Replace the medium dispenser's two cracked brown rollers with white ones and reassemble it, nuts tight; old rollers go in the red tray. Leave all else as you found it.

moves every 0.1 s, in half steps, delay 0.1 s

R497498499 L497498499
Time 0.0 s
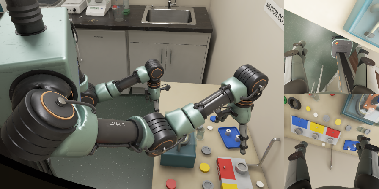C540 R574656380500600500473500596126t500425646i512574647m488574647e504623351 L508692451500600500526500404126t500575645i512426647m488426647e434654431

R497492499 L497492499
R497480499e502480499 L497480499e503482501
R497468499e502466499 L499468498e503468501
R497468497e502464499 L499468498e502464499
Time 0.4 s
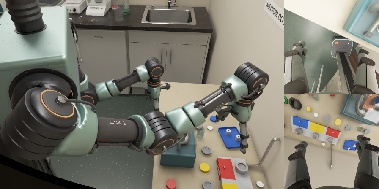C540 R574653380500600500474500596126t500425646i512574647m488574647e505622351 L508689452500600500526500404126t500575645i512426647m488426647e434653431

R497482497 L497482497e502480499
hold
R499498498
hold
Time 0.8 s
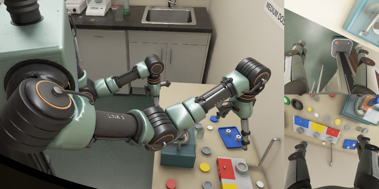C540 R574650380500600500473500596126t500425646i512574647m488574647e504617351 L508686451500600500526500404126t500575645i512426647m488426647e434648430

hold
hold
L497498499 B500503500
B501509501
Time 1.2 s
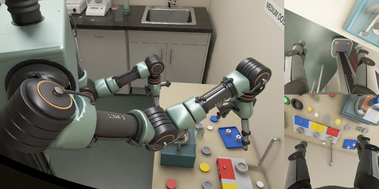C540 R574650380500600500474500596126t500425646i512574647m488574647e504618351 L508686451500600500526500404126t500575645i512426647m488426647e434648430

B501517503
B501525504
B501533505
B502541507
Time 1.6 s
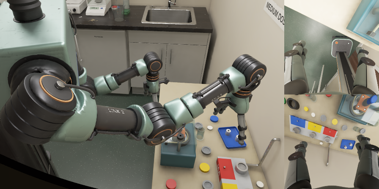C540 R573650388500600500473500596126t500425646i512574647m488574647e503618358 L506686459500600500527500404126t500575645i512426647m488426647e432648436

B503548508
B503554509
B503559509
B503563510
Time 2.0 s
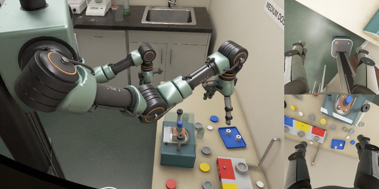C540 R568650412500600500470500596126t500425646i512574647m488574647e499617378 L499686481500600500530500404126t500575645i512426647m488426647e427648455

B503567510
B503571511
B504574512
B504576513
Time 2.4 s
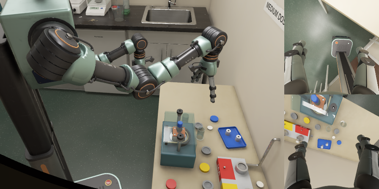C540 R560650443500600500468500595126t500425646i512574647m488574647e493618406 L490686510500600500532500405126t500575645i512426647m488426647e418648482

B504577513
B503575512
B503575512
B503573511
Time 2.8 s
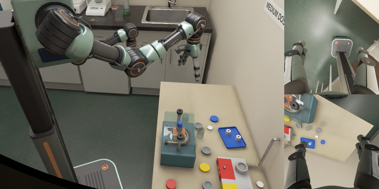C540 R550650480500600500464500593126t500425646i512574647m488574647e485618440 L477686544500600500536500407126t500575645i512426647m488426647e407648512

B504570511
B504567511
B503563510
B503557509
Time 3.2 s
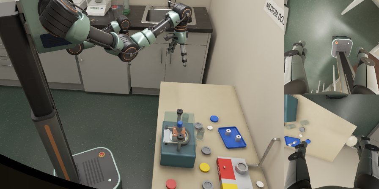C540 R540650512500600500461500592126t500425646i512574647m488574647e476618470 L465686574500600500539500408126t500575645i512426647m488426647e396648540

B503552508
B502546507
B502538506
B501531505
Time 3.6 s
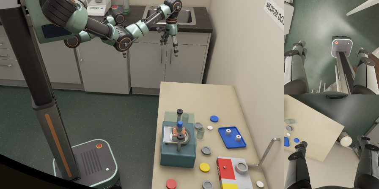C540 R532650535500600500459500591126t500425646i512574647m488574647e468618493 L456686595500600500541500409126t500575645i512426647m488426647e387648561

B501523504
B501516503
hold
hold
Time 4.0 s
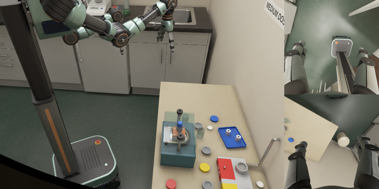C540 R528650545500600500458500591126t500425646i512574647m488574647e464618504 L451686604500600500542500409126t500575645i512426647m488426647e382648571

hold
hold
hold
hold
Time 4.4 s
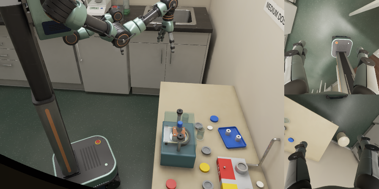C540 R529650543500600500458500591126t500425646i512574647m488574647e464618504 L452686603500600500542500409126t500575645i512426647m488426647e382648571

hold
hold
hold
hold
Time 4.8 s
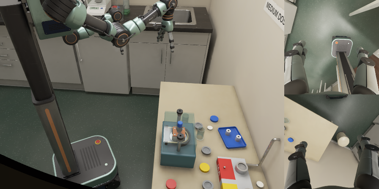C540 R528650544500600500458500591126t500425646i512574647m488574647e464618504 L452686604500600500542500409126t500575645i512426647m488426647e382648571

R505504487t500506500i500494500m500494500
R511512476500504500500t500512500i500488500m500488500
R519522464500526500500t500511500i500489500m500489500
R523528453500554500500t500509499i500490499m500490499
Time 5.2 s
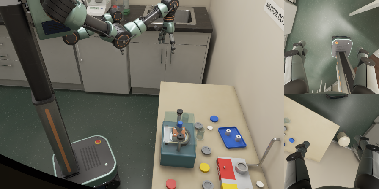C540 R530652541500600500461500592114t500434646i512565647m488565647e465618503 L452686604500600500542500409126t500575645i512426647m488426647e382648571

R527534441500582500500t500507500i500489500m500489500
R528536427500600500500t500506500i500489500m500489500
R525534415500610500500t500506500i500488500m500488500
R519528412501610497500t500506500i500489500m500489500
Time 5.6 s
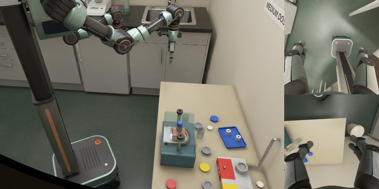C540 R536659529499600500520500598093t500442646i512552647m488552647e468622495 L452686604500600500542500409126t500575645i512426647m488426647e382648571

R511522408499610498500t500507500i500489500m500489500
R503518405500614500500t500508500i500488500m500488500
R498512405500614500500t500509500i500488500m500488500
R496510404500612500500t500509500i500488500m500488500
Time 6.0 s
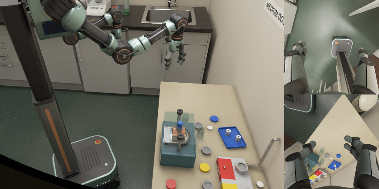C540 R539664510500600500583500555071t500451646i512539647m488539647e469628481 L452686604500600500542500409126t500575645i512426647m488426647e382648571

R495508402500612500500t500509500i500488500m500488500
R494506405500610500500t500509500i500495500m500495500
R494504405500612500500t500511500i500494500m500494500
R495504407500612500500t500512500
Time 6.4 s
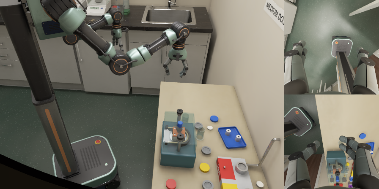C540 R538666490500600500598500480049t500462646i512528647m488528647e468632464 L452686604500600500542500409126t500575645i512426647m488426647e382648571

R496504404500612500500t500505500i500498500m500498500
R496506404500612500500t500511497i500490497m500490497
R497506406500610500500t500504500i500499500m500499500
R497506406500612500500t500511497i500493498m500493498
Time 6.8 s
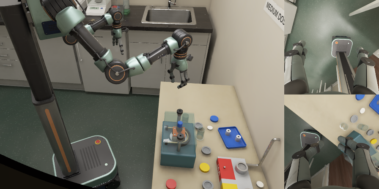C540 R538667471500600500554500416032t500473645i512521646m488521646e467632446 L452686604500600500542500409126t500575645i512426647m488426647e382648571

R497506406500612500500t500500501i500504501m500504501
R498508405500614500500
R501508410500610500500
R500508413500610500500
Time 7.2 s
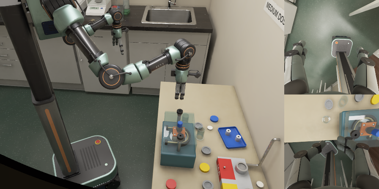C540 R538669451500600500479500402031t500475645i512523646m488523646e464627428 L452686603500600500542500409126t500575645i512426647m488426647e382648571

R500506424500608500500
R501506436500596500500
R499506452500562500500
R499504468
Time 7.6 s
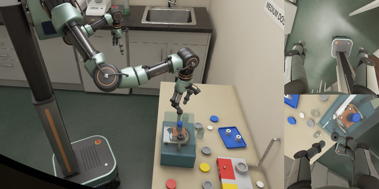C540 R539671436500600500420500440033t500475645i512524646m488524646e463620417 L452686603500600500542500409126t500575645i512426647m488426647e382648571

R497502484
hold
hold
hold
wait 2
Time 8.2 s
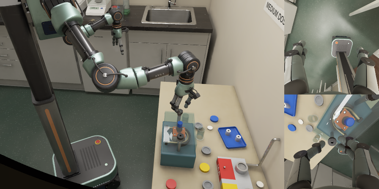C540 R539672433500600500418500443033t500475645i512524646m488524646e462619414 L452686603500600500542500409126t500575645i512426647m488426647e382648571

hold
hold
hold
R494494502
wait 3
R494508507500508500500
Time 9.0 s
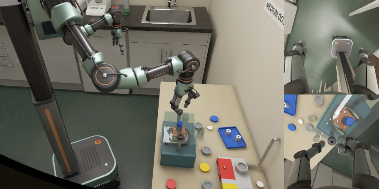C540 R539672433500600500418500443033t500475645i512524646m488524646e462619414 L452686603500600500542500409126t500575645i512426647m488426647e382648571

R490520513500512500500
R490528513500512500500
R494526507
R496518502
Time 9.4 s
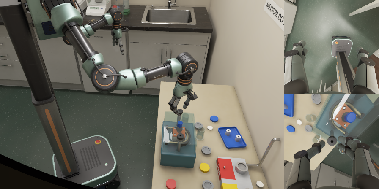C540 R538675435500600500415500448033t500475645i512524646m488524646e461621415 L452686603500600500542500409126t500575645i512426647m488426647e382648571

hold
hold
R496496502t500504500i500496500m500496500
Rt500511500i500489500m500489500
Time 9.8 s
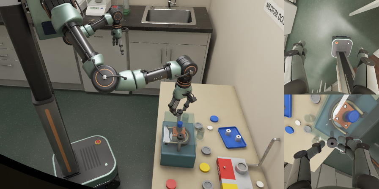C540 R538678435500600500414500448033t500475645i512524646m488524646e461622416 L452686603500600500542500409126t500575645i512426647m488426647e382648571

Rt500511497i500492498m500492498
Rt500502500i500498500m500498500
Rt500509497i500493498m500494498
Rt500525489i500480493m500481493
Rt500538476i500469485m500470485
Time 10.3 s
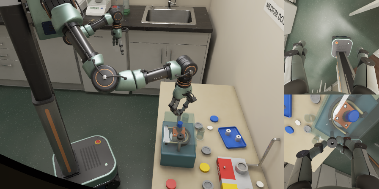C540 R538678435500600500414500448021t500481645i512519646m488518646e461622416 L452686603500600500542500409126t500575645i512426647m488426647e382648571

Rt500540473i500467483m500468484
R496496502500494500500
R496494502500454500500
R494494502499410498500
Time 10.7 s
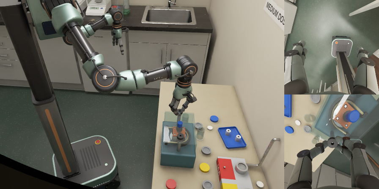C540 R538678435500600500415500447015t500484644i512517646m488515645e461622416 L452686603500600500542500409126t500575645i512426647m488426647e382648571

R494494502499386498500
R494494501500382500500
R494494501502380499500
R494494501502382499500
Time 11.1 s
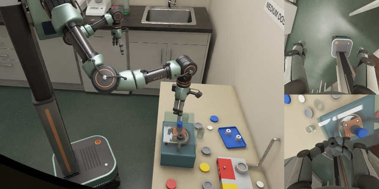C540 R538678435500600500469500405015t500484644i512517646m488515645e460622416 L452686603500600500542500409126t500575645i512426647m488426647e382648571

R496494500502382499500
R496494500500384500500
R496494500500380500500
R496494502500380500500
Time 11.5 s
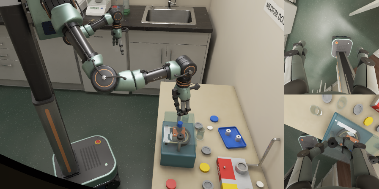C540 R537678435500600500549500413015t500484644i512517646m488515645e460622416 L452686603500600500542500409126t500575645i512426647m488426647e382648571

R496494502502382499500
R496494502502380499500
R496494502500382500500
R496494502500380500500
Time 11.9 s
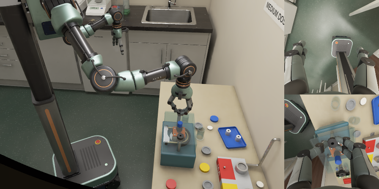C540 R537678434500600500598500478015t500484644i512517646m488515646e460621415 L452686603500600500542500409126t500575645i512426647m488426647e382648571

R496494502500380500500
R496494502500380500500
R497494503500382500500
R497494503500382500500
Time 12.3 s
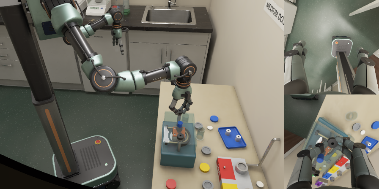C540 R538678434501600500582499558015t500484644i512517646m488515646e460621415 L452686603500600500542500409126t500575645i512426647m488426647e382648571

R497494503500380500500
R497494503498382501500
R495494504498380501500t500538475i500467482m500470484
R495494504498382501500
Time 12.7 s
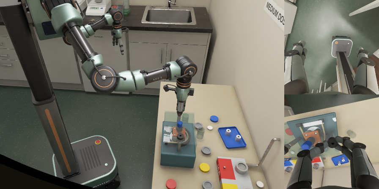C540 R538678434500600500512499599015t500484644i512517646m488515646e460621415 L452686603500600500542500409126t500575645i512426647m488426647e382648571

R495494504500382500500
R495494504500380500500
R495494504500382500500
R495494504500380500500
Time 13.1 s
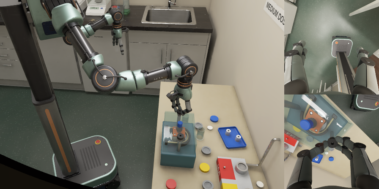C540 R539678434500600501435500576015t500484644i512516646m488515646e460621415 L452686603500600500542500409126t500575645i512426647m488426647e382648571

R495494504499384498500
R494494502499390498500
R494494502499428498500
hold
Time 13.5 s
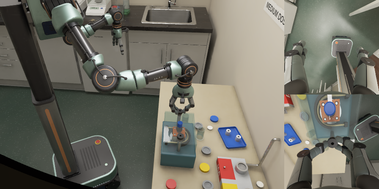C540 R539678435500600501400500504015t500484644i512516646m488515646e461622416 L452686603500600500542500409126t500575645i512426647m488426647e382648571

hold
R494496501500500500500
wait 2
Rt500530483i500474488m500477489
Rt500511496i500491497m500492497
Rt500499500i500501500m500501500
R496496500500510500500t500498500i500502500m500502500
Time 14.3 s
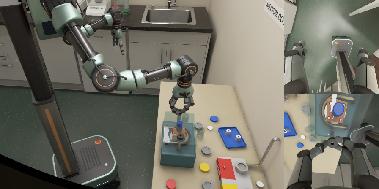C540 R538678435500600500400500491016t500483645i512517646m488515646e461622416 L452686603500600500542500409126t500575645i512426647m488426647e382648571

R496496500500548500500t500498500i500503500m500503500
R497496499500590500500t500498499i500504500m500504500
R497496499500612500500t500498499
R497498499500618500500
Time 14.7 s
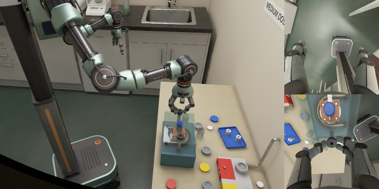C540 R538678435500600500402500521023t500479645i512520646m488518646e461621416 L452686603500600500542500409126t500575645i512426647m488426647e382648571

R496498500500618500500
R496498500500618500500t500499500i500501500m500502500
R496496500500620500500t500499501i500501500
R494496501500620500500t500498501i500501500m500502500
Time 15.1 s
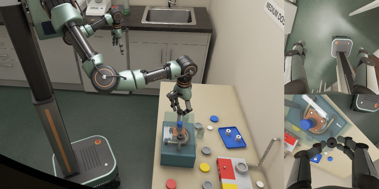C540 R538678434500600501450499586027t500478644i512522646m488521646e460621415 L452686603500600500542500409126t500575645i512426647m488426647e382648571

R494496501500618500500i500501500
R494498501500616500500
R496498502500618500500
R496498502500618500500
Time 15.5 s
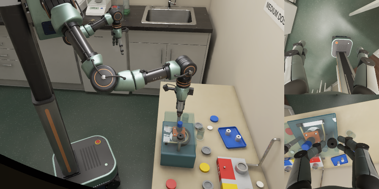C540 R538678434500600500530500595030t500476645i512523646m488523646e460621415 L452686603500600500542500409126t500575645i512426647m488426647e382648571

R495496504500620500500m500501500
R494496502500620500500
R494496502500618500500
R496496502500618500500
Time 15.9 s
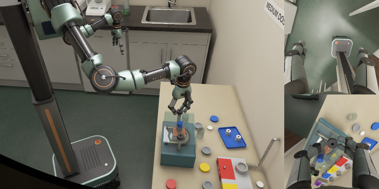C540 R537678434500600500591500541030t500476645i512523646m488523646e460621415 L452686603500600500542500409126t500575645i512426647m488426647e382648571

R497498503500618500500
R497498503500618500500
R497498503500620500500
R499496503500620500500
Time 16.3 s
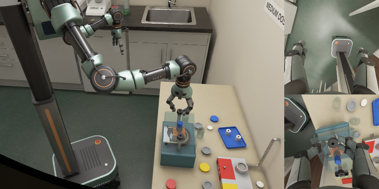C540 R537678435500600500592500461031t500476645i512523646m488523646e460622415 L452686603500600500542500409126t500575645i512426647m488426647e382648571

R499496503500618500500
R499496503500618500500
R498498501500618500500
R498498501500618500500
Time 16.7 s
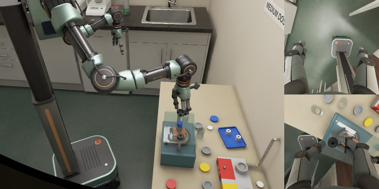C540 R537678435500600500532500405031t500476645i512523646m488523646e460622416 L452686603500600500542500409126t500575645i512426647m488426647e382648571

R498498501500620500500
R500496500500618500500t500503500i500496500m500497500
R500496500500616500500t500504500m500491500
R498498501500608500500i500495500
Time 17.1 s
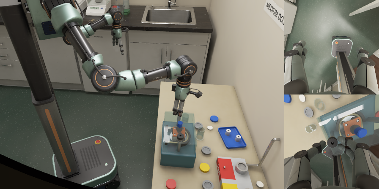C540 R538678435500600501451500413030t500476645i512523646m488523646e460622416 L452686603500600500542500409126t500575645i512426647m488426647e382648571

R498498501498570501500t500504500i500495500m500496500
R496498502498530501500t500504500i500501500m500501500
R496496502499506498500t500499500i500499500m500499500
R496496502499492498500t500507498i500493498m500493498
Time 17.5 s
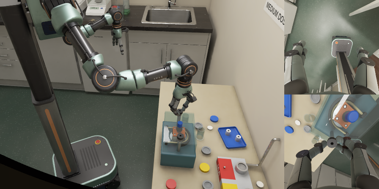C540 R538678435499600500414500449021t500480645i512519647m488517646e461622416 L452686603500600500542500409126t500575645i512426647m488426647e382648571

R496498502500452500500t500514494i500486495m500487496
R496498502500410500500t500520491i500483493m500484494
R496496502500386500500
R494496502500382500500t500519492i500483494
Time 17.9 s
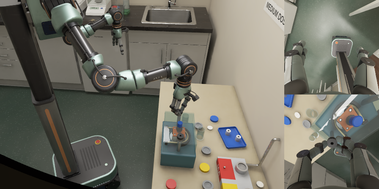C540 R538678435500600500433500425017t500482644i512518646m488515646e461622416 L452686603500600500542500409126t500575645i512426647m488426647e382648571

R494496502500380500500
R494496502502380499500
R494496502502382499500m500485494
R494496502500384500500
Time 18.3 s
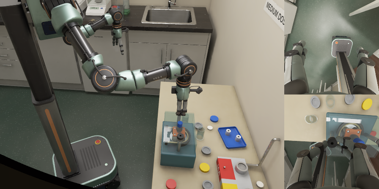C540 R538678435500600500511500401017t500483644i512518646m488515646e460622416 L452686603500600500542500409126t500575645i512426647m488426647e382648571

R494496502500380500500
R494496502500380500500
R494496502502382499500
R494496502502380499500
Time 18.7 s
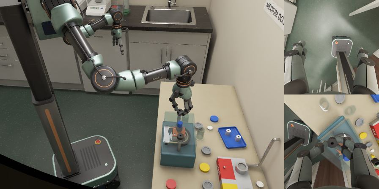C540 R537678434500600500580500440017t500483644i512518646m488515646e460622415 L452686603500600500542500409126t500575645i512426647m488426647e382648571

R494496502500380500500
R494496502500380500500
R494496502500382500500
R494496502500382500500
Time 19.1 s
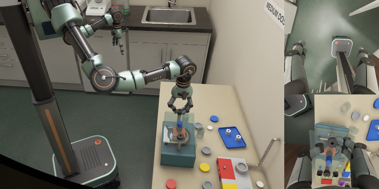C540 R538678434500600500598500520017t500483644i512518646m488515646e460621415 L452686603500600500542500409126t500575645i512426647m488426647e382648571

R494496502500382500500
R494496502501378502500
R494496502501380502500
R494496502500382500500
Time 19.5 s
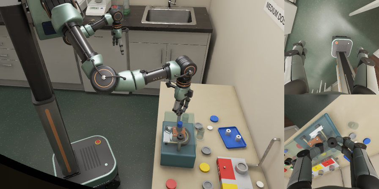C540 R538678434500600500551499586017t500483644i512518646m488515646e460621415 L452686603500600500542500409126t500575645i512426647m488426647e382648571

R494496502500382500500
R494496502498380501500
R494496502498382501500
R494496502500382500500
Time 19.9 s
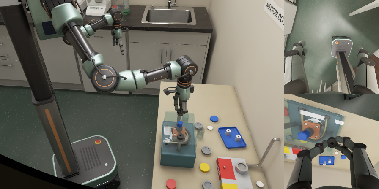C540 R538678434500600500471500596017t500482645i512518646m488514646e460621415 L452686603500600500542500409126t500575645i512426647m488426647e382648571

R494496502500380500500
R494496502500382500500
R494496502500382500500
R496496502500390500500
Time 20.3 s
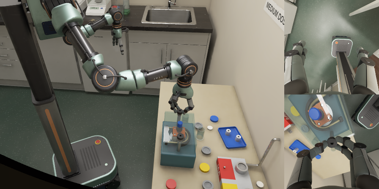C540 R538678435500600500409500542017t500482645i512517646m488514646e461621416 L452686603500600500542500409126t500575645i512426647m488426647e382648571

R496496502499430498500
R496496502499468498500
hold
hold
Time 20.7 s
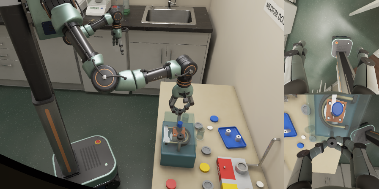C540 R538678435500600500400500491017t500482645i512517646m488514646e460622416 L452686603500600500542500409126t500575645i512426647m488426647e382648571

R496496500500502500500t500515494i500487495m500489496
Rt500505498i500496499m500496499
Rt500499500i500501500m500501500
R496496500500508500500t500498500i500502500m500502500
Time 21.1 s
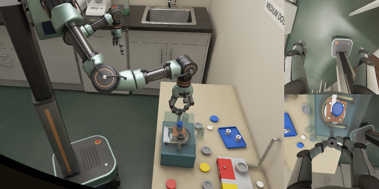C540 R538678435500600500400500491018t500482645i512518646m488514646e461622416 L452686603500600500542500409126t500575645i512426647m488426647e382648571

R497498499500546500500t500497500i500503500m500503500
R497498499500588500500t500497500i500504500m500504500
R497498499500612500500t500497500m500504500
R496496500500618500500
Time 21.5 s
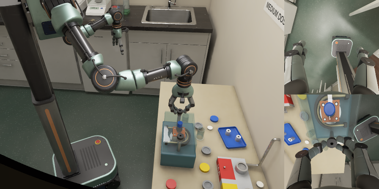C540 R538678435500600500402500521025t500478645i512521647m488518646e461621416 L452686603500600500542500409126t500575645i512426647m488426647e382648571

R496496500500620500500t500499500m500503500
R496496500500618500500m500503500
R496498500500618500500
R496498500500620500500m500502500
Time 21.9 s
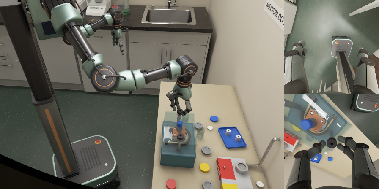C540 R538677434500600500450500587029t500476645i512523647m488521646e460621415 L452686603500600500542500409126t500575645i512426647m488426647e382648571

R494498501500620500500t500499500
R494496502500618500500
R494496502500620500500
R496496502500620500500
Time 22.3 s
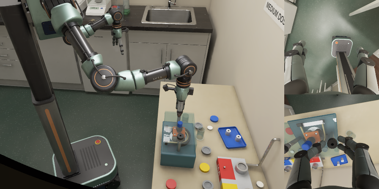C540 R537678434500600500530500595031t500476645i512523647m488523646e460621415 L452686603500600500542500409126t500575645i512426647m488426647e382648571

R496498502500618500500
R496498502500618500500
R495498504500618500500
R495496504500616500500
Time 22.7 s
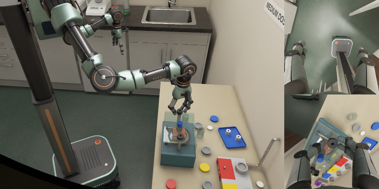C540 R537678434500600500591500541031t500475645i512523647m488523646e460621415 L452686603500600500542500409126t500575645i512426647m488426647e382648571

R497496503500618500500
R497496503500620500500
R497498503500618500500
R499498503500618500500
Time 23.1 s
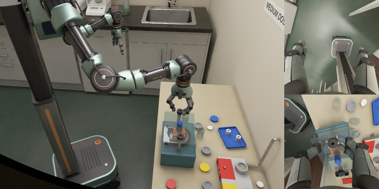C540 R537678435500600500592500460031t500475645i512523647m488523646e460621415 L452686603500600500542500409126t500575645i512426647m488426647e382648571

R498496501500618500500
R498496501500616500500
R498498501500616500500
R499498503500620500500
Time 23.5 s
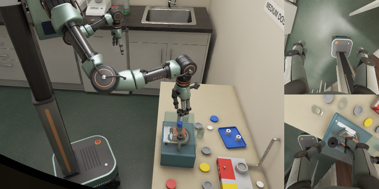C540 R537677435500600501533501406031t500475645i512523647m488523646e460621415 L452686603500600500542500409126t500575645i512426647m488426647e382648571

R499496503500618500500
R498496501498618501500t500504500i500496500m500496500
R499498498498618501500t500510500i500495500m500495500
R497498499500612500500t500505500i500495500
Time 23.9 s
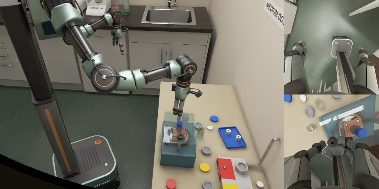C540 R538677435500600500452500412030t500476645i512523647m488523646e460622416 L452686603500600500542500409126t500575645i512426647m488426647e382648571

R498498501500574500500t500505500i500495500m500495500
Rt500499500i500499500m500495500
R497498499500506500500t500501499i500499499m500498500
R497498499499494498500t500509497i500493497m500496498
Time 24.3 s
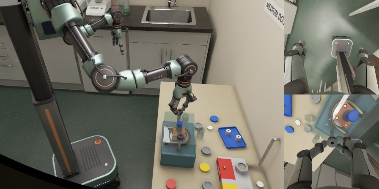C540 R538678435500600500414500448021t500481646i512519647m488517647e461622416 L452686604500600500542500409126t500575645i512426647m488426647e382648571

R496498502499454498500t500517493i500487495m500491496
R496496502500410500500
R496496500500386500500t500515494i500487496
R496496500500384500500
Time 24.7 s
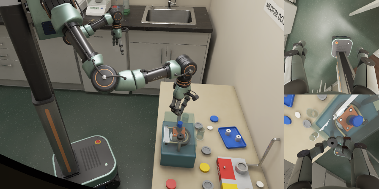C540 R538678435500600500434500425018t500483645i512519646m488516646e460622416 L452686603500600500542500409126t500575645i512426647m488426647e382648571

R496496500499382498500t500515494i500486496m500491497
R496496502500382500500t500517493i500485495m500489496
R496496502500382500500t500514495i500487496m500491497
R496496502502382499500
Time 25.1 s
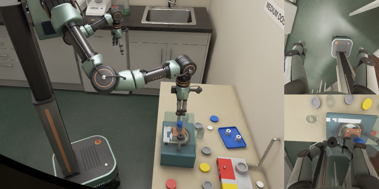C540 R537678435500600500510500401018t500483645i512519647m488516646e460622416 L452686603500600500542500409126t500575645i512426647m488426647e382648571

R496496502502380499500t500515494i500486495
R496496502500382500500t500517493i500484494m500489496
R496496502500380500500t500515494i500486495m500490497
R497496503500380500500t500517493i500484494m500489496
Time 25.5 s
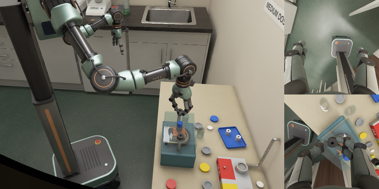C540 R537678434500600500580500440017t500483645i512519647m488516646e460621415 L452686603500600500542500409126t500575645i512426647m488426647e382648571

R497496503500382500500t500519491i500482493m500487495
R495496504500380500500m500486495
R495496504502380499500
R495496504503382501500i500481493
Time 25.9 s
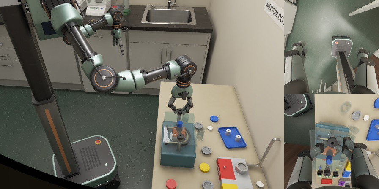C540 R537678434500600499598500520017t500483645i512519647m488516646e460621415 L452686603500600500542500409126t500575645i512426647m488426647e382648571

R495496504500380500500
R495496504500382500500
R493496505500380500500
R493496505500382500500
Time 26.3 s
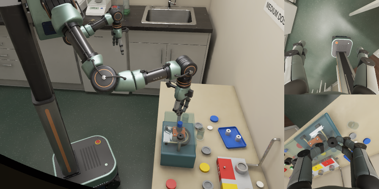C540 R538678434501600500551500586017t500483645i512519647m488516646e460621414 L452686603500600500542500409126t500575645i512426647m488426647e382648571

R493496505500380500500
R493496505498384501500
R493496503498382501500
R493496503500380500500
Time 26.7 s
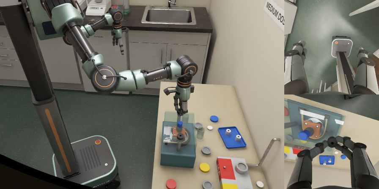C540 R539677434501600500471500596017t500483645i512518647m488515646e460621415 L452686603500600500542500409126t500575645i512426647m488426647e382648571

R493496503500380500500
R492496501498382501500
R494496501498384501500
R494496501500390500500
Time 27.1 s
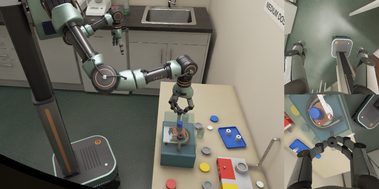C540 R538677435500600500409500542017t500483645i512518647m488515646e460621415 L452686603500600500542500409126t500575645i512426647m488426647e382648571

R494496501500428500500
R496496500500470500500
hold
hold
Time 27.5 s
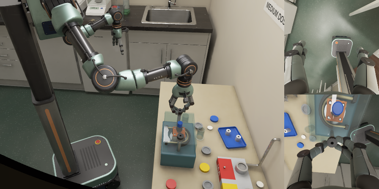C540 R538677435500600500400500491017t500483645i512518647m488515646e461621416 L452686603500600500542500409126t500575645i512426647m488426647e382648571

Rt500515493i500487495m500491496
Rt500505498i500495499m500497499
Rt500499500i500501500m500501500
R496496500500508500500t500498500i500502500m500502500
R495496498500546500500t500497500i500503500m500503500
R497498497500588500500t500497500i500504500m500504500
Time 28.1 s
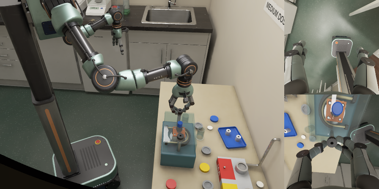C540 R538677435500600500400500493021t500480645i512519647m488516646e461621416 L452686603500600500542500409126t500575645i512426647m488426647e382648571

R497498497500612500500t500496500m500506500
R496498500500620500500
R496496500500618500500t500498500
R496498502500618500500
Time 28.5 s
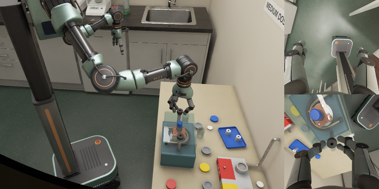C540 R538677434500600501419500559030t500476646i512523647m488522646e460621415 L452686603500600500542500409126t500575645i512426647m488426647e382648571

R496498502500618500500
R494498502500620500500
R494496501500618500500
R496496500500620500500
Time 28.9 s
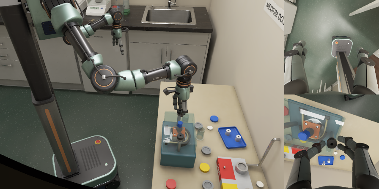C540 R538677434500600500489500599031t500475646i512523647m488523646e460621415 L452686603500600500542500409126t500575645i512426647m488426647e382648571

R496496502500616500500
R496496502500616500500
R494498502500618500500
R494498502500620500500
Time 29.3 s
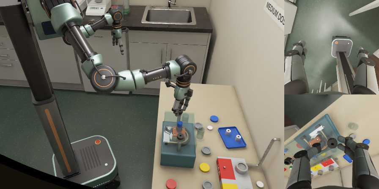C540 R537677434500600500566500575031t500475646i512523647m488523646e460621415 L452686603500600500542500409126t500575645i512426647m488426647e382648571

R495496504500620500500
R497496503500620500500
R497496503500616500500
R497498503500618500500
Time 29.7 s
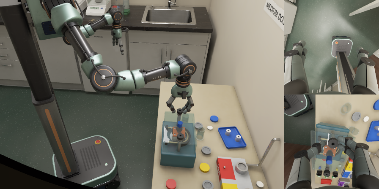C540 R537677435500600500600500501031t500475646i512523647m488523646e460621415 L452686603500600500542500409126t500575645i512426647m488426647e382648571

R497498503500618500500
R499498503500618500500
R498496501500620500500
R498496501500618500500
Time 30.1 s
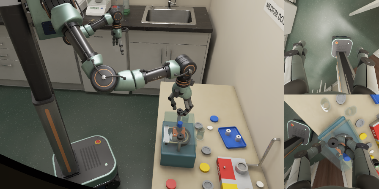C540 R537677435500600500568500426031t500475646i512523647m488523646e460621415 L452686603500600500542500409126t500575645i512426647m488426647e382648571

R498496501500616500500
R498498501500618500500
R498498501500620500500
R498498501500616500500t500504500i500495500m500497501
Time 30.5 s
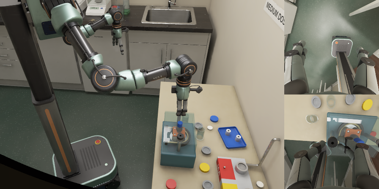C540 R538677435500600500491500400031t500475646i512523647m488523646e460621415 L452686603500600500542500409126t500575645i512426647m488426647e382648571

R498496501500618500500t500505500i500494500m500491501
R498496501500612500500t500505500m500496500
R498496501498574501500t500505500i500494500m500494500
R498498501t500501499i500498499m500498499
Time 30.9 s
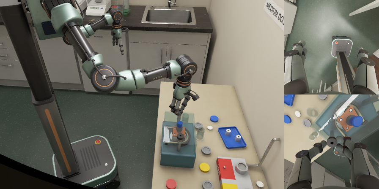C540 R538677435500600501422500438023t500479646i512519647m488518647e460621415 L452686603500600500542500409126t500575645i512426647m488426647e382648571

R498498501500506500500t500509497i500493498m500492498
R496498502499492498500t500516493i500487495m500487495
R496498502499454498500t500521491i500483493m500484493
R496496502500410500500t500517493i500485494m500487495
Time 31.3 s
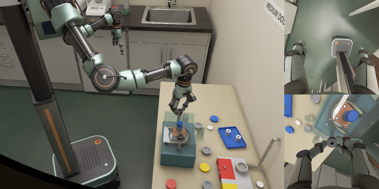C540 R538677435500600500415500447019t500481645i512517647m488516646e461622416 L452686603500600500542500409126t500575645i512426647m488426647e382648571

R494496502500388500500t500514495i500488496m500490497
R494496502500382500500
R494496502500382500500
R494496502500380500500m500489496
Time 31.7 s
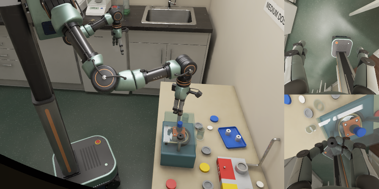C540 R538677435500600500468500405018t500482645i512517647m488515646e460622416 L452686603500600500542500409126t500575645i512426647m488426647e382648571

R494496502502380499500
R494496502502382499500t500516493i500485494m500487495
R494496502500382500500t500518492i500484493m500485494
R494496502500380500500t500519491i500482492m500484493
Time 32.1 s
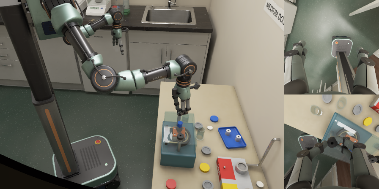C540 R537677435500600500550500413017t500482645i512517647m488515647e460621415 L452686603500600500542500409126t500575645i512426647m488426647e382648571

R494496502500382500500i500482493
R494496502502382499500
R494496502502380499500t500519492
R494496502500382500500
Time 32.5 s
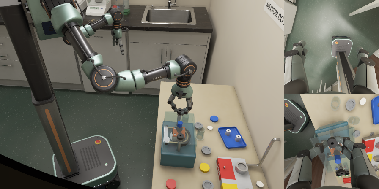C540 R537677434500600500598500479017t500483644i512517646m488515646e460621414 L452686603500600500542500409126t500575645i512426647m488426647e382648571

R494496502500382500500
R495496504500382500500
R495496504500382500500
R494496502500378500500
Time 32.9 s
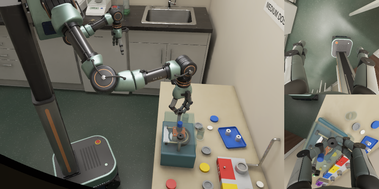C540 R538677434500600500582499557017t500482645i512517646m488515646e460621414 L452686603500600500542500409126t500575645i512426647m488426647e382648571

R494496502500380500500
R494496502498382501500
R494496502498382501500
R494496502500380500500
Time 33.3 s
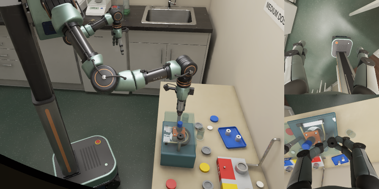C540 R538677434500600500512500599017t500482645i512517646m488515646e460621415 L452686603500600500542500409126t500575645i512426647m488426647e382648571

R494496502500380500500
R494496502500380500500
R494496502498382501500
R494496502500382500500
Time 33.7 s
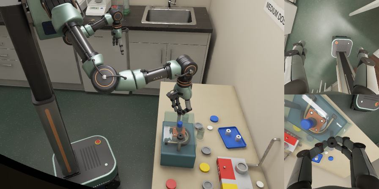C540 R538677434500600500434500576017t500482645i512516646m488515646e460621415 L452686603500600500542500409126t500575645i512426647m488426647e382648571

R494496502500380500500
R494496502500388500500
R494496502500428500500
hold
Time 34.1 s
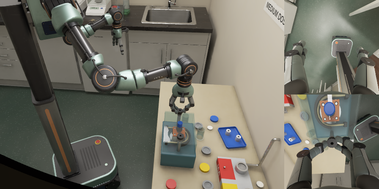C540 R538677435500600500400500503017t500482645i512516646m488515646e461621416 L452686603500600500542500409126t500575645i512426647m488426647e382648571

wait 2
Rt500510496i500491497m500492497
Rt500501500i500499500m500499500
Rt500499500i500501500m500501500
R496496500499508498500t500498500i500503500m500503500
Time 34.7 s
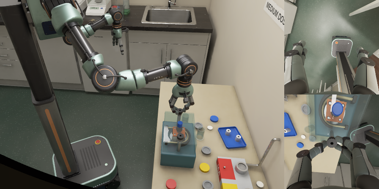C540 R538677435500600501400500491018t500481645i512517647m488515646e461621416 L452686603500600500542500409126t500575645i512426647m488426647e382648571

R497498499500542500500t500497500i500504500m500504500
R497498499500578500500t500496500i500506500m500507500
R497496499500600500500t500496500
R496496500500604500500t500499500i500503500
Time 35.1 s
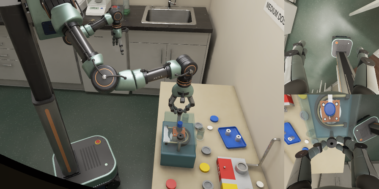C540 R538677435500600501402500519026t500477646i512521647m488519646e461621415 L452686603500600500542500409126t500575645i512426647m488426647e382648571

R496496500500608500500
R496498500500606500500
R496498500500606500500
R496498500500606500500
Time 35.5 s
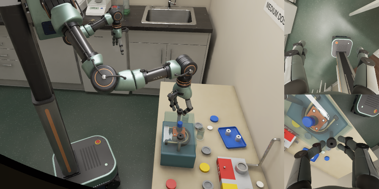C540 R538677434500600500440500580031t500476646i512524647m488523646e460621415 L452686603500600500542500409126t500575645i512426647m488426647e382648571

R496496500500606500500
R496496500500604500500
R496496502500604500500
R496498502500606500500t500504500i500495500m500496500
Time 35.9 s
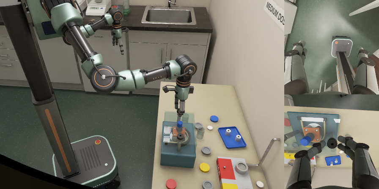C540 R537677434500600500510500600031t500476646i512524647m488523646e460621414 L452686603500600500542500409126t500575645i512426647m488426647e382648571

R496498502500604500500t500505500i500494500
R494498502500600500500t500505500m500496500
R494496502500564500500t500505500i500494500m500499500
R496496502500528500500t500502499i500498499
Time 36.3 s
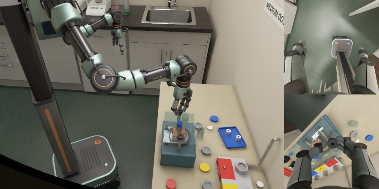C540 R537677434500600500573500568023t500480646i512519647m488521647e460621414 L452686603500600500542500409126t500575645i512426647m488426647e382648571

Rt500508497i500494498m500493498
R498498501500494500500t500514494i500489496m500488496
R498496501500460500500i500489496m500488496
R498496501500422500500t500514495i500489496
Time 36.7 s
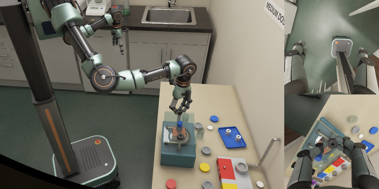C540 R537677434500600500581500559018t500483645i512517646m488519646e460621415 L452686603500600500542500409126t500575645i512426647m488426647e382648571

R498496501500402500500i500489496m500489497
R498496501499398498500
R498496501499400498500
R499496503500400500500
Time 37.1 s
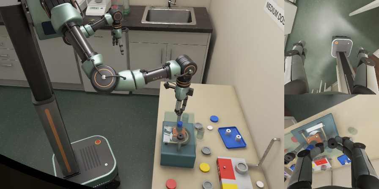C540 R537677434500600500532500595017t500483645i512516646m488518646e460621415 L452686603500600500542500409126t500575645i512426647m488426647e382648571

R499496503500400500500
R499496503500398500500
R497496503500400500500t500516493i500488496m500488496
R498496505500398500500t500515494i500489496m500489496
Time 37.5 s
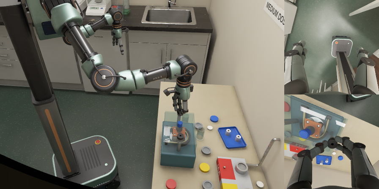C540 R538677434500600500463500593017t500483645i512516646m488518646e460621415 L452686603500600500542500409126t500575645i512426647m488426647e382648571

R498494505500392500500t500516493m500488496
R496494506500386500500t500518492i500487495m500487495
R496492506500384500500t500520490i500485494m500485494
R496492506500390500500
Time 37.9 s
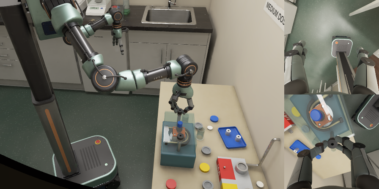C540 R538677434500600500409500542017t500483645i512515646m488518646e461621415 L452686603500600500542500409126t500575645i512426647m488426647e382648571

R495494504500428500500
R494496502500470500500t500519491
hold
hold
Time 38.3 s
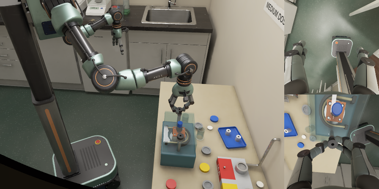C540 R538676435500600500400500491016t500484645i512516646m488518646e461621415 L452686604500600500542500409126t500575645i512426647m488426647e382648571

hold
hold
R493486499500510500500
R485478496500522500500
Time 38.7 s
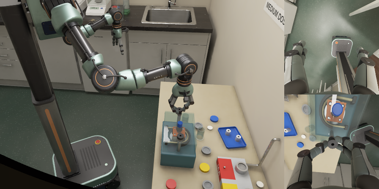C540 R538676435500600500400500490016t500484645i512516646m488518646e461621415 L452686603500600500542500409126t500575645i512426647m488426647e382648571

R470480487500546500500
R459490481500568500500
R453496477500582500500
R454500478500584500500
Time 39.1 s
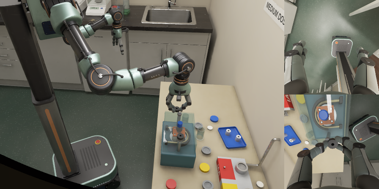C540 R533673432500600500402500520016t500484645i512516646m488518646e457617408 L452686603500600500542500409126t500575645i512426647m488426647e382648571

R462510483500586500500
R475524491502580499500
R488530498502560499500
R496528500500538500500t500514494i500489496m500488496
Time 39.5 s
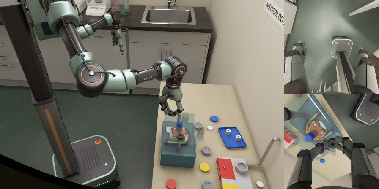C540 R526676429500600500429500571016t500484645i512516646m488518646e452611400 L452686603500600500542500409126t500575645i512426647m488426647e382648571

R496514502t500505499i500496499m500496499
R496504502500504500500t500499500i500501500m500501500
Rt500498500i500502500m500502500
Rt500497500i500503500m500503500
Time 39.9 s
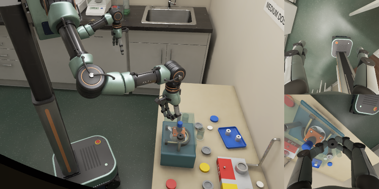C540 R526680429500600500442500582019t500482645i512516647m488519647e451613401 L452686604500600500542500409126t500575645i512426647m488426647e382648571

Rt500497500i500504500m500504500
Rt500495500i500506500m500505500
Rm500502500
Ri500503500
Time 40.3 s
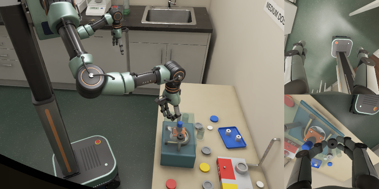C540 R526680429500600500442500582027t500478645i512521647m488523647e451614401 L452686603500600500542500409126t500575645i512426647m488426647e382648571

hold
R496496500
hold
hold
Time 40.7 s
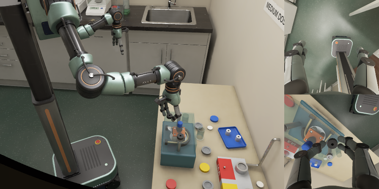C540 R526680429500600500442500582031t500476645i512523647m488524647e451613401 L452686603500600500542500409126t500575645i512426647m488426647e382648571

hold
R498492501
R498488501500504500500
R498482501500522500500
R497480499500546500500
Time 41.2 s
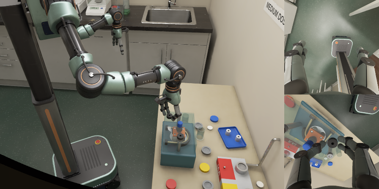C540 R526679429500600500444500583031t500476645i512523647m488524647e451613401 L452686603500600500542500409126t500575645i512426647m488426647e382648571

R497478497500576500500
R498478496500598500500t500499500i500501500m500501500
R499476494500608500500
R501476493500612500500
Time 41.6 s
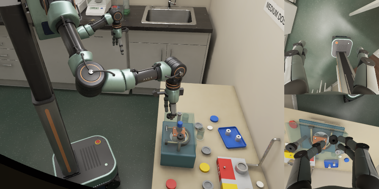C540 R526675428500600500497500600032t500475645i512524647m488524647e452609399 L452686603500600500542500409126t500575645i512426647m488426647e382648571

R502478488500612500500
R502482488500612500500
R503484481500614500500
R504488479500614500500
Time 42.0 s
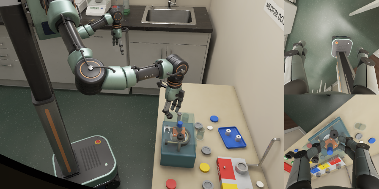C540 R527671425500600500569500572033t500475645i512524647m488525647e453605397 L452686603500600500542500409126t500575645i512426647m488426647e382648571

R504490474500612500500
R505490472500614500500
R506492467500614500500
R507494465500614500500
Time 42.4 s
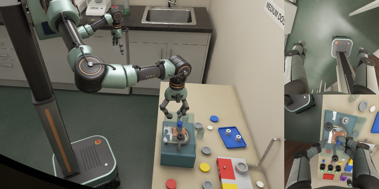C540 R529670420500600500600500502033t500475645i512524647m488525647e454602395 L452686603500600500542500409126t500575645i512426647m488426647e382648571

R505496465500612500500
R506496463500612500500
R505496461500614500500
R504498463499612498500
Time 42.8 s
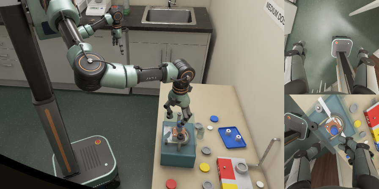C540 R531669412499600501571501430033t500475645i512524647m488525647e454599394 L452686603500600500542500409126t500575645i512426647m488426647e382648571

R504500468499612498500
R503500471500612500500
R503500472500612500500
R502500475500614500500
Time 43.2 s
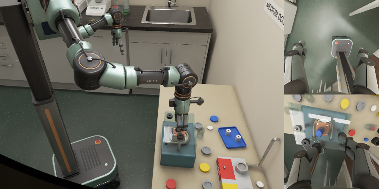C540 R532670405500600501500501400033t500475645i512524647m488525647e455597393 L452686603500600500542500409126t500575645i512426647m488426647e382648571

R501500478500612500500
R500500480500608500500
R499500483498604501500
R500500485498590501500
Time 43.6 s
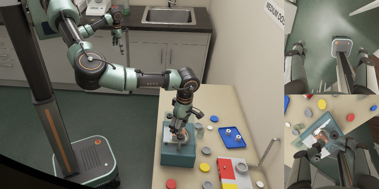C540 R534671401500600501430501429033t500475645i512524647m488525647e455597394 L452686603500600500542500409126t500575645i512426647m488426647e382648571

R500502489500556500500
R499502492500522500500
hold
hold
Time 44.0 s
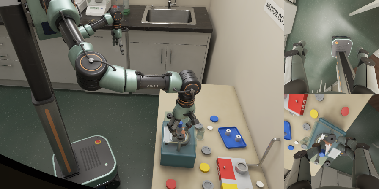C540 R534671398500600500410500456033t500475645i512524647m488525647e456598395 L452686603500600500542500409126t500575645i512426647m488426647e382648571

hold
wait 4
R497510499500510500500
R499522498500518500500
R500530500500516500500
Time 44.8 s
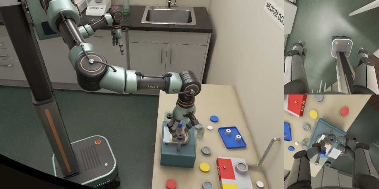C540 R534673398499600500408500460033t500475645i512524647m488525647e456599395 L452686603500600500542500409126t500575645i512426647m488426647e382648571

R500526500499508498500
R496516502
hold
hold
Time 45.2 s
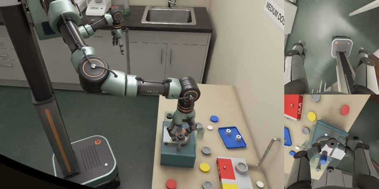C540 R534678398500600500406500465033t500475645i512524647m488525647e456604398 L452686603500600500542500409126t500575645i512426647m488426647e382648571

Rt500503500i500496500m500496500
Rt500511500i500489500m500488500
R498498501t500510497i500492498m500492498
Rt500501500i500497500m500498500
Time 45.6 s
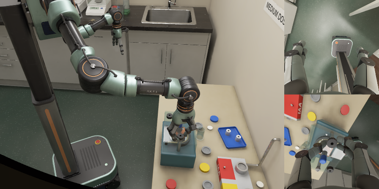C540 R534678398500600500406500465022t500480645i512519647m488519647e456604398 L452686603500600500542500409126t500575645i512426647m488426647e382648571

Rt500506498i500494498m500494498
Rt500522490i500482493m500481493
Rt500536479i500471486m500469486
Rt500539474i500468483m500467483
R496496502500494500500
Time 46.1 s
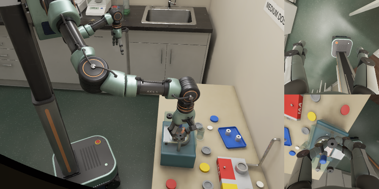C540 R534678398500600500406500465016t500483644i512516646m488516646e456604398 L452686603500600500542500409126t500575645i512426647m488426647e382648571

R496494502500454500500
R496494502500412500500t500535478i500471485m500470485
R494494502500386500500t500531482i500475488m500474487
R494494501499384498500t500527486i500478490m500477490
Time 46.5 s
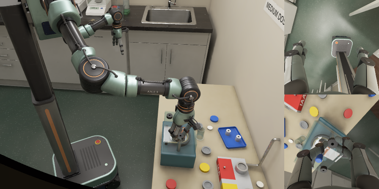C540 R535678398499600500422500438015t500484644i512515646m488516646e456605398 L452686603500600500542500409126t500575645i512426647m488426647e382648571

R494494501501380497500
R494494501502382499500
R494496501500380500500
R496496500500380500500
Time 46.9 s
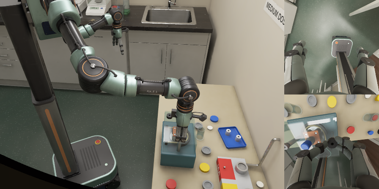C540 R534678398500600500492500400016t500483644i512515646m488516646e456604397 L452686603500600500542500409126t500575645i512426647m488426647e382648571

R496494500500380500500
R495496498500384500500t500528485
R495496498499380498500
R495494498502382499500t500531482i500475488m500474488
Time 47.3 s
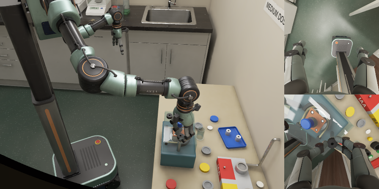C540 R534678398500600500569500427016t500483644i512515646m488516646e456604397 L452686603500600500542500409126t500575645i512426647m488426647e382648571

R495496498500380500500t500535478i500472486m500471485
R497496497500380500500t500538475i500469484m500468483
R497494497500380500500
R497494497500380500500
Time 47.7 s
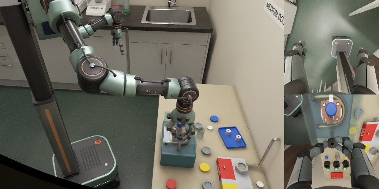C540 R534678398500600500600500501015t500484644i512515646m488516646e455603397 L452686603500600500542500409126t500575645i512426647m488426647e382648571

R499496498500382500500
R499494498500380500500
R499494498500384500500
R499496498500382500500
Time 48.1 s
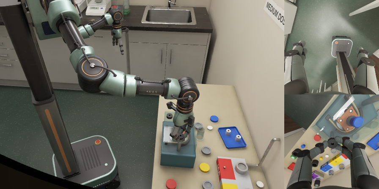C540 R534678397500600500566500575015t500484644i512516646m488516646e455603397 L452686603500600500542500409126t500575645i512426647m488426647e382648571

R500494500499382498500
R500494500499380498500
R498494501499380498500
R498494501498380501500
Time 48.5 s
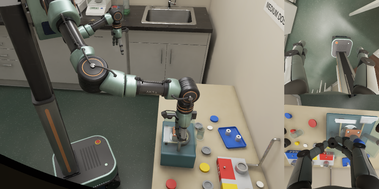C540 R534678397500600501489499599015t500484644i512516646m488516646e456604397 L452686603500600500542500409126t500575645i512426647m488426647e382648571

R498496501498382501500t500535478i500470485m500470484
R499494503500380500500t500534479i500472486m500471485
R497494503499380498500t500535478i500470485m500469484
R497496503499388498500t500537476i500469484m500468483
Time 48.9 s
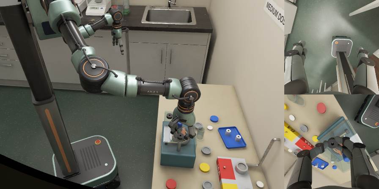C540 R535678397499600500419499559015t500484644i512516646m488516646e456604398 L452686604500600500542500409126t500575645i512426647m488426647e382648571

R496494502499426498500
R496494502500470500500
R496496502500494500500
hold
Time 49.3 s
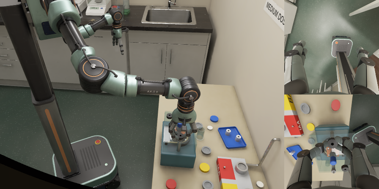C540 R535678398500600500400500509015t500484644i512515646m488516646e456604398 L452686603500600500542500409126t500575645i512426647m488426647e382648571

hold
Rt500529483i500476488m500475488
Rt500511496i500491497m500491497
Rt500499500i500501500m500501500
R497496499500508500500t500498500i500502500m500502500
R497496499500546500500t500497500i500503500m500503500
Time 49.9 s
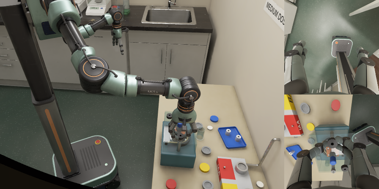C540 R535678398500600500400500510019t500482645i512517646m488518646e456604398 L452686603500600500542500409126t500575645i512426647m488426647e382648571

R496496500500588500500t500497500i500503500m500503500
R496496500499612498500i500503500
R496498500499618498500
R496498500500618500500t500499500i500503500m500502500
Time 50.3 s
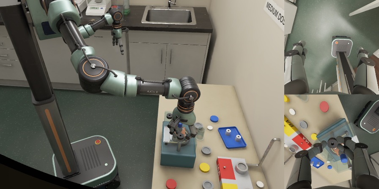C540 R534678397500600500424500565025t500479645i512520646m488521647e456604398 L452686603500600500542500409126t500575645i512426647m488426647e382648571

R496496500500620500500i500502500
R496496500500620500500t500499500
R496496500500618500500t500498501i500501500m500501500
R494496502500616500500
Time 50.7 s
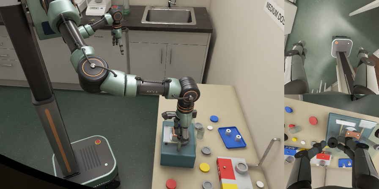C540 R534678397500600500497500600028t500478645i512523646m488522647e456604398 L452686603500600500542500409126t500575645i512426647m488426647e382648571

R494496502500618500500m500501500
R494498502500618500500t500499500
R494498502500618500500
R494498502500618500500
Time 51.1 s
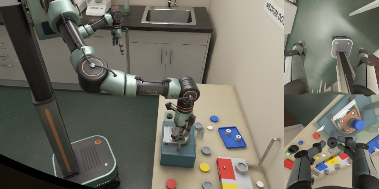C540 R534678397500600500572500570030t500476645i512523646m488523647e456603397 L452686603500600500542500409126t500575645i512426647m488426647e382648571

R494496502500620500500
R496496502500620500500
R497496503500620500500
R497498503500618500500
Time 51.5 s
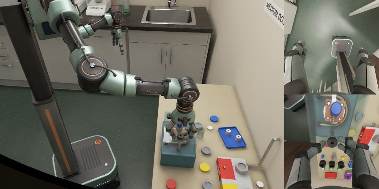C540 R534678397500600500600500493031t500476645i512523646m488523647e455603397 L452686603500600500542500409126t500575645i512426647m488426647e382648571

R497498503500618500500
R497496503500620500500
R499496503500618500500
R499496503500618500500
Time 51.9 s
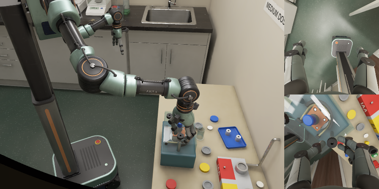C540 R534678398500600501562501421031t500476645i512523646m488523647e456603397 L452686603500600500542500409126t500575645i512426647m488426647e382648571

R499498503500618500500
R498496501498620501500
R498496501498620501500
R498496501500618500500
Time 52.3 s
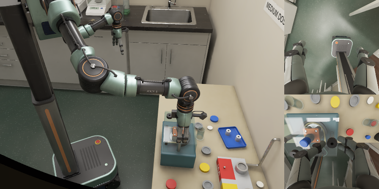C540 R534678398499600500483500401031t500476645i512523646m488523647e456604398 L452686603500600500542500409126t500575645i512426647m488426647e382648571

R498498501499616498500t500504500i500496500m500496500
R497498499500618500500m500495500
R497496499500612500500t500504500i500496500m500495500
R498496501500574500500t500504500i500496500m500495500
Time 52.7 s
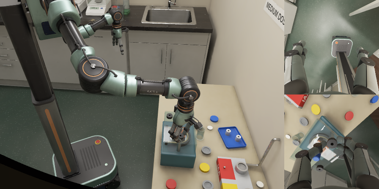C540 R534678398500600500416500445024t500479645i512520646m488520647e456604398 L452686603500600500542500409126t500575645i512426647m488426647e382648571

Rt500504500i500496500m500495500
R496498502500506500500t500501500i500501500m500499500
R496498502500492500500t500507497i500494498m500494497
R496498502500454500500t500515494i500488496m500488495
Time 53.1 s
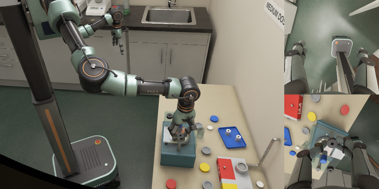C540 R535678398500600500406500465022t500480646i512519647m488518647e456604398 L452686603500600500542500409126t500575645i512426647m488426647e382648571

R496498502500412500500t500521490i500484493m500483493
R494496502499388498500t500514494i500489496m500489496
R494496502499382498500t500513495
R494496501500380500500i500491497
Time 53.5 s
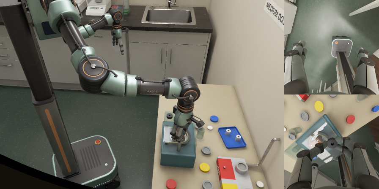C540 R534678398500600500443500418018t500482645i512517646m488516646e456604398 L452686603500600500542500409126t500575645i512426647m488426647e382648571

R494496501500382500500i500490497
R494496501500382500500
R494496501500380500500t500516494i500488496m500488496
R493496499500382500500t500516493
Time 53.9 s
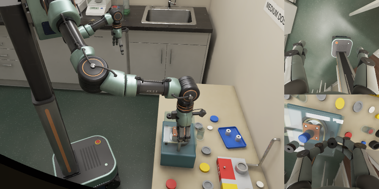C540 R534678398500600500523500403018t500482645i512517646m488516646e456604397 L452686603500600500542500409126t500575645i512426647m488426647e382648571

R495496498500382500500i500487495m500487495
R495496498500382500500t500518492i500486495m500486495
R495496498500382500500t500519491
R495496498500382500500
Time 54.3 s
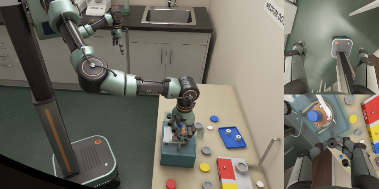C540 R534678398500600500587500452017t500482645i512517646m488516646e455603397 L452686604500600500542500409126t500575645i512426647m488426647e382648571

R497496497500380500500
R497496497500382500500t500518492i500485494m500485494
R497496497500384500500
R498496496500380500500
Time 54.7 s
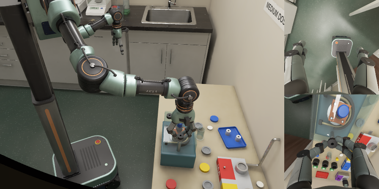C540 R534678398500600500595500532017t500483644i512517646m488516646e455603397 L452686603500600500542500409126t500575645i512426647m488426647e382648571

R499496498500380500500
R499496498500382500500
R499496498500382500500
R499496498500384500500
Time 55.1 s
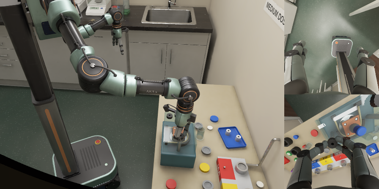C540 R534678397500600500540500592017t500483644i512517646m488516646e456604397 L452686603500600500542500409126t500575645i512426647m488426647e382648571

R500496500499380498500
R500496500499380498500
R500494500500382500500
R500496500500380500500
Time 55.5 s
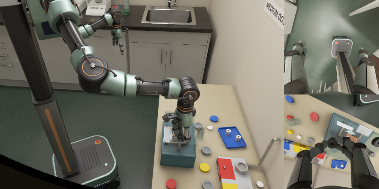C540 R534678397500600500459500591017t500483644i512517646m488516646e456604397 L452686603500600500542500409126t500575645i512426647m488426647e382648571

R498496501500380500500
R499496503499382498500
R499496503499388498500
R496496502500428500500
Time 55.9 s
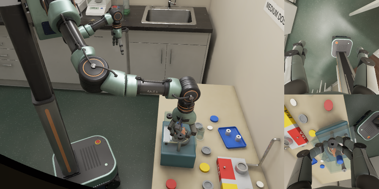C540 R535678397500600500405500531017t500483644i512517646m488516646e456604398 L452686603500600500542500409126t500575645i512426647m488426647e382648571

R496496502500470500500
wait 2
Rt500514494i500489496m500489496
Rt500505498i500496499m500496499
Rt500499500i500501500m500501500
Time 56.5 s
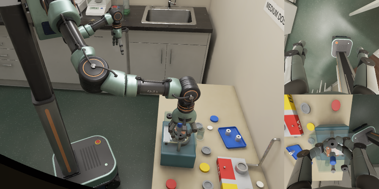C540 R535678398500600500400500509017t500483644i512517646m488516646e456604398 L452686603500600500542500409126t500575645i512426647m488426647e382648571

R498496501500508500500t500498500i500502500m500502500
R497496499500548500500t500497500i500503500m500503500
R497496499500590500500t500497500i500503500m500503500
R496498500500612500500
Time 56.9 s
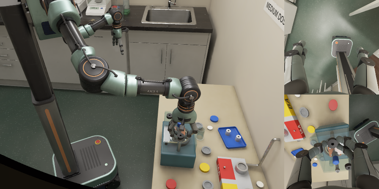C540 R535678397500600500405500530024t500479645i512520646m488520647e456604398 L452686603500600500542500409126t500575645i512426647m488426647e382648571

R496498500500616500500t500499500
R494498501500620500500
R496496500500618500500t500499500i500501500m500502500
R496496500500618500500t500498500
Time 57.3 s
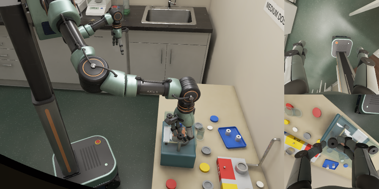C540 R534678397500600500457499590027t500478645i512522646m488521646e456604398 L452686603500600500542500409126t500575645i512426647m488426647e382648571

R496496500500618500500i500501500
R494496501500620500500i500501500
R494496502500618500500t500499501
R494498502500620500500
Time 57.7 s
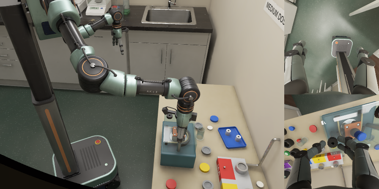C540 R534677397500600501538500593030t500476645i512523646m488523647e456603397 L452686603500600500542500409126t500575645i512426647m488426647e382648571

R494498502500618500500
R494498502500618500500
R495496504500618500500
R495496504500618500500
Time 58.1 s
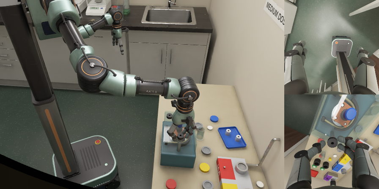C540 R534678397500600500594500534031t500475646i512523646m488523647e455603397 L452686603500600500542500409126t500575645i512426647m488426647e382648571

R497496503500620500500
R497498503500618500500
R497498503500618500500
R497496503500620500500
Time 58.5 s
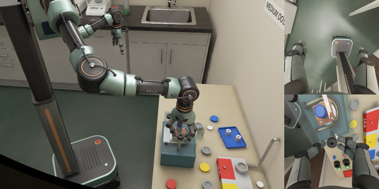C540 R534678398500600500588500453031t500475646i512523646m488523647e455603397 L452686603500600500542500409126t500575645i512426647m488426647e382648571

R499496503500618500500
R498496501500616500500
R498498501500620500500
R498498501500620500500
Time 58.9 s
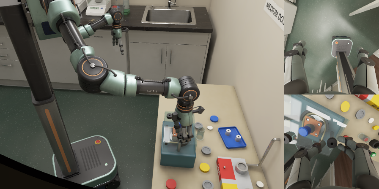C540 R534678398500600500526500403031t500475646i512523646m488523647e456603397 L452686603500600500542500409126t500575645i512426647m488426647e382648571

R498498501500620500500
R498496501500618500500
R498496501500620500500t500505500i500496500m500496500
R498496501500618500500t500506500m500495500
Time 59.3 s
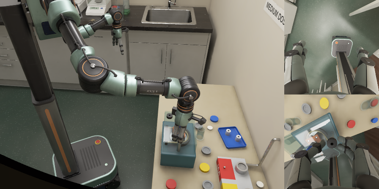C540 R534678398500600501445500416031t500475646i512523646m488523647e456604398 L452686603500600500542500409126t500575645i512426647m488426647e382648571

R497496499498612501500t500506500i500495500m500495500
R497496499498572501500t500506500i500495500m500495500
R498498501500530500500t500501499i500495500m500495500
R496498502t500502499i500499500m500499500
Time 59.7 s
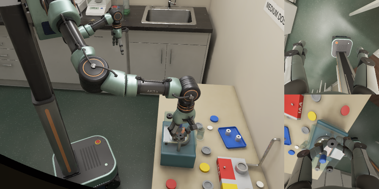C540 R535677398500600500407500464021t500481646i512518647m488519647e456604398 L452686603500600500542500409126t500575645i512426647m488426647e382648571

R496498502500492500500t500510496i500495498m500493497
R496498502499452498500t500518493i500489496m500487495
R496496502500410500500t500524490i500485494m500483493
R494496502500388500500t500522490
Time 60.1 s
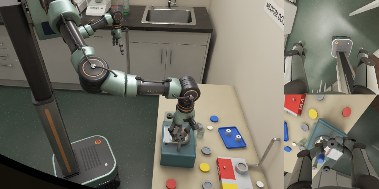C540 R535678398500600500415500447018t500482645i512516646m488518647e456604398 L452686603500600500542500409126t500575645i512426647m488426647e382648571

R494496502500382500500
R492496501499380498500m500483493
R494496501500382500500
R494496501500380500500
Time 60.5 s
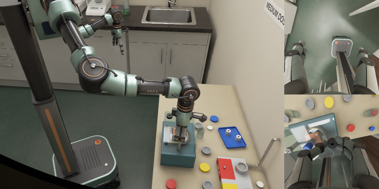C540 R534678398500600500482500402018t500483645i512516646m488518646e456604397 L452686603500600500542500409126t500575645i512426647m488426647e382648571

R493496499500382500500
R493496499500380500500
R493496499500384500500
R494496496500380500500
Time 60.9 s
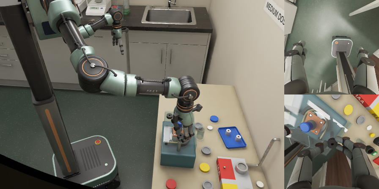C540 R534678398500600500561500421018t500483645i512516646m488518646e456603397 L452686604500600500542500409126t500575645i512426647m488426647e382648571

R494496496500382500500
R496496495500382500500
R496496495500382500500
R496496495500380500500
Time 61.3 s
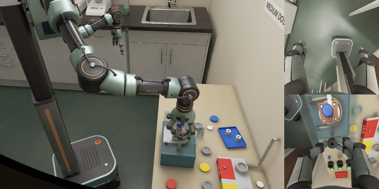C540 R534678398500600500600500491018t500483645i512516646m488518646e455603397 L452686604500600500542500409126t500575645i512426647m488426647e382648571

R498496496500380500500
R498496496500382500500
R498496496499382498500
R500496496499382498500
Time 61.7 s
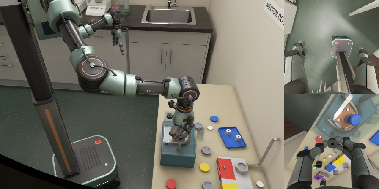C540 R534678397500600500573500568017t500483645i512516646m488518646e455603397 L452686603500600500542500409126t500575645i512426647m488426647e382648571

R501496497500380500500
R502496499500382500500
R502496499500380500500
R500496500499384498500
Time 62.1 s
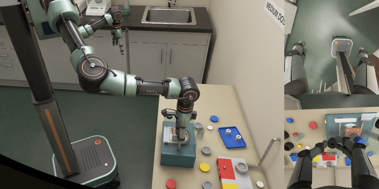C540 R534678397500600500498500600017t500483645i512516646m488518646e456603397 L452686603500600500542500409126t500575645i512426647m488426647e382648571

R500496500499384498500
R501496502499380498500
R499496503500380500500
R499496503500380500500
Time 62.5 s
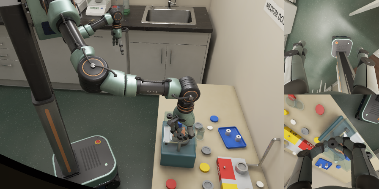C540 R534678397500600500426500567017t500483645i512516646m488518646e456604398 L452686603500600500542500409126t500575645i512426647m488426647e382648571

R499496503500388500500
R497496503499430498500
R496496502499470498500
R496496502
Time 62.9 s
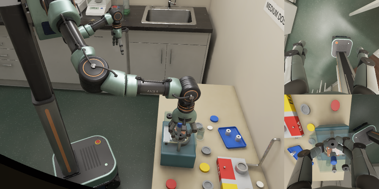C540 R535677397500600500400500510017t500483645i512516646m488518646e456604398 L452686603500600500542500409126t500575645i512426647m488426647e382648571

hold
Rt500515494i500489496m500486495
Rt500505498i500496499m500495499
R496496502500502500500t500499500i500501500m500501500
Rt500498500i500502500m500502500
R498496501500508500500t500497500i500503500m500503500
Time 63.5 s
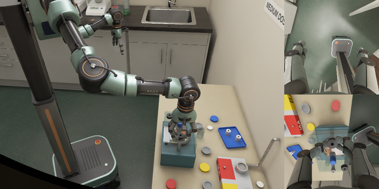C540 R535677397500600500400500509021t500481646i512518646m488519647e456604398 L452686603500600500542500409126t500575645i512426647m488426647e382648571

R498496501500546500500t500497500i500504500m500504500
R496498500500588500500t500496500i500505500m500504500
R496498500500614500500
R495498498500616500500i500502500m500501500
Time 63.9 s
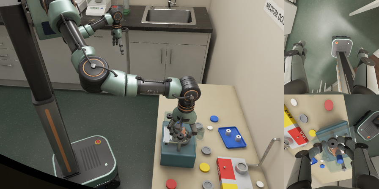C540 R535677397500600500412500548029t500477646i512522646m488524647e456604398 L452686603500600500542500409126t500575645i512426647m488426647e382648571

R496496500500618500500t500499500
R494496501500618500500m500499500
R494496501500618500500
R496496500500618500500
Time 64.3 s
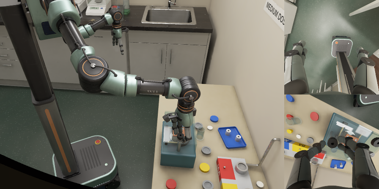C540 R534677397500600500477500597031t500476646i512523646m488524647e456604398 L452686603500600500542500409126t500575645i512426647m488426647e382648571

R496498500500616500500
R494498502500620500500
R494498502500618500500
R494496502500616500500
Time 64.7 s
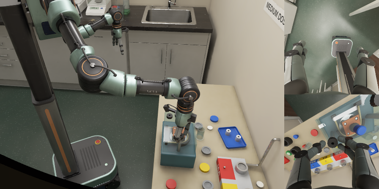C540 R534677397500600500557500582031t500476646i512523646m488523647e456603397 L452686603500600500542500409126t500575645i512426647m488426647e382648571

R494496502500616500500
R495496504500618500500
R495496504500620500500
R497498503500620500500
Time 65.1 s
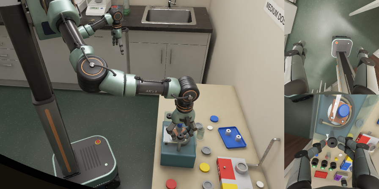C540 R534677397500600500599500514031t500476646i512523646m488523647e455603397 L452686603500600500542500409126t500575645i512426647m488426647e382648571

R497498503500618500500
R497498503500618500500
R497496503500618500500
R499496503500618500500
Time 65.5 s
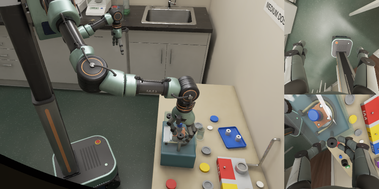C540 R534677398500600500577500436031t500476646i512523646m488523647e455603397 L452686603500600500542500409126t500575645i512426647m488426647e382648571

R498496501500618500500
R498498501500618500500
R498498501500618500500
R499496503500618500500
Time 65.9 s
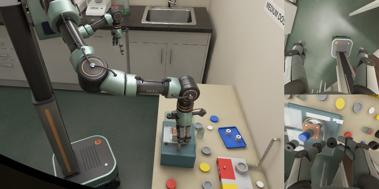C540 R534677398500600500505500400031t500476646i512523646m488523647e456603397 L452686603500600500542500409126t500575645i512426647m488426647e382648571

R498496501500620500500
R498496501500618500500t500505500i500496500m500495500
R497498499500620500500
R497496499498610501500t500505500i500495500m500495500
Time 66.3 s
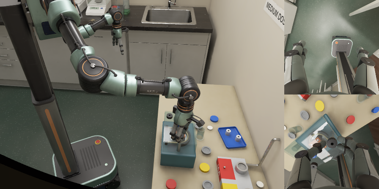C540 R534677398500600501429500430027t500478646i512522646m488521647e456604397 L452686603500600500542500409126t500575645i512426647m488426647e382648571

R497496499498572501500t500505500i500495500m500494500
R498496501t500501500i500495500
Rt500501499i500499500m500499499
R496498502500492500500t500509496i500495498m500493497
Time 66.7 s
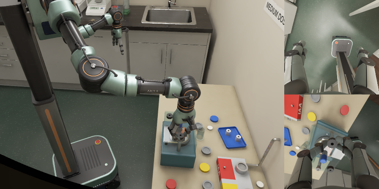C540 R534677398499600500406499465020t500481646i512518647m488518648e456604398 L452686603500600500542500409126t500575645i512426647m488426647e382648571

R496498502502454499500t500517493i500489496m500487495
R496496502502410499500i500489496
R496496502499386498500
R494496502499384498500
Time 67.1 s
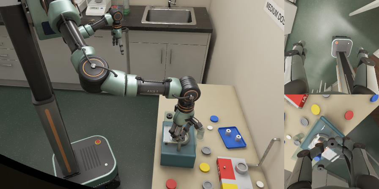C540 R534677398500600501428500430017t500483645i512516646m488517646e456604398 L452686603500600500542500409126t500575645i512426647m488426647e382648571

R494496501499382498500
R494496501500382500500m500489496
R494496501500380500500
R494496501500382500500t500517493i500489496m500487495
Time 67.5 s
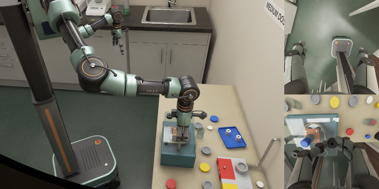C540 R534677398500600500503500400017t500483645i512516646m488517646e456603397 L452686603500600500542500409126t500575645i512426647m488426647e382648571

R495496498500384500500t500515494i500490496m500488496
R495496498500382500500t500514494m500489496
R495496498500380500500t500515494m500488496
R495496498500382500500t500518493i500488496m500487495
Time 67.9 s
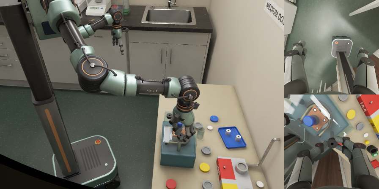C540 R534677398500600500576500435017t500482645i512516646m488517646e456603397 L452686604500600500542500409126t500575645i512426647m488426647e382648571

R495496498500382500500t500520491i500487494m500485494
R497496497500380500500i500486494m500484494
R497496497500382500500t500520491
R498496496502382499500
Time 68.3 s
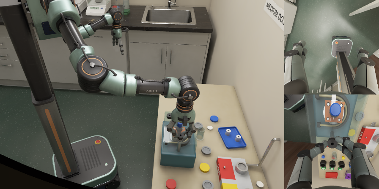C540 R534677398500600500599500512016t500483645i512516646m488516646e455603397 L452686603500600500542500409126t500575645i512426647m488426647e382648571

R498496496502380499500
R498496496499382498500
R499496498499384498500
R499496498500380500500
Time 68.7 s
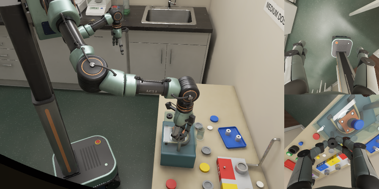C540 R534677397500600500558500582016t500483645i512516646m488517646e455603397 L452686604500600500542500409126t500575645i512426647m488426647e382648571

R500496500500382500500
R500496500499380498500
R500496500499382498500
R500496500500382500500
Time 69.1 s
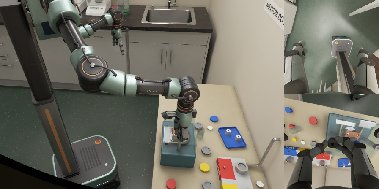C540 R534677397500600500478500598016t500484645i512516646m488517646e456603397 L452686603500600500542500409126t500575645i512426647m488426647e382648571

R498496501500382500500
R498496501499382498500
R499496503499382498500
R497496503500388500500
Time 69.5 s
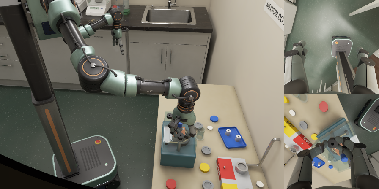C540 R535677397500600500413500549016t500484645i512516646m488517647e456603397 L452686603500600500542500409126t500575645i512426647m488426647e382648571

R496496502500428500500
R496496502500470500500
hold
hold
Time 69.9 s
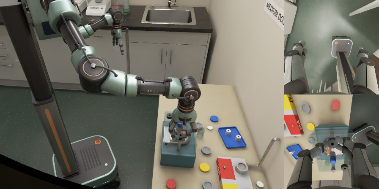C540 R535677398500600501400499509016t500483645i512516646m488517647e456604398 L452686603500600500542500409126t500575645i512426647m488426647e382648571

Rt500515494i500489496m500487495
Rt500505498i500496499m500496499
Rt500499500i500501500m500501500
R496496500499508498500t500498500i500502500m500502500
R497496499499542498500t500497500i500503500m500503500
R497496499500580500500t500496500i500504500m500504500
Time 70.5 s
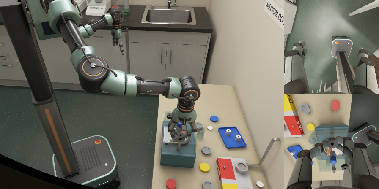C540 R535677397500600500401500514021t500481645i512518646m488519647e456604397 L452686603500600500542500409126t500575645i512426647m488426647e382648571

R496498500500598500500t500495500i500506500m500505500
R496498502500602500500i500505500
R496496500500604500500i500502500m500502500
R496496500500606500500
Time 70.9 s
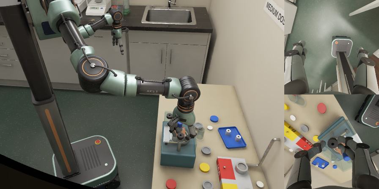C540 R535677397500600500432500574031t500476645i512524646m488524647e456603397 L452686603500600500542500409126t500575645i512426647m488426647e382648571

R496496500500606500500
R494498501500606500500
R494498501500606500500
R494498502500606500500
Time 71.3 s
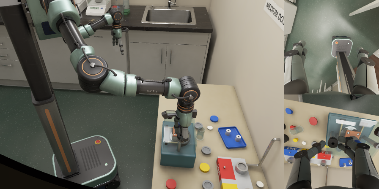C540 R534677397500600500500500600032t500475645i512524646m488524647e456603397 L452686603500600500542500409126t500575645i512426647m488426647e382648571

R494496502500606500500
R494496502500608500500t500504500i500497500m500495499
R496496502500604500500t500505500i500490500m500494499
R496498502500598500500m500495500
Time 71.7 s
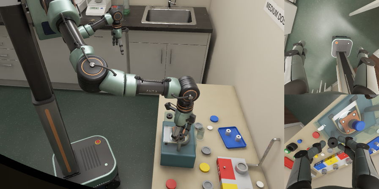C540 R534677397500600500568500573028t500477645i512522646m488522647e455603397 L452686603500600500542500409126t500575645i512426647m488426647e382648571

R496498502500564500500t500505500i500499500m500496500
R496498500500526500500t500505500i500503500m500496500
Rt500501500i500499500m500499500
R497498499500494500500t500506497i500490497m500495498
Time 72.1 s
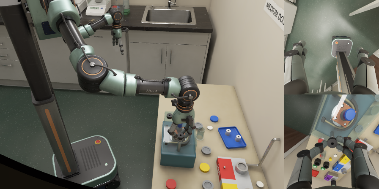C540 R534677397500600500590500543021t500481646i512520647m488518647e456603397 L452686604500600500542500409126t500575645i512426647m488426647e382648571

R498496501500460500500t500512495i500485496m500490497
R498496501500424500500t500514494i500484495m500489496
R497496499499404498500m500491497
R497496499499400498500i500486495
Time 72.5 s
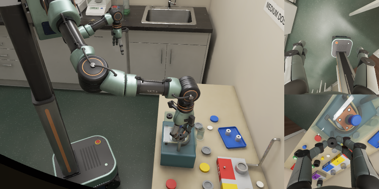C540 R534677397499600500570500571018t500482645i512518647m488515646e456603397 L452686603500600500542500409126t500575645i512426647m488426647e382648571

R497496499500398500500
R497496499500398500500t500515493i500485494m500491496
R497496499500400500500t500517493i500483494m500489496
R497496499499398498500t500515493i500484494m500490496
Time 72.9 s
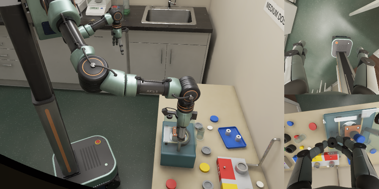C540 R534677397500600500507500600017t500483645i512518647m488516646e456603397 L452686603500600500542500409126t500575645i512426647m488426647e382648571

R497496499499400498500t500516493i500483493m500488495
R497496499499396498500t500518492i500481493m500487495
R498494501500390500500
R498492501498384501500
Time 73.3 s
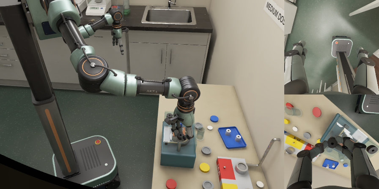C540 R534677397500600501440500580017t500483644i512518647m488516646e456603397 L452686604500600500542500409126t500575645i512426647m488426647e382648571

R498492501499382498500
R496490502499390498500
R496492500499428498500
R496496502500470500500
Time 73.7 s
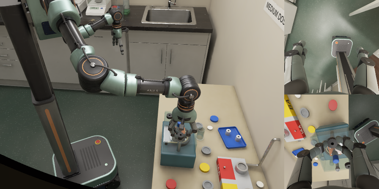C540 R534676397500600500401500514017t500483645i512517647m488516646e456603397 L452686603500600500542500409126t500575645i512426647m488426647e382648571

Rt500516494i500484494m500489496
Rt500512495i500487495m500492497
R499496503500504500500
R504486505500516500500
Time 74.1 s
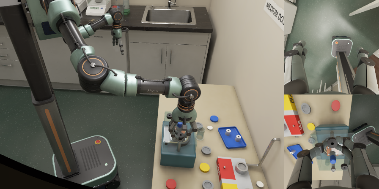C540 R535676397500600500400500509017t500482645i512517647m488516646e456603397 L452686603500600500542500409126t500575645i512426647m488426647e382648571

R515476509500536500500
R531480517500566500500
R544492522500590500500
R545506524500602500500t500514495i500486495
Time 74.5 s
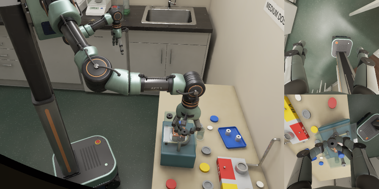C540 R539673400500600501409499541017t500482645i512517647m488516646e459605400 L452686603500600500542500409126t500575645i512426647m488426647e382648571

R537516521498602501500
R518528512498580501500t500516493i500484493m500490496
R504532505499556498500t500513495i500487495m500492497
R496520500499528498500t500504498i500496498m500497499
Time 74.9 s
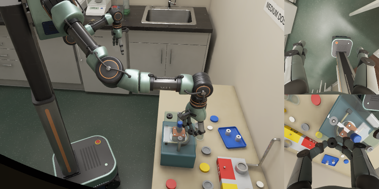C540 R546678403499600501451499587017t500482645i512517646m488515646e467611412 L452686604500600500542500409126t500575645i512426647m488426647e382648571

Rt500499500i500501500m500501500
Rt500498500i500502500m500502500
Rt500497500i500503500m500504500
R499498503t500496500i500504500m500504500
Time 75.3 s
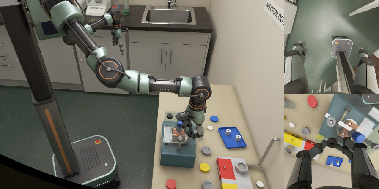C540 R546680403500600500458500591022t500480645i512519647m488517646e468612413 L452686603500600500542500409126t500575645i512426647m488426647e382648571

Rm500504500
Ri500503500m500503500
Rm500503500
Rt500499500m500502501
hold
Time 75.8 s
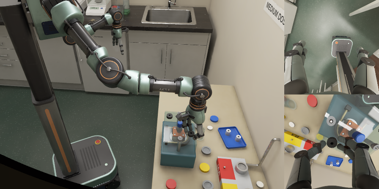C540 R546680403500600500458500591030t500476645i512524647m488522646e468612413 L452686603500600500542500409126t500575645i512426647m488426647e382648571

hold
R496486502500518500500
R494476502500538500500i500499500m500499500
R489466505500566500500m500499500
R485460511500590500500m500500499
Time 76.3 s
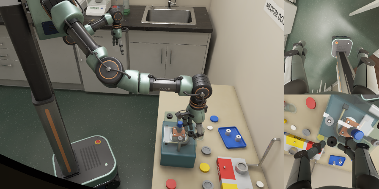C540 R546678403500600500469500595031t500476645i512524647m488523647e467611412 L452686603500600500542500409126t500575645i512426647m488426647e382648571

R481458517500602500500m500501500
R476464525500600500500m500501500
R471472534500598500500
R468482538500598500500
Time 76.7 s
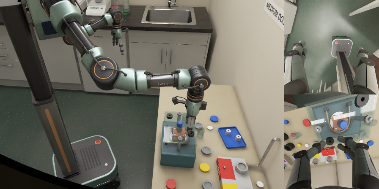C540 R543671406500600500533500594030t500476645i512523647m488523646e463609406 L452686603500600500542500409126t500575645i512426647m488426647e382648571

R470492537500600500500
R471502534502604499500
R477508527502594499500
R484512518503574501500
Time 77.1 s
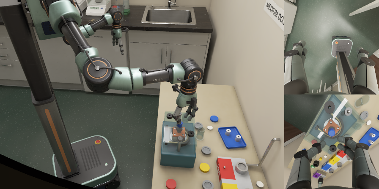C540 R538670413500600500586500550030t500476645i512523647m488523646e459607401 L452686603500600500542500409126t500575645i512426647m488426647e382648571

R489510511501548502500
R493504505500520500500
hold
hold
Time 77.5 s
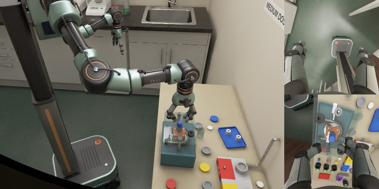C540 R536672416500600500599500516030t500476645i512523647m488523646e457608401 L452686603500600500542500409126t500575645i512426647m488426647e382648571

hold
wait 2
R499506503
R497516503
R497522503
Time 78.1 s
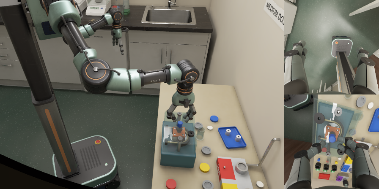C540 R536672416500600500599500516030t500476645i512523647m488523646e457608401 L452686603500600500542500409126t500575645i512426647m488426647e382648571

R496524502
R498522501
R496518502
R496510500
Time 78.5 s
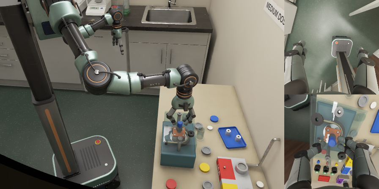C540 R536678416500600500599500516030t500476645i512523647m488523646e457612404 L452686603500600500542500409126t500575645i512426647m488426647e382648571

R496502502
hold
Rt500503500i500496500m500496500
Rt500504500i500495500m500495500
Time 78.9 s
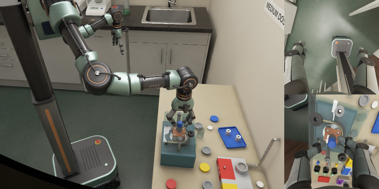C540 R536679416500600500599500516030t500476645i512523647m488523646e457613404 L452686603500600500542500409126t500575645i512426647m488426647e382648571

Rt500504500i500495500
Rt500504500i500495500m500495500
Rt500504500i500495500m500495500
Rt500504500i500495500m500495500
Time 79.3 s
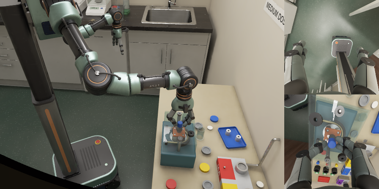C540 R536679416500600500599500516020t500481645i512517647m488517647e457613404 L452686603500600500542500409126t500575645i512426647m488426647e382648571

Rt500504500i500495500m500495500
Rt500500501i500499500m500499500
Rt500504499i500497499m500497499
Rt500508496i500494497m500494497
Rt500511495i500492496m500492496
Ri500493497
Rt500510496i500492497m500492497
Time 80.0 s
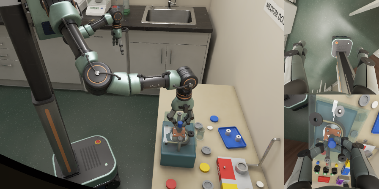C540 R536679416500600500599500516013t500484645i512513646m488514646e457613404 L452686603500600500542500409126t500575645i512426647m488426647e382648571

hold
Rm500492498
R496494502
R496486502
R496476502
R496466500
R496462500
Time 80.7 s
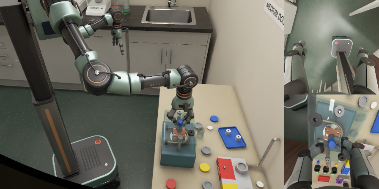C540 R536677416500600500599500516013t500484645i512513646m488514647e457612404 L452686603500600500542500409126t500575645i512426647m488426647e382648571

R496450502
R498438501
R498428501
R496424502
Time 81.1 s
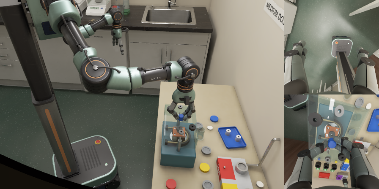C540 R536667416500600500599500516013t500484645i512513646m488514647e457606400 L452686603500600500542500409126t500575645i512426647m488426647e382648571

R501430506
R506440513
R520454531
R534466549
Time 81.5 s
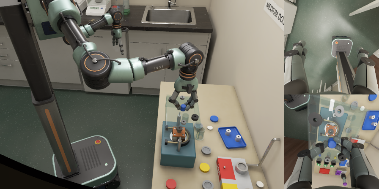C540 R537655417500600500599500516013t500484645i512513646m488514647e459599397 L452686603500600500542500409126t500575645i512426647m488426647e382648571

R548472571
R554476586
R554480596
R549486603
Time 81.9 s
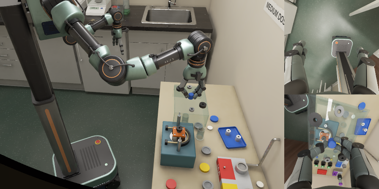C540 R548650432500600501599500516013t500484645i512513646m488514647e470611414 L452686603500600500542500409126t500575645i512426647m488426647e382648571

R539496607
R528506606
R514520605
R503532603
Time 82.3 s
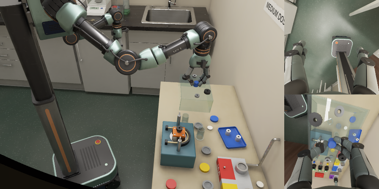C540 R556651454500600500599500516013t500484645i512513646m488514647e480615437 L452686604500600500542500409126t500575645i512426647m488426647e382648571

R489546602
R478554596
R468560588i500493498m500491496
R465564585
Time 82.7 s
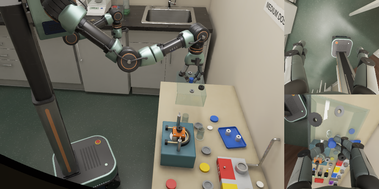C540 R554662474500600500599500516013t500484645i512513646m488514647e479621453 L452686604500600500542500409126t500575645i512426647m488426647e382648571

R461570582
R462572579
R462572575
R465574576
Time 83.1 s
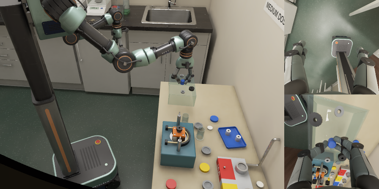C540 R547677490500600500599500516013t500484645i512513647m488513646e473628463 L452686603500600500542500409126t500575645i512426647m488426647e382648571

R468576572
R471574569
R477566558
R483558546
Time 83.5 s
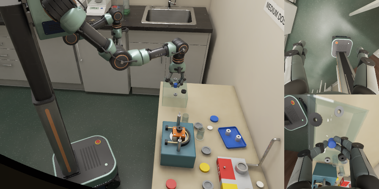C540 R541693505500600500599500516013t500484645i512513647m488513646e467631474 L452686604500600500542500409126t500575645i512426647m488426647e382648571

R489542531
R492528517
R496512506
hold
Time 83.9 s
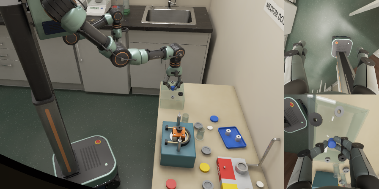C540 R539702511500600500599500516013t500484645i512513647m488513646e466630479 L452686604500600500542500409126t500575645i512426647m488426647e382648571

R497496499
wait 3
R497496497
hold
hold
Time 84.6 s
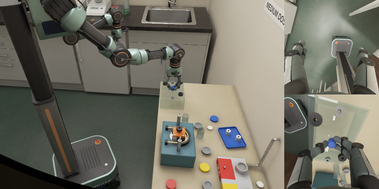C540 R539703511500600500599500516013t500483645i512513646m488513646e466630479 L452686604500600500542500409126t500575645i512426647m488426647e382648571

hold
R497498499t500505499i500496499m500496499
Rt500499500i500499500m500499500
Rt500499500i500502500m500502500
Rt500498500i500503500m500503500
Rt500497500i500504500m500504500
Rt500493500i500509500m500508500
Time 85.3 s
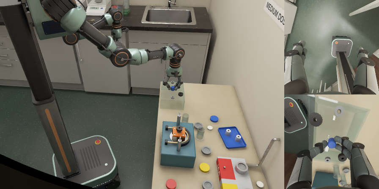C540 R539703511500600500599500516017t500481645i512515647m488516647e467630479 L452686604500600500542500409126t500575645i512426647m488426647e382648571

Rt500495500
hold
Rm500502500
hold
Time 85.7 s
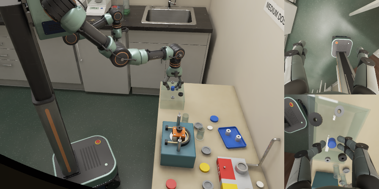C540 R539703511500600500599500516030t500476645i512523647m488523647e467630479 L452686604500600500542500409126t500575645i512426647m488426647e382648571

R498486496
R499468492
R497452473500520500500t500499500i500501500m500502500
R496440450500556500500
R497440421500584500500i500501500
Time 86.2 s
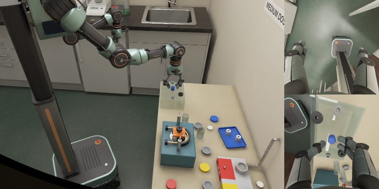C540 R539697509500600500599500511031t500476645i512523647m488523647e466632477 L452686604500600500542500409126t500575645i512426647m488426647e382648571

R495442398500596500500
R493450388501594502500
R493454383501596502500
R493456381501596502500
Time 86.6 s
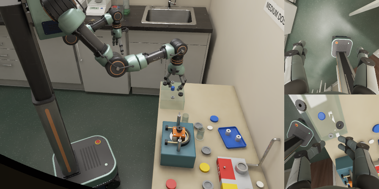C540 R539686490500600500588500452033t500475645i512524647m488525647e464635462 L452686604500600500542500409126t500575645i512426647m488426647e382648571

R492458379500598500500
R492460384500596500500
R491462382498596501500
R493468381501594502500
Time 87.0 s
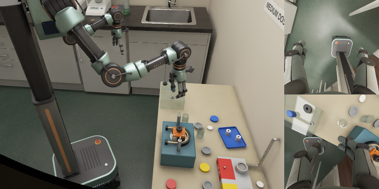C540 R538678465501600500537500407033t500475645i512524647m488525647e463633439 L452686604500600500542500409126t500575645i512426647m488426647e382648571

R493474377500596500500
R491482378500596500500
R491490378500596500500
R492504386501596502500
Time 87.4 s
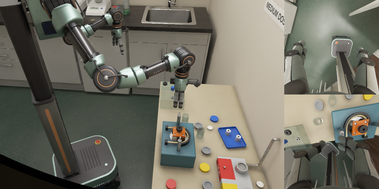C540 R537673441500600500471500404033t500475645i512524647m488525647e461622417 L452686603500600500542500409126t500575645i512426647m488426647e382648571

R495520398500598500500
R496530425500580500500
R497532451498550501500
R498526475498522501500
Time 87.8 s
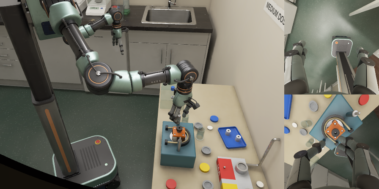C540 R536676420500600501419500441033t500475645i512524647m488525647e458613405 L452686603500600500542500409126t500575645i512426647m488426647e382648571

R498512490499508498500
R497500499499502498500
hold
hold
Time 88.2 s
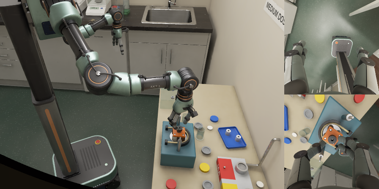C540 R537680416500600500413500450033t500475645i512524647m488525647e458613405 L452686604500600500542500409126t500575645i512426647m488426647e382648571

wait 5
R496496502
R497496503
hold
hold
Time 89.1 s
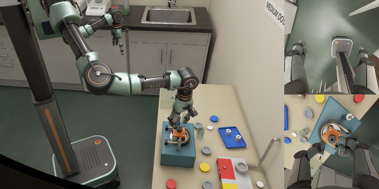C540 R536680416500600500413500450033t500475645i512524647m488525647e458614406 L452686603500600500542500409126t500575645i512426647m488426647e382648571

hold
R496510502500508500500
R496524502500514500500
R496532502500512500500
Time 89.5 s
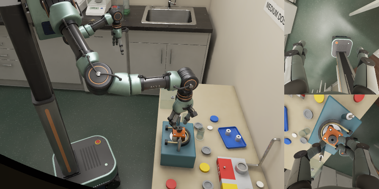C540 R536681416500600500412500453033t500475645i512524647m488525647e458614406 L452686603500600500542500409126t500575645i512426647m488426647e382648571

R496528502500508500500
R496516502
hold
hold
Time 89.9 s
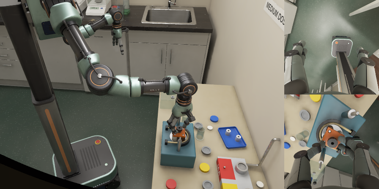C540 R536687417500600500410500457033t500475645i512524647m488525647e458617409 L452686603500600500542500409126t500575645i512426647m488426647e382648571

Rt500504500i500495500m500496500
Rt500511500i500489500m500488500
Rt500511497i500491498m500492498
Rt500502500i500497500m500498500
R498498501t500509497i500492497m500494498
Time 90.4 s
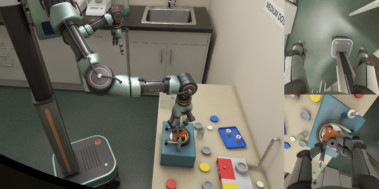C540 R536686417500600500410500457020t500481646i512518647m488518647e458617409 L452686603500600500542500409126t500575645i512426647m488426647e382648571

Rt500525489i500479492m500481493
Rt500538477i500468484m500469485
Rt500539473i500466482m500468483
R496496502500492500500t500539473i500466482
R496496502499454498500
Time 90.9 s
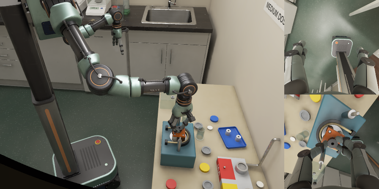C540 R537687417500600500410500457015t500484645i512517646m488516646e458617409 L452686603500600500542500409126t500575645i512426647m488426647e382648571

R494496502499410498500t500538474
R494494501499386498500
R494496501500380500500
R496496500500380500500
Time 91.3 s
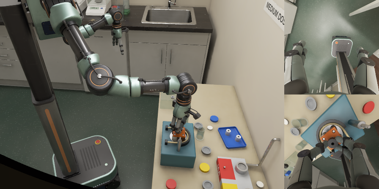C540 R536687417500600500442500419015t500484644i512517646m488516646e457617409 L452686603500600500542500409126t500575645i512426647m488426647e382648571

R496494500502380499500
R496494500502380499500
R496496500500382500500
R496496500500382500500
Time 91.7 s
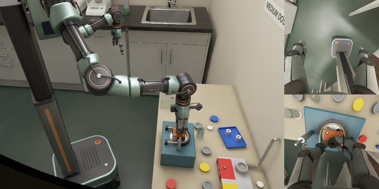C540 R536687417500600500522500402015t500484644i512517646m488516646e457617408 L452686603500600500542500409126t500575645i512426647m488426647e382648571

R497494499500382500500
R497496499502382499500
R497496499502382499500
R498494501500380500500
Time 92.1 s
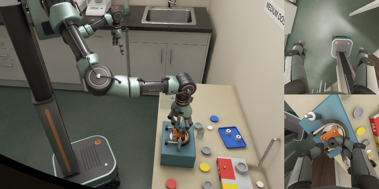C540 R535687416500600500587500450015t500484644i512517646m488516646e457617408 L452686603500600500542500409126t500575645i512426647m488426647e382648571

R498496501500380500500
R498496501500380500500
R498494501500382500500
R499494503500380500500
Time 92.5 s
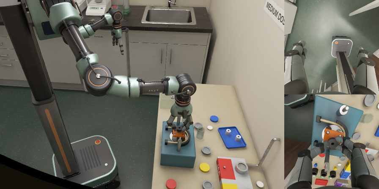C540 R535687416500600500595500530015t500484644i512517646m488516646e457617407 L452686603500600500542500409126t500575645i512426647m488426647e382648571

R499496503500382500500
R499496503500382500500
R499494503500384500500
R499496503500384500500
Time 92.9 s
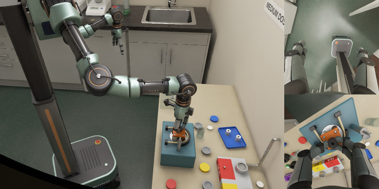C540 R536687415500600500540500591015t500484644i512517646m488516646e457617408 L452686603500600500542500409126t500575645i512426647m488426647e382648571

R497496503500380500500
R497494503500380500500
R497496503500382500500
R495496504499382498500
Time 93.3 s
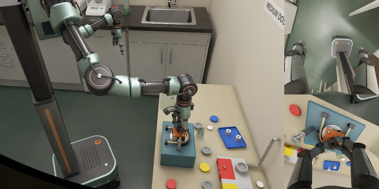C540 R536687416500600501460499592015t500484644i512517646m488516646e458617408 L452686603500600500542500409126t500575645i512426647m488426647e382648571

R495494504499382498500
R495494504499382498500
R495496504500390500500
R494496502500428500500
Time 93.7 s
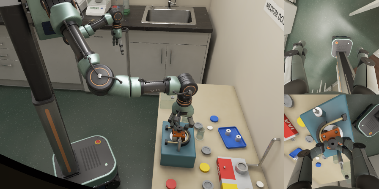C540 R537687416500600501405500532015t500484644i512517646m488516646e458617408 L452686603500600500542500409126t500575645i512426647m488426647e382648571

R494494502499470498500
hold
hold
R496496500500502500500t500530483i500473487m500476489
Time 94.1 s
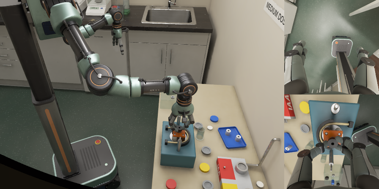C540 R537687416500600500400500500015t500484644i512517646m488516646e458617408 L452686603500600500542500409126t500575645i512426647m488426647e382648571

Rt500511496i500490497m500491497
Rt500499500i500501500m500501500
R496496502500508500500t500498500i500502500m500502500
R496496500500548500500t500498500i500503500m500503500
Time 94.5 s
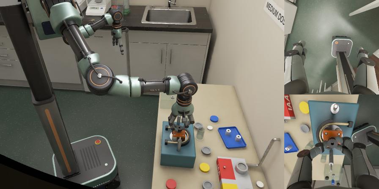C540 R536686416500600500400500500018t500482645i512517647m488517646e458617409 L452686604500600500542500409126t500575645i512426647m488426647e382648571

R497496499500590500500t500497500i500504500m500504500
R497496499500614500500t500496500i500505500m500505500
R496498500500616500500t500495500
R496498500498618501500t500497500i500502500
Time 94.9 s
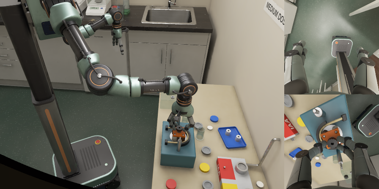C540 R537686416500600501413499550026t500478645i512522647m488521646e458617408 L452686603500600500542500409126t500575645i512426647m488426647e382648571

R496496500498618501500
R496496500500618500500
R496498500500620500500
R494498501500618500500
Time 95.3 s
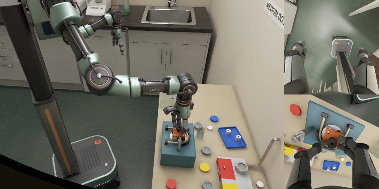C540 R536686416500600500478500598031t500476645i512524647m488523646e458617408 L452686603500600500542500409126t500575645i512426647m488426647e382648571

R494498502500618500500
R494496502500618500500
R494496502500618500500
R494496502500616500500
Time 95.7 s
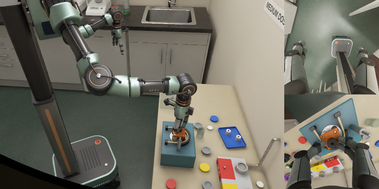C540 R536686416500600500558500581031t500476645i512524647m488523646e457617408 L452686603500600500542500409126t500575645i512426647m488426647e382648571

R496498502500618500500
R497498503500618500500
R497496503500620500500
R497496503500618500500
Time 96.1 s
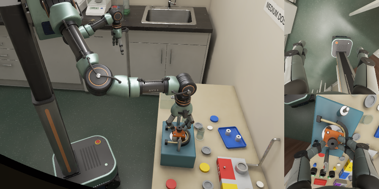C540 R535686416500600500599500512031t500476645i512524647m488523646e457617408 L452686603500600500542500409126t500575645i512426647m488426647e382648571

R497496503500618500500
R497498503500620500500
R499498503500620500500
R499498503500618500500
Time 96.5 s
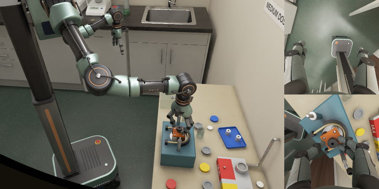C540 R535686416500600501576501435031t500476645i512524647m488523646e457617408 L452686603500600500542500409126t500575645i512426647m488426647e382648571

R499496503500618500500
R498496501498618501500
R498496501498620501500
R498498501500620500500
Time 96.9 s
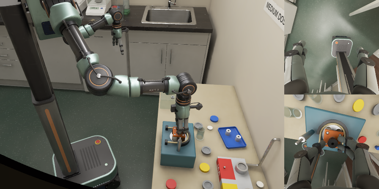C540 R536686417500600500503500400031t500476645i512524647m488523646e457617408 L452686603500600500542500409126t500575645i512426647m488426647e382648571

R500498500500618500500t500504500i500495500m500497500
R499498498500620500500m500496500
R497496499500612500500t500504500i500495500
R497496499500572500500t500504500i500494499m500496500
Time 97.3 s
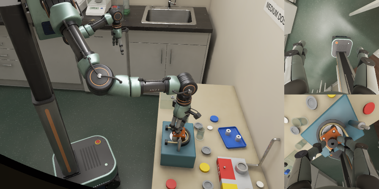C540 R536686417500600501428500431026t500478645i512521647m488521646e458617409 L452686603500600500542500409126t500575645i512426647m488426647e382648571

R496496502500530500500t500504500i500500499m500496500
Rt500499500m500496500
R496496502499492498500t500499500m500496500
R496498502499454498500t500508497i500492498m500496498
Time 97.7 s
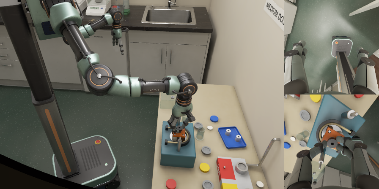C540 R536686416500600501410500457022t500480646i512520646m488518647e458617408 L452686603500600500542500409126t500575645i512426647m488426647e382648571

R496498502500412500500t500515495i500488497m500491497
R497498503500386500500t500510497i500491498m500495498
R496496502500384500500t500511496i500490497m500493497
R494496502499380498500t500512495i500488496m500491496
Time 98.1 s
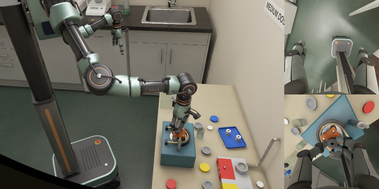C540 R536686417500600501442500419018t500483645i512518646m488516646e458617408 L452686603500600500542500409126t500575645i512426647m488426647e382648571

R496496502499382498500t500513495i500487496m500490496
R496496502500380500500
R496496502500382500500t500514494
R496496502500380500500i500487495m500490496
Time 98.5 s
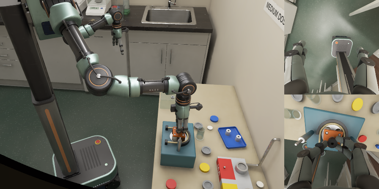C540 R536686416500600500521500402017t500483645i512518646m488516646e457617408 L452686603500600500542500409126t500575645i512426647m488426647e382648571

R496496500500382500500t500516493i500486495m500489496
R496496500500382500500t500517492i500484494m500487495
R496496500500382500500t500519492i500483494m500486495
R496496502500380500500
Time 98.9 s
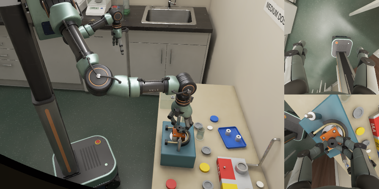C540 R535686416500600500587500450017t500483645i512518646m488516646e457617408 L452686603500600500542500409126t500575645i512426647m488426647e382648571

R496496502500380500500
R496496502502382499500
R498496501500384500500
R498496501500382500500
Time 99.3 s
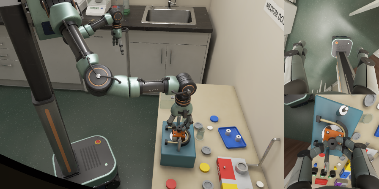C540 R536686416500600500595500531017t500483645i512518646m488516646e457616407 L452686603500600500542500409126t500575645i512426647m488426647e382648571

R498496501500380500500
R498496501500380500500
R496496502500380500500
R496496502500380500500
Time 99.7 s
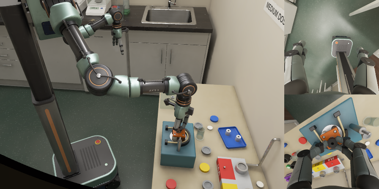C540 R536686416500600500542500591017t500483645i512517646m488515646e457616408 L452686603500600500542500409126t500575645i512426647m488426647e382648571

R496496502500382500500
R497496503500382500500
R497496503500380500500
R496496502499382498500
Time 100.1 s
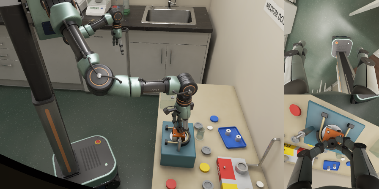C540 R536686416500600500460500592017t500483645i512517646m488515646e458617408 L452686603500600500542500409126t500575645i512426647m488426647e382648571

R496496502499382498500
R496496502500382500500
R496496502500390500500
R496496502500426500500
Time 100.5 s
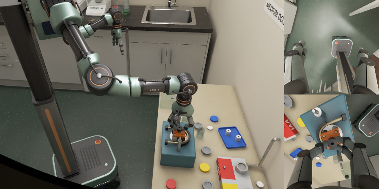C540 R536686416500600500405500533017t500483645i512517646m488515646e458617408 L452686603500600500542500409126t500575645i512426647m488426647e382648571

hold
hold
hold
Rt500510496i500491497m500494498
Rt500499500i500499500m500499500
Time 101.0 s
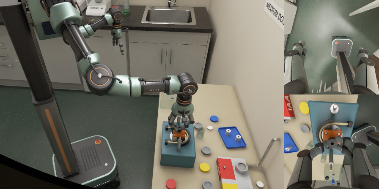C540 R536686416500600500400500501017t500482645i512518646m488516646e458617408 L452686603500600500542500409126t500575645i512426647m488426647e382648571

Rt500498500i500501500m500501500
R496498502499508498500t500498500i500503500m500503500
R497498499500546500500t500497500i500504500m500504500
R497498499500588500500t500497500i500504500m500504500
R497496499500612500500t500497500
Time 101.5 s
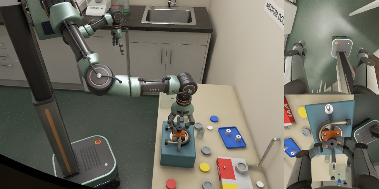C540 R536686416500600500402500521024t500479645i512521647m488519646e458617408 L452686603500600500542500409126t500575645i512426647m488426647e382648571

R496496500500618500500m500503500
R496496500500620500500
R494498501500616500500t500499500m500502500
R494498501500616500500
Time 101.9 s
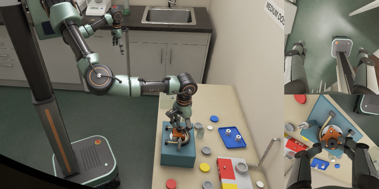C540 R536686416500600500449500586029t500476645i512523647m488522646e458617408 L452686603500600500542500409126t500575645i512426647m488426647e382648571

R496498500500620500500m500501500
R496496502500620500500
R496496502500620500500
R494496502500618500500
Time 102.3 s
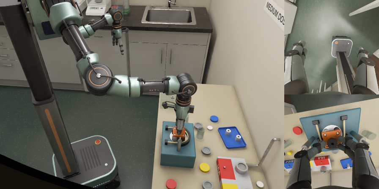C540 R536686416500600500529500596030t500476645i512523647m488523646e457616408 L452686603500600500542500409126t500575645i512426647m488426647e382648571

R494498502500620500500
R494498502500618500500
R497496503500620500500
R497496503500620500500
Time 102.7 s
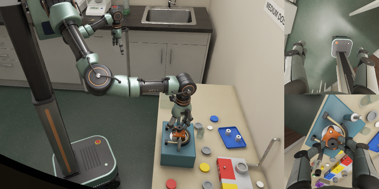C540 R535686416500600500591500542030t500476645i512523647m488523646e457616407 L452686603500600500542500409126t500575645i512426647m488426647e382648571

R497496503500616500500
R497498503500616500500
R497498503500618500500
R497498503500620500500
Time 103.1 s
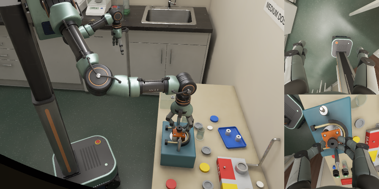C540 R535686416500600500592500461030t500476645i512523647m488523646e457616407 L452686603500600500542500409126t500575645i512426647m488426647e382648571

R499496503500618500500
R499496503500618500500
R498496501500618500500
R498498501500618500500
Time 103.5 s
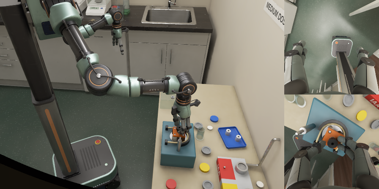C540 R536686417500600501533501405030t500476645i512523647m488523646e457617408 L452686603500600500542500409126t500575645i512426647m488426647e382648571

R498498501498618501500
R498498501498618501500
R498496501500616500500t500504500i500496500m500496500
R499496498499616498500t500505500i500495500
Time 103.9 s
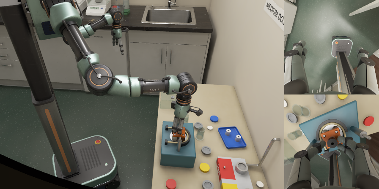C540 R536686417499600500452500412030t500476645i512523647m488523646e457617408 L452686603500600500542500409126t500575645i512426647m488426647e382648571

R499496498500610500500i500495500m500496500
R497498499500570500500t500505500i500495500m500496500
R496498502500528500500t500499500i500500499m500496500
Ri500501500m500495500
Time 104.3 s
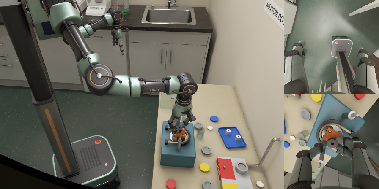C540 R536686416500600500410500456021t500480646i512518647m488519647e458617408 L452686603500600500542500409126t500575645i512426647m488426647e382648571

R496498502500494500500t500508497i500494498m500495498
R496498502500454500500t500517494i500487496m500490496
R496498502500410500500t500518494i500487496
R496496502500386500500t500515494
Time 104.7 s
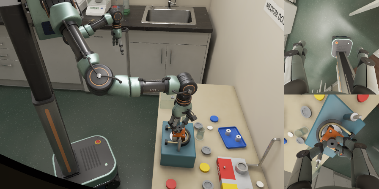C540 R536686416500600500420500440019t500482645i512518646m488516646e458617408 L452686603500600500542500409126t500575645i512426647m488426647e382648571

R494496502499382498500
R494496502499380498500
R496496500500380500500
R496496500500382500500
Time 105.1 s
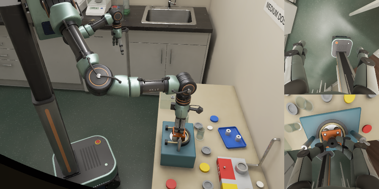C540 R536686417500600500491500400018t500482645i512518646m488517646e457617408 L452686603500600500542500409126t500575645i512426647m488426647e382648571

R496496500500382500500
R496496500500384500500
R496496500500384500500
R496496500502380499500
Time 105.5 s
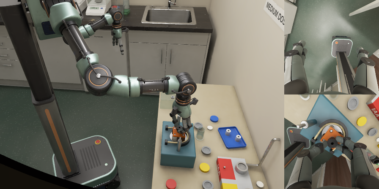C540 R535686416500600500566500425018t500482645i512518646m488517646e457617408 L452686603500600500542500409126t500575645i512426647m488426647e382648571

R496496502502378499500
R496496502500382500500
R496496502500382500500
R496496502500382500500t500516494i500485495m500489496
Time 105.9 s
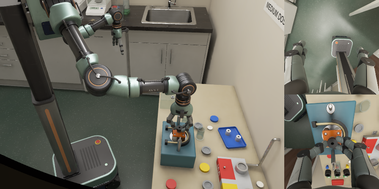C540 R535686416500600500600500499018t500482645i512518646m488517646e457616407 L452686603500600500542500409126t500575645i512426647m488426647e382648571

R496496502500380500500t500518492i500483494m500487495
R496496502500382500500t500520491i500482493m500486494
R496496502500382500500
R496496502500380500500m500486495
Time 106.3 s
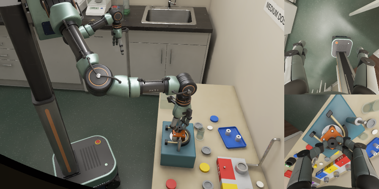C540 R536686416500600500568500574018t500483645i512518646m488516646e457616407 L452686603500600500542500409126t500575645i512426647m488426647e382648571

R496496502500380500500
R496496502500380500500
R496496502500382500500
R496496502500382500500
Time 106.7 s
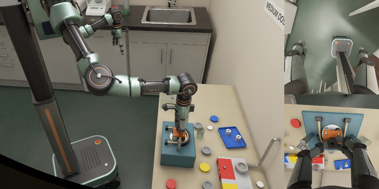C540 R536686416500600500490500599018t500483645i512518646m488516646e457616408 L452686603500600500542500409126t500575645i512426647m488426647e382648571

R496496502500382500500
R494496502500380500500
R494496502499380498500
R494496502499382498500
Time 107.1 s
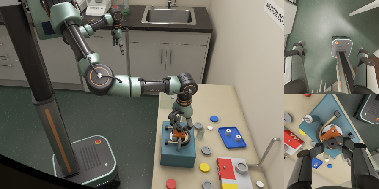C540 R537686416500600501420499559018t500482645i512518646m488516646e458617408 L452686603500600500542500409126t500575645i512426647m488426647e382648571

R494496502500390500500
R496496502500426500500
hold
R496496500t500517493i500484494m500489496
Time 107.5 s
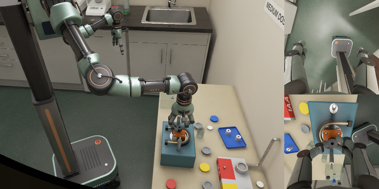C540 R536686416500600501400500501018t500482645i512518646m488516646e458617408 L452686603500600500542500409126t500575645i512426647m488426647e382648571

Rt500513495i500487495m500492497
Rt500510497i500490497m500494498
Rt500504499i500497499m500498499
Rt500500499i500501500m500501500
Rt500499499i500502500m500502500
R496498500500506500500t500498499i500503500m500503500
R496498500500546500500t500497500i500504500m500504500
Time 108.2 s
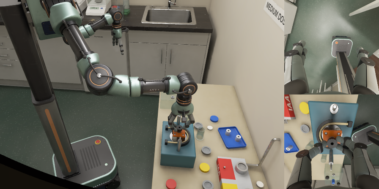C540 R536686416500600501400500501022t500480645i512520647m488518646e458617408 L452686603500600500542500409126t500575645i512426647m488426647e382648571

R497496499500590500500i500503500
R497496499500614500500t500498500
R496496500500616500500m500502500
R496498500500620500500
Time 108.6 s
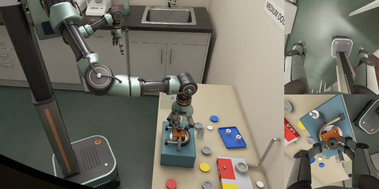C540 R536686416500600500419500558028t500477645i512523647m488521646e457616408 L452686603500600500542500409126t500575645i512426647m488426647e382648571

R496498502500618500500t500499500
R496496502500618500500m500501500
R494496502500616500500i500501500
R494496501500616500500
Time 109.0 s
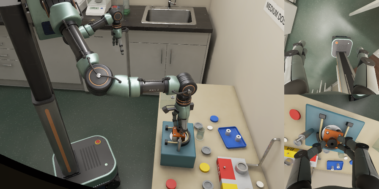C540 R536686416500600500490500599030t500476645i512523647m488523646e457616408 L452686603500600500542500409126t500575645i512426647m488426647e382648571

R496498500500616500500
R496496502500620500500
R496496502500620500500
R494496502500618500500
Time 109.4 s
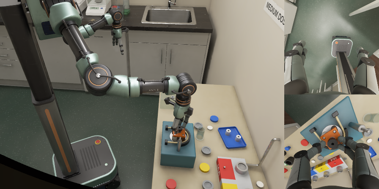C540 R536686416500600500566500575031t500476645i512524647m488523646e457616407 L452686603500600500542500409126t500575645i512426647m488426647e382648571

R494498502500620500500
R497498503500620500500
R497498503500616500500
R497496503500616500500
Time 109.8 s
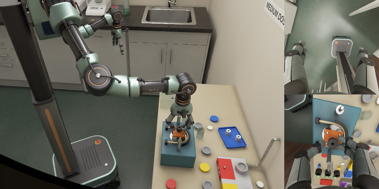C540 R535686416500600500600500502031t500476645i512524647m488523646e457616407 L452686603500600500542500409126t500575645i512426647m488426647e382648571

R497496503500620500500
R497496503500618500500
R499498503500616500500
R499498503500620500500
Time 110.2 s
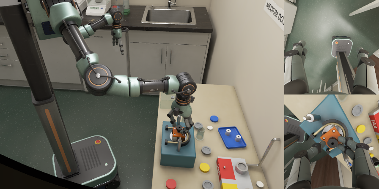C540 R535686416500600500569500428031t500476645i512524647m488523646e457616407 L452686603500600500542500409126t500575645i512426647m488426647e382648571

R499498503500620500500
R498496501500620500500
R498496501500618500500
R498496501500620500500
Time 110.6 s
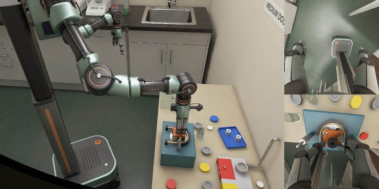C540 R536686417500600501493501400031t500476645i512524647m488523646e457617408 L452686603500600500542500409126t500575645i512426647m488426647e382648571

R498498501500620500500t500503500i500496500m500497500
R498498501498618501500t500504500i500495500m500496500
R499498498498610501500i500495500m500496500
R497496499500572500500t500504500i500495500m500496500
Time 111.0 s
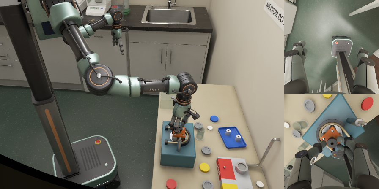C540 R536686417500600500421500438025t500479645i512520647m488521646e457617408 L452686603500600500542500409126t500575645i512426647m488426647e382648571

R497496499499530498500t500504500i500495500m500496500
Rt500499500i500495500m500496500
R496498502500492500500t500503499i500497499m500498499
R496498502500454500500t500511496i500491496m500492497
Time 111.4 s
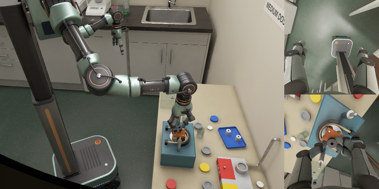C540 R536686416500600500410500457021t500479645i512517647m488518647e457617408 L452686603500600500542500409126t500575645i512426647m488426647e382648571

R497498503500412500500t500520492i500486494m500487495
R497496503500386500500t500521491i500485494m500486495
R494496502500382500500t500521491i500484494m500485495
R494496502500380500500t500520491
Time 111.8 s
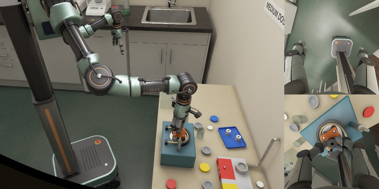C540 R536686416500600500450500413017t500482645i512516646m488517646e457617408 L452686603500600500542500409126t500575645i512426647m488426647e382648571

R494496501500380500500
R494496501500380500500
R494496501502380499500
R494496501502380499500
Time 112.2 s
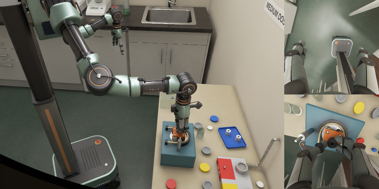C540 R536686416500600500531500405017t500482645i512516646m488516646e457617408 L452686603500600500542500409126t500575645i512426647m488426647e382648571

R494496501500380500500
R494496501500382500500
R496496500500382500500
R496496500500382500500
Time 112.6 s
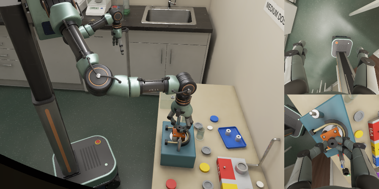C540 R536686416500600500592500460017t500483645i512516647m488517646e457616407 L452686603500600500542500409126t500575645i512426647m488426647e382648571

R496496500500382500500
R496496500500380500500
R496496500500384500500
R496496500500382500500
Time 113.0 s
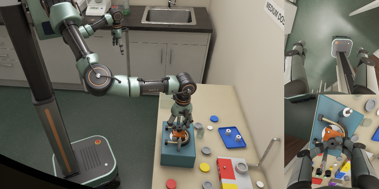C540 R536686416500600500592500540017t500483645i512516647m488517646e457616407 L452686603500600500542500409126t500575645i512426647m488426647e382648571

R497496499500380500500
R497496499500380500500
R496496502500380500500
R496496502500380500500
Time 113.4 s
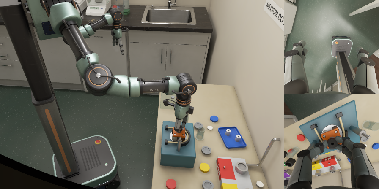C540 R536686416500600500532500595017t500483645i512516647m488517646e457616407 L452686603500600500542500409126t500575645i512426647m488426647e382648571

R496496502500382500500
R496496502500380500500
R496496502498380501500
R496496502497380499500
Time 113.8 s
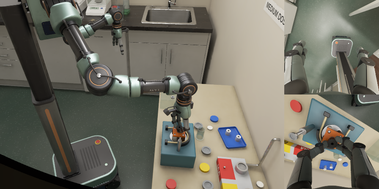C540 R536686416500600501451499587017t500483645i512516646m488517646e457616407 L452686603500600500542500409126t500575645i512426647m488426647e382648571

R496496502499380498500
R496496502500382500500
R496496502500390500500
R494496502500426500500
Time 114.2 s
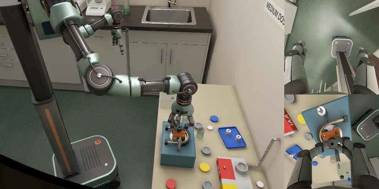C540 R536686416500600500402500522017t500483645i512516646m488516646e457616408 L452686603500600500542500409126t500575645i512426647m488426647e382648571

hold
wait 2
Rt500510496i500492497m500492497
Rt500501500i500499500m500499500
Rt500499500i500502500m500502500
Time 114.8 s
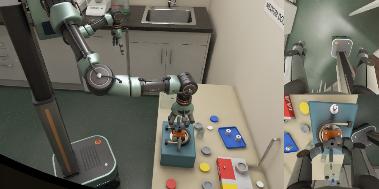C540 R536686416500600500400500501018t500482645i512516647m488516646e458616408 L452686603500600500542500409126t500575645i512426647m488426647e382648571

R496496502500508500500t500498500i500503500m500503500
R497498499500542500500t500497500i500504500m500504500
R497498499500580500500t500496500i500506500m500505500
R497498499499600498500t500496500
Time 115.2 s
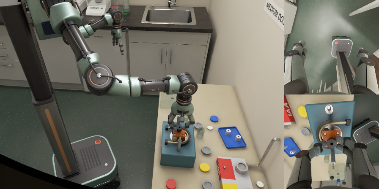C540 R536686416500600500402499519025t500478645i512520647m488520646e458616408 L452686603500600500542500409126t500575645i512426647m488426647e382648571

R496496500500606500500t500498500i500503500
R496496500500604500500
R496496500500604500500
R496498500500604500500
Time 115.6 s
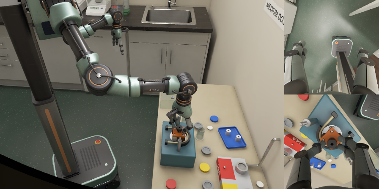C540 R536686416500600500440500580031t500475645i512523647m488523646e457616407 L452686603500600500542500409126t500575645i512426647m488426647e382648571

R496496502500604500500
R496496502500604500500
R496496502500606500500
R496498500500606500500
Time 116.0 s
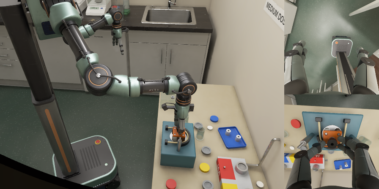C540 R536686416500600500511500599031t500475645i512523647m488523646e457616407 L452686603500600500542500409126t500575645i512426647m488426647e382648571

R496496502500604500500t500504500i500495500m500496500
R496496502500604500500t500505500m500495500
R494496502500598500500t500505500i500495500
R496498502500564500500t500505500i500495500m500495500
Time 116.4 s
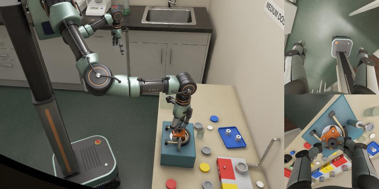C540 R536686416500600500574500567024t500479645i512520647m488520647e457616407 L452686603500600500542500409126t500575645i512426647m488426647e382648571

R496498502500528500500t500505500i500495500m500501500
Rt500504499i500497499m500497499
R496498500500494500500t500511495i500492496m500491496
R497498499500460500500t500518491i500485494m500484494
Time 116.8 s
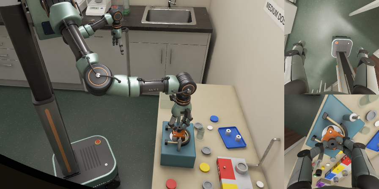C540 R535686416500600500586500551020t500482646i512517647m488519647e457616407 L452686604500600500542500409126t500575645i512426647m488426647e382648571

R497496499500424500500t500519491i500484493m500483494
R500496500499402498500t500513495i500488496m500488497
R500496500499398498500
R498496501500402500500
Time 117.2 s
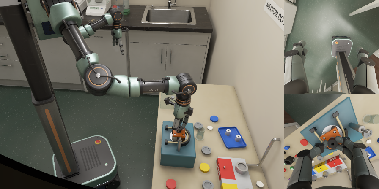C540 R536686416500600500549500587017t500483645i512517646m488517646e457616407 L452686603500600500542500409126t500575645i512426647m488426647e382648571

R498496501500402500500m500489496
R499496503500400500500
R499496503500398500500i500489496
R499496503500398500500
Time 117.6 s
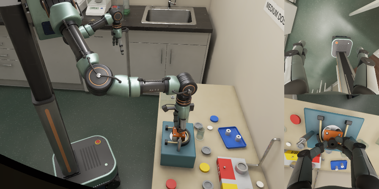C540 R536686416500600500481500598017t500483645i512516646m488517646e457616407 L452686603500600500542500409126t500575645i512426647m488426647e382648571

R499496503499396498500
R497494503499392498500
R497494503500386500500
R497492503500384500500t500515494m500489496
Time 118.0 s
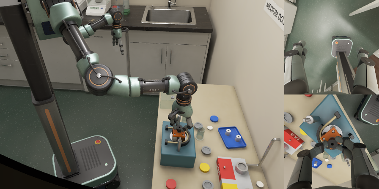C540 R536686416500600500419500559017t500483645i512516646m488517646e457616408 L452686603500600500542500409126t500575645i512426647m488426647e382648571

R497492503500392500500t500517492i500487495m500487495
R495494504500426500500t500519491i500485494m500485494
hold
Rt500516493i500486495m500486495
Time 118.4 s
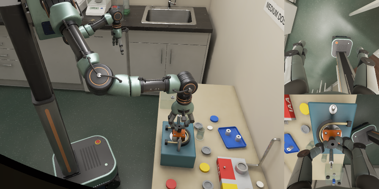C540 R536685416500600500400500501016t500483645i512516646m488517646e458616408 L452686604500600500542500409126t500575645i512426647m488426647e382648571

R497498499t500513495i500489496m500489496
hold
hold
R488480507
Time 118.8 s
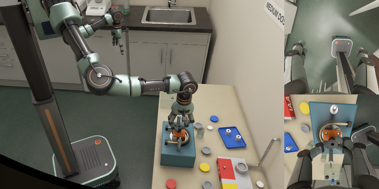C540 R536685416499600500400499501017t500483645i512516646m488517646e458616408 L452686603500600500542500409126t500575645i512426647m488426647e382648571

R475464517499504498500
R456458539499526498500
R440462563500550500500
R436482588501568502500t500515493i500488495m500488495
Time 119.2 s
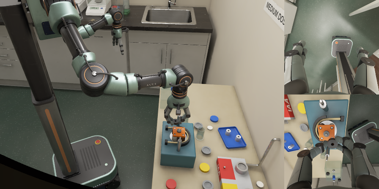C540 R531679421500600500401500512017t500483645i512516646m488517646e454612402 L452686603500600500542500409126t500575645i512426647m488426647e382648571

R444504609503578501500t500517492i500486495m500486495
R465536615502582499500t500519491i500485494m500484494
R487560612500584500500
R503580603501584502500t500516493i500486495m500486495
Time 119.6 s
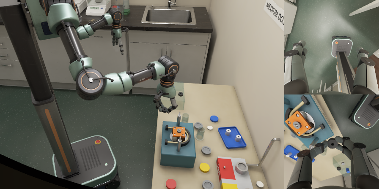C540 R521682442501600500421500562016t500483645i512516646m488517646e449619405 L452686603500600500542500409126t500575645i512426647m488426647e382648571

R512590589501580502500t500514494i500488496m500488496
R517604575500582500500
R520610561499582498500t500516493i500487495m500487495
R516602543499574498500t500518492i500485494m500485494
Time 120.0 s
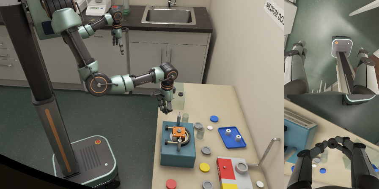C540 R524703460499600500469499595017t500483645i512516646m488517646e449638431 L452686604500600500542500409126t500575645i512426647m488426647e382648571

R512590528499564498500t500519492i500484494m500484494
R507566512499538498500
R502546504t500514494i500488496m500488496
R497522499t500505498i500496499m500496499
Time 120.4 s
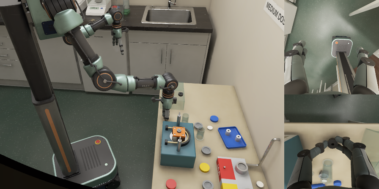C540 R527720465500600500505500600016t500483645i512516646m488517646e452640445 L452686604500600500542500409126t500575645i512426647m488426647e382648571

Rt500499500i500501500m500501500
Rt500498500i500502500m500502500
R497496499500502500500t500497500i500503500m500503500
R498498501t500496500i500504500m500504500
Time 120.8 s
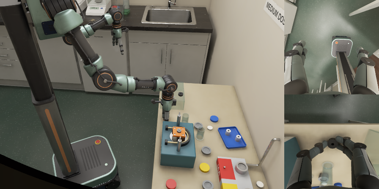C540 R527722465500600500505500600021t500481645i512518647m488519647e452640446 L452686603500600500542500409126t500575645i512426647m488426647e382648571

R500498500i500504500
hold
Rt500498500i500502500
hold
Ri500501500
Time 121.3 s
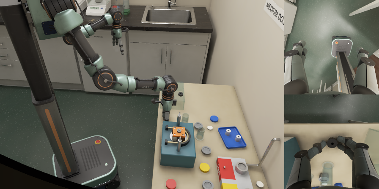C540 R527722465500600500506500600029t500477645i512523647m488523647e453640447 L452686604500600500542500409126t500575645i512426647m488426647e382648571

Rt500499500
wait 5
R499498498
hold
hold
hold
R494478502500502500500
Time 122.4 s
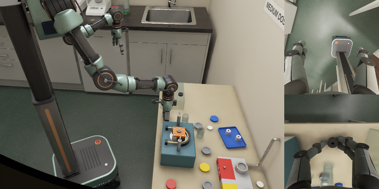C540 R527722465500600500506500600030t500476645i512523647m488523647e453640446 L452686604500600500542500409126t500575645i512426647m488426647e382648571

R492452501500508500500t500495501i500504500m500505500
R488426497500528500500t500487501i500513500m500513500
R481408491500548500500t500485500i500515500m500515500
R477392477500558500500
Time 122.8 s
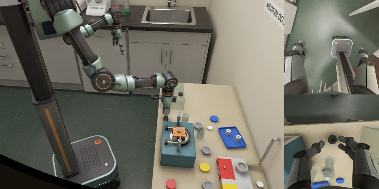C540 R526714465500600500514500599039t500471646i512527647m488527647e451641443 L452686604500600500542500409126t500575645i512426647m488426647e382648571

R475386463500562500500
R478390444500562500500
R485396428501562502500
R493408412501562502500
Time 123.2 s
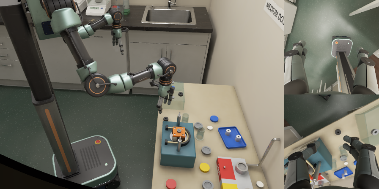C540 R522691458501600500554500584061t500460645i512538647m488538647e448636427 L452686604500600500542500409126t500575645i512426647m488426647e382648571

R501420402501562502500
R511436393500562500500
R522454388500562500500
R533480394502562499500
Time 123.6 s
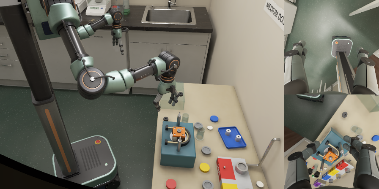C540 R522675438500600500585500553062t500460645i512538647m488538647e451615402 L452686603500600500542500409126t500575645i512426647m488426647e382648571

R543504403502564499500
R544534431500560500500
R542552456500558500500
R530556478498544501500
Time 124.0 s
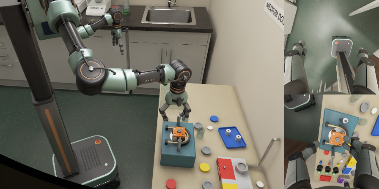C540 R531675419500600501599500512062t500460645i512539647m488538647e454608399 L452686603500600500542500409126t500575645i512426647m488426647e382648571

R519548494497528499500
R505528502
hold
hold
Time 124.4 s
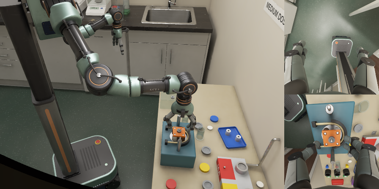C540 R536685416500600500599500489062t500460645i512539647m488538647e457616407 L452686604500600500542500409126t500575645i512426647m488426647e382648571

R496496502500500500500
hold
R499498503
hold
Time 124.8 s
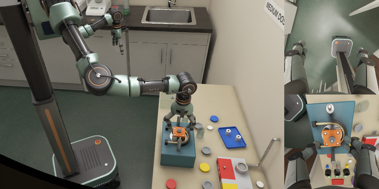C540 R536685416500600500599500489062t500460645i512539647m488538647e457616407 L452686603500600500542500409126t500575645i512426647m488426647e382648571

hold
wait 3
R496496502
hold
hold
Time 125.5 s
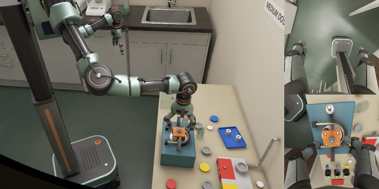C540 R536685416500600500599500489062t500460645i512539647m488538647e457616407 L452686603500600500542500409126t500575645i512426647m488426647e382648571

hold
R496512502
R497526503
R497532503
R498528501
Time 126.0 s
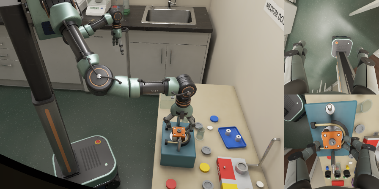C540 R536689416500600500599500489062t500460645i512539647m488538647e457618409 L452686603500600500542500409126t500575645i512426647m488426647e382648571

R496518502
hold
hold
Rt500504500i500496500m500496500
Rt500508500i500493500m500494500
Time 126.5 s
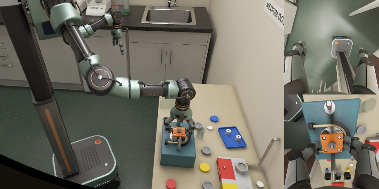C540 R536693416500600500599500489062t500460645i512539647m488538647e457620411 L452686603500600500542500409126t500575645i512426647m488426647e382648571

R498496501t500504500i500497500m500497500
Rt500502500i500497500m500497500
Rt500501500i500499500m500499500
Rt500505499i500496499m500496499
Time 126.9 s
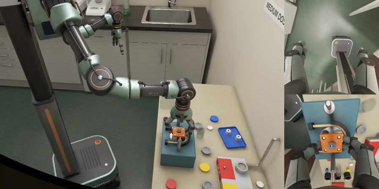C540 R536692416500600500599500489052t500465645i512534647m488534647e457620411 L452686603500600500542500409126t500575645i512426647m488426647e382648571

Rt500508499i500494499m500494499
Rt500509499i500493499m500493499
hold
Rt500509498i500492499m500492499
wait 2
R496488502
R496478502
R497466499
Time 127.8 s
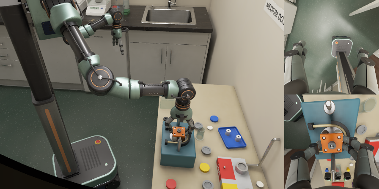C540 R536692416500600500599500489050t500467645i512534647m488534646e457619411 L452686603500600500542500409126t500575645i512426647m488426647e382648571

R496456500
R486442508
R474432515
R458434533
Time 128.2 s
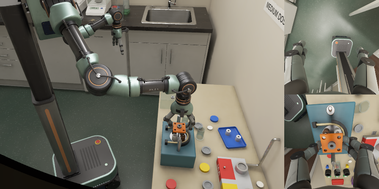C540 R535684417500600500599500489050t500467645i512533647m488533646e456615406 L452686603500600500542500409126t500575645i512426647m488426647e382648571

R445448554
R442474577
R450498591
R465526600
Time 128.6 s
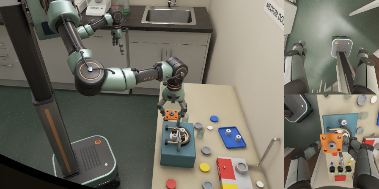C540 R526674427500600500599500489050t500467645i512533647m488533647e452607397 L452686603500600500542500409126t500575645i512426647m488426647e382648571

R480544600
R493562596
R504574590
R510582579
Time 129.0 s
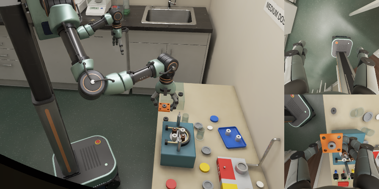C540 R521682447500600500599500489050t500467645i512533647m488533647e449626412 L452686603500600500542500409126t500575645i512426647m488426647e382648571

R514588568
R515594556
R518598547
R515588530
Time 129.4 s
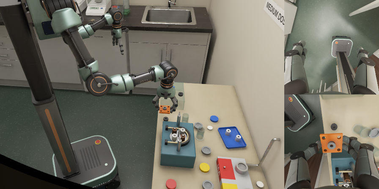C540 R524701461499600500599501489050t500467645i512533647m488533647e449639435 L452686604500600500542500409126t500575645i512426647m488426647e382648571

R510576519
R506556508
R502538504
R498518501
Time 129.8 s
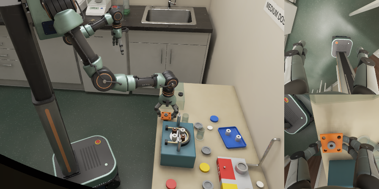C540 R527717466499600500599501489050t500467645i512533647m488533647e452640445 L452686604500600500542500409126t500575645i512426647m488426647e382648571

hold
hold
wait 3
R499498498
hold
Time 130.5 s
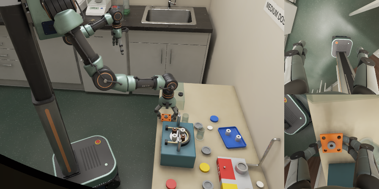C540 R527720466500600500599500489050t500467645i512533647m488533647e452640446 L452686604500600500542500409126t500575645i512426647m488426647e382648571

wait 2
Rt500505499i500496499m500496499
Rt500501500i500499500m500499500
Rt500499500i500502500m500502500
Rt500497500i500503500m500503500
Rt500496500i500504500m500504500
Rt500495500i500504500m500504500
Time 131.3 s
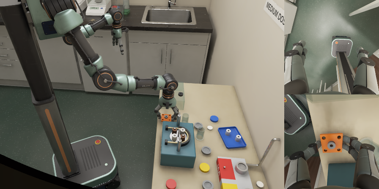C540 R527720466500600500599500489054t500464645i512536647m488536647e453640446 L452686604500600500542500409126t500575645i512426647m488426647e382648571

hold
hold
R497486499
R494466501
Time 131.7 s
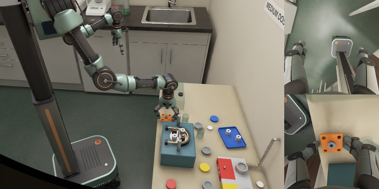C540 R527720466500600500599500489062t500460645i512539647m488539647e453640446 L452686604500600500542500409126t500575645i512426647m488426647e382648571

R479446507t500509500i500492500m500492500
R457434516t500512500i500488500m500488500
R432426529t500512500i500488500m500488500
R414428539t500512500i500488500m500488500
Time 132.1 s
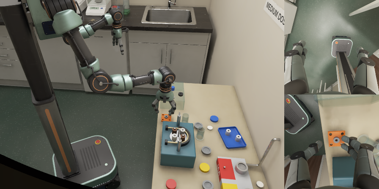C540 R522709468500600500599500489046t500469645i512531647m488531647e448642442 L452686603500600500542500409126t500575645i512426647m488426647e382648571

R405434554t500502500i500499500m500499500
R405442569t500504499i500496499m500497499
R410448575t500503500i500496500m500497500
R419452576t500505500m500495500
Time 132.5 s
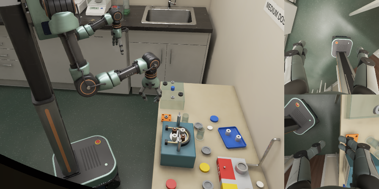C540 R503696479500600500599500489033t500475645i512525646m488525646e434646442 L452686603500600500542500409126t500575645i512426647m488426647e382648571

R434458565i500496500
R448464551t500501500i500499500m500499500
R465476530t500504499i500497499m500497499
R486488513t500501500i500498500m500498500
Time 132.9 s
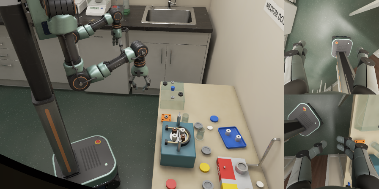C540 R490688492500600500599500489025t500479645i512521647m488521646e421649458 L452686604500600500542500409126t500575645i512426647m488426647e382648571

R496496502t500502500m500498500
Rt500505499i500496499m500496499
Rt500501500i500499500m500499500
Rt500498500
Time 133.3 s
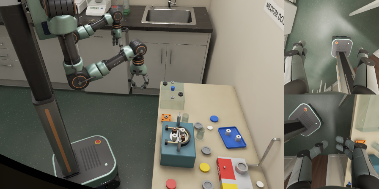C540 R490687492500600500599500489018t500483645i512518646m488518646e420649461 L452686604500600500542500409126t500575645i512426647m488426647e382648571

Rt500497501i500501501m500501501
R498500501
Ri500501500
R498500501
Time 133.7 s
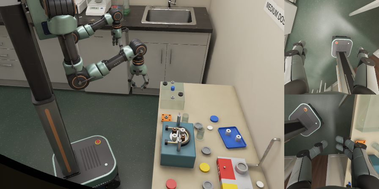C540 R490687493500600500599500489021t500481645i512518647m488519647e420649461 L452686604500600500542500409126t500575645i512426647m488426647e382648571

hold
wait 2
B499494500
B497484500
B495471500
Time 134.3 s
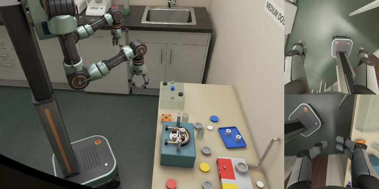C540 R490687493500600500599500489022t500480646i512519646m488519647e420649460 L452686603500600500542500409126t500575645i512426647m488426647e382648571

B493460500
B492451500
B490442499
B489437499
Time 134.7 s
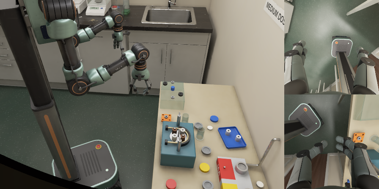C540 R493687478500600500599500489022t500480646i512519646m488519647e424649445 L456686589500600500542500409126t500575645i512426647m488426647e386648556

B489433499
B489430500
B489433500
B488434499
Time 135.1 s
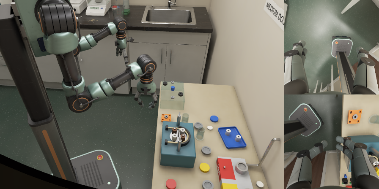C540 R501687451500600500599500489022t500480646i512519646m488519647e431649419 L463686562500600500541500409126t500575645i512426647m488426647e393648530

B489439499
B491445499
B492455500
B494466500
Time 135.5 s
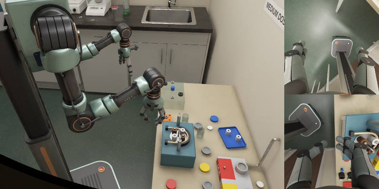C540 R507687425500600500599500489022t500480646i512519646m488519647e437649394 L470686536500600500541500409126t500575645i512426647m488426647e400648505

B496476500
B498488500
hold
hold
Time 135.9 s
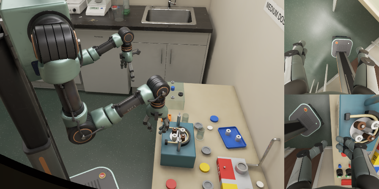C540 R510688414500600500599500489022t500480646i512519646m488519647e440649384 L473686525500600500541500409126t500575645i512426647m488426647e403648494

hold
hold
hold
R514496507500480500500
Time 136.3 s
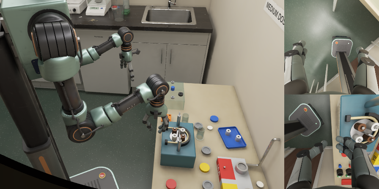C540 R510687416500600500599500489022t500480646i512519646m488519647e440649384 L473686527500600500541500409126t500575645i512426647m488426647e403648494

R530490520500456500500
R548482532500434500500
R561476535500420500500
R569476523502412499500
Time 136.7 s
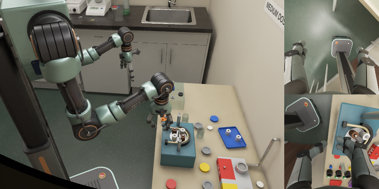C540 R516686418500600500599500515022t500480646i512519646m488519647e446649388 L473686526500600500541500409126t500575645i512426647m488426647e403648494

R569484503502414499500
R558498493500422500500
R536512493500438500500
R515512496502462499500
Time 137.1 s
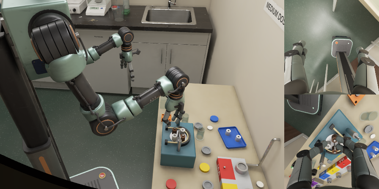C540 R530683421499600500573501568022t500480646i512519646m488519647e460646389 L473686526500600500541500409126t500575645i512426647m488426647e403648494

hold
R498498501499498498500
hold
hold
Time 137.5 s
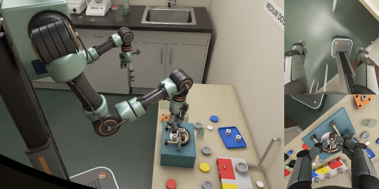C540 R532685421500600500561500579022t500480646i512519646m488519647e462646389 L473686526500600500541500409126t500575645i512426647m488426647e403648494

hold
hold
R497510497
R496522495
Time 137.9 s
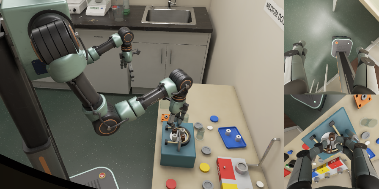C540 R532685421500600500561500579022t500480646i512519646m488519647e462646389 L473686526500600500541500409126t500575645i512426647m488426647e403648494

R496530495
R497530499
R497530499
R497524499
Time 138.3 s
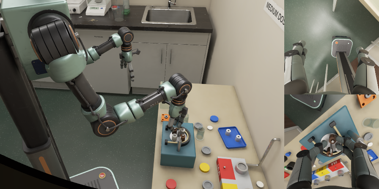C540 R531691421500600500561500579022t500480646i512519646m488519647e460646388 L473686526500600500541500409126t500575645i512426647m488426647e403648494

R497514499
hold
hold
Rt500504500i500497500m500496500
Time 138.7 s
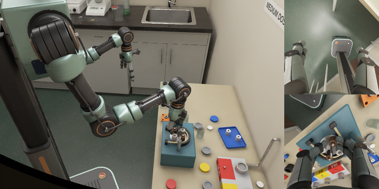C540 R531694420500600500561500579021t500480646i512519646m488519647e459646388 L473686526500600500541500409126t500575645i512426647m488426647e403648494

Rt500505500i500496500m500495500
Rt500505500i500496500m500495500
Rt500505500i500496500m500495500
Rt500500499i500495500m500499500
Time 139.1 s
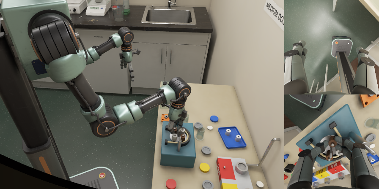C540 R531694421500600500561500579014t500484646i512516646m488515647e460646388 L473686526500600500541500409126t500575645i512426647m488426647e403648494

Rt500503498i500498499m500497498
Rt500507497i500497498m500495497
Rt500509497i500496498m500494497
Rt500507498i500497499m500495499
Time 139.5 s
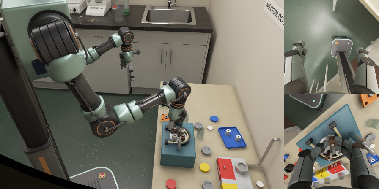C540 R531694421500600500561500579012t500485645i512514646m488514646e460646388 L473686526500600500541500409126t500575645i512426647m488426647e403648494

hold
hold
R499480498i500496499m500494498
R500462500
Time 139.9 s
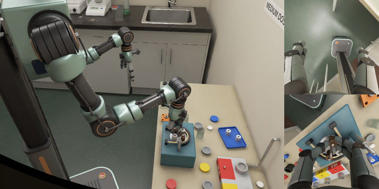C540 R531694421500600500561500579012t500486645i512515646m488515647e460646388 L473686526500600500541500409126t500575645i512426647m488426647e403648494

R502440499
R507432497
R523440488i500496498
R542460476i500495498
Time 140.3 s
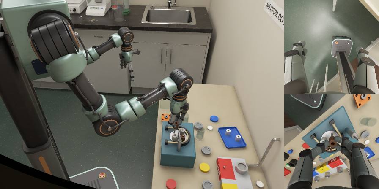C540 R533682420500600500561500579012t500486645i512515646m488515647e462645388 L473686526500600500541500409126t500575645i512426647m488426647e403648494

R558482451m500493498
R569498427
R566512400499500498500
R557516384498500496500t500507497
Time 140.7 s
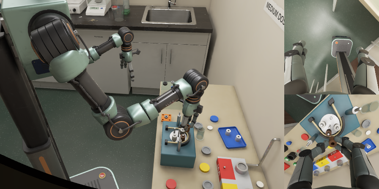C540 R545680409500600500561500579012t500486645i512514646m488514647e473641380 L473686526500600500541500409126t500575645i512426647m488426647e403648494

R542518375498500494500
R531518369498500494500
R519518368498500494500m500493497
R511518367498500494500i500495498
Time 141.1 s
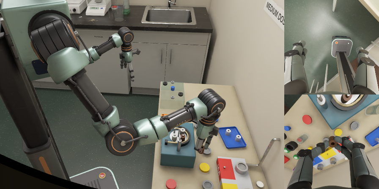C540 R555684384503600498561500579012t500486645i512514646m488514647e478635360 L473686526500600500541500409126t500575645i512426647m488426647e403648494

R503518364498500494500
R496518364498500494500
R487516368498498494500
R481516369
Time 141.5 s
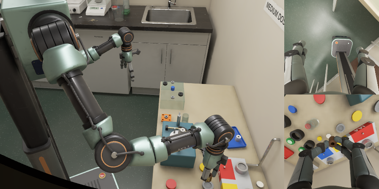C540 R556688356506600497561499579012t500486645i512514646m488514647e476626340 L473686526500600500541500409126t500575645i512426647m488426647e403648494

R475516369498500496500
R469518372496500495500
R462520375496500495500
R456522373496500495500
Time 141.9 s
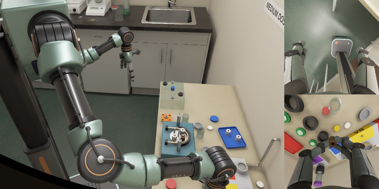C540 R551692329509599495560499580012t500486645i512514646m488514647e470614324 L473686526500600500541500409126t500575645i512426647m488426647e403648494

R450524378498500494500
R445528382
R435532384
R432536392499500498500
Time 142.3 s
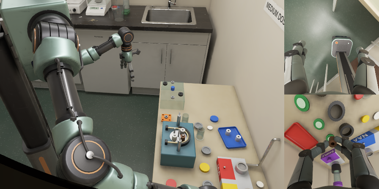C540 R541698303511599494560498580012t500486645i512514646m488514647e466602314 L473686526500600500541500409126t500575645i512426647m488426647e403648494

R426546403
R423552416
R428556439
R441552460
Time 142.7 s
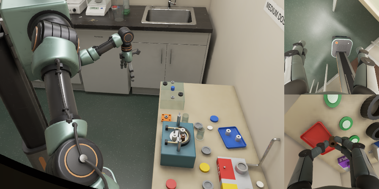C540 R527708284512599494560497580012t500486645i512514646m488514647e461602313 L473686526500600500541500409126t500575645i512426647m488426647e403648494

R462546482
R480534493
R492518501
hold
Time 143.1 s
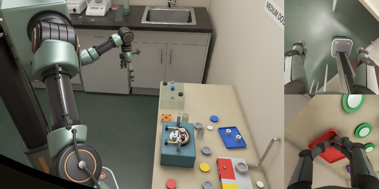C540 R520718280512599494560497580011t500486645i512514646m488514646e460610317 L473686526500600500541500409126t500575645i512426647m488426647e403648494

hold
hold
Rt500505498i500496499m500494498
Rt500502500i500499500m500498500
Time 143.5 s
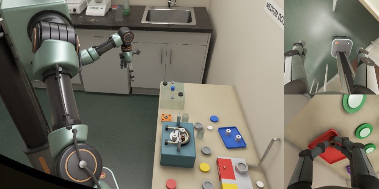C540 R520718280512599494560498580011t500486645i512514646m488514646e460611317 L473686526500600500541500409126t500575645i512426647m488426647e403648494

Rt500499500i500501500m500501500
Rt500498500i500502500m500502500
Rt500497500i500503500m500503500
Ri500503500
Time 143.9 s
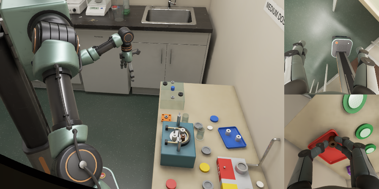C540 R520718280512599494560498580015t500484645i512516646m488516647e460611317 L473686526500600500541500409126t500575645i512426647m488426647e403648494

Rt500498500m500502500
Ri500503500
R498492501
R498476501
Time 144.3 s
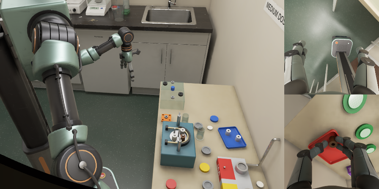C540 R520718280512599494560498580020t500482645i512518646m488518647e460611317 L473686526500600500541500409126t500575645i512426647m488426647e403648494

R502460504t500499500i500499501
R514454522i500499501
R528458545t500499500i500500501
R541458570t500499500
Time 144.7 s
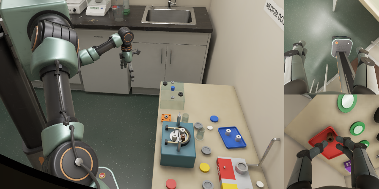C540 R522711282512599494560498580021t500481645i512518647m488518647e458604313 L473686526500600500541500409126t500575645i512426647m488426647e403648494

R549454588
R550452602501500502500
R549452610502502504500
R547452615504506505500
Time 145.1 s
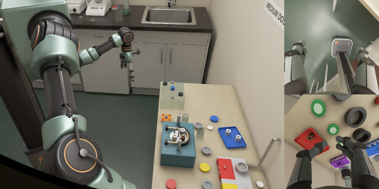C540 R532702301511599494560498580022t500480645i512519647m488518647e462596310 L473686526500600500541500409126t500575645i512426647m488426647e403648494

R541454615504510505500
R534456616503512503500
R533456618503514503500
R530458620506516504500
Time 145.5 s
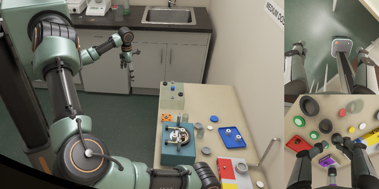C540 R541694324508600495566499575022t500480645i512519647m488518647e465599313 L473686526500600500541500409126t500575645i512426647m488426647e403648494

R528460621506516504500
R524462622503516503500
R521462626503516503500
R516464624503514503500
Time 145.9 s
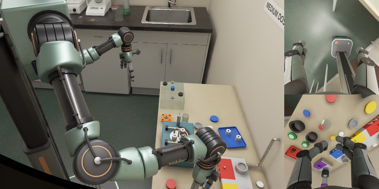C540 R546686349505600497574498567022t500480645i512519647m488518647e468614323 L473686526500600500541500409126t500575645i512426647m488426647e403648494

R512466623504514505500
R508468625502516506500
R505470628502516504500
R498474627502514504500
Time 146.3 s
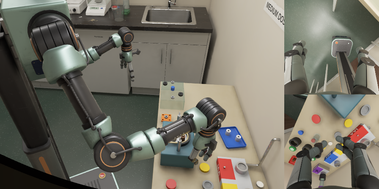C540 R549679375501600499581499558022t500480645i512519647m488518647e474629342 L473686526500600500541500409126t500575645i512426647m488426647e403648494

R492478628503514503500
R484486624501516502500
R476498611500516500500
R466514588500514500500
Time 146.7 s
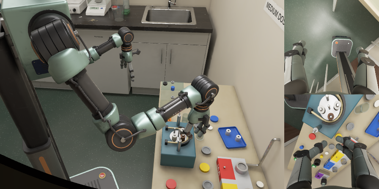C540 R547676400499600500587500549022t500480645i512519647m488518647e477638366 L473686526500600500541500409126t500575645i512426647m488426647e403648494

R461528560500512500500
R465538526500508500500
R474540505
R487528495
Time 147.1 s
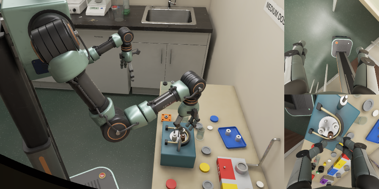C540 R540682411500600500590500543022t500480645i512519647m488518647e471642379 L473686526500600500541500409126t500575645i512426647m488426647e403648494

hold
hold
hold
hold
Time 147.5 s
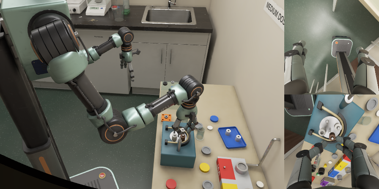C540 R540685411499600500590500543022t500480645i512519647m488518647e469643379 L473686526500600500541500409126t500575645i512426647m488426647e403648494

hold
hold
R496510500
R496522502500498500500
R496530502
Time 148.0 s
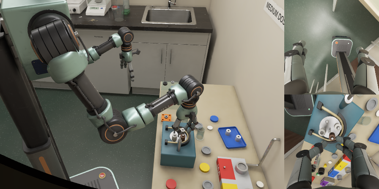C540 R540685411500600500590500543022t500480645i512519647m488518647e469643379 L473686526500600500541500409126t500575645i512426647m488426647e403648494

R498530501500498500500
R496530502
R496526502
R497514499
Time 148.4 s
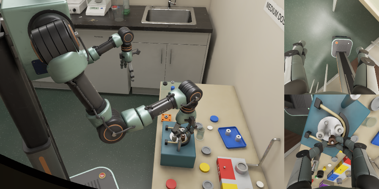C540 R540692411499600500590501544022t500480645i512519647m488518647e467644379 L473686526500600500541500409126t500575645i512426647m488426647e403648494

hold
hold
R497498499t500504500i500495500m500495500
Rt500505500m500494500
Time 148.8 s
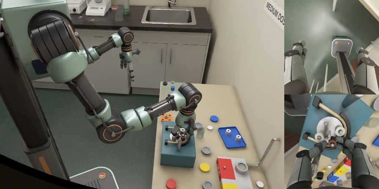C540 R540694411499600500590501544021t500480645i512519647m488518647e467644379 L473686526500600500541500409126t500575645i512426647m488426647e403648494

Ri500494500
Rt500505500i500494499m500499499
Rt500502499i500498499m500497499
Rt500505498i500496498m500494498
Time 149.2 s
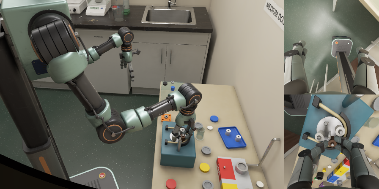C540 R540694411499600500590501544014t500484646i512514647m488515647e467644379 L473686526500600500541500409126t500575645i512426647m488426647e403648494

Rt500505497
Rt500506498i500495498m500494498
hold
hold
R498482501
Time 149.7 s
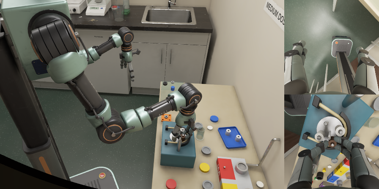C540 R540694411499600500590501544012t500485645i512514647m488514647e467644379 L473686526500600500541500409126t500575645i512426647m488426647e403648494

R498462501
R499442498
R502430495
R513436484
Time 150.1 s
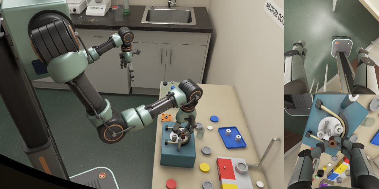C540 R540688411499600500590500544012t500485645i512514647m488514647e468644379 L473686526500600500541500409126t500575645i512426647m488426647e403648494

R524452466499500498500
R535472439
R540488415498498496500
R537506393497496493500
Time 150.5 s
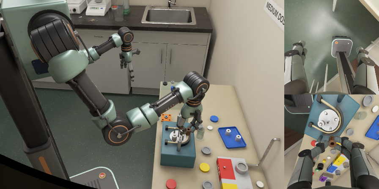C540 R544678404500600500590500544012t500485645i512514647m488514647e474640373 L473686526500600500541500409126t500575645i512426647m488426647e403648494

R528518382494492492500
R518522375493486490500
R510524376493482490500
R501526376493480490500
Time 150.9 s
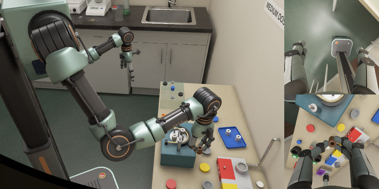C540 R551681381506600497587497549012t500485645i512514647m488514647e475634352 L473686526500600500541500409126t500575645i512426647m488426647e403648494

R496528373492480491500
R490528374492480491500
R485528374492480491500
R480528376492480491500
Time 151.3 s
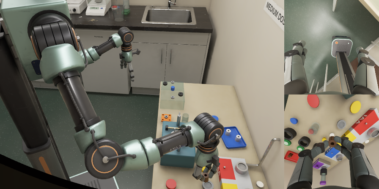C540 R552687355513599493579494561012t500485645i512514647m488514647e470623332 L473686526500600500541500409126t500575645i512426647m488426647e403648494

R476528378490480491500
R471528377490480491500
R469528381490482491500
R467530382490482491500
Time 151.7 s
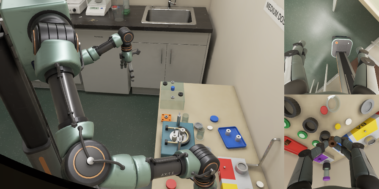C540 R548694329520597489569494572012t500485645i512514647m488514647e464607316 L473686526500600500541500409126t500575645i512426647m488426647e403648494

R463532383488482492500
R459534383489482494500
R455536384492482497500
R453542390494482501500
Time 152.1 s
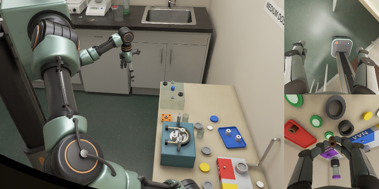C540 R541701305527595485559497581012t500485645i512514647m488514647e462597311 L473686526500600500541500409126t500575645i512426647m488426647e403648494

R453546400494482501500
R459550420494486502500
R469546444496490502500
R478542470498494501500
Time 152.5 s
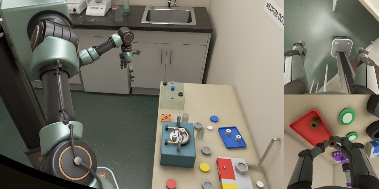C540 R533710283528595484549500587012t500485645i512514647m488514647e458604313 L473686526500600500541500409126t500575645i512426647m488426647e403648494

R486534487
R495518498
hold
Rt500507497
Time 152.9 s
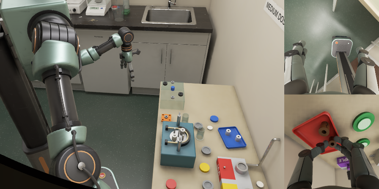C540 R531717279528595485547500588012t500485645i512513646m488514647e459612318 L473686526500600500541500409126t500575645i512426647m488426647e403648494

R496500500i500495499m500494498
Rt500508497
Rt500508497i500494498m500493498
Rt500506498i500495499m500495499
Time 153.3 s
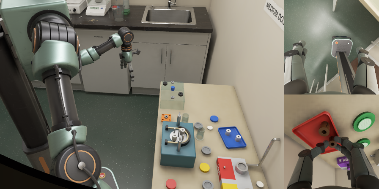C540 R530717279528595484546501589011t500485645i512513646m488514647e459613318 L473686526500600500541500409126t500575645i512426647m488426647e403648494

Rt500502499i500498499m500498499
Rt500499500i500501500m500501500
Rt500498500i500502500m500502500
Rt500497500i500504500m500503500
Rt500497500m500503500
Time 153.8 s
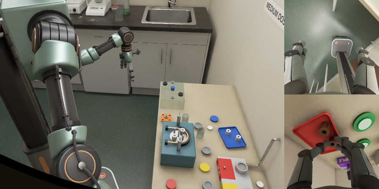C540 R530718279528595484547501589014t500484645i512514646m488516647e459613318 L473686526500600500541500409126t500575645i512426647m488426647e403648494

hold
Rt500499500i500504501
R497492503i500504501
R499474503i500505501
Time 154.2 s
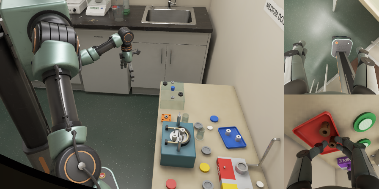C540 R530718279528595485547501588019t500481645i512516646m488518647e459613318 L473686526500600500541500409126t500575645i512426647m488426647e403648494

R501454508502500504500t500497500i500506501m500504500
R504442531509500516500i500504500
R510438559516500528500t500497500i500502500
R516440582522498536500
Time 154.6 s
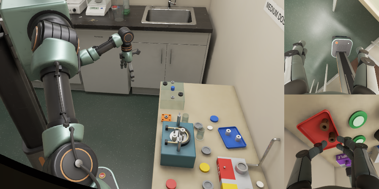C540 R531711281524596487547501588025t500479645i512521647m488521647e459605313 L473686526500600500541500409126t500575645i512426647m488426647e403648494

R519444594523498538500t500499500
R515450585515500526500
R509462566507500512500
R498478536
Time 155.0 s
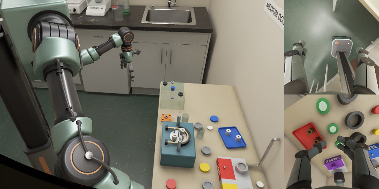C540 R534700299501600500546500589028t500478645i512522647m488522647e465601314 L473686526500600500541500409126t500575645i512426647m488426647e403648494

hold
R496496502500500500500
hold
hold
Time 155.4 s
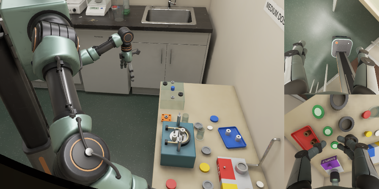C540 R534697303500600500546500589028t500477645i512522647m488522647e466599313 L473686526500600500541500409126t500575645i512426647m488426647e403648494

hold
hold
R496496502
hold
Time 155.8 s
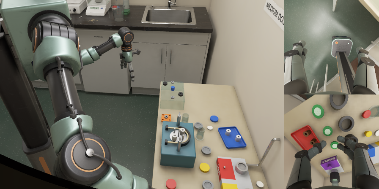C540 R534698303500600500546500589028t500477645i512522647m488522647e466599313 L473686526500600500541500409126t500575645i512426647m488426647e403648494

R496496502
hold
hold
B503501499
B510504497
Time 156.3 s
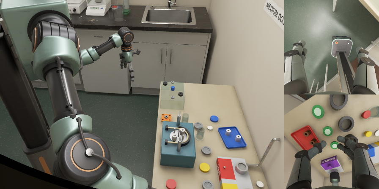C540 R534697304500600500546500589028t500477645i512522647m488522647e466599313 L473686526500600500541500409126t500575645i512426647m488426647e403648494

B522507493
B534510489
B545513486
B552515484
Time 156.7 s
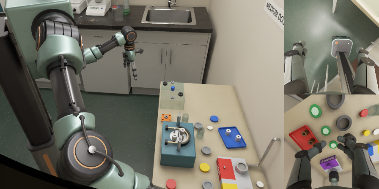C540 R536697306500600501548499588028t500477645i512522647m488522647e470599317 L479685529501600500540500408126t500575645i512426647m488426647e410648500

R504498505 B560517481
B565518479
B565518480
B565518480
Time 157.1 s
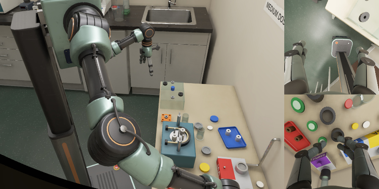C540 R550697315500600500552500585028t500477645i512522647m488522647e483599329 L505686541500600500535500406126t500575645i512426647m488426647e433648514

B563518480
B557516481
B552515483
B544512486
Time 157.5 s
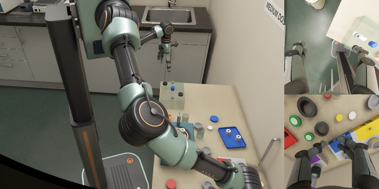C540 R564697324500600500557500582028t500477645i512522647m488522647e497599341 L532686552500600500530500404126t500575645i512426647m488426647e458648529

B533510490
B522506493
hold
hold
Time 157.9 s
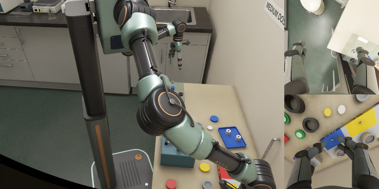C540 R573697329499600500559500580028t500477645i512522647m488522647e506598348 L548686558499600500526500404126t500575645i512426647m488426647e472648537

hold
R499498522 B501500500
R511500552
R524502586
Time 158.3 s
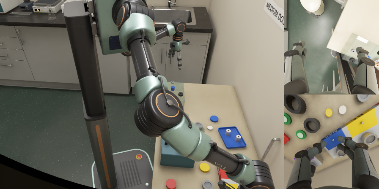C540 R572697329500600501559500580028t500477645i512522647m488522647e506599348 L546685557500600500526500404126t500575645i512426647m488426647e473648537

R529504603
R527502619500502500500
R526502626
R527498630
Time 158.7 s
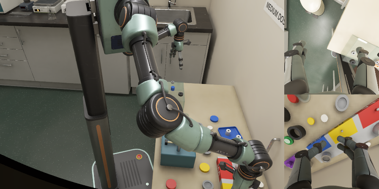C540 R578699349499600500560500580028t500477645i512522647m488522647e506605351 L548686558500600500526500404126t500575645i512426647m488426647e474648538

R533496632
R537494632500502500500
R541498631
R539504627499502498500
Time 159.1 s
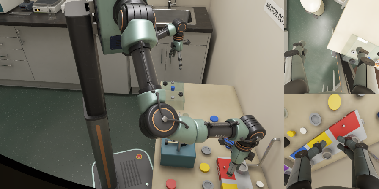C540 R584698375500600500561500580028t500477645i512522647m488522647e508622363 L548686557500600500526500404126t500575645i512426647m488426647e474648537

R535512627
R532518626
R530520626
R532522626500502500500
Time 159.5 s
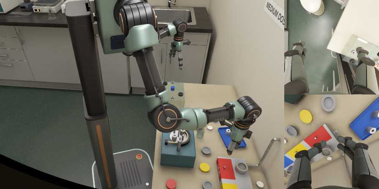C540 R592701401500600500561500579028t500477645i512522647m488522647e514638386 L548686558500600500526500404126t500575645i512426647m488426647e474648537

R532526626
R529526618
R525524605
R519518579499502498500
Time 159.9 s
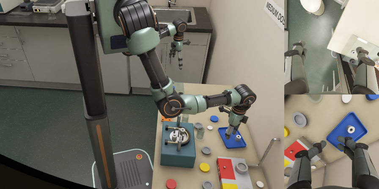C540 R599706427500600500562500578028t500477645i512522647m488522647e521643411 L548686558500600500526500404126t500575645i512426647m488426647e474648537

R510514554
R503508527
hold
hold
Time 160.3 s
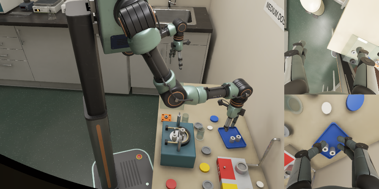C540 R602710439500600500563500578028t500477645i512522647m488522647e524642422 L548686558500600500526500404126t500575645i512426647m488426647e473648537

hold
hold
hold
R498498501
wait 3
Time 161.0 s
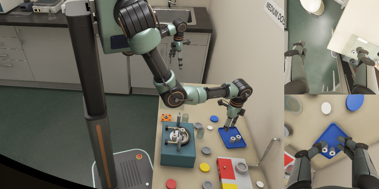C540 R602710439500600500563500578028t500477645i512522647m488522647e524642422 L548686558500600500526500404126t500575645i512426647m488426647e473648537

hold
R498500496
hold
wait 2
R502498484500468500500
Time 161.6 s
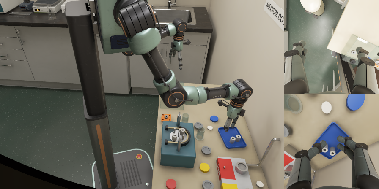C540 R602710439500600500563500578028t500477645i512522647m488522647e524642422 L548686558500600500526500404126t500575645i512426647m488426647e473648537

R506498469500436500500
R511498454500422500500
R514498451500420500500
R511498454500420500500
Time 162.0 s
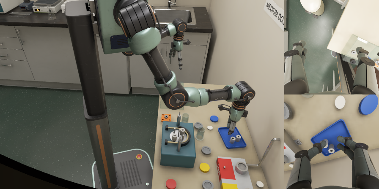C540 R603710434500600500532500595028t500477645i512522647m488522647e526641418 L548686558500600500526500404126t500575645i512426647m488426647e473648537

R507498466500426500500
R504498483500452500500
R500496496
hold
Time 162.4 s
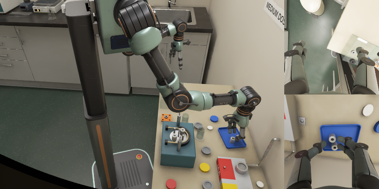C540 R606710426500600500484500599028t500477645i512522647m488522647e528640413 L548686558500600500526500404126t500575645i512426647m488426647e473648537

hold
hold
hold
hold
R498508501
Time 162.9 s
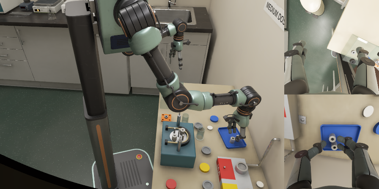C540 R606710426500600500483500599028t500477645i512522647m488522647e528640413 L548686558500600500526500404126t500575645i512426647m488426647e473648537

R496518502
R498524501
R497524499
R497522499
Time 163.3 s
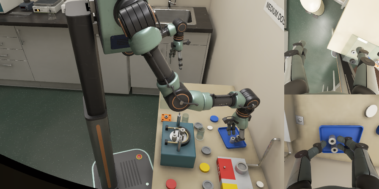C540 R606714427500600500483500599028t500477645i512522647m488522647e528640414 L548686558500600500526500404126t500575645i512426647m488426647e473648537

R497518499
R498510501
R498502501
hold
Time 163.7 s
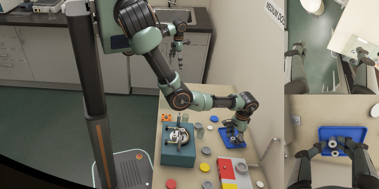C540 R606718427500600500483500599028t500477645i512522647m488522647e529639415 L548686558500600500526500404126t500575645i512426647m488426647e473648537

Rt500504500i500495500m500495500
Rm500494500
Rt500504501i500495500m500494500
Rt500504501i500495500m500494500
Rt500505500i500495500m500494500
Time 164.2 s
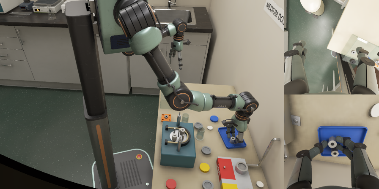C540 R606718427500600500483500599020t500481645i512518647m488517647e529640415 L548686558500600500526500404126t500575645i512426647m488426647e473648537

Rt500506500i500495500m500494500
Rt500502499i500497500m500498499
Rt500505498i500498499m500496498
Rt500508497i500496498m500494497
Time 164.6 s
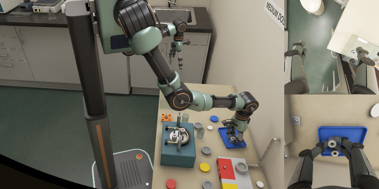C540 R606718427500600500483500599013t500484646i512514647m488514648e529640415 L548686558500600500526500404126t500575645i512426647m488426647e473648537

Rt500507497
Rt500507497i500496498m500493498
hold
hold
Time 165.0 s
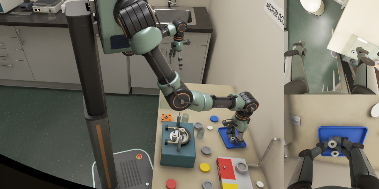C540 R606718426500600500483500599012t500485646i512513646m488514647e529640415 L548686558500600500526500404126t500575645i512426647m488426647e473648537

R498478501
R494458501
R473442498
R448438496
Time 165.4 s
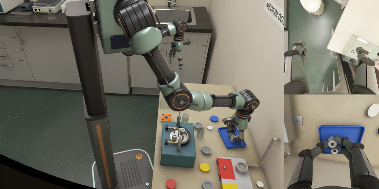C540 R606714427500600500483500599012t500485645i512513646m488514647e528640414 L548686558500600500526500404126t500575645i512426647m488426647e473648537

R421434494500504500500
R399434493500512500500t500508497i500495498m500492497
R389436489500526500500i500494498
R384436489501540502500t500509497m500491497
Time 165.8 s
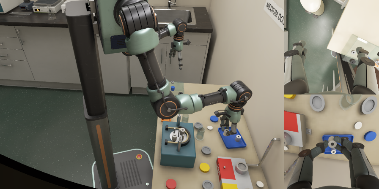C540 R592701426501600500487500599012t500485645i512513646m488514647e514645407 L548686558500600500526500404126t500575645i512426647m488426647e473648537

R384438489501546502500
R384440489501548502500
R384442489501548502500
R386444488501548502500
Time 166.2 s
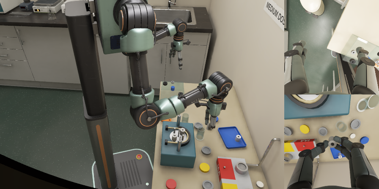C540 R569688423501600500516500599011t500485645i512513646m488514647e495644394 L548686558500600500526500404126t500575645i512426647m488426647e474648537

R380452488501548502500
R381464490501548502500
R390488493501542502500
R410510497501532502500
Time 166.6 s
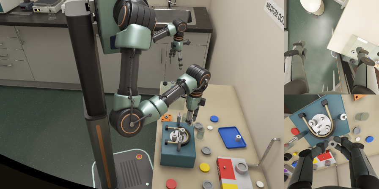C540 R545679420501600500548500588011t500485646i512513646m488514647e480634376 L548686558500600500526500404126t500575645i512426647m488426647e474648537

R439526500500518500500t500506498i500496499m500493497
R464532502500508500500
R486522502
hold
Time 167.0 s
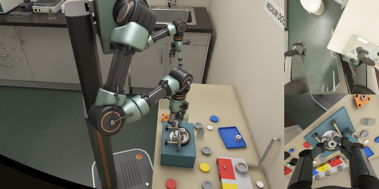C540 R531683420501600500561499579012t500485646i512513646m488513647e466629375 L548686558500600500526500404126t500575645i512426647m488426647e474648537

hold
hold
hold
hold
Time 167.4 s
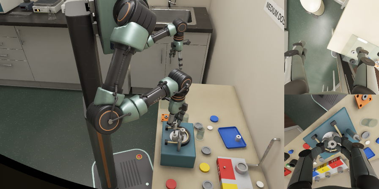C540 R531684420500600500561500579012t500485646i512513646m488513647e465629376 L548686558500600500526500404126t500575645i512426647m488426647e474648537

hold
hold
hold
R500498504
R501498508
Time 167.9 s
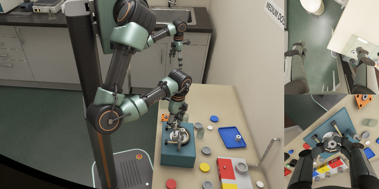C540 R531684420500600500561500580012t500485646i512513646m488513647e465630376 L548686558500600500526500404126t500575645i512426647m488426647e474648537

hold
hold
hold
hold
hold
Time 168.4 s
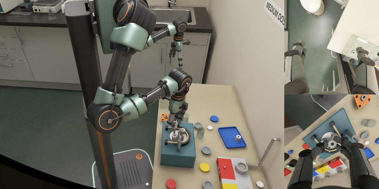C540 R531684421500600500561500580012t500485646i512513646m488513647e464631379 L548686558500600500526500404126t500575645i512426647m488426647e474648537

hold
hold
R498502501
R498508501
R498516501
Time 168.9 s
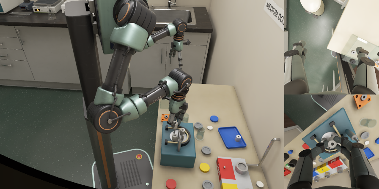C540 R531684421500600500561500580012t500485646i512513646m488513647e464631379 L548686558500600500526500404126t500575645i512426647m488426647e474648537

R498524501
R497530499
R497530499
R497528499
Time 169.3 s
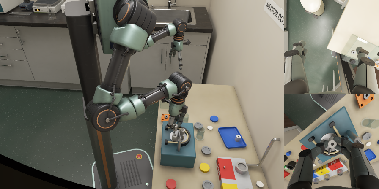C540 R532689421500600500561500579012t500485646i512513646m488513647e462633382 L548686558500600500526500404126t500575645i512426647m488426647e474648537

R496526502t500505498i500497499m500495498
R496516502t500502500i500499500m500498500
Rt500499500i500501500m500501500
Rt500498500i500502500m500502500
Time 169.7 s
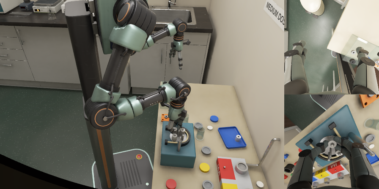C540 R531694421500600500561500579012t500484646i512513646m488514647e460634386 L548686558500600500526500404126t500575645i512426647m488426647e474648537

Rt500497500i500504500m500503500
Rt500496500i500504500m500504500
Ri500504500
hold
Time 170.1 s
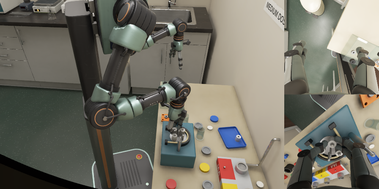C540 R531694421500600500561500579018t500481646i512516646m488517647e460634386 L548686558500600500526500404126t500575645i512426647m488426647e474648537

Ri500504500
hold
hold
hold
R501478502i500504501
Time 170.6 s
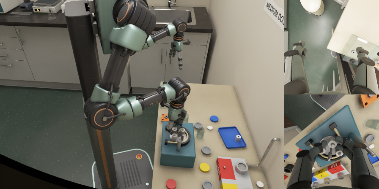C540 R531694421501600500561499580022t500479646i512517646m488519647e460633385 L548686558500600500526500404126t500575645i512426647m488426647e474648537

R502458499t500497500i500507501m500504500
R508442492t500498499m500503499
R520440485i500504500
R543452484i500500499
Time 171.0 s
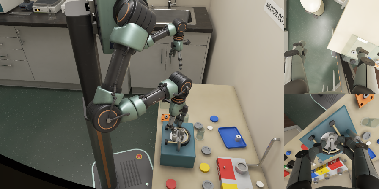C540 R532686420501600500561500580028t500477646i512523647m488521647e463632380 L548686558500600500526500404126t500575645i512426647m488426647e474648537

R570472490500502500500i500499500
R594496501500508500500
R609512510500516500500
R616526518500520500500
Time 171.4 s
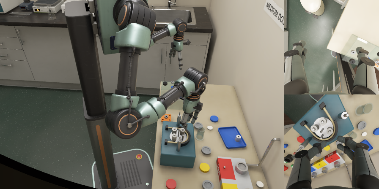C540 R548682419501600500563500577028t500477645i512523647m488522646e480633374 L548686557500600500526500404126t500575645i512426647m488426647e474648537

R616536522500520500500
R614542523500520500500
R611544520499520498500
R609548521499520498500
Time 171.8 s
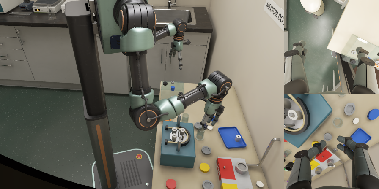C540 R572689423499600500574500567028t500477645i512522647m488522646e497644393 L548686558500600500526500404126t500575645i512426647m488426647e474648537

R609550521499520498500
R608550519499520498500
R607550517499522498500
R598548515498522496500
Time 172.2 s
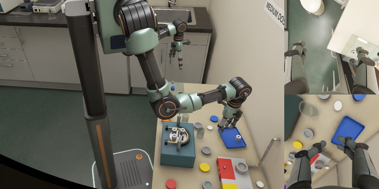C540 R595700427499600500583501556028t500477645i512522647m488522646e515644408 L548686558500600500526500404126t500575645i512426647m488426647e474648537

R583544510498520496500
R562538508499514498500
R540528502501506497500
R520514500
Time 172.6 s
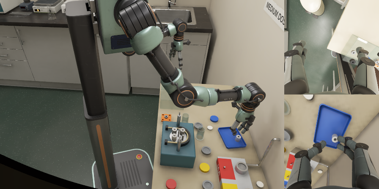C540 R611709430499600500589501546028t500477645i512522647m488522646e533638417 L548686558500600500526500404126t500575645i512426647m488426647e473648537

R504504498499502498500
hold
hold
hold
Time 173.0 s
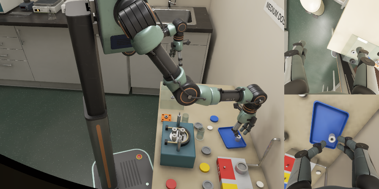C540 R613710430500600500589500545028t500477645i512522647m488522646e536636418 L548686558500600500526500404126t500575645i512426647m488426647e473648537

hold
hold
R497512499
R496526500
R496532500
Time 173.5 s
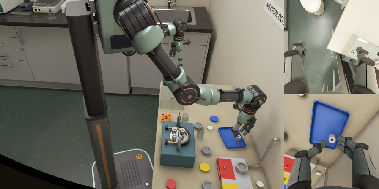C540 R613712430500600500589500545028t500477645i512522647m488522646e536636418 L548686558500600500526500404126t500575645i512426647m488426647e473648537

R498528501
R498518501
hold
hold
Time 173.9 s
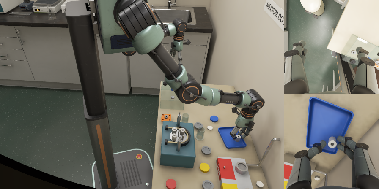C540 R613718430500600500589500545028t500477645i512522647m488522646e538635420 L548686558500600500526500404126t500575645i512426647m488426647e473648537

R497496499t500504500i500495499m500497500
Rm500496500
Rt500504500i500495500m500496500
Rt500504500i500496500m500496500
Rt500504500i500496500m500496500
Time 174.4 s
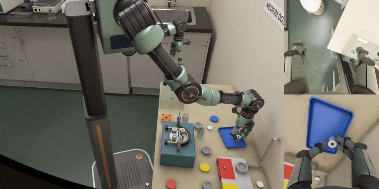C540 R613717430500600500589500545021t500481645i512518646m488519646e537635420 L548686558500600500526500404126t500575645i512426647m488426647e473648537

Rt500504500i500495500m500496500
Rt500499500i500496500m500499500
Rt500499500i500496500m500501500
Rt500503499i500499499m500498499
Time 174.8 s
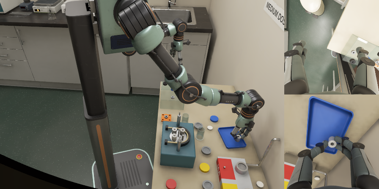C540 R613717430500600500589500545015t500483646i512514647m488516647e537635420 L548686558500600500526500404126t500575645i512426647m488426647e473648537

Rt500508498i500498499m500496499
Rt500507498i500499499
Rt500504498
Rt500504499i500497499m500495499
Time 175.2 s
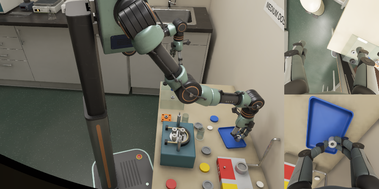C540 R613717430500600500589500545013t500485645i512514646m488516647e537635420 L548686558500600500526500404126t500575645i512426647m488426647e473648537

Rt500505498m500495498
Rm500495498
R497496499t500506498i500496499m500494498
R496480500
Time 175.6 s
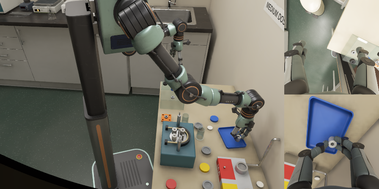C540 R613717430500600500589500545013t500485645i512514646m488516646e537635420 L548686558500600500526500404126t500575645i512426647m488426647e473648537

R490464498
R468458492i500495498
R444458485t500506498
R419456478t500507498m500494498
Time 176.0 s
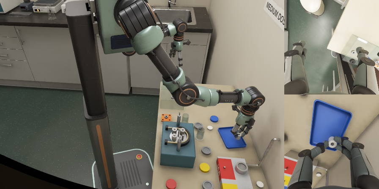C540 R611712429500600500589500545012t500485645i512513646m488515646e533637417 L548686558500600500526500404126t500575645i512426647m488426647e473648537

R404450474t500508497i500495498m500493498
R392446472
R390442471
R388440472501502502500
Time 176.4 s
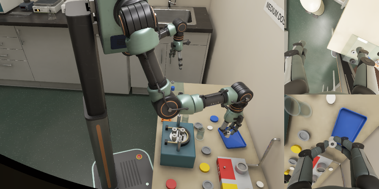C540 R593702424501600500589499545012t500485645i512513646m488515646e515644406 L548686558500600500526500404126t500575645i512426647m488426647e473648537

R388440472
R387438470
R390438471500502500500
R392444472
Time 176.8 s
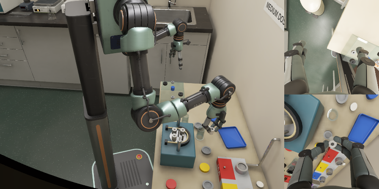C540 R570690418501600500590499544012t500485645i512513646m488515646e497642388 L548686558500600500526500404126t500575645i512426647m488426647e474648537

R395450473
R404468478501502502500
R412488483
R434510489
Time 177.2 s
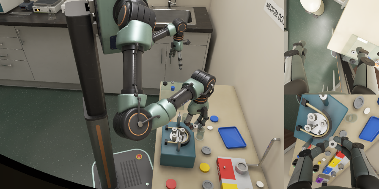C540 R549680412502600500590499543012t500485645i512513646m488515646e488622362 L548686558500600500526500404126t500575645i512426647m488426647e474648537

R458524494
R480522498
hold
hold
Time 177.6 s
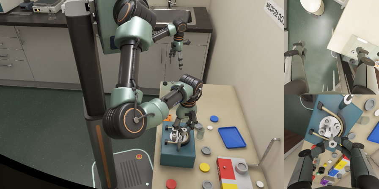C540 R540684411501600500590499543012t500485645i512513646m488515646e483614355 L548686558500600500526500404126t500575645i512426647m488426647e474648537

R498500501
hold
hold
hold
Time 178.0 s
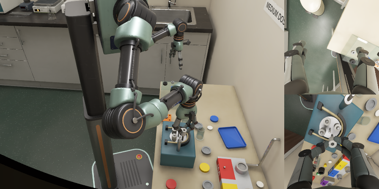C540 R540684411501600500590499543012t500485645i512513646m488515646e483615356 L548686558500600500526500404126t500575645i512426647m488426647e474648537

hold
hold
R496502502
R496506502
R496516502
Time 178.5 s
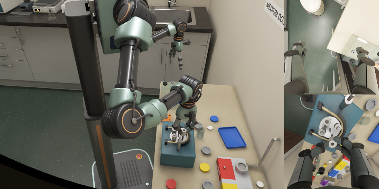C540 R539685411501600500590499543012t500485645i512513646m488515646e482615356 L548686558500600500526500404126t500575645i512426647m488426647e474648537

R496524502
R498528501
R498530501
R498530501
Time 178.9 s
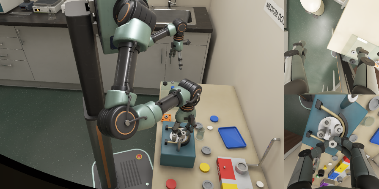C540 R539690411501600500590499543012t500485645i512513646m488515646e478620361 L548686558500600500526500404126t500575645i512426647m488426647e474648537

R498526501t500505498i500496499m500495498
R498514501t500502499i500499499m500498499
Rt500499500i500501500m500501500
Rt500498500i500502500m500502500
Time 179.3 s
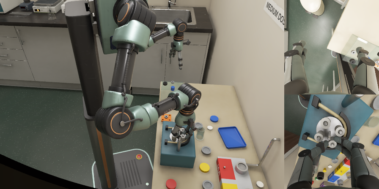C540 R539694411501600500590500543013t500485645i512513646m488515646e474625366 L548686558500600500526500404126t500575645i512426647m488426647e474648537

Rt500497500i500503500m500503500
Ri500503500m500503500
hold
Rt500499500i500502500m500501500
Rt500499500i500502500
hold
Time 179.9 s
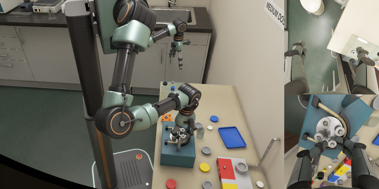C540 R539694411501600500590499543021t500481645i512518646m488519646e474625366 L548686558500600500526500404126t500575645i512426647m488426647e474648537

Rt500499500
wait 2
R496476502
R498450501t500495500i500505500m500504500
R505428507t500487500i500513500m500513500
R515418511t500480500i500520500m500519500
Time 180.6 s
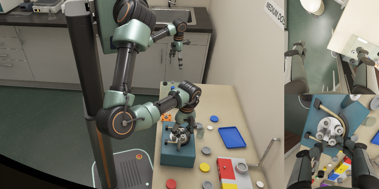C540 R539690411501600500590499543023t500479645i512519646m488520646e477621362 L548686558500600500526500404126t500575645i512426647m488426647e474648537

R540424507t500484500m500516500
R559436496i500510500
R566450491
R554462490t500499500
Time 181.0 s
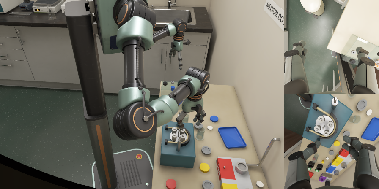C540 R547675412501600500590499543060t500461645i512538646m488537647e493612353 L548686558500600500526500404126t500575645i512426647m488426647e474648537

R530480494
R507492497
hold
hold
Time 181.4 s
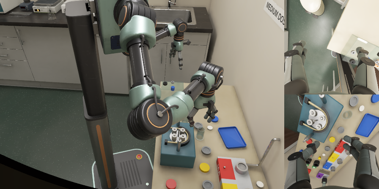C540 R555670410500600500590500543062t500460645i512539646m488538647e500609352 L548686558500600500526500404126t500575645i512426647m488426647e474648537

hold
hold
hold
hold
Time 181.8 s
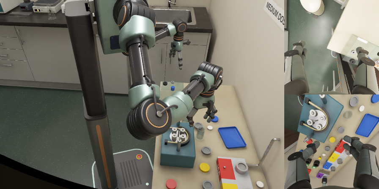C540 R555670410501600500590499543062t500460645i512539646m488538647e500609352 L548686558500600500526500404126t500575645i512426647m488426647e474648537

R497498503
hold
hold
hold
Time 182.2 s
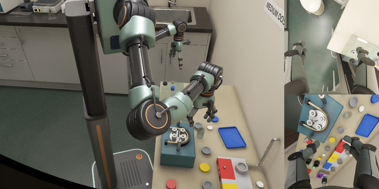C540 R555670411501600500590499543062t500460645i512539646m488538647e500611353 L548686558500600500526500404126t500575645i512426647m488426647e474648537

B498502500
B493507502
B484514505
B475522509
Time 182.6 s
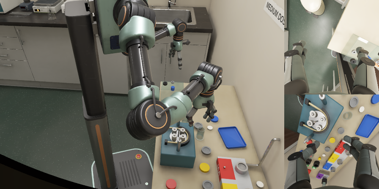C540 R554671412500600500590500543062t500460645i512539646m488538647e499611354 L546686559499600500527500404126t500575645i512426647m488426647e472648538

B468529511
B461535513
B455540515
B451542517
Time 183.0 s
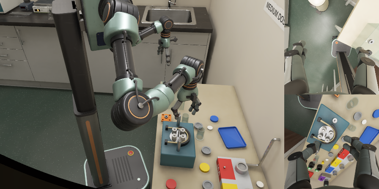C540 R538670424501600500589499546062t500460645i512539646m488538647e487610362 L526686570500600500530500405126t500575645i512426647m488426647e455648546

B448545519
B446546519
B447547518
B448545518
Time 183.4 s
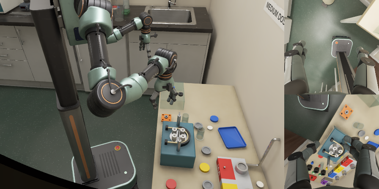C540 R515670440500600500586500551062t500460645i512539646m488538647e468610376 L495686585500600500535500406126t500575645i512426647m488426647e427648557

B452542517
B456539516
B461535513
B468529511
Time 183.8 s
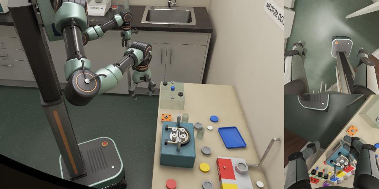C540 R493670454501600500584499555062t500460645i512539646m488538647e448611388 L466686599500600500539500408126t500575645i512426647m488426647e398648567

B474523509
B483515506
B491507503
hold
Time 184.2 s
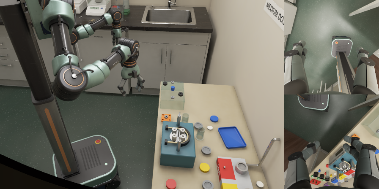C540 R481670461501600500583499556062t500460645i512539646m488538647e437611394 L451686605500600500541500409126t500575645i512426647m488426647e383648572

hold
hold
hold
hold
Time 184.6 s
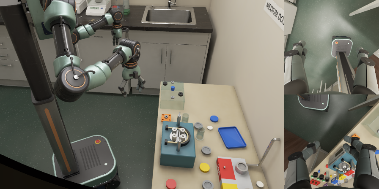C540 R483671460500600500583500556062t500460645i512539646m488538647e437611395 L453686604500600500541500409126t500575645i512426647m488426647e382648572

hold
hold
hold
hold
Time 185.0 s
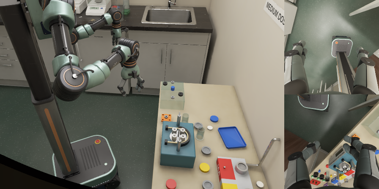C540 R482670460501600500582499557062t500460645i512539646m488538647e437610394 L451686604500600500541500409126t500575645i512426647m488426647e382648572

R518514501500506500500
R537530504500514500500
R558552508500526500500
R573566508499536498500
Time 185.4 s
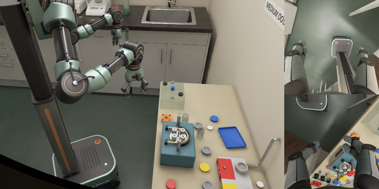C540 R487675461500600500586500551062t500460645i512539646m488538647e434618400 L452686604500600500541500409126t500575645i512426647m488426647e382648572

R585580509500540500500
R595586507500540500500
R599590508500542500500
R599588508499542498500
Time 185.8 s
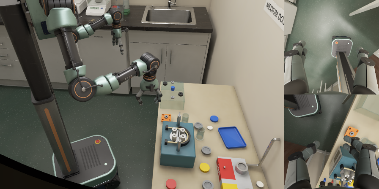C540 R505691462499600501597501525062t500460645i512539646m488538647e436636421 L452686604500600500541500409126t500575645i512426647m488426647e382648572

R593584508498542496500
R583576506498540496500
R563560504498534496500
R544542501499524498500
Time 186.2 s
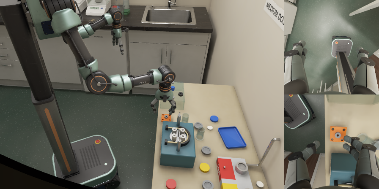C540 R524709464499600500600501497062t500460645i512539646m488538647e447640439 L452686604500600500541500409126t500575645i512426647m488426647e382648572

R522520499499514498500
R506504499 L496498500
hold
hold
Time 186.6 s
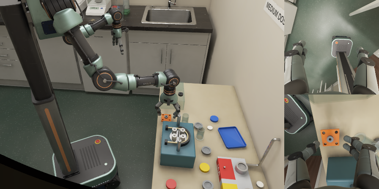C540 R528713465499600500599501488062t500460645i512539646m488538647e453639444 L452686604500600500541500409126t500575645i512426647m488426647e382648572

hold
hold
hold
hold
hold
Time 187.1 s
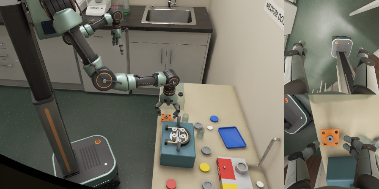C540 R528713465500600500599500488062t500460645i512539646m488538647e452639444 L452686604500600500541500409126t500575645i512426647m488426647e382648572

R499496498
hold
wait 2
R494506502
R493516505
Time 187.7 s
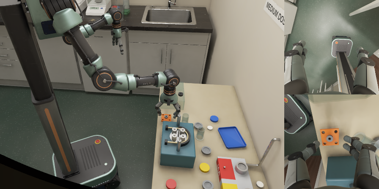C540 R528713464500600500599500488062t500460645i512539646m488538647e453639444 L452686604500600500541500409126t500575645i512426647m488426647e382648572

R492522506500498500500
R495522504
R496522502
R498518501
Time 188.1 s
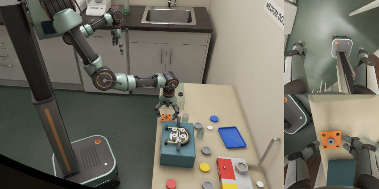C540 R527717465500600500599500489062t500460645i512539646m488538647e452640446 L452686604500600500541500409126t500575645i512426647m488426647e382648572

R498510501
hold
hold
Rt500504500i500496500m500496500
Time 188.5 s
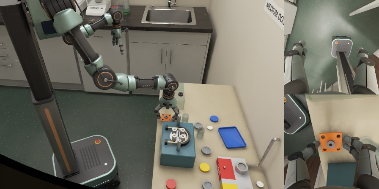C540 R527720465500600500599500489062t500460645i512539646m488538647e453640447 L452686604500600500541500409126t500575645i512426647m488426647e382648572

Rt500508500i500493500m500494500
Rt500504500i500497500m500497500
Rt500502500i500498500m500497500
Rm500495500
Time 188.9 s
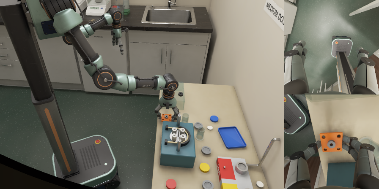C540 R527720465500600500599500489053t500465646i512535646m488535647e453640447 L452686604500600500541500409126t500575645i512426647m488426647e382648572

hold
Rt500502500m500499500
Rt500506499i500497499m500498499
Rt500509498i500494499m500496499
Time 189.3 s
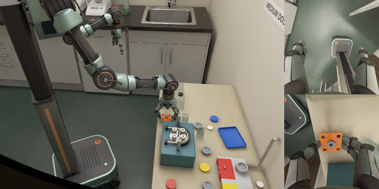C540 R527720465500600500599500489052t500464646i512534646m488533647e453640447 L452686604500600500541500409126t500575645i512426647m488426647e382648572

Rt500510498i500493499m500494499
Rm500492499
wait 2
R494480501
R490458498
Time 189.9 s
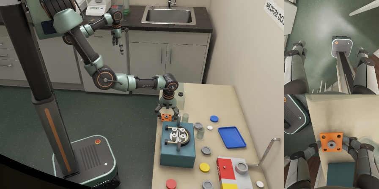C540 R527720465500600500599500489050t500466645i512533646m488533647e453640447 L452686604500600500541500409126t500575645i512426647m488426647e382648572

R485430489
R482412479
R481402465
R482396453
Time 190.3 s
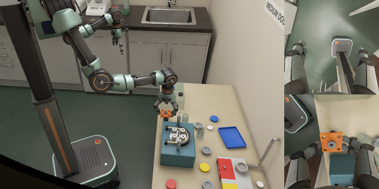C540 R525708463500600500599500489050t500466645i512533646m488533647e449640440 L452686604500600500541500409126t500575645i512426647m488426647e382648572

R485402444
R490408435
R496412424
R502422419500502500500
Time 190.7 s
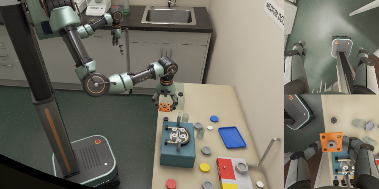C540 R522688452500600500599500489050t500466645i512533646m488533647e449632421 L452686604500600500541500409126t500575645i512426647m488426647e382648572

R509432409
R517446403
R529472400
R539498403
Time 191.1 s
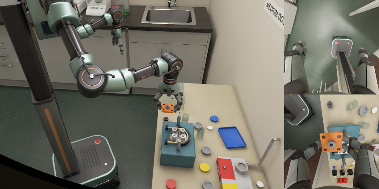C540 R525674434500600500599500489050t500466645i512533646m488533647e451613402 L452686604500600500541500409126t500575645i512426647m488426647e382648572

R542530421
R546550439
R532554467
R518544486
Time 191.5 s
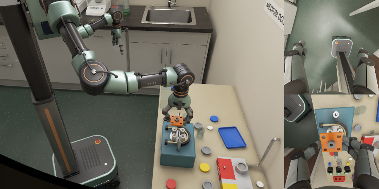C540 R534679417500600501599500488050t500466645i512533646m488533647e455612404 L452686604500600500541500409126t500575645i512426647m488426647e382648572

R506524498
R498506501
hold
hold
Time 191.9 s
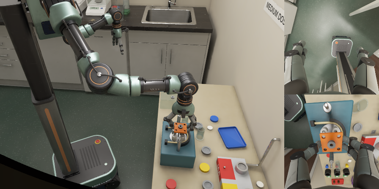C540 R537685415500600500599500488050t500466645i512533646m488533647e458616409 L452686604500600500541500409126t500575645i512426647m488426647e382648572

hold
hold
hold
hold
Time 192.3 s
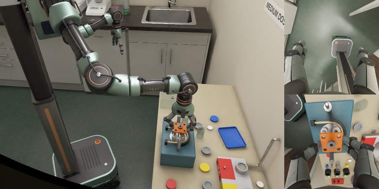C540 R537685415500600500599500488050t500466645i512533646m488533647e457616409 L452686604500600500541500409126t500575645i512426647m488426647e382648572

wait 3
R496496502
hold
hold
R493496505
R492496508
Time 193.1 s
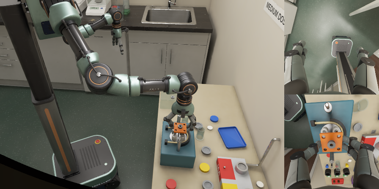C540 R536685415500600500599500488050t500466645i512533646m488533647e457616409 L452686604500600500541500409126t500575645i512426647m488426647e382648572

R492496508
hold
R496498502
hold
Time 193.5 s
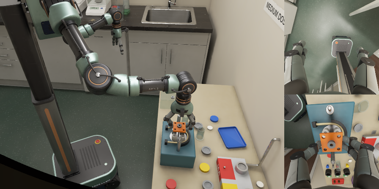C540 R536685416500600500599500488050t500466645i512533646m488533647e457616408 L452686604500600500541500409126t500575645i512426647m488426647e382648572

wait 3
R497500499500498500500
R497504499
R497508499
R498510501
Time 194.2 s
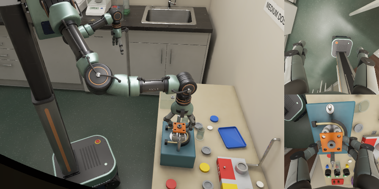C540 R536686416500600500599500489050t500466645i512533646m488533647e457616409 L452686604500600500541500409126t500575645i512426647m488426647e382648572

R498512501
R498514501
R496514502
R496514502
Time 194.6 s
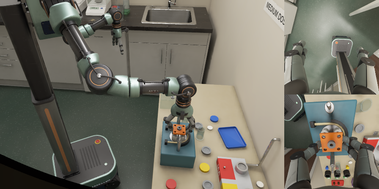C540 R536689416500600500599500489050t500466645i512533646m488533647e457618411 L452686604500600500541500409126t500575645i512426647m488426647e382648572

R496512502
R496512502t500507499i500495500m500494499
R496506502t500502500i500498500m500498500
Rt500499500i500501500m500501500
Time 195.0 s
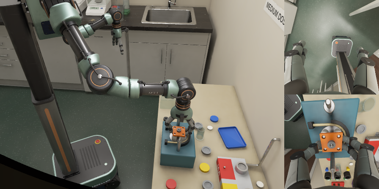C540 R536692416500600500599500489050t500466645i512533646m488533647e457619412 L452686604500600500541500409126t500575645i512426647m488426647e382648572

Rt500498500i500502500m500502500
Rt500497500i500504500m500504500
Rt500497500
Ri500502500m500503500
Rt500498500i500501500
Ri500501500
hold
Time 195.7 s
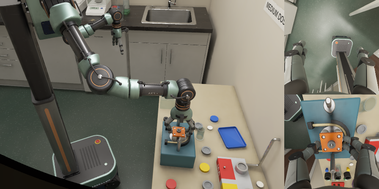C540 R536692416500600500599500489059t500461645i512537646m488538647e457620412 L452686604500600500541500409126t500575645i512426647m488426647e382648572

hold
R496480500
R494458501500494500500t500504500i500496500m500496500
R486434504500458500500t500512500i500488500m500488500
R477420512500418500500t500512500m500488500
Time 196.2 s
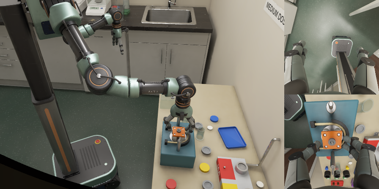C540 R535687416500600500600500493056t500463645i512536646m488536647e457618410 L452686604500600500541500409126t500575645i512426647m488426647e382648572

R467420529500394500500t500502500i500499500m500499500
R462428549500390500500t500505499i500496499m500496499
R461450571500388500500t500501500i500499500m500499500
R463474586501392502500t500506499i500495499m500495499
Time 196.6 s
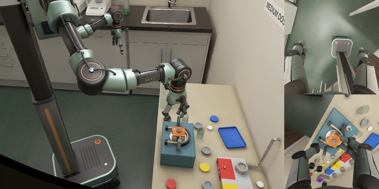C540 R529673423500600499579500562040t500472645i512529646m488529646e453608400 L452686604500600500541500409126t500575645i512426647m488426647e382648572

R468504598501392502500t500507498i500495499m500494499
R476528602501392502500t500500501i500500501m500499500
R486550600500392500500t500502500i500498500m500498500
R493564595500392500500t500498501i500500501m500501501
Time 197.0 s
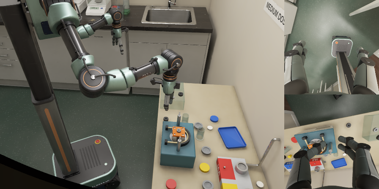C540 R524675442500600500514500599032t500476645i512525646m488524646e452617406 L452686604500600500541500409126t500575645i512426647m488426647e382648572

R499576583500392500500
R504580570500394500500
R510588559500396500500
R514592548499396498500
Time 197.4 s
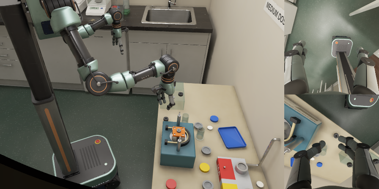C540 R524691459499600500442500581033t500475645i512525647m488525647e450635428 L452686604500600500541500409126t500575645i512426647m488426647e382648572

R515590535499394498500
R511582521500394500500
R507566510502418499500
R504548505501452497500
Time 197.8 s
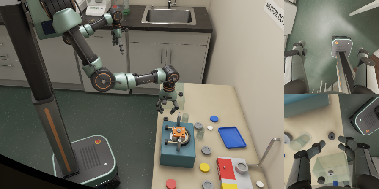C540 R527710465499600500402499521033t500475645i512525647m488525647e452639443 L452686604500600500541500409126t500575645i512426647m488426647e382648572

R500526500499478498500
hold
R498498501
hold
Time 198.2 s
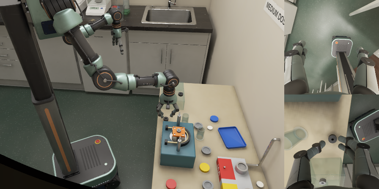C540 R528715466500600500400500507033t500475645i512525647m488525647e452640446 L452686604500600500541500409126t500575645i512426647m488426647e382648572

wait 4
R497498499
R499498498
hold
hold
hold
R496512500
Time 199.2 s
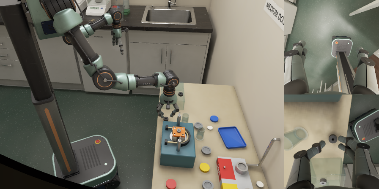C540 R528715466500600500400500507033t500475645i512525647m488525647e453640446 L452686604500600500541500409126t500575645i512426647m488426647e382648572

R496526500
R496532500
R498528501
hold
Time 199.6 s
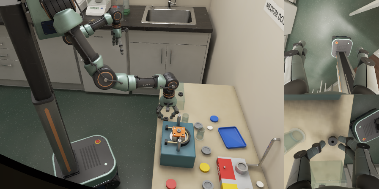C540 R528719466500600500400500507033t500475645i512525647m488525647e453640447 L452686604500600500541500409126t500575645i512426647m488426647e382648572

R498504501
hold
Rt500503500i500496500m500496500
Rt500507500i500492500m500492500
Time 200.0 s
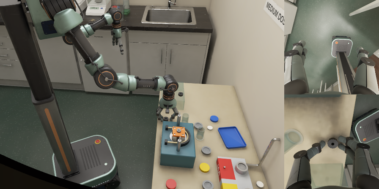C540 R528722466500600500400500507033t500475645i512525647m488525647e454640448 L452686604500600500541500409126t500575645i512426647m488426647e382648572

Rt500505499i500496499m500496499
Rt500502500i500497500m500497500
Rt500504500i500495500m500495500
Ri500496500m500496500
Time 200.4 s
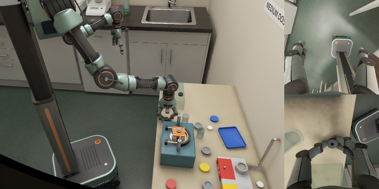C540 R528722466500600500400500507023t500480645i512519646m488520646e454640448 L452686604500600500541500409126t500575645i512426647m488426647e382648572

Rt500499500i500495500m500495500
Rt500506498i500495498m500495498
Rt500515494i500490496m500489496
Rt500522490i500486494m500485494
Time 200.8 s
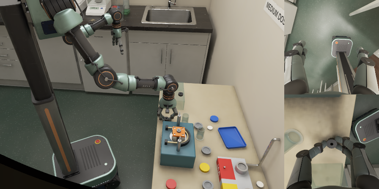C540 R528722466500600500400500507019t500480645i512516647m488517647e454640448 L452686604500600500541500409126t500575645i512426647m488426647e382648572

hold
Rt500520491i500485494m500484494
hold
hold
R498478496
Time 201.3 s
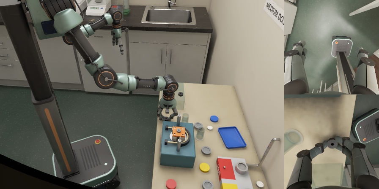C540 R528722466500600500400500507016t500483644i512516646m488517646e454640448 L452686604500600500541500409126t500575645i512426647m488426647e382648572

R499456492
R494430481502502499500
R487414471
R482400458500502500500
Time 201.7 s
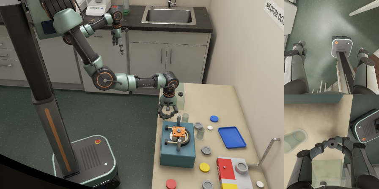C540 R527714464500600500400500507016t500483644i512516646m488517646e452640444 L452686604500600500541500409126t500575645i512426647m488426647e382648572

R478398449500502500500
R480396437500504500500
R484400426
R492414414
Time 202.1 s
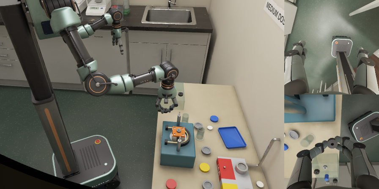C540 R524694453501600500400501509016t500483644i512516646m488517646e449634426 L452686604500600500541500409126t500575645i512426647m488426647e382648572

R501428406501502502500
R519448396
R533470394500502500500
R542498406500502500500
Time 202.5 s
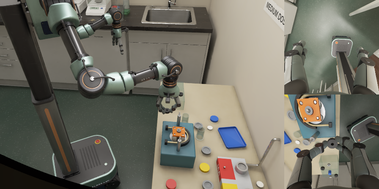C540 R525679435500600500401500511016t500483644i512516646m488517646e451617405 L452686604500600500541500409126t500575645i512426647m488426647e382648572

R548514423
R540522446500502500500
R528522468
R513514484
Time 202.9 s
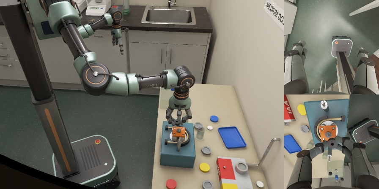C540 R534681418500600501401499512016t500483644i512516646m488517646e456614406 L452686604500600500541500409126t500575645i512426647m488426647e382648572

hold
hold
hold
hold
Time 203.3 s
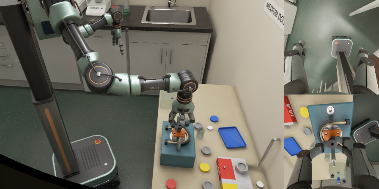C540 R536683416500600500401500512016t500483644i512516646m488517646e457615408 L452686604500600500541500409126t500575645i512426647m488426647e382648572

hold
hold
hold
hold
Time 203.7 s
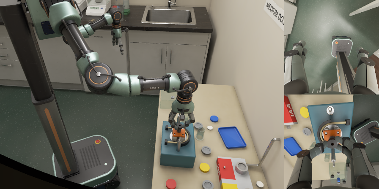C540 R536683416500600500401500512016t500483644i512516646m488517646e457615408 L452686604500600500541500409126t500575645i512426647m488426647e382648572

hold
hold
R496496502
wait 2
R496502502500494500500
R496510502500488500500
R496512502500490500500
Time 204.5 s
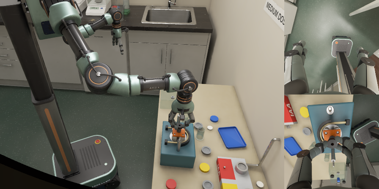C540 R536683416500600500401500511016t500483644i512516646m488517646e457616408 L452686604500600500541500409126t500575645i512426647m488426647e382648572

R498510501499494498500
R498506501
hold
R496498502500500500500
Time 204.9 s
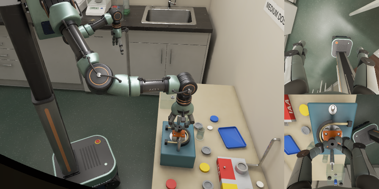C540 R536686416500600500400500506016t500483644i512516646m488516646e457617410 L452686604500600500541500409126t500575645i512426647m488426647e382648572

hold
hold
R496498502500546500500
R496498500500592500500
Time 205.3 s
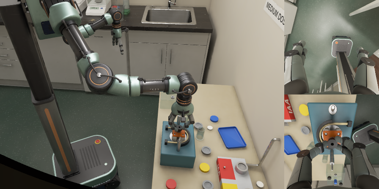C540 R536686416500600500400500506016t500483644i512516646m488516646e457617410 L452686604500600500541500409126t500575645i512426647m488426647e382648572

R496498500500616500500
R496498500499618498500
R496498500499618498500
R496498500500616500500
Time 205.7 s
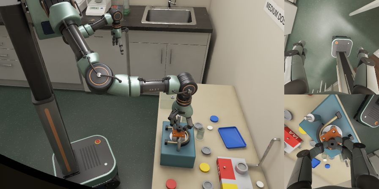C540 R536686416500600500429500571016t500483644i512516646m488516646e457617409 L452686604500600500541500409126t500575645i512426647m488426647e382648572

R496498500500618500500
R496498500500620500500
R496498500500620500500
R496498502500618500500
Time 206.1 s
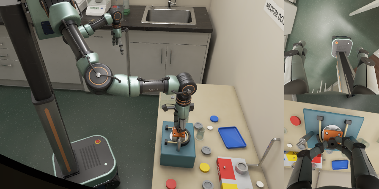C540 R536686416500600500504500600016t500483644i512516646m488516646e457616409 L452686604500600500541500409126t500575645i512426647m488426647e382648572

R494498502498618501500
R494498502498618501500
R496498502500620500500
R494498502500618500500
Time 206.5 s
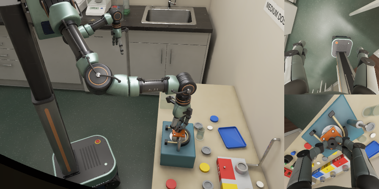C540 R536686416500600500577500564016t500483644i512516646m488516646e457617409 L452686604500600500541500409126t500575645i512426647m488426647e382648572

R494498502500618500500
R496498502500620500500
R496498502500620500500
R497498503500618500500
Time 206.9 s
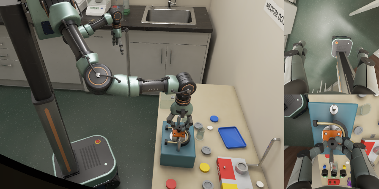C540 R535686416500600500599500486016t500483644i512516646m488516646e457617409 L452686604500600500541500409126t500575645i512426647m488426647e382648572

R497498503500620500500
R497498503500620500500
R497496503500620500500
R497496503500618500500
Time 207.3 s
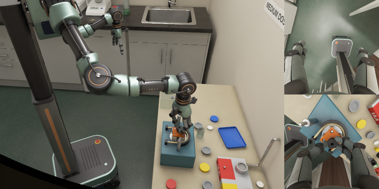C540 R536686416500600500556500417016t500483644i512516646m488516646e457617409 L452686604500600500541500409126t500575645i512426647m488426647e382648572

R498496501500616500500
R498496501500620500500t500519492m500484493
R498496501502620499500
R498496501502620499500
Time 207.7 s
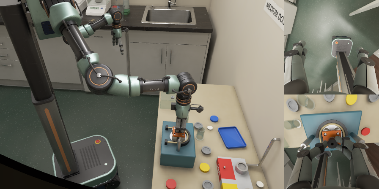C540 R536686416500600499477499403016t500483644i512516646m488516646e457617410 L452686604500600500541500409126t500575645i512426647m488426647e382648572

R498496501500618500500
R498496501500608500500
R497496503499570498500
R497496503499530498500
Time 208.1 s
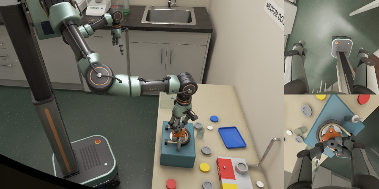C540 R536686416499600500413500450016t500483645i512516646m488516646e458617410 L452686604500600500541500409126t500575645i512426647m488426647e382648572

hold
hold
Rt500515494i500489496m500488496
R497496503500498500500t500505499i500496499m500496499
Rt500499500i500501500m500501500
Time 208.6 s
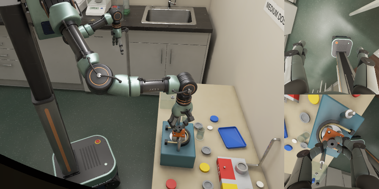C540 R536686416500600500407500462017t500482645i512516646m488516646e457617410 L452686604500600500541500409126t500575645i512426647m488426647e382648572

R497496503500492500500t500498500i500502500m500502500
R497498503500454500500t500497500i500503500m500503500
R497498503500410500500t500496500i500504500m500504500
R494498502500386500500
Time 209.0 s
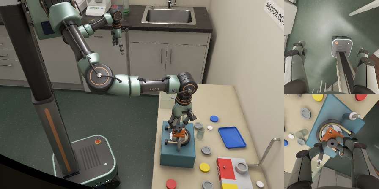C540 R536686417500600500417500444023t500479645i512519647m488519646e457617410 L452686604500600500541500409126t500575645i512426647m488426647e382648572

R496496502500380500500t500499499m500503499
R496496500500382500500m500501499
R496496500502382499500
R494498501502382499500t500499501i500501500m500501501
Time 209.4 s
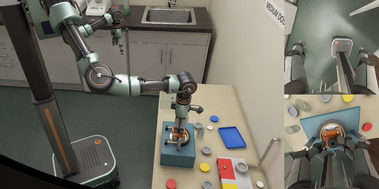C540 R536686417500600500485500401027t500478644i512522647m488522646e457617410 L452686604500600500541500409126t500575645i512426647m488426647e382648572

R494498501500380500500
R496496500500382500500t500498501i500502500m500501501
R496496500500380500500m500501500
R497496499500380500500
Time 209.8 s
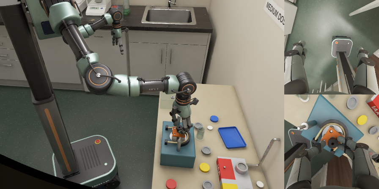C540 R535686417500600500564500423030t500476645i512523647m488523647e457617409 L452686604500600500541500409126t500575645i512426647m488426647e382648572

R496498500500382500500
R496498500500384500500
R497498497500382500500
R497496497500382500500
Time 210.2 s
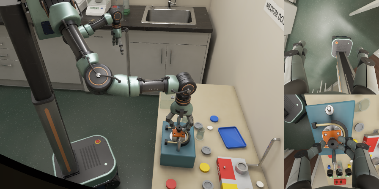C540 R535686416500600500600500496031t500476645i512524647m488523647e457617409 L452686604500600500541500409126t500575645i512426647m488426647e382648572

R497496499500384500500
R498498501500382500500
R498498501500380500500
R498496501500382500500
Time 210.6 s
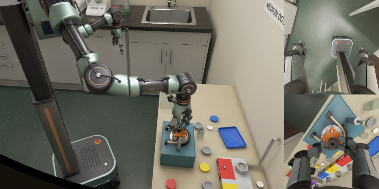C540 R535686416500600500571501571031t500476645i512524647m488523647e457617409 L452686604500600500541500409126t500575645i512426647m488426647e382648572

R500496500500382500500
R500498500500380500500
R498498501500382500500
R499496503500382500500
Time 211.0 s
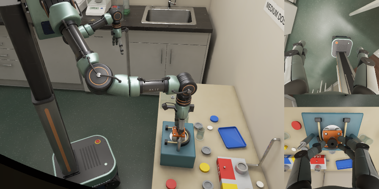C540 R536686416500600500495500600031t500476645i512524647m488523647e457617409 L452686604500600500541500409126t500575645i512426647m488426647e382648572

R499496503500382500500
R499496503500382500500
R499498503500384500500t500504500i500496500m500496500
R497498503500380500500t500505500i500495500m500495500
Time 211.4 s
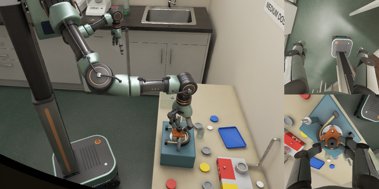C540 R536686416500600500423500564031t500476645i512524647m488523647e457617410 L452686604500600500541500409126t500575645i512426647m488426647e382648572

R497498503500390500500t500505500i500495500
R496496502500426500500t500505500i500495500m500495500
Rt500501500i500495500m500495500
Rt500504499i500497499m500497499
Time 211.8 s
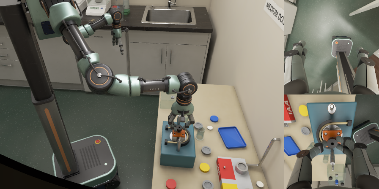C540 R536686416500600500400500506021t500480646i512519647m488519647e458617410 L452686604500600500541500409126t500575645i512426647m488426647e382648572

R496498502500508500500t500512495i500491497m500492497
R497498499500546500500t500520491i500486494m500487494
R497496499500588500500t500522490i500485494m500485494
R496496500499614498500i500485494m500485494
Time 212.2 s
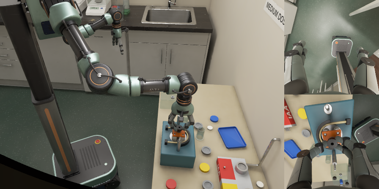C540 R536686416499600500404499526018t500482645i512517646m488517646e458617410 L452686604500600500541500409126t500575645i512426647m488426647e382648572

R496496500499618498500
R496496500500618500500
R494496501500618500500i500485494
R494496501500616500500
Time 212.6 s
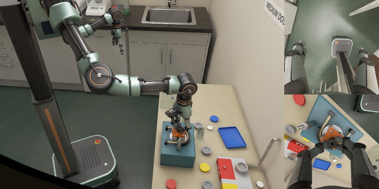C540 R536686416500600500455500589017t500483645i512517646m488517646e457617410 L452686604500600500541500409126t500575645i512426647m488426647e382648572

R494496501500616500500
R494496501500618500500
R494496502499620498500
R494496502499618498500
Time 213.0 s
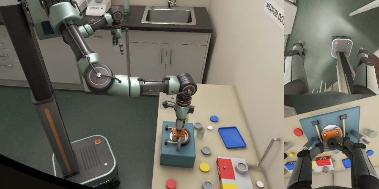C540 R536686416500600500534500594017t500483645i512517646m488517646e457617409 L452686604500600500541500409126t500575645i512426647m488426647e382648572

R494496502500620500500
R495496504500618500500
R495496504500618500500
R495496504500620500500
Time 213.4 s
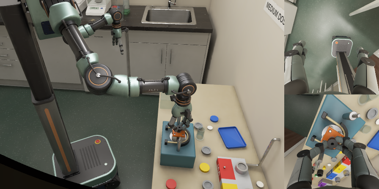C540 R536686416500600500593500537017t500483645i512516646m488517646e457617409 L452686604500600500541500409126t500575645i512426647m488426647e382648572

R495496504500618500500
R497496503500620500500
R497496503500620500500
R497496503500620500500
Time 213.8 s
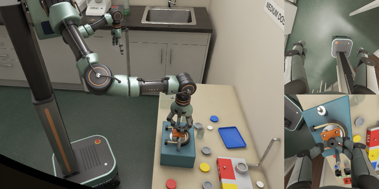C540 R535686416500600500590500457017t500483645i512517646m488517646e457617409 L452686604500600500541500409126t500575645i512426647m488426647e382648572

R497496503500620500500
R499496503500616500500
R499496503500620500500
R499496503500618500500
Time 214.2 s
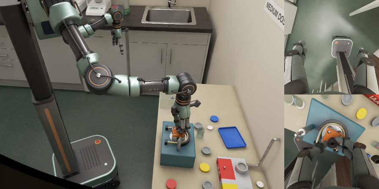C540 R536686417500600500529500404017t500483645i512517646m488517646e457617409 L452686604500600500541500409126t500575645i512426647m488426647e382648572

R499496503500618500500
R498496501500618500500
R498496501500620500500
R498496501500618500500
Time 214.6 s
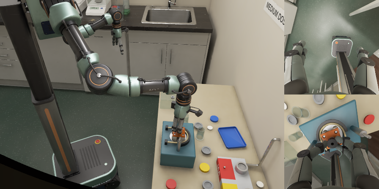C540 R536686417500600500448500415017t500483645i512517646m488517646e457617410 L452686604500600500541500409126t500575645i512426647m488426647e382648572

R498496501498610501500
R498496501498574501500
hold
hold
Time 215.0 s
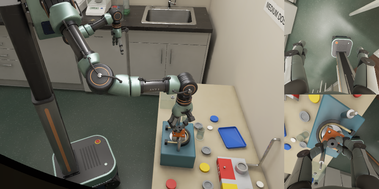C540 R536686416499600500408499462017t500483645i512517646m488517646e458617410 L452686604500600500541500409126t500575645i512426647m488426647e382648572

R496496502499500498500
hold
hold
Rt500515494i500488496m500489496
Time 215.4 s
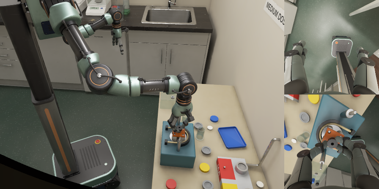C540 R536686416500600500408500462017t500483645i512517646m488517646e457617410 L452686604500600500541500409126t500575645i512426647m488426647e382648572

Rt500505498i500496499m500496499
Rt500499500i500501500m500501500
R496496502502492499500t500498500i500502500m500502500
R496496502502454499500t500497500i500503500m500503500
R496496502500410500500t500497500i500504500m500504500
R496496502500386500500t500497500
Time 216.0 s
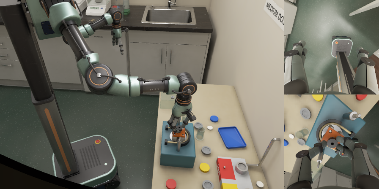C540 R536686417500600500417500444024t500479645i512520647m488520646e457617410 L452686604500600500541500409126t500575645i512426647m488426647e382648572

R494496502500382500500
R494498501500380500500t500498500
R494498501500382500500i500501500m500501500
R496496500500382500500
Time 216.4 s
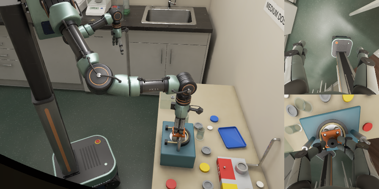C540 R536686417500600500485500401029t500476645i512522647m488522646e457617410 L452686604500600500541500409126t500575645i512426647m488426647e382648572

R496496502500380500500i500501500
R496496500500380500500
R496498500500380500500
R496498500502380499500
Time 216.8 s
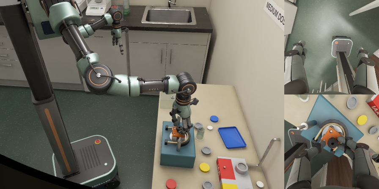C540 R535686416499600500563500423030t500476645i512523647m488523646e457617410 L452686604500600500541500409126t500575645i512426647m488426647e382648572

R496498500502382499500
R497496497500382500500
R497496497499382498500
R497496499500382500500
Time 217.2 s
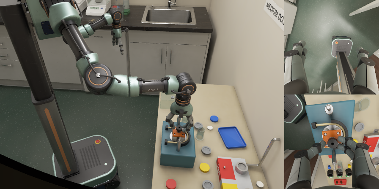C540 R535686416500600500600500495030t500476645i512523647m488523646e457617409 L452686604500600500541500409126t500575645i512426647m488426647e382648572

R497498499500380500500
R498498501500382500500
R498498501500382500500
R498496501500380500500
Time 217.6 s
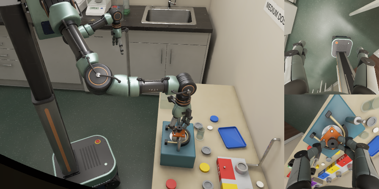C540 R536686416500600500571500570030t500476645i512523647m488523646e457617409 L452686604500600500541500409126t500575645i512426647m488426647e382648572

R498496501500382500500
R500496500500384500500
R500498500500382500500
R499498503500382500500
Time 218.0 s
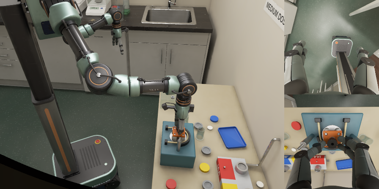C540 R536686416499600500495500600030t500476645i512523647m488523646e457617409 L452686604500600500541500409126t500575645i512426647m488426647e382648572

R499496503499382498500
R499496503499382498500
R498496501500382500500t500504500i500496500m500496500
R497498503500384500500i500495500
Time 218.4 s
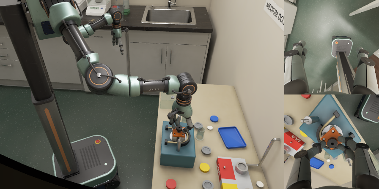C540 R536686416500600500423500564030t500476645i512523647m488523646e457617410 L452686604500600500541500409126t500575645i512426647m488426647e382648572

R497498503500388500500t500504500i500495500m500496500
R496498502500428500500t500504500i500495500m500496500
R496496502500472500500t500499500i500495500m500496500
Rt500499500i500499500m500496500
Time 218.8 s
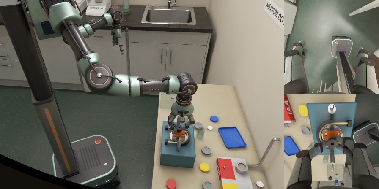C540 R536686416500600500400500506022t500480645i512519647m488518646e457617410 L452686604500600500541500409126t500575645i512426647m488426647e382648572

R498496501500508500500t500505498i500496498m500498499
R498498501500546500500t500514495i500490496m500493497
R497498499500588500500t500521492i500485494m500487495
R497496499500614500500t500518493i500486495m500488495
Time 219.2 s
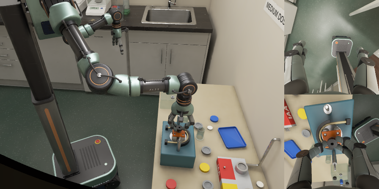C540 R536686416500600500404500526019t500481645i512518646m488517646e458617410 L452686604500600500541500409126t500575645i512426647m488426647e382648572

R496496500500618500500m500488496
R495496498499618498500t500513495i500488496m500490497
R493496499499618498500
R494496501500620500500
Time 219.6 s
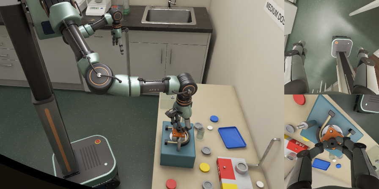C540 R536686416500600500453500588018t500482645i512518647m488517646e457617410 L452686604500600500541500409126t500575645i512426647m488426647e382648572

R494496501500620500500t500515494i500487495m500489496
R494496501500620500500t500517493i500485495m500488495
R494496502500618500500t500515494i500486495m500489496
R494496502500618500500t500514495i500488496m500490497
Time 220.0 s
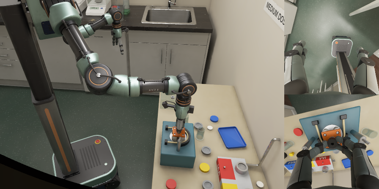C540 R536686416500600500534500594018t500482645i512518647m488516646e457617409 L452686604500600500541500409126t500575645i512426647m488426647e382648572

R494496502500618500500
R494496502500620500500
R495496504500618500500m500490496
R495498504500618500500
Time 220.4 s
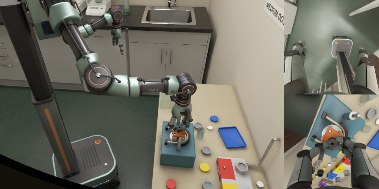C540 R536686416500600500593500537018t500482645i512518647m488517646e457617409 L452686604500600500541500409126t500575645i512426647m488426647e382648572

R495498504500616500500
R495496504500620500500
R497496503500620500500
R497496503500618500500t500515494i500486495m500488496
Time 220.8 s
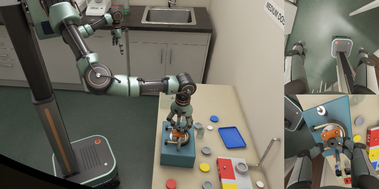C540 R535686416500600500590500457018t500482645i512518647m488517646e457617409 L452686604500600500541500409126t500575645i512426647m488426647e382648572

R497496503500618500500t500514494i500487495m500489496
R499496503499618498500m500490496
R499496503500618500500m500489496
R499496503500618500500m500490496
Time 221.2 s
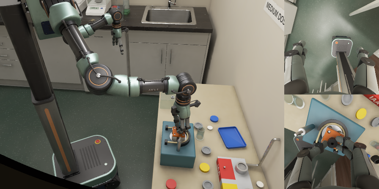C540 R536686416500600500529500404018t500482645i512518647m488517646e457617409 L452686604500600500541500409126t500575645i512426647m488426647e382648572

R499496503500620500500
R500496500500620500500t500513495
R500496500500618500500
R498496501500618500500
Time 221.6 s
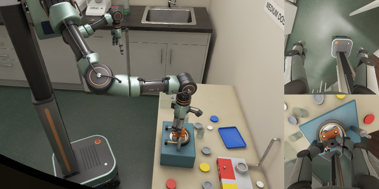C540 R536686417500600501448500415018t500482645i512518647m488517646e457617410 L452686604500600500541500409126t500575645i512426647m488426647e382648572

R498496501498610501500
R497496499500572500500
R498496501499530498500
hold
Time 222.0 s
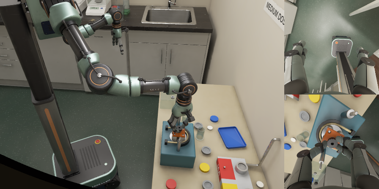C540 R536686416500600501408500461018t500482645i512518647m488517646e457617410 L452686604500600500541500409126t500575645i512426647m488426647e382648572

hold
R498496501500498500500t500510496i500491497m500492497
Rt500504499i500497499m500497499
Rt500499500i500501500m500501500
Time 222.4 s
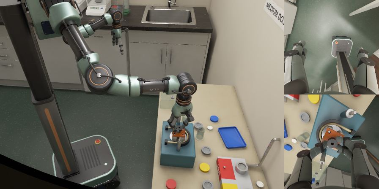C540 R536686416500600500408500462019t500482645i512518647m488517646e457617410 L452686604500600500541500409126t500575645i512426647m488426647e382648572

R496496502500492500500t500498500i500502500m500502500
R496498502500454500500t500497500i500503500m500503500
R496498502500412500500t500496500i500503500m500504500
R494498502500386500500m500503500
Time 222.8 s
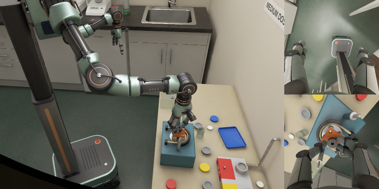C540 R536686416500600500418500443024t500479645i512521647m488520646e457617410 L452686604500600500541500409126t500575645i512426647m488426647e382648572

R494496502500382500500i500502500m500502500
R494496501500382500500m500501500
R494496501500382500500t500499500m500501500
R494498501500384500500m500501500
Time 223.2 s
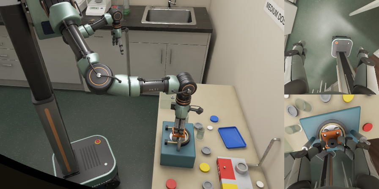C540 R536686417500600500486500401029t500476645i512523647m488522646e457617410 L452686604500600500541500409126t500575645i512426647m488426647e382648572

R496498500500384500500
R496498500500382500500m500501500
R496496500500380500500
R496496500500382500500
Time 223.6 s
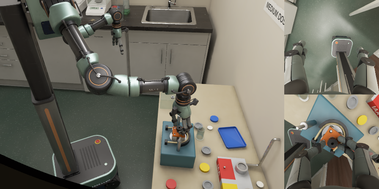C540 R535686416500600500563500423031t500476645i512524647m488523646e457617409 L452686604500600500541500409126t500575645i512426647m488426647e382648572

R497496499500380500500
R497498499500380500500
R497498499500380500500
R497498499500380500500
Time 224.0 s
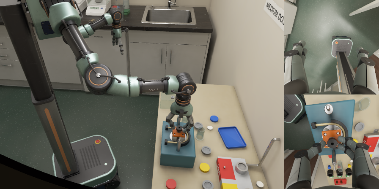C540 R535686416500600500600500495031t500476645i512524647m488523646e457617409 L452686604500600500541500409126t500575645i512426647m488426647e382648572

R497496499500382500500
R497496499500384500500
R498496501500382500500
R498498501500382500500
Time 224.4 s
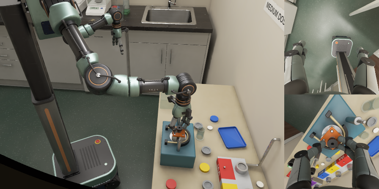C540 R536686416500600500571500571031t500476645i512524647m488523646e457617409 L452686604500600500541500409126t500575645i512426647m488426647e382648572

R498498501500382500500
R500498500500382500500
R500496500500382500500
R499496503500380500500
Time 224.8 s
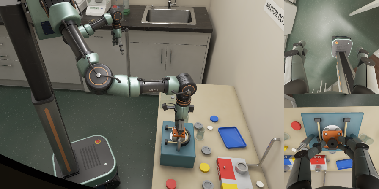C540 R536686416500600500496500600031t500476645i512524647m488523646e457617409 L452686604500600500541500409126t500575645i512426647m488426647e382648572

R499496503500380500500
R499496503500380500500
R498498501500382500500t500504500i500495500m500496500
R496498502500382500500t500505500i500494500
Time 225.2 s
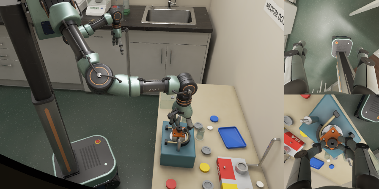C540 R536686416500600500423500564031t500476645i512523647m488523646e457617410 L452686604500600500541500409126t500575645i512426647m488426647e382648572

R497498503500388500500t500505500m500495500
R497496503500428500500t500505500i500494500m500495500
Rt500505500i500499499m500495500
Rt500500499m500499500
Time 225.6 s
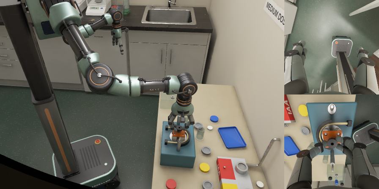C540 R536686416500600500400500506020t500481646i512518647m488518647e458617410 L452686604500600500541500409126t500575645i512426647m488426647e382648572

R496498502500508500500t500508497i500493497m500495498
R496498500500546500500t500515494i500486496m500489496
R496496500499588498500t500515494m500489496
R496496500499614498500t500515494
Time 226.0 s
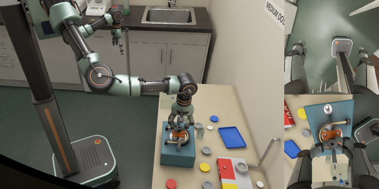C540 R536686416500600500403500526017t500482645i512517646m488517646e458617410 L452686604500600500541500409126t500575645i512426647m488426647e382648572

R496496500500618500500i500488496m500490496
R496496500500618500500t500516493
R496496500500618500500m500489496
R496496500500620500500i500487495
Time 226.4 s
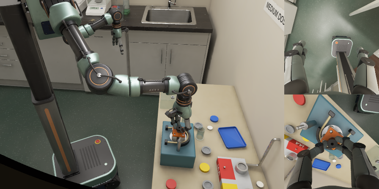C540 R536686416500600500454500589017t500483645i512516647m488516646e457617410 L452686604500600500541500409126t500575645i512426647m488426647e382648572

R496496500500618500500t500517493
R494496501500618500500m500488496
R494496501499618498500i500486495
R494496502499618498500t500518492
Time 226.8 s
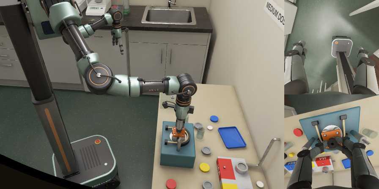C540 R536686416500600500535500594017t500483645i512516647m488517646e457617409 L452686604500600500541500409126t500575645i512426647m488426647e382648572

R494496502500618500500m500487495
R494496502500618500500
R494496502500618500500t500519492i500485495m500486495
R497496503500618500500i500485494
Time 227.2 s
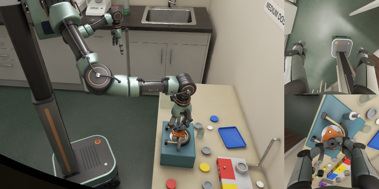C540 R535687416500600500593500537017t500483645i512516647m488516646e457617409 L452686604500600500541500409126t500575645i512426647m488426647e382648572

R497496503500618500500t500519491i500484494m500486494
R497496503500618500500m500485494
R497496503500620500500t500520491
R497496503500618500500
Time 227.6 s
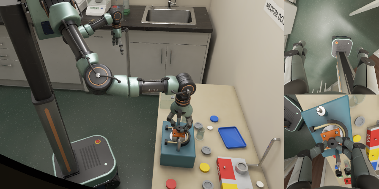C540 R535687416500600500590500456016t500483645i512516647m488516646e457617409 L452686604500600500541500409126t500575645i512426647m488426647e382648572

R497496503500616500500
R499496503500616500500
R498496501500620500500
R498496501500618500500
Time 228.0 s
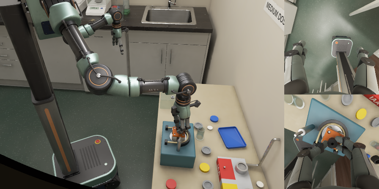C540 R536687417500600500529500404016t500483645i512516647m488516646e457617409 L452686604500600500541500409126t500575645i512426647m488426647e382648572

R498496501500620500500
R498496501500620500500
R498496501500618500500
R498496501500616500500
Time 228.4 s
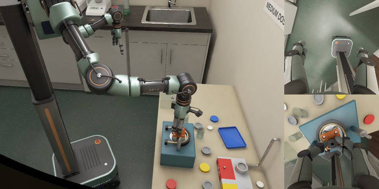C540 R536687417500600500447500415016t500483645i512516647m488516646e457617410 L452686604500600500541500409126t500575645i512426647m488426647e382648572

R497496499500608500500
R497496499500572500500
hold
R496496502
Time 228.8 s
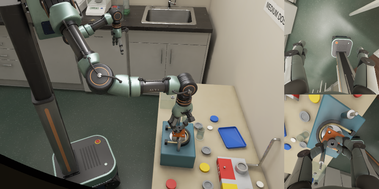C540 R536687416500600500408500461016t500483645i512516647m488516646e458617410 L452686604500600500541500409126t500575645i512426647m488426647e382648572

hold
Rt500515494i500488496m500489496
Rt500505498i500496499m500496499
Rt500499500i500501500m500501500
Rt500498500i500502500m500502500
R496498502500494500500t500497500i500503500m500503500
R496498502500458500500t500496500i500504500m500504500
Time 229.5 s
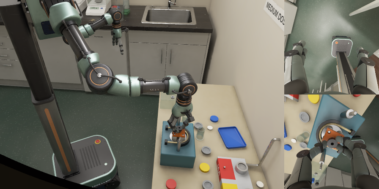C540 R536687416500600500408500461021t500480645i512518647m488518646e458617410 L452686604500600500541500409126t500575645i512426647m488426647e382648572

R496496502500420500500t500495500i500506500m500506500
R496496502499398498500t500497500i500504500m500504500
R494498502499396498500m500502500
R494498502500394500500
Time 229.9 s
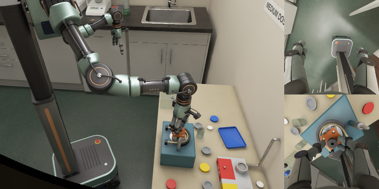C540 R536687416500600500442500419031t500476645i512524647m488523646e457617410 L452686604500600500541500409126t500575645i512426647m488426647e382648572

R496496502500392500500
R496496502500392500500
R496496500500394500500
R496496500500392500500
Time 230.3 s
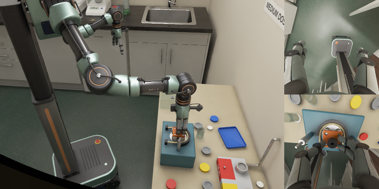C540 R536687417500600500514500401031t500476645i512524647m488523646e457617410 L452686604500600500541500409126t500575645i512426647m488426647e382648572

R496496500500396500500
R496498500500394500500
R496498500500394500500
R496498500500394500500
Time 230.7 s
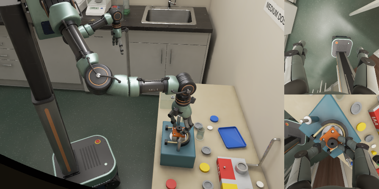C540 R536687416500600500577500437031t500476645i512524647m488523646e457617409 L452686604500600500541500409126t500575645i512426647m488426647e382648572

R496496500500394500500t500504500i500495500m500496500
R497496499500394500500t500505500i500494500m500490500
R497496499500400500500t500505500i500494500m500490500
R497498499500436500500t500505500i500494500m500495500
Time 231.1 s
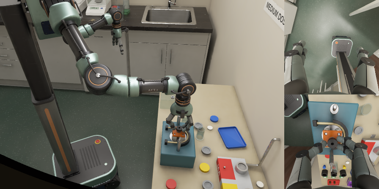C540 R535686416500600500600500505023t500479645i512520647m488518647e457617409 L452686604500600500541500409126t500575645i512426647m488426647e382648572

R496498500500472500500t500501499i500498499m500499499
R494498502t500516493i500485494m500488495
R494498502500508500500t500531483i500473488m500476489
R495496504500544500500t500539474i500465481m500468482
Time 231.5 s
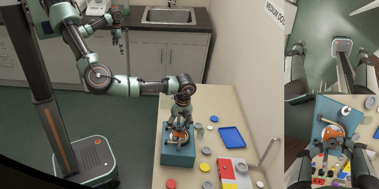C540 R536687416500600500597500525018t500482645i512518647m488516646e457617409 L452686604500600500541500409126t500575645i512426647m488426647e382648572

R495496504500582500500m500469483
R495496504500604500500m500469483
R497494503500610500500t500535477i500467483m500471484
R498496505500608500500t500531483i500471487m500475488
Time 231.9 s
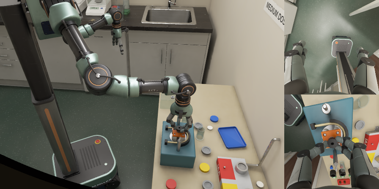C540 R535687416500600500595500470015t500484644i512518646m488514646e456617409 L452686604500600500541500409126t500575645i512426647m488426647e382648572

R498496505500610500500t500527486i500474489m500478490
R499494503500608500500t500529484i500473487m500476489
R499496503500610500500t500533481i500470485m500473487
R499496503500612500500
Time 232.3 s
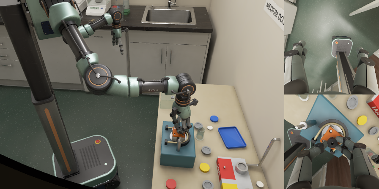C540 R535687416500600500548500412016t500483644i512518646m488515646e457617409 L452686604500600500541500409126t500575645i512426647m488426647e382648572

R501496502500610500500t500528485i500474488m500478490
R501496502500608500500t500527486
R500496500500604500500t500531482i500471486m500474487
R500496500500566500500t500535479i500468484m500471485
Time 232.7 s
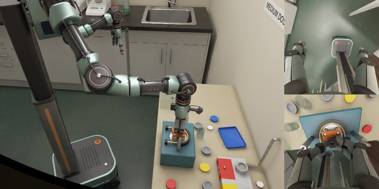C540 R536687417499600500472500404016t500483644i512518646m488515646e457618410 L452686604500600500541500409126t500575645i512426647m488426647e382648572

R500496500499528498500t500538475i500466482m500469483
Ri500465481m500475486
Rm500477487
Rt500530483i500472487m500482491
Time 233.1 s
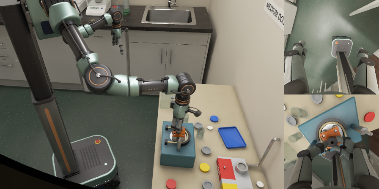C540 R535687417500600500454500411013t500484644i512518646m488509644e457618410 L451686604500600500541500409126t500575645i512426647m488426647e382648572

Rt500511496i500490497m500494498
Rt500499500i500501500m500501500
Rt500498500i500502500m500502500
Rt500497500i500503500m500502500
Rt500497500i500503500m500503500
R503496497t500494501i500504500m500510501
Ri500502499m500512501
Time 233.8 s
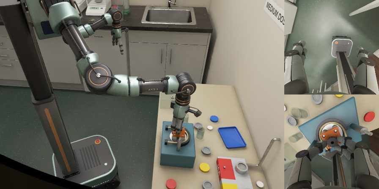C540 R535687417500600500453500412021t500480645i512522647m488513645e457618410 L452686604500600500541500409126t500575645i512426647m488426647e382648572

Rt500497501i500501500m500513502
Rm500508501
R496494502m500501500
R492476506m500498500
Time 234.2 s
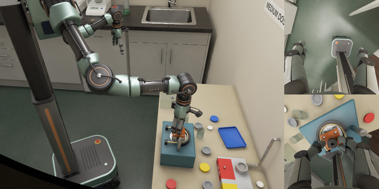C540 R536687416500600500453500412033t500476646i512524647m488526647e457617410 L452686604500600500541500409126t500575645i512426647m488426647e382648572

R489456511500494500500i500499500m500497500
R489438526500470500500
R488436549500442500500
R494450577500428500500m500499500
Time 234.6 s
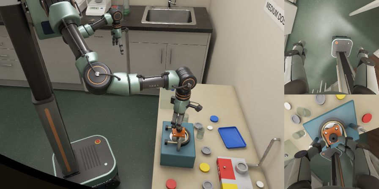C540 R535679419500600500461500408031t500476646i512524647m488524647e456614407 L452686604500600500541500409126t500575645i512426647m488426647e382648572

R499468600500424500500
R507492617501424502500
R510508626501424502500
R510520624500426500500
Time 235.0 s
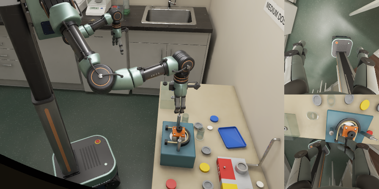C540 R535673438500600500513500401031t500476646i512523647m488523647e459621415 L452686604500600500541500409126t500575645i512426647m488426647e382648572

R510526624500424500500
R507530619500424500500
R505532619500424500500
R505536619500424500500
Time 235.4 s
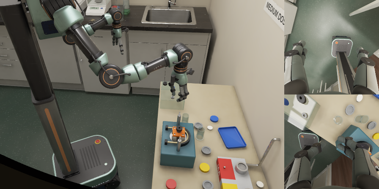C540 R538678463499600500561500421031t500476646i512523647m488523647e463632439 L452686604500600500541500409126t500575645i512426647m488426647e382648572

R506538621502424499500
R505538618501424497500
R502538617501424497500
R501536608500424500500
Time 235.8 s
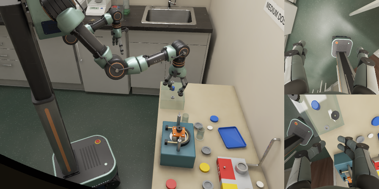C540 R539686487500600500593500463031t500476646i512523647m488523647e464634461 L452686604500600500541500409126t500575645i512426647m488426647e382648572

R499532594500428500500
R498528571499446498500
R498522546501472497500
R498512525502488499500
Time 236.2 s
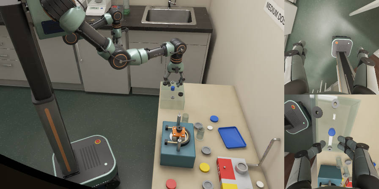C540 R539694507499600499599501511031t500476646i512523647m488523647e466631477 L452686605500600500541500409126t500575645i512426647m488426647e381648572

hold
hold
hold
hold
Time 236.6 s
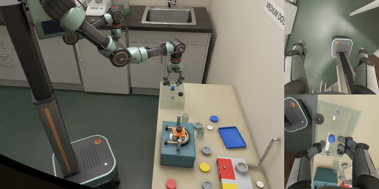C540 R539695511500600500599500516031t500476646i512523647m488523647e466630479 L452686604500600500541500409126t500575645i512426647m488426647e381648572

hold
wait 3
R498500496
hold
hold
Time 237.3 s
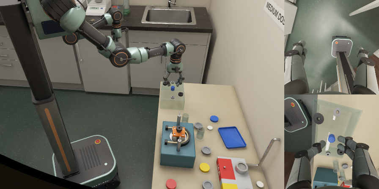C540 R539696510500600500599500516031t500476646i512523647m488523647e466630479 L452686604500600500541500409126t500575645i512426647m488426647e381648572

hold
R497512499
R497526499
R496532500
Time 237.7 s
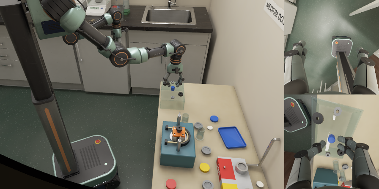C540 R539698510500600500599500516031t500476646i512523647m488523647e466630479 L452686604500600500541500409126t500575645i512426647m488426647e381648572

R497528499
R497516499
hold
hold
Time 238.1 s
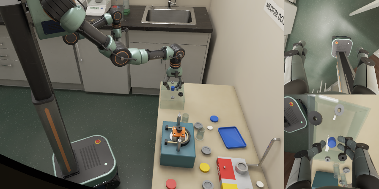C540 R539703510500600500599500516031t500476646i512523647m488523647e467630479 L452686604500600500541500409126t500575645i512426647m488426647e381648572

Rt500505500i500495500m500496500
Rm500495500
Rt500506500i500494500m500495500
Rt500505500i500494500m500495500
Rt500505500i500494500m500495500
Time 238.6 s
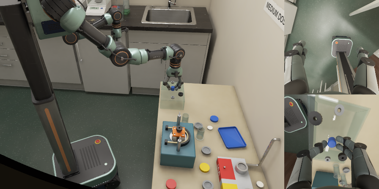C540 R539703510500600500599500516020t500481646i512518647m488518647e467630479 L452686604500600500541500409126t500575645i512426647m488426647e381648572

Rt500501500i500494500m500495500
Ri500499499m500495500
Rt500502499i500498499m500498500
Rt500507498i500495498m500498499
Rt500510496i500492497m500496498
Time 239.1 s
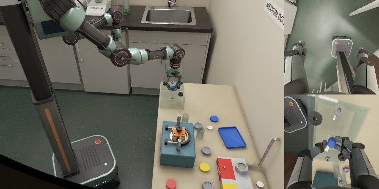C540 R539703510500600500599500516015t500482646i512516647m488513647e467630479 L452686604500600500541500409126t500575645i512426647m488426647e381648572

hold
Rt500509497
Rt500508497
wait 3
R498482496
R500466489
R502446475
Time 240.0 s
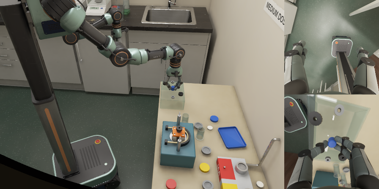C540 R539701510500600500599500516013t500484645i512515647m488513646e466630479 L452686604500600500541500409126t500575645i512426647m488426647e381648572

R504432459t500510496i500491497m500495498
R510420441t500511496i500490497m500494498
R517414432
R521412421i500489496m500494497
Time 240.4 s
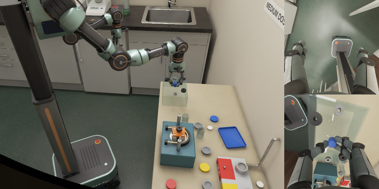C540 R541688501500600500599500516013t500484645i512515647m488512646e466632473 L452686604500600500541500409126t500575645i512426647m488426647e381648572

R524414420
R528418418
R530418418
R527422415
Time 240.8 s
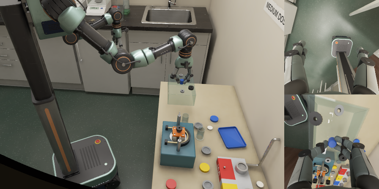C540 R547671484500600500599500516013t500484645i512515647m488512646e471629462 L452686604500600500541500409126t500575645i512426647m488426647e381648572

R523428412
R516434406
R509440398
R496454393500502500500
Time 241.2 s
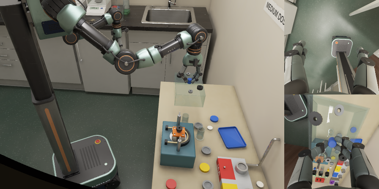C540 R552658466500600500599500516013t500484645i512515647m488512646e477622449 L452686604500600500541500409126t500575645i512426647m488426647e381648572

R483466390
R471480391
R462488392
R452498394
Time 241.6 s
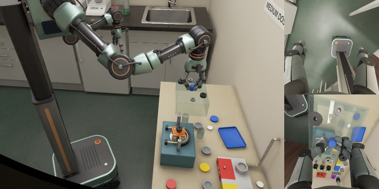C540 R549653443500600500599500515013t500484645i512515647m488512646e475617430 L452686604500600500541500409126t500575645i512426647m488426647e381648572

R449500396
R451504410
R455504426
R464504446
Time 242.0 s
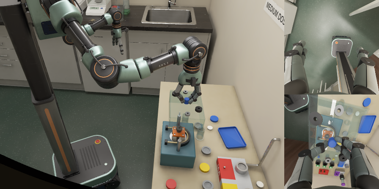C540 R540654423500600500599500515013t500484645i512515647m488512646e464608408 L452686604500600500541500409126t500575645i512426647m488426647e381648572

R473500463
R483498481
hold
hold
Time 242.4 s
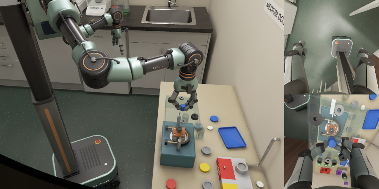C540 R536655416500600500599500515013t500484645i512515647m488512646e458599398 L452686604500600500541500409126t500575645i512426647m488426647e382648572

hold
hold
hold
hold
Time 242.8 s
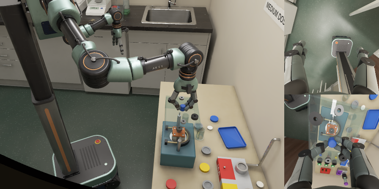C540 R536655416500600500599500515013t500484645i512515647m488512646e458599398 L452686604500600500541500409126t500575645i512426647m488426647e382648572

hold
hold
R495494504
hold
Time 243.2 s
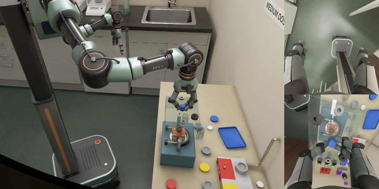C540 R536655416500600500599500515013t500484645i512515647m488512646e458599398 L452686604500600500541500409126t500575645i512426647m488426647e382648572

hold
R494494502
Rm500495499
hold
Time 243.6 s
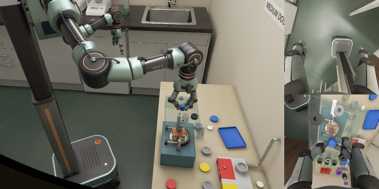C540 R536655416500600500599500515013t500484645i512515647m488512646e458599398 L452686604500600500541500409126t500575645i512426647m488426647e382648572

R493506499499504498500
R492522497499506498500
R493540499
R494552501500502500500
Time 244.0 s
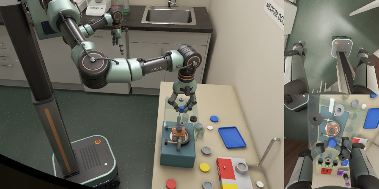C540 R535659416500600500599500513013t500484645i512515647m488512646e457599397 L452686604500600500541500409126t500575645i512426647m488426647e382648572

R496556502
R496552502
R497538503
R494526502
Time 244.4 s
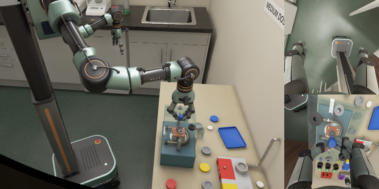C540 R535670416500600500599500512013t500484645i512515647m488513646e457607401 L452686604500600500541500409126t500575645i512426647m488426647e382648572

R496510502
hold
hold
hold
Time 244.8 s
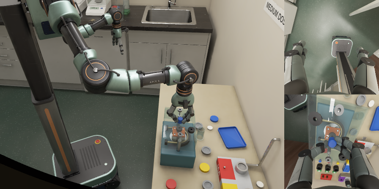C540 R535674416500600500599500512013t500484645i512515647m488513646e457610403 L452686604500600500541500409126t500575645i512426647m488426647e382648572

hold
hold
hold
hold
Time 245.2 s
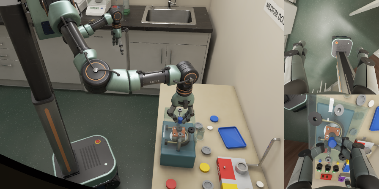C540 R535673416500600500599500512013t500484645i512515647m488513646e457610403 L452686604500600500541500409126t500575645i512426647m488426647e382648572

hold
hold
hold
R496496500
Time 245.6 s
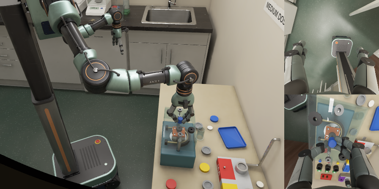C540 R535673416500600500599500512013t500484645i512515647m488513646e457609403 L452686604500600500541500409126t500575645i512426647m488426647e382648572

R496500500
R496506500
R496510500
R496512502
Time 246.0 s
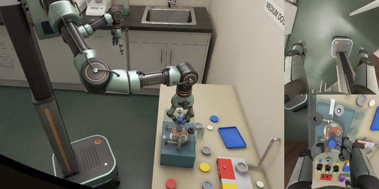C540 R535675416500600500599500512013t500484645i512515647m488512646e456610403 L452686604500600500541500409126t500575645i512426647m488426647e382648572

R498514501
R498514501
R496512500t500508497i500491497m500496498
Rt500503499i500497499m500498499
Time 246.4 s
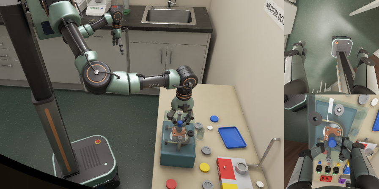C540 R536679416500600500599500512013t500484645i512515647m488513646e456612405 L452686604500600500541500409126t500575645i512426647m488426647e382648572

R494498502t500499500i500501500m500501500
Rt500498500i500502500m500502500
Rt500497500i500503500m500503500
Rt500496500i500504500m500504500
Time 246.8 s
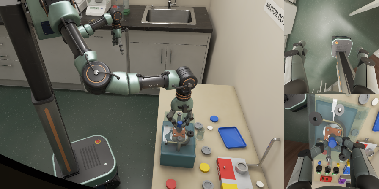C540 R535679416500600500599500512016t500482646i512517647m488514646e456613405 L452686604500600500541500409126t500575645i512426647m488426647e382648572

Rt500494500i500507500m500509500
Ri500505499
Rm500505500
hold
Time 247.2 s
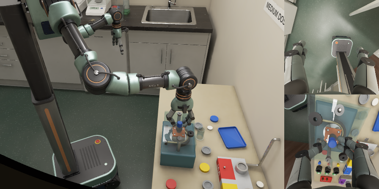C540 R535679416500600500599500512029t500477646i512523647m488522646e456613405 L452686604500600500541500409126t500575645i512426647m488426647e382648572

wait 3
R496492502500496500500
R496486502500484500500
R496480502500448500500
R495476504500408500500
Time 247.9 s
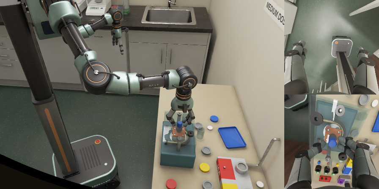C540 R535678416500600500599500516030t500476646i512523646m488523646e456612405 L452686604500600500541500409126t500575645i512426647m488426647e382648572

R492474508500388500500
R489474511500386500500t500498500i500501500m500502500
R487474514500382500500
R484476518500384500500
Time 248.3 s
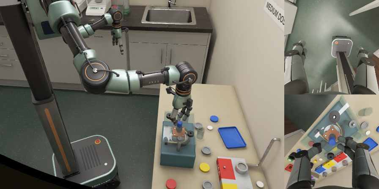C540 R534674417500600500564500577031t500476646i512524646m488523646e456610403 L452686604500600500541500409126t500575645i512426647m488426647e382648572

R482480523500384500500
R480484528500384500500
R480490528500384500500
R478496529500382500500
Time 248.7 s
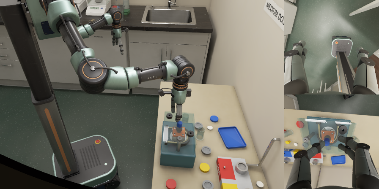C540 R531670421500600500488500599033t500474646i512524646m488525646e455607400 L452686604500600500541500409126t500575645i512426647m488426647e382648572

R479500527500384500500
R482504523500386500500
R485508520500384500500
R487510516500390500500
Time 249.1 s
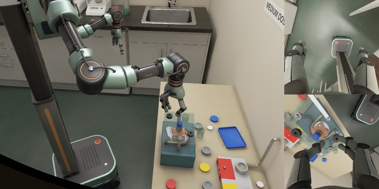C540 R528671426500600500419500559033t500474646i512524646m488525646e453607399 L452686604500600500541500409126t500575645i512426647m488426647e382648572

R489510511500414500500
R493508505500448500500
R494504502500476500500
R496500502
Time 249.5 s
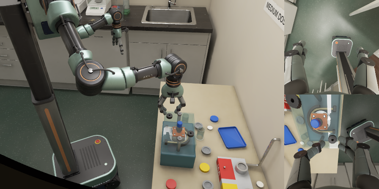C540 R526673429500600500400500503033t500474646i512524646m488525646e452609400 L452686604500600500541500409126t500575645i512426647m488426647e382648572

hold
hold
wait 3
R497510503
R496524506
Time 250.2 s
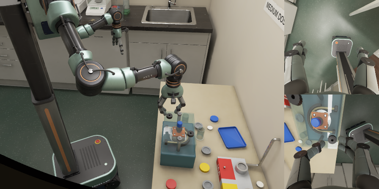C540 R526673429500600500400500499033t500474646i512524646m488525646e452609400 L452686604500600500541500409126t500575645i512426647m488426647e382648572

R496532506
R497528503
R498516501
hold
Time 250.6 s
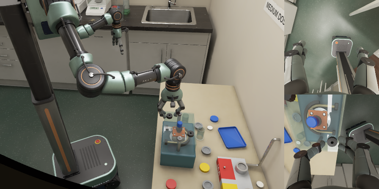C540 R526679430500600500400500499033t500474646i512524646m488525646e451614403 L452686604500600500541500409126t500575645i512426647m488426647e382648572

R497498499
Rt500505500i500496500m500496500
Rt500506500i500490500m500489500
Rm500490500
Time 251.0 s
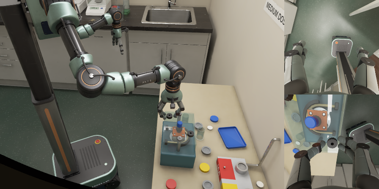C540 R526680429500600500400500499030t500476646i512523646m488523646e451615404 L452686604500600500541500409126t500575645i512426647m488426647e382648572

Rt500506500i500495500m500495500
Rt500502500i500500499m500500499
Rt500510497i500495498m500495498
Rt500517492i500488495m500487495
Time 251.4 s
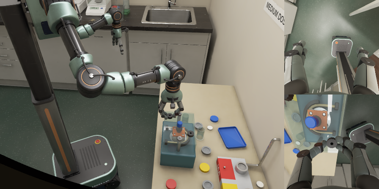C540 R526680429500600500400500499021t500480646i512518646m488518647e451615404 L452686604500600500541500409126t500575645i512426647m488426647e382648572

Rt500521490i500484494m500483494
Ri500484494
Ri500483494m500483494
hold
hold
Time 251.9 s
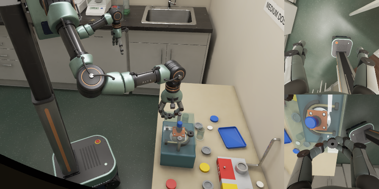C540 R526680429500600500400500499016t500483645i512517646m488516646e451615404 L452686604500600500541500409126t500575645i512426647m488426647e382648572

R498482501
R501466502
R512462508
R525472513
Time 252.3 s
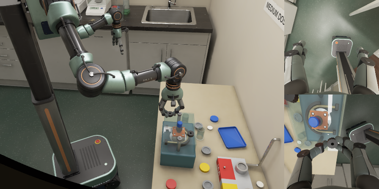C540 R527676430500600500400500499016t500483645i512517646m488516646e452613403 L452686604500600500541500409126t500575645i512426647m488426647e382648572

R538484518
R543494519
R539500520
R530502515
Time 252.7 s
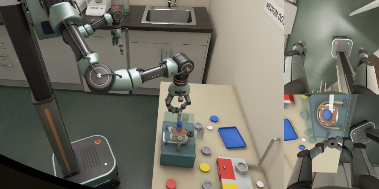C540 R535674433500600500400500499016t500483645i512517646m488516646e457618411 L452686604500600500541500409126t500575645i512426647m488426647e382648572

R515500511
hold
hold
hold
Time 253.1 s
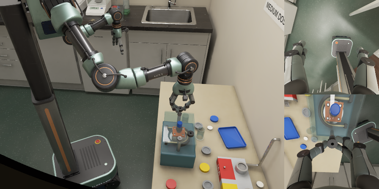C540 R538674435500600500400500499016t500483645i512517646m488516646e461620416 L452686604500600500541500409126t500575645i512426647m488426647e382648572

hold
R498498501
hold
hold
hold
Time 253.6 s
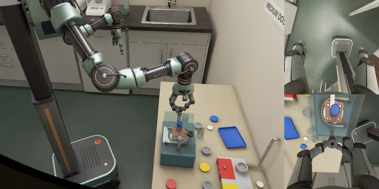C540 R538675435500600500400500499016t500483645i512517646m488516646e461620416 L452686604500600500541500409126t500575645i512426647m488426647e382648572

hold
hold
R497498499
hold
hold
R498496501
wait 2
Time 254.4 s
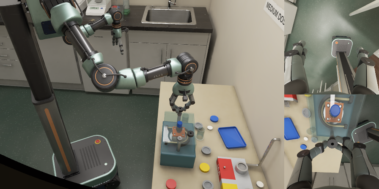C540 R539675434500600500400500499016t500483645i512517646m488516646e461620416 L452686604500600500541500409126t500575645i512426647m488426647e382648572

R496504502500492500500
R496510502500488500500
R496512502500490500500
R498510501500494500500
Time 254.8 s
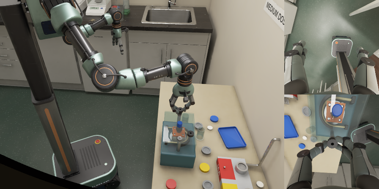C540 R539676434500600500400500494016t500483645i512517646m488516646e461621417 L452686604500600500541500409126t500575645i512426647m488426647e382648572

R498506501
Rt500518492i500483493m500483492
hold
hold
R497498499499546498500
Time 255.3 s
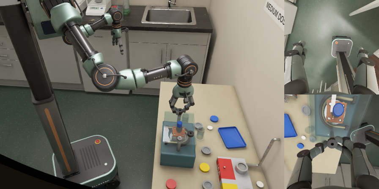C540 R538678435499600500400499492016t500483645i512516646m488516646e461622418 L452686604500600500541500409126t500575645i512426647m488426647e382648572

R497498499499594498500
R497498499500616500500
R497498499500618500500
R497498499500620500500
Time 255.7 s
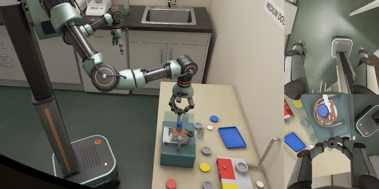C540 R538678434500600500409500542016t500483645i512516646m488516646e461621417 L452686604500600500541500409126t500575645i512426647m488426647e382648572

R497498499499618498500
R496498500499616498500
R496498500500616500500
R496498500500620500500
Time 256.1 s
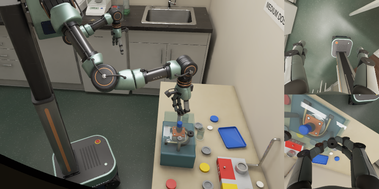C540 R538678434500600500469500595016t500483645i512516646m488516646e460621417 L452686604500600500541500409126t500575645i512426647m488426647e382648572

R496496500500622500500
R496496500500622500500
R496498500500620500500
R496498502499618498500
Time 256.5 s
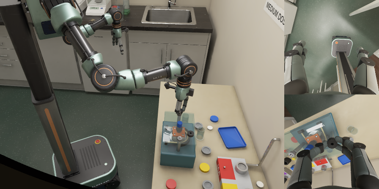C540 R538678434500600500551500586016t500483645i512516646m488516646e460621417 L452686604500600500541500409126t500575645i512426647m488426647e382648572

R496496502499620498500
R496496502500620500500
R496498502500620500500
R497496503500618500500
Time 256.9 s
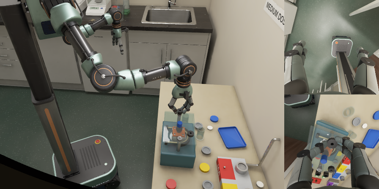C540 R538678434500600500598500520016t500483645i512516646m488516646e460621416 L452686604500600500541500409126t500575645i512426647m488426647e382648572

R497496503500618500500
R497496503500620500500
R497496503500620500500
R499496503500618500500
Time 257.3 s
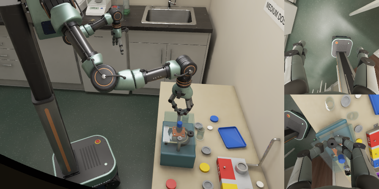C540 R538678435500600500581500441016t500482645i512515646m488516646e460622417 L452686604500600500541500409126t500575645i512426647m488426647e382648572

R499496503500618500500
R499496503500618500500
R499496503500618500500
R499496503500618500500
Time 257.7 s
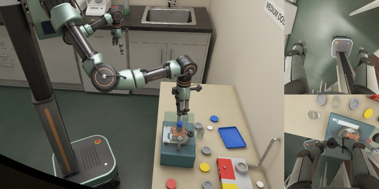C540 R538678435500600500510500401016t500482645i512515646m488516646e460622417 L452686604500600500541500409126t500575645i512426647m488426647e382648572

R498496501499620498500
R500496500499620498500
R500496500500610500500
R498496501500570500500
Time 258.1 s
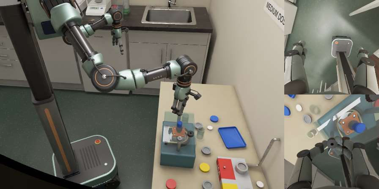C540 R538678435500600500433500426016t500482645i512515646m488516646e460622417 L452686604500600500541500409126t500575645i512426647m488426647e382648572

R498496501500530500500
hold
hold
Rt500514495i500488496m500488496
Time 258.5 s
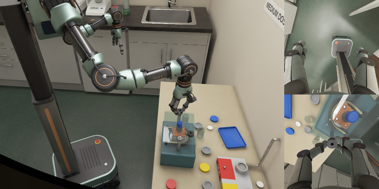C540 R538678435500600500413500450017t500482645i512516646m488516646e461622418 L452686604500600500541500409126t500575645i512426647m488426647e382648572

Rt500505499i500496499m500496499
Rt500499500i500501500m500501500
R498496501500492500500t500498500i500502500m500502500
R499498503500452500500t500497499i500503499m500503499
R496498502500410500500t500496499i500503499m500503499
R494498502500388500500t500497500i500503500
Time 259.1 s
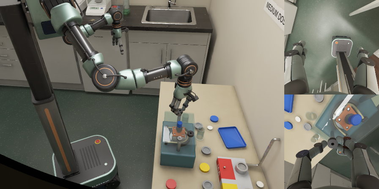C540 R539678435500600500426500433023t500479645i512519646m488520646e461622418 L452686604500600500541500409126t500575645i512426647m488426647e382648572

R494498501500382500500m500502500
R494498501500382500500
R496496500500382500500i500501500
R496496502500382500500t500499500i500502500
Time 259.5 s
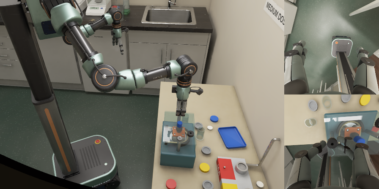C540 R538678435500600500498500400028t500477645i512521646m488522646e460622418 L452686604500600500541500409126t500575645i512426647m488426647e382648572

R496496500500380500500m500501500
R494498501500384500500m500501501
R496498500500384500500
R496496500500380500500
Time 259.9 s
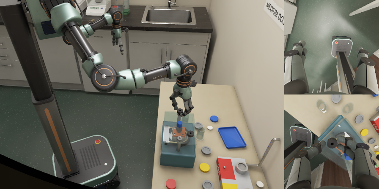C540 R538678435500600500573500431030t500476645i512523646m488523646e460622417 L452686604500600500541500409126t500575645i512426647m488426647e382648572

R497496499500380500500t500499500
R497498499500384500500
R497498499500382500500
R497496499500380500500
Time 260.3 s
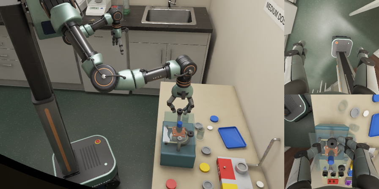C540 R538678434500600500600500507031t500475645i512523646m488523647e460621417 L452686604500600500541500409126t500575645i512426647m488426647e382648572

R497496499500380500500
R497496499500384500500
R499498498500384500500
R500498500500382500500
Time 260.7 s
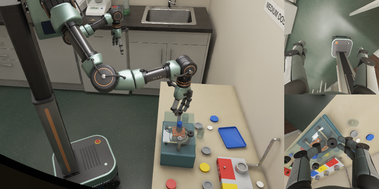C540 R538678434500600500561500579031t500475645i512523646m488523647e460621417 L452686604500600500541500409126t500575645i512426647m488426647e382648572

R498498501500380500500
R498496501500380500500
R498496501500382500500
R499496503500382500500
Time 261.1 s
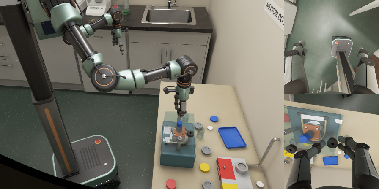C540 R538678434500600500483500598031t500475645i512523646m488523647e460621417 L452686604500600500541500409126t500575645i512426647m488426647e382648572

R499498503500380500500
R499498503500380500500
R499498503500380500500t500503500i500497500m500496500
R497496503500382500500t500510500i500491500m500495500
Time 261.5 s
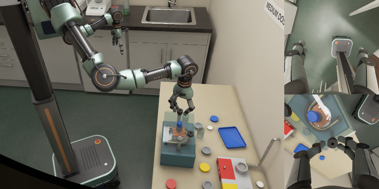C540 R539678434500600500415500553031t500475645i512523646m488523647e461621417 L452686604500600500541500409126t500575645i512426647m488426647e382648572

R497496503500390500500i500496500m500495500
R497498503500428500500t500504500i500496500m500495500
R496498502t500502499m500497499
Rt500510496i500490497m500491497
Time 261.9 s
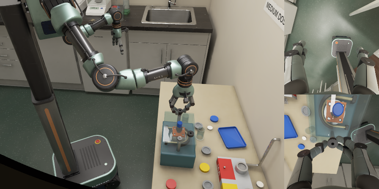C540 R539677435499600500400499493020t500482646i512519647m488519647e461622418 L452686604500600500541500409126t500575645i512426647m488426647e382648572

R496498500499508498500t500518492i500485494m500486494
R497498499499546498500i500486495
R497498499500588500500t500518492i500486495m500486495
R497496499500612500500
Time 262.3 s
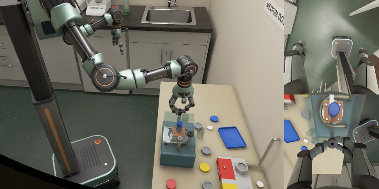C540 R539678434500600500401500513017t500483645i512517646m488517646e461622418 L452686604500600500541500409126t500575645i512426647m488426647e382648572

R496496500500618500500t500518492m500486495
R496496500500620500500i500486495
R496496500500618500500t500519492m500485495
R496496500499620498500i500485495
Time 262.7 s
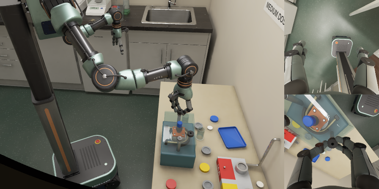C540 R538678434499600500442499582017t500483645i512517646m488517646e461621417 L452686604500600500541500409126t500575645i512426647m488426647e382648572

R496496500499618498500t500519491
R494496502500618500500t500520491i500484494
R496496502500618500500
R496498502500618500500
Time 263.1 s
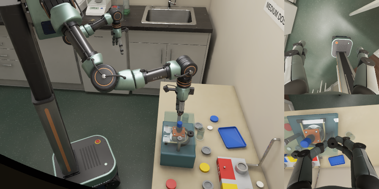C540 R538678434500600500522500598017t500483645i512517646m488517646e460621417 L452686604500600500541500409126t500575645i512426647m488426647e382648572

R496496502499618498500
R497496503500620500500
R497498503500620500500
R497498503500620500500
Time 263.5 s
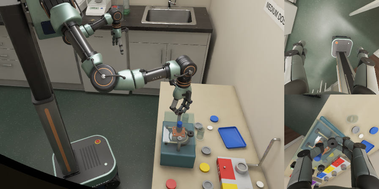C540 R538678434500600500587500550017t500483645i512517646m488517646e460621417 L452686604500600500541500409126t500575645i512426647m488426647e382648572

R497496503500620500500
R497496503500618500500
R499498503500618500500
R499498503500618500500
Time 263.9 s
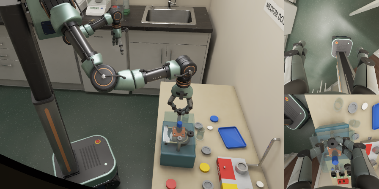C540 R537678435500600500595500469017t500483645i512516646m488517646e460621417 L452686604500600500541500409126t500575645i512426647m488426647e382648572

R499496503500618500500
R499496503500620500500
R501498502500620500500
R501498502500620500500
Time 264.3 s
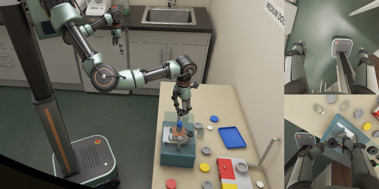C540 R538678435500600500541500409017t500483645i512516646m488517646e460622417 L452686604500600500541500409126t500575645i512426647m488426647e382648572

R500496500500618500500
R500498500500620500500
R500498500500620500500
R500496500500618500500
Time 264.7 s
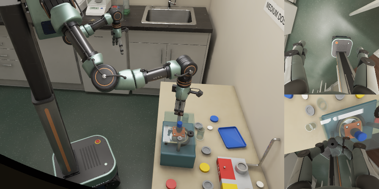C540 R538678435500600500460500408017t500483645i512516646m488517646e460622418 L452686604500600500541500409126t500575645i512426647m488426647e382648572

R498496501500612500500
R498498501500570500500
R498498501500530500500
hold
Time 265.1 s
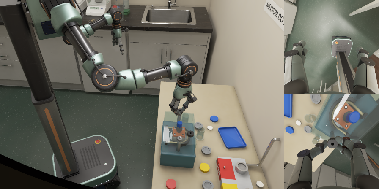C540 R539678435500600500414500449016t500484645i512517646m488517646e461622418 L452686604500600500541500409126t500575645i512426647m488426647e382648572

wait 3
Rt500510496i500492497m500492497
Rt500501500i500499500m500499500
Rt500498500i500501500m500501500
R496496502500492500500t500497500i500502500m500502500
R496498502500454500500t500497500i500503500m500503500
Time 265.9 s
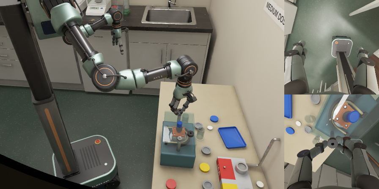C540 R539678435500600500414500450020t500482645i512518646m488519647e461622418 L452686604500600500541500409126t500575645i512426647m488426647e382648572

R496498502500412500500t500495500i500505500m500504500
R496498502499388498500m500504500
R494496502499382498500
R494496501500382500500i500501500m500501500
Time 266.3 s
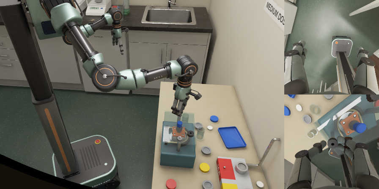C540 R539678435500600500450500414029t500477645i512522647m488522647e461622418 L452686604500600500541500409126t500575645i512426647m488426647e382648572

R494496501500380500500t500499500
R496498500500380500500
R496498500500382500500
R496498500500382500500
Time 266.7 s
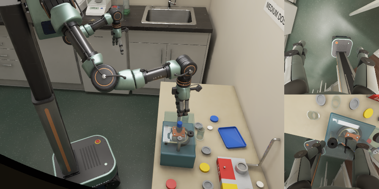C540 R538678435500600500530500405031t500476645i512523647m488524647e460622417 L452686604500600500541500409126t500575645i512426647m488426647e382648572

R496496500500384500500
R496496500500380500500
R497496499500382500500
R497498499500382500500
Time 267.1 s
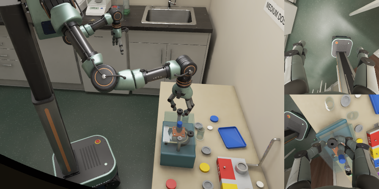C540 R538678435500600500591500458031t500475645i512523647m488524647e460622417 L452686604500600500541500409126t500575645i512426647m488426647e382648572

R497498499500380500500
R497496499500384500500
R497496499500382500500
R497498499500382500500
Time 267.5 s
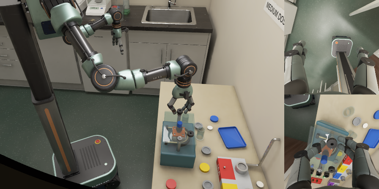C540 R538678434500600500592500539031t500475645i512523647m488524647e460621417 L452686604500600500541500409126t500575645i512426647m488426647e382648572

R497498499500380500500
R500496500500382500500
R500496500500384500500
R499498503500382500500
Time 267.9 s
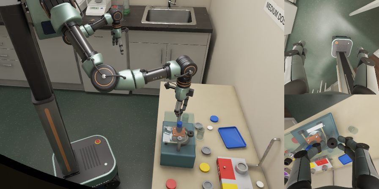C540 R538678434500600500534500594031t500475645i512523647m488524647e460621417 L452686604500600500541500409126t500575645i512426647m488426647e382648572

R499498503500382500500
R499496503500382500500
R498496501500382500500
R496498502500380500500
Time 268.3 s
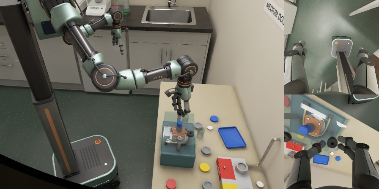C540 R539678434500600500454500589031t500475645i512523647m488524647e461621417 L452686604500600500541500409126t500575645i512426647m488426647e382648572

R497498503500382500500t500504500i500496500m500495500
R497498503500380500500i500495500
R497498503500390500500t500504500i500495500m500494500
R496498502500426500500t500504500i500495500m500494500
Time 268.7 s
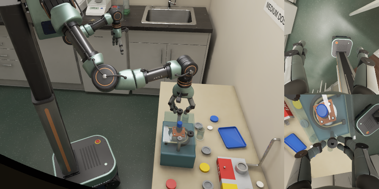C540 R539678434500600500403500525026t500478645i512521647m488521647e461622418 L452686604500600500541500409126t500575645i512426647m488426647e382648572

Rt500504500i500495500m500499500
R498496501t500501500i500499500m500499500
R498496501500508500500t500508497i500494497m500493497
R498498501500546500500t500515494i500487495m500486495
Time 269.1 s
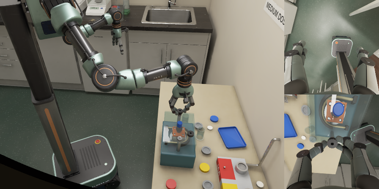C540 R539678435500600500400500492022t500480646i512519647m488518647e461622418 L452686604500600500541500409126t500575645i512426647m488426647e382648572

R497498499500588500500t500520491i500483493m500482493
R497496499499612498500
R497496499499618498500t500520491i500483494m500483493
R496496500500618500500
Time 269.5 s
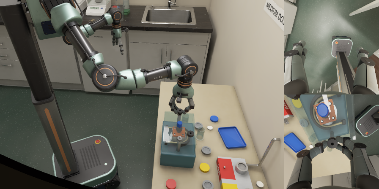C540 R539678434500600500409500542018t500482645i512517646m488517647e461622418 L452686604500600500541500409126t500575645i512426647m488426647e382648572

R496496500500618500500
R496496500500618500500i500484494
R496496500499618498500
R494496501499618498500
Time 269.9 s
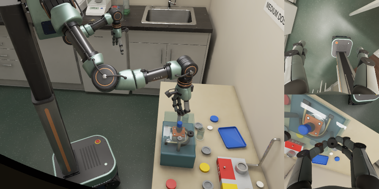C540 R538678434499600500470500595018t500482645i512517646m488516646e461622417 L452686604500600500541500409126t500575645i512426647m488426647e382648572

R494496501500618500500
R494496502500618500500
R494496502500618500500
R495496504500620500500
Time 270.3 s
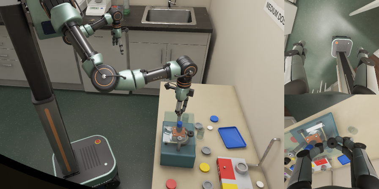C540 R538678434500600500550500587018t500482645i512517646m488516646e460621417 L452686604500600500541500409126t500575645i512426647m488426647e382648572

R495496504500620500500
R495496504500620500500
R495496504499618498500
R497496503500616500500
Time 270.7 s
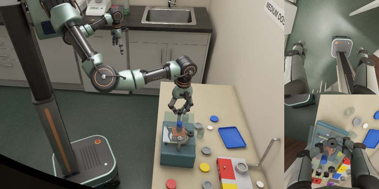C540 R538678434500600500598500520018t500482645i512517646m488516646e460621417 L452686604500600500541500409126t500575645i512426647m488426647e382648572

R498496505500616500500
R498496505500618500500
R500496504500618500500
R500496504500618500500
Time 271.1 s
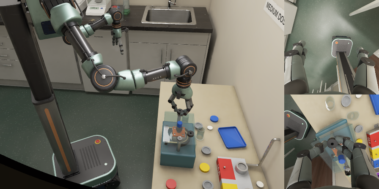C540 R538678435500600500581500441018t500482645i512517646m488516646e460622417 L452686604500600500541500409126t500575645i512426647m488426647e382648572

R500496504500620500500
R502496504499620498500
R501496502499618498500
R501496502500618500500
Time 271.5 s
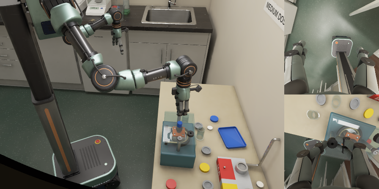C540 R538678435500600500511500401018t500482645i512517646m488516646e460622418 L452686604500600500541500409126t500575645i512426647m488426647e382648572

R501496502500618500500
R501496502500618500500
R500496500500610500500
R500496500500572500500
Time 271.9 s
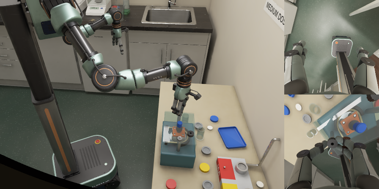C540 R538678435500600500433500426018t500482645i512517646m488517646e461622418 L452686604500600500541500409126t500575645i512426647m488426647e382648572

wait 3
Rt500510496i500491497m500492497
Rt500501500i500499500m500499500
Rt500498500i500501500m500501500
R498496501499492498500t500497500i500502500m500502500
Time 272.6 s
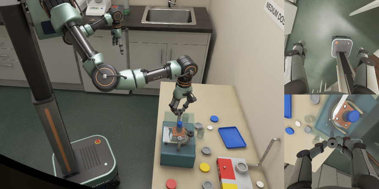C540 R538678435499600500413499450019t500482645i512518647m488518647e461622418 L452686604500600500541500409126t500575645i512426647m488426647e382648572

R496496502499454498500t500496500i500503500m500503500
R496498502500410500500i500503500
R496498502500386500500m500502500
R494498502500382500500m500503500
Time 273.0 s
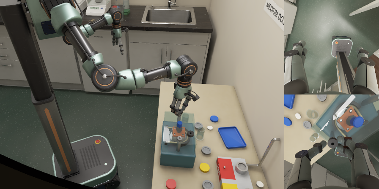C540 R539678435500600500433500426027t500478645i512522647m488521647e461622418 L452686604500600500541500409126t500575645i512426647m488426647e382648572

R494498501500382500500
R494498501500384500500
R494496501500380500500t500499500
R496496500500382500500
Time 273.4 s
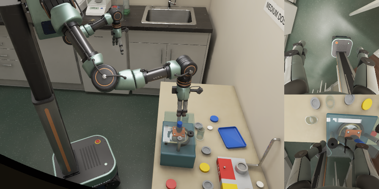C540 R538678435500600500509500400029t500477645i512523647m488523647e460622418 L452686604500600500541500409126t500575645i512426647m488426647e382648572

R496496500500380500500
R496498500500384500500
R496498500500380500500
R497498499500382500500
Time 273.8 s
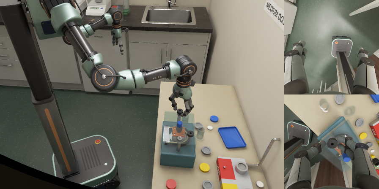C540 R538678435500600500580500440030t500476645i512523647m488524647e460622417 L452686604500600500541500409126t500575645i512426647m488426647e382648572

R497496499500384500500
R497496499500384500500
R497496499500382500500
R497498499500382500500
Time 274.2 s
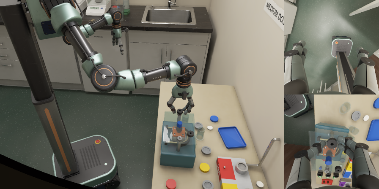C540 R538678435500600500598500519030t500476645i512523647m488524647e460622417 L452686604500600500541500409126t500575645i512426647m488426647e382648572

R499498498500380500500
R499496498500384500500
R498496501500382500500
R498496501500382500500
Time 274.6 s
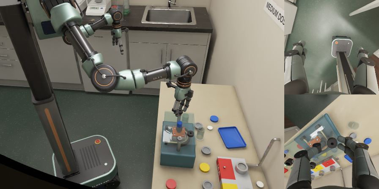C540 R538678434500600500552500585030t500476645i512523647m488524647e460621417 L452686604500600500541500409126t500575645i512426647m488426647e382648572

R499498503500382500500
R499498503500380500500
R499498503500380500500
R498496501500382500500
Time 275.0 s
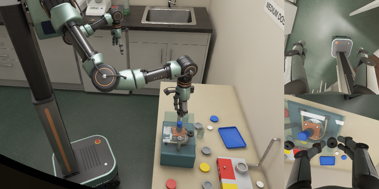C540 R538678434500600500472500596030t500476645i512523647m488524647e461622418 L452686604500600500541500409126t500575645i512426647m488426647e382648572

R497498503500384500500
R497498503500382500500t500504500i500495499m500495499
R497498503500380500500i500494499m500494499
R496496502500390500500t500504500i500494500m500494500
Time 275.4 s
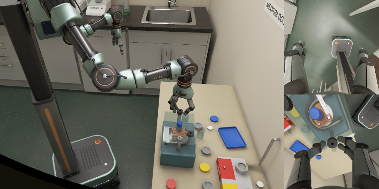C540 R539678435500600500410500543029t500477645i512522647m488523647e461622418 L452686604500600500541500409126t500575645i512426647m488426647e382648572

R496496502502428499500t500504500i500499500m500495500
R498496501502470499500t500504500i500501500m500496500
Rt500499500i500498499m500499500
R498498501500508500500t500507498i500491498m500494498
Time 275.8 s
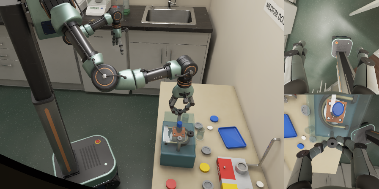C540 R538678435500600500400500493021t500481645i512520647m488517647e461622418 L452686604500600500541500409126t500575645i512426647m488426647e382648572

R498498501497546499500t500513495i500486496m500489496
R497498499497588499500t500512495i500489496m500490496
R497498499500612500500t500513495i500488496m500489496
R497498499502616499500t500514494m500488496
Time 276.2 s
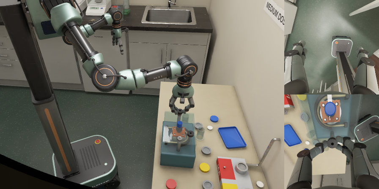C540 R539678434500600499403500523018t500483645i512518647m488516646e461622418 L452686604500600500541500409126t500575645i512426647m488426647e382648572

R497496499500618500500i500488496
R496496500500620500500t500516493i500486495m500487495
R496496500500620500500
R496496500499618498500
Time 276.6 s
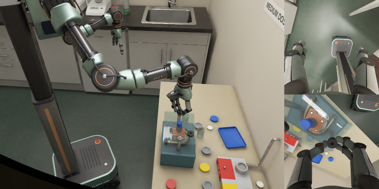C540 R538678434500600500452500587017t500483645i512517646m488516646e461622418 L452686604500600500541500409126t500575645i512426647m488426647e382648572

R496496502500620500500t500517493m500487495
R494496502500618500500
R494496502500618500500t500518492i500485494
R494496502500620500500m500486494
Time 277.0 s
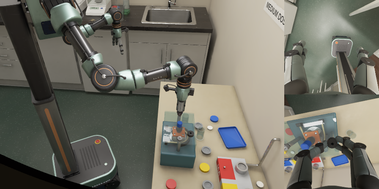C540 R538678434500600500532500595017t500483645i512517646m488516646e460621417 L452686604500600500541500409126t500575645i512426647m488426647e382648572

R495496504500620500500
R495496504500620500500t500519491i500485494m500485494
R495496504500616500500
R497496503500620500500
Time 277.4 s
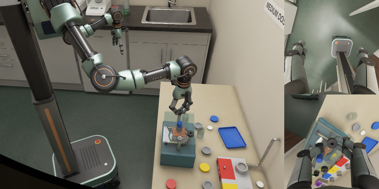C540 R538678434500600500591500540017t500483645i512517646m488515646e460622417 L452686604500600500541500409126t500575645i512426647m488426647e382648572

R498496505500618500500
R498496505500618500500
R498496505500618500500
R500496504500618500500
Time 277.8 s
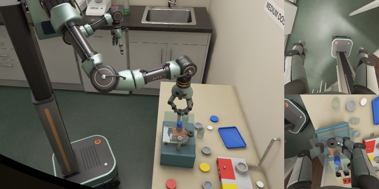C540 R538678435500600500591500459017t500483645i512517646m488516646e460622417 L452686604500600500541500409126t500575645i512426647m488426647e382648572

R500496504500618500500
R500496504499618498500
R500496504499618498500
R501496502500620500500
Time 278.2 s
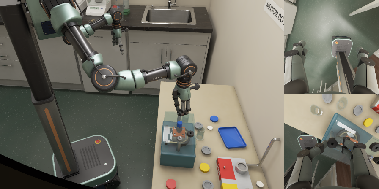C540 R538678435500600500532500405017t500483645i512517646m488516646e460622418 L452686604500600500541500409126t500575645i512426647m488426647e382648572

R501496502500618500500
R501496502500620500500
R501496502500620500500
R500496500500612500500
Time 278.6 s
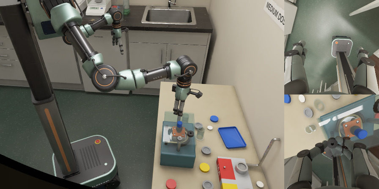C540 R538678435500600500451500413017t500483645i512517646m488516646e460622418 L452686604500600500541500409126t500575645i512426647m488426647e382648572

R498496501499574498500
hold
R498496501500506500500
hold
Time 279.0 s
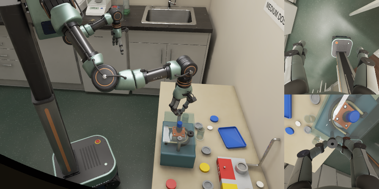C540 R538678435500600500413500450017t500483645i512517646m488516646e460622418 L452686604500600500541500409126t500575645i512426647m488426647e382648572

hold
Rt500514494i500488496m500489496
R498496501499498498500t500505498i500496499m500496499
Rt500499500i500501500m500501500
R498496501500492500500t500498500i500502500m500502500
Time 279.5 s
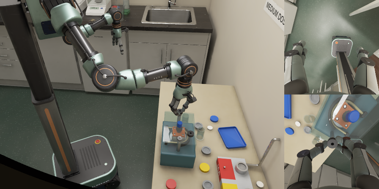C540 R538678435500600500413500450017t500483645i512518647m488516646e461622418 L452686604500600500541500409126t500575645i512426647m488426647e382648572

R496498502500456500500t500497500i500503500m500503500
R497498503500414500500t500496500i500503500m500503500
R496498502500390500500t500497500m500503500
R496498502500384500500
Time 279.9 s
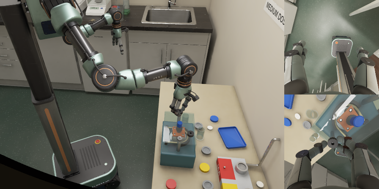C540 R538678435500600500431500427024t500479645i512521647m488520647e461622418 L452686604500600500541500409126t500575645i512426647m488426647e382648572

R494498501500386500500
R494498501500382500500t500499500m500502499
R494496501500382500500
R496496500500386500500m500501500
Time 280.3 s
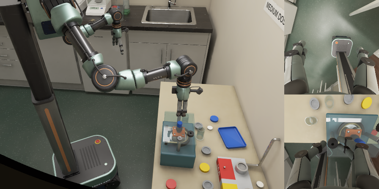C540 R538678435500600500507500400028t500478645i512523647m488522646e460622418 L452686604500600500541500409126t500575645i512426647m488426647e382648572

R496496500500384500500t500499501i500501500
R496498500500384500500t500499501
R496498500500386500500
R497496499500384500500t500499500
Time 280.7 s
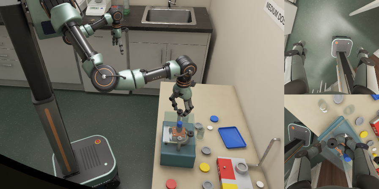C540 R538678435500600500576500436030t500476645i512523647m488523646e460622417 L452686604500600500541500409126t500575645i512426647m488426647e382648572

R497496499500386500500
R497496499500384500500
R497498499500384500500
R497498499500384500500
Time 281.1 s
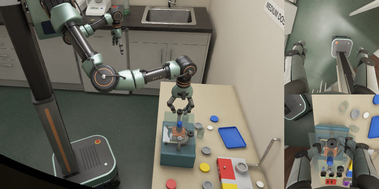C540 R538678435500600500599500511031t500475646i512523647m488523646e460622417 L452686604500600500541500409126t500575645i512426647m488426647e382648572

R497498499500384500500
R497496499500386500500
R498496501500386500500
R500496500500386500500
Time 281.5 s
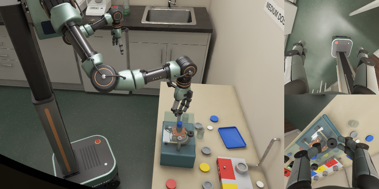C540 R538678434500600500559500581031t500475646i512523647m488523646e460622417 L452686604500600500541500409126t500575645i512426647m488426647e382648572

R500498500500386500500
R498498501500386500500t500504500i500495500m500496500
R499498503500384500500t500510500i500494500m500490500
R499496503499390498500t500505500i500494500m500495500
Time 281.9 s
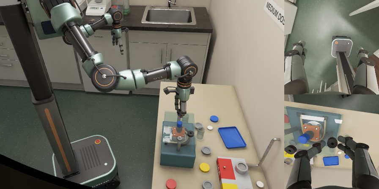C540 R538678434500600500484500599030t500476646i512523647m488522646e460621417 L452686604500600500541500409126t500575645i512426647m488426647e382648572

R499496503499430498500t500505500i500497500m500495500
Rt500508497i500492497m500495498
Rt500524488i500480492m500483493
R496498502500506500500t500537476i500469484m500472485
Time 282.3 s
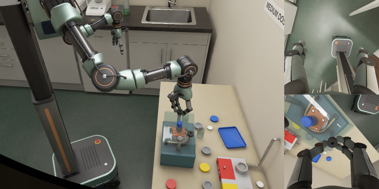C540 R539678434500600500437500577019t500482646i512519647m488517647e461622418 L452686604500600500541500409126t500575645i512426647m488426647e382648572

R496496500500544500500t500540473i500466482m500469483
R494496501500586500500
R494494501500608500500t500538474
R494494502500612500500
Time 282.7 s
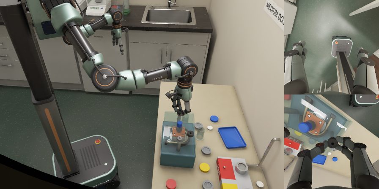C540 R539679434500600500462500593015t500484644i512518646m488515645e460622417 L452686604500600500541500409126t500575645i512426647m488426647e382648572

R493494503500616500500
R493494505500614500500
R493494505500614500500
R496494506499616498500
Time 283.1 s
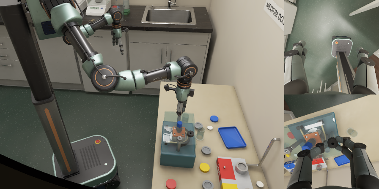C540 R538679434500600500539500592015t500484644i512517646m488515645e460622417 L452686604500600500541500409126t500575645i512426647m488426647e382648572

R496494506499616498500
R496494506500612500500
R498494505500614500500
R499494507500612500500
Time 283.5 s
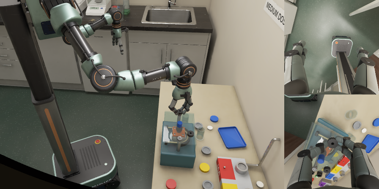C540 R538679434500600500594500534015t500484644i512517646m488515645e460622417 L452686604500600500541500409126t500575645i512426647m488426647e382648572

R499494507500616500500
R501494506500614500500
R501494506499614498500
R502494506499614498500
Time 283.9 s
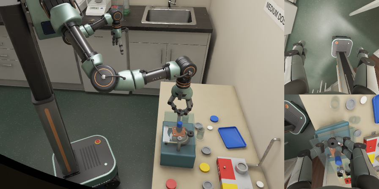C540 R537679434499600500590501457015t500484644i512517646m488515645e460622417 L452686604500600500541500409126t500575645i512426647m488426647e382648572

R502494506499614498500
R502494504500606500500
R503494503502570499500
R501494502502528499500
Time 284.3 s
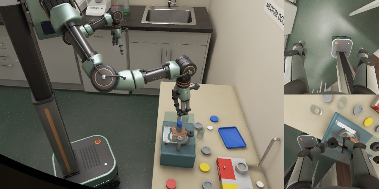C540 R537679435500600500533500406015t500484644i512517646m488515645e460622418 L452686604500600500541500409126t500575645i512426647m488426647e382648572

R501494502
R501494502499502498500
hold
hold
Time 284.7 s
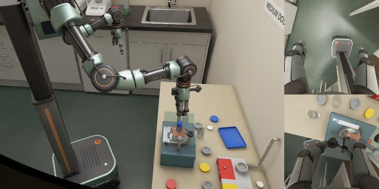C540 R538679435500600500521500402015t500484644i512517646m488515645e460622418 L452686604500600500541500409126t500575645i512426647m488426647e382648572

R503494501500544500500
R503494501500582500500
R503494501500570500500
hold
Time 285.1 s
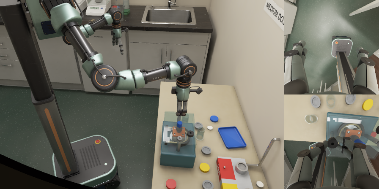C540 R538679435499600500493500400015t500484644i512517646m488515645e460622418 L452686604500600500541500409126t500575645i512426647m488426647e382648572

hold
hold
R500494500499530498500
R500494500499554498500
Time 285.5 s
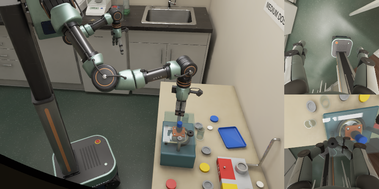C540 R538679435499600500481500402015t500485644i512517646m488515645e460622418 L452686604500600500541500409126t500575645i512426647m488426647e382648572

R500494500501546497500
R500494500502520499500
hold
hold
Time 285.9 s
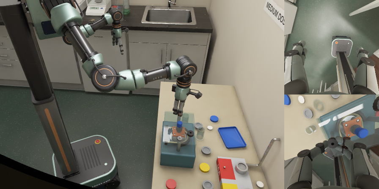C540 R538679435500600500457500410015t500484644i512517646m488515645e460622418 L452686604500600500541500409126t500575645i512426647m488426647e382648572

hold
Rt500530483i500474488m500476489
Rt500511496i500491497m500491497
Rt500499500i500501500m500501500
Rt500498500i500502500m500501500
Rt500497500i500503500m500502500
Rt500497500i500504500m500503500
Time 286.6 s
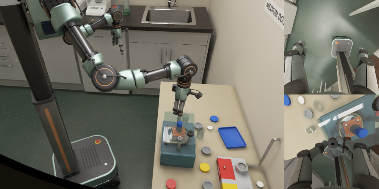C540 R538678435500600500456500410020t500482645i512519647m488518646e460622418 L452686604500600500541500409126t500575645i512426647m488426647e382648572

Rt500497499m500503499
hold
Rt500499500
hold
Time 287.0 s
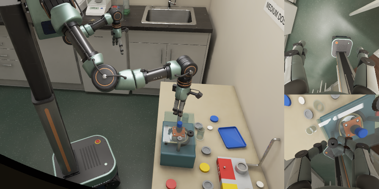C540 R538678435500600500456500410027t500479644i512523647m488521646e461622418 L452686604500600500541500409126t500575645i512426647m488426647e382648572

hold
R496492500t500499500
R497484499500494500500t500498501m500501501
R498478496500462500500m500502501
R499476494499426498500t500497501i500501500m500503501
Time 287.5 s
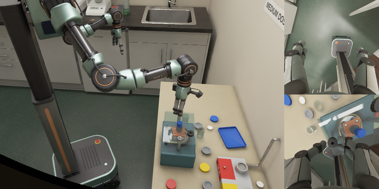C540 R539677435500600501460500408028t500477645i512523647m488522646e461621417 L452686604500600500541500409126t500575645i512426647m488426647e382648572

R501472487499402498500
R502470480500392500500
R502474475500392500500i500501500
R504478470500390500500
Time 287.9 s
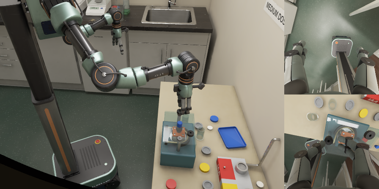C540 R539672432500600500526500404032t500475646i512524647m488524647e461619415 L452686604500600500541500409126t500575645i512426647m488426647e382648572

R505482465500388500500
R507486460500390500500
R507492456500390500500
R508496453499394498500
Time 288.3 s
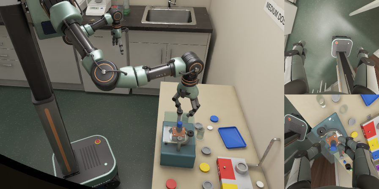C540 R541669424500600500586501450032t500475646i512524647m488524647e462615412 L452686604500600500541500409126t500575645i512426647m488426647e382648572

R506500454499396498500
R506502454500394500500
R507504456500394500500
R507506460500394500500
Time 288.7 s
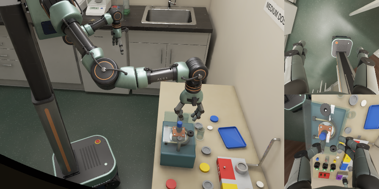C540 R543670414500600500598500520032t500475646i512524647m488524647e463612410 L452686604500600500541500409126t500575645i512426647m488426647e382648572

R505508465499392498500
R502508469499392498500
R502506473499390498500
R503504477500392500500
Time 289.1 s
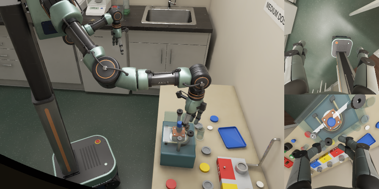C540 R545672407500600500557500582032t500475646i512525647m488524647e465610410 L452686604500600500541500409126t500575645i512426647m488426647e382648572

R501504482498416501500
R499506487498454501500
R499504492499482498500
hold
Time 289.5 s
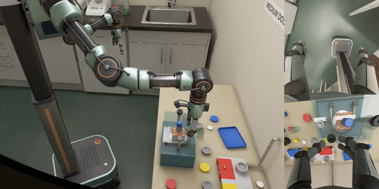C540 R546673403499600500511500599032t500475646i512525647m488524647e467610412 L452686604500600500541500409126t500575645i512426647m488426647e382648572

R496496500
hold
hold
hold
hold
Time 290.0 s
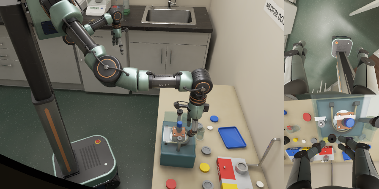C540 R546673403500600500511500599032t500475646i512525647m488524647e466610411 L452686604500600500541500409126t500575645i512426647m488426647e382648572

R496510502
R494524501
R494532501
R496528500
R496516502
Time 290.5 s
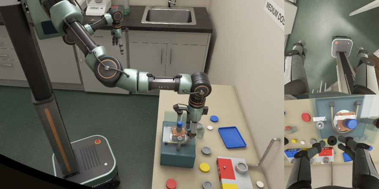C540 R545678403500600500511500599032t500475646i512525647m488524647e466611413 L452686604500600500541500409126t500575645i512426647m488426647e382648572

hold
hold
Rt500504500i500496500m500496500
Rt500505500i500490500m500490500
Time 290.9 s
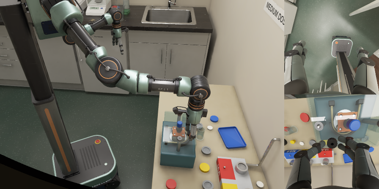C540 R545680403500600500511500599032t500475646i512524647m488524647e467612414 L452686604500600500541500409126t500575645i512426647m488426647e382648572

Rt500505500i500495500m500495500
Rt500505500i500495500m500495500
Rt500501500i500499500m500499500
Rt500508497i500493498m500493498
Rt500516493i500488495m500486495
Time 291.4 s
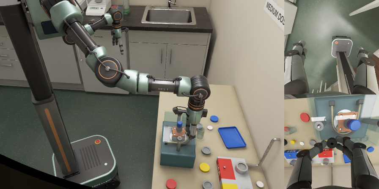C540 R545680403500600500511500599022t500480646i512518647m488518647e467612414 L452686604500600500541500409126t500575645i512426647m488426647e382648572

Rt500521490i500484493m500483493
Rt500514494i500490496m500488495
Rt500513495i500491497m500489496
hold
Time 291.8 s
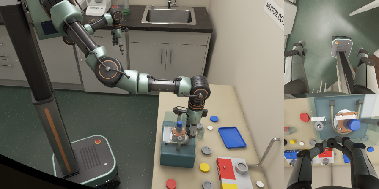C540 R545680403500600500511500599017t500482644i512516646m488516646e467612414 L452686604500600500541500409126t500575645i512426647m488426647e382648572

hold
R498486501
R496474500500492500500
R490466498500456500500
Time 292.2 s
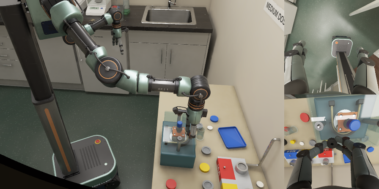C540 R545680403500600500511500599018t500482645i512516646m488517646e467612413 L452686604500600500541500409126t500575645i512426647m488426647e382648572

R482468494500416500500
R474476489500394500500
R466488486500390500500t500515494i500489496m500487495
R461496486500390500500t500517493i500487495m500486494
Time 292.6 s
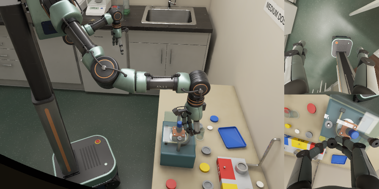C540 R543674402500600500462500593018t500482645i512516646m488517646e463609408 L452686604500600500541500409126t500575645i512426647m488426647e382648572

R461496486500388500500t500519492i500486495m500484494
R467498488500398500500
R472500490500414500500
R483500496500450500500i500486494
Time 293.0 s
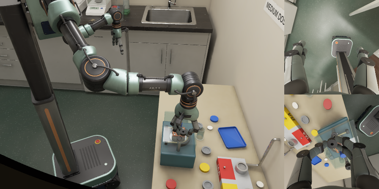C540 R536674398500600500409500541017t500482645i512516646m488516646e457604400 L452686604500600500541500409126t500575645i512426647m488426647e382648572

R493498499500480500500t500516493i500488495m500486494
Rt500512496i500491497m500489496
hold
Rt500512495
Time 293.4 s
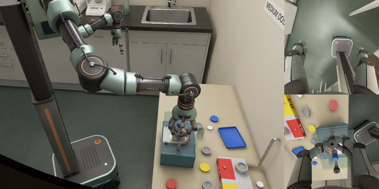C540 R535674398500600500402500519017t500482645i512516646m488516646e456603398 L452686604500600500541500409126t500575645i512426647m488426647e382648572

Rt500513495
hold
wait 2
R494504501500494500500
R492510501500490500500
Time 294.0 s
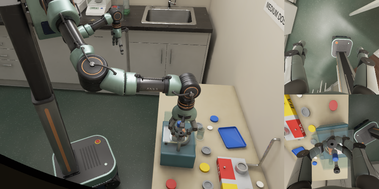C540 R534675398500600500402500520018t500482645i512516646m488516646e456603398 L452686604500600500541500409126t500575645i512426647m488426647e382648572

R492512501500492500500
R494510501500496500500
R496506500500498500500
Rt500514494i500490496m500489496
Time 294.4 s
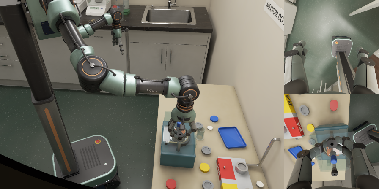C540 R534677398500600500401500515017t500481645i512516646m488516646e455604399 L452686604500600500541500409126t500575645i512426647m488426647e382648572

Rt500517493i500489496m500488495
Rt500519492i500487495m500486495
Rt500520491m500486494
hold
R496498500500508500500
R496498500500546500500
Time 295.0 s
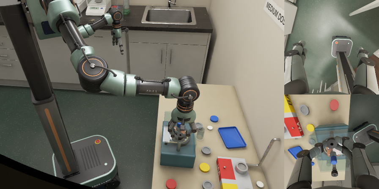C540 R534678398500600500401500514017t500481645i512515646m488515646e455604399 L452686604500600500541500409126t500575645i512426647m488426647e382648572

R496498500500588500500
R495498498499614498500
R495498498499618498500
R493498499500618500500
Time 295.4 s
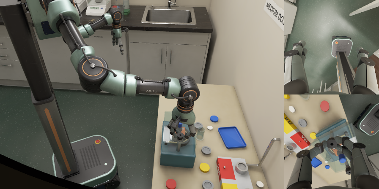C540 R534678398500600500421500561017t500482645i512515646m488515646e455604399 L452686604500600500541500409126t500575645i512426647m488426647e382648572

R493498499500622500500
R493498499500620500500
R493498499500620500500
R491498499500616500500
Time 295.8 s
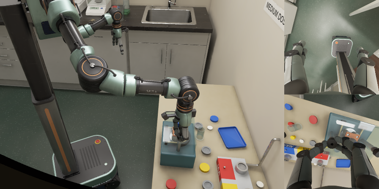C540 R534678397500600500492500600017t500482645i512515646m488516646e455604398 L452686604500600500541500409126t500575645i512426647m488426647e382648572

R491498499500618500500
R492498501500618500500
R492496501500620500500
R492496501500620500500
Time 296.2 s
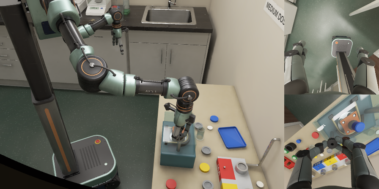C540 R534678397500600500567500574017t500482645i512516646m488516646e455603398 L452686604500600500541500409126t500575645i512426647m488426647e382648572

R493498503500620500500
R493496503498622501500
R493496503501620502500
R494498502501618502500
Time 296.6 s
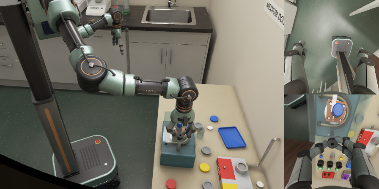C540 R533678398500600500600500498017t500483644i512516646m488516646e454603398 L452686604500600500541500409126t500575645i512426647m488426647e381648572

R494496502500618500500t500517492i500485494m500484494
R494496502500618500500
R496496502500620500500
R497496503500618500500
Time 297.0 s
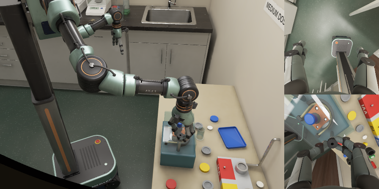C540 R533678398500600500566500425017t500483644i512516646m488516646e455604398 L452686604500600500541500409126t500575645i512426647m488426647e381648572

R497496503500620500500
R496496502500620500500
R496496502500618500500
R496496502500618500500
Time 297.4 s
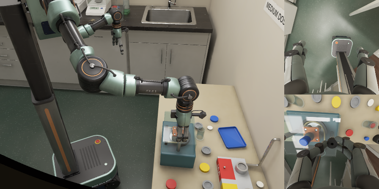C540 R534678398500600500489500401017t500482645i512516646m488516646e455604399 L452686604500600500541500409126t500575645i512426647m488426647e381648572

R496496502500618500500
R498496501500620500500
R498496501500612500500
R496496502500572500500t500516493i500488496m500487495
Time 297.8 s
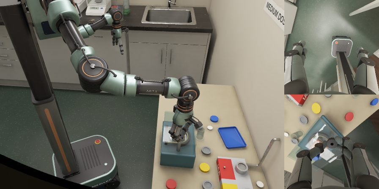C540 R534678398499600500419499441017t500482645i512515646m488516646e455605399 L452686604500600500541500409126t500575645i512426647m488426647e382648572

R496496502499530498500t500513495i500491497m500490497
Rt500514495
Rt500513495
hold
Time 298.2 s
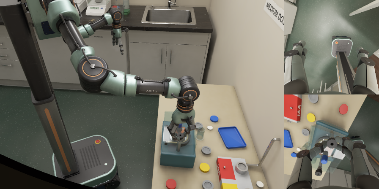C540 R534678398500600500405500470017t500482645i512516646m488516646e455605399 L452686604500600500541500409126t500575645i512426647m488426647e382648572

hold
hold
R497496503
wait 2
Rt500507498i500495499m500495499
Rt500499500i500499500m500499500
Rt500498500i500501500m500501500
R497496503502492499500t500497500i500503500m500503500
R497498503502454499500t500497500i500504500m500504500
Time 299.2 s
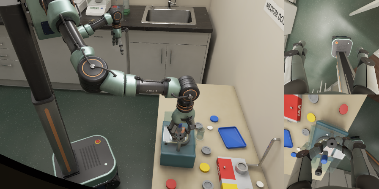C540 R534678398500600499405500469020t500480645i512517646m488517646e455605399 L452686604500600500541500409126t500575645i512426647m488426647e382648572

R496498502500412500500
R494498502498386501500
R494496502500382500500i500501499
R494496502500382500500i500500499
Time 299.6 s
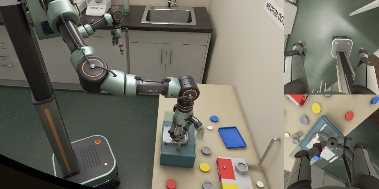C540 R534678398500600500432500427027t500477645i512521646m488521646e455605399 L452686604500600500541500409126t500575645i512426647m488426647e382648572

R494496501500380500500
R494498501500380500500
R496498500500382500500
R496496500500384500500i500499500
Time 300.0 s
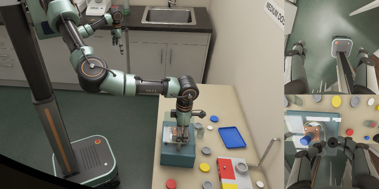C540 R533678398500600500509500400028t500477645i512522646m488521647e455604399 L452686604500600500541500409126t500575645i512426647m488426647e382648572

R496496500500382500500i500500501m500501500
R496496500502380499500
R496496500502382499500
R496496500500382500500m500501500
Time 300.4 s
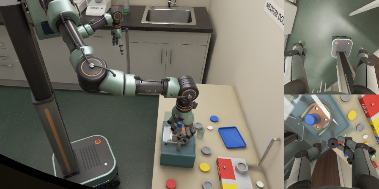C540 R533678398500600500579500439028t500477645i512522646m488521647e455604398 L452686604500600500541500409126t500575645i512426647m488426647e382648572

R497496499500382500500
R497498499500380500500
R497498499500382500500t500499500i500501500m500501500
R497498499500380500500
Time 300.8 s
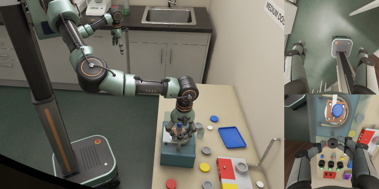C540 R533678398500600500599500517028t500477645i512522647m488522647e455604398 L452686604500600500541500409126t500575645i512426647m488426647e382648572

R497496499500380500500
R498496501500382500500i500501500
R498496501500384500500
R498496501500384500500
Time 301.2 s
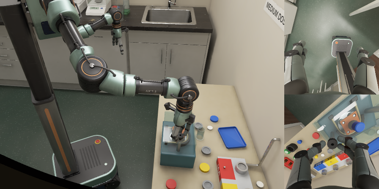C540 R533678397500600500552500585030t500476645i512523647m488523647e455604399 L452686604500600500541500409126t500575645i512426647m488426647e382648572

R498498501500384500500
R498498501500380500500
R499498503500382500500
R499496503500382500500
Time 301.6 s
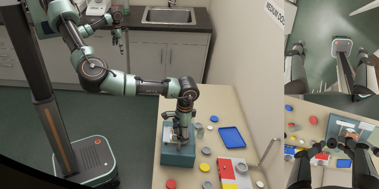C540 R534678397500600500473500596030t500476645i512523647m488523647e455604399 L452686604500600500541500409126t500575645i512426647m488426647e382648572

R497496503500382500500t500504500i500496500m500496500
R497496503502382499500t500505500i500495500m500495500
R497498503502388499500i500495500m500495500
R496498502500428500500t500502500i500495500m500495500
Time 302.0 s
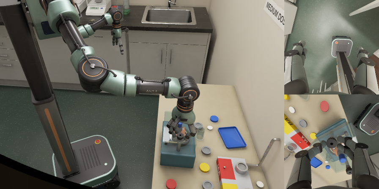C540 R534678398500600500410500544025t500479645i512521647m488520647e456605399 L452686604500600500541500409126t500575645i512426647m488426647e382648572

Rt500501500i500498500m500498500
R496496502t500508497i500494498m500495498
R496496502499508498500t500517494i500489496m500490496
R496496502499546498500t500522490i500484493m500485494
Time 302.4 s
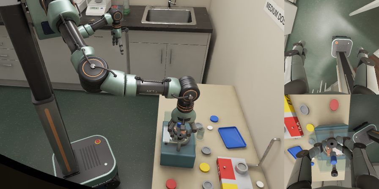C540 R534678398499600500401499514021t500479646i512518647m488517647e456605399 L452686604500600500541500409126t500575645i512426647m488426647e382648572

R496496500500590500500
R495496498500614500500t500521491i500483494
R493496499500620500500m500486495
R493496499500618500500
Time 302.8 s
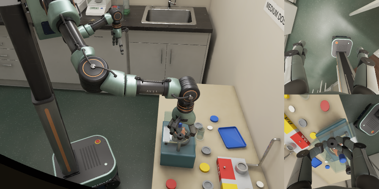C540 R534678398500600500421500561018t500482645i512517646m488515646e456605399 L452686604500600500541500409126t500575645i512426647m488426647e382648572

R493496499500618500500
R492496501500618500500
R492496501500620500500
R492496501500618500500
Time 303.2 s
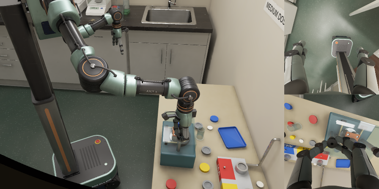C540 R534678397500600500492500600018t500482645i512517646m488515646e455604399 L452686604500600500541500409126t500575645i512426647m488426647e381648572

R490496502500616500500
R491496504500620500500
R491496504500620500500
R492496506500620500500
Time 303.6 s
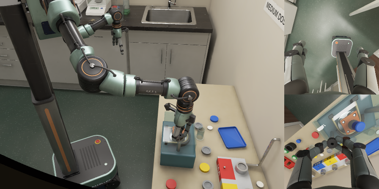C540 R534678397500600500568500574018t500482645i512517647m488516646e455604398 L452686604500600500541500409126t500575645i512426647m488426647e381648572

R492496506500618500500
R493496505500618500500
R494496507500620500500
R494496507500618500500
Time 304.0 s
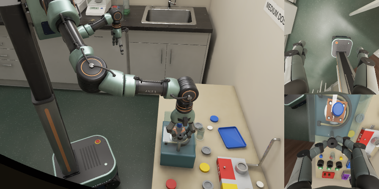C540 R533678397500600500600500499018t500482645i512517647m488516646e455604398 L452686604500600500541500409126t500575645i512426647m488426647e381648572

R496496506500618500500
R496496506502616499500
R496496506502620499500
R498496505500620500500t500519491i500482492m500485494
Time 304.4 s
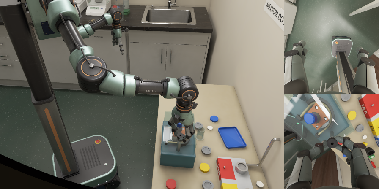C540 R533678398500600500567500426018t500482645i512518647m488516646e455604398 L452686604500600500541500409126t500575645i512426647m488426647e382648572

R498496505500620500500
R500496504500620500500
R499496503502620499500
R499496503502620499500
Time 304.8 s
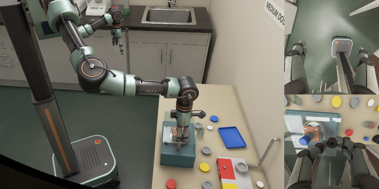C540 R534678398500600499490499401017t500482645i512517646m488516646e455605399 L452686604500600500541500409126t500575645i512426647m488426647e382648572

R499496503500618500500
R498496501500618500500
R498496501499610498500
R498496501499570498500
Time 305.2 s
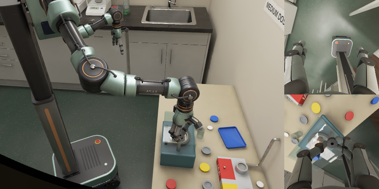C540 R534678398499600500419500442017t500482645i512517646m488516646e456605399 L452686604500600500541500409126t500575645i512426647m488426647e382648572

R496496502500530500500
hold
hold
Rt500515494i500487495m500489496
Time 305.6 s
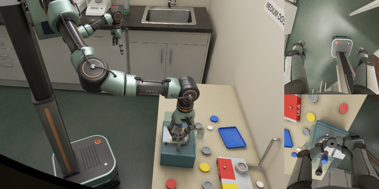C540 R534678398500600500405500470017t500482645i512517646m488515646e456605399 L452686604500600500541500409126t500575645i512426647m488426647e382648572

Rt500505499i500495499m500496499
Rt500499500i500501500m500501500
R496496502500492500500t500498500i500502500m500502500
R496496502500452500500t500497500i500503500m500503500
R496496502500410500500t500497500i500504500m500504500
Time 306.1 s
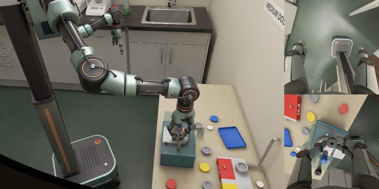C540 R534678398499600500406500465022t500479645i512519647m488517646e456605399 L452686604500600500541500409126t500575645i512426647m488426647e382648572

R496496502499388498500
R494498502499384498500m500503500
R494498501500380500500m500503500
R494498501500382500500t500499500
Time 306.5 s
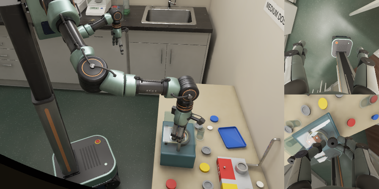C540 R534678398500600500458500409028t500477646i512523647m488521646e455605399 L452686604500600500541500409126t500575645i512426647m488426647e382648572

R496496502500384500500
R494496502500384500500m500501500
R496496500500380500500
R495496498500380500500
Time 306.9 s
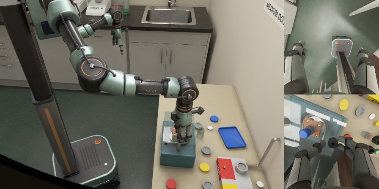C540 R533678398500600500538500408030t500476646i512523647m488523646e455604399 L452686604500600500541500409126t500575645i512426647m488426647e382648572

R496496500500382500500
R496496500500382500500
R496498500500382500500
R497498499500380500500
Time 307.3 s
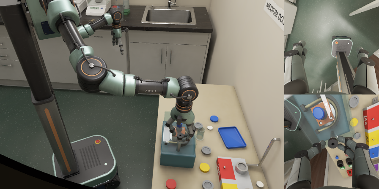C540 R533678398500600500594500466030t500476646i512523647m488523647e455604398 L452686604500600500541500409126t500575645i512426647m488426647e382648572

R497498499500380500500
R497496499500382500500
R497496499500382500500
R497496499500382500500
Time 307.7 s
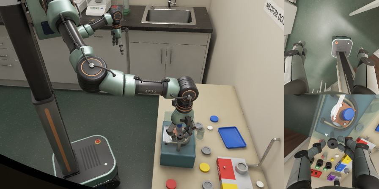C540 R533678398500600500588500547030t500476646i512523647m488523647e455604398 L452686604500600500541500409126t500575645i512426647m488426647e382648572

R498496501500382500500
R498496501500382500500
R498498501500382500500
R498498501500382500500
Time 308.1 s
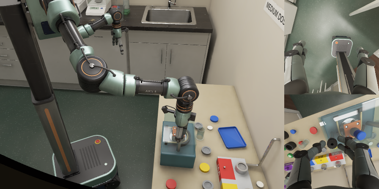C540 R533678397500600500524500597030t500476646i512523647m488523647e455604399 L452686604500600500541500409126t500575645i512426647m488426647e382648572

R499498503500382500500
R499496503500382500500
R499496503500382500500
R496498502500382500500t500504500i500495500m500496500
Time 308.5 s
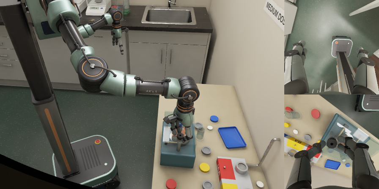C540 R534678398500600500445500583030t500476646i512523647m488523647e455605399 L452686604500600500541500409126t500575645i512426647m488426647e382648572

R497498503500382500500t500505500m500495500
R497498503500388500500t500505500i500495500
R497496503500426500500t500501500i500494500m500495500
R496496502t500499500i500499500m500495500
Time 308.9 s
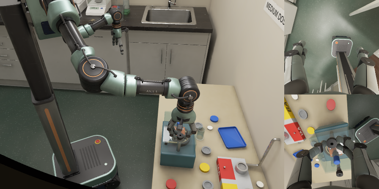C540 R534678398499600500402499520022t500480646i512519647m488519647e456605400 L452686604500600500541500409126t500575645i512426647m488426647e382648572

Rt500505499i500497499m500498500
R498496501499508498500t500511496i500494497m500496498
R498496501499546498500t500515494i500490496m500492496
R496496500500588500500t500515494i500488496m500490496
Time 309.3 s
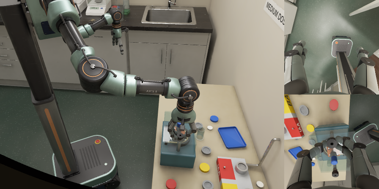C540 R534678398500600500402500519019t500481645i512517647m488516646e456605399 L452686604500600500541500409126t500575645i512426647m488426647e382648572

R496496500500612500500m500490496
R494496501500618500500i500488496
R494496501500620500500t500515494
R494496501500620500500m500490496
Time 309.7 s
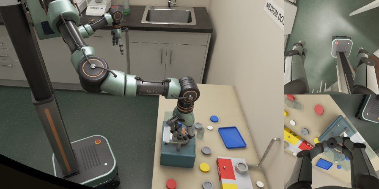C540 R534678398500600500442500582017t500482645i512516646m488515646e456605399 L452686604500600500541500409126t500575645i512426647m488426647e382648572

R494496501500620500500t500517493i500486495m500488496
R492496501499618498500t500518493
R492496501500618500500t500520492i500484494m500487495
R492496501500618500500t500520491m500486494
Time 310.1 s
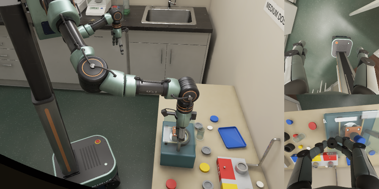C540 R534678397500600500523500597017t500482645i512516646m488515646e455604399 L452686604500600500541500409126t500575645i512426647m488426647e382648572

R493496503500618500500
R493496503500618500500
R493496505500622500500
R493496505500620500500
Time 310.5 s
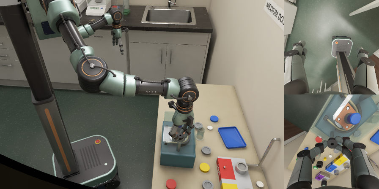C540 R534678397500600500587500549016t500483645i512516646m488515646e455604398 L452686604500600500541500409126t500575645i512426647m488426647e381648572

R493496505500618500500
R493496505500618500500
R495496504500620500500
R495496504500618500500
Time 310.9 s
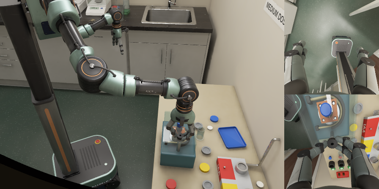C540 R533678398500600500595500468016t500483645i512517646m488516646e455604398 L452686604500600500541500409126t500575645i512426647m488426647e381648572

R496496506500618500500
R496496506500618500500
R497496503500620500500
R497496503500620500500
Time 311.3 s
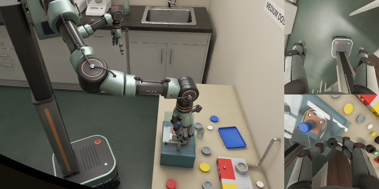C540 R533678398500600500540500408016t500483645i512517647m488516646e455604399 L452686604500600500541500409126t500575645i512426647m488426647e381648572

R497496503500618500500
R497496503499618498500
R497496503499618498500
R498496501500618500500
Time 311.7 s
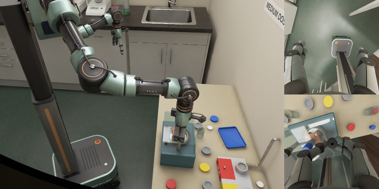C540 R534678398500600500458500409016t500483645i512517647m488515646e455605399 L452686604500600500541500409126t500575645i512426647m488426647e382648572

R498496501500616500500
R496496502500610500500
R496496502500572500500
hold
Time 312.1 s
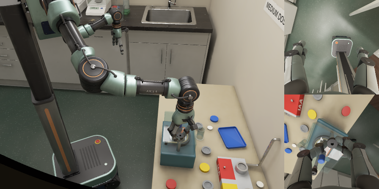C540 R534678398500600500407499464016t500483645i512517646m488515646e456605400 L452686604500600500541500409126t500575645i512426647m488426647e382648572

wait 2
Rt500510496i500491497m500493498
Rt500501500i500499500m500499500
Rt500499500i500501500m500501500
R496496502499492498500t500498500i500503500m500503500
R496496502499454498500t500497500i500504500m500504500
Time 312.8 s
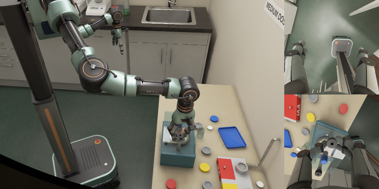C540 R534678398499600500405499470019t500481646i512518647m488516646e456605400 L452686604500600500541500409126t500575645i512426647m488426647e382648572

R494496502500412500500t500496500i500506500m500505500
R494496502500388500500t500496500m500506500
R494498502500382500500i500503500m500504500
R496498500500382500500i500501500
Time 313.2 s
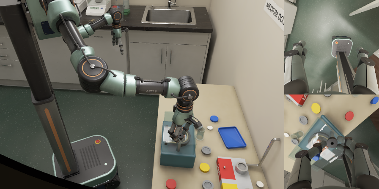C540 R534678398500600500432500427029t500477645i512523647m488521646e455605399 L452686604500600500541500409126t500575645i512426647m488426647e382648572

R496498500500384500500
R494496502500384500500
R494496502500380500500
R496496500500382500500
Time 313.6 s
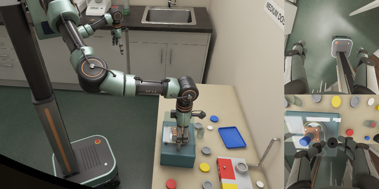C540 R533678398500600500508500400031t500475645i512524647m488523646e455605399 L452686604500600500541500409126t500575645i512426647m488426647e382648572

R496496500500382500500
R496496500500382500500
R496496500500382500500
R497498499500380500500
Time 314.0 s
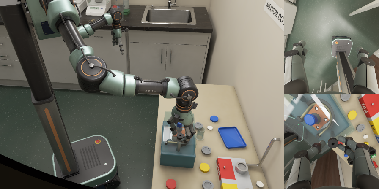C540 R533678398500600500579500439031t500475645i512524647m488524646e455604398 L452686604500600500541500409126t500575645i512426647m488426647e382648572

R497498499500382500500
R497498499500382500500
R497496499500384500500
R497496499500382500500
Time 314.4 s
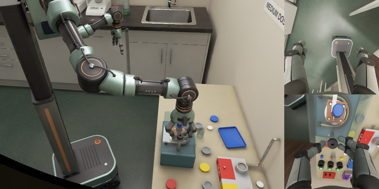C540 R533678398500600500598500518031t500475645i512524647m488524646e455604398 L452686604500600500541500409126t500575645i512426647m488426647e382648572

R497496499500382500500
R497496499500382500500
R498496501500380500500
R498498501500380500500
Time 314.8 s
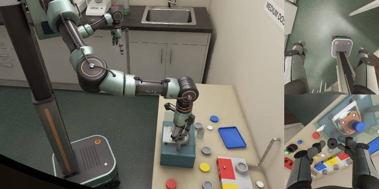C540 R533678397500600500553500585031t500475645i512524647m488524646e455604399 L452686604500600500541500409126t500575645i512426647m488426647e382648572

R498498501500384500500
R498498501500380500500
R499496503500382500500
R497496503500380500500
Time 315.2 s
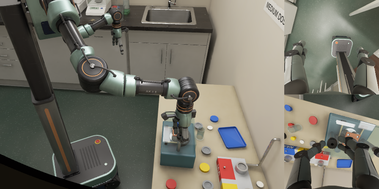C540 R534678397500600500474500596031t500475645i512524647m488524646e455605399 L452686604500600500541500409126t500575645i512426647m488426647e382648572

R497496503500382500500t500504500i500495500m500497501
R497498503500380500500t500505500i500494500m500490501
R497498503500390500500t500505500m500494500
R496498502499426498500t500505500i500494500m500494500
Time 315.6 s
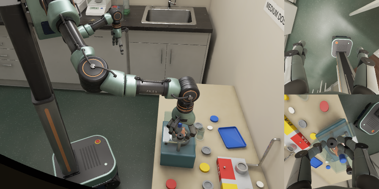C540 R534678398499600500411499545026t500478645i512521647m488521647e456605400 L452686604500600500541500409126t500575645i512426647m488426647e382648572

R496496502t500504499i500497499m500497499
R496496502t500512496i500492497m500491497
R496496502500508500500t500519491i500486494m500485493
R496496500500546500500t500521490i500485494m500483493
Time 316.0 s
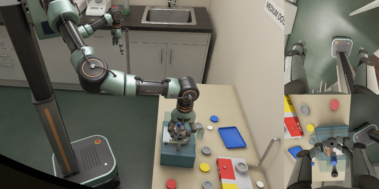C540 R534678398500600500401500514020t500480646i512517647m488517647e455605399 L452686604500600500541500409126t500575645i512426647m488426647e382648572

R496496500500588500500t500521490i500485494m500483493
R496494500500612500500
R494494501500618500500t500520491
R494494501500620500500
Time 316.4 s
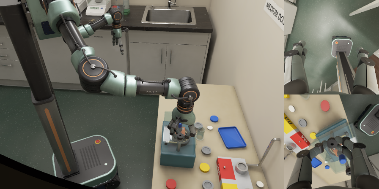C540 R534678398500600500420500560017t500482645i512516646m488516646e455605399 L452686604500600500541500409126t500575645i512426647m488426647e382648572

R494494501500620500500
R494494501500618500500
R492494501500618500500
R492494501500620500500
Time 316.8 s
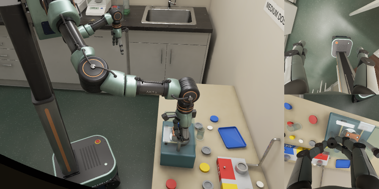C540 R534678397500600500491500600017t500482645i512516646m488516646e455605399 L452686604500600500541500409126t500575645i512426647m488426647e381648572

R492496501500616500500
R493494503500618500500
R493494503498620501500
R493496503498620501500
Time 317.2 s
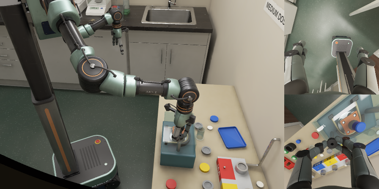C540 R534678397500600500567500574017t500482645i512516646m488516646e455604399 L452686604500600500541500409126t500575645i512426647m488426647e381648572

R493494505500618500500
R493494505499618498500
R493496505500618500500
R493494505500620500500
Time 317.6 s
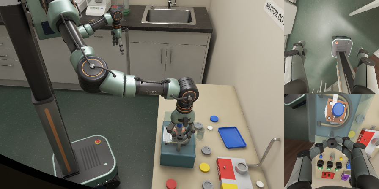C540 R533679398500600500600500499017t500482645i512516646m488516646e455604398 L452686604500600500541500409126t500575645i512426647m488426647e381648572

R495494504500618500500
R496494506500620500500
R496494506500618500500
R497496503500618500500
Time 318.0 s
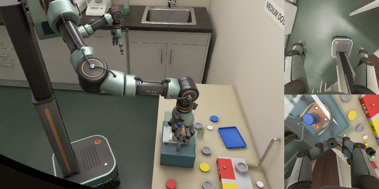C540 R533678398500600500566500425017t500482645i512516646m488516646e455605399 L452686604500600500541500409126t500575645i512426647m488426647e381648572

R497496503499620498500
R497494503499620498500
R497494503500618500500
R499496503502616499500
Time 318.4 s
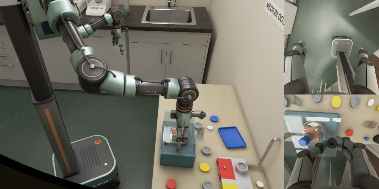C540 R534679398500600499489499401017t500482645i512516646m488516646e455605399 L452686604500600500541500409126t500575645i512426647m488426647e381648572

R498494501500616500500
R496494502500618500500
R498496501500612500500
R496494502499574498500
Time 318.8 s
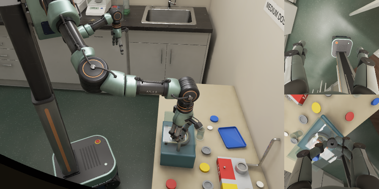C540 R534679398499600500420500441017t500482645i512516646m488516646e456605400 L452686604500600500541500409126t500575645i512426647m488426647e381648572

R496494502499528498500
hold
hold
hold
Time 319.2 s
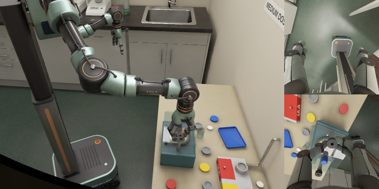C540 R534679398500600500405500470017t500482645i512516646m488516646e455605399 L452686604500600500541500409126t500575645i512426647m488426647e382648572

hold
hold
R496492502
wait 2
Rt500515494i500488496m500487496
Rt500505498i500496499m500496499
Rt500499500i500501500m500501500
R496494502500492500500t500498500i500502500m500502500
R494494502500454500500t500497500i500503500m500503500
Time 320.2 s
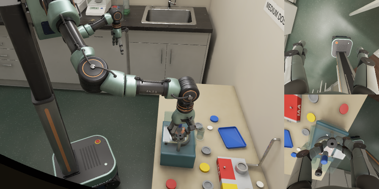C540 R534678398500600500405500469021t500480645i512518647m488518647e455605399 L452686604500600500541500409126t500575645i512426647m488426647e382648572

R494496502500414500500t500497499i500503499m500503499
R494498502500392500500t500497499i500503499
R494498502500384500500t500499500
R494498502500382500500i500501500
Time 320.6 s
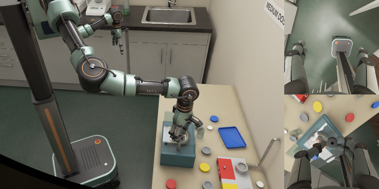C540 R534678398500600500438500422027t500477644i512521646m488521646e455605399 L452686604500600500541500409126t500575645i512426647m488426647e382648572

R494498501500384500500i500501500m500502500
R494498501500384500500t500499501i500501501
R496496500500384500500
R496496500500384500500m500501500
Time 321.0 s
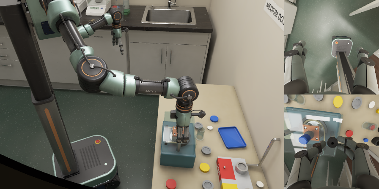C540 R533678398500600500515500401029t500476645i512523646m488522646e455604399 L452686604500600500541500409126t500575645i512426647m488426647e382648572

R496496500500386500500i500501500
R496496500500382500500
R496496500500384500500
R496498500500384500500
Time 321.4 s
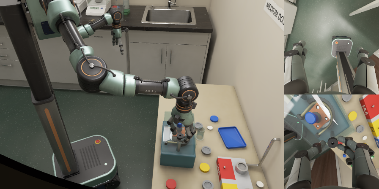C540 R533678398500600500582500443030t500476646i512523647m488523646e455604398 L452686604500600500541500409126t500575645i512426647m488426647e382648572

R497498499500386500500
R497496499500384500500
R497496499500386500500
R497496499500386500500
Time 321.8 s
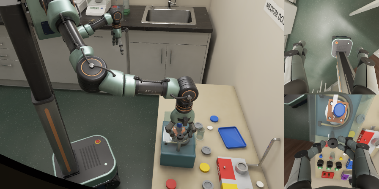C540 R533678398500600500598500521031t500476646i512524647m488523646e455604398 L452686604500600500541500409126t500575645i512426647m488426647e382648572

R498498501500386500500
R498496501500382500500
R498496501500384500500
R498496501500384500500
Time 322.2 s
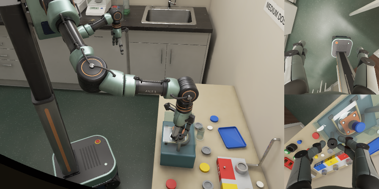C540 R533678397500600500552500585031t500476646i512524647m488523646e455604399 L452686604500600500541500409126t500575645i512426647m488426647e382648572

R498498501500386500500t500505500i500496500m500497500
R498498501500386500500i500489500m500490500
R498498501500392500500t500506500
R496496502500428500500t500506500i500495500m500496500
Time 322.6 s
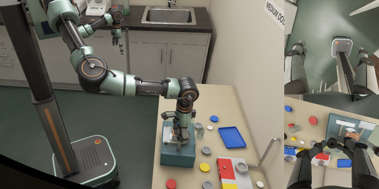C540 R534678397500600500475500597022t500480646i512518647m488519646e455604399 L452686604500600500541500409126t500575645i512426647m488426647e382648572

R496496502500472500500t500508497i500495498m500495498
Rt500524489i500484493m500484493
R496498500500508500500t500530483i500478489m500477489
R494496501500546500500
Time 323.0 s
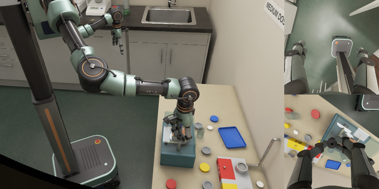C540 R534678397500600500455500589017t500482645i512515646m488517646e455605399 L452686604500600500541500409126t500575645i512426647m488426647e382648572

R494496502500586500500t500530484i500477490m500476490
R494496502500608500500t500531482i500476488m500474488
R494496502500612500500i500476489
R494496502500616500500t500529484i500477490m500476490
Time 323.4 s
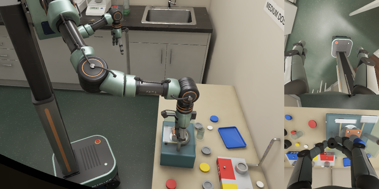C540 R534678397500600500512500599016t500483645i512515646m488516646e455604399 L452686604500600500541500409126t500575645i512426647m488426647e382648572

R493496503498614501500
R493496503498616501500
R494496502500616500500t500531482i500475488m500474488
R494496502500616500500t500534479i500472486m500471486
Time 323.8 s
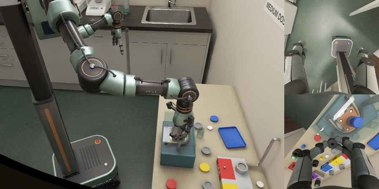C540 R533678398500600500580500560016t500483645i512515646m488517646e455604399 L452686604500600500541500409126t500575645i512426647m488426647e382648572

R494496502500614500500
R494496502498616501500t500531483i500475488m500474488
R494494502498612501500t500534480i500472486m500471486
R494496502500612500500t500537476i500469484m500468483
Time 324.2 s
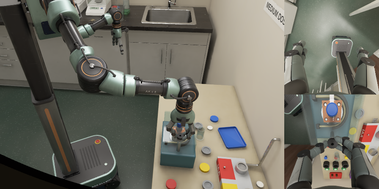C540 R533678398500600500599500483015t500484645i512515646m488517646e455604398 L452686604500600500541500409126t500575645i512426647m488426647e382648572

R494496502500612500500t500538474i500468482m500467482
R494494502500614500500
R494494502500616500500
R494494502500616500500
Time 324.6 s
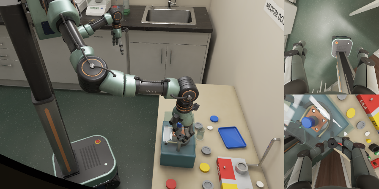C540 R534678398500600500557500418015t500484644i512515646m488516646e455604398 L452686604500600500541500409126t500575645i512426647m488426647e381648572

R494494502500606500500
R494494502500570500500
hold
hold
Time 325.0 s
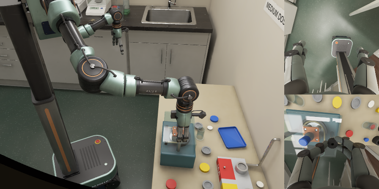C540 R534678398500600500500500400015t500484644i512515646m488516646e455604399 L452686604500600500541500409126t500575645i512426647m488426647e381648572

hold
R494494502500546500500
R494494502500582500500
R494494502502568499500
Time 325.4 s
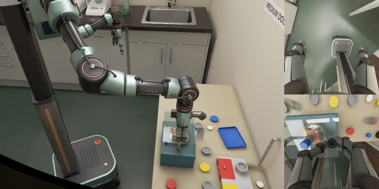C540 R534678398500600499480499402015t500484644i512515646m488516646e455605399 L452686604500600500541500409126t500575645i512426647m488426647e381648572

hold
hold
R494494502500502500500
hold
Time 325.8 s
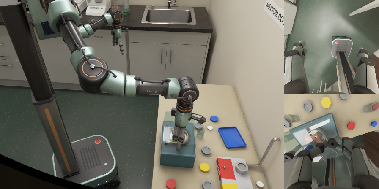C540 R534678398500600500461500408015t500484644i512515646m488516646e455605399 L452686604500600500541500409126t500575645i512426647m488426647e381648572

hold
R494494502500530500500
R494494501500554500500
R494494501502546499500
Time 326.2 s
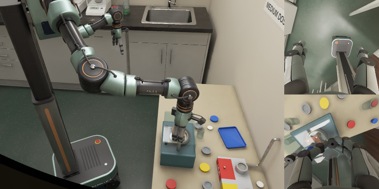C540 R534679398500600499450499414015t500484644i512515646m488516646e455605399 L452686604500600500541500409126t500575645i512426647m488426647e381648572

hold
hold
hold
R494494502500530500500
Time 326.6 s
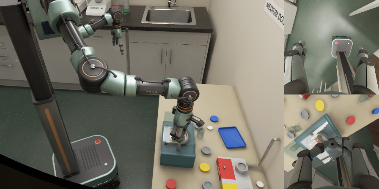C540 R534679398500600500438500421015t500484644i512515646m488516646e455605399 L452686604500600500541500409126t500575645i512426647m488426647e381648572

R494494502500556500500
R494494502500548500500
hold
R493494503
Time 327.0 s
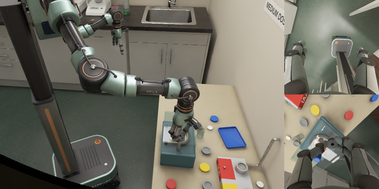C540 R534678398500600500420500440015t500484644i512514646m488516646e455605399 L452686604500600500541500409126t500575645i512426647m488426647e381648572

hold
Rt500530483i500476488m500474487
Rt500511496i500491497m500491497
Rt500499500i500501500m500501500
Rt500498500i500502500m500502500
Rt500498500i500503500m500503500
Rt500497500i500504500m500503500
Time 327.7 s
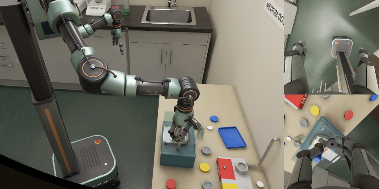C540 R534678398500600500420500440020t500481645i512516646m488518646e455605399 L452686604500600500541500409126t500575645i512426647m488426647e381648572

Rt500495500i500507500m500505500
Rt500494500i500508500
Rt500497500m500503500
Ri500502500
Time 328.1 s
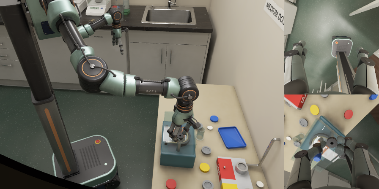C540 R534678398500600500420500441030t500476645i512523646m488522646e455605399 L452686604500600500541500409126t500575645i512426647m488426647e382648572

R496494502
R496476506500498500500
R493458518500496500500t500495500i500504500m500506500
R485452546500488500500t500486500i500513500m500514500
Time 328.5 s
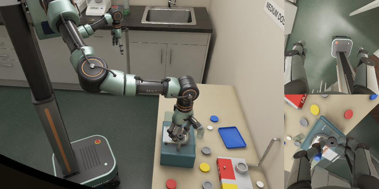C540 R534677399500600500420500440033t500475645i512525646m488524646e455604399 L452686604500600500541500409126t500575645i512426647m488426647e382648572

R473462575500480500500t500484500i500515500m500516500
R462476595500476500500i500512500
R453488603500476500500
R442498603502478499500
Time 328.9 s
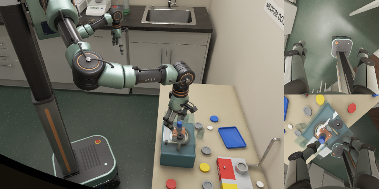C540 R529670412500600499428500431061t500460645i512538646m488538646e453597394 L452686604500600500541500409126t500575645i512426647m488426647e382648572

R431506599503478501500
R420514588503476501500
R413522576501476502500
R408532559500476500500
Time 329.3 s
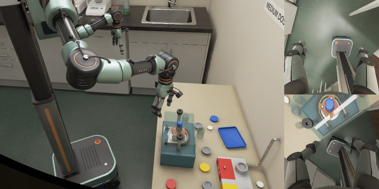C540 R516671432500600500440500420065t500458645i512541646m488540646e450594391 L452686604500600500541500409126t500575645i512426647m488426647e382648572

R405542547502478499500
R403550533501476502500
R410554519501478502500
R429546507500484500500
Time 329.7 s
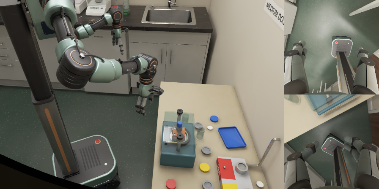C540 R497680442500600500454500411066t500458645i512541646m488540646e445593389 L452686604500600500541500409126t500575645i512426647m488426647e382648572

R447536499500488500500
R471520499
hold
hold
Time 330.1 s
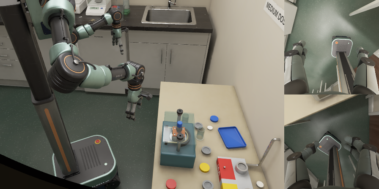C540 R487688442500600500462500407066t500458645i512541646m488540646e439596388 L452686604500600500541500409126t500575645i512426647m488426647e382648572

hold
hold
hold
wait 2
R497500499
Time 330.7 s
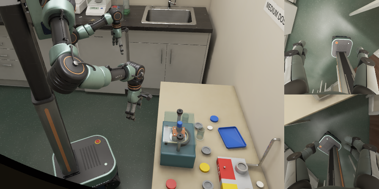C540 R487688442500600500462500407066t500458645i512541646m488540646e439596388 L452686604500600500541500409126t500575645i512426647m488426647e382648572

hold
hold
R498498501
hold
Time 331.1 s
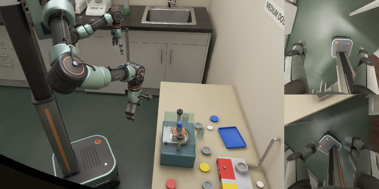C540 R487688442500600500462500407066t500458645i512541646m488540646e439597388 L452686604500600500541500409126t500575645i512426647m488426647e382648572

hold
hold
hold
hold
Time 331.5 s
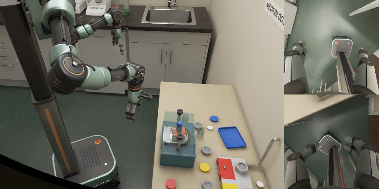C540 R487688442500600500462500407066t500458645i512541646m488540646e439597388 L452686604500600500541500409126t500575645i512426647m488426647e382648572

hold
hold
hold
hold
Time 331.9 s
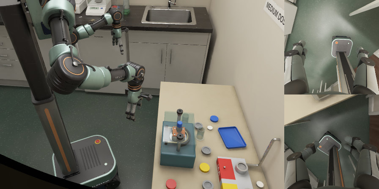C540 R487688442500600500462500407066t500458645i512541646m488540646e439597388 L452686604500600500541500409126t500575645i512426647m488426647e382648572

done
